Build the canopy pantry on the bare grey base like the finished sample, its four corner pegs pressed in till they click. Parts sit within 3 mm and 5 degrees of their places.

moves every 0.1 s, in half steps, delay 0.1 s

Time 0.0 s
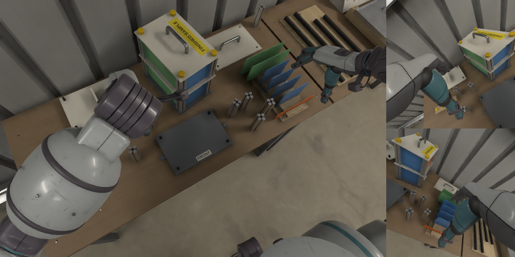C568 R602667361500600500452501588119t521486652i530630654m506630655e714642288 L471652325500600500548500412119t521514652i530370654m506370654e418646219

hold
Rt500503501i500497501m500496500 Lt500497501i500503501m500504500
Rt500507501i500493501m500493500 Lt500493501i500507501m500507500
Rt500510501i500490501m500490500 Lt500490501i500510501m500510500
Rt500511500i500490500m500490500 Lt500490500i500510500m500510500
Rt500510500i500491500m500489500 Lt500490500i500509500m500511500
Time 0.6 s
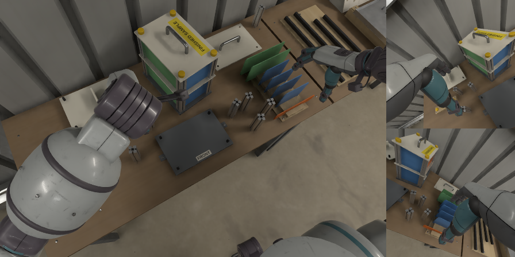C568 R602667361500600500452501588104t522496653i530620655m506621654e714642288 L471652325500600500548500412105t522505653i530380655m506379654e418646219

Rt500510500i500490500m500489500 Lt500490500i500510500m500511500
Rt500510500i500490500m500489500 Lt500489500i500510500m500511500
Rt500511500i500490500m500490500 Lt500489500i500510500m500511500
Rt500511500i500490500m500490500 Lt500489500i500510500m500511500
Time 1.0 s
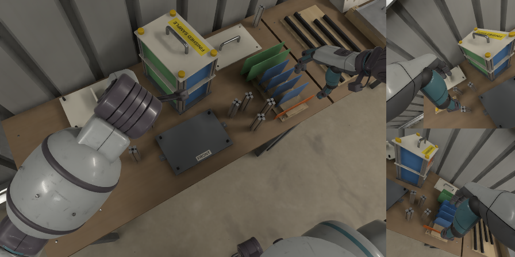C568 R602667361500600500452500588081t522507653i530609655m506609654e714642288 L471652325500600500548500412082t522493653i530391655m506391654e418646219

R498500499499502502500t500510500i500490500m500489500 Lt500489500i500511500m500511500
R495500496498502503500t500510500i500489500m500489500 Lt500490500i500511500m500510500
R492500494496500505500t500509500i500489500m500489500 Lt500491500i500511500m500510500
R489500492494500508500t500509500i500494500m500495500 Lt500491500i500506500m500505500
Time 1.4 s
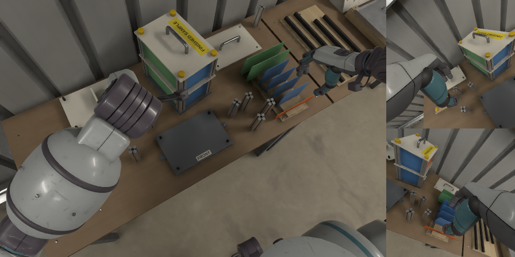C568 R601667361499600499453501588055t521520653i530596655m506595655e714642288 L471652325500600500548500412054t522480653i530405655m506405654e418646219

R487502488493502510500t500507500i500494500m500495500e502500497 Lt500497500i500505500m500505500
R483500485492502511500t500503500e502496494 Lt500497500
R480498483491502513500t500499500m500499500e502500497 Lt500501500m500501500
R477500481488504516500t500506499i500495499m500497499e504506498 Lt500493499i500506499m500502500
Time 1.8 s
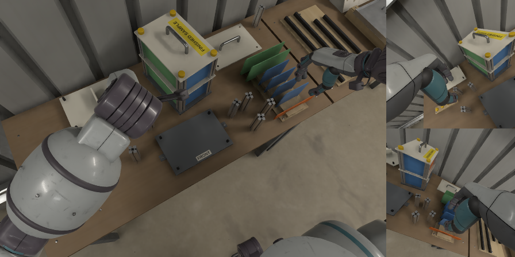C568 R598667357491599493454502589038t521528653i530586655m506587655e715642287 L471652325500600500548500412039t522473653i530413655m506413654e418646219

R475500479487504518500t500502500i500500499m500499500e505506496 Lt500498500i500501500m500501500
R472496477483504520500t500501500i500501500e501502498 Lt500496499i500503499m500502499
R472492474482504521500e504506498 Lt500501500i500497500m499500500
R468490472481506523500e504506498 Li500498500
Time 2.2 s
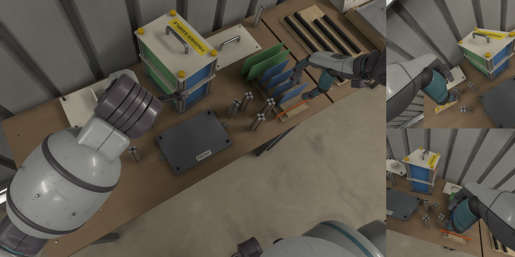C568 R592666352478596483456506590035t521530653i530586654m506586654e715643287 L471652325500600500548500412033t522469653i530417654m506414654e418646219

R467488471479506525500e504506498 Lm500499501
R465484470475506527500e504506498
R465482470474508528500e505508496
R466478468472510529500e505508496
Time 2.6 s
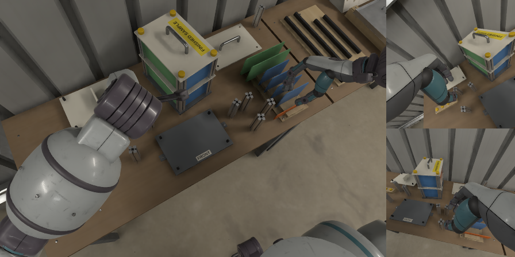C568 R584663345460587470459513590036t521530653i530586655m506586654e716644286 L471652325500600500548500412036t522470653i530414654m506413655e418646219

R465472467469510529500e505508496
R465466467466510532500e504510498
R465462470464512533500e505510496
R467458471461512533500e505508496
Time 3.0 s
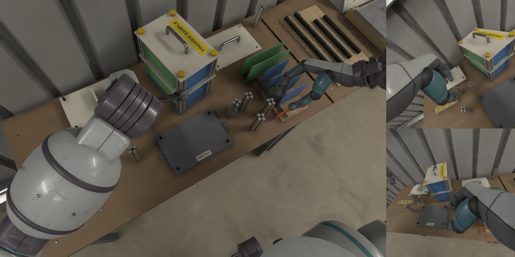C568 R575656338440567456462525589036t521530653i530586655m506586654e717645285 L471652325500600500548500412036t522470653i530414654m506413655e418646219

R470456473458512534500e507512498
R472450477455514534500e507512498
R475446479451514533500e505510496
R477442483448514534500e505510496
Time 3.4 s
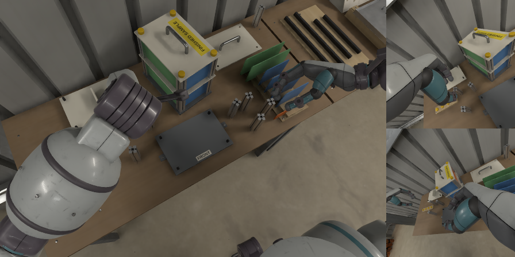C568 R569646332424539447463540584036t521530653i530586655m506586654e718646284 L471652325500600500548500412036t522470653i530414654m506413655e418646219

R482440491445514534500e507512498
R487436498444514536500e507512498
R492436504440516535500e508514496
R498438513435516534500e506512495
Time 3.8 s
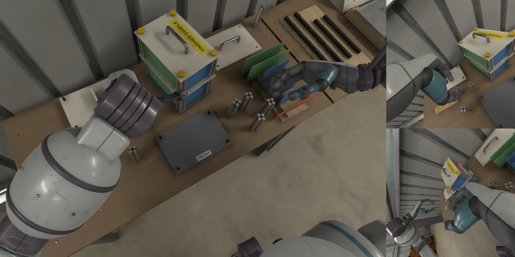C568 R564631330414497449458561567036t521530653i530586655m506586654e719648284 L471652325500600500548500412036t522470653i530414654m506413655e418646219

R503442520434514533500e506512495
R505446526431514534500e505512496
R511450533428514534500e505512496
R515456541426512533500e507512498
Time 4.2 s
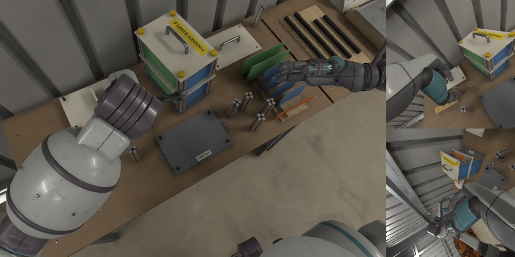C568 R564617335415456471447576538036t521530653i530586655m506586654e720650282 L471652325500600500548500412036t522470653i530414654m506413655e418646219

R520464547424512533500e504512498
R521476553422510532500e507514498
R523488557419510532500e508514496
R526498559418510531500
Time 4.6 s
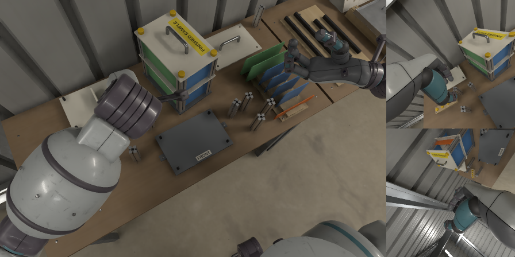C568 R569608347428431512431572501036t521530653i530586655m506586654e721652282 L471652325500600500548500412036t522470653i530414654m506413655e418646219

R527510557415508532500
R526524556412508532500
R525536553410506531500
R523548549409506530500
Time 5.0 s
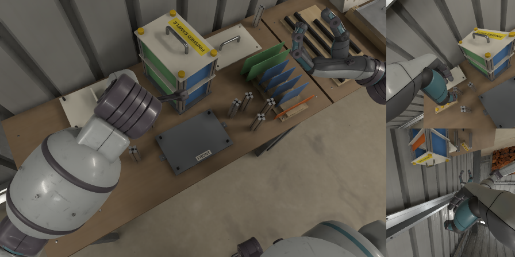C568 R576612363449443564414538466036t521530653i530586655m506586654e722656281 L471652325500600500548500412036t522470653i530414654m506413655e418646219

R521560543409506530500
R516570532409506530500e504512498
R515580521407506529500e504514498
R510586510404506529500e504512498
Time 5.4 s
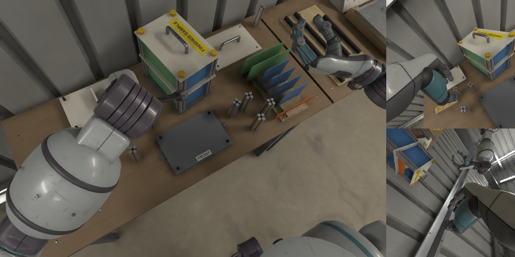C568 R581627372461487591409491460036t521530653i530586655m506586654e723658281 L471652325500600500548500412036t522470653i530414654m506413655e418646219

R505588496403506528500e504510498
R502592484402506525500e504508498
R498592469403504523500e504510498
R496588455405504522500e504512498
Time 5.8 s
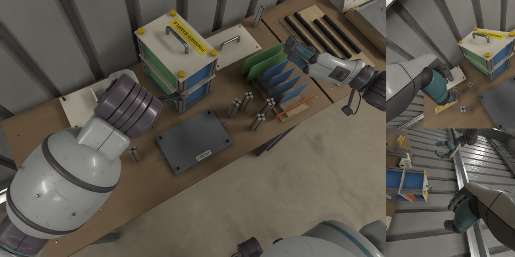C568 R582649370462544581413452486036t521530653i530586655m506586654e724661280 L471652325500600500548500412036t522470653i530414654m506413655e418646219

R495584442405506517500e504518501
R498574434415502507500e502526507
R504552441444496496500e502534511
R510526455479488485500e500540517
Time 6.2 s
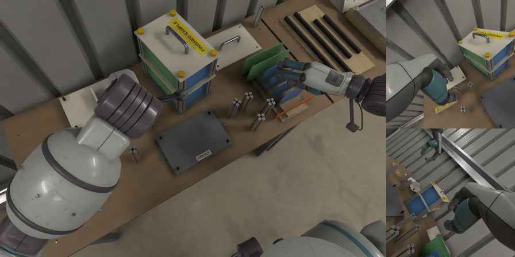C568 R581667356458581542419446522036t521530653i530586655m506586654e725665281 L471652325500600500548500412036t522470653i530414654m506413655e418646219

R512510469507482478500e495542524
R512502477518478476500e493540527
R511500481521476475500e490536530
R511496481523474475500e490534530
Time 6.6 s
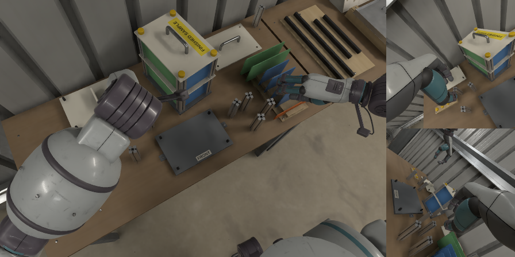C568 R584670349465585540409459509036t521530653i530586655m506586654e724673285 L471652325500600500548500412036t522470653i530414654m506413655e418646219

R510496480523472475500e485530534
R509496477523470475500e484526535
R507494478523470475500e481524536
R505492476525468476500e480520537
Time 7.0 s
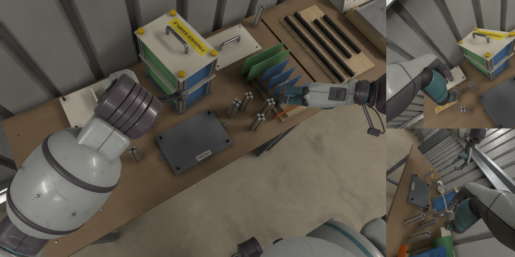C568 R587669344471583548404476483036t521530653i530586655m506586654e721678291 L471652325500600500548500412036t522470653i530414654m506413655e418646219

R506492475524468478500e478518536
R506490475524466478500e478516536
R505488476524468478500e476510539 Le500498497
R501490481519472481500e473506540 Le500498497
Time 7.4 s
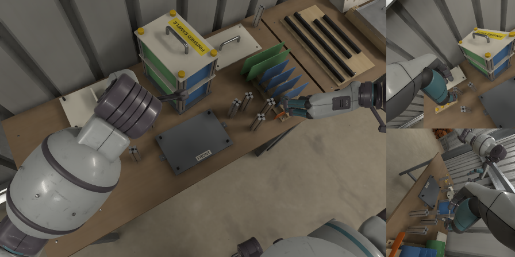C568 R588667339471578555410496458036t521530653i530586655m506586654e717680298 L471652325500600500548500412036t522470653i530414654m506413655e418645219

R495488489511480485500e473502540 Le501500498
R490490500500490490500e468502544
R483488510490502493500e464494546 Le500502500
R475490517481514499500e466490542
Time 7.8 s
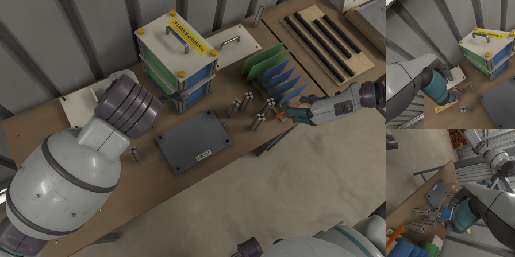C568 R587664338471578556415507447036t521530653i530586655m506586654e711680306 L471652325500600500548500412036t522470653i530414654m506413655e418645219

R470492520476522502500e468490541
R466492522473524503500e466486537 Le500500500
R465490524473526503500e468482536
R463490523476528502500e468480531 Le500498497
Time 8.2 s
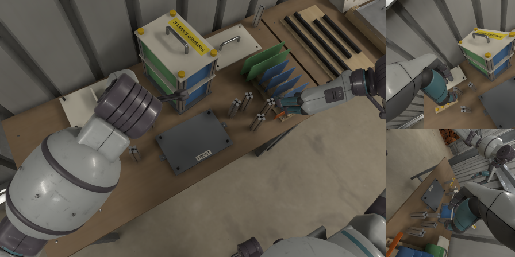C568 R581663342479587545408498461036t521530653i530586655m506586654e704677315 L471652325500600500548500412036t522470653i530414654m506413655e418645219

R465490521476526502500e470476528 Le499506502
R465490517479526502500e472478524
R464488518480526503500e472474522
R465488517482526501500e473472520
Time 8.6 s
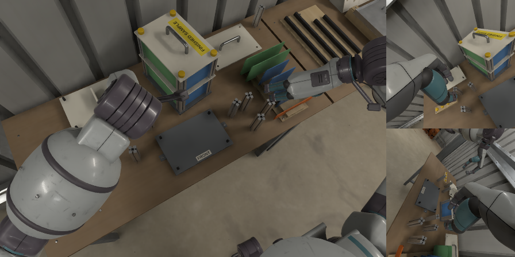C568 R573661346486593533402492481036t521530653i530586655m506586654e697672320 L471652325500600500548500412036t522470653i530414654m506413655e418646219

R468488516483526500500e471468519
R468488516483524500500e473470517
R468488516484524501500e476466512
R469488515487524501500e476470512
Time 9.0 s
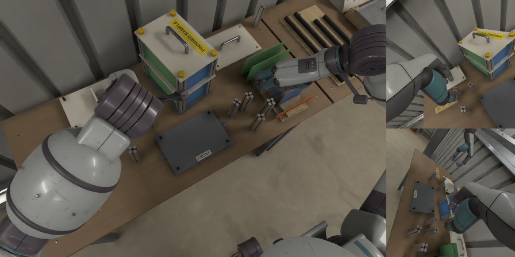C568 R567659349492597522400491501036t521530653i530586655m506586654e691665324 L471652325500600500548500412036t522470653i530414654m506413655e418646219

R472486514487524501500e477470511
R472488514489524502500e478472509
R474486515490522500500e481466506
R476488512490522500500e481470506
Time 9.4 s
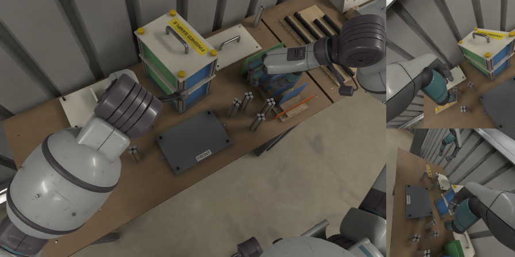C568 R561656352495599514402492519036t521530653i530586655m506586654e686658326 L471652325500600500548500412036t522470653i530414654m506413655e418646219

R478488513493522500500e482470504
R481488513494520501500e483472503
R482486511494518501500e484472501
R483488513494518501500e484474501
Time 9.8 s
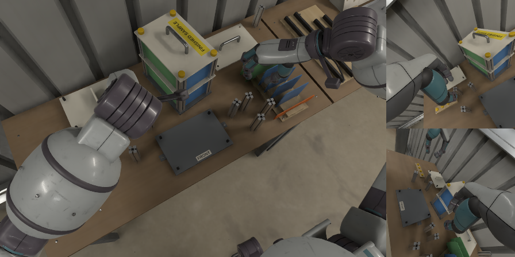C568 R556654355497600509406494535036t521530653i530586655m506586654e682652327 L471652325500600500548500412036t522470653i530414654m506413655e418646219

R485490511494518501500e486474499
R486490509494516501500e490474497
R487488511496516502500e488478499
R490490510499514502500e491482498
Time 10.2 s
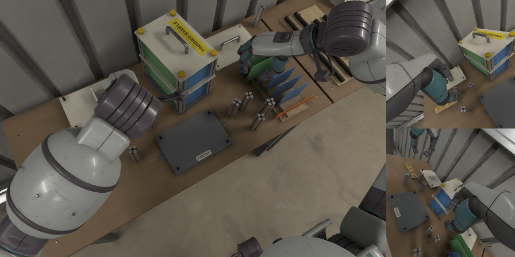C568 R553651357497600505412495547036t521530653i530586655m506586654e679647327 L471652325500600500548500412036t522470653i530414654m506413655e418646219

R491494508497512500500e492482497
R491492508497512500500e492482497
R492492507499510502500e494486498
R494494505499508502500e497488498
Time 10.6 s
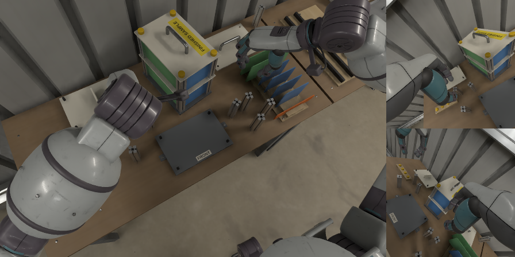C568 R551650359497600503417496555036t521530653i530586655m506586654e677643327 L471652325500600500548500412036t522470653i530414654m506413655e418646219

R496494505499508502500
R496496505500506500500
R498498503500504500500
R498498503
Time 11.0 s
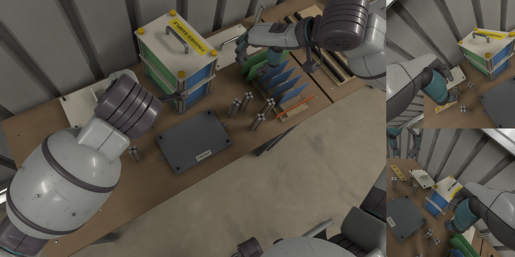C568 R550649360497600503419496559036t521530653i530586655m506586654e676642326 L471652325500600500548500412036t522470653i530414654m506413655e418646219

R499498502500502500500
hold
hold
R501514498 L496512495500502500500
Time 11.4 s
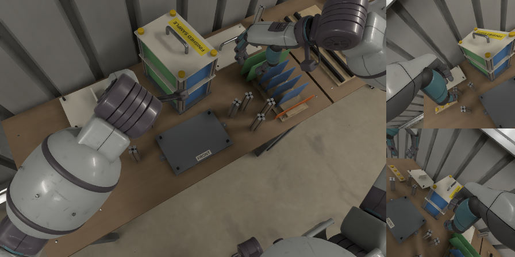C568 R550648360497600503420496560036t521530653i530586655m506586654e676642326 L471652325500600500548500412036t522470653i530414654m506413655e418646219

R501530498e503532512 L491528486500504500500
R500558500e502562524 L485550474502510501500
R500584500e509580524 L479570465502516501500
R500606500e518572513 L477588461503524500500
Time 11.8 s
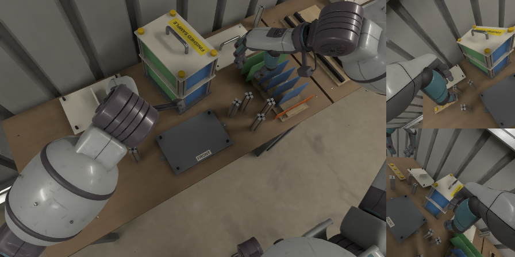C568 R550657360497600503420496560036t521530653i530586655m506586654e677653330 L469659321500600501543501410036t522470653i530414654m506413655e413653211

R501614498 L477594461503528500500
R501614496 L482598467504528501500
R502612497 L488600479504526501500e477560436
R503598500 L493592490502520501500
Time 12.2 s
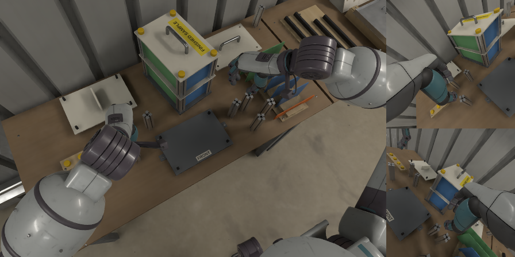C568 R550681359497600503420496560036t521530653i530586655m506586654e683664330 L465679313499600504525504403036t522470653i530414654m506413655e407667197

R502578501e518522493 L496578495500512500500
R500552500e511514495 L500556497
R500530497e504508498 L498534499500502500500
R501514498 L500516500
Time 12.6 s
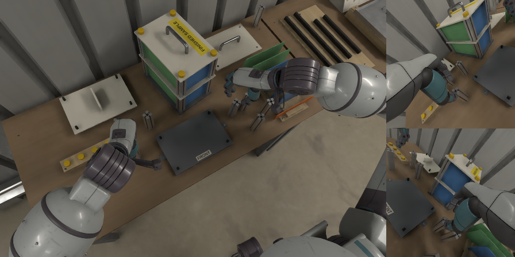C568 R551696359497600503420496560036t521530653i530586655m506586654e685668329 L464694312499600504517504402036t522470653i530414654m506413655e406673192

hold
R500502500
hold
hold
hold
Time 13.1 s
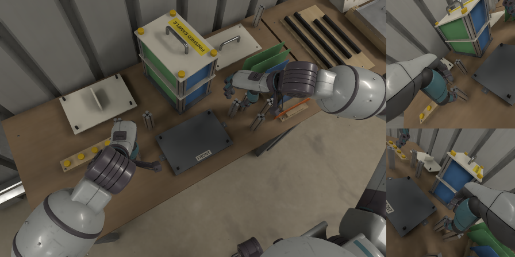C568 R551697359497600503420496560036t521530653i530586655m506586654e685668329 L464695312499600504517504402036t522470653i530414654m506413655e406673192

R504502501t500503500i500496500m500496500
R509510502500502500500t500505500i500494500m500495500
R509524502i500494500m500495500
R503538502t500504500i500494500m500495500
R500544503t500504500i500494500m500495500
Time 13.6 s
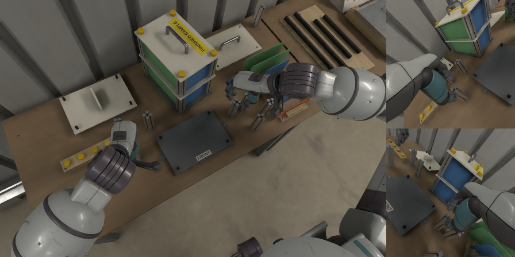C568 R552700359497600503420496560025t522534653i530580655m506581655e687671328 L464695312499600504517504402036t522470653i530414654m506413655e406673192

R500540500i500494500m500495500
R500524500t500501500i500498500m500499500
Rt501508498i500494498m500498499
Rt501517495i500490496m500496498
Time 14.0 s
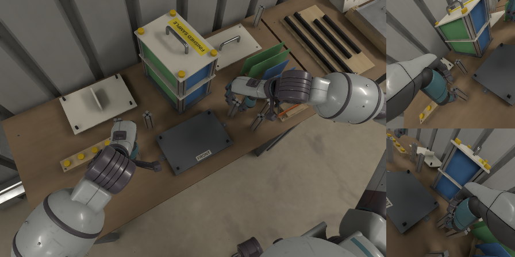C568 R552707359497600503420496560022t521535654i530577655m506578655e688673328 L464695312499600504517504402036t522470653i530414654m506413655e406673192

Rt502522493i500486495m500494497
hold
Rt502521494i499485495m500493497
hold
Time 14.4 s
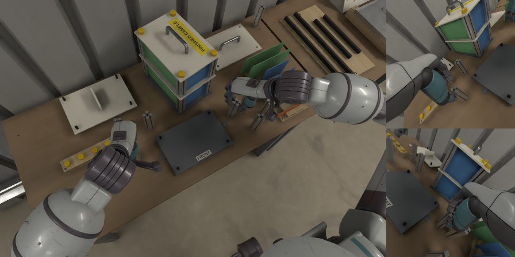C568 R552707359497600503420496560019t521537653i530576655m506578654e688673328 L464695312499600504517504402036t522470653i530414654m506413655e406673192

hold
R498488499
R496474499500502500500
R483456500500510500500e476474512
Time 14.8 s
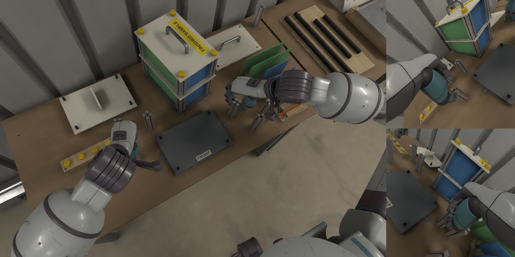C568 R552704359497600503421496561019t521537653i529576655m505577654e687672328 L464695312499600504517504402036t522470653i530414654m506413655e406673192

R467446498500520500500e456460522
R445446497502530501500
R434456496503536500500
R431466496501536498500
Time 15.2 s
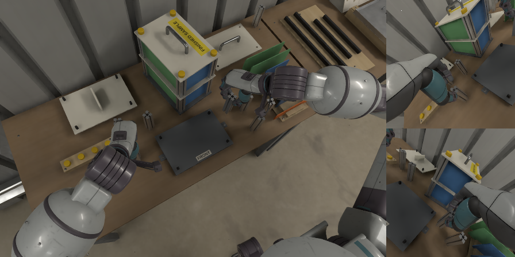C568 R544695359497600503432495573019t521537653i529576655m505577654e679666333 L464695312499600504517504402036t522470653i530414654m506413655e406673192

R434478496500532500500
R445500497502522501500e433472523
R460518498503514500500
R478524499502508501500
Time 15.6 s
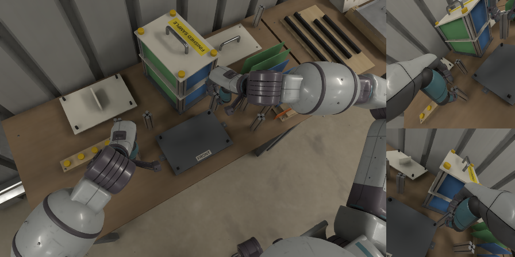C568 R530693358498600505449495586019t521537653i529576655m505577654e660658340 L464695312499600504517504402036t522470653i530414654m506413655e406673192

R492524501
R499516502
hold
R501502498
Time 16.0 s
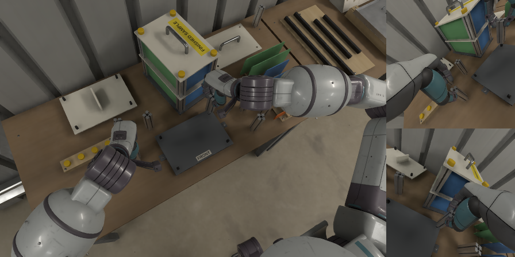C568 R529697359497600505450494586019t521537653i529576655m505577654e658659341 L464695313499600504517504402036t522470653i530414654m506413655e406673192

hold
R500502500
hold
hold
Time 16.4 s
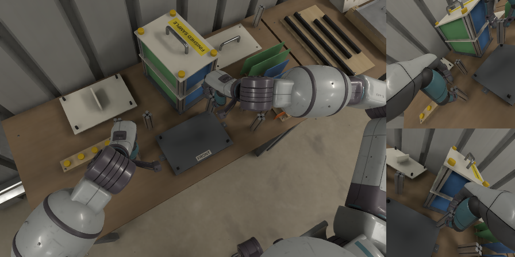C568 R529697358497600505450494586019t521537653i529576655m505577654e659659341 L464695312499600504517504402036t522470653i530414654m506413655e406673192

hold
R503500500 L500522500501500498500t500497500i500503500m500504499
R504504501 L498542499t500496500i500504500m500506499
R502512501499498502500 L498550499i500505500
R500518500 L501540498t499497500i500505500m500505500
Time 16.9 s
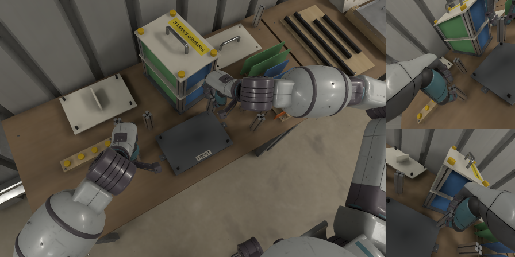C568 R530698359497600505450494586019t521537653i529576655m505577654e660660341 L464701312499600504517505402029t522467653i530417654m506418654e405677190

R500522503500500500500 L501524498t499497500i500505500m500504500
R500524503 Li500505500m500504500
R499522502 Lt500502500i500505500m500504500
R499516502 Lt501494499i500504499m500501500
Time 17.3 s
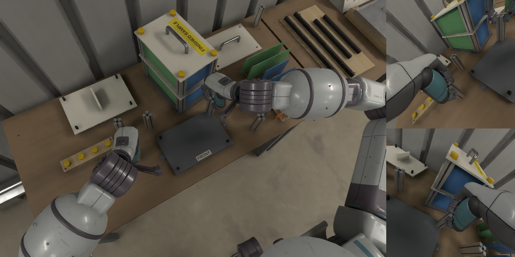C568 R529703359497600505449494586019t521537653i529576655m505577654e660663342 L464705312499600505517505402023t521465653i530422655m506422654e405678190

Lt502485496i500507497m500502498
Lt502477494i500510496m500504498
Lt502480494i500511496m500505498
R502504501 Li500513496m500507498
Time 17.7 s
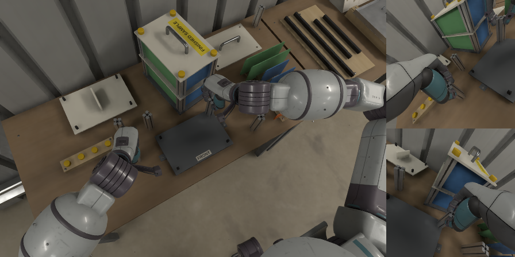C568 R529704359497600505449494586019t521537653i529576655m505577654e660663342 L464705312499600505517505402020t521463652i530423654m506422654e405678190

Rt501516496i500488497m501495499
R500502500t500505499i500496499m500498500
R500500500t500499500i500500499m499500500
Ri500501500m500501500
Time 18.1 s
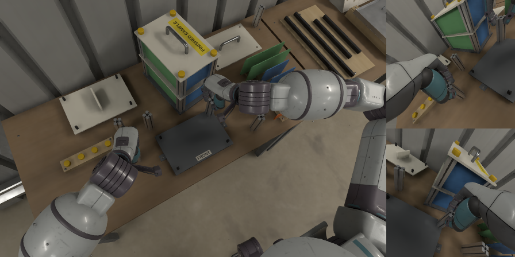C568 R529704359497600505449494586021t521536653i530577655m506578655e660663342 L464705312499600505517505402019t521463652i530423654m505423654e405678190

Ri500501500
Rt500499500i500501500m500501500
R500496500t500497500i500503500m500503500e502488497 L500498500
R500482500t500493500i500509499m500508499e500486497 L500486503
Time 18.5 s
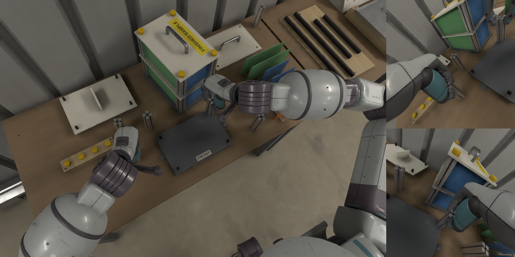C568 R529704359497600505449494586024t521535653i530579655m506579655e660663342 L464705312499600505517505402019t521463652i530423654m505423654e405678190

R501464498i500508500m500506500e502484497 L504470505500498500500
R514450495500494500500t500498500i500504500e512484491 L517454517500490500500
R527442490500486500500e529486484 L534446532498482499500e512462568
R549454487500472500500e559502474 L549446548497472500500e521452600
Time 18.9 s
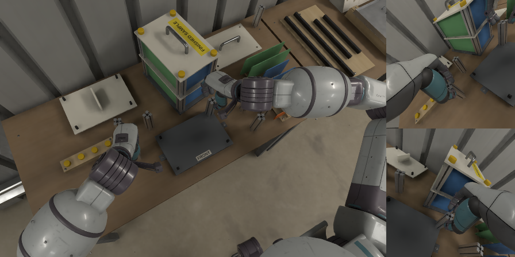C568 R530697358497600505448494585037t521529653i530587655m505586655e661660340 L465700314500600505520505402019t521463652i530423654m505423654e406675193

R566472484498460499500e582518466 L559454558499466502500e529448616
R573490482498452499500e591532460 L562470561499466502500e537454619
R569496481500446500500e585536458 L558476560499470502500e540460608
R564500480500444500500e575534458 L546496549499478502500e533474586
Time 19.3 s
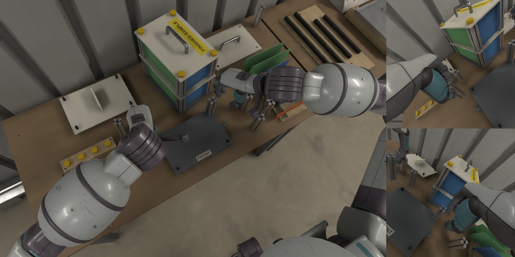C568 R544690354497600504424495565036t521530653i530586655m505586655e680664332 L478690327499600503544503410019t521463652i530423654m505423654e414664221

R563502482498444499500 L534516535500486503500
R563502482498444499500 L519528519502492501500
R563502482498444499500 L507524508
R567506480498446499500 L500516500
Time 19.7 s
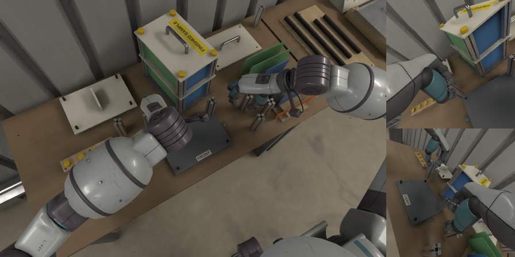C568 R557690350496600502404495529036t521530653i530586655m505586655e693671324 L484693333498600503552503415019t522463652i530423654m505423654e417664229

R570510479498450499500 L498506499
R566522481498458499500 L500502500
R553534485497470500500
R533538489498484499500 L500502500
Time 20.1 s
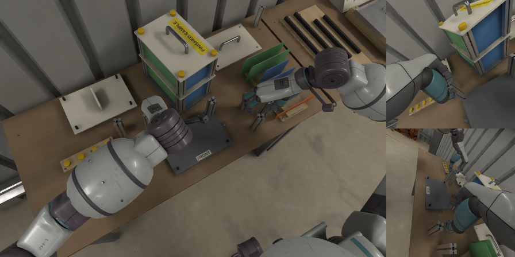C568 R571693346495600501400495496036t521530653i530586655m505586655e701677317 L484695333498600503552503415019t522463652i530423654m505423654e417665229

R515534496498494499500
R503520500
R500508500
L500500500
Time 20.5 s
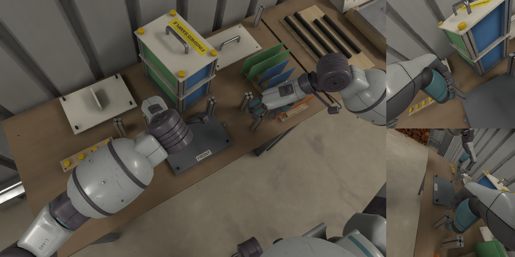C568 R574699345495600500401495491036t521530653i530586655m505586655e703678315 L484695333498600503552503415019t522463652i530423654m505423654e417665229

hold
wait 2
R498518499t500504500i500496500m500496500e503496500 L501500498499500502500
R498534496t500506500i500494500m500495500 L502500497498502503500
R500538497i500494500m500494500 L502502497498502503500
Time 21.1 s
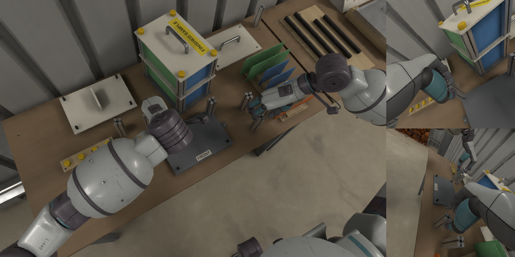C568 R574700345496600499400496491034t521531653i530585655m505585655e703678315 L484695333498600502552503415019t522463652i530423654m505423654e417664229

R500532500t500505500i500494500m500494500 L501506498
R500520500t500504500i500494500m500494500 L500512500
R500508500501500498500t500499500i500497500m500498500 L500518500
Rt501507498i500495498m500498499 L501522498
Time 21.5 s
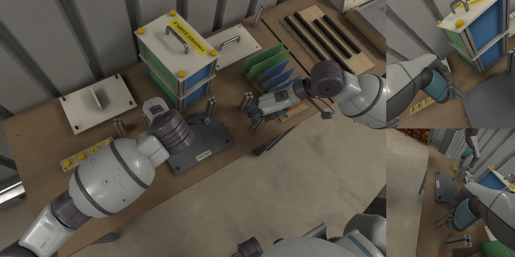C568 R574707344495600499400495491022t521535654i530578655m505578655e705679314 L484697333496600501551503414019t522463652i530423654m505423654e417665230

Rt502516496i500491497m501496498 L501524498i499513496m501508497
Rt502522493i500488495m501494497 L500520500
Ri500488496 L500516500
Rt502521494i500486496m500493498
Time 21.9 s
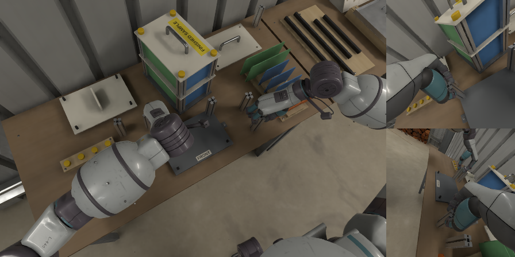C568 R574707344496600500400496491019t522537653i530577654m506577654e704679314 L484702332496600502551503414019t522463653i530423654m506423654e417668230

Rm500492497
hold
hold
L500502500t501486496i500510497m500505498
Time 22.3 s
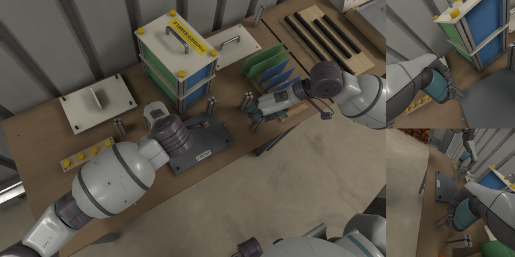C568 R574707344496600500400496491019t522537653i531577655m506577654e704679314 L484702332496600502551503414019t522463653i530423654m506423654e417668230

Lt500495499i500503499m500502499
Lt500501500i500499500m500499500
hold
Li500499500m500499500
R500498500 L500498500t500501500i500499500m500499500e500492497
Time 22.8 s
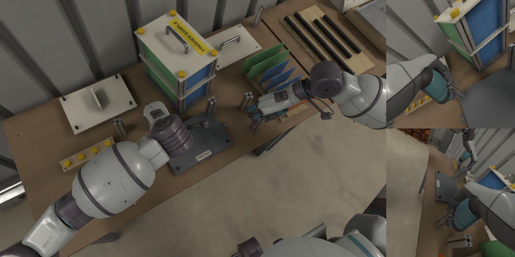C568 R574707344496600500400496491019t521537653i531577655m506577654e704679314 L484703332496600501551503414023t521465653i530421655m506421654e416668230

R498484499 L500484500t500503500i500497500m500497500e503484500
R494468495500498500500 L500466500t500507500i500492500m500493500e503482500
R476452485500488500500 L499450502500510500500i500493500e499482492
R457446474499476502500 L494444505500524500500t500502500i500496500e494482481
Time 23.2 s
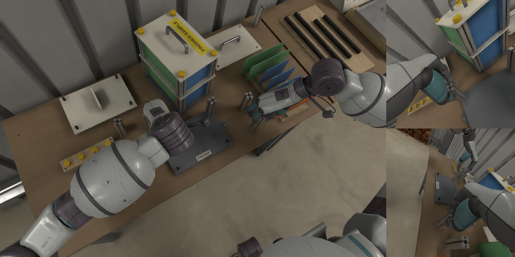C568 R573702344496600500401496490019t522537653i531577655m506577654e704679315 L484698333496600501550503414033t521470653i530416655m506416654e417666230

R439452465500466503500 L485458511498540499500
R430462461502460501500e432476559 L479474519500552497500
R426470458502460501500e426474557 L476486522500560497500
R429478458502462501500e428480551 L475494521500562497500
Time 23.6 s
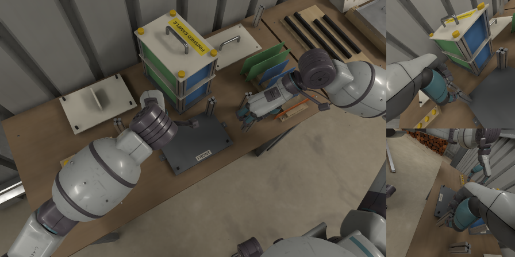C568 R558692335495600499408495462019t521537653i531577655m506577654e688673328 L481690336497600502516502401036t521470653i530414655m506414654e414666223

R440496463500472503500e438494541 L476500522501564496500
R453514473500482503500e458498526 L476504522501562496500
R473526485500490500500 L477508525502562497500
R492526494 L479512525502560497500
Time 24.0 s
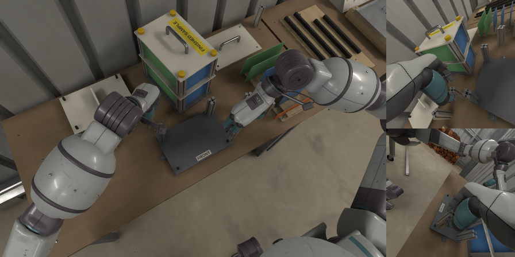C568 R548694329494600499415495448019t522537653i531577655m506577654e678671334 L476690341500600503470503405036t521470653i530414655m506414654e413673222

R500518497 L483526520501552498500
R500508500 L488530513501542498500
L492532507501526498500
R500500500 L496528502
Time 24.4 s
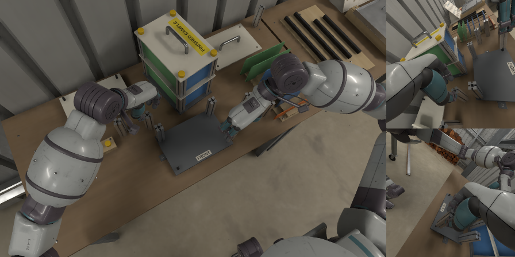C568 R548697329494600499415495447019t522537653i531577655m506577654e678673334 L473696344502600503443504418036t521470653i530414655m506414654e413681225

L498518499
L501506498
R500502500
R500502500t503521493m500493497
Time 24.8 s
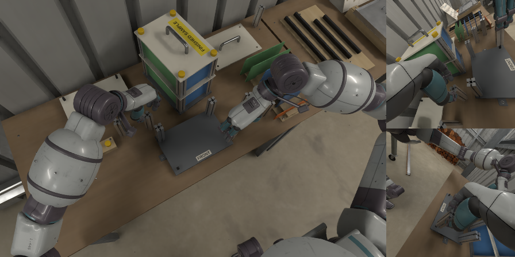C568 R548697329494600499415495447019t522537653i531577655m506577654e678673334 L473698344503600504442504418036t521470653i530414655m506414654e413682224

hold
hold
R502500501497500500500 L500518500t500498500i500502500m500502500
R502500501494502498500 L502534501t500495500i500505500m500505500
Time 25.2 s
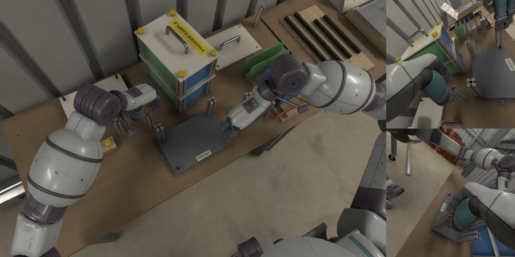C568 R548697329494600498415494448019t522537653i531577655m506577654e678673334 L473699344502600504442504418035t521470653i530414655m506414654e413683224

R500502503 L499540502i500505500e496512492
R499504502 L499532502i500505500m500505500
R500510500 L500518500t500497501i500505500m500505500
R501516498 Li500505500m500505500
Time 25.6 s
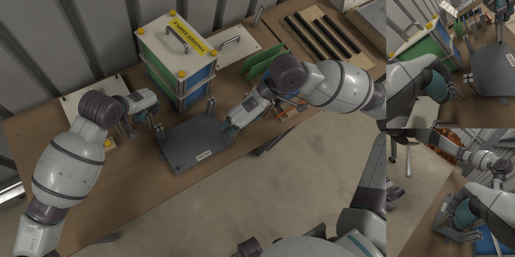C568 R548698329495600496415494448019t522537653i531577655m506577654e678674335 L473706344503600503442504418024t521465653i530421655m506421655e412685223

R500524500 Lt500500501i500505500m500505500
R498526499 Lt500496499i500503499m500501499
R498522499e501500498 Lt501487496i500506497m500502498
R500516500 Lt502479493i500510496m500504497
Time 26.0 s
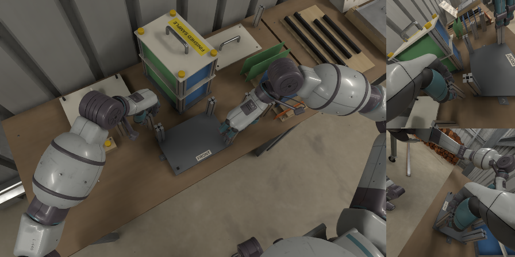C568 R548703329495600496415494448019t522537653i531577655m506577654e679676334 L473706344502600503442504418021t521464653i530423654m506423654e412685223

Lt502479494i499512496m500506498
Lt502480494i499513496m500507498
hold
Li500514496
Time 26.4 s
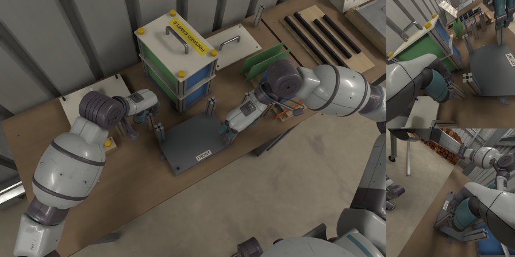C568 R548704329495600496415494448019t522537653i531577655m506577654e679675334 L473706344502600503442504418019t522463653i529423654m506423654e412685223

R500504500t502516496i499489496m500495498
R501502498t501505499i500496499m500498500
R501500498t500499500i500501500m500501500
R501500498
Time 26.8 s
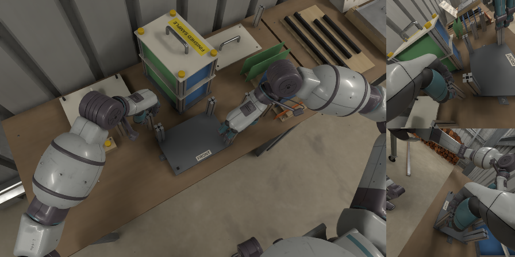C568 R548704329495600496415494448022t522535653i531578655m505578655e679675334 L473706344503600503442504418019t522463653i530423655m506423654e412685223

Ri500501500
Rt500499500i500501500m500501500
R500498500t500497500i500503500m500503500 L500496500
R500484500t500494500i500507500m500507500 L500482497
R502464501t500496500i500505500m500505500 L497468488
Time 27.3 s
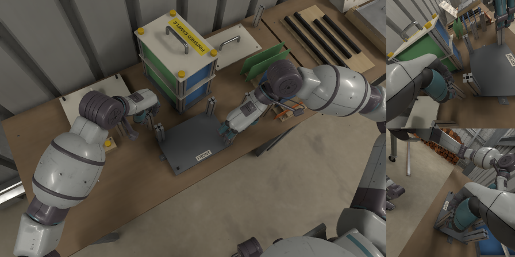C568 R548703328495600496415494448027t522533653i531581655m505581655e679675334 L473705344503600503442504418019t522463653i530423655m506423654e412685223

R509440504500504500500t500499500 L487456461500506500500
R521426513501510498500i499500500e512472491 L476454431500510500500
R540432530501524498500e537478473 L471462402500516500500
R561450542501536498500e560488459 L474472384500522500500
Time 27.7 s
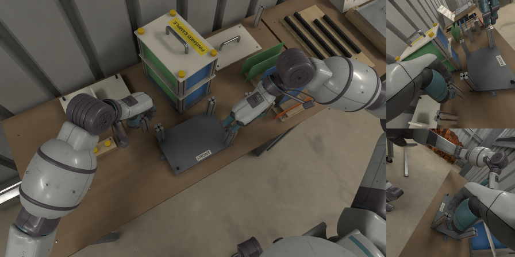C568 R552689332495600497410495456033t522531653i530585655m505585655e682670332 L469696331502600504437505422019t522463653i530423655m506423654e409683213

R572472550500544500500 L492480382499524502500
R569482551500548500500 L519478393497526500500e487496433
R565492550501550498500 L557480413497526500500e495490466
R562494548501552498500 L589478436498526499500e500490500
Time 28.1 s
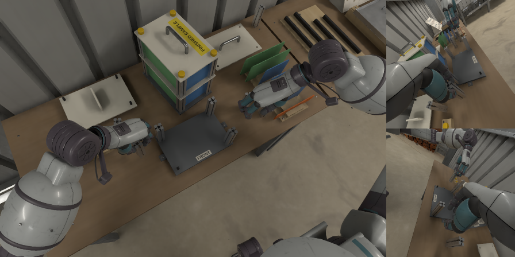C568 R566685343495600499401495489033t522531653i530585655m505585655e696672322 L472691309502600504424504435019t522463653i530423655m506423654e406683198

R563496546503552500500 L610482462498524499500e507490538
R561498545502552501500 L619492480498522499500e512490558
R560498544502552501500 L605508492498516499500e511496555
R560500544502554501500 L578524495498510499500e509504542
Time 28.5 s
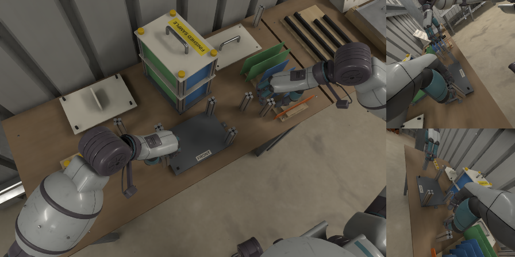C568 R580684352495600502404495528033t522531653i530585655m505585655e706674312 L496690303503600504415504447019t522463653i530423655m506423654e408681207

R558498543502552501500 L542530496498504499500e505510521
R558498545502552501500 L517528497e500512503
R562500548502552501500 L503518500
R566504548502550501500
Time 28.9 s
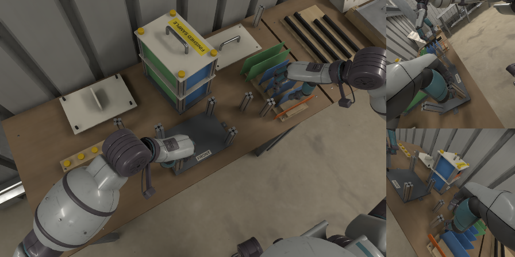C568 R592684362495600504422493562033t522531653i530585655m505585655e712677304 L501695302503600503414504449019t522463653i530423655m506423654e408683210

R569512551503546502500 L500504500
R571522552503542500500
R560540547503532500500
R546552536502522501500
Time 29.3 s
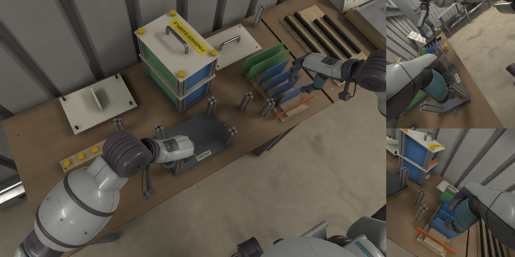C568 R605687372495600507442492581033t522531653i530585655m505585655e716679299 L501696302503600503414504449019t522463653i530423655m506423654e408683209

R526548522 L500500500
R511536508501504498500
R502520501 Lt501481494m501507497
hold
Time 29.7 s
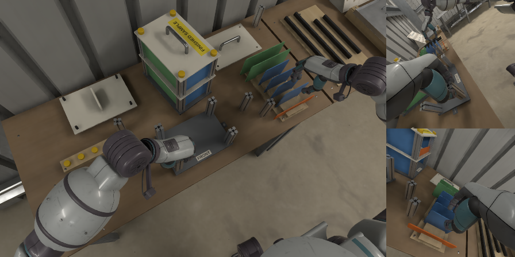C568 R610696376495600507448491585033t522531653i530585655m505585655e719682295 L501696302503600503414504449019t522463653i530423655m506423654e408683209

R498500499 L500500500
hold
hold
L500500500
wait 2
R498504499t500503501i500495500m500496500 L502500501498498499500
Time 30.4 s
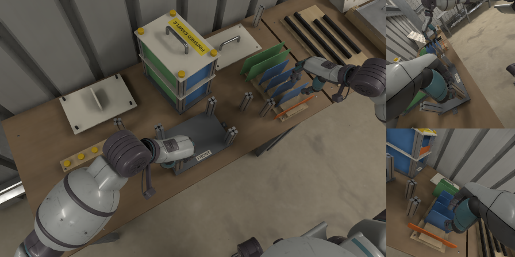C568 R610696376496600508448491585033t522531653i530585655m505585655e720682294 L501696302503600503414504449019t521463653i530423654m506423654e408683210

R497508498t500504501i500493500m500495500 L500502503
R498518499t500505500i500493500m500495500 L500510503
R498526499t500506500i500493500m500494500 L500518500
R501528498t500506500i500493500m500495500 L500524500
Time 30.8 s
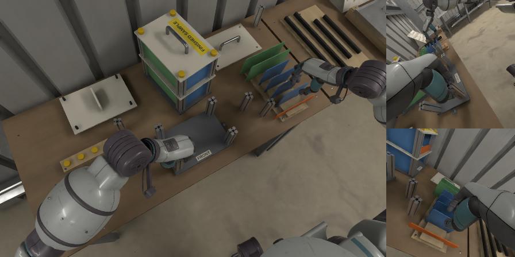C568 R609700375496600508448491585020t522536654i530577655m505578655e720683294 L501698303504600502415504448019t521463653i530424654m506423654e408684209

R502524497t500505500i500493500m500494500 L498524499
R502516497t500506500i500493500m500494500 L498522499
R501510498t500506499i500493499m500494499 L500514500
Rt499506499i500494499m500494499 L500508500
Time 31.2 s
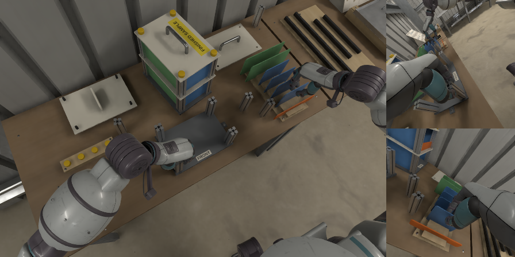C568 R610704375496600508448491585005t522544654i530568655m505571655e721683292 L501703303504600502415504448019t521463653i530424654m506423654e408687208

Rt499505500m500495500 L500502500
Rt500499500i500499500m500496500
Rt500504499i500496499m501500500
Rt501512495i500491496m501499498
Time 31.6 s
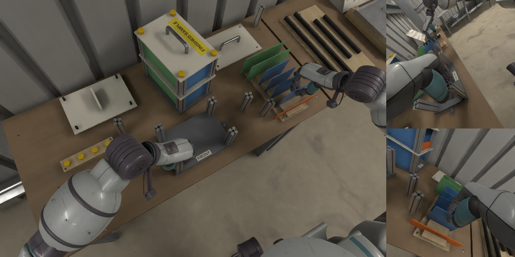C568 R610704375496600508448491585001t521545654i530566655m506566654e721683292 L501703302504600502415504448019t521463653i530424654m506423654e408687208

Rt502520492i499487494m501497497
Rt502520492i499486494m500495497 Lt501485496i500510497m500505498
Rt502519493 Lt500495499i500503499m500502499
R500500500500502500500 Lt500501500i500499500m500499500
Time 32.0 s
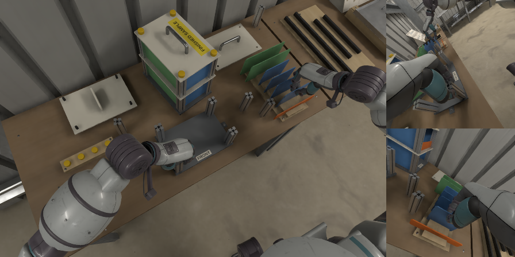C568 R610704375495600508448491585000t521548652i529565654m506566653e721683292 L501703302504600502415504448020t521464653i530423654m506423654e408687208

hold
Li500499500m500499500
Lt500501500i500499500m500499500
R500496500 L500498500t500503500i500497500m500497500
R500484500 L500486500t500505500i500494500m500494500
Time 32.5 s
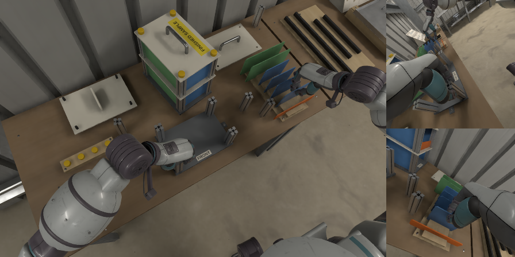C568 R610704375496600508449491586000t521548652i529565654m506566653e721683292 L501703303504600502415504448024t521465653i530421655m506421654e408687208

R498468499500498500500 L499468502m500495500
R495440496500492500500 L494444505t500501500e503470512
R491416496500486500500 L482430514e504464515
R477406491498476499500 L456440532e505472516
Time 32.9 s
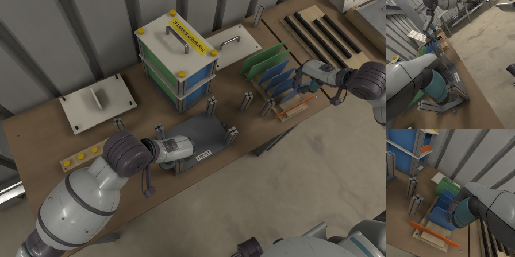C568 R609697374495600508447491584000t521547652i529565654m506566653e720682294 L501697303504600502415504448034t521470653i530416655m506416654e408684210

R463414486498466499500 L430462555502500501500e504492515
R450428481500460497500 L409484570506500502500e503502512
R442444477500456497500e465470544 L402500577508500503500e504508515
R437456474498454499500 L398508579508500503500e506508522
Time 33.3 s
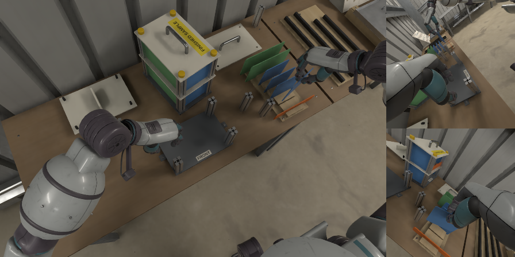C568 R601678371495600506427492568000t521548652i529565654m506566653e712676305 L485687315503600505415505448033t521469653i530416655m506415654e409681214

R436466473497454500500 L398514579509500504500e506510522
R436478473497452500500 L399518580509500504500e509510529
R434484472500452500500 L398516579511500505500e509506529
R434488472499452502500 L398516579510500507500e513506537
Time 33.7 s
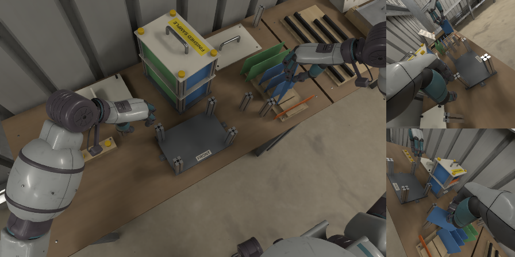C568 R587671365494600503408493538000t521548652i529565654m506566653e704672314 L463690332502599510414507449033t521469653i530416655m506415654e411683220

R434492472499452502500 L398516579510500507500e515500541
R433492473499452502500 L399518580509500504500e518498546
R431494472499452502500 L399522580509500504500e522502551
R430492471499452502500 L402530579508500506500e526498556
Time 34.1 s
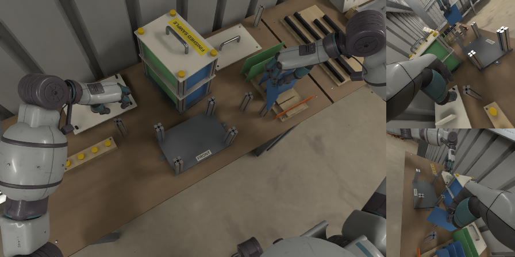C568 R573669359493600500400493503000t521548652i529565654m506566653e693668323 L441694349500599516414508450033t521469653i530416655m506415654e415684230

R428494470499454502500 L410542573506500505500
R426492468499456502500e430482545 L429554557
R423492466500458503500 L453562537
R417494464500460503500 L474550518504498505500
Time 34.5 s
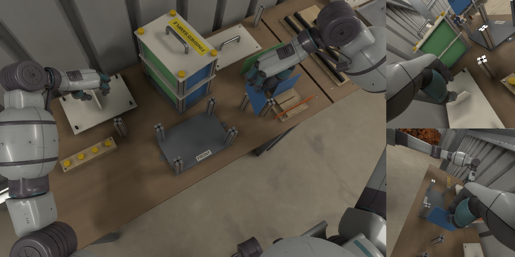C568 R558667352492600497405492470000t521547652i529565654m506566653e678665333 L424703363499598519414508450033t521469653i530416655m506415654e420686240

R417498464499466502500 L491534506
R429512468499476502500e439496529 L497518500
R446528475499486502500e463500517 L500506500500500500500
R472532487
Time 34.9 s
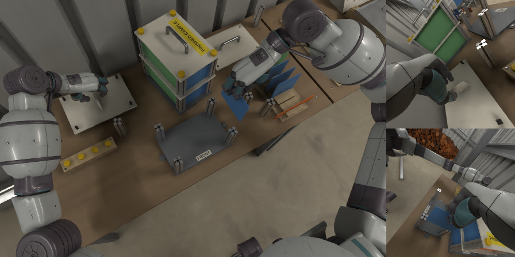C568 R541668345492600495414490450000t521548652i529565654m506566653e664664340 L421710364497598521414508450033t521469653i530416655m506415654e420688240

R491528496
R500516500
R500508500
hold
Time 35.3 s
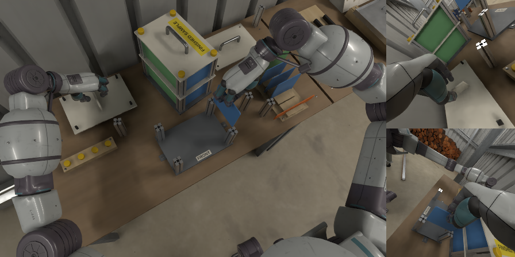C568 R539673344491599495415490449000t521548652i529565654m506566653e664665340 L422710365497598520414508450033t521469653i530416655m506415654e420688240

R500502500 L500500500
hold
hold
R500500500
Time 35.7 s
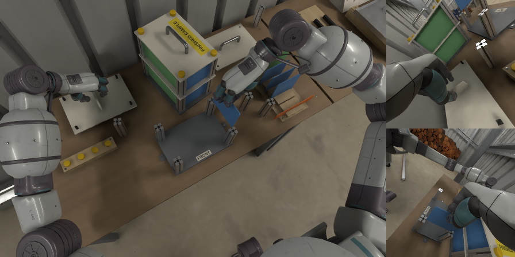C568 R539674344491599495415490449000t521548652i529565654m506566653e664666340 L422709364497598520414508450033t521469653i530416655m506415654e420688240

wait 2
R502500501498502499500i500485494m500496499
R500500503497506498500
hold
R500500500498502499500
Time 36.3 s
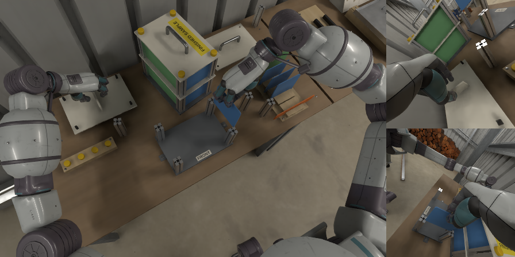C568 R539674344492599493413490451000t521547652i530564654m506567654e664666340 L422710365497598520414508450033t521469653i530416655m506415654e420688240

R500506500
R500512500
R500516500
R500516500
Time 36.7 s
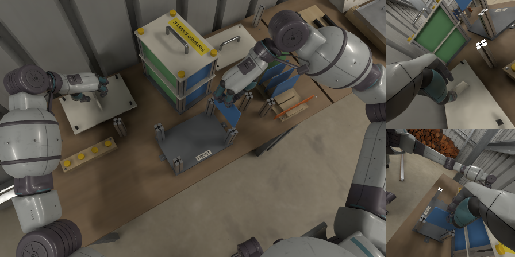C568 R539675344493599493413490452000t521547652i531564654m506567654e664666340 L422709364497598520414508450033t521469653i530416655m506415654e420688240

R500512500
R500510500t503518494m501494497
hold
R500506500
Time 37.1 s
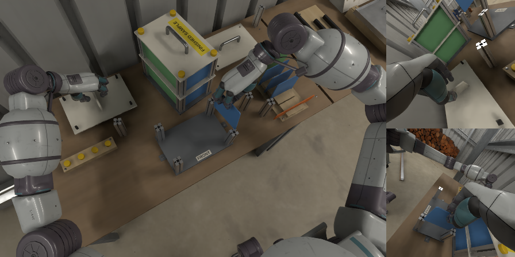C568 R539677344493599493413490452000t521547652i531564654m506568654e665667340 L422709364497598520414508450033t521469653i530416655m506415654e420688240

hold
hold
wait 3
Rt505518493i498487494
hold
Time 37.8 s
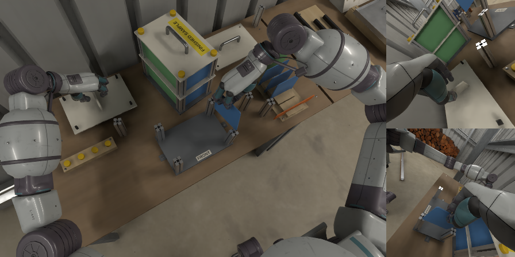C568 R539678344493599493413490452000t521547653i530564654m506568654e665667340 L422709364497598520414508450033t521469653i530416655m506415654e420688240

hold
hold
hold
hold
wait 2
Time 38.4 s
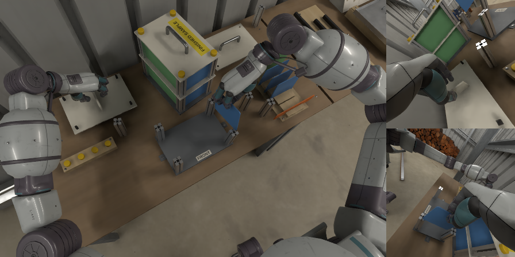C568 R539678344493599493413490452000t521547652i529564654m506567654e665667340 L422709364497598520414508450033t521469653i530416655m506415654e420688240

R501486498
R501468498e497484498
R500460497e494476498
R500462497
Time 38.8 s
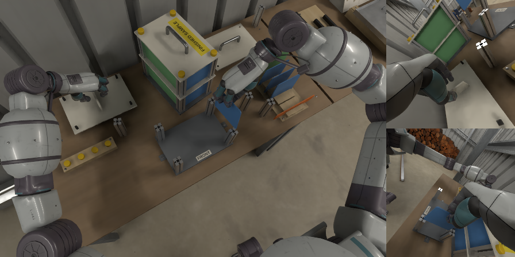C568 R539674344493599493413490452000t521547652i529564654m506567654e664666340 L422710365497598520414508450033t521469653i530416655m506415654e420688240

R500476500
hold
hold
hold
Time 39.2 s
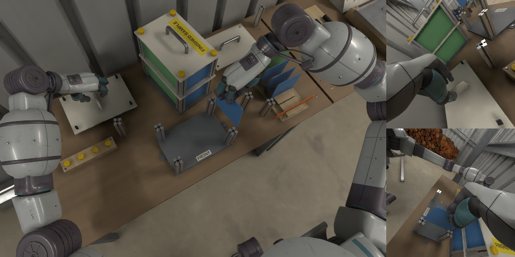C568 R539670344493599493413490452000t521547652i529564654m506567654e663664340 L422710365497598520414508450033t521469653i530416655m506415654e420688240

hold
Rt505518494m500494497
hold
R500504500503502502500
R499518494512508507500
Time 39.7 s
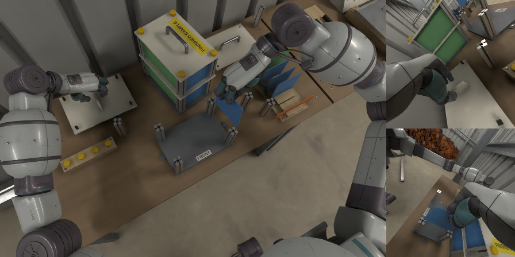C568 R539670344492599494413490452000t521547652i529564654m506567654e663664340 L422710365497598520414508450033t521469653i530416655m506415654e420688240

R500526493521514513500
R502518494516510509500
R501508498506504505500
R497508500
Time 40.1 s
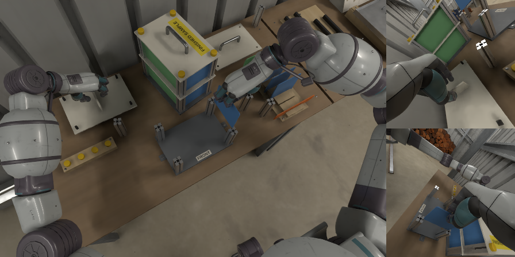C568 R539674343487599504411490457000t521547652i529564654m506567654e669665338 L422709364497598520414508450033t521469653i530416655m506415654e420688240

R497514500
R500516500
R503516500
R502512501
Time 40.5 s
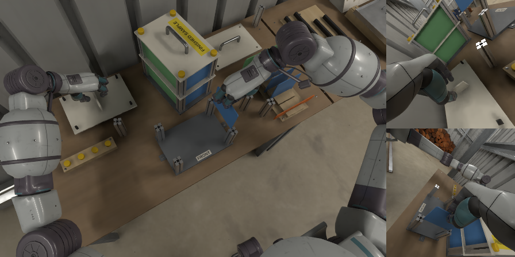C568 R539677343486599504410489457000t521547652i529564654m506567654e670667338 L422710365497598520414508450033t521469653i530416655m506415654e420688240

R500506500
hold
R500500500
hold
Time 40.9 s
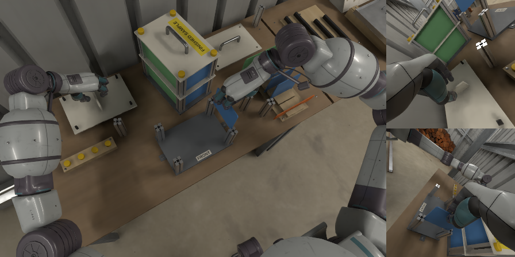C568 R539678343486599504411489457000t521547652i529564654m506567654e670668338 L422709364497598520414508450033t521469653i530416655m506415654e420688240

hold
R500516500498500499500e502498497
R500534500
R502560501
R500578503
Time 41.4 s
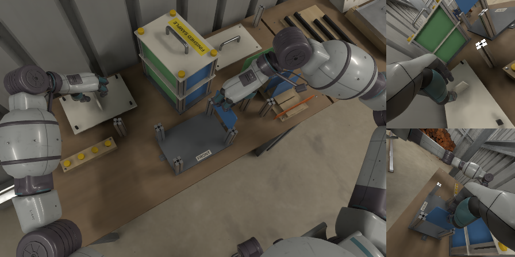C568 R539685343487599504410490457000t521547652i529564654m506567654e672670337 L422709364497598520414508450033t521469653i530416655m506415654e420688240

R500588500e512532497
R498580499e514524495
R498560499
R500538500
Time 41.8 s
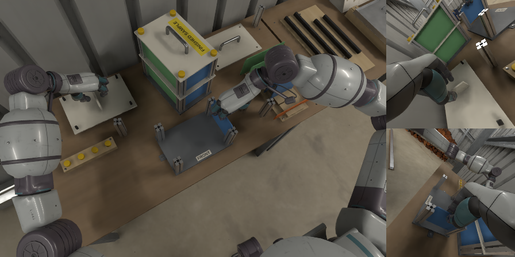C568 R539701343487599504410489457000t521547652i529564654m506567654e675676337 L422710365497598520414508450033t521469653i530416655m506415654e420688240

R500518500
Rt506518494m500493496
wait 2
Rt503509497i500494497m501497498
Rt500501500i500501500m501500500
Rt500499500m500501500
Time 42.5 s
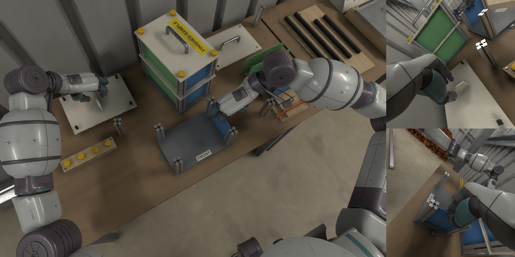C568 R539703343487599504411489457000t521547652i529565654m506567654e675677336 L422709364497598520414508450033t521469653i530416655m506415654e420688240

hold
Rt500499500i500501500m500501500
R500498500m500501500
R500486500t500495500i500505500m500505500
R502468501t501493500i500509500m500507500
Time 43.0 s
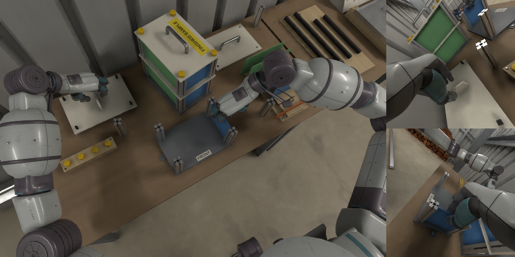C568 R539702343486599504411489457004t520544653i529567654m506570654e675676336 L422710365497598520414508450033t521469653i530416655m506415654e420688240

R511444505500504500500t501495500i501508500
R522430511498510499500t501498500e512472491
R543436526496522499500t500501500i501502500e530474480
R563452539496532499500e551486468
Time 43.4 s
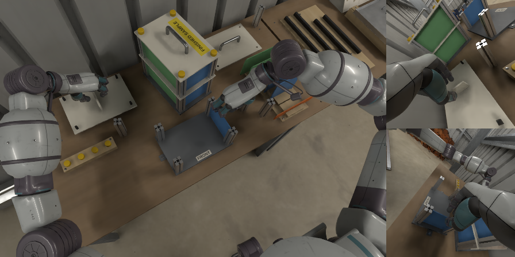C568 R543690346487599503407489464016t521539653i530575654m506576654e677672335 L422709364497598520414508450033t521469653i530416655m506415654e420688240

R575472547496540499500e566498457
R574482544496546499500e565500456
R570490544496548499500e560502455
R565492540497548500500
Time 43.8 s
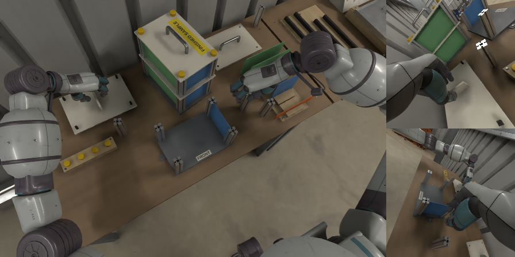C568 R557685355489599504401489492015t521540653i530576654m506576654e688672328 L422709365497598520414508450033t521469653i530416655m506415654e420688240

R563496539498550499500
R563498539497550498500
R563498539496550499500
R563498539497550500500
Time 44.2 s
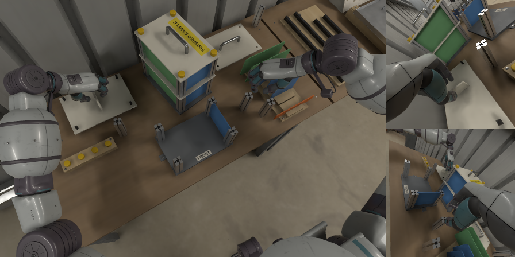C568 R572685364491599505406490532015t521540653i530576654m506576654e700674317 L422709364497598520414508450033t521469653i530416655m506415654e420688240

R563498539498550499500
R565498540498548499500
R566500541498548499500
R570506544498546499500e527506470
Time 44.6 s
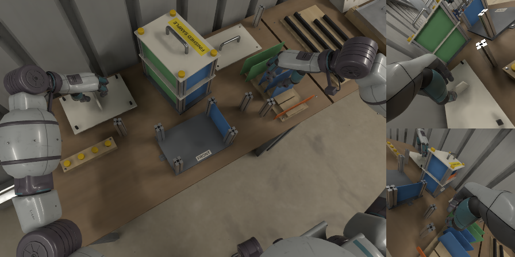C568 R586684373493600506424491564015t521540653i530576654m506576654e707676311 L422709364497598520414508450033t521469653i530416655m506415654e420688240

R573514546500544500500e523506472
R573522546500540500500e524510471
R562540538500530497500
R545552530501518498500
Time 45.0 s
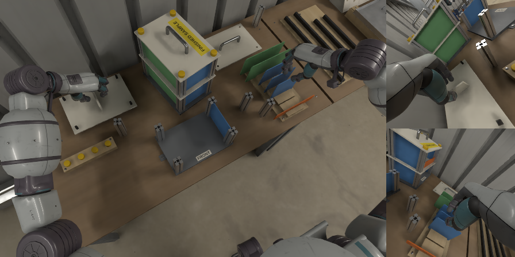C568 R601689382495600507445491583015t521540653i530576654m506576654e712678305 L422709364497598520414508450033t521469653i530416655m506415654e420688240

R524550518501508498500
R511534505
R500518500
R498506499
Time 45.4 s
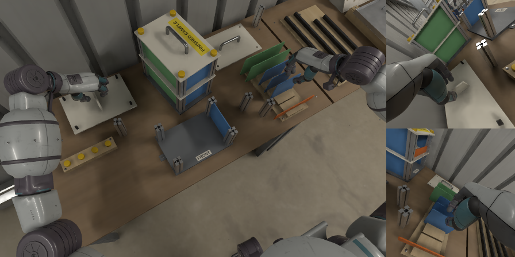C568 R604697384495600507448491585015t521540653i530576654m506576654e714680302 L422709364497598520414508450033t521469653i530416655m506415654e420688240

hold
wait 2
R498504503500502500500t500503500i500498500m500498500
R494508505t500504500i500496500m500496500
R494518505
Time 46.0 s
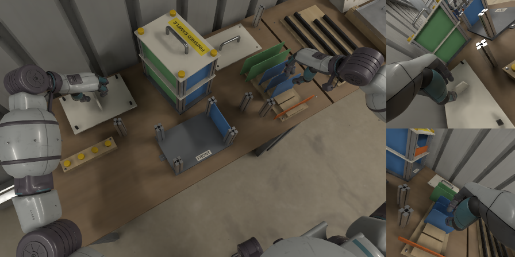C568 R604697384495600508448491585014t521540653i530575654m506575654e714680302 L422709364497598520414508450033t521469653i530416655m506415654e420688240

R499526502t500503500i500496500m500496500
R505528494t500503500i500496500m500496500
R508522489t500503500i500496500m500496500
R506516492t500503500i500496500m500496500
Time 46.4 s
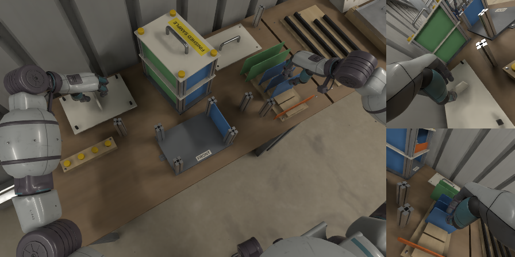C568 R604702384496600507449491585004t521545653i530570654m506569654e715681301 L422710365497598520414508450033t521469653i530416655m506415654e420688240

R502510497t500503500i500496500m500496500
Rt500502499i500499499m501500500
Rt501510496i500494497m501498498
Rt502518493i499490495m500496497
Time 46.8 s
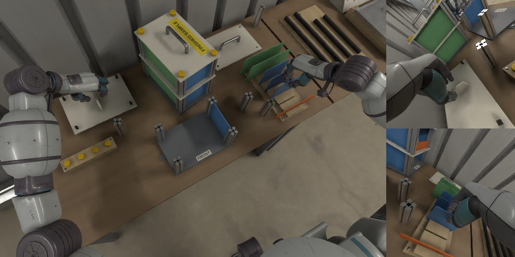C568 R604704383496600508449491585000t521547653i530567654m506568654e716682300 L422710364497598520414508450033t521469653i530416655m506415654e420688240

Rt502519493i499488495m500494497
Rt502517494
hold
R500498500
R500484500
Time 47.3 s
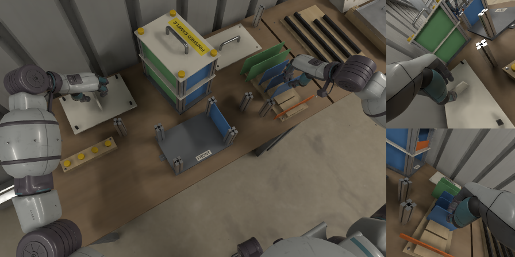C568 R604704383496600507449491585000t521549652i529566654m506567654e716682300 L422710364497598520414508450033t521469653i530416655m506415654e420688240

R498462499
R492428497500496500500
R482402491500490500500
R459394485498482499500
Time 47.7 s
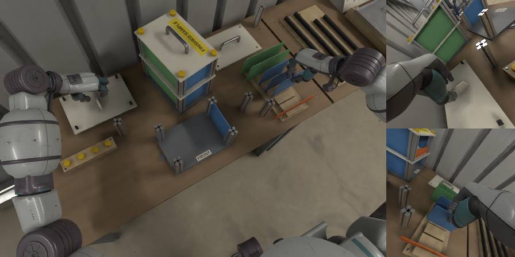C568 R603690383495600507446491584000t521549652i529566654m506567654e713679304 L422709365497598520414508450033t521469653i530416655m506415654e420688240

R435404477498476499500e452460552
R415428475498470499500e448458554
R404448469500466500500e448464551
R400468467499462502500e447472548
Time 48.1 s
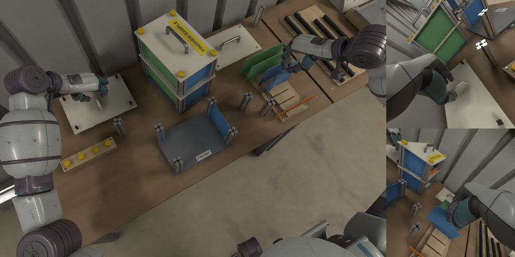C568 R586674377494600505430492571000t521549652i529566654m506567654e702671315 L422710364497598520414508450033t521469653i530416655m506415654e420688240

R400478467499462502500e442474549
R400488467499460502500e444480546
R402492465499458502500e442484545
R407494461498458503500e442486542
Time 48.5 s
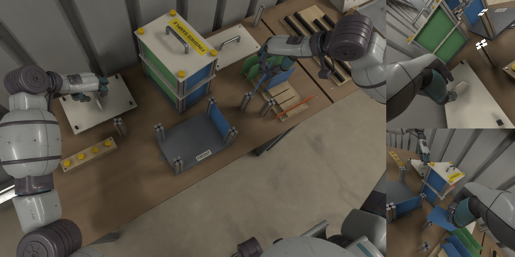C568 R565671370493600503412492547000t521549652i529566654m506567654e690666325 L422710365497598520414508450033t521469653i530416655m506415654e420688240

R409494458498458503500e440488541
R413494453499458504500e440490538
R412494451499458504500e438492537
R415494447499458504500e433496538
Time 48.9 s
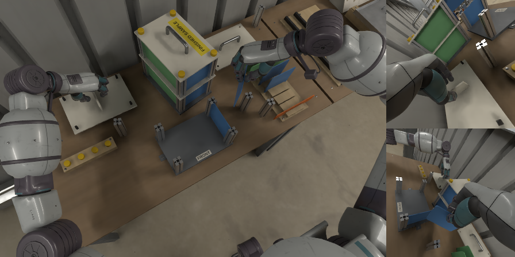C568 R546669360491600499402491518000t521549652i529566654m506567654e677664333 L422710364497598520414508450033t521469653i530416655m506415654e420688240

R416492446499458504500e428496537
R417494441499458504500e425492534
R416494438499458504500
R417492434501460506500
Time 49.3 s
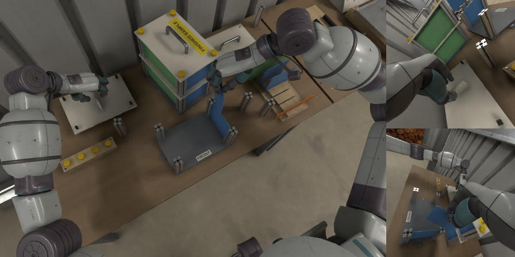C568 R528668348489599496402488486000t521549652i529566654m506567654e661662341 L422709365497598521414508450033t521469653i530416655m506415654e420688240

R416496431501462506500e414500529
R416494429501464506500e412496525
R415494423499466504500e407492521
R413494419499470504500e405492517
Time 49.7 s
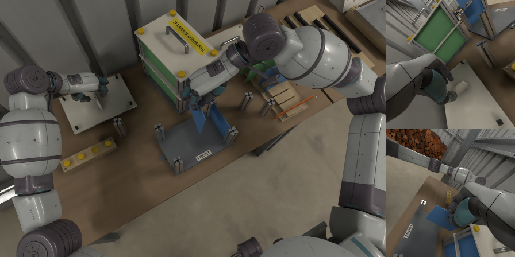C568 R510667332487599493409485460000t521549652i529566654m506567654e642662347 L422710365497598520414508450033t521469653i530416655m506415654e420688240

R416498419500476503500e411494514
R429514431500484503500e428500510
R446526448e452502505
R471534472
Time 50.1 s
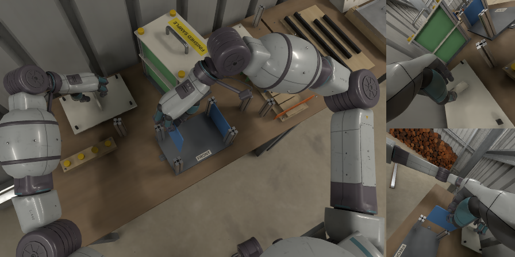C568 R494669317487599492415484449000t521549652i529567654m506567654e626661349 L422710364497598520414508450033t521469653i530416655m506415654e420688240

R490530490
R498518499
R500508500
R500504500
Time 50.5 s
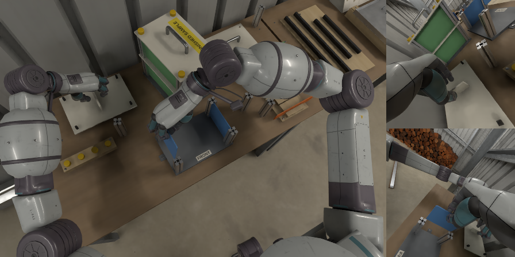C568 R493673316486599492415484450000t521549652i529566654m506567654e625663349 L422709365497598520414508450033t521469653i530416655m506415654e420688240

hold
hold
R502500501
hold
R500502500
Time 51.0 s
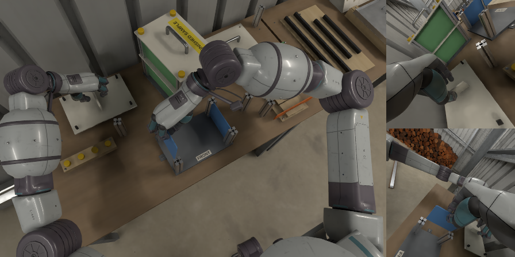C568 R493674316486599492415484450000t521549652i529566654m506567654e626663349 L422709364497598520414508450033t521469653i530416655m506415654e420688240

hold
hold
hold
R499500502502498494500
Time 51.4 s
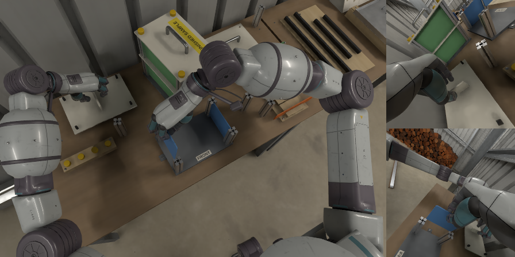C568 R493674316486599492415484450000t521549652i529566654m506567654e625663349 L422710364497598520414508450033t521469653i530416655m506415654e420688240

R498502503504498488500
R496504502504500491500
hold
R502506501
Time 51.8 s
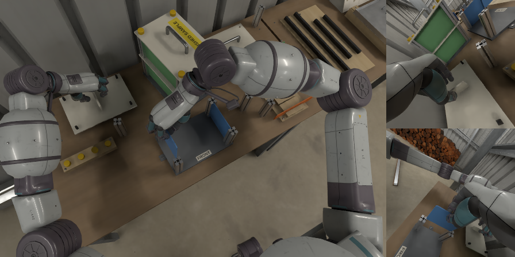C568 R493675316492599494415490449000t521549652i529566654m506567654e623661349 L422710364497598520414508450033t521469653i530416655m506415654e420688240

R502510501
R500516500
R498516499
R500514500e503500500
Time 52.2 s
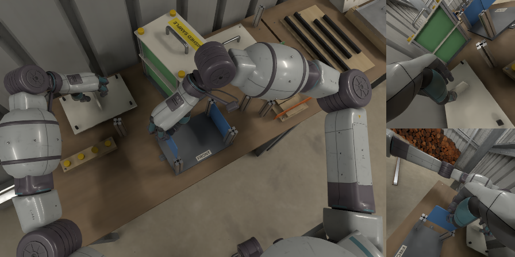C568 R493677317492599494415490449000t521549652i529567654m506567654e623663349 L422710365497598520414508450033t521469653i530416655m506415654e420688240

hold
R500502500
hold
hold
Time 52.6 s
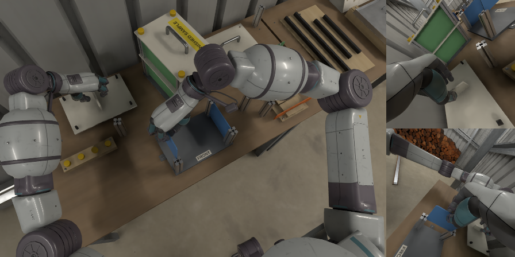C568 R493679317492599494415490449000t521549652i529567654m506567654e623662349 L422709364497598520414508450033t521469653i530416655m506415654e420688240

R500498500
hold
hold
hold
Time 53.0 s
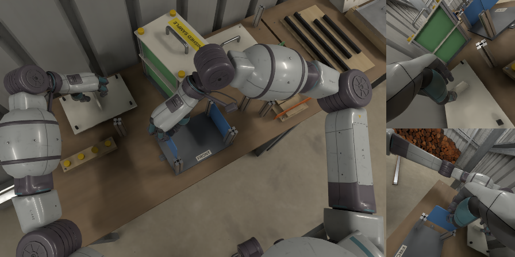C568 R493678317492599494415490449000t521549652i529567654m506567654e623662349 L422709364497598520414508450033t521469653i530416655m506415654e420688240

R500498500i500489496m500493497
hold
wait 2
R503516500
R503536500
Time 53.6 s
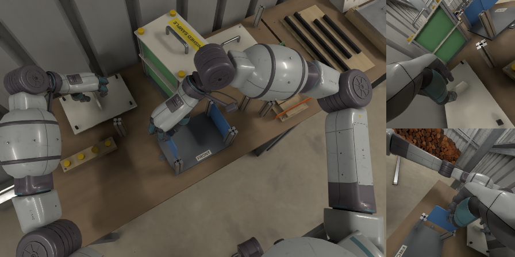C568 R493679316492599494415490449000t521549652i530566654m505567654e624663349 L422709364497598520414508450033t521469653i530416655m506415654e420688240

R500562500e509528504
R497580500e506534505
R498588499e506538505
R497582500500500500500e509538504
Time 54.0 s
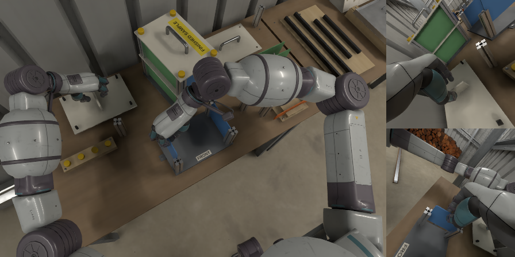C568 R493693316492599494415490449000t521549652i530566654m505567654e625668350 L422710364497598520414508450033t521469653i530416655m506415654e420688240

R500562500
R500538500
R500516500
R500506500
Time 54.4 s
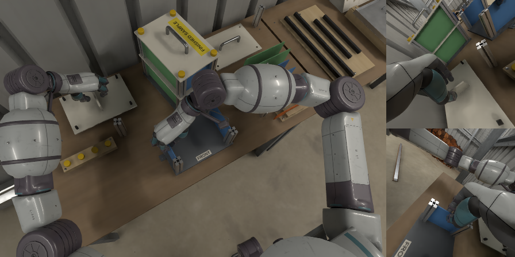C568 R493703316492599494415490449000t521549652i530566654m505567654e627675351 L422709364497598520414508450033t521469653i530416655m506415654e420688240

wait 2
R501504498t501508497i500495498m501497498
R503502500t499500500i500499500m500499500
R503500500t500499500i500501500m500501500
hold
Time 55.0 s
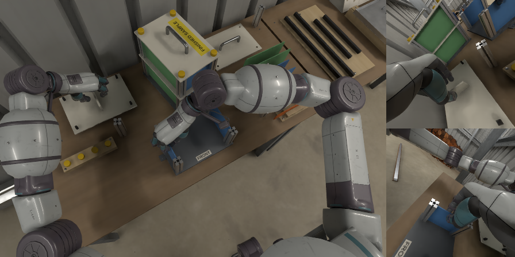C568 R493703316492599494415490449000t521547652i530567654m505567654e627675351 L422710364497598520414508450033t521469653i530416655m506415654e420688240

Rt500500499i500501500m500501500
R500498500t500499500i500501500m500501500
R500484500t500495500i500505500m500506500
R502464501t500493501i500508500m500508500
R510442507500502500500t500495501i500506500e505470496
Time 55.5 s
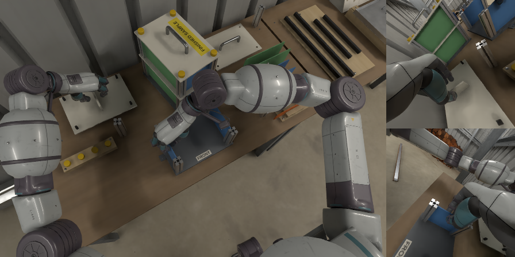C568 R493701316492599494415490449007t521544652i530571654m505572654e627673351 L422710365497598520414508450033t521469653i530416655m506415654e420688240

R523428519500504500500e515460493
R547436544501512498500e544466490
R567454564500522497500e574480487
R579472578500530497500e586490484
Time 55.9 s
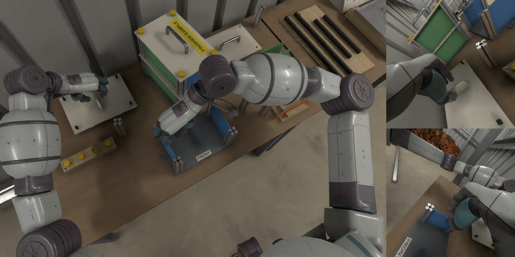C568 R500688323492600495412491454016t521540653i530576654m505577654e636667349 L422709364497598520414508450033t521469653i530416655m506415654e420688240

R582484580500534497500e591496480
R579492578500536497500e592494476
R576496576501538498500e587492472
R574498572502540497500
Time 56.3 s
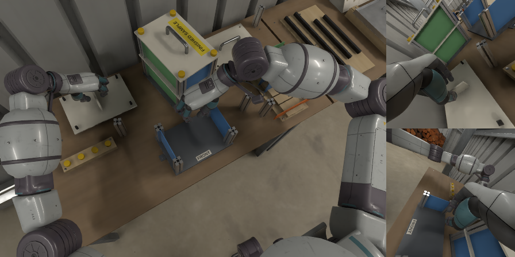C568 R517685340492600496403492478016t521540653i530576654m505577654e655666344 L422710365497598520414508450033t521469653i530416655m506415654e420688240

R574498569502540497500
R572498570501542498500
R571498569501542498500e561498471
R571498569501544498500e557494470
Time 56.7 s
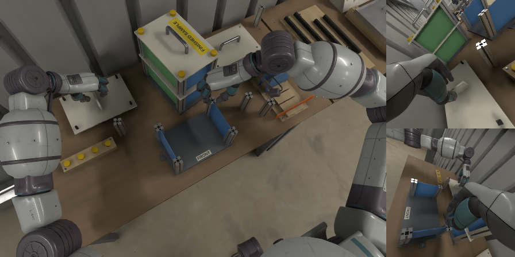C568 R533685355493600499401493508016t521540653i530576654m505577654e670666338 L422710364497598520414508450033t521469653i530416655m506415654e420688240

R570496566501544498500e554498470
R570498566501542498500e551500471
R569500568501542498500e545500473
R570496571503542500500
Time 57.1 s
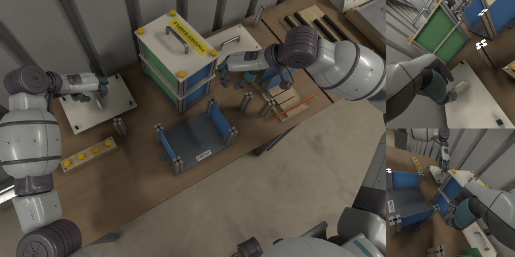C568 R548684369494600501408494539016t521540653i530576654m505577654e681666331 L422710364497598520414508450033t521469653i530416655m506415654e420688240

R572496570503542500500
R575498570503542500500
R576498573503540500500e531504478
R576500576503538500500e527502480
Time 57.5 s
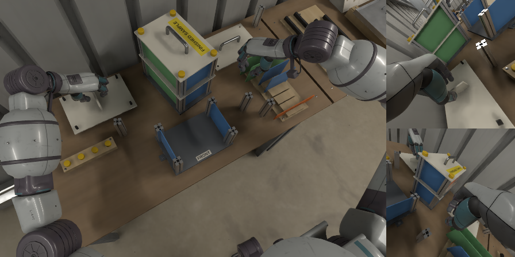C568 R561684382494600504422493562016t521540653i530576654m505577654e687668328 L422709364497598520414508450033t521469653i530416655m506415654e420688240

R578502577503534500500e522504484
R581510582503532500500e521510485
R581522579502528501500e521514485
R566542566502518501500e519520487
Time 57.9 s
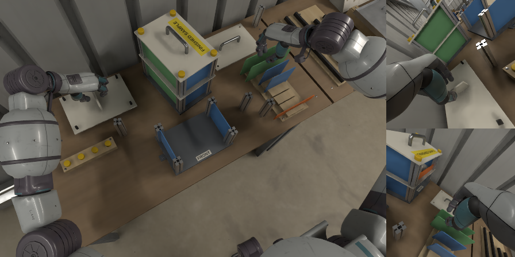C568 R580685401495600507443492582016t521540653i530576654m505577654e693670323 L422709364497598520414508450033t521469653i530416655m506415654e420688240

R547554547501508498500e519522487
R522550524e513518492
R508534509e510512493
R500518500e506504495
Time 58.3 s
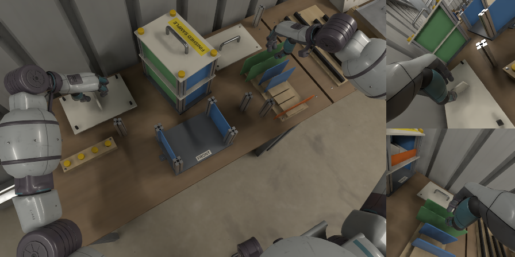C568 R589695410496600507448492585016t521540653i530576654m505577654e696673321 L422709365497598520414508450033t521469653i530416655m506415654e420688240

hold
hold
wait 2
R499500502500502500500
R499502502t500502500m500499500
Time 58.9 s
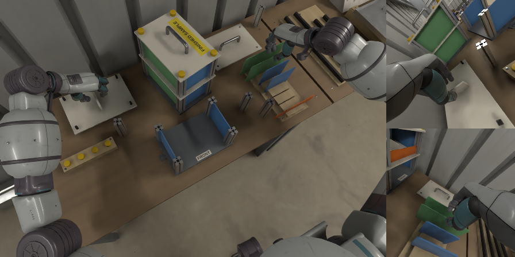C568 R589696409496600507448492585016t521540653i530576654m505577654e696673321 L422709364497598520414508450033t521469653i530416655m506415654e420688240

R500518500t500506500i500496500m500496500
R500532500502502501500
R502536501t500505500i500496500m500496500
R501528498t500504500i500496500m500496500
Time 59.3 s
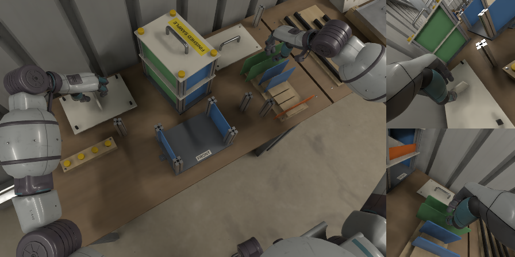C568 R589701410496600508449491586007t521545653i530572654m505573654e697675320 L422709364497598520414508450033t521469653i530416655m506415654e420688240

R501516498t500504500i500496500m500496500
R500510500t500504500i500496500m500496500
Rt500499500i500495500m500495500
Rt501505498i500498499m501499499
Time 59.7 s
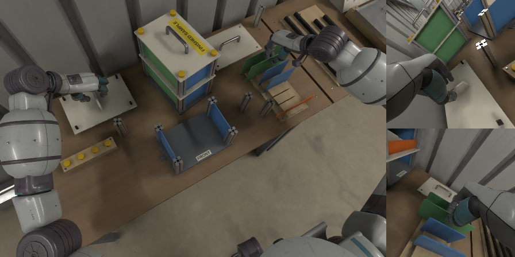C568 R589704409495600508449491586001t521548654i530569655m505569655e698676320 L422709364497598520414508450033t521469653i530416655m506415654e420688240

Rt502513495i499494497m501498498
Rt503522492i499490495m501497497
Ri499488495m500494497
Rt502519493
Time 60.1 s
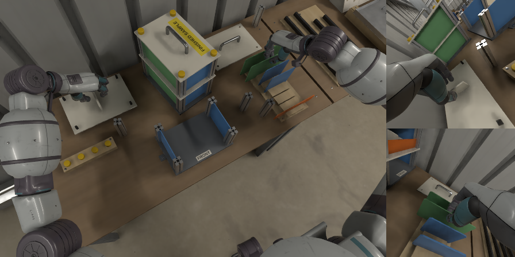C568 R589704410496600508449491586000t521550653i530568654m506569654e698676320 L422710365497598520414508450033t521469653i530416655m506415654e420688240

R500496500 Lt500498500i500502500m500501500
R500482500 Li500501500
R498464499 Lt501491499i499505499m500502500
R488440489 Lt500497500i500502500m500502500
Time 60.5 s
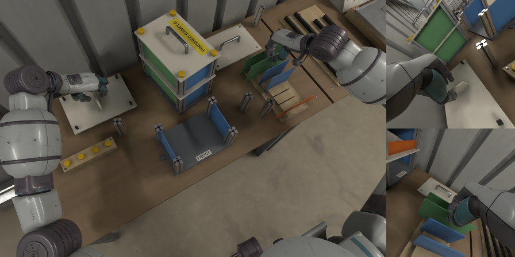C568 R589701410495600508449491586000t521550653i529568654m505569654e697675320 L422710365497598520414508450028t521466653i530418654m506416654e420688240

R472422477e481472513 Lt500496499i500504499
R442418455e470464520 Lt501490497i500508498m500504498
R418430435e461462526 Lt500501500i499500500m499500500
R404446425e452466532 Lt500497500i500501500m500501500
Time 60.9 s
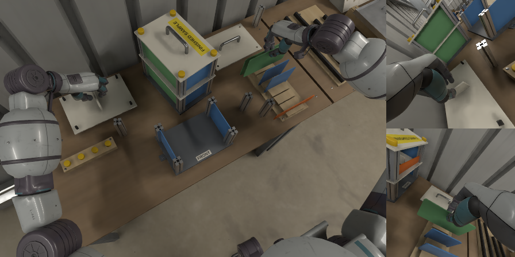C568 R578685401495600508449490586000t521550653i529568654m505569654e692669324 L422710364497598520414508450016t522458651i530424653m506420653e420688240

R398456423e446462533 Lt499507502i500495501m500499501
R396462419497498500500e441462533
R397464417e436460533 Li500497501
R397466417e426468537
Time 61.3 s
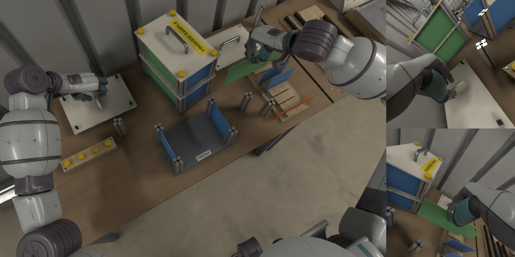C568 R557676384495600508449491586000t521550653i529568654m505569654e679661331 L422710365497598520414508450025t521464653i530419654m506419654e420688240

R394466418e418478541
R396468419e413474538
R396466419500498500500e409460530
R397466417e405456525
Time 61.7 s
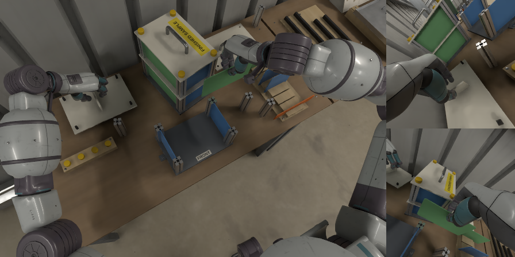C568 R535669367495600508449491585000t521550653i529568654m505569654e661654339 L422710365497598520414508450026t521465653i530419655m506419654e420688240

R397468417e400450518
R398480420e401454514
R404492425e405466512
R425518440e426484510
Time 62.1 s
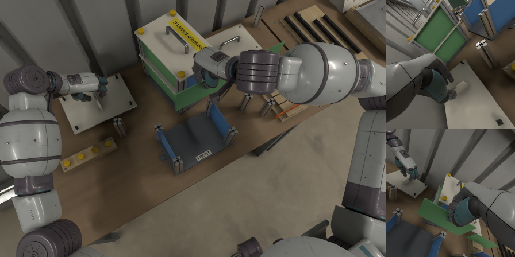C568 R513665350495600508449490585000t521550653i529568654m505569654e639645342 L422709364497598520414508450026t521465653i530419655m506419654e420688240

R450538461e454500508
R476542482e482510507
R492532494
R500516500
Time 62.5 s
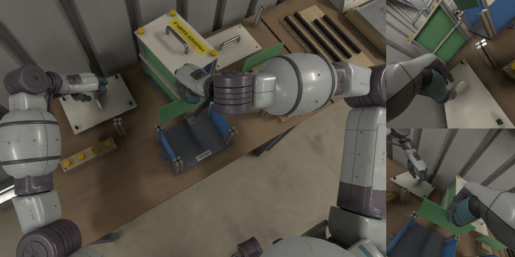C568 R506672345495600508449490585000t521550653i529568654m505569654e633645343 L422710365497598520414508450026t521465653i530419655m506419654e420688240

R501508498
hold
R500502500
hold
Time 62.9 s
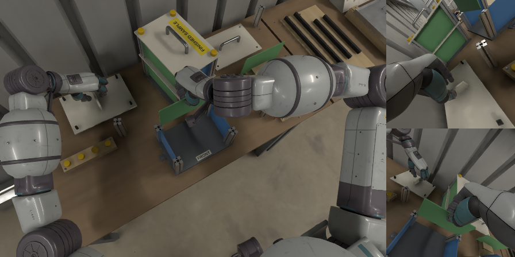C568 R506673344495600508448490585000t521550653i529568654m505569654e633646344 L422709364497598520414508450026t521465653i530419655m506419654e420688240

hold
R500500500
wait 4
R500502500
hold
R500500500
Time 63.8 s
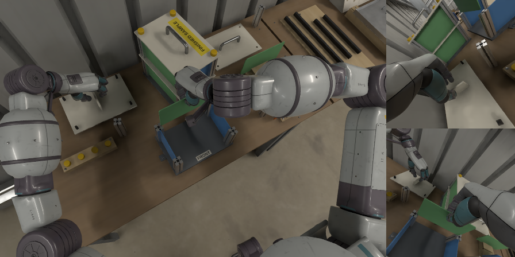C568 R506674344495600508448490585000t521550653i529568654m505569654e633647344 L422709364497598520414508450026t521465653i530419655m506419654e420688240

hold
hold
L500518500502500501500t500498500i500502500m500501500
R500498503500502500500 L499536502t500495500i500505500m500504500
L499542502i500505500
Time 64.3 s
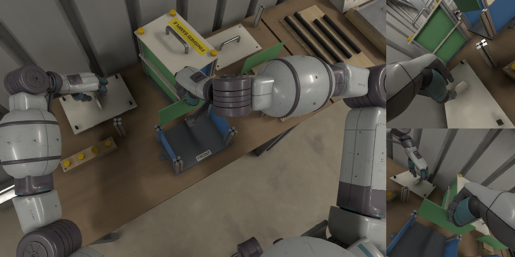C568 R506674344495600508449490585000t521550653i529568654m505569654e633646344 L422712364496598521414507450024t521464653i530420655m506419654e420690239

R499500502 L499534502t500495500i500506500m500504500
R500506500 L500518500t500496500i500506500m500504500
R501510498 L501506498t500496500i500506500m500504500
R501514498 Lt500496500i500506500m500505500
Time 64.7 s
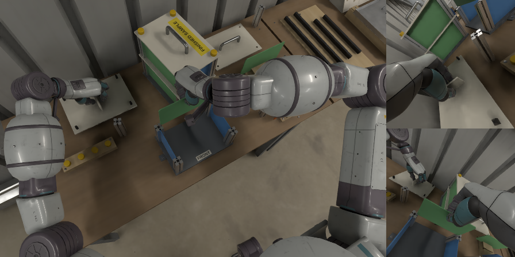C568 R506675345495600508449490586000t521550653i529568654m505569654e633647344 L422718365496598521414508450011t521458653i530427655m506425654e420693238

R500516500 Lt500496500i500506500m500505500
R499514502 Lt500496500i500506500m500505500
Lt500501500i500501499m500505500
R500502500 Li500501499m500505500
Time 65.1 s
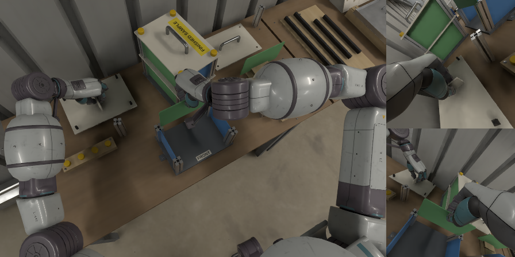C568 R506678345495600508449490586000t521550653i529568654m505569654e633648345 L422718365496598521414508450003t521455654i530432656m506431654e420693238

Lt500495498i500506498m500500499
Lt501485496i500511497m500501498
Lt502478493i499515495m500504497
R500502500 Lt503477492i499516494m500506498
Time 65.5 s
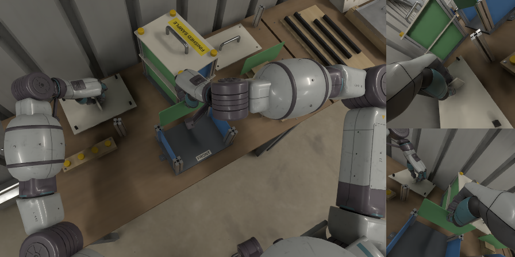C568 R506678345495600508449490586000t521550653i529568654m505569654e633648345 L422718365496598521414508450001t521455653i530434655m506432654e420693238

R501514498t501518494i500487495
R501534498501500498500
R500560500e501520506
R499580502e504530508 Lm501505497
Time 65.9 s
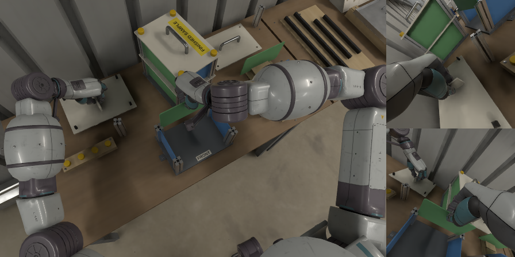C568 R506683344496600509449490586000t521550653i530568654m505569654e633651345 L422718365496598521414508450001t521454653i530434655m506433654e420693238

R500584500e506536509
R500582500e501536508
R500560500 Le498494499
R500540500
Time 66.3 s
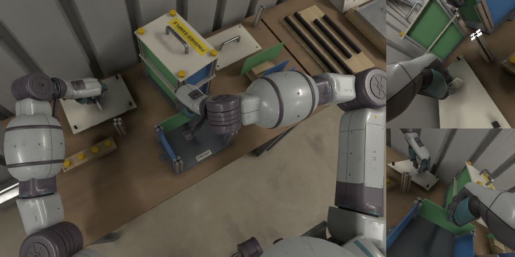C568 R506698345496600509449490586000t521550653i530568654m505569654e634657347 L422718365496598521414508450001t521454653i530434655m506433654e420693238

R500514500
hold
R500502500
hold
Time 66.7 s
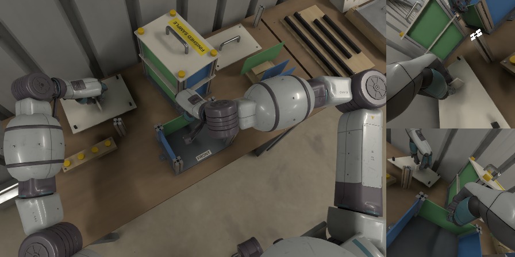C568 R506703345496600509449490586000t521550653i530568654m505569654e634659347 L422718365496598521414508450001t521454653i530434655m506432654e420692238

Rt501513495i500490496m500496498
R500502500500502500500t500505499i500497499m500498500
Rt500499500i500501500m500501500 L500502500500502500500
hold
Rt500499500i500501500
Ri500501500m500501500
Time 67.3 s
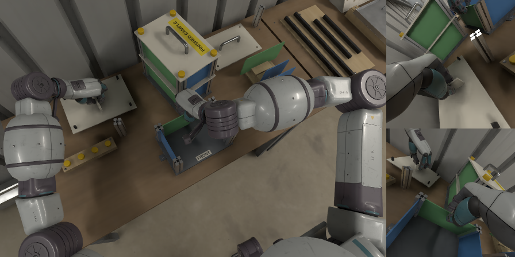C568 R506703344496599509450490586001t521548653i530570654m505570654e634659347 L422718365497598521413508451001t521454653i530434655m506432654e420692238

R500498500t500498500i500503500m500503500 L499498502
R500484500t500491500i500506500m500508500 L500484500
R502468501t501488499i500509500m500510500 L503462500
R515454506t501487500i500511500m500511500 L506424495
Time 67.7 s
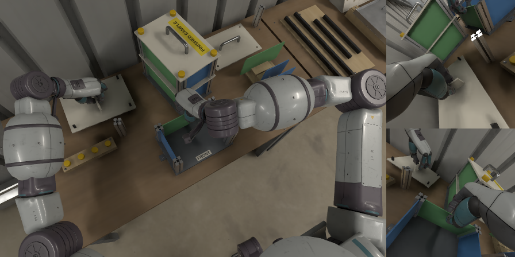C568 R506700345496600509450490586014t521541653i530576654m505575653e634658347 L422715365497598521413508451001t521454653i530434655m506432654e420691239

R535448513500502500500t500489500i500511500m501515501 L512390487e500448500
R569456528497506500500i500507500m501514501e565488486 L524376471e492440484
R598472539497512500500m501511500e590500479 L537380453
R613480546497516500500m500501500e603508474 L551398431500498500500
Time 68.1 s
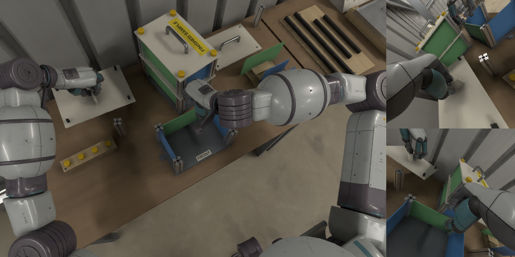C568 R519692350496600508454491588038t521530653i530586654m506592654e647656344 L427691359496598521413508451001t521454653i530434655m506432654e418680236

R616484545496520499500m499496500e597514472 L562420412
R616484545494522498500m499494500e595514468 L570448398500500500500
R614486544495522496500m500496500e592514466 L578468394
R615496547497520498500e584518463 L590482397
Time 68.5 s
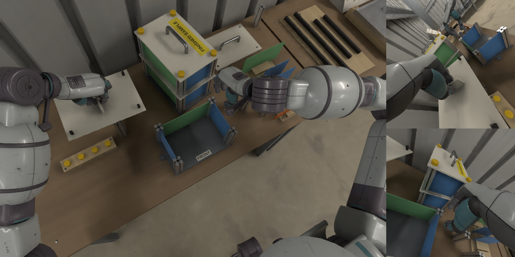C568 R544689359497600505468494594036t521530653i530586654m506587654e667660337 L441679339495597522414507450001t521454653i530434655m506432654e411678219

R607508544497516498500e586524461 L601486406
R587532534498512496500e565528468 L612488421
R558548523500508497500e549530477 L621488440498502499500
R528546513 L629488463
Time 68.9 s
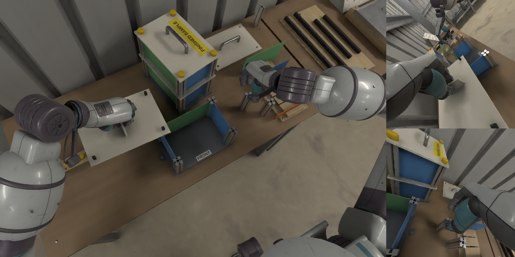C568 R562694366499600504476496597036t521530653i530586654m506586654e682666330 L465676322495597522413507450001t521454653i530434655m506432654e408678209

R508534506 L635488485
R500520503 L637490509e520482564
L635492525e528474577
L634500534e533476584
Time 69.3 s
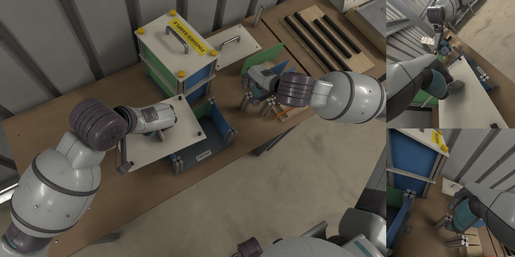C568 R563699367499600504477496597036t521530653i530586654m506586654e684668330 L493674322495598521413506451001t521454653i530434655m506432654e412673221

L626512535e536486583
L600532533501500498500e530498567
L569546528e521510545
L535546516e507520520
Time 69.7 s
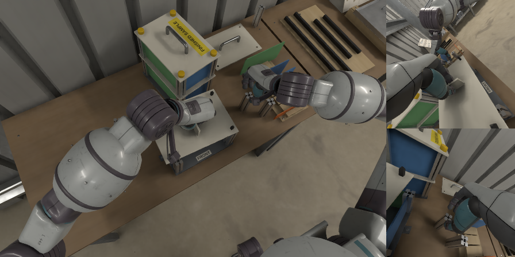C568 R564699367499600504477496597036t521530653i530586654m506586654e684668330 L515680329495598521413506450001t521454653i530434655m506432654e419672235

L512534507e501518506
R500498497 L502520501
L499508502
L500502500
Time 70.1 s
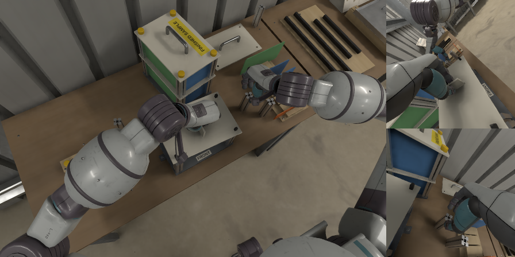C568 R563699367499600504477496597036t521530653i530586654m506586654e684668330 L516685330496598521413507451001t521454653i530434655m506432654e419674236

L500500500
L500500500t504477492
L500500500500498500500
hold
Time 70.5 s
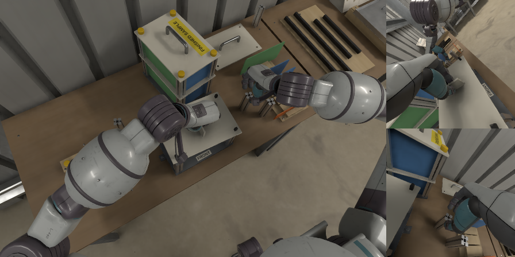C568 R563699367499600504477496597036t521530653i530586654m506586654e684668330 L516685330496598521414507450001t521454653i530434655m506432654e418675236

hold
hold
R500518500t500503500i500497500m500497500 L499496502500496500500
R500534503t500505500i500496500m500495500 L499494502498492499500
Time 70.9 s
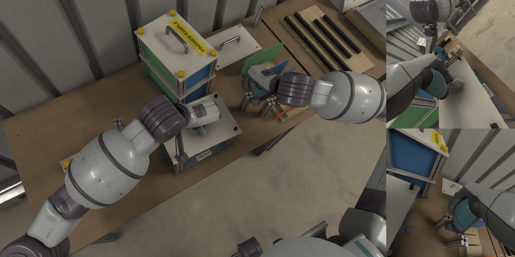C568 R563700367499600504477496597035t521530653i530586654m506586654e684668330 L516685330496598521414507449001t521454653i530434655m506432654e418674235

R502538501i500496500 L499496502498492499500
R500530500t500504500i500496500m500495500 L500500500
R498516499t500504500i500496500m500495500 L500508500
Rt500504500i500496500m500495500 L500516500
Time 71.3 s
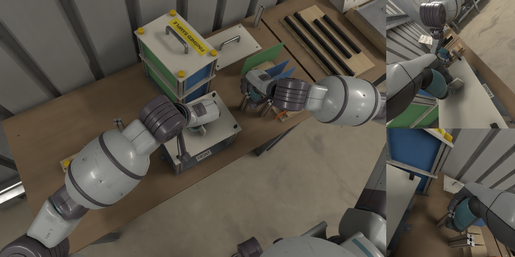C568 R564706367499600504477496597024t521536653i530580654m506579654e685671330 L516686330495598520416507446001t521454653i530434655m506432654e418674235

R500500500t500499500i500496500m500501500 L498524499
Rt500501500i500499500m500499500 L500526497
Rt501509498i500496499m500497499 L501522498
Rt502518495i499491497m500494498 L500514500
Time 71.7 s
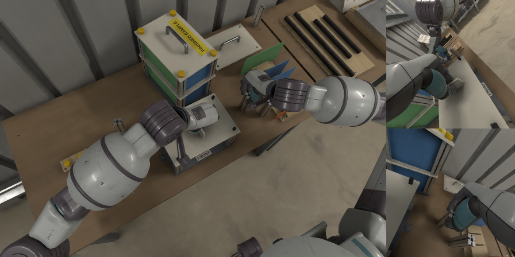C568 R564706367499600504477496597022t521536653i530578655m506578655e685671330 L516691330495598520416507446001t521454653i530434655m506432654e418677234

Rt502522493i499488496m500493497 L500506500
hold
Ri500487496m500492497
hold
L500500500t503483494i499512495m500504498
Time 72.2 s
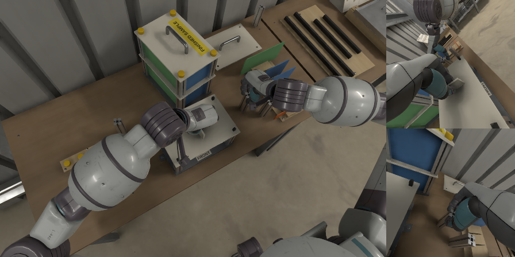C568 R564707367499600504477496597019t521538653i530578654m505578654e685671330 L516692330496598520416507446001t521454653i530434655m506432654e418678234

Lt501494498i500504498m500501499
R500500500500502500500 Lt500501500i500499500m500499500
hold
Li500499500m500499500
Lt500501500m500499500
R500496500 L500498500t500503500i500497500m500497500
R500484500500498500500 L500486500t500506499i500492499m500494500e500484497
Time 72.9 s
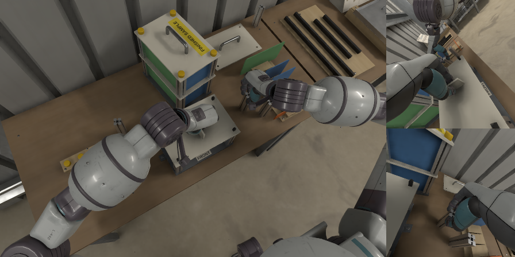C568 R564707367499600504478496597019t521538653i530578654m505578654e684671330 L516692330495598520416507446006t521457654i530431655m506430654e418678234

R497464498 L498470499t500508499i500488499m500490500
R485434494502494501500e485468504 L491450498t500510500i500488500m500489501
R468410489502488501500e473458510 L480440500501496498500t500510500i500489500m500489500
R449398485500480500500e457456518 L455452504498486496500t500506500
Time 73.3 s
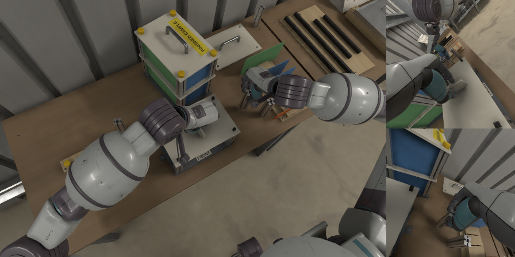C568 R561697367498600505474495597019t521538653i530578654m505578654e682665331 L515684330495598520416507446027t521466653i530419655m506418655e418672234

R434402482500476500500e446456523 L430472508496476495500m500497500
R423410480502474501500e436452523 L414494509496468492500
R417414478502474501500 L410502511497462490500
R419418478502476501500 L414506509496456492500
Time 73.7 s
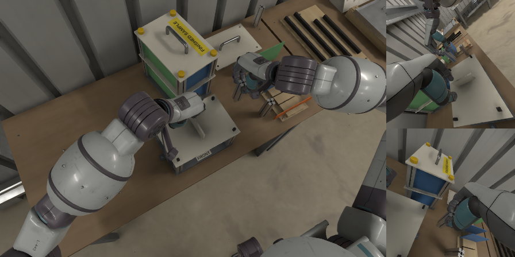C568 R549679364498600504460495592019t521538653i530578654m505578654e672658335 L503679331496598517426509433036t521470653i530414654m506413654e415671228

R427430478502480501500e425482527 L420508508496454492500
R437454484502488501500e434496526 L423506510498454493500
R451482489500494500500e450496518 L423508510495454494500
R469506495t500520494 L423508510495454494500
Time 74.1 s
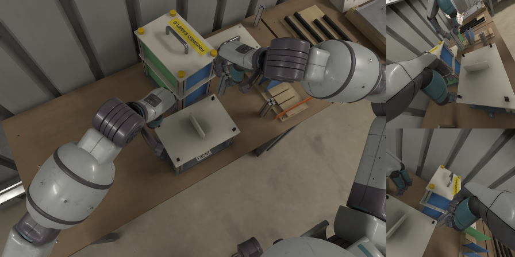C568 R532664359497600505447494585019t521538653i530578654m505578654e655652341 L483681334498599513456510411036t521470653i530414654m506413655e411672216

R488518496 L424508509496454495500
R497516498 L422510508495454496500e493494475
R500508500 L420514508495456496500e495490476
L416524510495458496500
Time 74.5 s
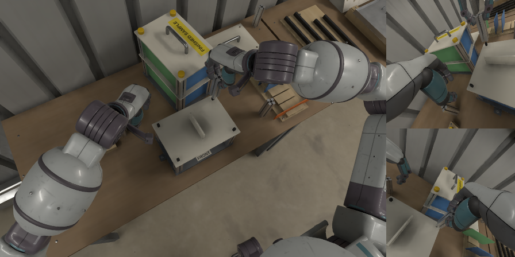C568 R529667358497600505447494584019t521538653i530578654m505578654e653653341 L468683335499600508484508402036t521470653i530414654m506413655e410671212

L416534510497464498500
R500502500 L432548508496474499500
L454556506497482500500
L478548503
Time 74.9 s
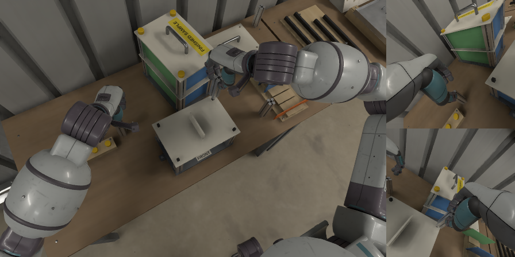C568 R529667358497600505447494584019t521538653i530578654m505578654e654654341 L450691337500600504512504401036t521470653i530414654m506413655e408674208

L492534501
R501500498 L500516500
Le500494497
hold
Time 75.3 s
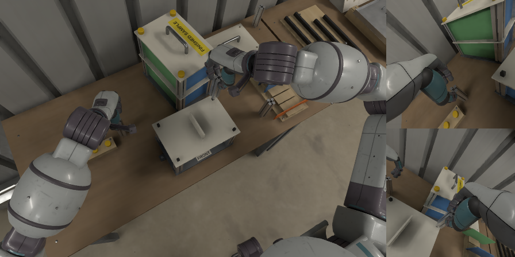C568 R529668358497600505447494584019t521538653i530578654m505578654e654654341 L448698337500600504514504401036t521470653i530414654m506413655e408676207

hold
hold
hold
R499502502 L500518500t500497500i500503500m500504500
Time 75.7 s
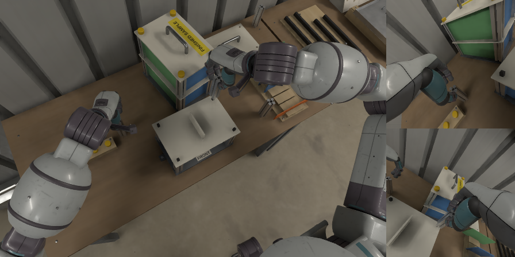C568 R529668358497600505447494584019t521538653i530578654m505578654e654654341 L448698337500600504514504401036t521470653i530414654m506413655e408675207

R499506502499502502500 L500534500t500495500i500505500m500505500
R499512502 L500540500m500505500
R499518502500502500500 L500532500t500497500i500505500m500505500
R500522500 L500518500t500497500i500505500m500505500
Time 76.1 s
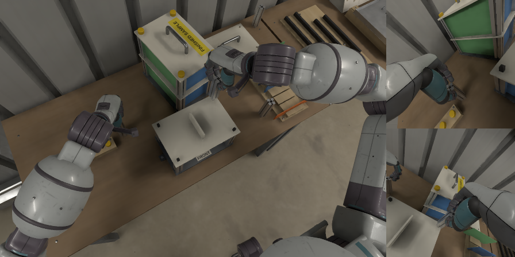C568 R529670359496600505448494585019t521538653i530578654m505578654e654655342 L448705337499600504514504401026t521466653i530419655m506419655e407679206

R500524500 L500506500i500505500m500505500
R502522501 Lt500502500i500505500m500505500
R500516503e506502499 Lt500497499i500502499m500501499
R499508502 Lt501488497i499506498m500502498
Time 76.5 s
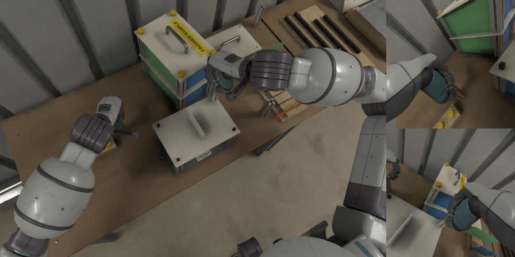C568 R529675359497600505448494585019t521538653i530578654m505578654e655657342 L449705337499600504514504401022t521467653i530424655m506424655e407679206

Lt502479495i499509497m500504498
Lt502479494i500511496m500506497
Li500513496m500507498
R500502500t501515496i500490497m501494498
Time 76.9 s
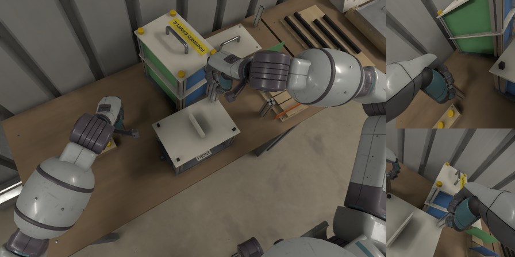C568 R529675359497600505448494585019t521538653i530578654m505578654e655657342 L448706337500600504514504401019t521463652i530423654m506423654e407679205

Rt500505499i500497499m500498499
Rt500499500i500501500m500501500 Lm500508497
hold
Ri500501500m500501500
Rt500499500i500501500
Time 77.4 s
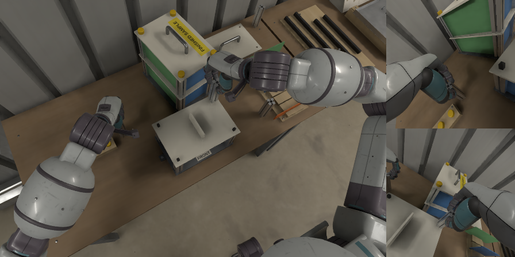C568 R529675359497600505448494585023t520536653i530580655m505580655e655657342 L449705337500600504514504401019t521463652i530423654m505423654e407679205

R500498500t500497500i500503500m500503500 L500498500
R500486500t500495500i500505500m500505500 L500484500
R502470501t501496500i500504500 L503464500500498500500
R508452506 L517432497500492500500
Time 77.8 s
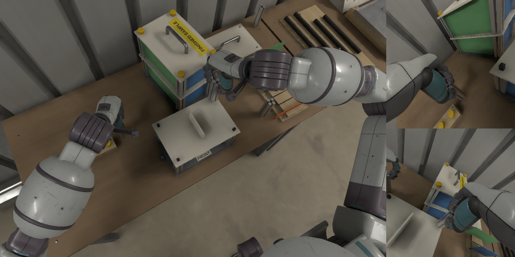C568 R529672359497600505448494585032t521532653i530584655m505584655e654656342 L449702337500600504515504401019t521463653i530423654m505423654e408677206

R517446515 L535406496499486502500e512448531
R536464536e525494489 L556398494499478502500e519436541
R555490560502500501500e545510486 L572402493499472502500e522434551
R574514579e565530483 L582408493499470502500e529432556
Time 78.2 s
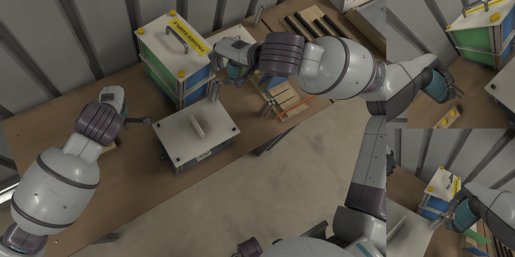C568 R535665366497600505448494585033t521531653i530585655m505585655e659655340 L459683336499600504529504404019t521463653i530423654m505423654e411666214

R584530589e569540481 L585414493499470502500e535430560
R586536593502502501500e568542478 L583422492499474502500e539432561
R586534593e564538477 L579430491499478502500e541434555
R584534591504500501500e557536477 L569452491499484502500
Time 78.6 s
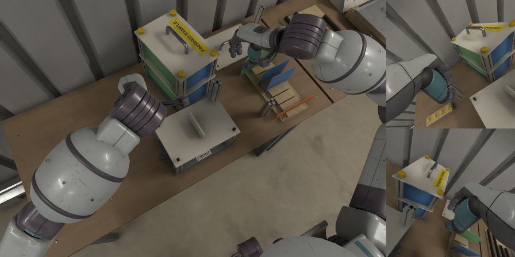C568 R553671385496600505448493585033t521531653i530585655m505585655e673663336 L476666334497600503547504412019t521463653i530423654m505423654e419652226

R586534593e552532476 L555478493499490502500
R584538591503502500500e547528477 L532504496
R583538590502502501500 L513518499498500499500
R577548584 L503518500
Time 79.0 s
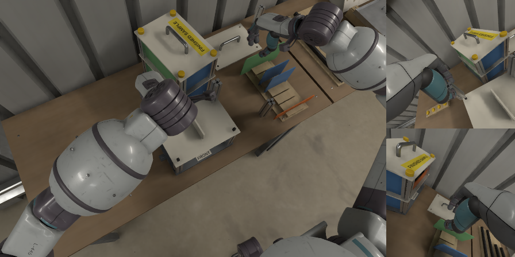C568 R571679405496600506448492585033t521531653i530585655m505585655e683669331 L484665333497600503551504414019t521463653i530423654m505423654e422648230

R572558578503500500500 L500510500
R555564560
R534564538e522522487
R514552518502502501500e519514487 L500500500
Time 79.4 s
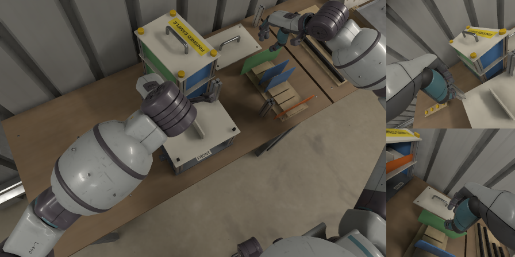C568 R583692418496600507448492585033t521531653i530585655m505585655e688675328 L484666333497600502551503414019t521463653i530423654m505423654e422649230

R504534505
R500516500 L498502499
hold
hold
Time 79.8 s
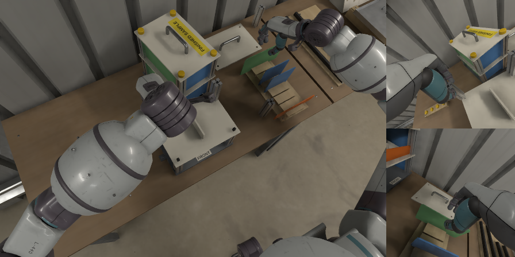C568 R584697418495600508449491585033t521531653i530585655m505585655e689677327 L484667333497600502551503414019t521463653i530423654m505423654e422649230

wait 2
R501504498t500504500i500496500m500496500 L501500498t501481495
R501508498t500506500i500495500m500495500 L501504498500502500500
R501518498i500495500m500495500 L500512500
R500526500t500504500i500495500m500494500 L500518500
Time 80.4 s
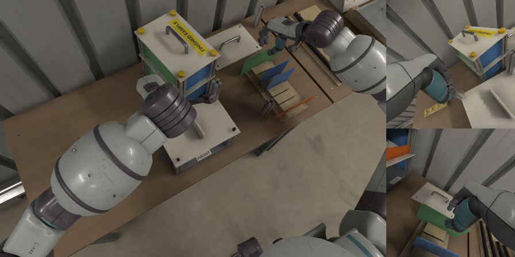C568 R584699418495600508449491585024t521536653i530580655m505580655e690677327 L484668333497600502550504414019t521463653i530424654m505423654e421650230

R500530500t500504500i500495500m500494500 L498524499
R500526500t500504500i500495500m500494500 L498526499
R498514499t500504500i500495500m500494500 L500522500
Rt500504500i500495500m500494500 L501514498
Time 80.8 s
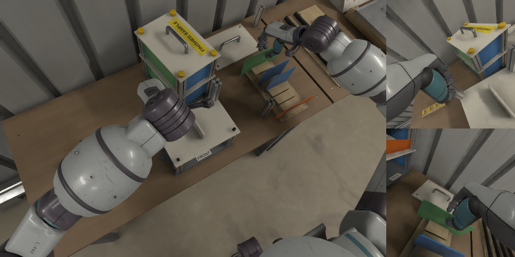C568 R584704418495600508449491585012t522541653i530574655m505573655e691679326 L484673333497600502550503414019t521463653i530424654m505423654e420653230

R500500500t500504500i500494500m500494500
Rt500504500i500494500m500494500
Rt500504500i500494500
Rt500504500
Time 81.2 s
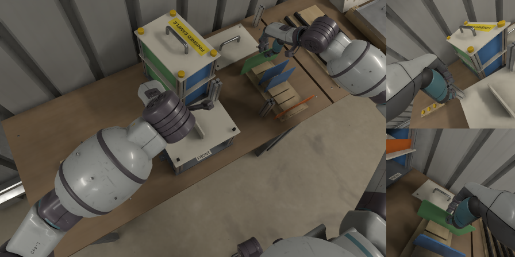C568 R584704418495600508449491585001t522545653i530567655m505566655e690679326 L484673333497600502550504414019t521463653i530424654m505423654e420653230

Rt500504499i500497499m501498499
Rt501511496i499493496m501495497
Rt502518493i499488494m501493496 L500502500t501485496i500510497m501505498
Rt502520492i499488494m500492496 Lt500495499i500503499m500502499
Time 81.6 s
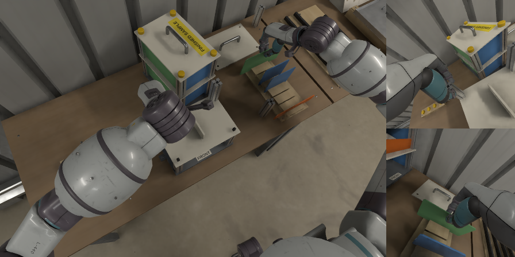C568 R584704418495600508449491585000t522547653i529565654m506565655e690679326 L484673333497600502550504414019t521463653i530424654m505423654e420653230

Rt502519493i500487495 L500502500500502500500t500501500i500499500m499500500
R500500500500502500500 Lm500499500e499494494
Lt500501500i500499500m500499500
Ri499488495 Lm500499500
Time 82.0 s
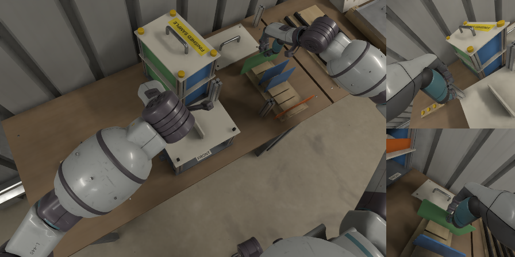C568 R584704418495600508449491586000t522547653i530565654m505565654e690679326 L484674333497600502549503413023t521465653i530422655m505422655e420653229

R500496500 L500498500t500503500i500497500m500497500
R500482500 L500484500t500505500i500493500m500493500
R497464498500498500500 L498466499t501504500i500494500m500494500
R488432486 L491450498t501501500i500497500
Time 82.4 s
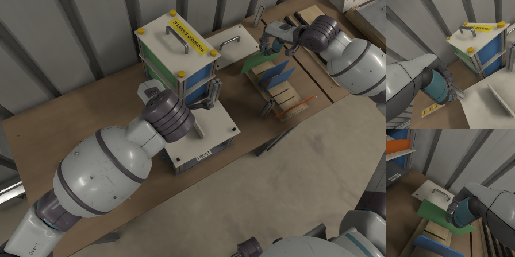C568 R584701418495600507449491586000t522547653i530565654m505565654e690678327 L484670333497600502549503413033t521470653i530416655m505416655e420651229

R475408474e478466513 L481446496500502500500
R452400455e471458519 L457476491500506500500t500499500
R432406438e463458520 L436516485500512500500
R418418425 L417556484500518497500
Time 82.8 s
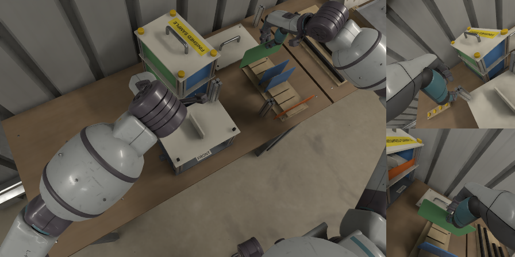C568 R577684411495600508449491585000t522547653i530565654m505565654e686673329 L478664331497600502547504412034t521469653i530415655m505415655e420649227

R414422422 L410572484500524497500
R413430419e445456524 L413584483498528499500e456570418
R416430419e441452523 L417584484500530500500e466564418
R416430419e436450523 L419584485501530498500e471564422
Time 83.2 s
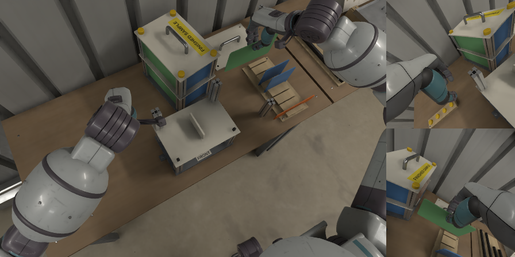C568 R557666393495600508449491585000t522547653i530565654m505565654e673662335 L458682328498600502527502404033t521469653i530415655m505415655e409666208

R413432419e430448521 L419588485500530497500e479558427
R412432418e424446519 L423596486498528499500
R413432419e422444515 L431598486501524498500
R416432419e418440510 L448594489501518498500
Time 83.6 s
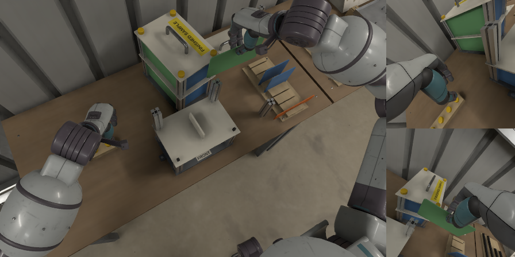C568 R538651375495600508449490586000t522547653i530565654m505565654e657651339 L442702325500600502507502400033t521469653i530415655m505415655e406678193

R414434417e415436505 L466584492500510500500
R413438416500498500500e413438501 L485564497500504500500
R412446418e411442497 L496538499
R413462419e415450495 L500518500
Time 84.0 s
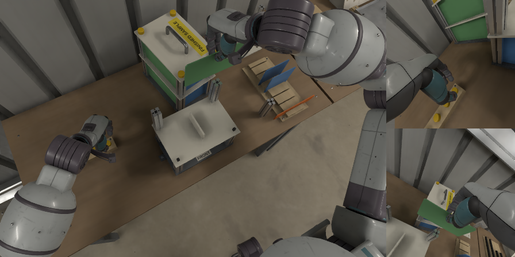C568 R520638358495600509449490585000t522547653i530565654m505565654e639638339 L437716324500600502502502400033t521469653i530415655m505415655e405684189

R420484424e422462495
R441514442e448484499
R464542464
R485548487
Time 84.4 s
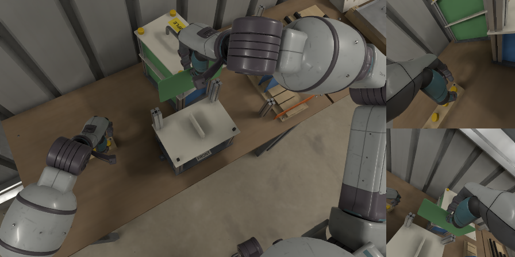C568 R506640345496599509449490585000t522547653i530565654m505565654e627633339 L437716323500600502502502400033t521469653i530415655m505415655e405684188

R495536496
R500518500
R500508500
hold
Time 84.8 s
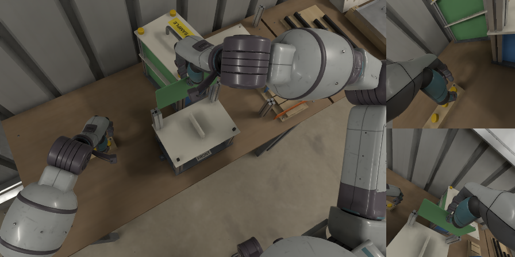C568 R506645345495599509449490585000t522547653i530565654m505565654e627636340 L437716324500600502502502400033t521469653i530415655m505415655e405684188

R500502500
hold
hold
R500500500
hold
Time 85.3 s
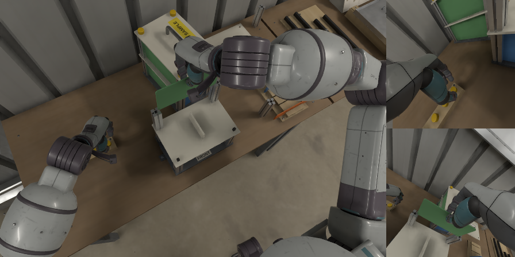C568 R506645345495600509449490585000t522547653i530565654m505565654e627636340 L437716324500600502502502400033t521469653i530415655m505415655e405684188

hold
R502496501500498500500
R502494504500496500500
hold
hold
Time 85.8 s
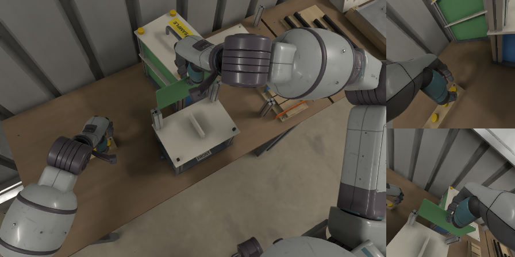C568 R506645345495600509447490584000t522547653i530565654m505565654e628636341 L437716324500600502502502400033t521469653i530415655m505415655e405684188

R500504500
R500510500
R500516500
R500516500t501519493
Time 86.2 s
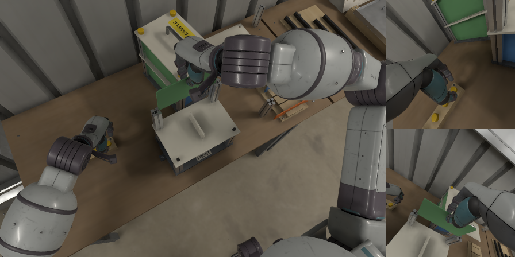C568 R506647345495599509447490584000t522547653i530565654m505565654e628637341 L437716324500600502502502400033t521469653i530415655m505415655e405684188

R500512500
R500508500
hold
hold
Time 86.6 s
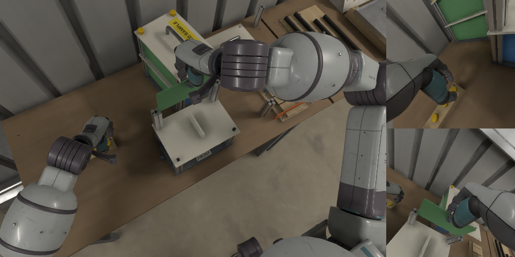C568 R506649345495600509447490584000t522547653i530565654m505565654e628639341 L437716324500600502502502400033t521469653i530415655m505415655e405684188

hold
R501514498e506500499
R500534497
R500560500
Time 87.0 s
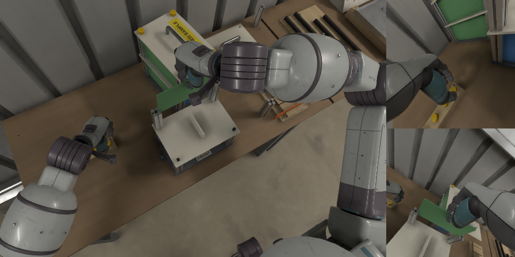C568 R506651345495600509447490584000t522547653i530565654m505565654e629638341 L437716324500600502502502400033t521469653i530415655m505415655e405684188

R498578503
R498586503e513536512
R499580502
R500558500
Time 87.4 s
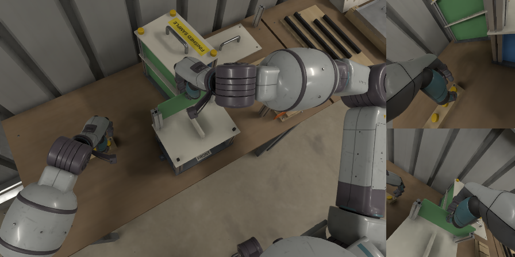C568 R506667345495600509447490584000t522547653i530565654m505565654e631645344 L437716324500600502502502400033t521469653i530415655m505415655e405684188

R500538500 L500500500
R500518500
hold
hold
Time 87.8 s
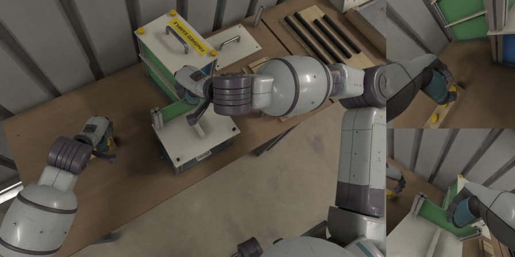C568 R506674345495600509447490584000t522547653i530565654m505565654e632650345 L437716324500600502502502400033t521469653i530415655m505415655e405684188

hold
Rt501515495i500491497m501494497
Rt500505498i500497499m500498499
Rt500499500i499500500m500501500
Ri500501500
Rm500501500
R500498500t500499500i500501500m500501500
R500484500t500497500i500503500m500503500
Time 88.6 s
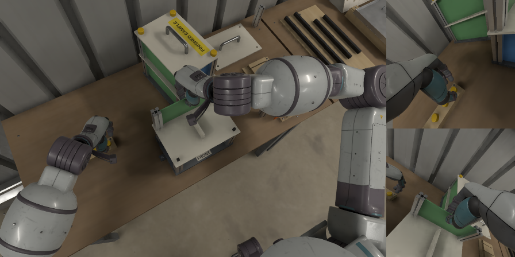C568 R506674345495600509447490584001t522545653i530567655m505567655e632650345 L437716324500600502502502400033t521469653i530415655m505415655e405684188

R502464501t500493500i500509499m500508500
R509440502t500490500i500512500m500512500e501468488
R523426502500502500500t500489500i500513500m501513500e512460484
R553434509500504500500t500489500i500511500m501512500
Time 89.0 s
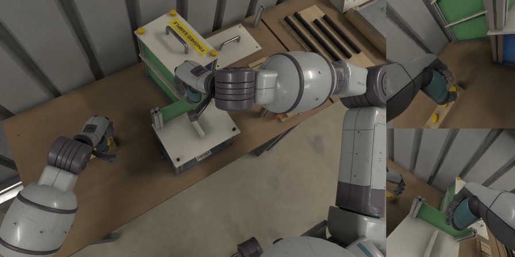C568 R507665346495600509447490584019t521537653i530577654m505577654e633644343 L437716324500600502502502400033t521469653i530415655m505415655e405684189

R584460517498506499500t500493500i500507500
R613494526498510499500t500498500
R625516529498512499500e610530482
R626532528496514499500e614538477
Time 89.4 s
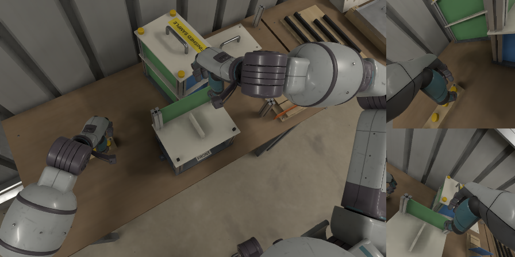C568 R526659349496600508452491587036t521529653i530586654m506586655e651647340 L437716324500600502502502400033t521469653i530415655m505415655e405684188

R623540525497514498500e611538470
R620546526497514498500e609546466
R620548526497514498500e606550461
R619554528497514498500e600550455
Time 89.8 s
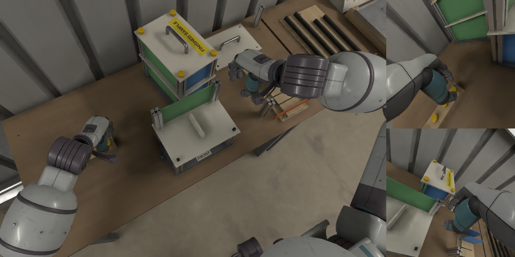C568 R549666354497600507460492591036t521530653i530586654m506586655e669654335 L437716324500600502502502400033t521469653i530415655m505415655e405684188

R617560526497514498500e601552447
R607572524497512498500e593554444
R593584521497510498500e584552443
R565588516500508497500
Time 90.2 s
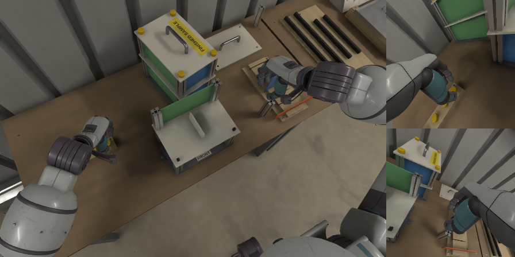C568 R576681360498600505469495595036t521530653i530586654m506586655e695669321 L438716324500600502502502400033t521469653i530415655m505415655e405684189

R540584510
R516564505
R504540501
R500518500
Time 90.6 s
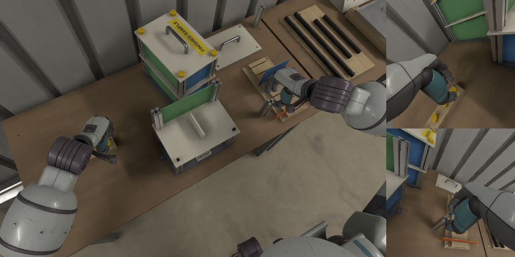C568 R584697362499600505472495596036t521530653i530586654m506586655e702675316 L437716324500600502502502400033t521469653i530415655m505415655e405684189

hold
hold
R498520499497502500500t500502500i500499500m500498500
R498538499t500505500i500496500m500495500
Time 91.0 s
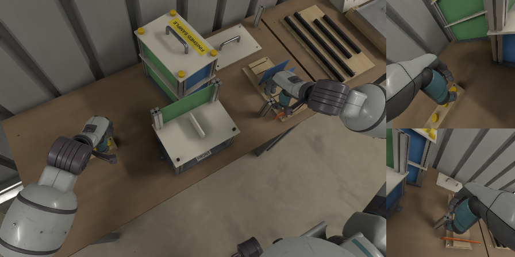C568 R584698361499600505472495596036t521530653i530586654m506586655e702675316 L437716324500600502502502400033t521469653i530415655m505415655e405684189

R498544499m500495500
R500534500t500504500i500496500m500495500
R500520500t500503500i500496500m500495500
R500506500t500503500i500496500m500495500
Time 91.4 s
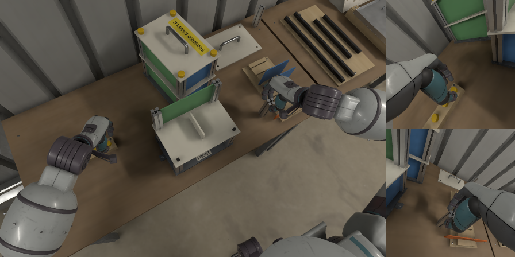C568 R583707361499600503473496596025t522535653i530581654m506580655e703678315 L437716324500600502502502400033t521469653i530415655m505415655e405684189

Rt500498500i500496500m500495500
Ri500499500m500500499
Rt500508499i500497499m500498499
Rt501517496i500492497m500497498
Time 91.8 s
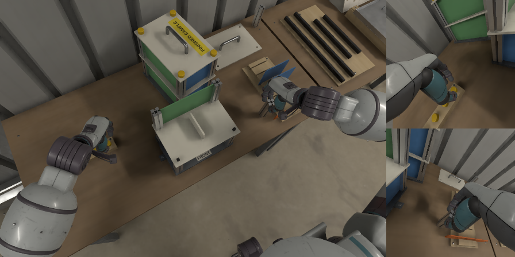C568 R583707361499600504473496596023t522533653i530578654m506577655e703678315 L437716324500600502502502400033t521469653i530415655m505415655e405684189

Rt502521494i500488496m500493497
Rm500492497
R500496500i499487496
R500484500
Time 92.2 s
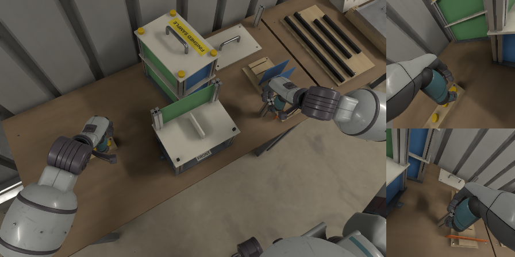C568 R583707361499600503473496596019t522537653i530578654m506577654e703678315 L437716324500600502502502400033t521469653i530415655m505415655e405684189

R498466496m501492497
R494436481500496500500e491478506
R488414462500492500500e485470511
R478408435500488500500e482466514
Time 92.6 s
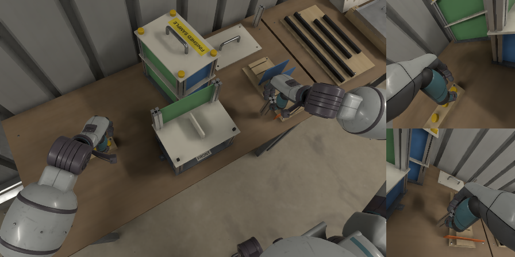C568 R583698359499600504471496596019t522537653i529577654m506576654e701674317 L437716324500600502502502400033t521469653i530415655m505415655e405684189

R468416415500484500500e474462518
R457424409500480500500e463454523
R444428414498478499500
R428428430498478499500
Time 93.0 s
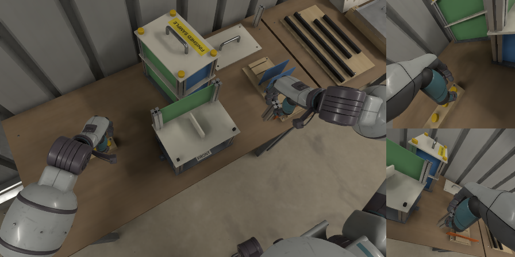C568 R577682344498600504461495592019t522537653i529577654m506576654e697668319 L437716324500600502502502400033t521469653i530415655m505415655e405684189

R413430446500480500500
R404436465499482502500e407438546
R405446477499486502500e410446541
R422472485499492502500e426460530
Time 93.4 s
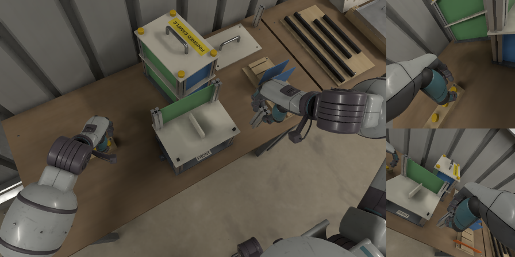C568 R557666332498600504447495585019t522537653i529577654m506576654e675653331 L437716324500600502502502400033t521469653i530415655m505415655e405684189

R440498491500496500500
R466514495
R487522498
R500518500t501519494i500488496
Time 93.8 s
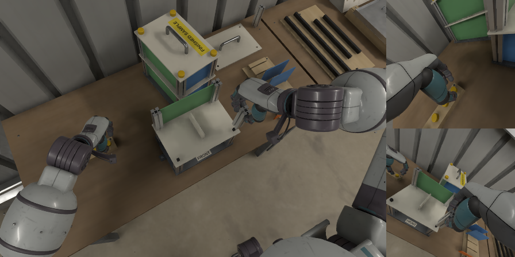C568 R546666330498600504445496583019t522537653i529577654m506576654e667650335 L437716324500600502502502400033t521469653i530415655m505415655e405684189

R502508501
R500502500
hold
R500502500
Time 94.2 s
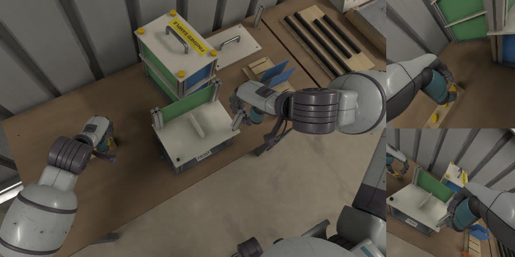C568 R546668330497600504445495583019t522537653i530577654m506576654e668651335 L437716324500600502502502400033t521469653i530415655m505415655e405684189

hold
hold
hold
hold
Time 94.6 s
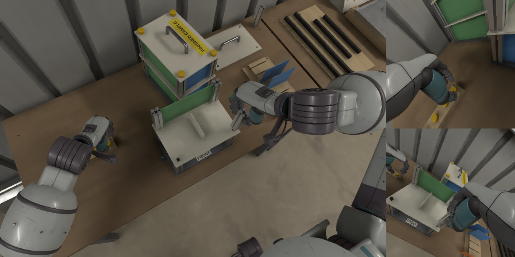C568 R546668330497600504445495583019t522537653i530577654m506576654e668651335 L437716324500600502502502400033t521469653i530415655m505415655e405684189

R500502500500496500500
R500506500
R500512500500496500500
R500518500
R500524500
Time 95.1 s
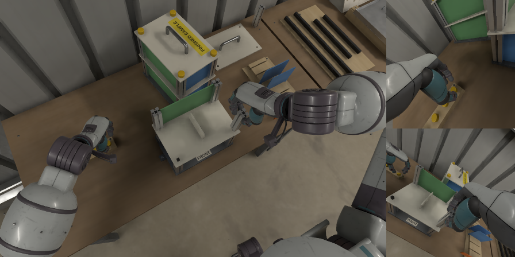C568 R546670330497600504443495582019t522537653i530577654m506576654e669653335 L437716324500600502502502400033t521469653i530415655m505415655e405684189

R500526500
R500522500
R500514500
R500508500
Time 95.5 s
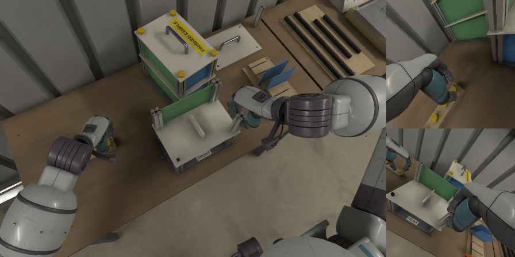C568 R546675330497600504443496582019t522537653i530577654m506576654e670655335 L437716324500600502502502400033t521469653i530415655m505415655e405684188

hold
hold
R500500500
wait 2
Rt500519494
Rt500512497i500493498m500495498
R500502500t500502500i500499500m500499500
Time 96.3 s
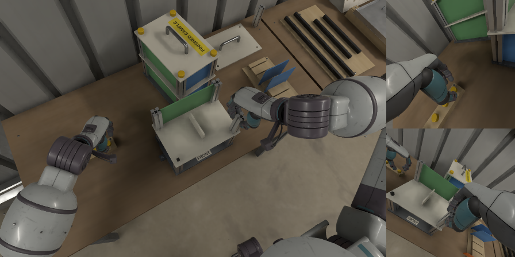C568 R546675330497600504443495582019t522537653i530577654m506576654e670656335 L437716324500600502502502400033t521469653i530415655m505415655e405684188

R500502500500502500500t500499500i500501500m500501500
hold
R500504500t500500499i500501500m500501500
Rt500499500i500501500m500501500
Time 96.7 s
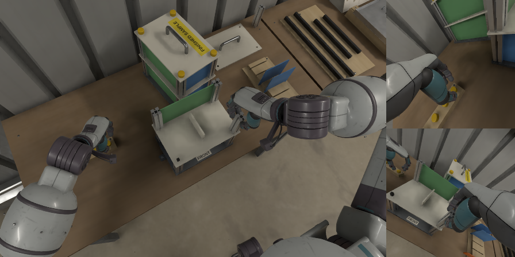C568 R546675330497600504444495582023t522535653i530579654m506578654e669656335 L437716324500600502502502400033t521469653i530415655m505415655e405684189

R502496501t500496500i500504500m500504500
R500480500
R503464502m500504500
R508450509t500500501i500502500m500503500
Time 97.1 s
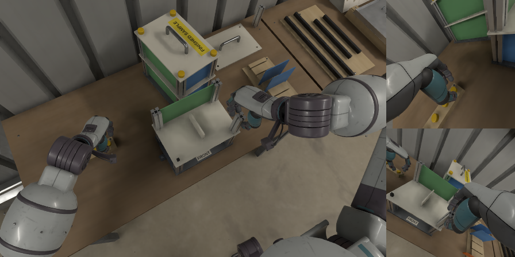C568 R546672330497600504443496582030t521531653i530583654m506582654e669654335 L437716324500600502502502400033t521469653i530415655m505415655e405684189

R519450524m500503500
R538470546e537508483
R560498571e561530475
R575520587502502501500e575548468
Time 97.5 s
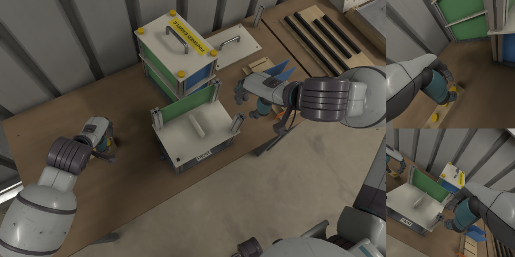C568 R554665339498600503443496582032t521532654i530584654m506585654e676656332 L437716324500600502502502400033t521469653i530415655m505415655e405684188

R582530595e578548461
R583534596504504501500i500501500
R582532595504504501500t500499499
R582532595504504501500
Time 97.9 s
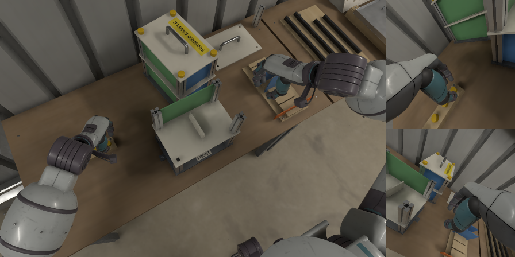C568 R571672359497600505445494583032t521532653i530585654m506585654e692667324 L437716324500600502502502400033t521469653i530415655m505415655e405684188

R583534596502504501500
R583536596502504501500e550532459
R580540594504504501500e544524460
R575548590504504501500e539524464
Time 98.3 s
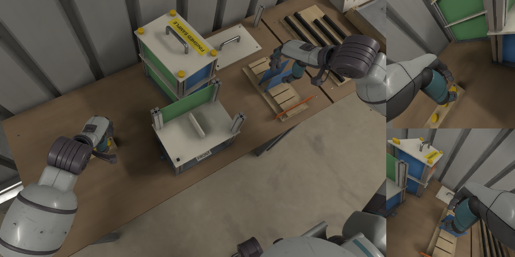C568 R588680379496600506447493585033t521531653i530585654m506585654e702674316 L437716324500600502502502400033t521469653i530415655m505415655e405684188

R565558577
R549568555
R528564533
R512548514503502500500
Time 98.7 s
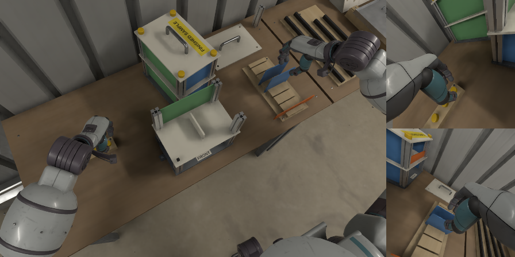C568 R599693392496600506448492585033t521531653i530585654m506585654e708679310 L438716324500600502502502400033t521469653i530415655m505415655e405684189

R502528504
R498512499
hold
hold
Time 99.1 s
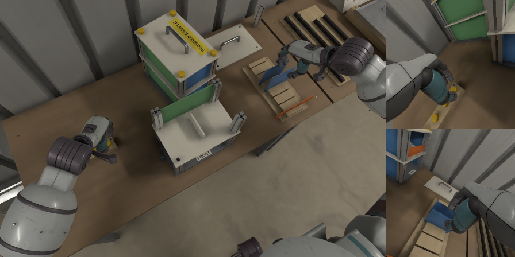C568 R600697392496600508449491585033t521531653i530585654m506585654e709680309 L437716324500600502502502400033t521469653i530415655m505415655e405684189

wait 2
R498502499499500502500t500502500i500498500m500497500
R497508500t500504500i500496500m500495500
R499518502m500495500
R500526500t500503500i500496500m500495500
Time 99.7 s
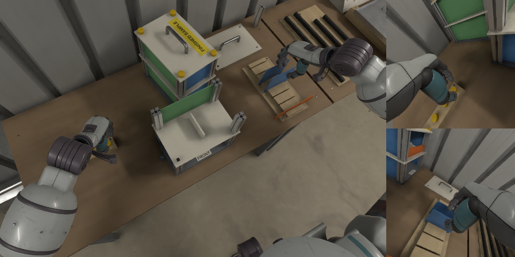C568 R599699392496600507449492585026t522534653i530582654m506580654e709680309 L437716324500600502502502400033t521469653i530415655m505415655e405684189

R501526498t500503500i500496500m500495500
R501522496i500496500m500495500
R501516496t500503500i500496500m500495500
R500510500t500503500i500496500m500495500
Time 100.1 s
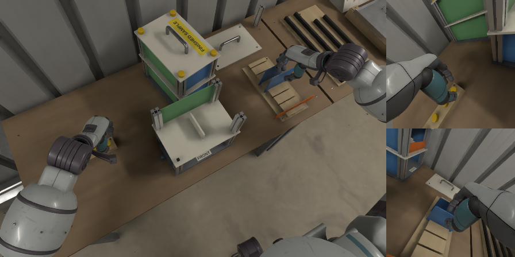C568 R599703392496600507449492585019t522537653i530577654m506575654e710681308 L437716324500600502502502400033t521469653i530415655m505415655e405684189

Rt500503500i500496500m500495500
R500502500t500503500i500496500m500495500
Rt500503500i500496500m500495500
Rt499503500i500496500m500495500
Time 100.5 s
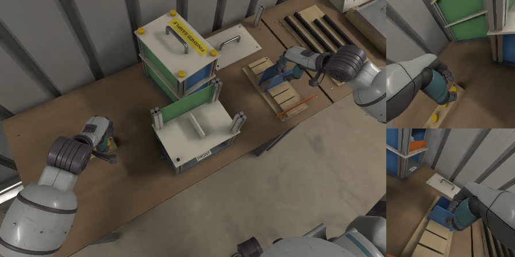C568 R599704392495600507449492585009t522541653i530572654m506568655e710681308 L437716324500600502502502400033t521469653i530415655m505415655e405684189

Rt499503500i500495500
Rt500504500i500495500
Rt500504500i500495500
R500500500500502500500t500502499i500498499m500498499
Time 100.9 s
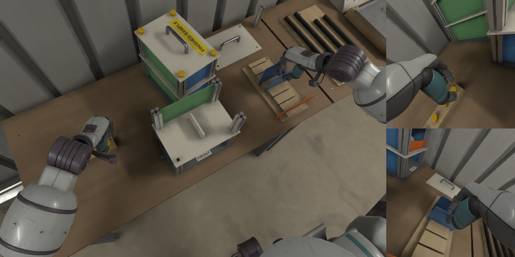C568 R599704392495600507449492585001t521544653i530566655m506565655e710681308 L437716324500600502502502400033t521469653i530415655m505415655e405684189

Rt501509497i500495497m500495497
Rt502516494i499491495m500493496
R500496500t502519494i499490496m501492497
R500484500t502518494m501493497
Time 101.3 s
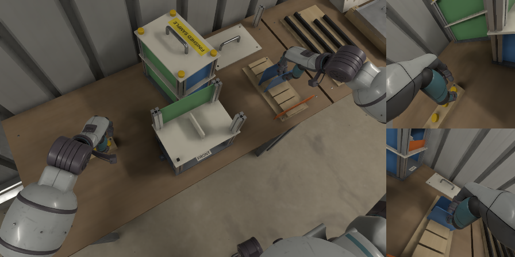C568 R599704392496600507449492586000t521546652i529564653m506564654e710681308 L437716324500600502502502400033t521469653i530415655m505415655e405684189

R498464499500498500500m501492496
R490436493500492500500i500490496
R480414483500486500500e479478522
R462412470498476499500e474474525
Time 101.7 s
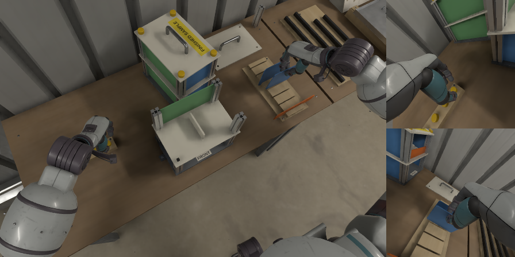C568 R597692390495600507445491583000t522546652i529565654m506564654e708679310 L438716324500600502502502400033t521469653i530415655m505415655e405684189

R451418462498466499500e470474528
R446432458498458499500e466478532
R446440458498456499500e468480531
R446448458498454499500e464482533
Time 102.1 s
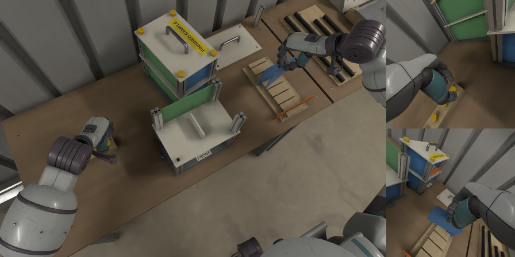C568 R587677382495600505424493564000t522546652i529565654m506564654e701674317 L437716324500600502502502400033t521469653i530415655m505415655e405684188

R448450457500452500500e462478532
R446454458500450500500
R448454459499450502500
R447458461497450500500
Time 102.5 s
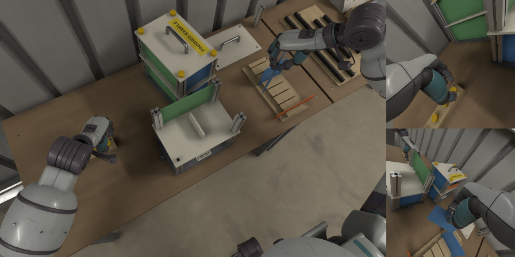C568 R575666373493600503406493533000t522546652i529565654m506564654e693670324 L437716324500600502502502400033t521469653i530415655m505415655e405684188

R447458461497450500500
R448458459499450502500e444478536
R448456459499452502500
R446454458499452502500
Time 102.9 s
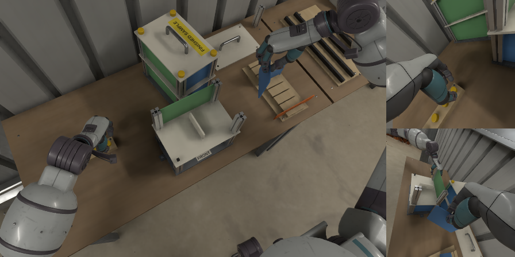C568 R564657364492600499400492497000t522546652i529565654m506564654e681665332 L437716324500600502502502400033t521469653i530415655m505415655e405684189

R443452456500452503500
R442452455500456503500e426472533
R440450453499458502500e420468531
R439450451499462502500e417468528
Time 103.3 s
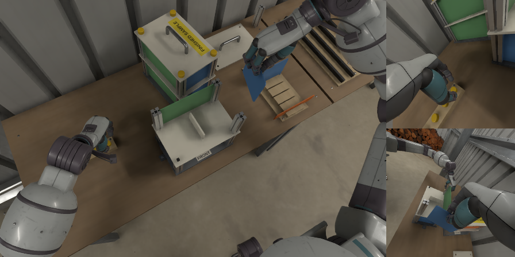C568 R552646354491600496407490465000t522546652i529565654m506564654e665660339 L437716324500600502502502400033t521469653i530415655m505415655e405684189

R438456452499468502500e423474523
R445474457500480500500e441482516
R456496465500490500500e463492510
R474516478500496500500e489506505
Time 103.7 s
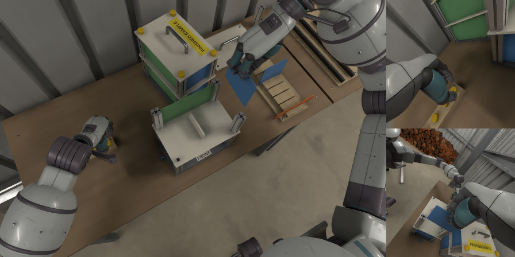C568 R540641345492600495414490450000t522546652i529565654m506564654e652656343 L437716324500600502502502400033t521469653i530415655m505415655e405684189

R492522491
R500516500499500502500
R500508500
R498502499
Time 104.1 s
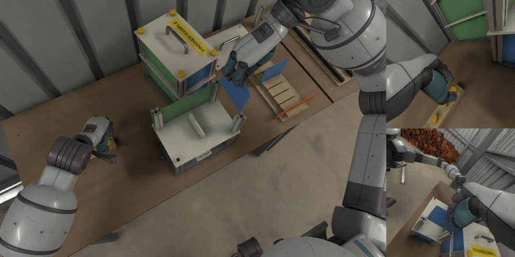C568 R539644344491599495415489449000t522546652i529565654m506564654e652657343 L438716324500600502502502400033t521469653i530415655m505415655e405684188

R498502499
R500502500t501517494i500490496
R502502501
hold
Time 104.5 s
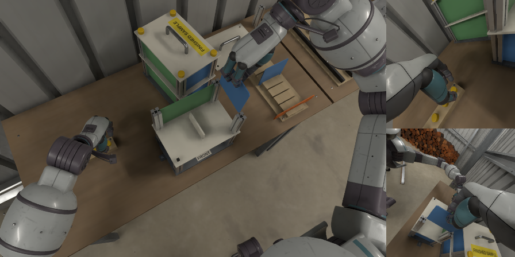C568 R539645344491599495415489449000t522546652i530565654m506564654e652658343 L437716324500600502502502400033t521469653i530415655m505415655e405684188

hold
hold
R497502500500494497500
R496504502499490494500
R496504502501492496500
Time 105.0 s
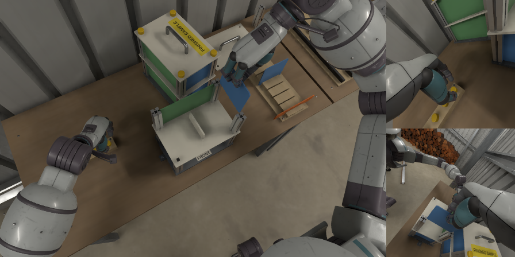C568 R539645344492600494416490447000t522546652i530565654m506564654e650658344 L438716324500600502502502400033t521469653i530415655m505415655e405684188

hold
R501504498
R501510498
R500516500
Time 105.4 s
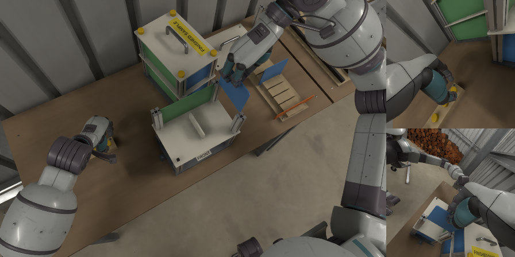C568 R539646344494600494417492445000t522546652i530565654m506564654e650658344 L437716324500600502502502400033t521469653i530415655m505415655e405684188

R499518502
R500514500
R502506501
hold
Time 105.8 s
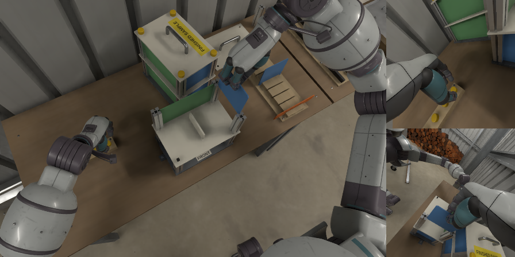C568 R539649344494600494417492445000t522546652i530565654m506564654e650660344 L437716324500600502502502400033t521469653i530415655m505415655e405684188

R500500500
hold
hold
R500514497498500499500e506504499
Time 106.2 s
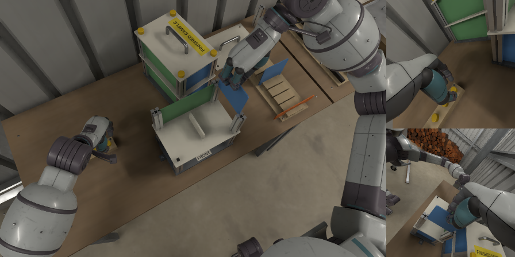C568 R539649344494600494417492445000t522546652i530565654m506564654e650660344 L437716324500600502502502400033t521469653i530415655m505415655e405684188

R498534496e514510498
R498560499
R498578499
R498586499
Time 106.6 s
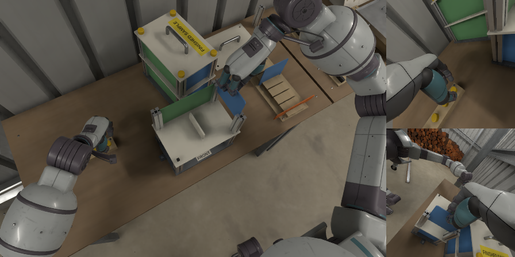C568 R538661343494600494417492445000t522546652i530565654m506564654e654665344 L437716324500600502502502400033t521469653i530415655m505415655e405684188

R498580499e524538498
R498560499e517524497
R500538500e512510497
R500518500e503506500
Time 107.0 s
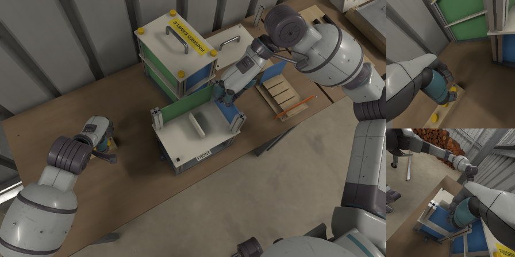C568 R538673343494600494417492445000t522546652i530565654m506564654e658671344 L437716324500600502502502400033t521469653i530415655m505415655e405684188

Re499502502
hold
Rt500517493i500491496
Rt500513495i500493497m500494497
R501500498t500504499i500498499m500498499
Rt500500501i499500500m500501500
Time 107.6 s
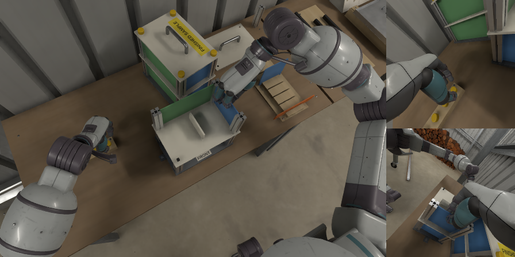C568 R538674343494600494417492445000t521546652i530565653m506564654e658672343 L437716324500600502502502400033t521469653i530415655m505415655e405684188

Rt500499500i500501500
Ri500501500m500501500
Rt500500499i500501500m500501500
R501496498t500498500i500503500m500503500
R501484498t500493500i500509500m500509500
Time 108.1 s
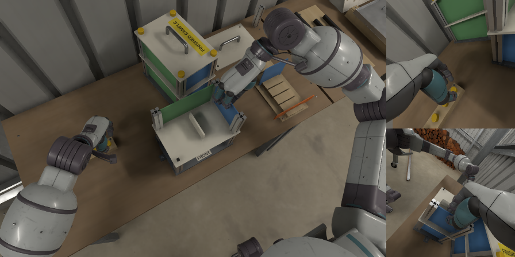C568 R538674343494600493417492445003t521544652i530567654m506566654e658672343 L437716324500600502502502400033t521469653i530415655m505415655e405684188

R500468500t500489500i500512500m500514500
R503454512t500488501i500514501m500515501
R508448526501504498500t500490501i500511501m500512500e487472501
R518464553501514498500m500507500e506478495
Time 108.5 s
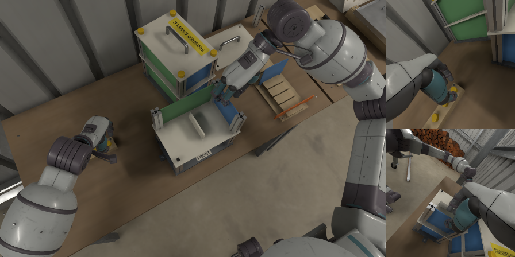C568 R539666346495600494417492445032t521531653i530583654m506583655e656668344 L437716324500600502502502400033t521469653i530415655m505415655e405684188

R527486575500524500500t500498500i500503500e522492491
R533506586500534500500t500501500e534504488
R532510588503540500500e538500486
R530514581503544500500e539500484
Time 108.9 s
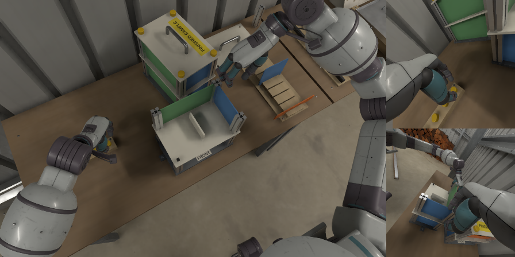C568 R545665363494600495406493466036t521529653i530586655m506586654e662667341 L438716324500600502502502400033t521469653i530415655m505415655e405684189

R528514577503546500500
R527514575504548501500
R524514572503550502500
R524512569503550502500
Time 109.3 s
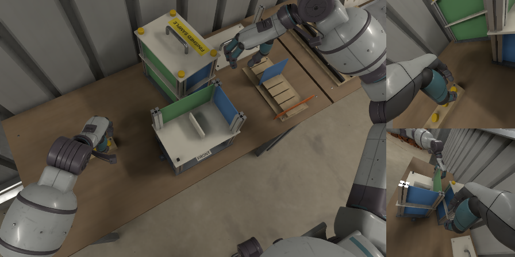C568 R551668379493600499400493500036t521530653i530586655m506586654e669668338 L437716324500600502502502400033t521469653i530415655m505415655e405684188

R523510567503550502500e533496482
R524510565503552502500
R524512562502552504500
R521514563502552504500
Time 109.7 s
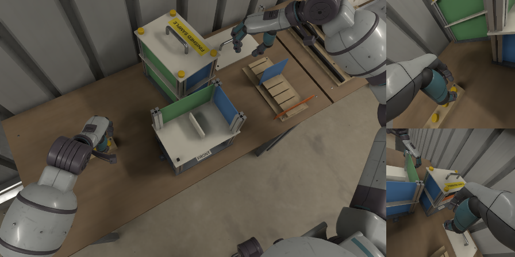C568 R556670393492600503407491536036t521530653i530586655m506586654e674667336 L437716324500600502502502400033t521469653i530415655m505415655e405684188

R521512563504552505500
R519512561502552507500e514494491
R521512560501552506500
R521510560501552506500
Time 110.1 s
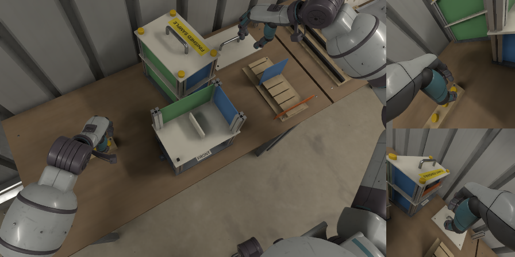C568 R561673406490599506428488568036t521530653i530586655m506586654e677666334 L437716324500600502502502400033t521469653i530415655m505415655e405684188

R521512560502552507500
R521514560502552507500
R521512560501554506500
R518512560500554507500e482488507
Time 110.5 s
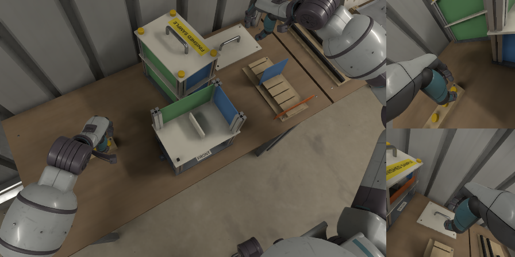C568 R566675420488599511459485590036t521530653i530586655m506586654e675666335 L438716324500600502502502400033t521469653i530415655m505415655e405684188

R518512560501552508500e477490511
R519512561501550508500e472496514
R521512563501550508500e469496515
R520514564500552510500e463494517
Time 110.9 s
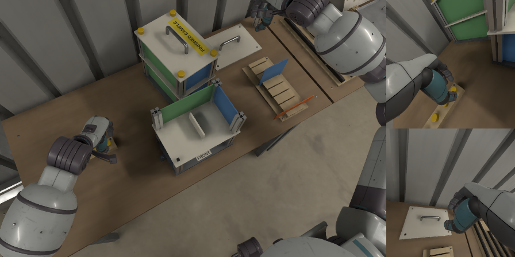C568 R570677433487598515496484599036t521530653i530586655m506586654e670665338 L437716324500600502502502400033t521469653i530415655m505415655e405684188

R522514565498552509500e456496520
R520514567498550509500e454496518
R522514568500548510500e451494519
R524516572500548510500
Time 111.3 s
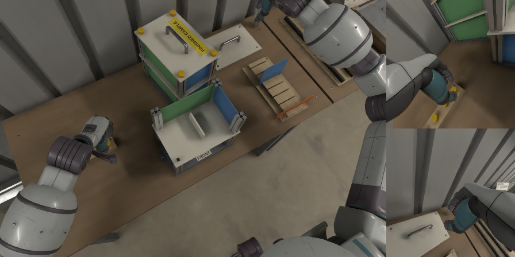C568 R574679446485597518529486595036t521530653i530586655m506586654e663664341 L437716324500600502502502400033t521469653i530415655m505415655e405684188

R524518575500548510500
R524520579497546510500
R524524582497544510500
R526534583500540510500
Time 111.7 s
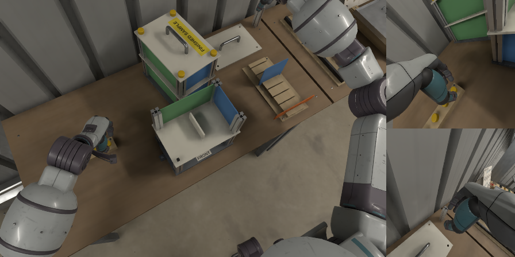C568 R580683462484596521560492580036t521530653i530586655m506586654e650664345 L437716324500600502502502400033t521469653i530415655m505415655e405684188

R527546582501534508500e420506518
R522556568501524506500
R515560551502514501500
R507552528
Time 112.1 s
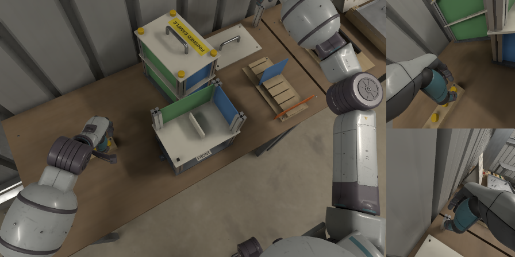C568 R586694479484596524576497565036t521530653i530586655m506586654e631666349 L437716324500600502502502400033t521469653i530415655m505415655e405684189

R503538510
R500518500
hold
hold
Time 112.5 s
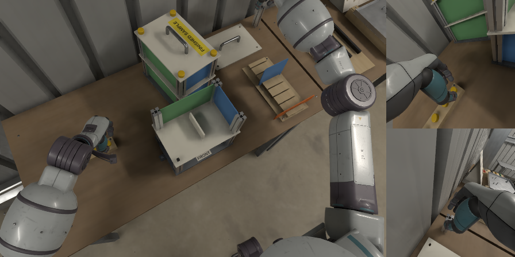C568 R586699480484596525576496564036t521530653i530586655m506586654e631669350 L438716324500600502502502400033t521469653i530415655m505415655e405684189

hold
hold
hold
R500518503t500504500i500497500m500497500
R500534503t500505500i500495500m500495500
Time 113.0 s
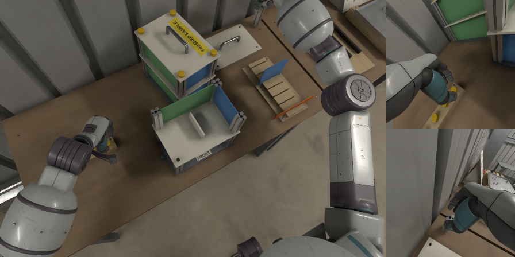C568 R586699480484596525576495564035t521530653i530586655m506586654e631670350 L437716324500600502502502400033t521469653i530415655m505415655e405684189

R500540503t500505500m500495500
R500530500t500504500i500495500m500495500
R501518498t500504500i500495500m500495500
Rt500504500i500495500m500495500
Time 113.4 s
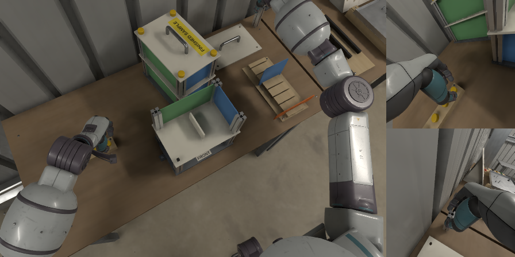C568 R586706480485596525576495564023t521536653i530580655m506580655e632673350 L437716324500600502502502400033t521469653i530415655m505415655e405684189

R500500500t500501500i500499500m500499500
R500500500499500502500t501508498i500495499m500498499
Rt501517495i500491497m500496498
Rt502522493i500487495m500494497
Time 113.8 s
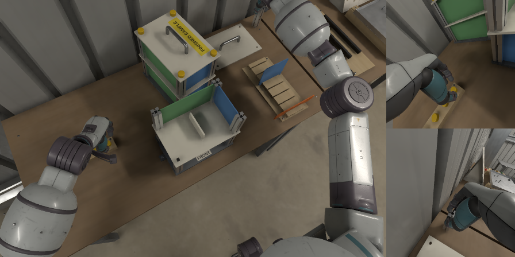C568 R586706480484596525576496564021t522537653i530578655m506578655e632673350 L437716324500600502502502400033t521469653i530415655m505415655e405684189

R500500500
Ri499486495m500492497
R500496500
R500484500e496486499
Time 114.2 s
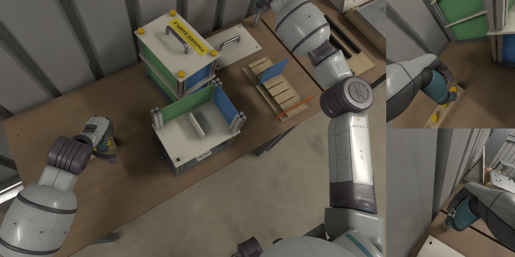C568 R586707480484596525576496564019t522538653i530578654m505578654e632673350 L437716324500600502502502400033t521469653i530415655m505415655e405684189

R498464496e498478496
R491432481500498500500e504466495
R483408465501496498500e512462494
R471396444501490498500e530458490
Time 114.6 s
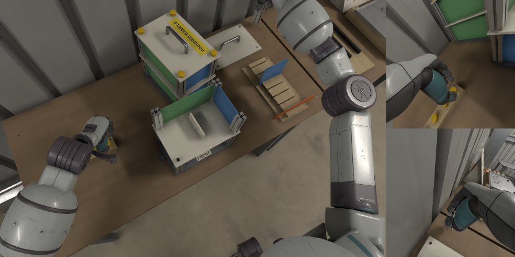C568 R585697478484596525576496565019t522538653i529578654m505578654e633667349 L437716324500600502502502400033t521469653i530415655m505415655e405684189

R464406424498486499500e544464488
R459418410497484498500e547464483
R454428404497482498500
R452440400495478496500
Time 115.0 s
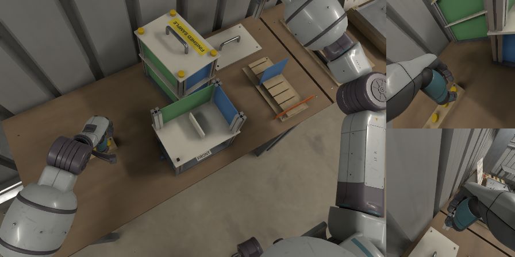C568 R578680464483596524570495571019t522538653i529578654m505578654e641661347 L437716324500600502502502400033t521469653i530415655m505415655e405684188

R450446399495476496500
R450452396497476498500e531482488
R450456396497476498500e527480487
R448460395494474498500e521482488
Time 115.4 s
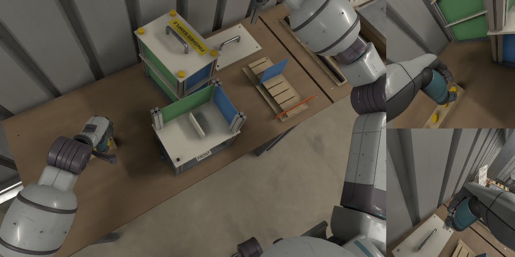C568 R568668442482596520558494581019t522538653i529578654m505578654e649657344 L437716324500600502502502400033t521469653i530415655m505415655e405684188

R448464395494472498500e517484490
R448464398496472499500e513486492
R450464396496472499500e508484493
R450466396496470499500e508486493
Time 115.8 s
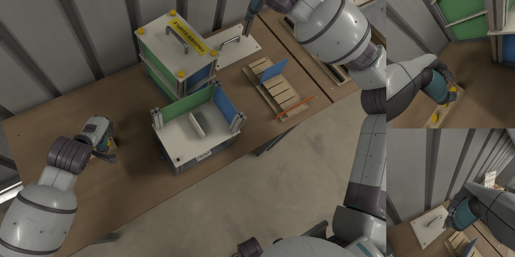C568 R557660420480597515541495591019t522538653i529578654m505578654e653654342 L437716324500600502502502400033t521469653i530415655m505415655e405684188

R448466398496470499500t501521494i500486496e501486496
R448466398496470499500e498486496
R448468398496470499500e492484497
R448468398497470500500e490482497
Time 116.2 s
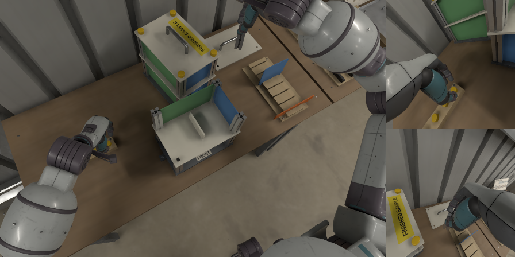C568 R545652396479597508519496598019t521538653i529578654m505578654e653650340 L437716324500600502502502400033t521469653i530415655m505415655e405684189

R450464396496470502500e487480498
R450464396496470502500
R450468396498470503500
R447472397498470503500
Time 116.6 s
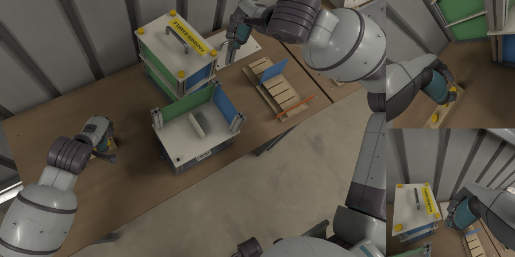C568 R535645374477597502498497600019t521538653i529578654m505578654e650646340 L437716324500600502502502400033t521469653i530415655m505415655e405684189

R447472397498470503500e471476499
R446474394498472503500
R447476389498472503500
R446482388498474503500
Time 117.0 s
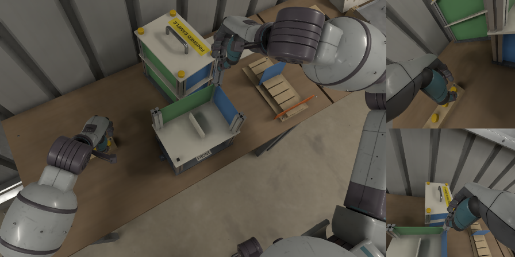C568 R524640351475597497477497597019t521538653i529578654m505578654e644642340 L437716324500600502502502400033t521469653i530415655m505415655e405684189

R443490389498476503500e456476500
R443500389498478503500e456478500
R444510387498478503500e452484502
R446528388498480503500e449494505
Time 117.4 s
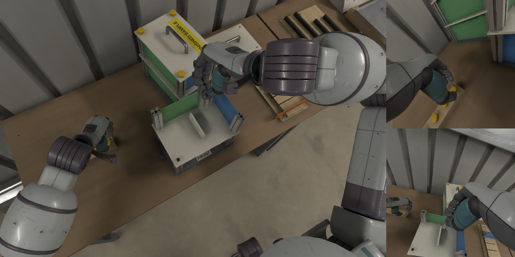C568 R512638327474596492461497592019t521538653i529578654m505578654e634637340 L437716324500600502502502400033t521469653i530415655m505415655e405684189

R448546398498482503500e450504508
R455574415498484503500e462518512
R464594434498488503500
R478598459
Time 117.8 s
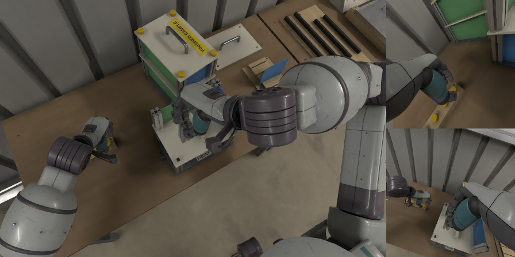C568 R502650307473596489450496587019t521538653i529578654m505578654e625640342 L437716324500600502502502400033t521469653i530415655m505415655e405684189

R491590478
R498566493
R498540499
R498518499500498500500
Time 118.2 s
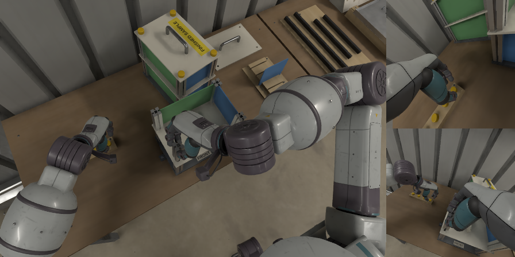C568 R500667303473595488449496586019t521538653i529578654m505578654e623647345 L437716324500600502502502400033t521469653i530415655m505415655e405684189

R500506500
R500502500
R500502500
hold
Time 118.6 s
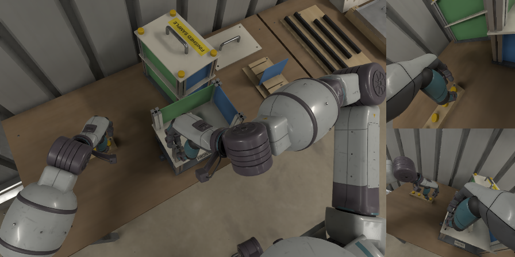C568 R500669303473595488448496586019t521538653i529578654m505578654e624648345 L437716324500600502502502400033t521469653i530415655m505415655e405684188

hold
hold
R503502500500498500500
R504504498499496502500e511500498
R503510500499496502500
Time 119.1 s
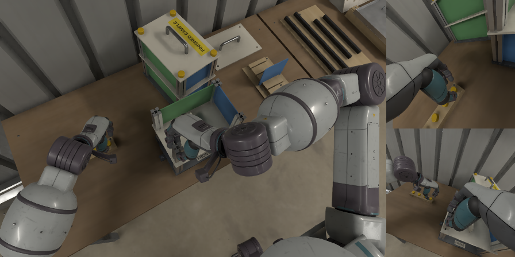C568 R500669302473595487448496585019t521538653i529578654m505578654e625648345 L437716324500600502502502400033t521469653i530415655m505415655e405684188

R502516501
R500524503
R499526502
R499522502
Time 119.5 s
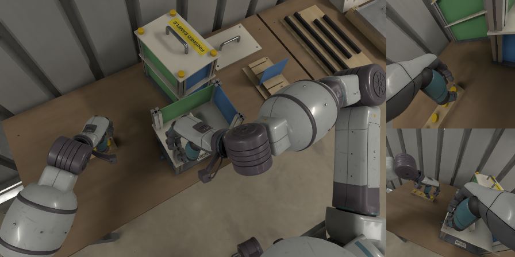C568 R501673303473595487446496584019t521538653i529578654m505578654e626651346 L437716324500600502502502400033t521469653i530415655m505415655e405684188

R500514500
hold
R500506500
hold
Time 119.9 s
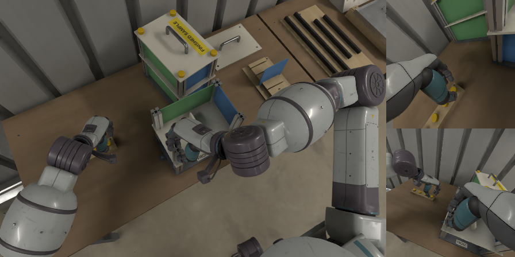C568 R501675303472595487446496584019t521538653i529578654m505578654e626652346 L437716324500600502502502400033t521469653i530415655m505415655e405684188

hold
R500504500t500516495i500489497m501494498
R501502498t500505498i500496499m500498499
Rt500499500i500501500m500501500
R500502500
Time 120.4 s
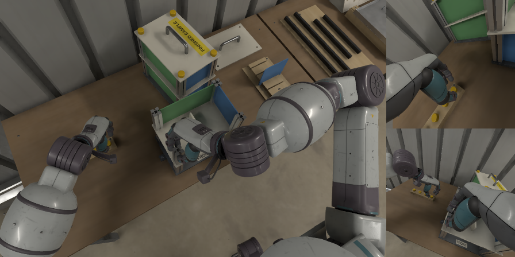C568 R501675303472595487446496584021t521536653i530578655m505578654e626652346 L437716324500600502502502400033t521469653i530415655m505415655e405684189

Ri500501500m500501500
R500498500t500499500i500501500m500501500
R500484500t500498500i500503500m500503500
R502468501t500494500i500506500m500506500
R506446505t500496500i500504500m500504500
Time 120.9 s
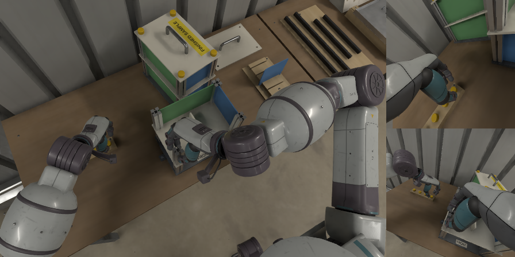C568 R501673303473595487446496584026t521534653i530582655m505581654e625651346 L437716324500600502502502400033t521469653i530415655m505415655e405684189

R517432515501500498500e517466487
R537440537e545480489
R560460564502500497500e572506493
R577486584502500497500e594528494
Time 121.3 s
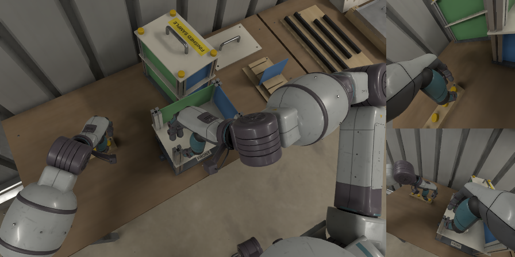C568 R504662306473596487446496584033t521531653i530585655m505585654e630647344 L437716324500600502502502400033t521469653i530415655m505415655e405684189

R586502593505502496500e601536490
R589512595506502495500e602540486
R589516592508502493500e599538481
R587518591506502492500
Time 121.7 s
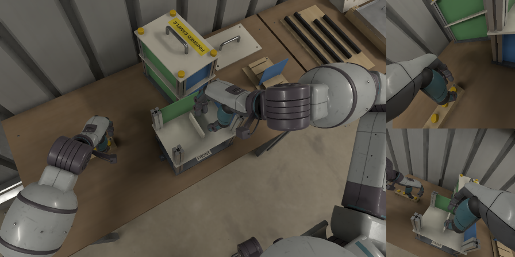C568 R524662328477597491447495585033t521531653i530585655m505585654e656656341 L437716324500600502502502400033t521469653i530415655m505415655e405684188

R587518591506502492500
R586518593509502492500
R586518593509502492500e572526469
R585518590507502490500e571524468
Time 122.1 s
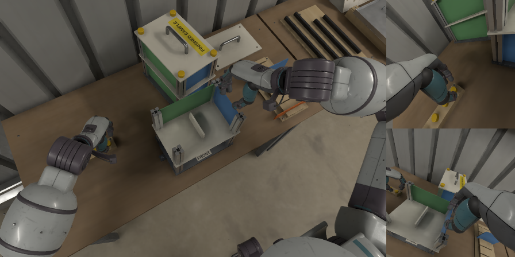C568 R543666347482598496447494585033t521531653i530585655m505585654e673664336 L437716324500600502502502400033t521469653i530415655m505415655e405684188

R587518588507502490500e565528468
R587520591509502492500e558526468
R586520593509502492500e552524469
R586520593508502493500e547522470
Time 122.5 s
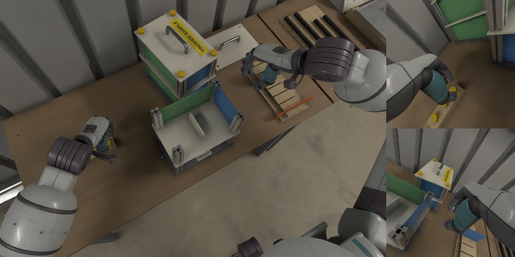C568 R562670367488599501448493585033t521531653i530585655m505585654e686669329 L437716324500600502502502400033t521469653i530415655m505415655e405684188

R587524591506502492500e543524472
R585528590508502493500e542520469
R585538587508502493500
R578552582506502495500
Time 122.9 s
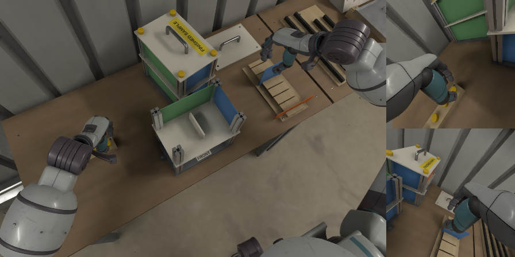C568 R580675386493600505448492585033t521531653i530585655m505585654e695674323 L437716324500600502502502400033t521469653i530415655m505415655e405684189

R572566575505502496500
R551574555
R531572532
R514554515501500498500
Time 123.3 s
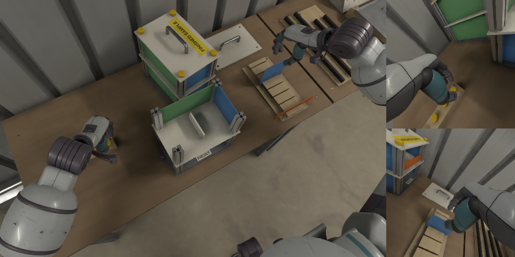C568 R593689400496600507449492585033t521531653i530585655m505585654e701680318 L438716324500600502502502400033t521469653i530415655m505415655e405684189

R505534504
R498516499
R498506499
hold
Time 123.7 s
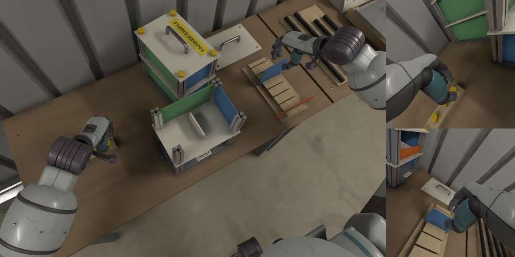C568 R595696401496600507449492585033t521531653i530585655m505585654e702681317 L437716324500600502502502400033t521469653i530415655m505415655e405684188

hold
hold
R494504505502500501500t500505500i500496500m500497500
R490510510t500507500i500494500m500495500
R491520508i500494500m500495500e499498502
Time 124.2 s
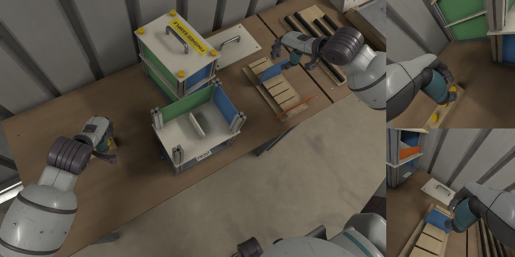C568 R593697402496600508449491585026t521535653i530581655m505582654e701681317 L437716324500600502502502400033t521469653i530415655m505415655e405684189

R498530503t500505500i500494500m500495500e508498493
R502534501t500504500i500494500m500495500
R501532498t500504500i500494500m500495500
R500520500t500505500i500494500m500495500
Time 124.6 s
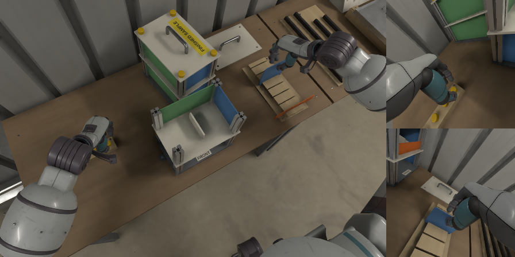C568 R593703402496600508449491585013t521541653i530574655m505576655e702681316 L437716324500600502502502400033t521469653i530415655m505415655e405684188

Rt500505500i500494500m500495500
R500500500t500505500i500493500m500495500
Rt500505500i500494500m500495500
Rt500500499i500496499m500495500
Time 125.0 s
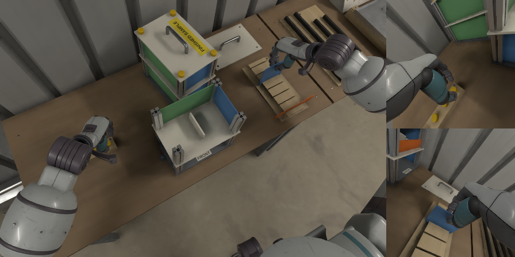C568 R593704402496600508449491585002t521546654i530567656m505569655e703682316 L437716324500600502502502400033t521469653i530415655m505415655e405684189

Rt500502499i500497499m500499500
Rt501510497i500492497m501499499
Rt502518494i499488495m501497497
Rt502522492i499485494m501495497
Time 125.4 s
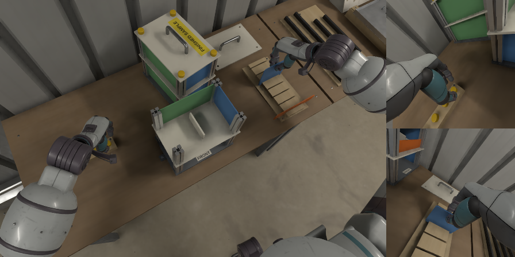C568 R593704402496600508449491585000t521547653i529565655m506567653e703682316 L437716324500600502502502400033t521469653i530415655m505415655e405684189

hold
R500496500500502500500
R500482500
R500462500500498500500
R495428496500494500500
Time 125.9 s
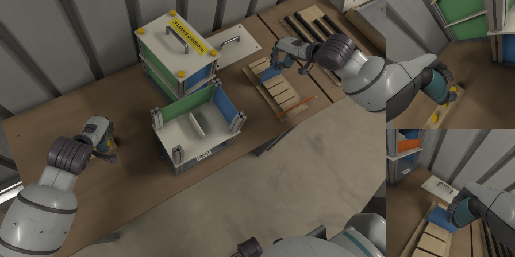C568 R593702402496600508449491586000t521548653i530565655m507567653e702681317 L437716324500600502502502400033t521469653i530415655m505415655e405684189

R488400489500492500500
R477386478500486500500
R464388468498478499500e465466531
R451398459498472499500e459466529
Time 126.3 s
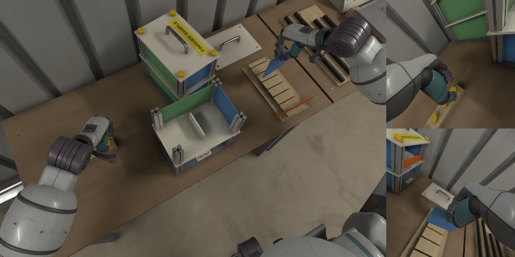C568 R590681399495600507442491581000t521548653i530565655m507567654e696676322 L437716324500600502502502400033t521469653i530415655m505415655e405684189

R441410449497470500500e459466529
R434424444497466500500
R431432442499464502500
R429442441499464502500
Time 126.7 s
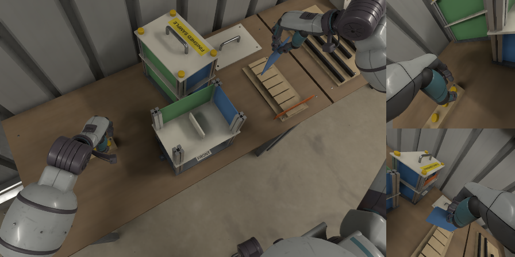C568 R577663388494600505425492566000t521548653i530565655m507567654e687669328 L437716324500600502502502400033t521469653i530415655m505415655e405684189

R429448438497462500500e449474529
R427456437497460500500e446476530
R425460437499460502500e448478527
R425464437500460503500
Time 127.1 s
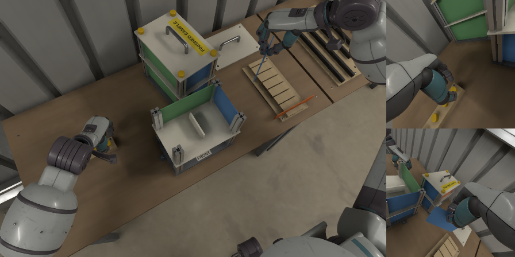C568 R564653377492600502411492545000t521548653i530565655m507567654e678666333 L437716324500600502502502400033t521469653i530415655m505415655e405684189

R425468437498460503500
R423470436498460503500t504520493
R423470436499460504500e434486526
R424470434499460504500e431482524
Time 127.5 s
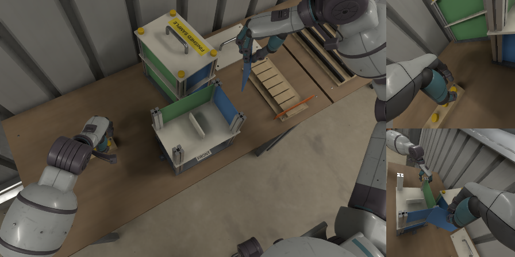C568 R545645361490600499401490514000t521548653i530565655m507567654e662661340 L437716324500600502502502400033t521469653i530415655m505415655e405684189

R424468434499462504500e423480523
R422468433499462504500e416484523
R421470432499462504500e414480519
R418470432499464504500
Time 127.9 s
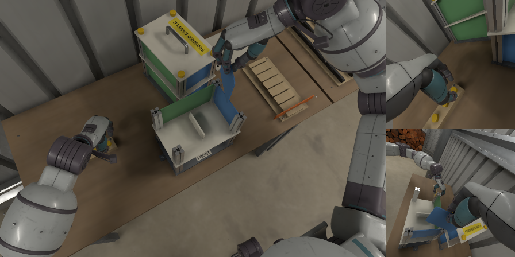C568 R529639347488599496402488485000t521548653i530565655m507567654e644657345 L438716324500600502502502400033t521469653i530415655m505415655e405684189

R415468430501466506500
R414476427502468504500e404484509
R411482425500470503500e403480503
R411494422499474504500e410486501
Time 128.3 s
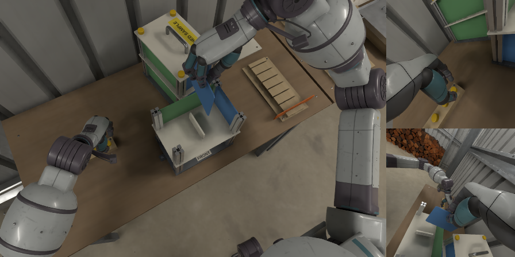C568 R511633332487599493409485461000t521548653i530565655m507567654e624653347 L437716324500600502502502400033t521469653i530415655m505415655e405684189

R414510427499480504500
R434536444500488503500
R457554464500494503500
R482550484499498502500
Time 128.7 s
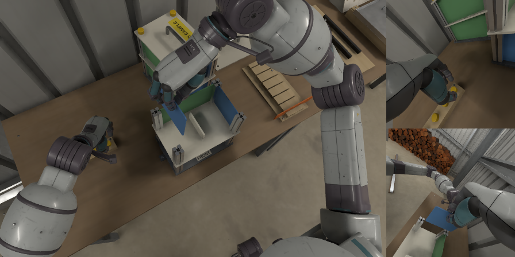C568 R496635319487599492415484450000t521548653i530565655m507567654e612653347 L437716324500600502502502400033t521469653i530415655m505415655e405684189

R496536495e506516505
R500520500
hold
R500504500
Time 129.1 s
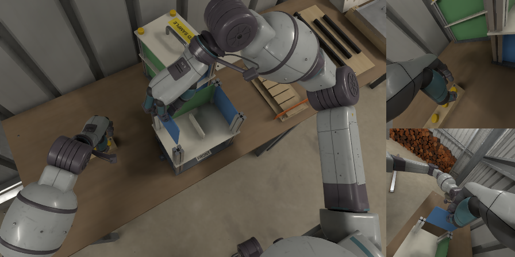C568 R493644317486599491415484449000t521548653i530565655m507567654e612658348 L438716324500600502502502400033t521469653i530415655m505415655e405684188

hold
hold
R500500500
R500500500
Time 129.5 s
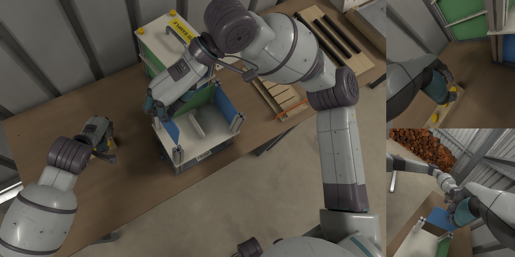C568 R493644317486599491415483449000t521548653i530565655m507567654e612658348 L437716324500600502502502400033t521469653i530415655m505415655e405684188

hold
hold
R499504502500506497500
R499506502499512494500
R497504500500510497500
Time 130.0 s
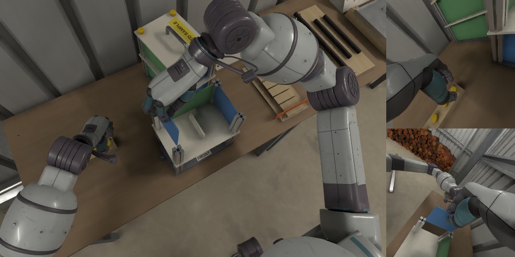C568 R493645317488599491413485453000t521548653i530565655m507567654e613658348 L437716324500600502502502400033t521469653i530415655m505415655e405684188

R500502500
R501506498
R500510500
R500514500
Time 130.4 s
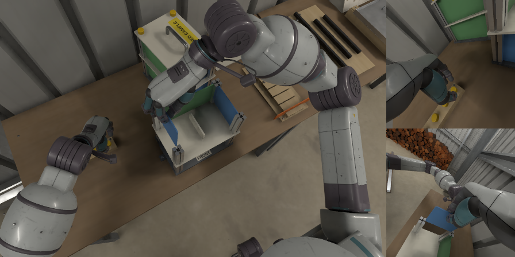C568 R493646317487599492412485455000t521548653i530565655m507567654e614658348 L437716324500600502502502400033t521469653i530415655m505415655e405684188

R500516500
R500514500
R500508500
hold
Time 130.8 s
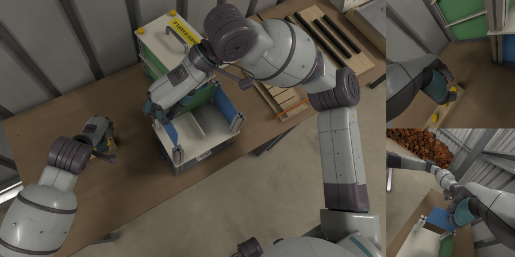C568 R493649317487599492412485455000t521548653i530565655m507567654e614660349 L437716324500600502502502400033t521469653i530415655m505415655e405684188

R500500500
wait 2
R501514498500500497500
R500534497
R498560499e518528506
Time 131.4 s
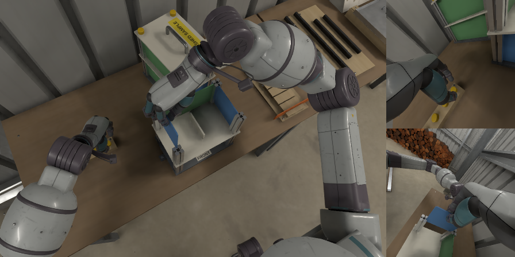C568 R493653316489599492412486455000t521548653i530565655m507567654e615662349 L437716324500600502502502400033t521469653i530415655m505415655e405684188

R499580502e527538507
R500588500
R500580500
R498560499
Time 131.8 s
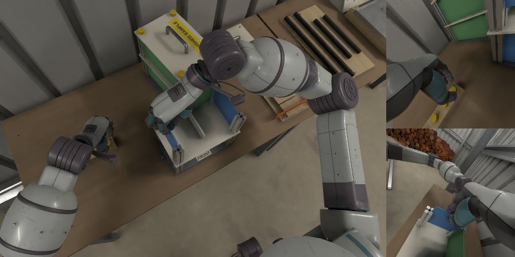C568 R493670316489599492412486454000t521548653i530565655m507567654e619671351 L437716324500600502502502400033t521469653i530415655m505415655e405684189

R498538499
R500516500
hold
hold
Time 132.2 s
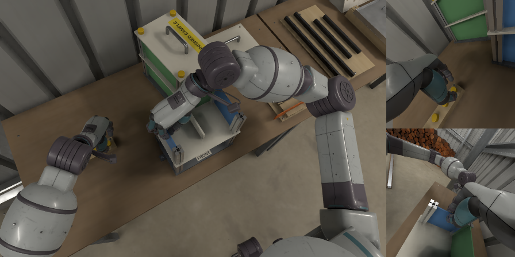C568 R493675316489599492412486454000t521548653i530565655m507567654e620674351 L437716324500600502502502400033t521469653i530415655m505415655e405684189

hold
R500500500500502500500t502510497i500492497m500497499
Rt499500500i500499500m500499500
Rt500499500i500501500m500501500
hold
Rt500500499i500501500m500501500
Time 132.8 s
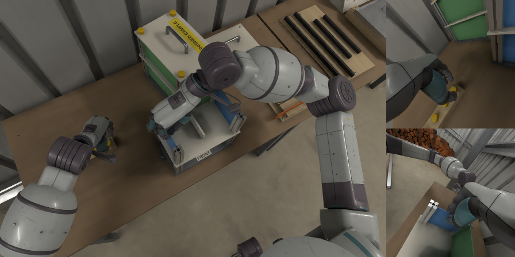C568 R493675316488599492412486455001t521546653i530566655m506568654e620674351 L437716324500600502502502400033t521469653i530415655m505415655e405684189

R500498500t500499500i500501500m500501500
R500484500t500495500i500505500m500505500
R500464500t500493500i500511499m500508500e497478498
R510440503t501495500i500509499e496462495
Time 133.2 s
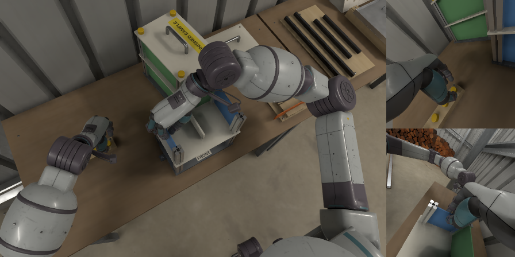C568 R493672316488599492412486455007t521543653i530569655m506572654e619672351 L437716324500600502502502400033t521469653i530415655m505415655e405684189

R526426509501502498500t500498500m499503500e512458494
R558436523501510498500i500501500e545466493
R586458535501518498500e580482492
R605480542500524497500e603496488
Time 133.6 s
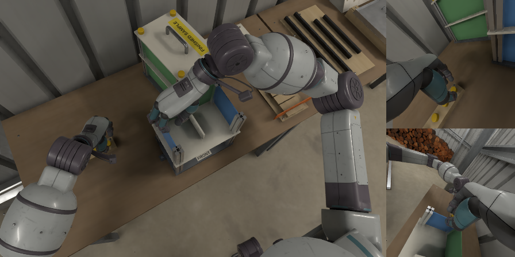C568 R501659320489599493409487460017t521539653i530577654m506576654e628665349 L437716324500600502502502400033t521469653i530415655m505415655e405684188

R610498546500528497500e616508484
R608512545500530497500e619508476
R606520545499532494500e616512471
R602522543499534494500e612514466
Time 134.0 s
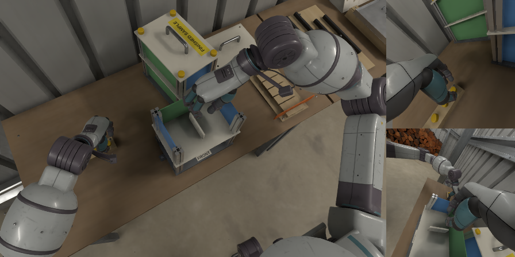C568 R524659329489599495403488479017t521539653i530577654m505576654e653667344 L437716324500600502502502400033t521469653i530415655m505415655e405684189

R599526541501536496500e610512459
R599528541501538496500e606512454
R598526539501538496500e601512450
R595526540500538497500e595516448
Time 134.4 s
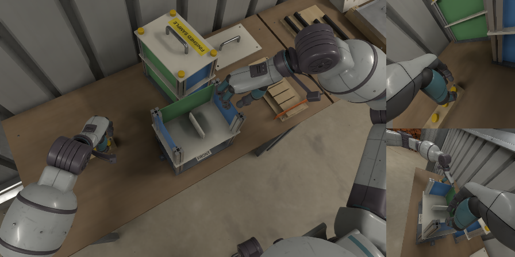C568 R543664337490600498400490503017t521539653i530577654m505576654e671669338 L437716324500600502502502400033t521469653i530415655m505415655e405684188

R595524540500538497500e587514445
R595526540501540496500
R595526540502540497500
R595526540501538498500
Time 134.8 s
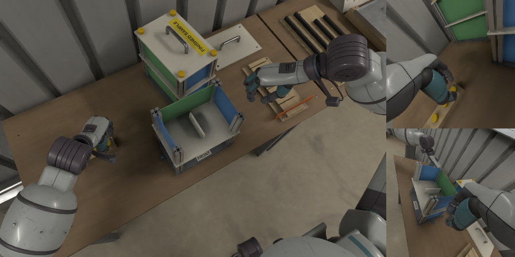C568 R566671347492600500407493535017t521539653i530577654m505576654e695674323 L437716324500600502502502400033t521469653i530415655m505415655e405684188

R596528541501538498500
R596530538502538497500
R596534538502538497500
R596538541503536500500
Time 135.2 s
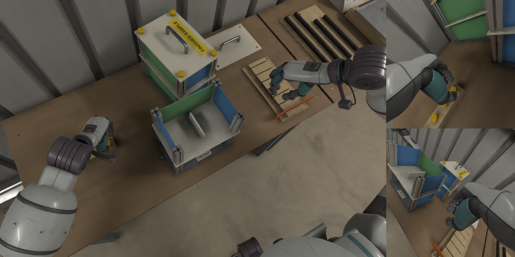C568 R586677355494600503420493559017t521539653i530577654m505576654e709678309 L437716324500600502502502400033t521469653i530415655m505415655e405684188

R598544542503534500500
R596552541503532500500
R593562539503530500500
R587576537503528500500e547512423
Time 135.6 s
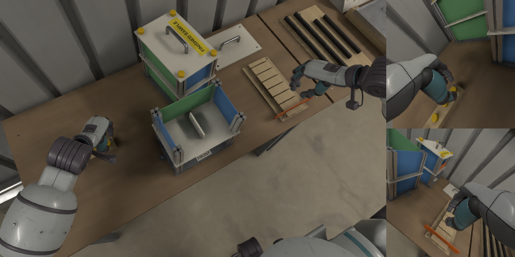C568 R607687364494600506437492577017t521539653i530577654m505576654e721681291 L437716324500600502502502400033t521469653i530415655m505415655e405684188

R578586532501524498500e536512430
R557590524501514498500e528508441
R534586515501506498500e520502455
R514564508e513502472
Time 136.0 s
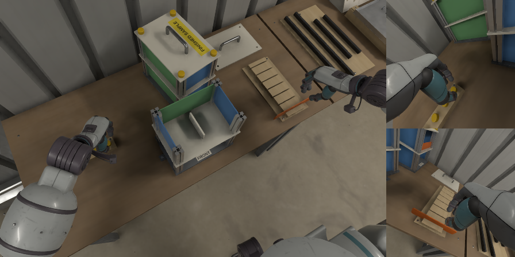C568 R621705370496600507448492585017t521539653i530577654m505576654e728683279 L438716324500600502502502400033t521469653i530415655m505415655e405684188

R503540502e508504486
R500520500
hold
hold
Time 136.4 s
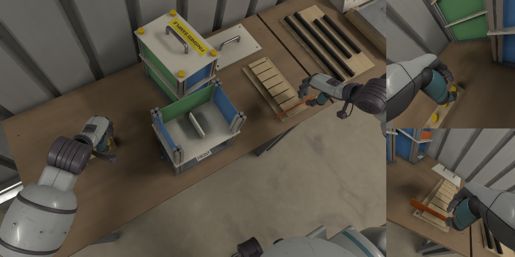C568 R622713370496600508449491585017t521539653i530577654m505576654e728683277 L437716324500600502502502400033t521469653i530415655m505415655e405684188

hold
hold
R499516502499502502500t500503500i500498500m500497500
R498534503t500504500i500496500m500496500
R498540503t500504500i500496500m500496500
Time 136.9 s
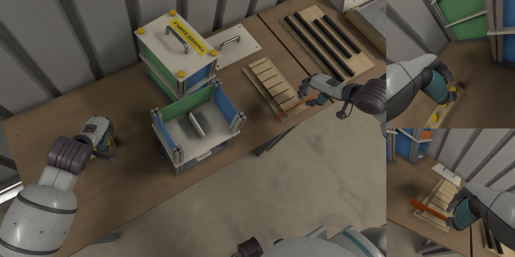C568 R622715371496600508449491586014t521541653i530575654m505575654e729683277 L437716324500600502502502400033t521469653i530415655m505415655e405684188

R499532502t500504500i500496500m500496500
R500518500t500504500i500496500m500496500
Rt500504500i500496500m500496500
Rt500504500i500495500m500496500
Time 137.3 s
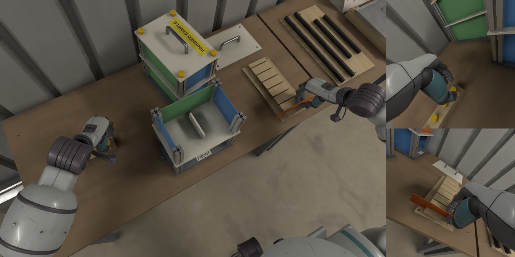C568 R622721371495600507449491586004t521546653i530570654m505570654e729683276 L437716324500600502502502400033t521469653i530415655m505415655e405684188

Rt500504500i500495500m500495500
Rt501503499i500499499m500499499
Rt501511496i500495497m501498498
Rt502518493i499490495m501496497
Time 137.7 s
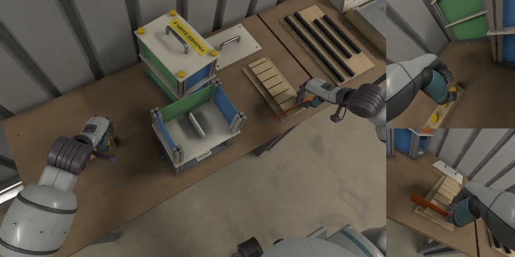C568 R622720371495600507449491586000t521547653i530567654m505568654e729683276 L437716324500600502502502400033t521469653i530415655m505415655e405684188

Rt502520492i499488495m501494497
R500496500m500493497
R500482500t502518493
R497462498
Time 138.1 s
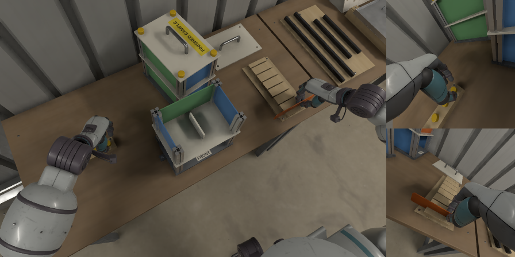C568 R622720371496600507449491586000t521550652i529567654m506568654e729683276 L437716324500600502502502400033t521469653i530415655m505415655e405684188

R485432487
R471410472
R451404449
R432410430500498500500
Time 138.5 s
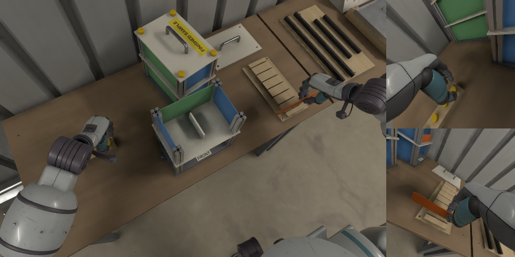C568 R618705367495600508450491586000t521549652i529567654m505567654e727682281 L437716324500600502502502400033t521469653i530415655m505415655e405684188

R419420418
R413430416
R407436417
R402436421
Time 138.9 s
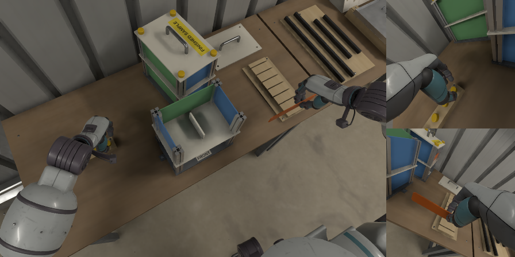C568 R601688350495600509449490585000t521549652i529567654m505567654e718680297 L437716324500600502502502400033t521469653i530415655m505415655e405684188

R396436429e410464613
R391434435499498502500
R386432439
R384434445e363432605
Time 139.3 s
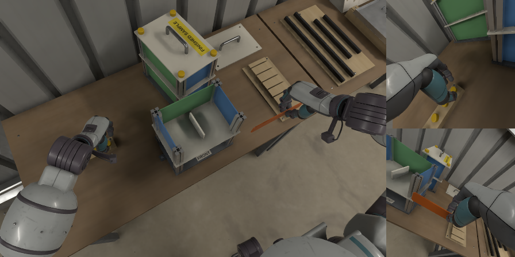C568 R583676338495599509449490585000t521549652i529567654m505567654e703674314 L438716324500600502502502400033t521469653i530415655m505415655e405684189

R384436452e358424589
R383434456e355420572
R382436461e357422556
R384440465e360428542
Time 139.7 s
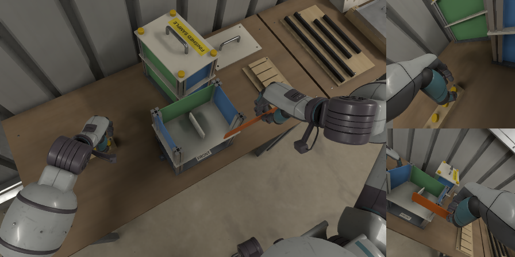C568 R555660326495599509449490585000t521549652i529567654m505567654e666654337 L437716324500600502502502400033t521469653i530415655m505415655e405684189

R394452472500498500500e378440527
R409472478e403458518
R439506485
R466534492
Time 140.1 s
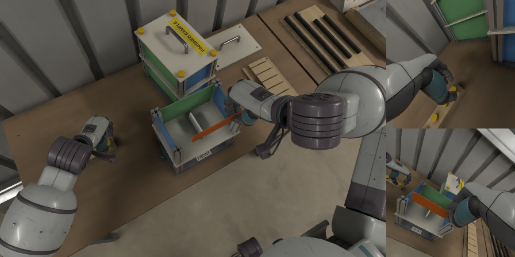C568 R534652321496600509448490585000t521549652i529567654m505567654e644645341 L437716324500600502502502400033t521469653i530415655m505415655e405684189

R487544498
R497536500
R500520500
R500508500
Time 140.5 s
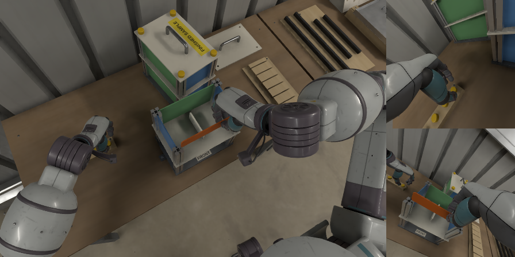C568 R531660320495599509448490585000t521549652i529567654m505567654e643648343 L438716324500600502502502400033t521469653i530415655m505415655e405684189

R500502500
R502502501
R502502501
R500502500
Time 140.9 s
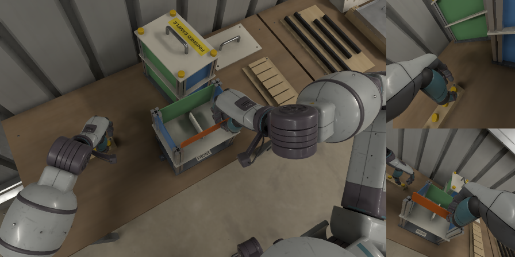C568 R531661320495599509448490585000t521549652i529567654m505567654e644648343 L437716324500600502502502400033t521469653i530415655m505415655e405684188

hold
hold
hold
R499504502500502500500
R498508503
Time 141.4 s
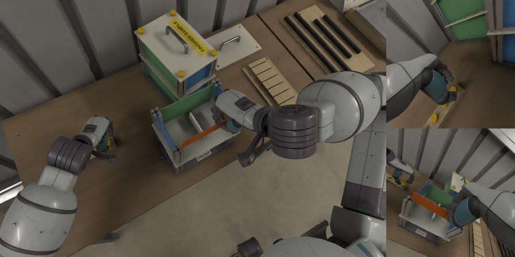C568 R531661320495599509448490585000t521549652i529567654m505567654e643649343 L437716324500600502502502400033t521469653i530415655m505415655e405684188

hold
hold
R500506500
R500512500
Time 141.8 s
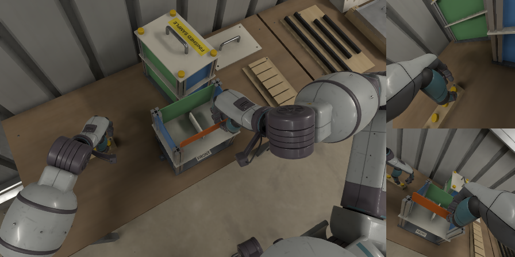C568 R530662320495599509449490585000t521549652i529567654m505567654e643649343 L437716324500600502502502400033t521469653i530415655m505415655e405684189

R500516500
R500516500
R500512500
R500506500
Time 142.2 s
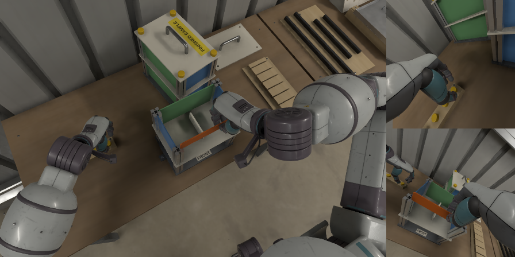C568 R530665320495599509449490585000t521549652i529567654m505567654e644651343 L437716324500600502502502400033t521469653i530415655m505415655e405684188

R500502500
hold
hold
R502516501501500498500e504504501
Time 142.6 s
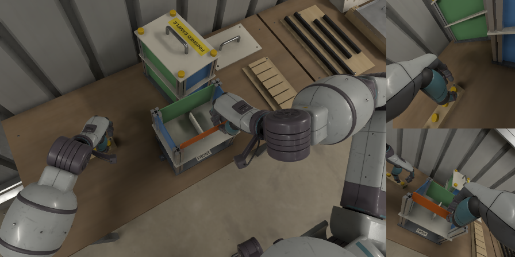C568 R530666320495599509449490585000t521549652i529567654m505567654e644651343 L437716324500600502502502400033t521469653i530415655m505415655e405684188

R502536501e506508499
R502562501
R500578500
R500586500
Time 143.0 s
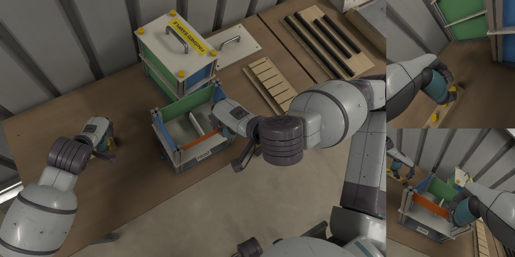C568 R531678321496599510449490585000t521549652i529567654m505567654e645656344 L437716324500600502502502400033t521469653i530415655m505415655e405684189

R499582502t501517494e508538506
R500562500
R502538501
R500516500
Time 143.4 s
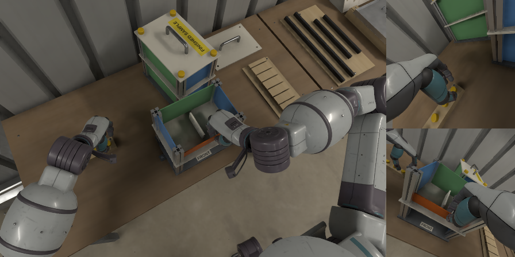C568 R531691321496599510449489585000t521549652i529567654m505567654e647663346 L437716324500600502502502400033t521469653i530415655m505415655e405684189

hold
hold
hold
R502504501t501509497i500494498m500497498
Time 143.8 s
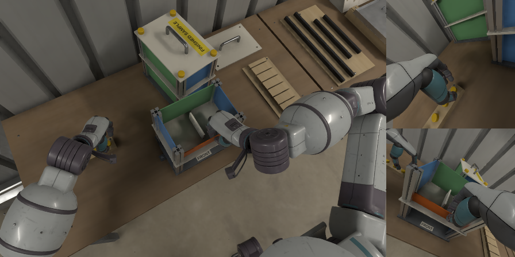C568 R531691321496599510449489585000t521549652i529567654m505567654e647663346 L437716324500600502502502400033t521469653i530415655m505415655e405684189

R502502501t500501500i500499500m500499500
R502502501t500499500i500501500m500501500
hold
Rt500500499i500501500m500501500
R500498500t500499500i500501500m500501500
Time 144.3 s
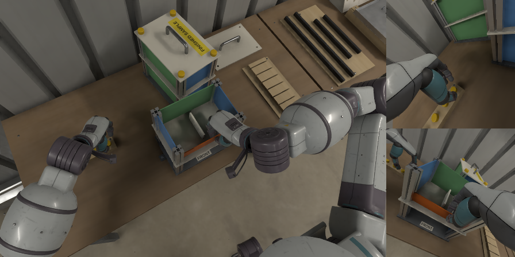C568 R531691321496599510449489585001t521547653i529569654m505569654e647663346 L437716324500600502502502400033t521469653i530415655m505415655e405684189

R501484498t500495500i500505500m500506500
R500464500t500490500i500510500m500509500
R501432506t500488500i500512500m500511500
R507406515t501490500m500509500e503458490
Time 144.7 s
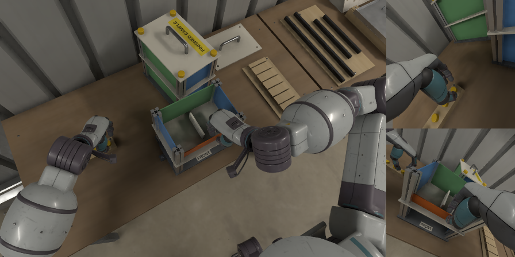C568 R531686321496599510449490585015t521540653i530576654m505576654e647660345 L437716324500600502502502400033t521469653i530415655m505415655e405684189

R517402537e522460484
R528416563498500499500i500502501
R541448592
R548474614
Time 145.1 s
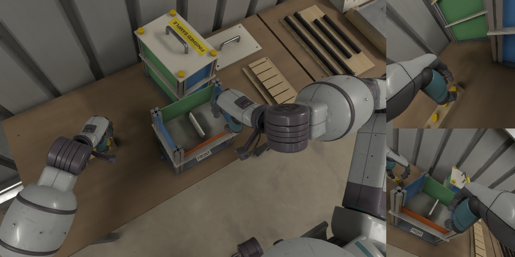C568 R535667330497600509448491585030t522533653i530583655m505583654e654656342 L437716323500600502502502400033t521469653i530415655m505415655e405684188

R553500623498500499500t500500501e572538483
R553516623e569538481
R549524623498500499500e559540484
R542528625498500499500e543540489
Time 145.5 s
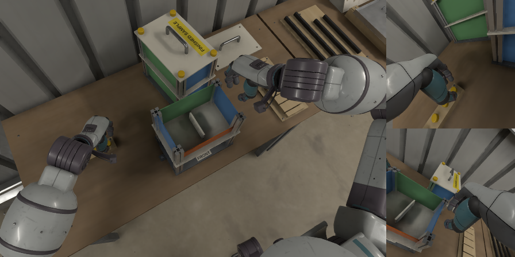C568 R546668356497600507448493585030t522532653i530583655m505583654e667664339 L438716324500600502502502400033t521469653i530415655m505415655e405684189

R535530628498500499500e528530493
R530532628498500499500e514528498
R521530630498500499500e503522502
R516532631
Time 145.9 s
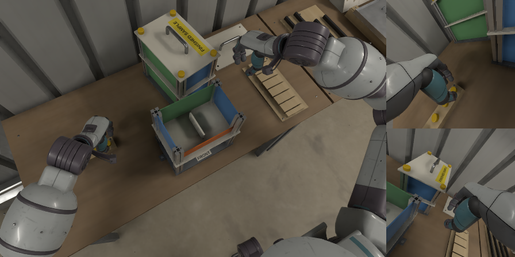C568 R553673379498600504448496585030t522533654i530583655m505583654e670668338 L437716324500600502502502400033t521469653i530415655m505415655e405684188

R509528633500500500500
R502532633498498499500
R496532631e452506522
R493538628501500498500e447502521
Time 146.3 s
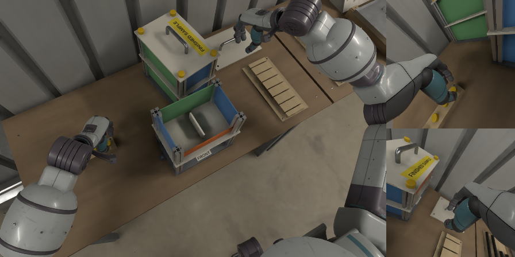C568 R556680411499600501447499584030t522533654i530583655m505583654e662672342 L437716324500600502502502400033t521469653i530415655m505415655e405684188

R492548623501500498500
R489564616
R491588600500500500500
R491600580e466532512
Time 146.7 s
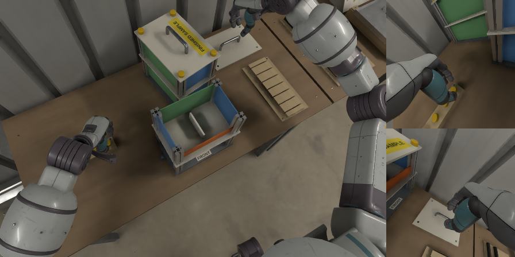C568 R554691436500600499446501584030t522533654i530583655m505583654e650676347 L437716324500600502502502400033t521469653i530415655m505415655e405684188

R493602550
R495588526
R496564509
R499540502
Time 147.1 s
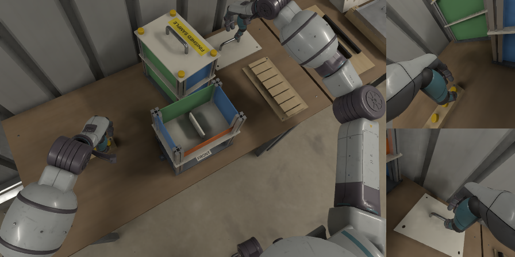C568 R554711446500600499446501584030t522533654i530583655m505583654e648683348 L437716324500600502502502400033t521469653i530415655m505415655e405684188

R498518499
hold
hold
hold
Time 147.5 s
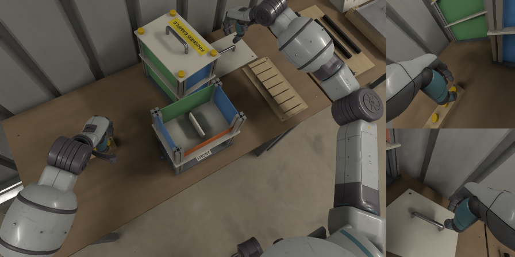C568 R554714446500600500446500584030t522533654i530583655m505583654e648685347 L437716324500600502502502400033t521469653i530415655m505415655e405684188

hold
R494492488
R487482473
R480470453
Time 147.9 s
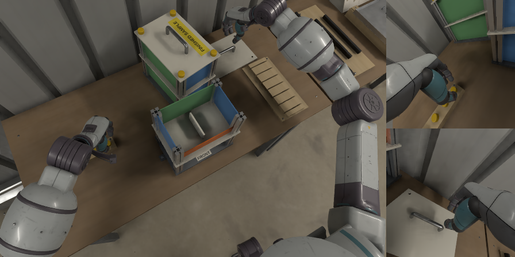C568 R553713444500600500446500584030t522533654i530583655m505583654e649684347 L437716324500600502502502400033t521469653i530415655m505415655e405684189

R473468438500498500500
R473488443500496500500e516494495
R479512457e512498497
R489528477
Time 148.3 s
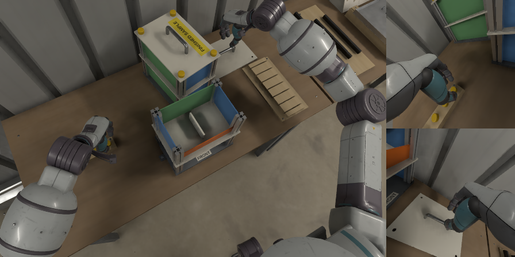C568 R548709434500600501445500584030t522533654i530583655m505583654e652683346 L437716324500600502502502400033t521469653i530415655m505415655e405684188

R496528492
R498518499
hold
hold
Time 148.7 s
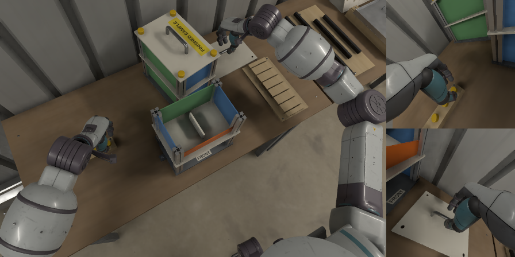C568 R547714431500600500445500583030t522533654i530583655m505583654e653685346 L437716324500600502502502400033t521469653i530415655m505415655e405684189

hold
hold
R502516501t500503500i500497500m501499501
R503530500t500506500i500493500m501496501
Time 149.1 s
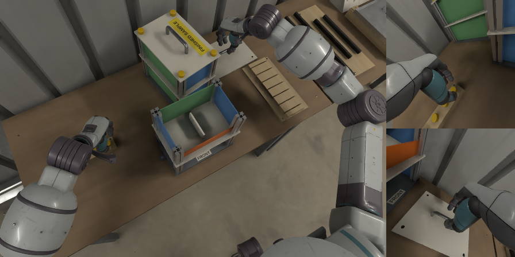C568 R547714431500600500445500583030t522533654i530583655m505583654e653685346 L437716324500600502502502400033t521469653i530415655m505415655e405684188

R503536500m500495500
R500528500t500506500i500493500m500494500
R500518500t500505500i500493500m500494500
Rt500505500i500493500m500495500
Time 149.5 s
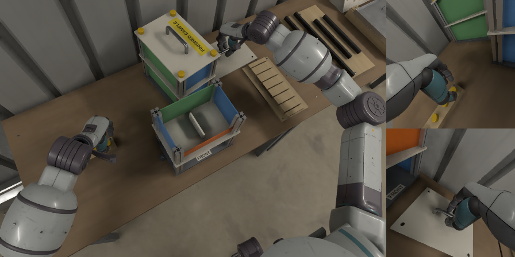C568 R547721431500600500445500583014t522541654i529574655m506576655e654688346 L437716324500600502502502400033t521469653i530415655m505415655e405684188

Rt500505500i500493500m500494500
Rt500501500i500498499m500494500
Rm500494500
Rt500507498i500492498m500499499
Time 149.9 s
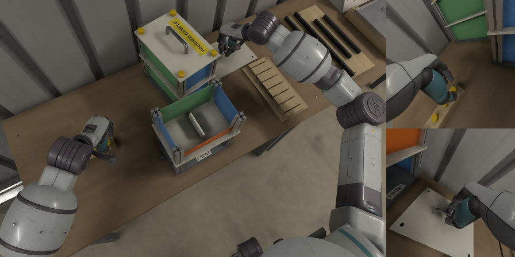C568 R547721431500600500445500583009t522541654i530571655m506570655e654688346 L437716324500600502502502400033t521469653i530415655m505415655e405684188

Rt501516495i500488497m500498498
Rt502524492i500484495m500495497
Rt502525492i499483494m500494497 Lt500499500i500502500m501502500
Lt500498500m501501500
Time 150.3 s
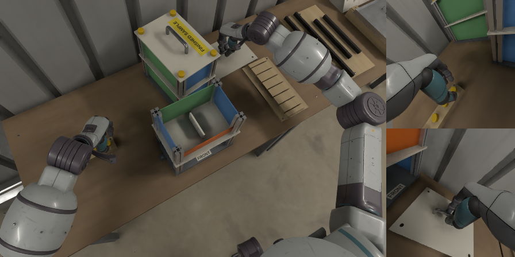C568 R547721431500600500445500583006t522543654i530569656m505570654e655688346 L437716324500600502502502400033t521469653i530416655m505415655e405684188

R500498500i499483493 Lt501491499i500505499m500503499
R500484500m501494497 Lt500498500i500501500m500502500
R500462500 Lt500495499i500504499m500503499
R500424500500498500500e490464503 Lt499503500i500499500m500501500
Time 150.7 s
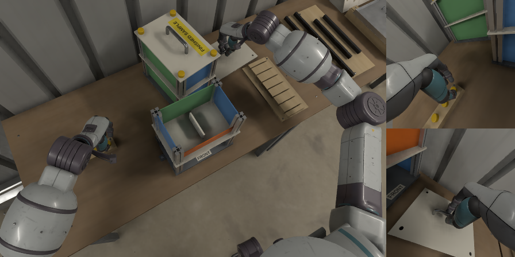C568 R547718431500600500445500583006t521543654i531568655m506571655e654687346 L437716324500600502502502400025t522464653i530419654m506418654e405684189

R503390500501496498500e485450504
R504368495e479444505 Lt500503501i500498501m500499501
R504364491500498500500e478444503
R504362488500498500500e477440501
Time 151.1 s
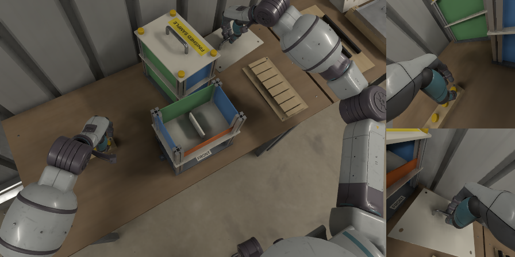C568 R548693430500600500443500582006t521543654i531568655m506571655e651676346 L437716324500600502502502400028t521466653i530418655m506418655e405684188

R504362481500498500500e480438497
R501364468t504524492i498485494e477438498
R502368457e482440494
R499378437e493442490
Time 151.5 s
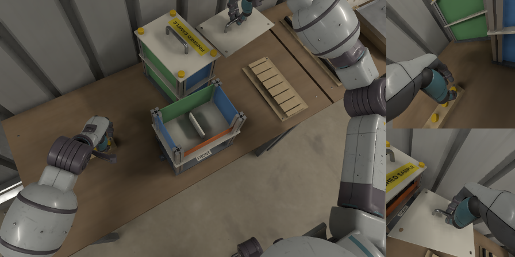C568 R548668426500600500443500582006t521543654i530568655m506571655e647666346 L437717324500600502502502400028t521466653i530418655m506417655e405684189

R496394418
R495426395500502500500
R492452380500504500500
R489476370500504500500e531488488
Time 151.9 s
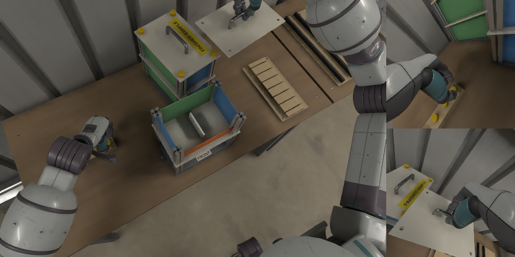C568 R547648404500600501444499583006t521543654i529569655m506571655e650656343 L437716324500600502502502400028t521466653i530418655m506417655e405684189

R479488366498504499500e523486489
R469494366497504500500e508484493
R457496366e492482497
R446498371497502500500e477478501
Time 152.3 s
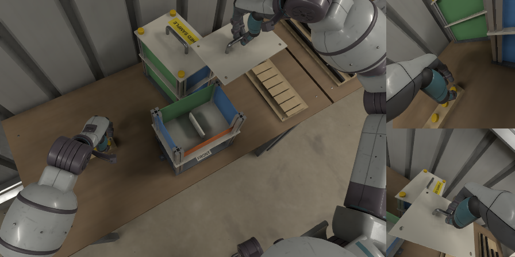C568 R541646376499600502446498584006t521543654i529569655m506571655e652653342 L438716324500600502502502400028t521466653i530418655m506417655e405684189

R439496373498502499500e458470504
R433498379498502499500e445466504
R425500383
R424510387497502500500
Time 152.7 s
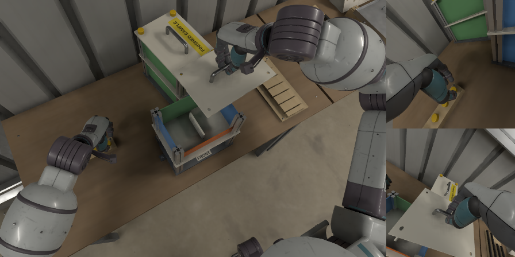C568 R528646350499600502448498585006t521543654i529569655m506571655e642646342 L437716324500600502502502400028t521466653i530418655m506417655e405684189

R426522394
R444538417t505524492e448488504
R461550444
R483546473
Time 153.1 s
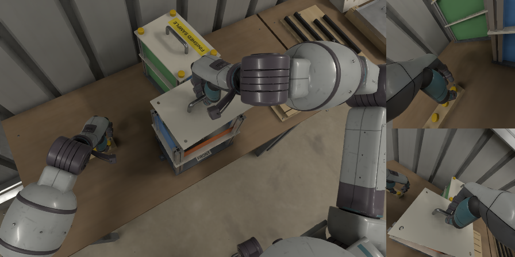C568 R515653332499600502448498586006t521543654i529569655m506571655e630644343 L437716324500600502502502400028t521466653i530418655m506417655e405684189

R496536492
R500518500
R500506500
R500500500
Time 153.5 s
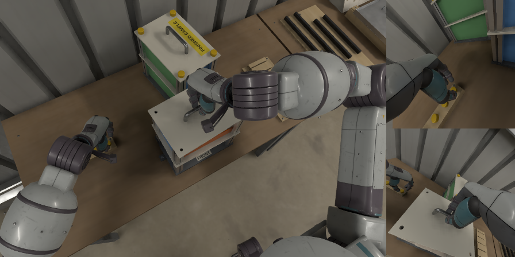C568 R515658331499600501448498586006t521543654i529569655m506571655e630647344 L437716324500600502502502400028t521466653i530418655m506417655e405684189

hold
hold
R502500501
R500500500
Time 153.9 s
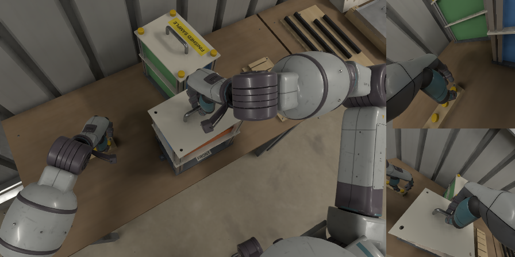C568 R515659331499600501448499586006t521543654i529569655m506571655e630647344 L437716324500600502502502400028t521466653i530418655m506417655e405684188

hold
hold
hold
R500498500500508500500 L500510497t500496500i500504500m500504500
R499498502500514500500 L500522497t500494500i500506500m500506500
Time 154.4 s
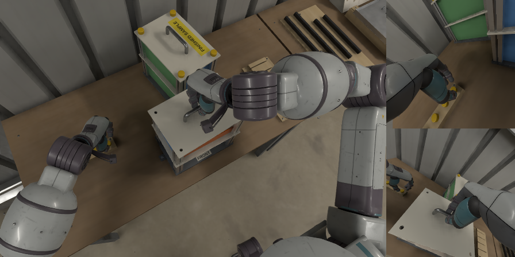C568 R515659331499600501449499586006t521543654i529569655m506571655e629647344 L437716324500600502502502400028t521466653i530418655m506418655e405684188

L500526497i500506500m500506500
R498500499 L498522499t500495500i500506500m500506500
R500506500 L500512500t500496500i500506500m500506500
R500510500 Lt500501500i500504500m500506500
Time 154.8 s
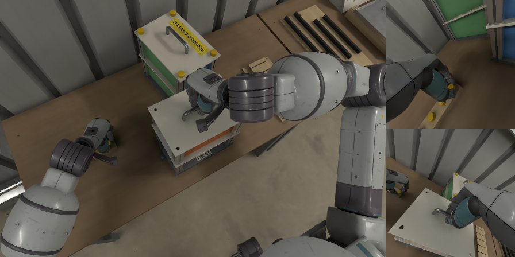C568 R514659331499600501454498589006t521543654i529569655m506571655e628646344 L437721323500600502502502400015t522461654i530425655m506425655e405686188

R499512502 Lt500498499i500503499m500502499
R500508500 Lt501490497i500507497m500503498
R500504500 Lt502481495i499511496m500504497
L500506500500502500500t503476492i499514495m500506497
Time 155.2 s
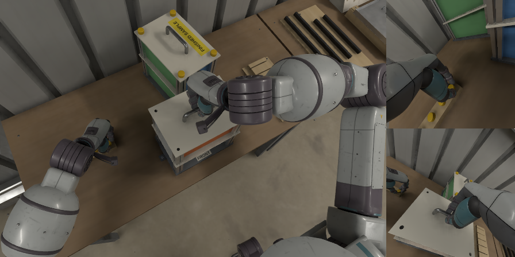C568 R515661331499600501454498589006t521543654i529569655m506571654e629647345 L437721323500600502502502400012t521461653i530428655m506428655e405686188

hold
Lt502478493
R500502500t504519494i500488496m500495498 Lm501506497
Rt501506498i500496498m500498499 L500502500
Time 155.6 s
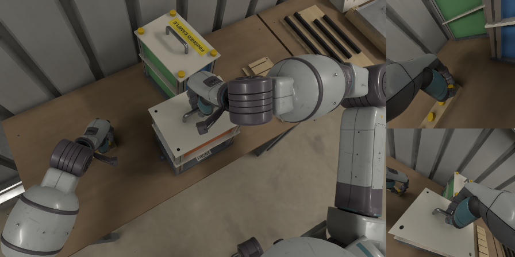C568 R515661331499600501454498589006t521543654i529569655m506571654e629647345 L437721323500600502501502400010t521459653i530428655m505428654e405686188

R499502502500502500500t500499500i499500500m500501500 L500500500
Ri499500500
Rt500499500i500501500m500501500 L500500500
R500502500m500501500
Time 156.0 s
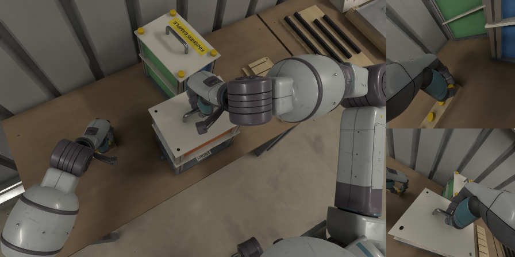C568 R514661331499600501454498589010t521541654i529570656m506572655e629647345 L437721323500600502501502400010t521459653i530428655m506428654e405686188

R500500500t500498500i500503500m500503500 L500498500
R500488500t500495499i500509499m500506500 L500486500
R502472501t500493499i500511499m500509500e500480493 L500466500
R509452504m500508500 L504434501
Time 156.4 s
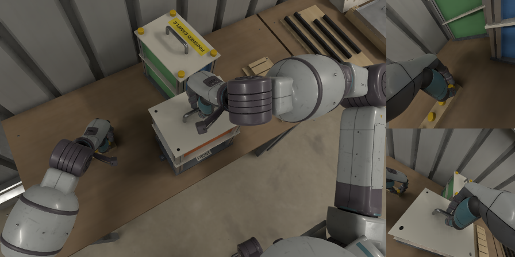C568 R514661331499600501454498589016t521538654i529574655m506575655e628647345 L437720323500600502501502400010t521459653i530428655m506428654e405686188

R522442511500498500500t500497500m500504500 L512406501e503460520
R548452525 L529390504
R575468543 L546384509
R597484557498500499500t500501500 L565390513499498502500
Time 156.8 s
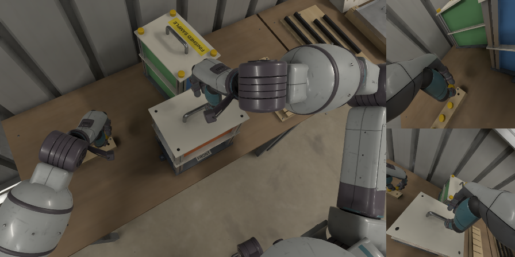C568 R521649335499600501454498589029t521533653i529582655m506582655e636644342 L441699323500600502501502400010t521459653i530428655m506428654e406677194

R607494561498498499500e599530486 L575394516e516448556
R607500561e602534483 L583400516e518440560
R602502557e594534480 L587404514e521442563
R585510547498500499500e579532481 L590408516e526442566
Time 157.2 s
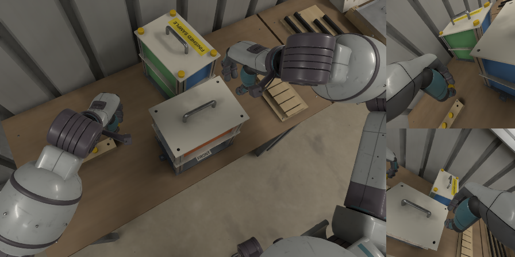C568 R543648347499600500453500588028t521534653i529582655m506583655e657651339 L457677327500600502502502400010t521458653i530428655m506428654e409665207

R566522536e562530483 L589414518500500500500e530442567
R538526523 L583420516e532442561
R516522512501500498500 L574432514
R503514502 L560458509
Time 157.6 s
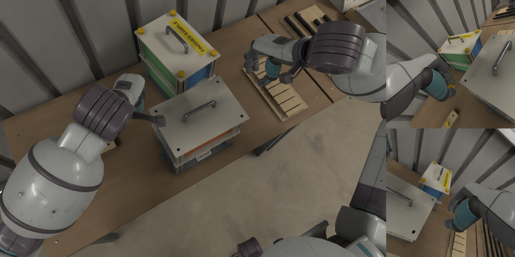C568 R555653354500600499453501588028t521534653i529582655m506583655e667656337 L476659330499600502502502400010t521458653i530428655m506428654e416653220

L546486509
L526508505
L510520503
L502518501
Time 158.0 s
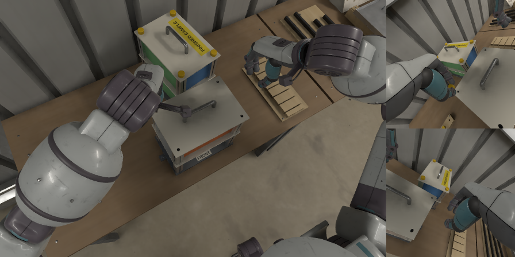C568 R555654354500600500453501588028t521534653i529582655m506583655e667656337 L484656332499600502502502400010t521458653i530428655m506428654e418652224

L500508500
L500502500
hold
L500502500
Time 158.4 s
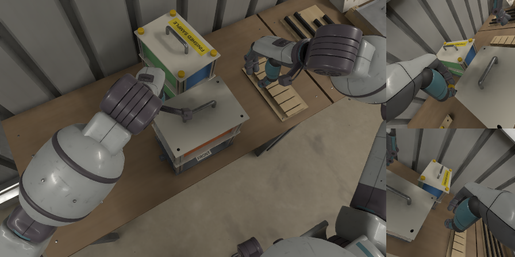C568 R555654354501600500453500588028t521534653i529582655m506582655e667656337 L484658332499600502502502400010t521458653i530428655m506428654e418652224

hold
hold
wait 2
L500504500
L497508500
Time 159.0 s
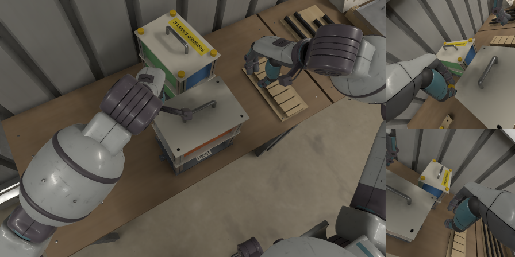C568 R555654354501600500453500588028t521534653i529582655m506582655e667656337 L484658332500600502502502400010t521458653i530428655m506428654e418653224

L497514500
L500520500
L500524500e496504492
L500524500e496504492
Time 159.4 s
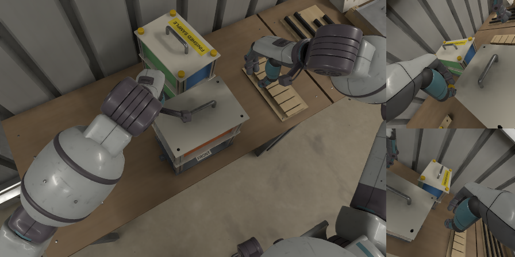C568 R555654354501600500453500588028t521534653i529582655m506583655e667657337 L484662332499600502502502400010t521459653i530428655m506428654e417654223

L498518499
L500512500
hold
hold
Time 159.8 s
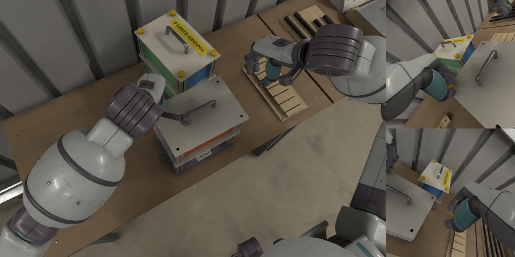C568 R555654354500600500453500588028t521534653i529582655m506583655e667657337 L484665332500600502502502400010t521458653i530428655m506428654e416655222

hold
Lt501489497i500507498m500503499
Lt500501500i500501500m500501500
Li500499500m500499500
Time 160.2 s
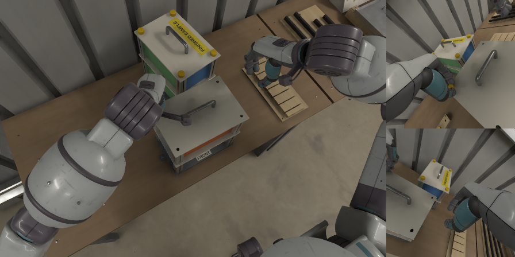C568 R555654354501600500453500588028t521534653i529582655m506583655e667657337 L484665332500600502502502400012t521460653i530427655m505427655e416655222

hold
L500496500t500500499i500499500m500499500
L499490502t500501500i500499500m500499500
L498484509t500504500i500495500m500495500
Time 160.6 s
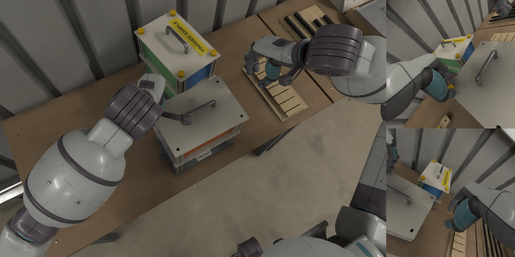C568 R555654354501600500453501588028t521534653i529582655m506583655e667657337 L484664332500600502502502400015t521461653i530425655m505426655e416655223

L498482516t500504500i499494499m500493499
L495486526t500502500i500496500m500496500
L495494531t500499500i500499500
L496502522t500499500
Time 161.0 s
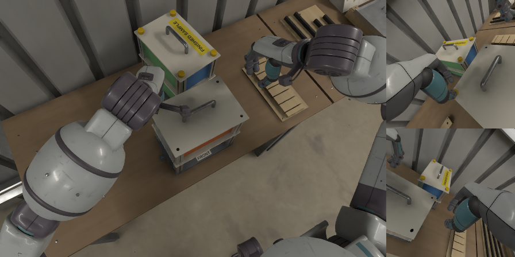C568 R555654354501600500453500588028t521534653i529582655m506583655e667657337 L483661336500600502502502400024t521464653i530420655m505420654e418654225

L498508509
L500512500
L498518499
L497524500
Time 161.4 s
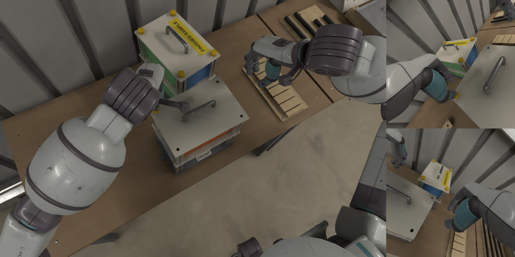C568 R555653354500600500453500588028t521534653i529582655m506583655e667656337 L483662337500600502502502400021t521462653i530421655m505421655e418654227

L498530503
hold
L496528505t500503502
Lt501504502
Lt501505502
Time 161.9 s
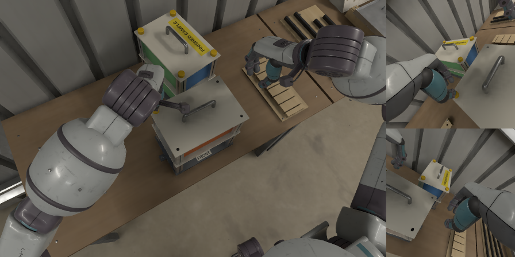C568 R556653353500600500453500588028t521534653i529582655m506583655e667657337 L483663337500600501502501400019t521460652i530421655m505421655e418655227

L496524505t501508502i500498500m500498500
L496502502t501510502i500497500m500497500e495498489
L491480496t501511502e500486490
L474480488t500511502e491496476
L455494480t499500500e481510461
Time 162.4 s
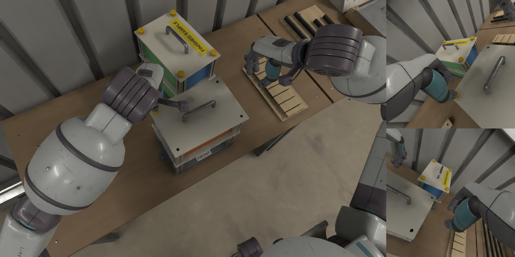C568 R555654354501600500453501588028t521534653i529582655m506583655e667657337 L482662337500600501502501400029t522468654i530418655m505418655e418654226

L433530473t499496499e470532446
L415560470e464550434
L405578470e464554424
L404582469
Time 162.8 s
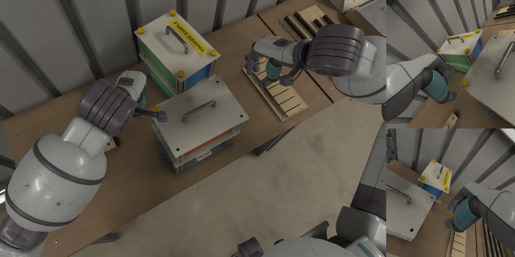C568 R555654354500600500453500588028t521534653i529582655m506583655e667656337 L467668331499600502502502400029t521467654i530418655m505418655e411662212

L405580467
L408580467
L406582469e482544420
L408586470
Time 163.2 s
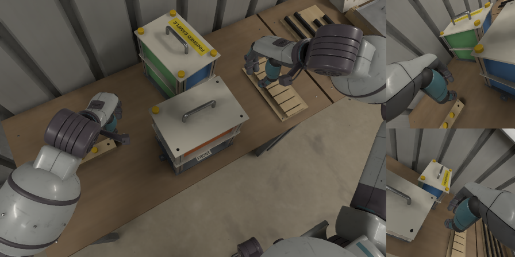C568 R555654354500600500453500588028t521534653i529582655m506582655e667656337 L447686324500600502502502400029t521467654i530418655m505418655e406673195

L414590472
L425594474
L444588481
L467578488e499522464
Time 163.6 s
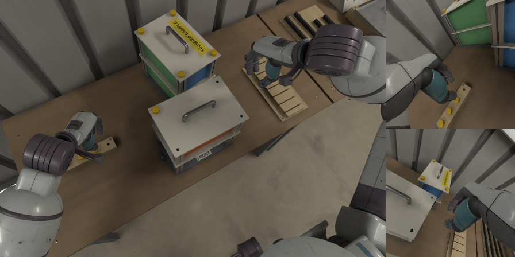C568 R555654354500600500453500588028t521534653i529582655m506583655e667657337 L429705318500600502502502400029t521467654i530418655m505418655e405682183

L486558495502500501500
L496534499
L500518500
hold
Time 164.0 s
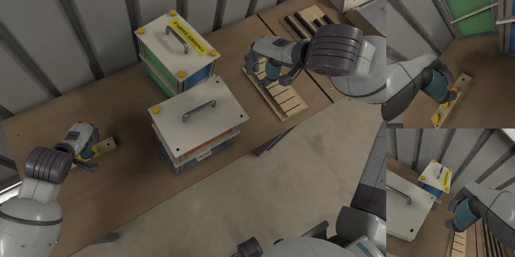C568 R555654354500600500453500588028t521534653i529582655m506583655e667656337 L426716317499600503502503400029t521467654i530418655m505418655e405684180

hold
hold
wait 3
L501512498498500499500t500496500i500504500m500504500
L501524498t500494500i500506500m500505500
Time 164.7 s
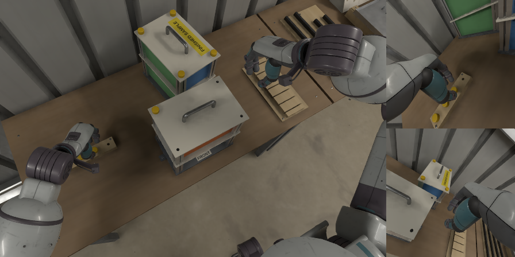C568 R555654354501600500453500588028t521534653i529582655m506583655e667656337 L427717317500600503502503400027t521466654i530419655m505419655e405685180

L501528498498500499500t500494500i500506500m500505500
L498524499t500494500i500506500m500505500
Lt500495500i500506500m500505500
L500508500t500500499i500506500m500505500
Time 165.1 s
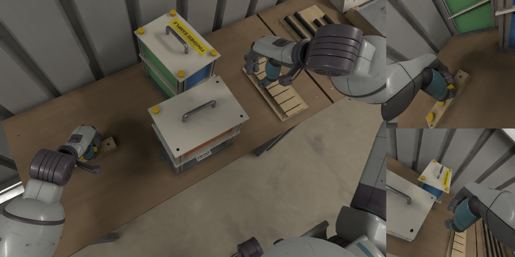C568 R556653354500600500453500588028t521534653i529582655m506582655e667656337 L427721317500600502502502400014t522460654i530426655m505425655e405686179

Li500501499m500506499
Lt501493498i500505498m500501499
Lt502483496i499509497m501502498
Lt502476493i499513495m501504497
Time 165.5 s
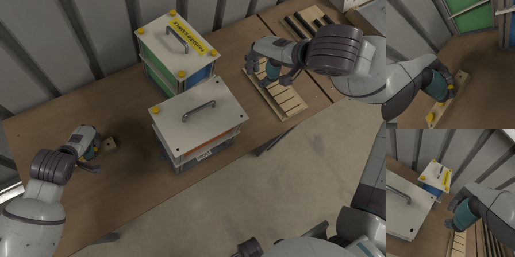C568 R555654354500600500453500588028t521534653i529582655m506583655e667656337 L427721317500600502502502400012t521460653i530428655m506427654e405686179

Lt502476492i499514495m501506497
L499506502t502477493
L499502502m500506498
L500488500
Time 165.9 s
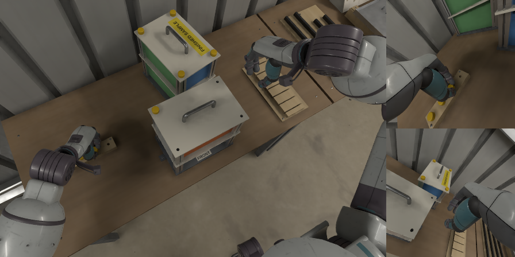C568 R556654354500600500453500588028t521534653i529582655m506583655e667656337 L427721317500600501502501400010t521459653i530428655m506427654e405686179

L503466500
L514430498
L528404496t502485495i500511496m501505498e501462516
L554396490
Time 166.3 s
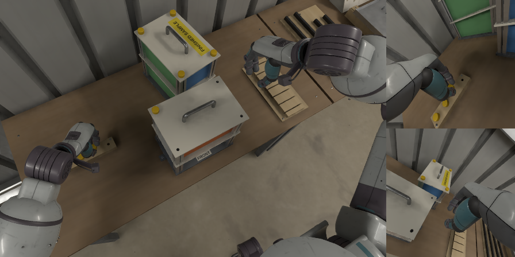C568 R555654354501600500453501588028t521534653i529582655m506582655e667656337 L429711317500600502502502400010t521458653i530428655m505427654e405684180

L578398485
L595408483t502483495
L602416483t502481494i499512496m500506497
L606422481t502479493i499513495m500507497e506456539
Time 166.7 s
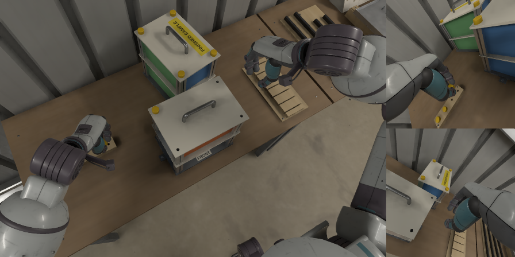C568 R555654354501600500453501588028t521534653i529582655m506583655e667656337 L448688313500600502502502400010t522458653i531428655m506427654e405674187

L607422479t502478493i499514495e508450543
L610422479500500500500e511448545
L609422480e515446553
L609424480e520440557
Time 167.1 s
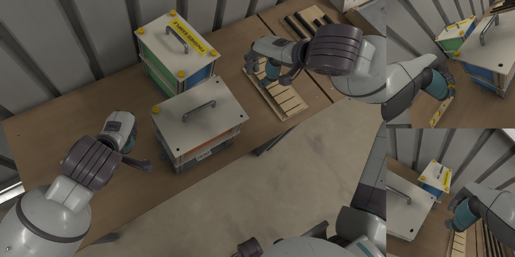C568 R555653354501600500453500588028t521534653i529582655m506583655e667656337 L471671309499600503502503400009t522457653i531429655m505427654e408663197

L607424482e525436561
L603428481e527436557
L595438483e528442553
L578466485e525456541
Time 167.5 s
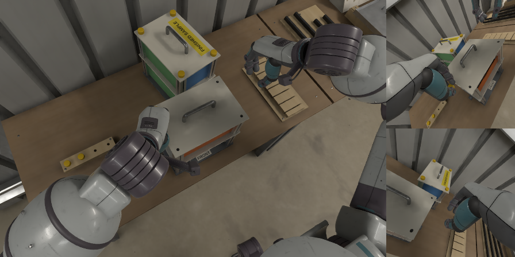C568 R555654354501600500453501588028t521534653i529582655m506583655e667656337 L493656305499600502502502400009t521457653i531429655m505427654e413650209

L558492488
L534512495500500500500
L513520499
L503518500
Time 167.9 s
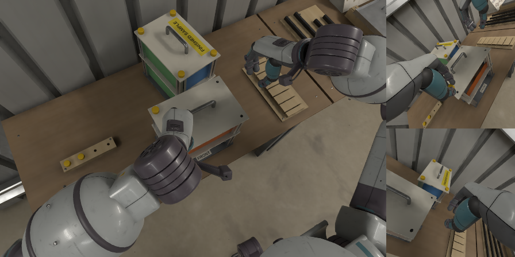C568 R555654354501600500453501588028t521534653i529582655m506583655e667657337 L502657303499600502502502400009t521457653i531429655m505427654e416647213

L498508499
L500504500
hold
L500502500
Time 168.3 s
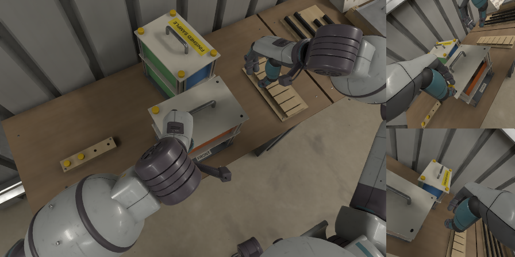C568 R555654354501600500453500588028t521534653i529582655m506582655e667657337 L502658303499600502502502400009t521457653i531429655m505427654e415648213

hold
L498502499
L500502500
hold
hold
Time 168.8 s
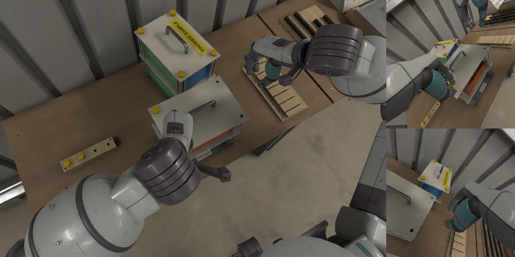C568 R555654354501600500453500588028t521534653i529582655m506583655e667657337 L501659303499600502502502400009t521457653i531429655m505427654e415648212

L498504499
L498508496
L498516496t503479493i498513495m501508497
L498520499
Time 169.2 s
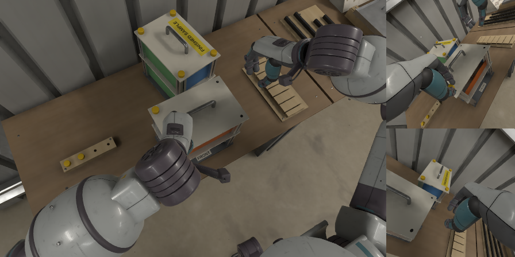C568 R555654354500600500453500588028t521534653i529582655m506583655e667657337 L501660302499600502502502400009t522457653i531429655m505427654e415649212

L499522502
L502522501
L502518501
L500512500
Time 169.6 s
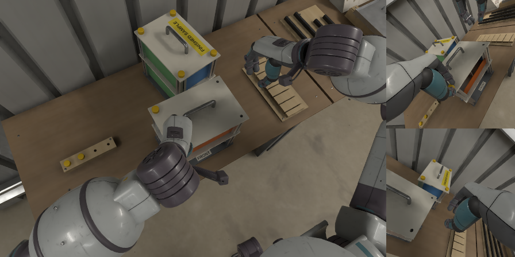C568 R555654354500600500453500588028t521534653i529582655m506583655e667657337 L501665303499600502502502400009t522457653i530429655m505427655e414651212

L500506500
hold
hold
L499502502t502484495i499510496m501506497
L502500501t501495499i500503499m500502499
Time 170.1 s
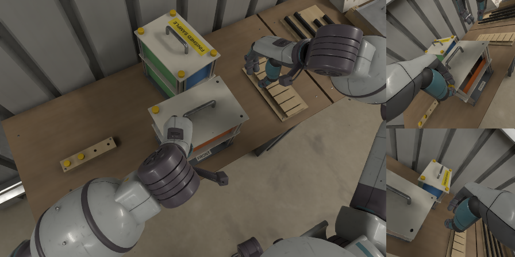C568 R555654354500600500453500588028t521534653i529582655m506582655e667657337 L501665302499600502502502400009t522457653i530429655m505427655e414652212

Lt500501500i500499500m500499500
hold
L500496500m500499500
L499490502t500500499i500499500m500499500
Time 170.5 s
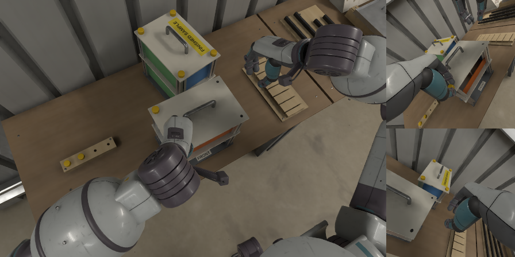C568 R555654354501600500453501588028t521534653i529582655m506583655e667657337 L502665303499600502502502400013t521459654i530427655m505425655e414651212

L498482509t500502500i500497500m500497500
L497478518t500505500i500493500m500494500
L495484526m500496500e508488513
L494494532t500502500i500497500m500499500e505492511
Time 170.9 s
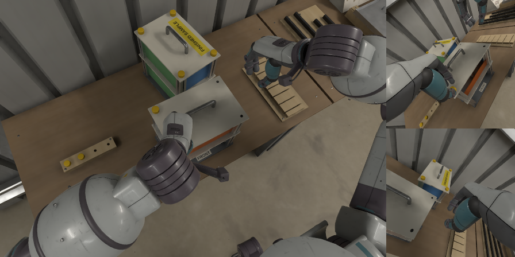C568 R555654354501600500453500588028t521534653i529582655m506583655e667657337 L501661305499600502502502400021t521463653i530422655m505421655e415650214

L496502522e501500508
L498506509
L500512500
L500518497
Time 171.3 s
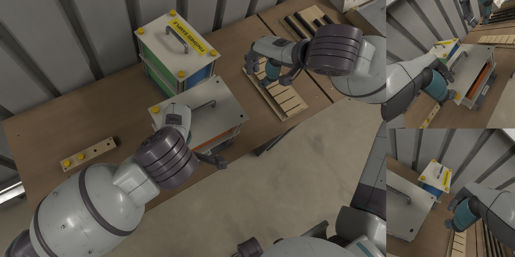C568 R555654354501600500453501588028t521534653i529582655m506583655e667656337 L500662309499600502502502400023t521464653i530420655m505421655e416650216

L500522500
L499528502
L499528504
Lt501503501
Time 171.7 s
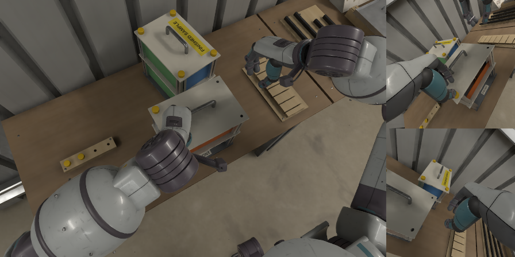C568 R556653353500600500453500588028t521534653i529582655m506583655e667656337 L501663308499600502502502400020t520461652i530420655m505421655e415650215

hold
Lt502504502
hold
L498520503t502507502i500498500m501498500
L496496502t502509502i500497500m501497500
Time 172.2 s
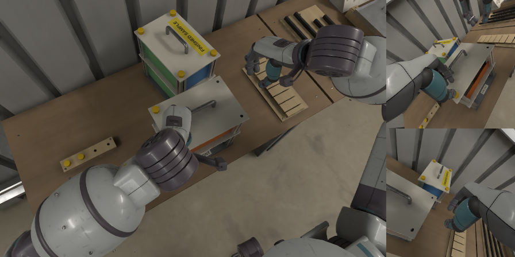C568 R556653353500600500453500588028t521534653i529582655m506582655e667656337 L501663308500600501502501400020t520461653i530420655m505421655e415650216

L487476501503500500500t502510502
L464476498t501506501
L437492498t499499499e484516458
L406522500t499497499e473536438
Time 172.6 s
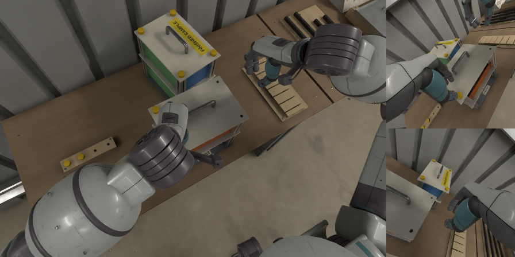C568 R555654354500600500453501588028t521534653i529582655m506583655e667656337 L497659309500600502502502400032t522470655i530418655m506418655e415650214

L386546503t499497499e471552432
L378560505e472560427
L378562505e478556429
L379560503e480554429
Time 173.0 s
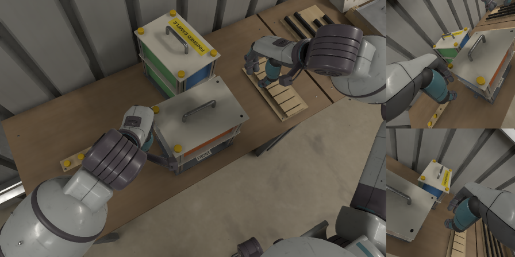C568 R555654354500600500453500588028t521534653i529582655m506583655e667657337 L472669309500600502502502400029t521467653i530418655m506418655e408663196

L379560503e484548434
L379562503e491542441
R500502500 L380564504
L384568506
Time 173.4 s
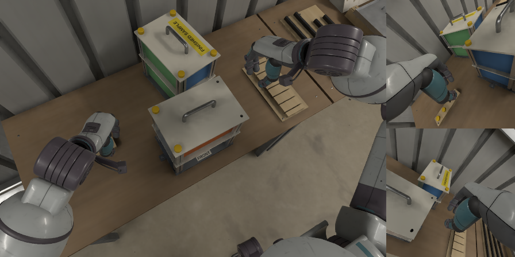C568 R555654354500600500453500588028t521534653i529582655m506582655e667657337 L446682310500600502502502400029t521467653i530418655m506418655e405673183

L389576506
L398588504500500500500
L412594502e499530467
L439594502e500526473
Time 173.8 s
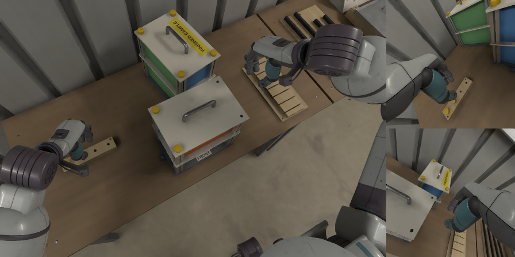C568 R555654354500600500453500588028t521534653i529582655m506583655e667657337 L423699311501600502502502400029t521467653i530418655m506418655e405681176

L464584501e501522478
L484560501e501514486
L494538501
L500516500
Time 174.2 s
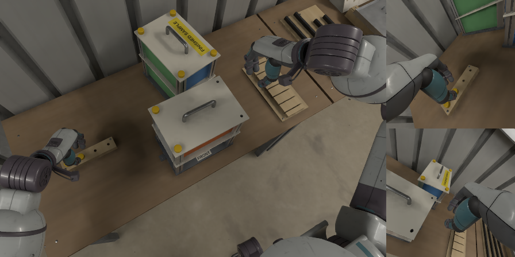C568 R555654354501600500453500588028t521534653i529582655m506582655e667657337 L416715311500600502502502400029t521467653i530417655m506418655e405685172

hold
hold
hold
hold
hold
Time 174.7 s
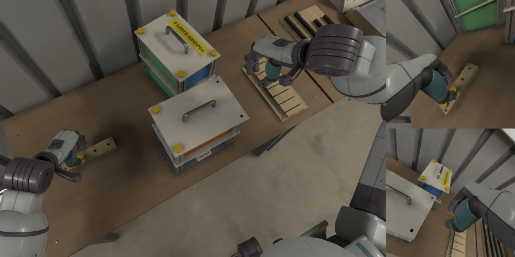C568 R555654354501600500453500588028t521534653i529582655m506583655e667657337 L416716311500600502502502400029t521467653i530417655m506418655e405685172

hold
L500514500t500498500i500503500m500503500
L498526499499500502500t500495500i500506500m500506500
L498528499t500495500i500506500
L500522500t500495500i500506500m500506500
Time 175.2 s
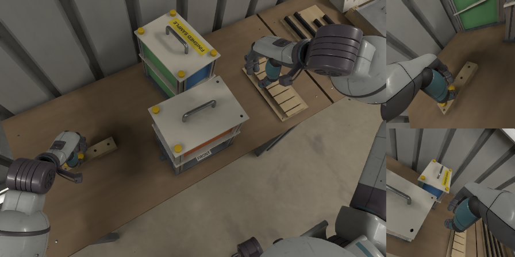C568 R555654354501600500453501588028t521534653i529582655m506583655e667657337 L416720311500600502502502400020t522463653i530423655m506423655e405686172

L501514498t500495500i500506500m500506500
Lt500501500i500506500m500506500
Lt500499499i500502499m500501499
Lt501491498i499506498m500503498
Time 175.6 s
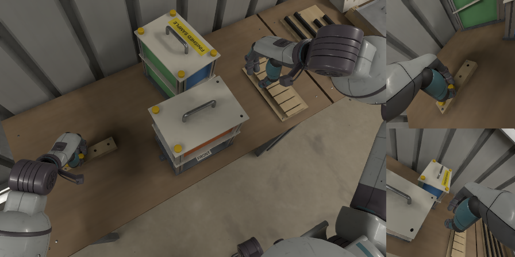C568 R556654354500600500453500588028t521534653i529582655m506583655e667657337 L416721311499600502502502400014t521462654i530427655m506428655e405686172

Lt502482495i499509496m500504497
Lt502477493i499513495m500506497
hold
Lm500506498
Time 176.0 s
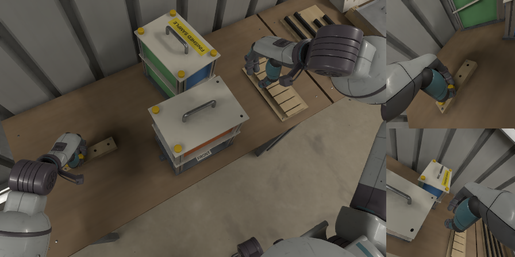C568 R556654354500600500453500588028t521534653i529582655m506583655e667657337 L416721310499600502502502400011t521460653i529429654m506428654e405686171

R500500503 L500504503
R510496507 L500486503
R521490515 L502462501
R543482526 L509426504t502482494i500511496m501505498
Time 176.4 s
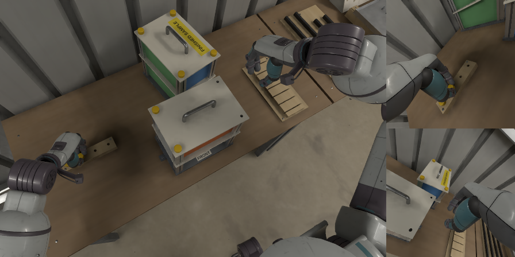C568 R557653355501600500453501588028t521534653i529582655m506583655e668657336 L416718311500600502502502400010t521459653i529429654m505428654e405685172

R561478532 L522400514t501485496i500508497m501504498e499468532
R562490533502498501500 L546392532t501484495i500509497e500458554
R550508529 L568398550t501485496
R530522520500500500500 L583414563t501484495
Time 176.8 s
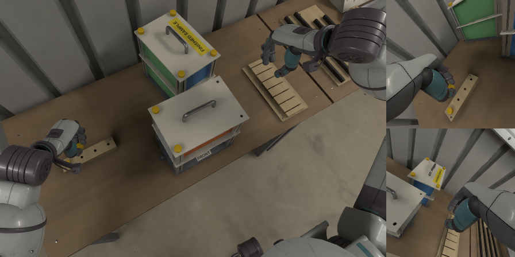C568 R569650362500600500452500587028t521534653i529582655m506582655e677660332 L425696316500600502502502400011t521459653i530428654m506428654e405678183

R510522510 L590426571t501485496
R500514503 L597438574e516460603
L601442572e521458600
L606444568e527458599
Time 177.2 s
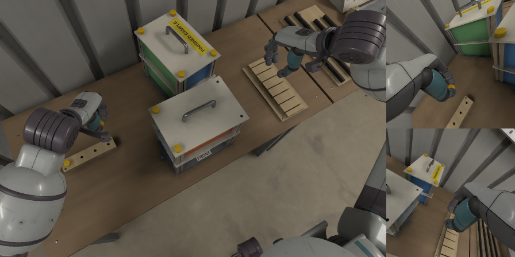C568 R570654363500600500452500588028t521534653i529582655m506583655e679662332 L445682332500600501502501400011t521459653i530428654m506428654e408670205

L610444566501500498500e532454595
L612448560e537456592
L614446554e543456591
L617448546e546454583
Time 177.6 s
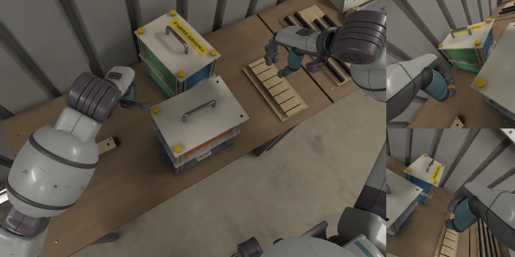C568 R571654363500600500452500588028t521534653i529582655m506583655e679662332 L466672343500600501502501400011t521459653i530428654m506428654e414663220

L621446542e551450579
L622446537e558448580
L624446531e562448575
L624450527e564452569
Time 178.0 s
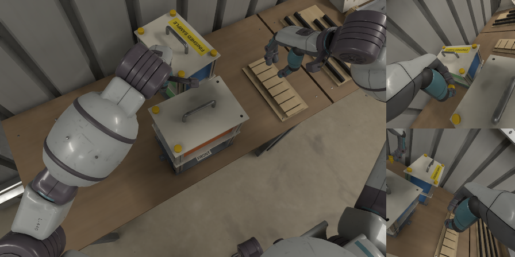C568 R571654363500600500452500588028t521534653i529582655m506583655e679662332 L491660352500600501502501400011t521459653i530428654m506428654e425652238

L624450524503502500500e567450564
L625460522e569454561
L617474519e569462558
L595504515t501484495e551482545
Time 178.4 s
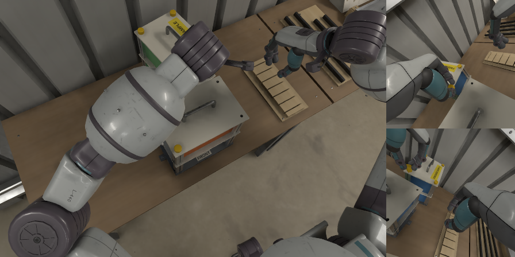C568 R571654363500600500452500588028t521534653i529582655m506582655e679662332 L521651357500600502501502400011t521459653i530428654m506428654e443640256

L566526511
L532538506
L509532502
L500518500t501486495
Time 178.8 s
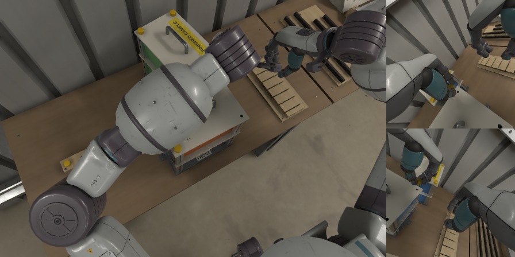C568 R571654363500600500452500588028t521534653i529582655m506583655e679662332 L530656359500600502501502400011t521459653i530428654m506427654e447640260

L500508500
hold
L500502500
hold
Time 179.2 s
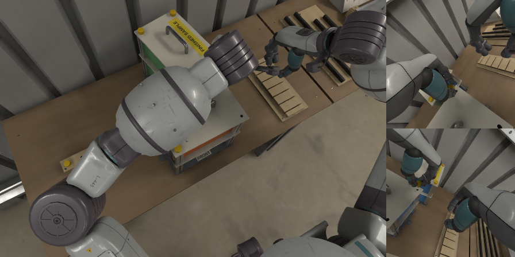C568 R571654363500600500452500588028t521534653i529582655m506583655e679662332 L530658359500600502501502400011t521459653i530428654m506428654e446642260

L500502500
L500502500
hold
hold
L500506500
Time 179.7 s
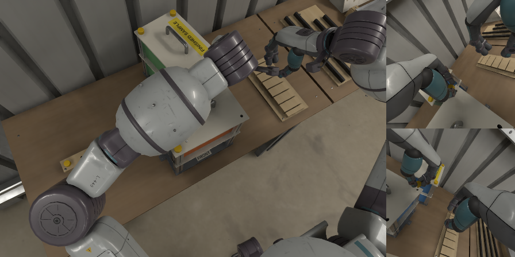C568 R571654363500600500452500588028t521534653i529582655m506583655e679662332 L530658359500600503501503400011t521459653i530428654m506428654e446642260

L502512501
L502520501
L502522501
L500524500
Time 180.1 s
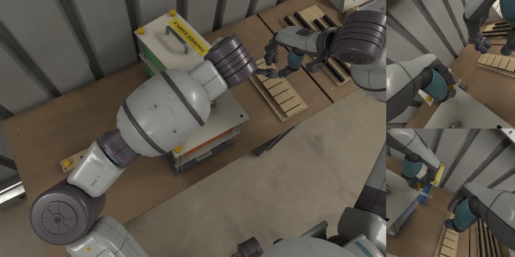C568 R571654363500600500452500588028t521534653i529582655m506582655e679662332 L530662359500600503501503400011t521459653i530428654m506428654e446644261

L500520500
L500516500
L500512500
Le498496496
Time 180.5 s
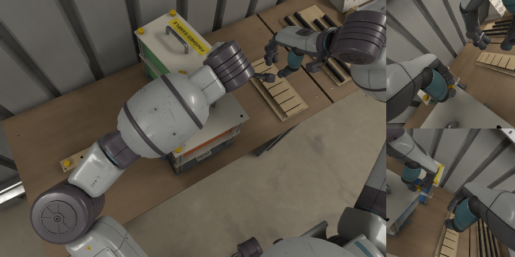C568 R571654363500600500452500588028t521534653i529582655m506583655e679662332 L530665359500600503501503400011t521459653i530428654m506428654e445646261

hold
L500500500
hold
Lt500489497i500507498m500503499
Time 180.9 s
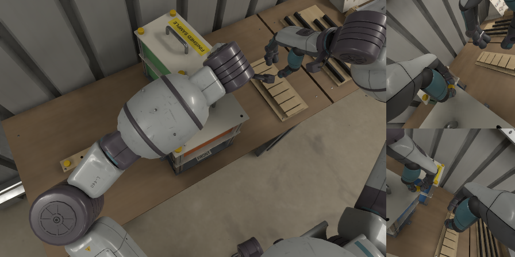C568 R571654363500600500452500588028t521534653i529582655m506583655e679662332 L530666359500600502501502400011t521459653i530428654m506428654e445645260

Lt500496499i500502499m500501499
L500500500499500502500t500501500i500499500m500499500
hold
Lt500501500i500499500m500499500
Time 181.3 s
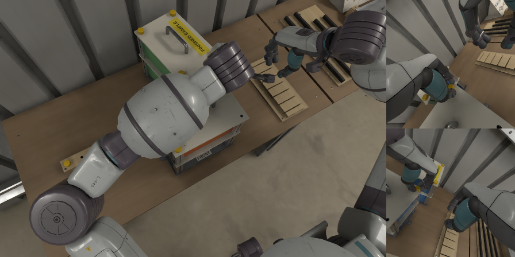C568 R571654363500600500452500588028t521534653i529582655m506583655e679662332 L530666359500600502501502400014t521461653i530427655m506426654e445645261

L500496500t500501500m500499500
L499490502t500503500i500497500m500497500
L498484509t500503500i500497500m500497500
L498482516i500497500m500497500
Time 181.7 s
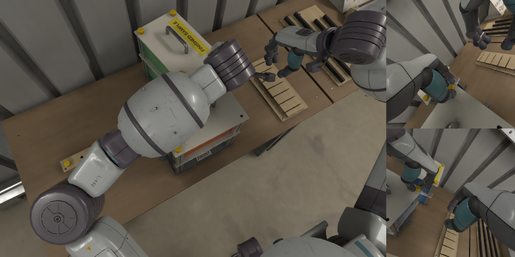C568 R571654363500600500452500588028t521534653i529582655m506583655e679662332 L530664360500600502501502400019t521463653i530424655m506423654e446644261

L497486525t501500500i500497500m500497500
L495494531t500499500m500498500
L496502522
L498508509i499499500
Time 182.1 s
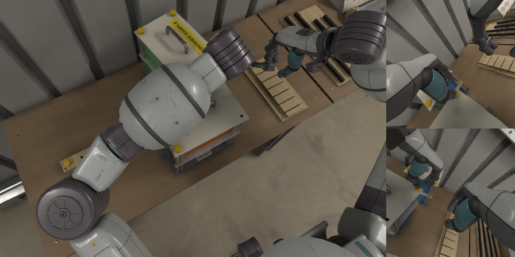C568 R571654363500600500452500588028t521534653i529582655m506583655e679662332 L529662365500600502501502400022t521463653i530421655m506421654e448644263

L500512500
L498516499
L499522502t500501501
L499528502
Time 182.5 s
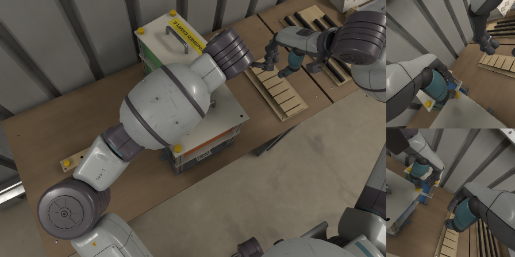C568 R571653362500600500452500588028t521534653i529582655m506583655e679662332 L529663365500600502501502400020t521461652i530421655m506421654e448644263

L499528504
Lt500504501
Lt500505502
Lt501506502
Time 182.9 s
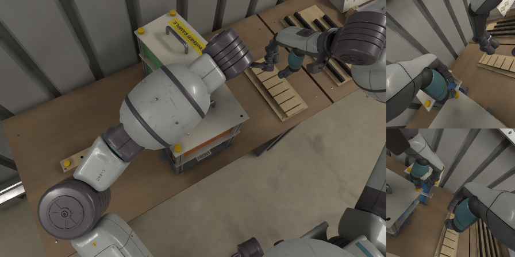C568 R571653362500600500452500588028t521534653i529582655m506583655e679662332 L530663365500600501501501400019t521460653i530421655m506421654e448645264

L498522503t501508502i500498500m500498500
L497498500t501510502i500497500m500497500e498492493
L494470498t501511502e502480491
L479446492e496474482
L456436485t499499499e485478474
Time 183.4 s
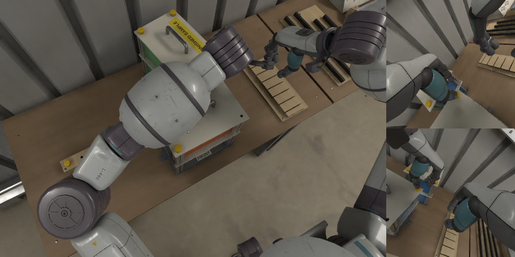C568 R571654363500600500452500588028t521534653i529582655m506583655e679662332 L528659365500600501501501400031t522470655i530418655m506418655e448641262

L422462478t499496499e459498458
L396492473e440516446
L377522472e427534437
L374536472e428542435
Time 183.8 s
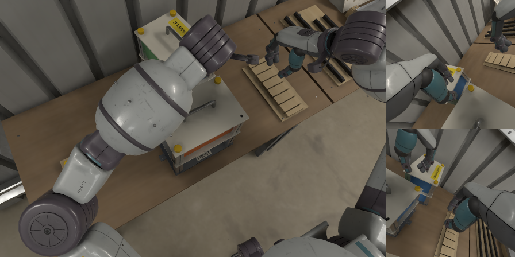C568 R571654363500600500452500588028t521534653i529582655m506582655e679662332 L514653360499600502501502400029t521467654i530418655m506418655e441642255

L376546469e429550431
L380548467500498500500e434548427
L383552464e438552425
L384552459e444548421
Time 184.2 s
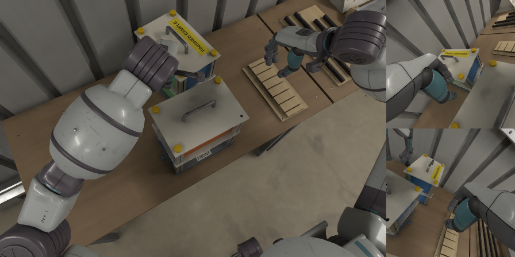C568 R571654363500600500452500588028t521534653i529582655m506583655e679662332 L488661354500600503502503400028t521467654i530418655m506418655e426652240

Re501498498 L385554453e444548417
L388554450e451546415
L390552444e457544409
L392554441e463542408
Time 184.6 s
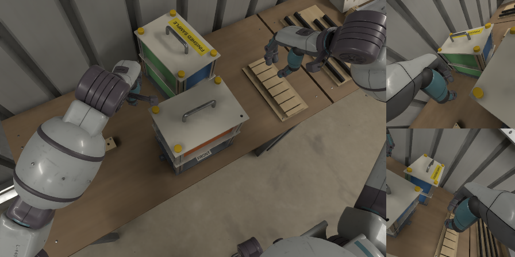C568 R571654363500600500452500588028t521534653i529582655m506582655e679662332 L461674343500600503502503400028t521467654i530418655m506418655e412665217

L395552438e469540408
L396554436e474538407
L398552430
L400552427
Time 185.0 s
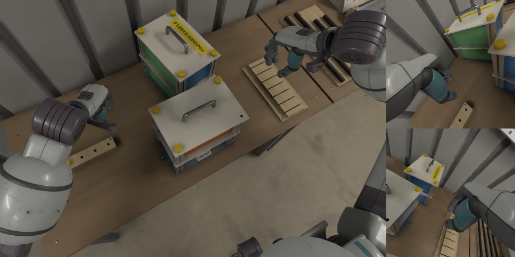C568 R571654363500600500452500588028t521534653i529582655m506583655e679662332 L438685329500600503502503400028t521467654i530418655m506418655e406673197

L403554426
L404558427e494528404
L409566431e499522407
L417570434
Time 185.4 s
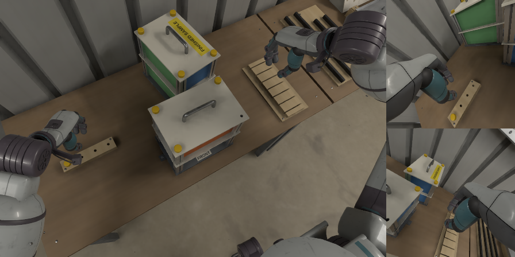C568 R571654363500600500452500588028t521534653i529582655m506583655e679662332 L417698314500600503502503400028t521467654i530418655m506418655e405680176

L437574451
L458576469
L481560486
L494538495
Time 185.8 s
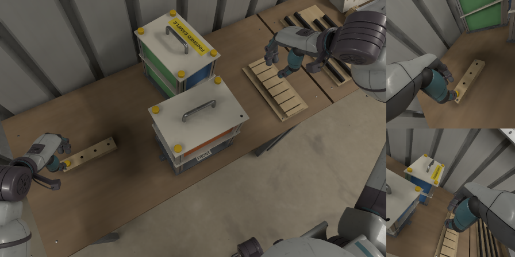C568 R571654363500600500452500588028t521534653i529582655m506582655e679662332 L405713304500600503502503400028t521467654i530418655m506418655e406685166

L500516500
hold
L500500500
hold
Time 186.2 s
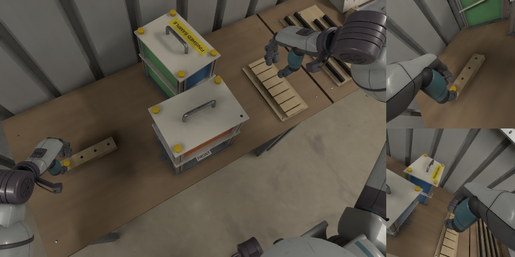C568 R571654363500600500452500588028t521534653i529582655m506583655e679662332 L405716304500600502502502400028t521467654i530418655m506418655e406685165

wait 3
L500512503t500495500i500504500m500504500
L500524503t500494500i500505500m500505500
L499530502t500494500i500505500m500505500
L499524502t500494500i500505500m500505500
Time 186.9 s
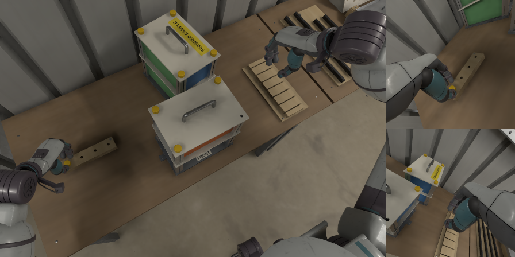C568 R571654363500600500452500588028t521534653i529582655m506583655e679662332 L405719304500600502502502400020t521462654i530422655m506422655e406686165

L500512500t500499500i500505500m500505500
Li500505500m500505500
Li500501500m500505500
L499510502498500499500t501490498i500505499m500502499
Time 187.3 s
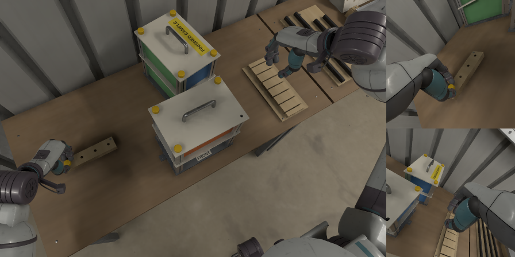C568 R571654363500600500452500588028t521534653i529582655m506583655e679662332 L405721304500600502502502400014t521461654i530426655m506428655e406687165

Lt502481495i500509497m500503498
Lt503475492i500513495m500505497
hold
Lt502476492i499513495m501507497
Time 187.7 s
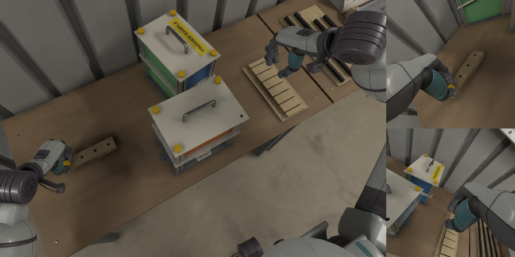C568 R571653363500600500452500588028t521534653i529582655m506583655e679662332 L405721304500600501502501400010t521459653i530428654m505428654e406687166

L500506503
L499488502
L501462498e500484500
L508422499e499474504
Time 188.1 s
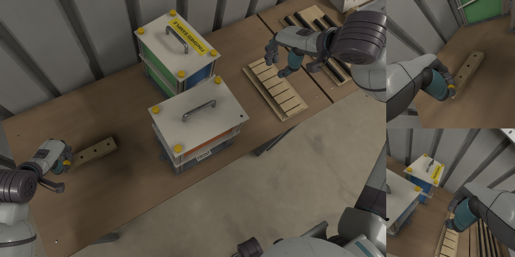C568 R571654363500600500452500588028t521534653i529582655m506583655e679662332 L405718304500600501502501400010t521458653i530428654m506428654e406685166

L517392500
L535380506
L555380510
L577388514e498462546
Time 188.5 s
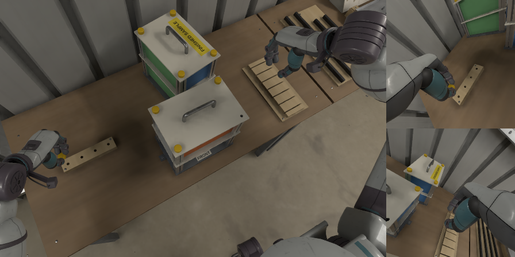C568 R571654363500600500452500588028t521534653i529582655m506582655e679662332 L412694305500600502502502400010t521458653i530428654m506428654e405679172

L591398517e501456550
L603410518e503456554
L610420519
L618432522500500500500
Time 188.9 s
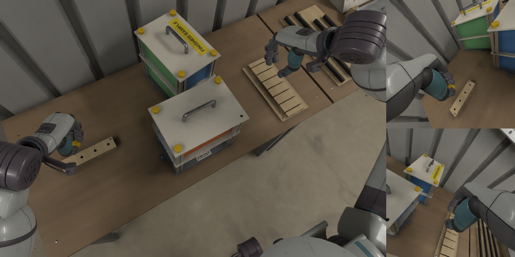C568 R571653363500600500452500588028t521534653i529582655m506583655e679662332 L433674309500600502502502400010t521458653i530428654m506428654e406670183

L621440524e510456567
L624444524
L625448522
L627452523e522454578
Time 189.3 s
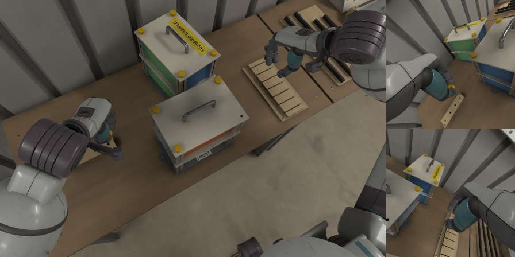C568 R571654363500600500452500588028t521534653i529582655m506582655e679662332 L459662314500600502503502400010t521458653i530428654m506428654e409661199

L628456525e530446581
L628456525e537442584
L628454525e543440584
L628456525e548440583
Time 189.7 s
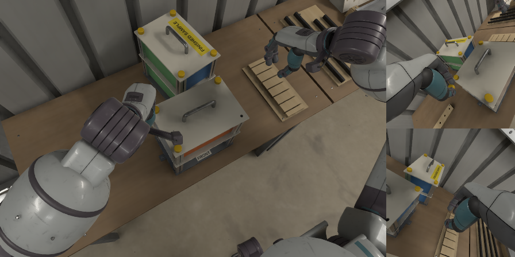C568 R571654363500600500452500588028t521534653i529582655m506583655e679662332 L487652319500600502503502400010t521458653i530428654m506428654e416649216

L629458523e556440583
L632464523e561442582
L633468525e568442580
L633476525e574458589
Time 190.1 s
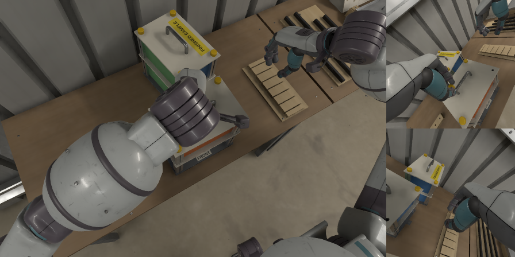C568 R571654363500600500452500588028t521534653i529582655m506583655e679662332 L515644324500600501502501400010t521458653i530428654m506428654e429636234

L633488525e577482601
L625508525
L612532523
L579554514
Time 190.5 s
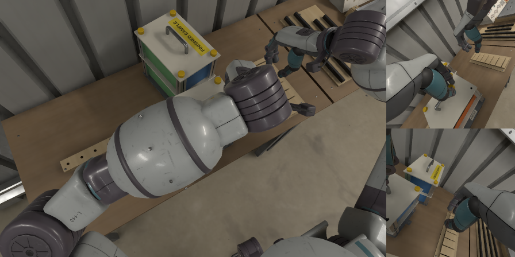C568 R571654363500600500452500588028t521534653i529582655m506583655e679662332 L541645329499600501502501400010t521458653i530428654m506428654e445632253

L547568507
L519560504501502498500
L503540502e493516502
L499520502
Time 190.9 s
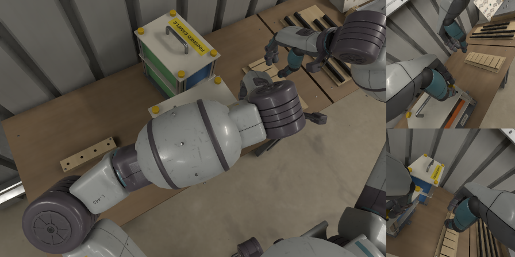C568 R570654363500600500452500588028t521534653i529582655m506583655e679662332 L548657330500600502502502400010t521458653i530428654m506428654e447636258

L500508500
hold
L500502500
hold
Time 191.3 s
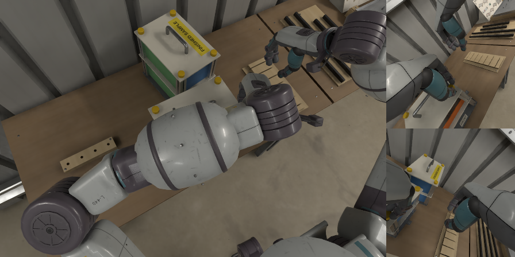C568 R571654363500600500452500588028t521534653i529582655m506582655e679662332 L548658330500600502502502400010t521458653i530428654m506428654e446637257

hold
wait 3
L498504499
L497506498
L497514498
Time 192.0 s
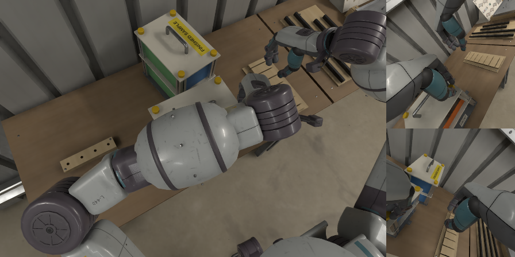C568 R571654363500600500452500588028t521534653i529582655m506583655e679662332 L548659330500600502502502400010t521458653i530428654m506428654e446637257

L498520499
L500524500
L502522501
L502518501
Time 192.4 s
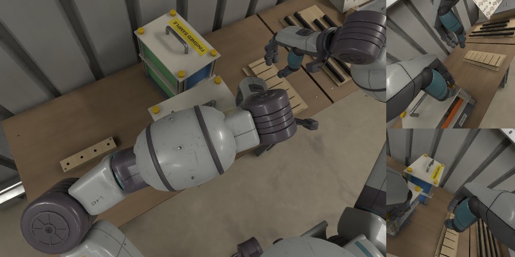C568 R571654363500600500452500588028t521534653i529582655m506583655e679662332 L547663330500600502502502400010t521458653i530428654m506428654e445640258

L500512500
hold
hold
hold
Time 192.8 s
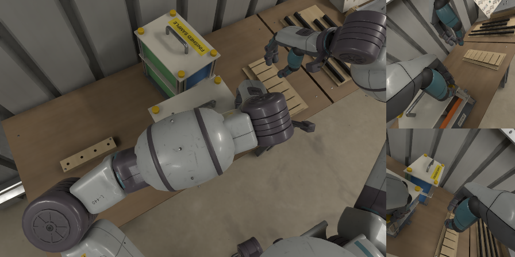C568 R571654363500600500452500588028t521534653i529582655m506583655e679662332 L547665330500600502502502400010t521458653i530428654m506428654e445640258

Lt502488497i500507498m500504498
Lt501500500i500501500m500501500
Lt500501500i500499500m500499500
hold
L500496500t499500500i500499500m500499500
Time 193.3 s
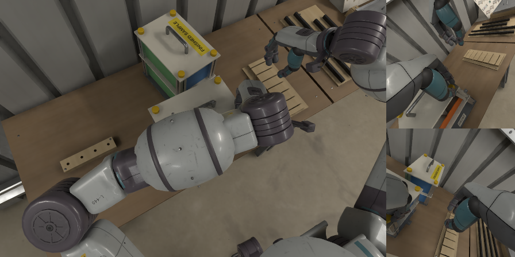C568 R571654363500600500452500588028t521534653i529582655m506583655e679662332 L547665330500600502502502400014t521460654i530426655m506427655e445640258

L500490500t500501500m500499500
L500484507t500504500i500495500m500494500
L497482518t500504499i500494499m500494499
L495486526t500502500i500496500m500496500
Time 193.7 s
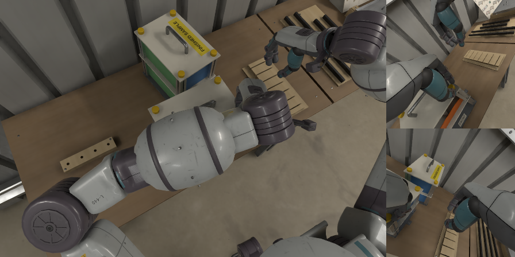C568 R571654363500600500452500588028t521534653i529582655m506583655e679662332 L547662331500600502502502400019t521463654i530423655m506423655e446639258

L495494531
L496502522t500499500
L498506509
L500512500m500501500e497500498
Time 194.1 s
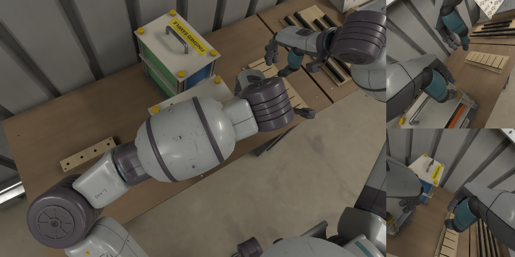C568 R571654363500600500452500588028t521534653i529582655m506583655e679662332 L546662336500600501502501400023t521464654i530420655m506420655e447640260

L500518500
L500524500
L499530502t500501500
hold
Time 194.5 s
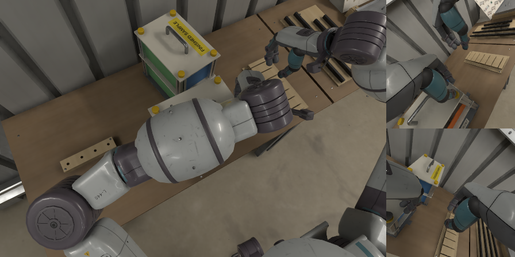C568 R571653362500600500452500588028t521534653i529582655m506583655e679662332 L547663335500600502502502400020t520461653i530420655m506421655e446640260

Lt501503501
Lt501504502
Lt501504502
R500500503t500498500i501502500m500501500 L499522504t501507502i500498500m500498500
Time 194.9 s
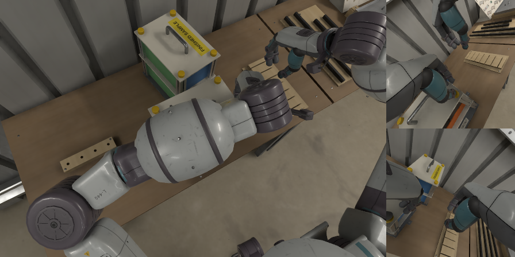C568 R571653362500600500452500588028t521534653i529582655m506583655e679662332 L547663335500600501502501400020t521461653i530420655m506421655e446640260

R509494504t500495500i501505500m500505500 L499502502t502512502i500495500m500494500
R525482506t500492500i500508500m500508500 L500474497t502517501i500492500m500491500
R554462505t501490500i500510500m500510500 L495442486t501521500i500490500m500489500e505466484
R577446500t501489500i500511500m500511500 L487418471t499511499i500489500m500489500e498458472
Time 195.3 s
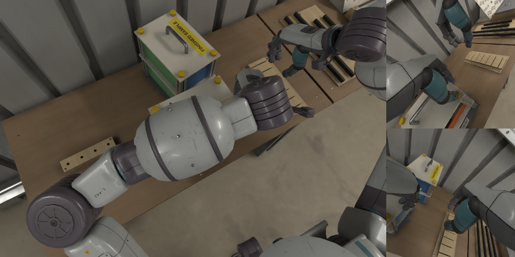C568 R574651364500600500452500588041t521528653i530589655m506589655e680662331 L546660336500600501502501400040t523474654i530414655m506414655e447640260

R591438497t500492500 L471412449t499506500i500490500m500490500e485460457
R590438502 L455420432t499501500
R579456504e536494472 L447434427
R564478505 L447450427
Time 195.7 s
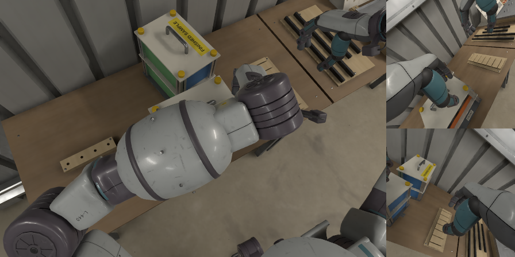C568 R595638364499600500452500588059t521518653i530598655m506598655e690660324 L538641322500600502502502400060t522482653i530403655m506402655e442631248

R542500504 L456470435
R520514503 L465488450
R506514502 L477508471
L488516486
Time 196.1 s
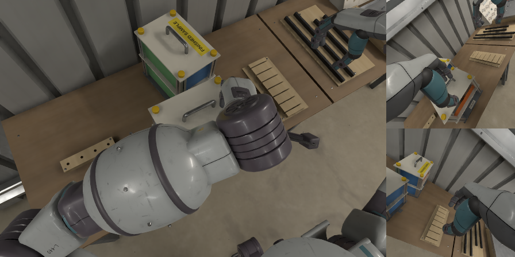C568 R601639364500600500452500588059t521518653i530598655m506598655e694662321 L530637311500600502502502400060t522482653i530402655m506402655e435631239

L495514496
hold
hold
hold
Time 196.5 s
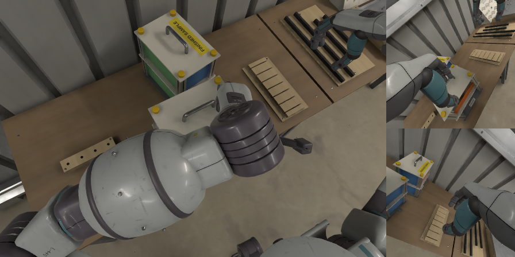C568 R601639364500600500452500588059t521518653i530598655m506598655e694662321 L530639310500600502502502400060t522482653i530402655m506402655e434632239

hold
hold
hold
hold
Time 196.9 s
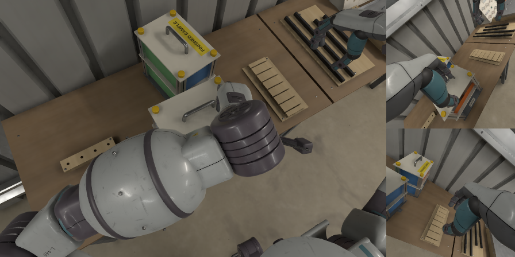C568 R601639364500600500452500588059t521518653i530598655m506598655e694662321 L530639311500600502502502400060t522482653i530402655m506402655e434632239

hold
hold
hold
hold
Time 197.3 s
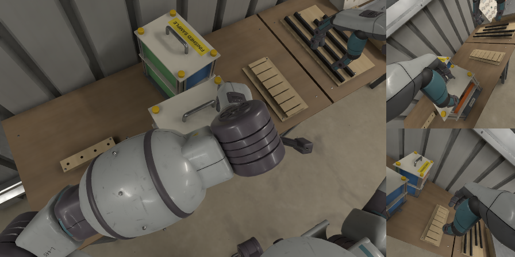C568 R601639364500600500452500588059t521518653i530598655m506598655e694662321 L530639311500600502502502400060t522482653i530402655m506402655e434632239

done
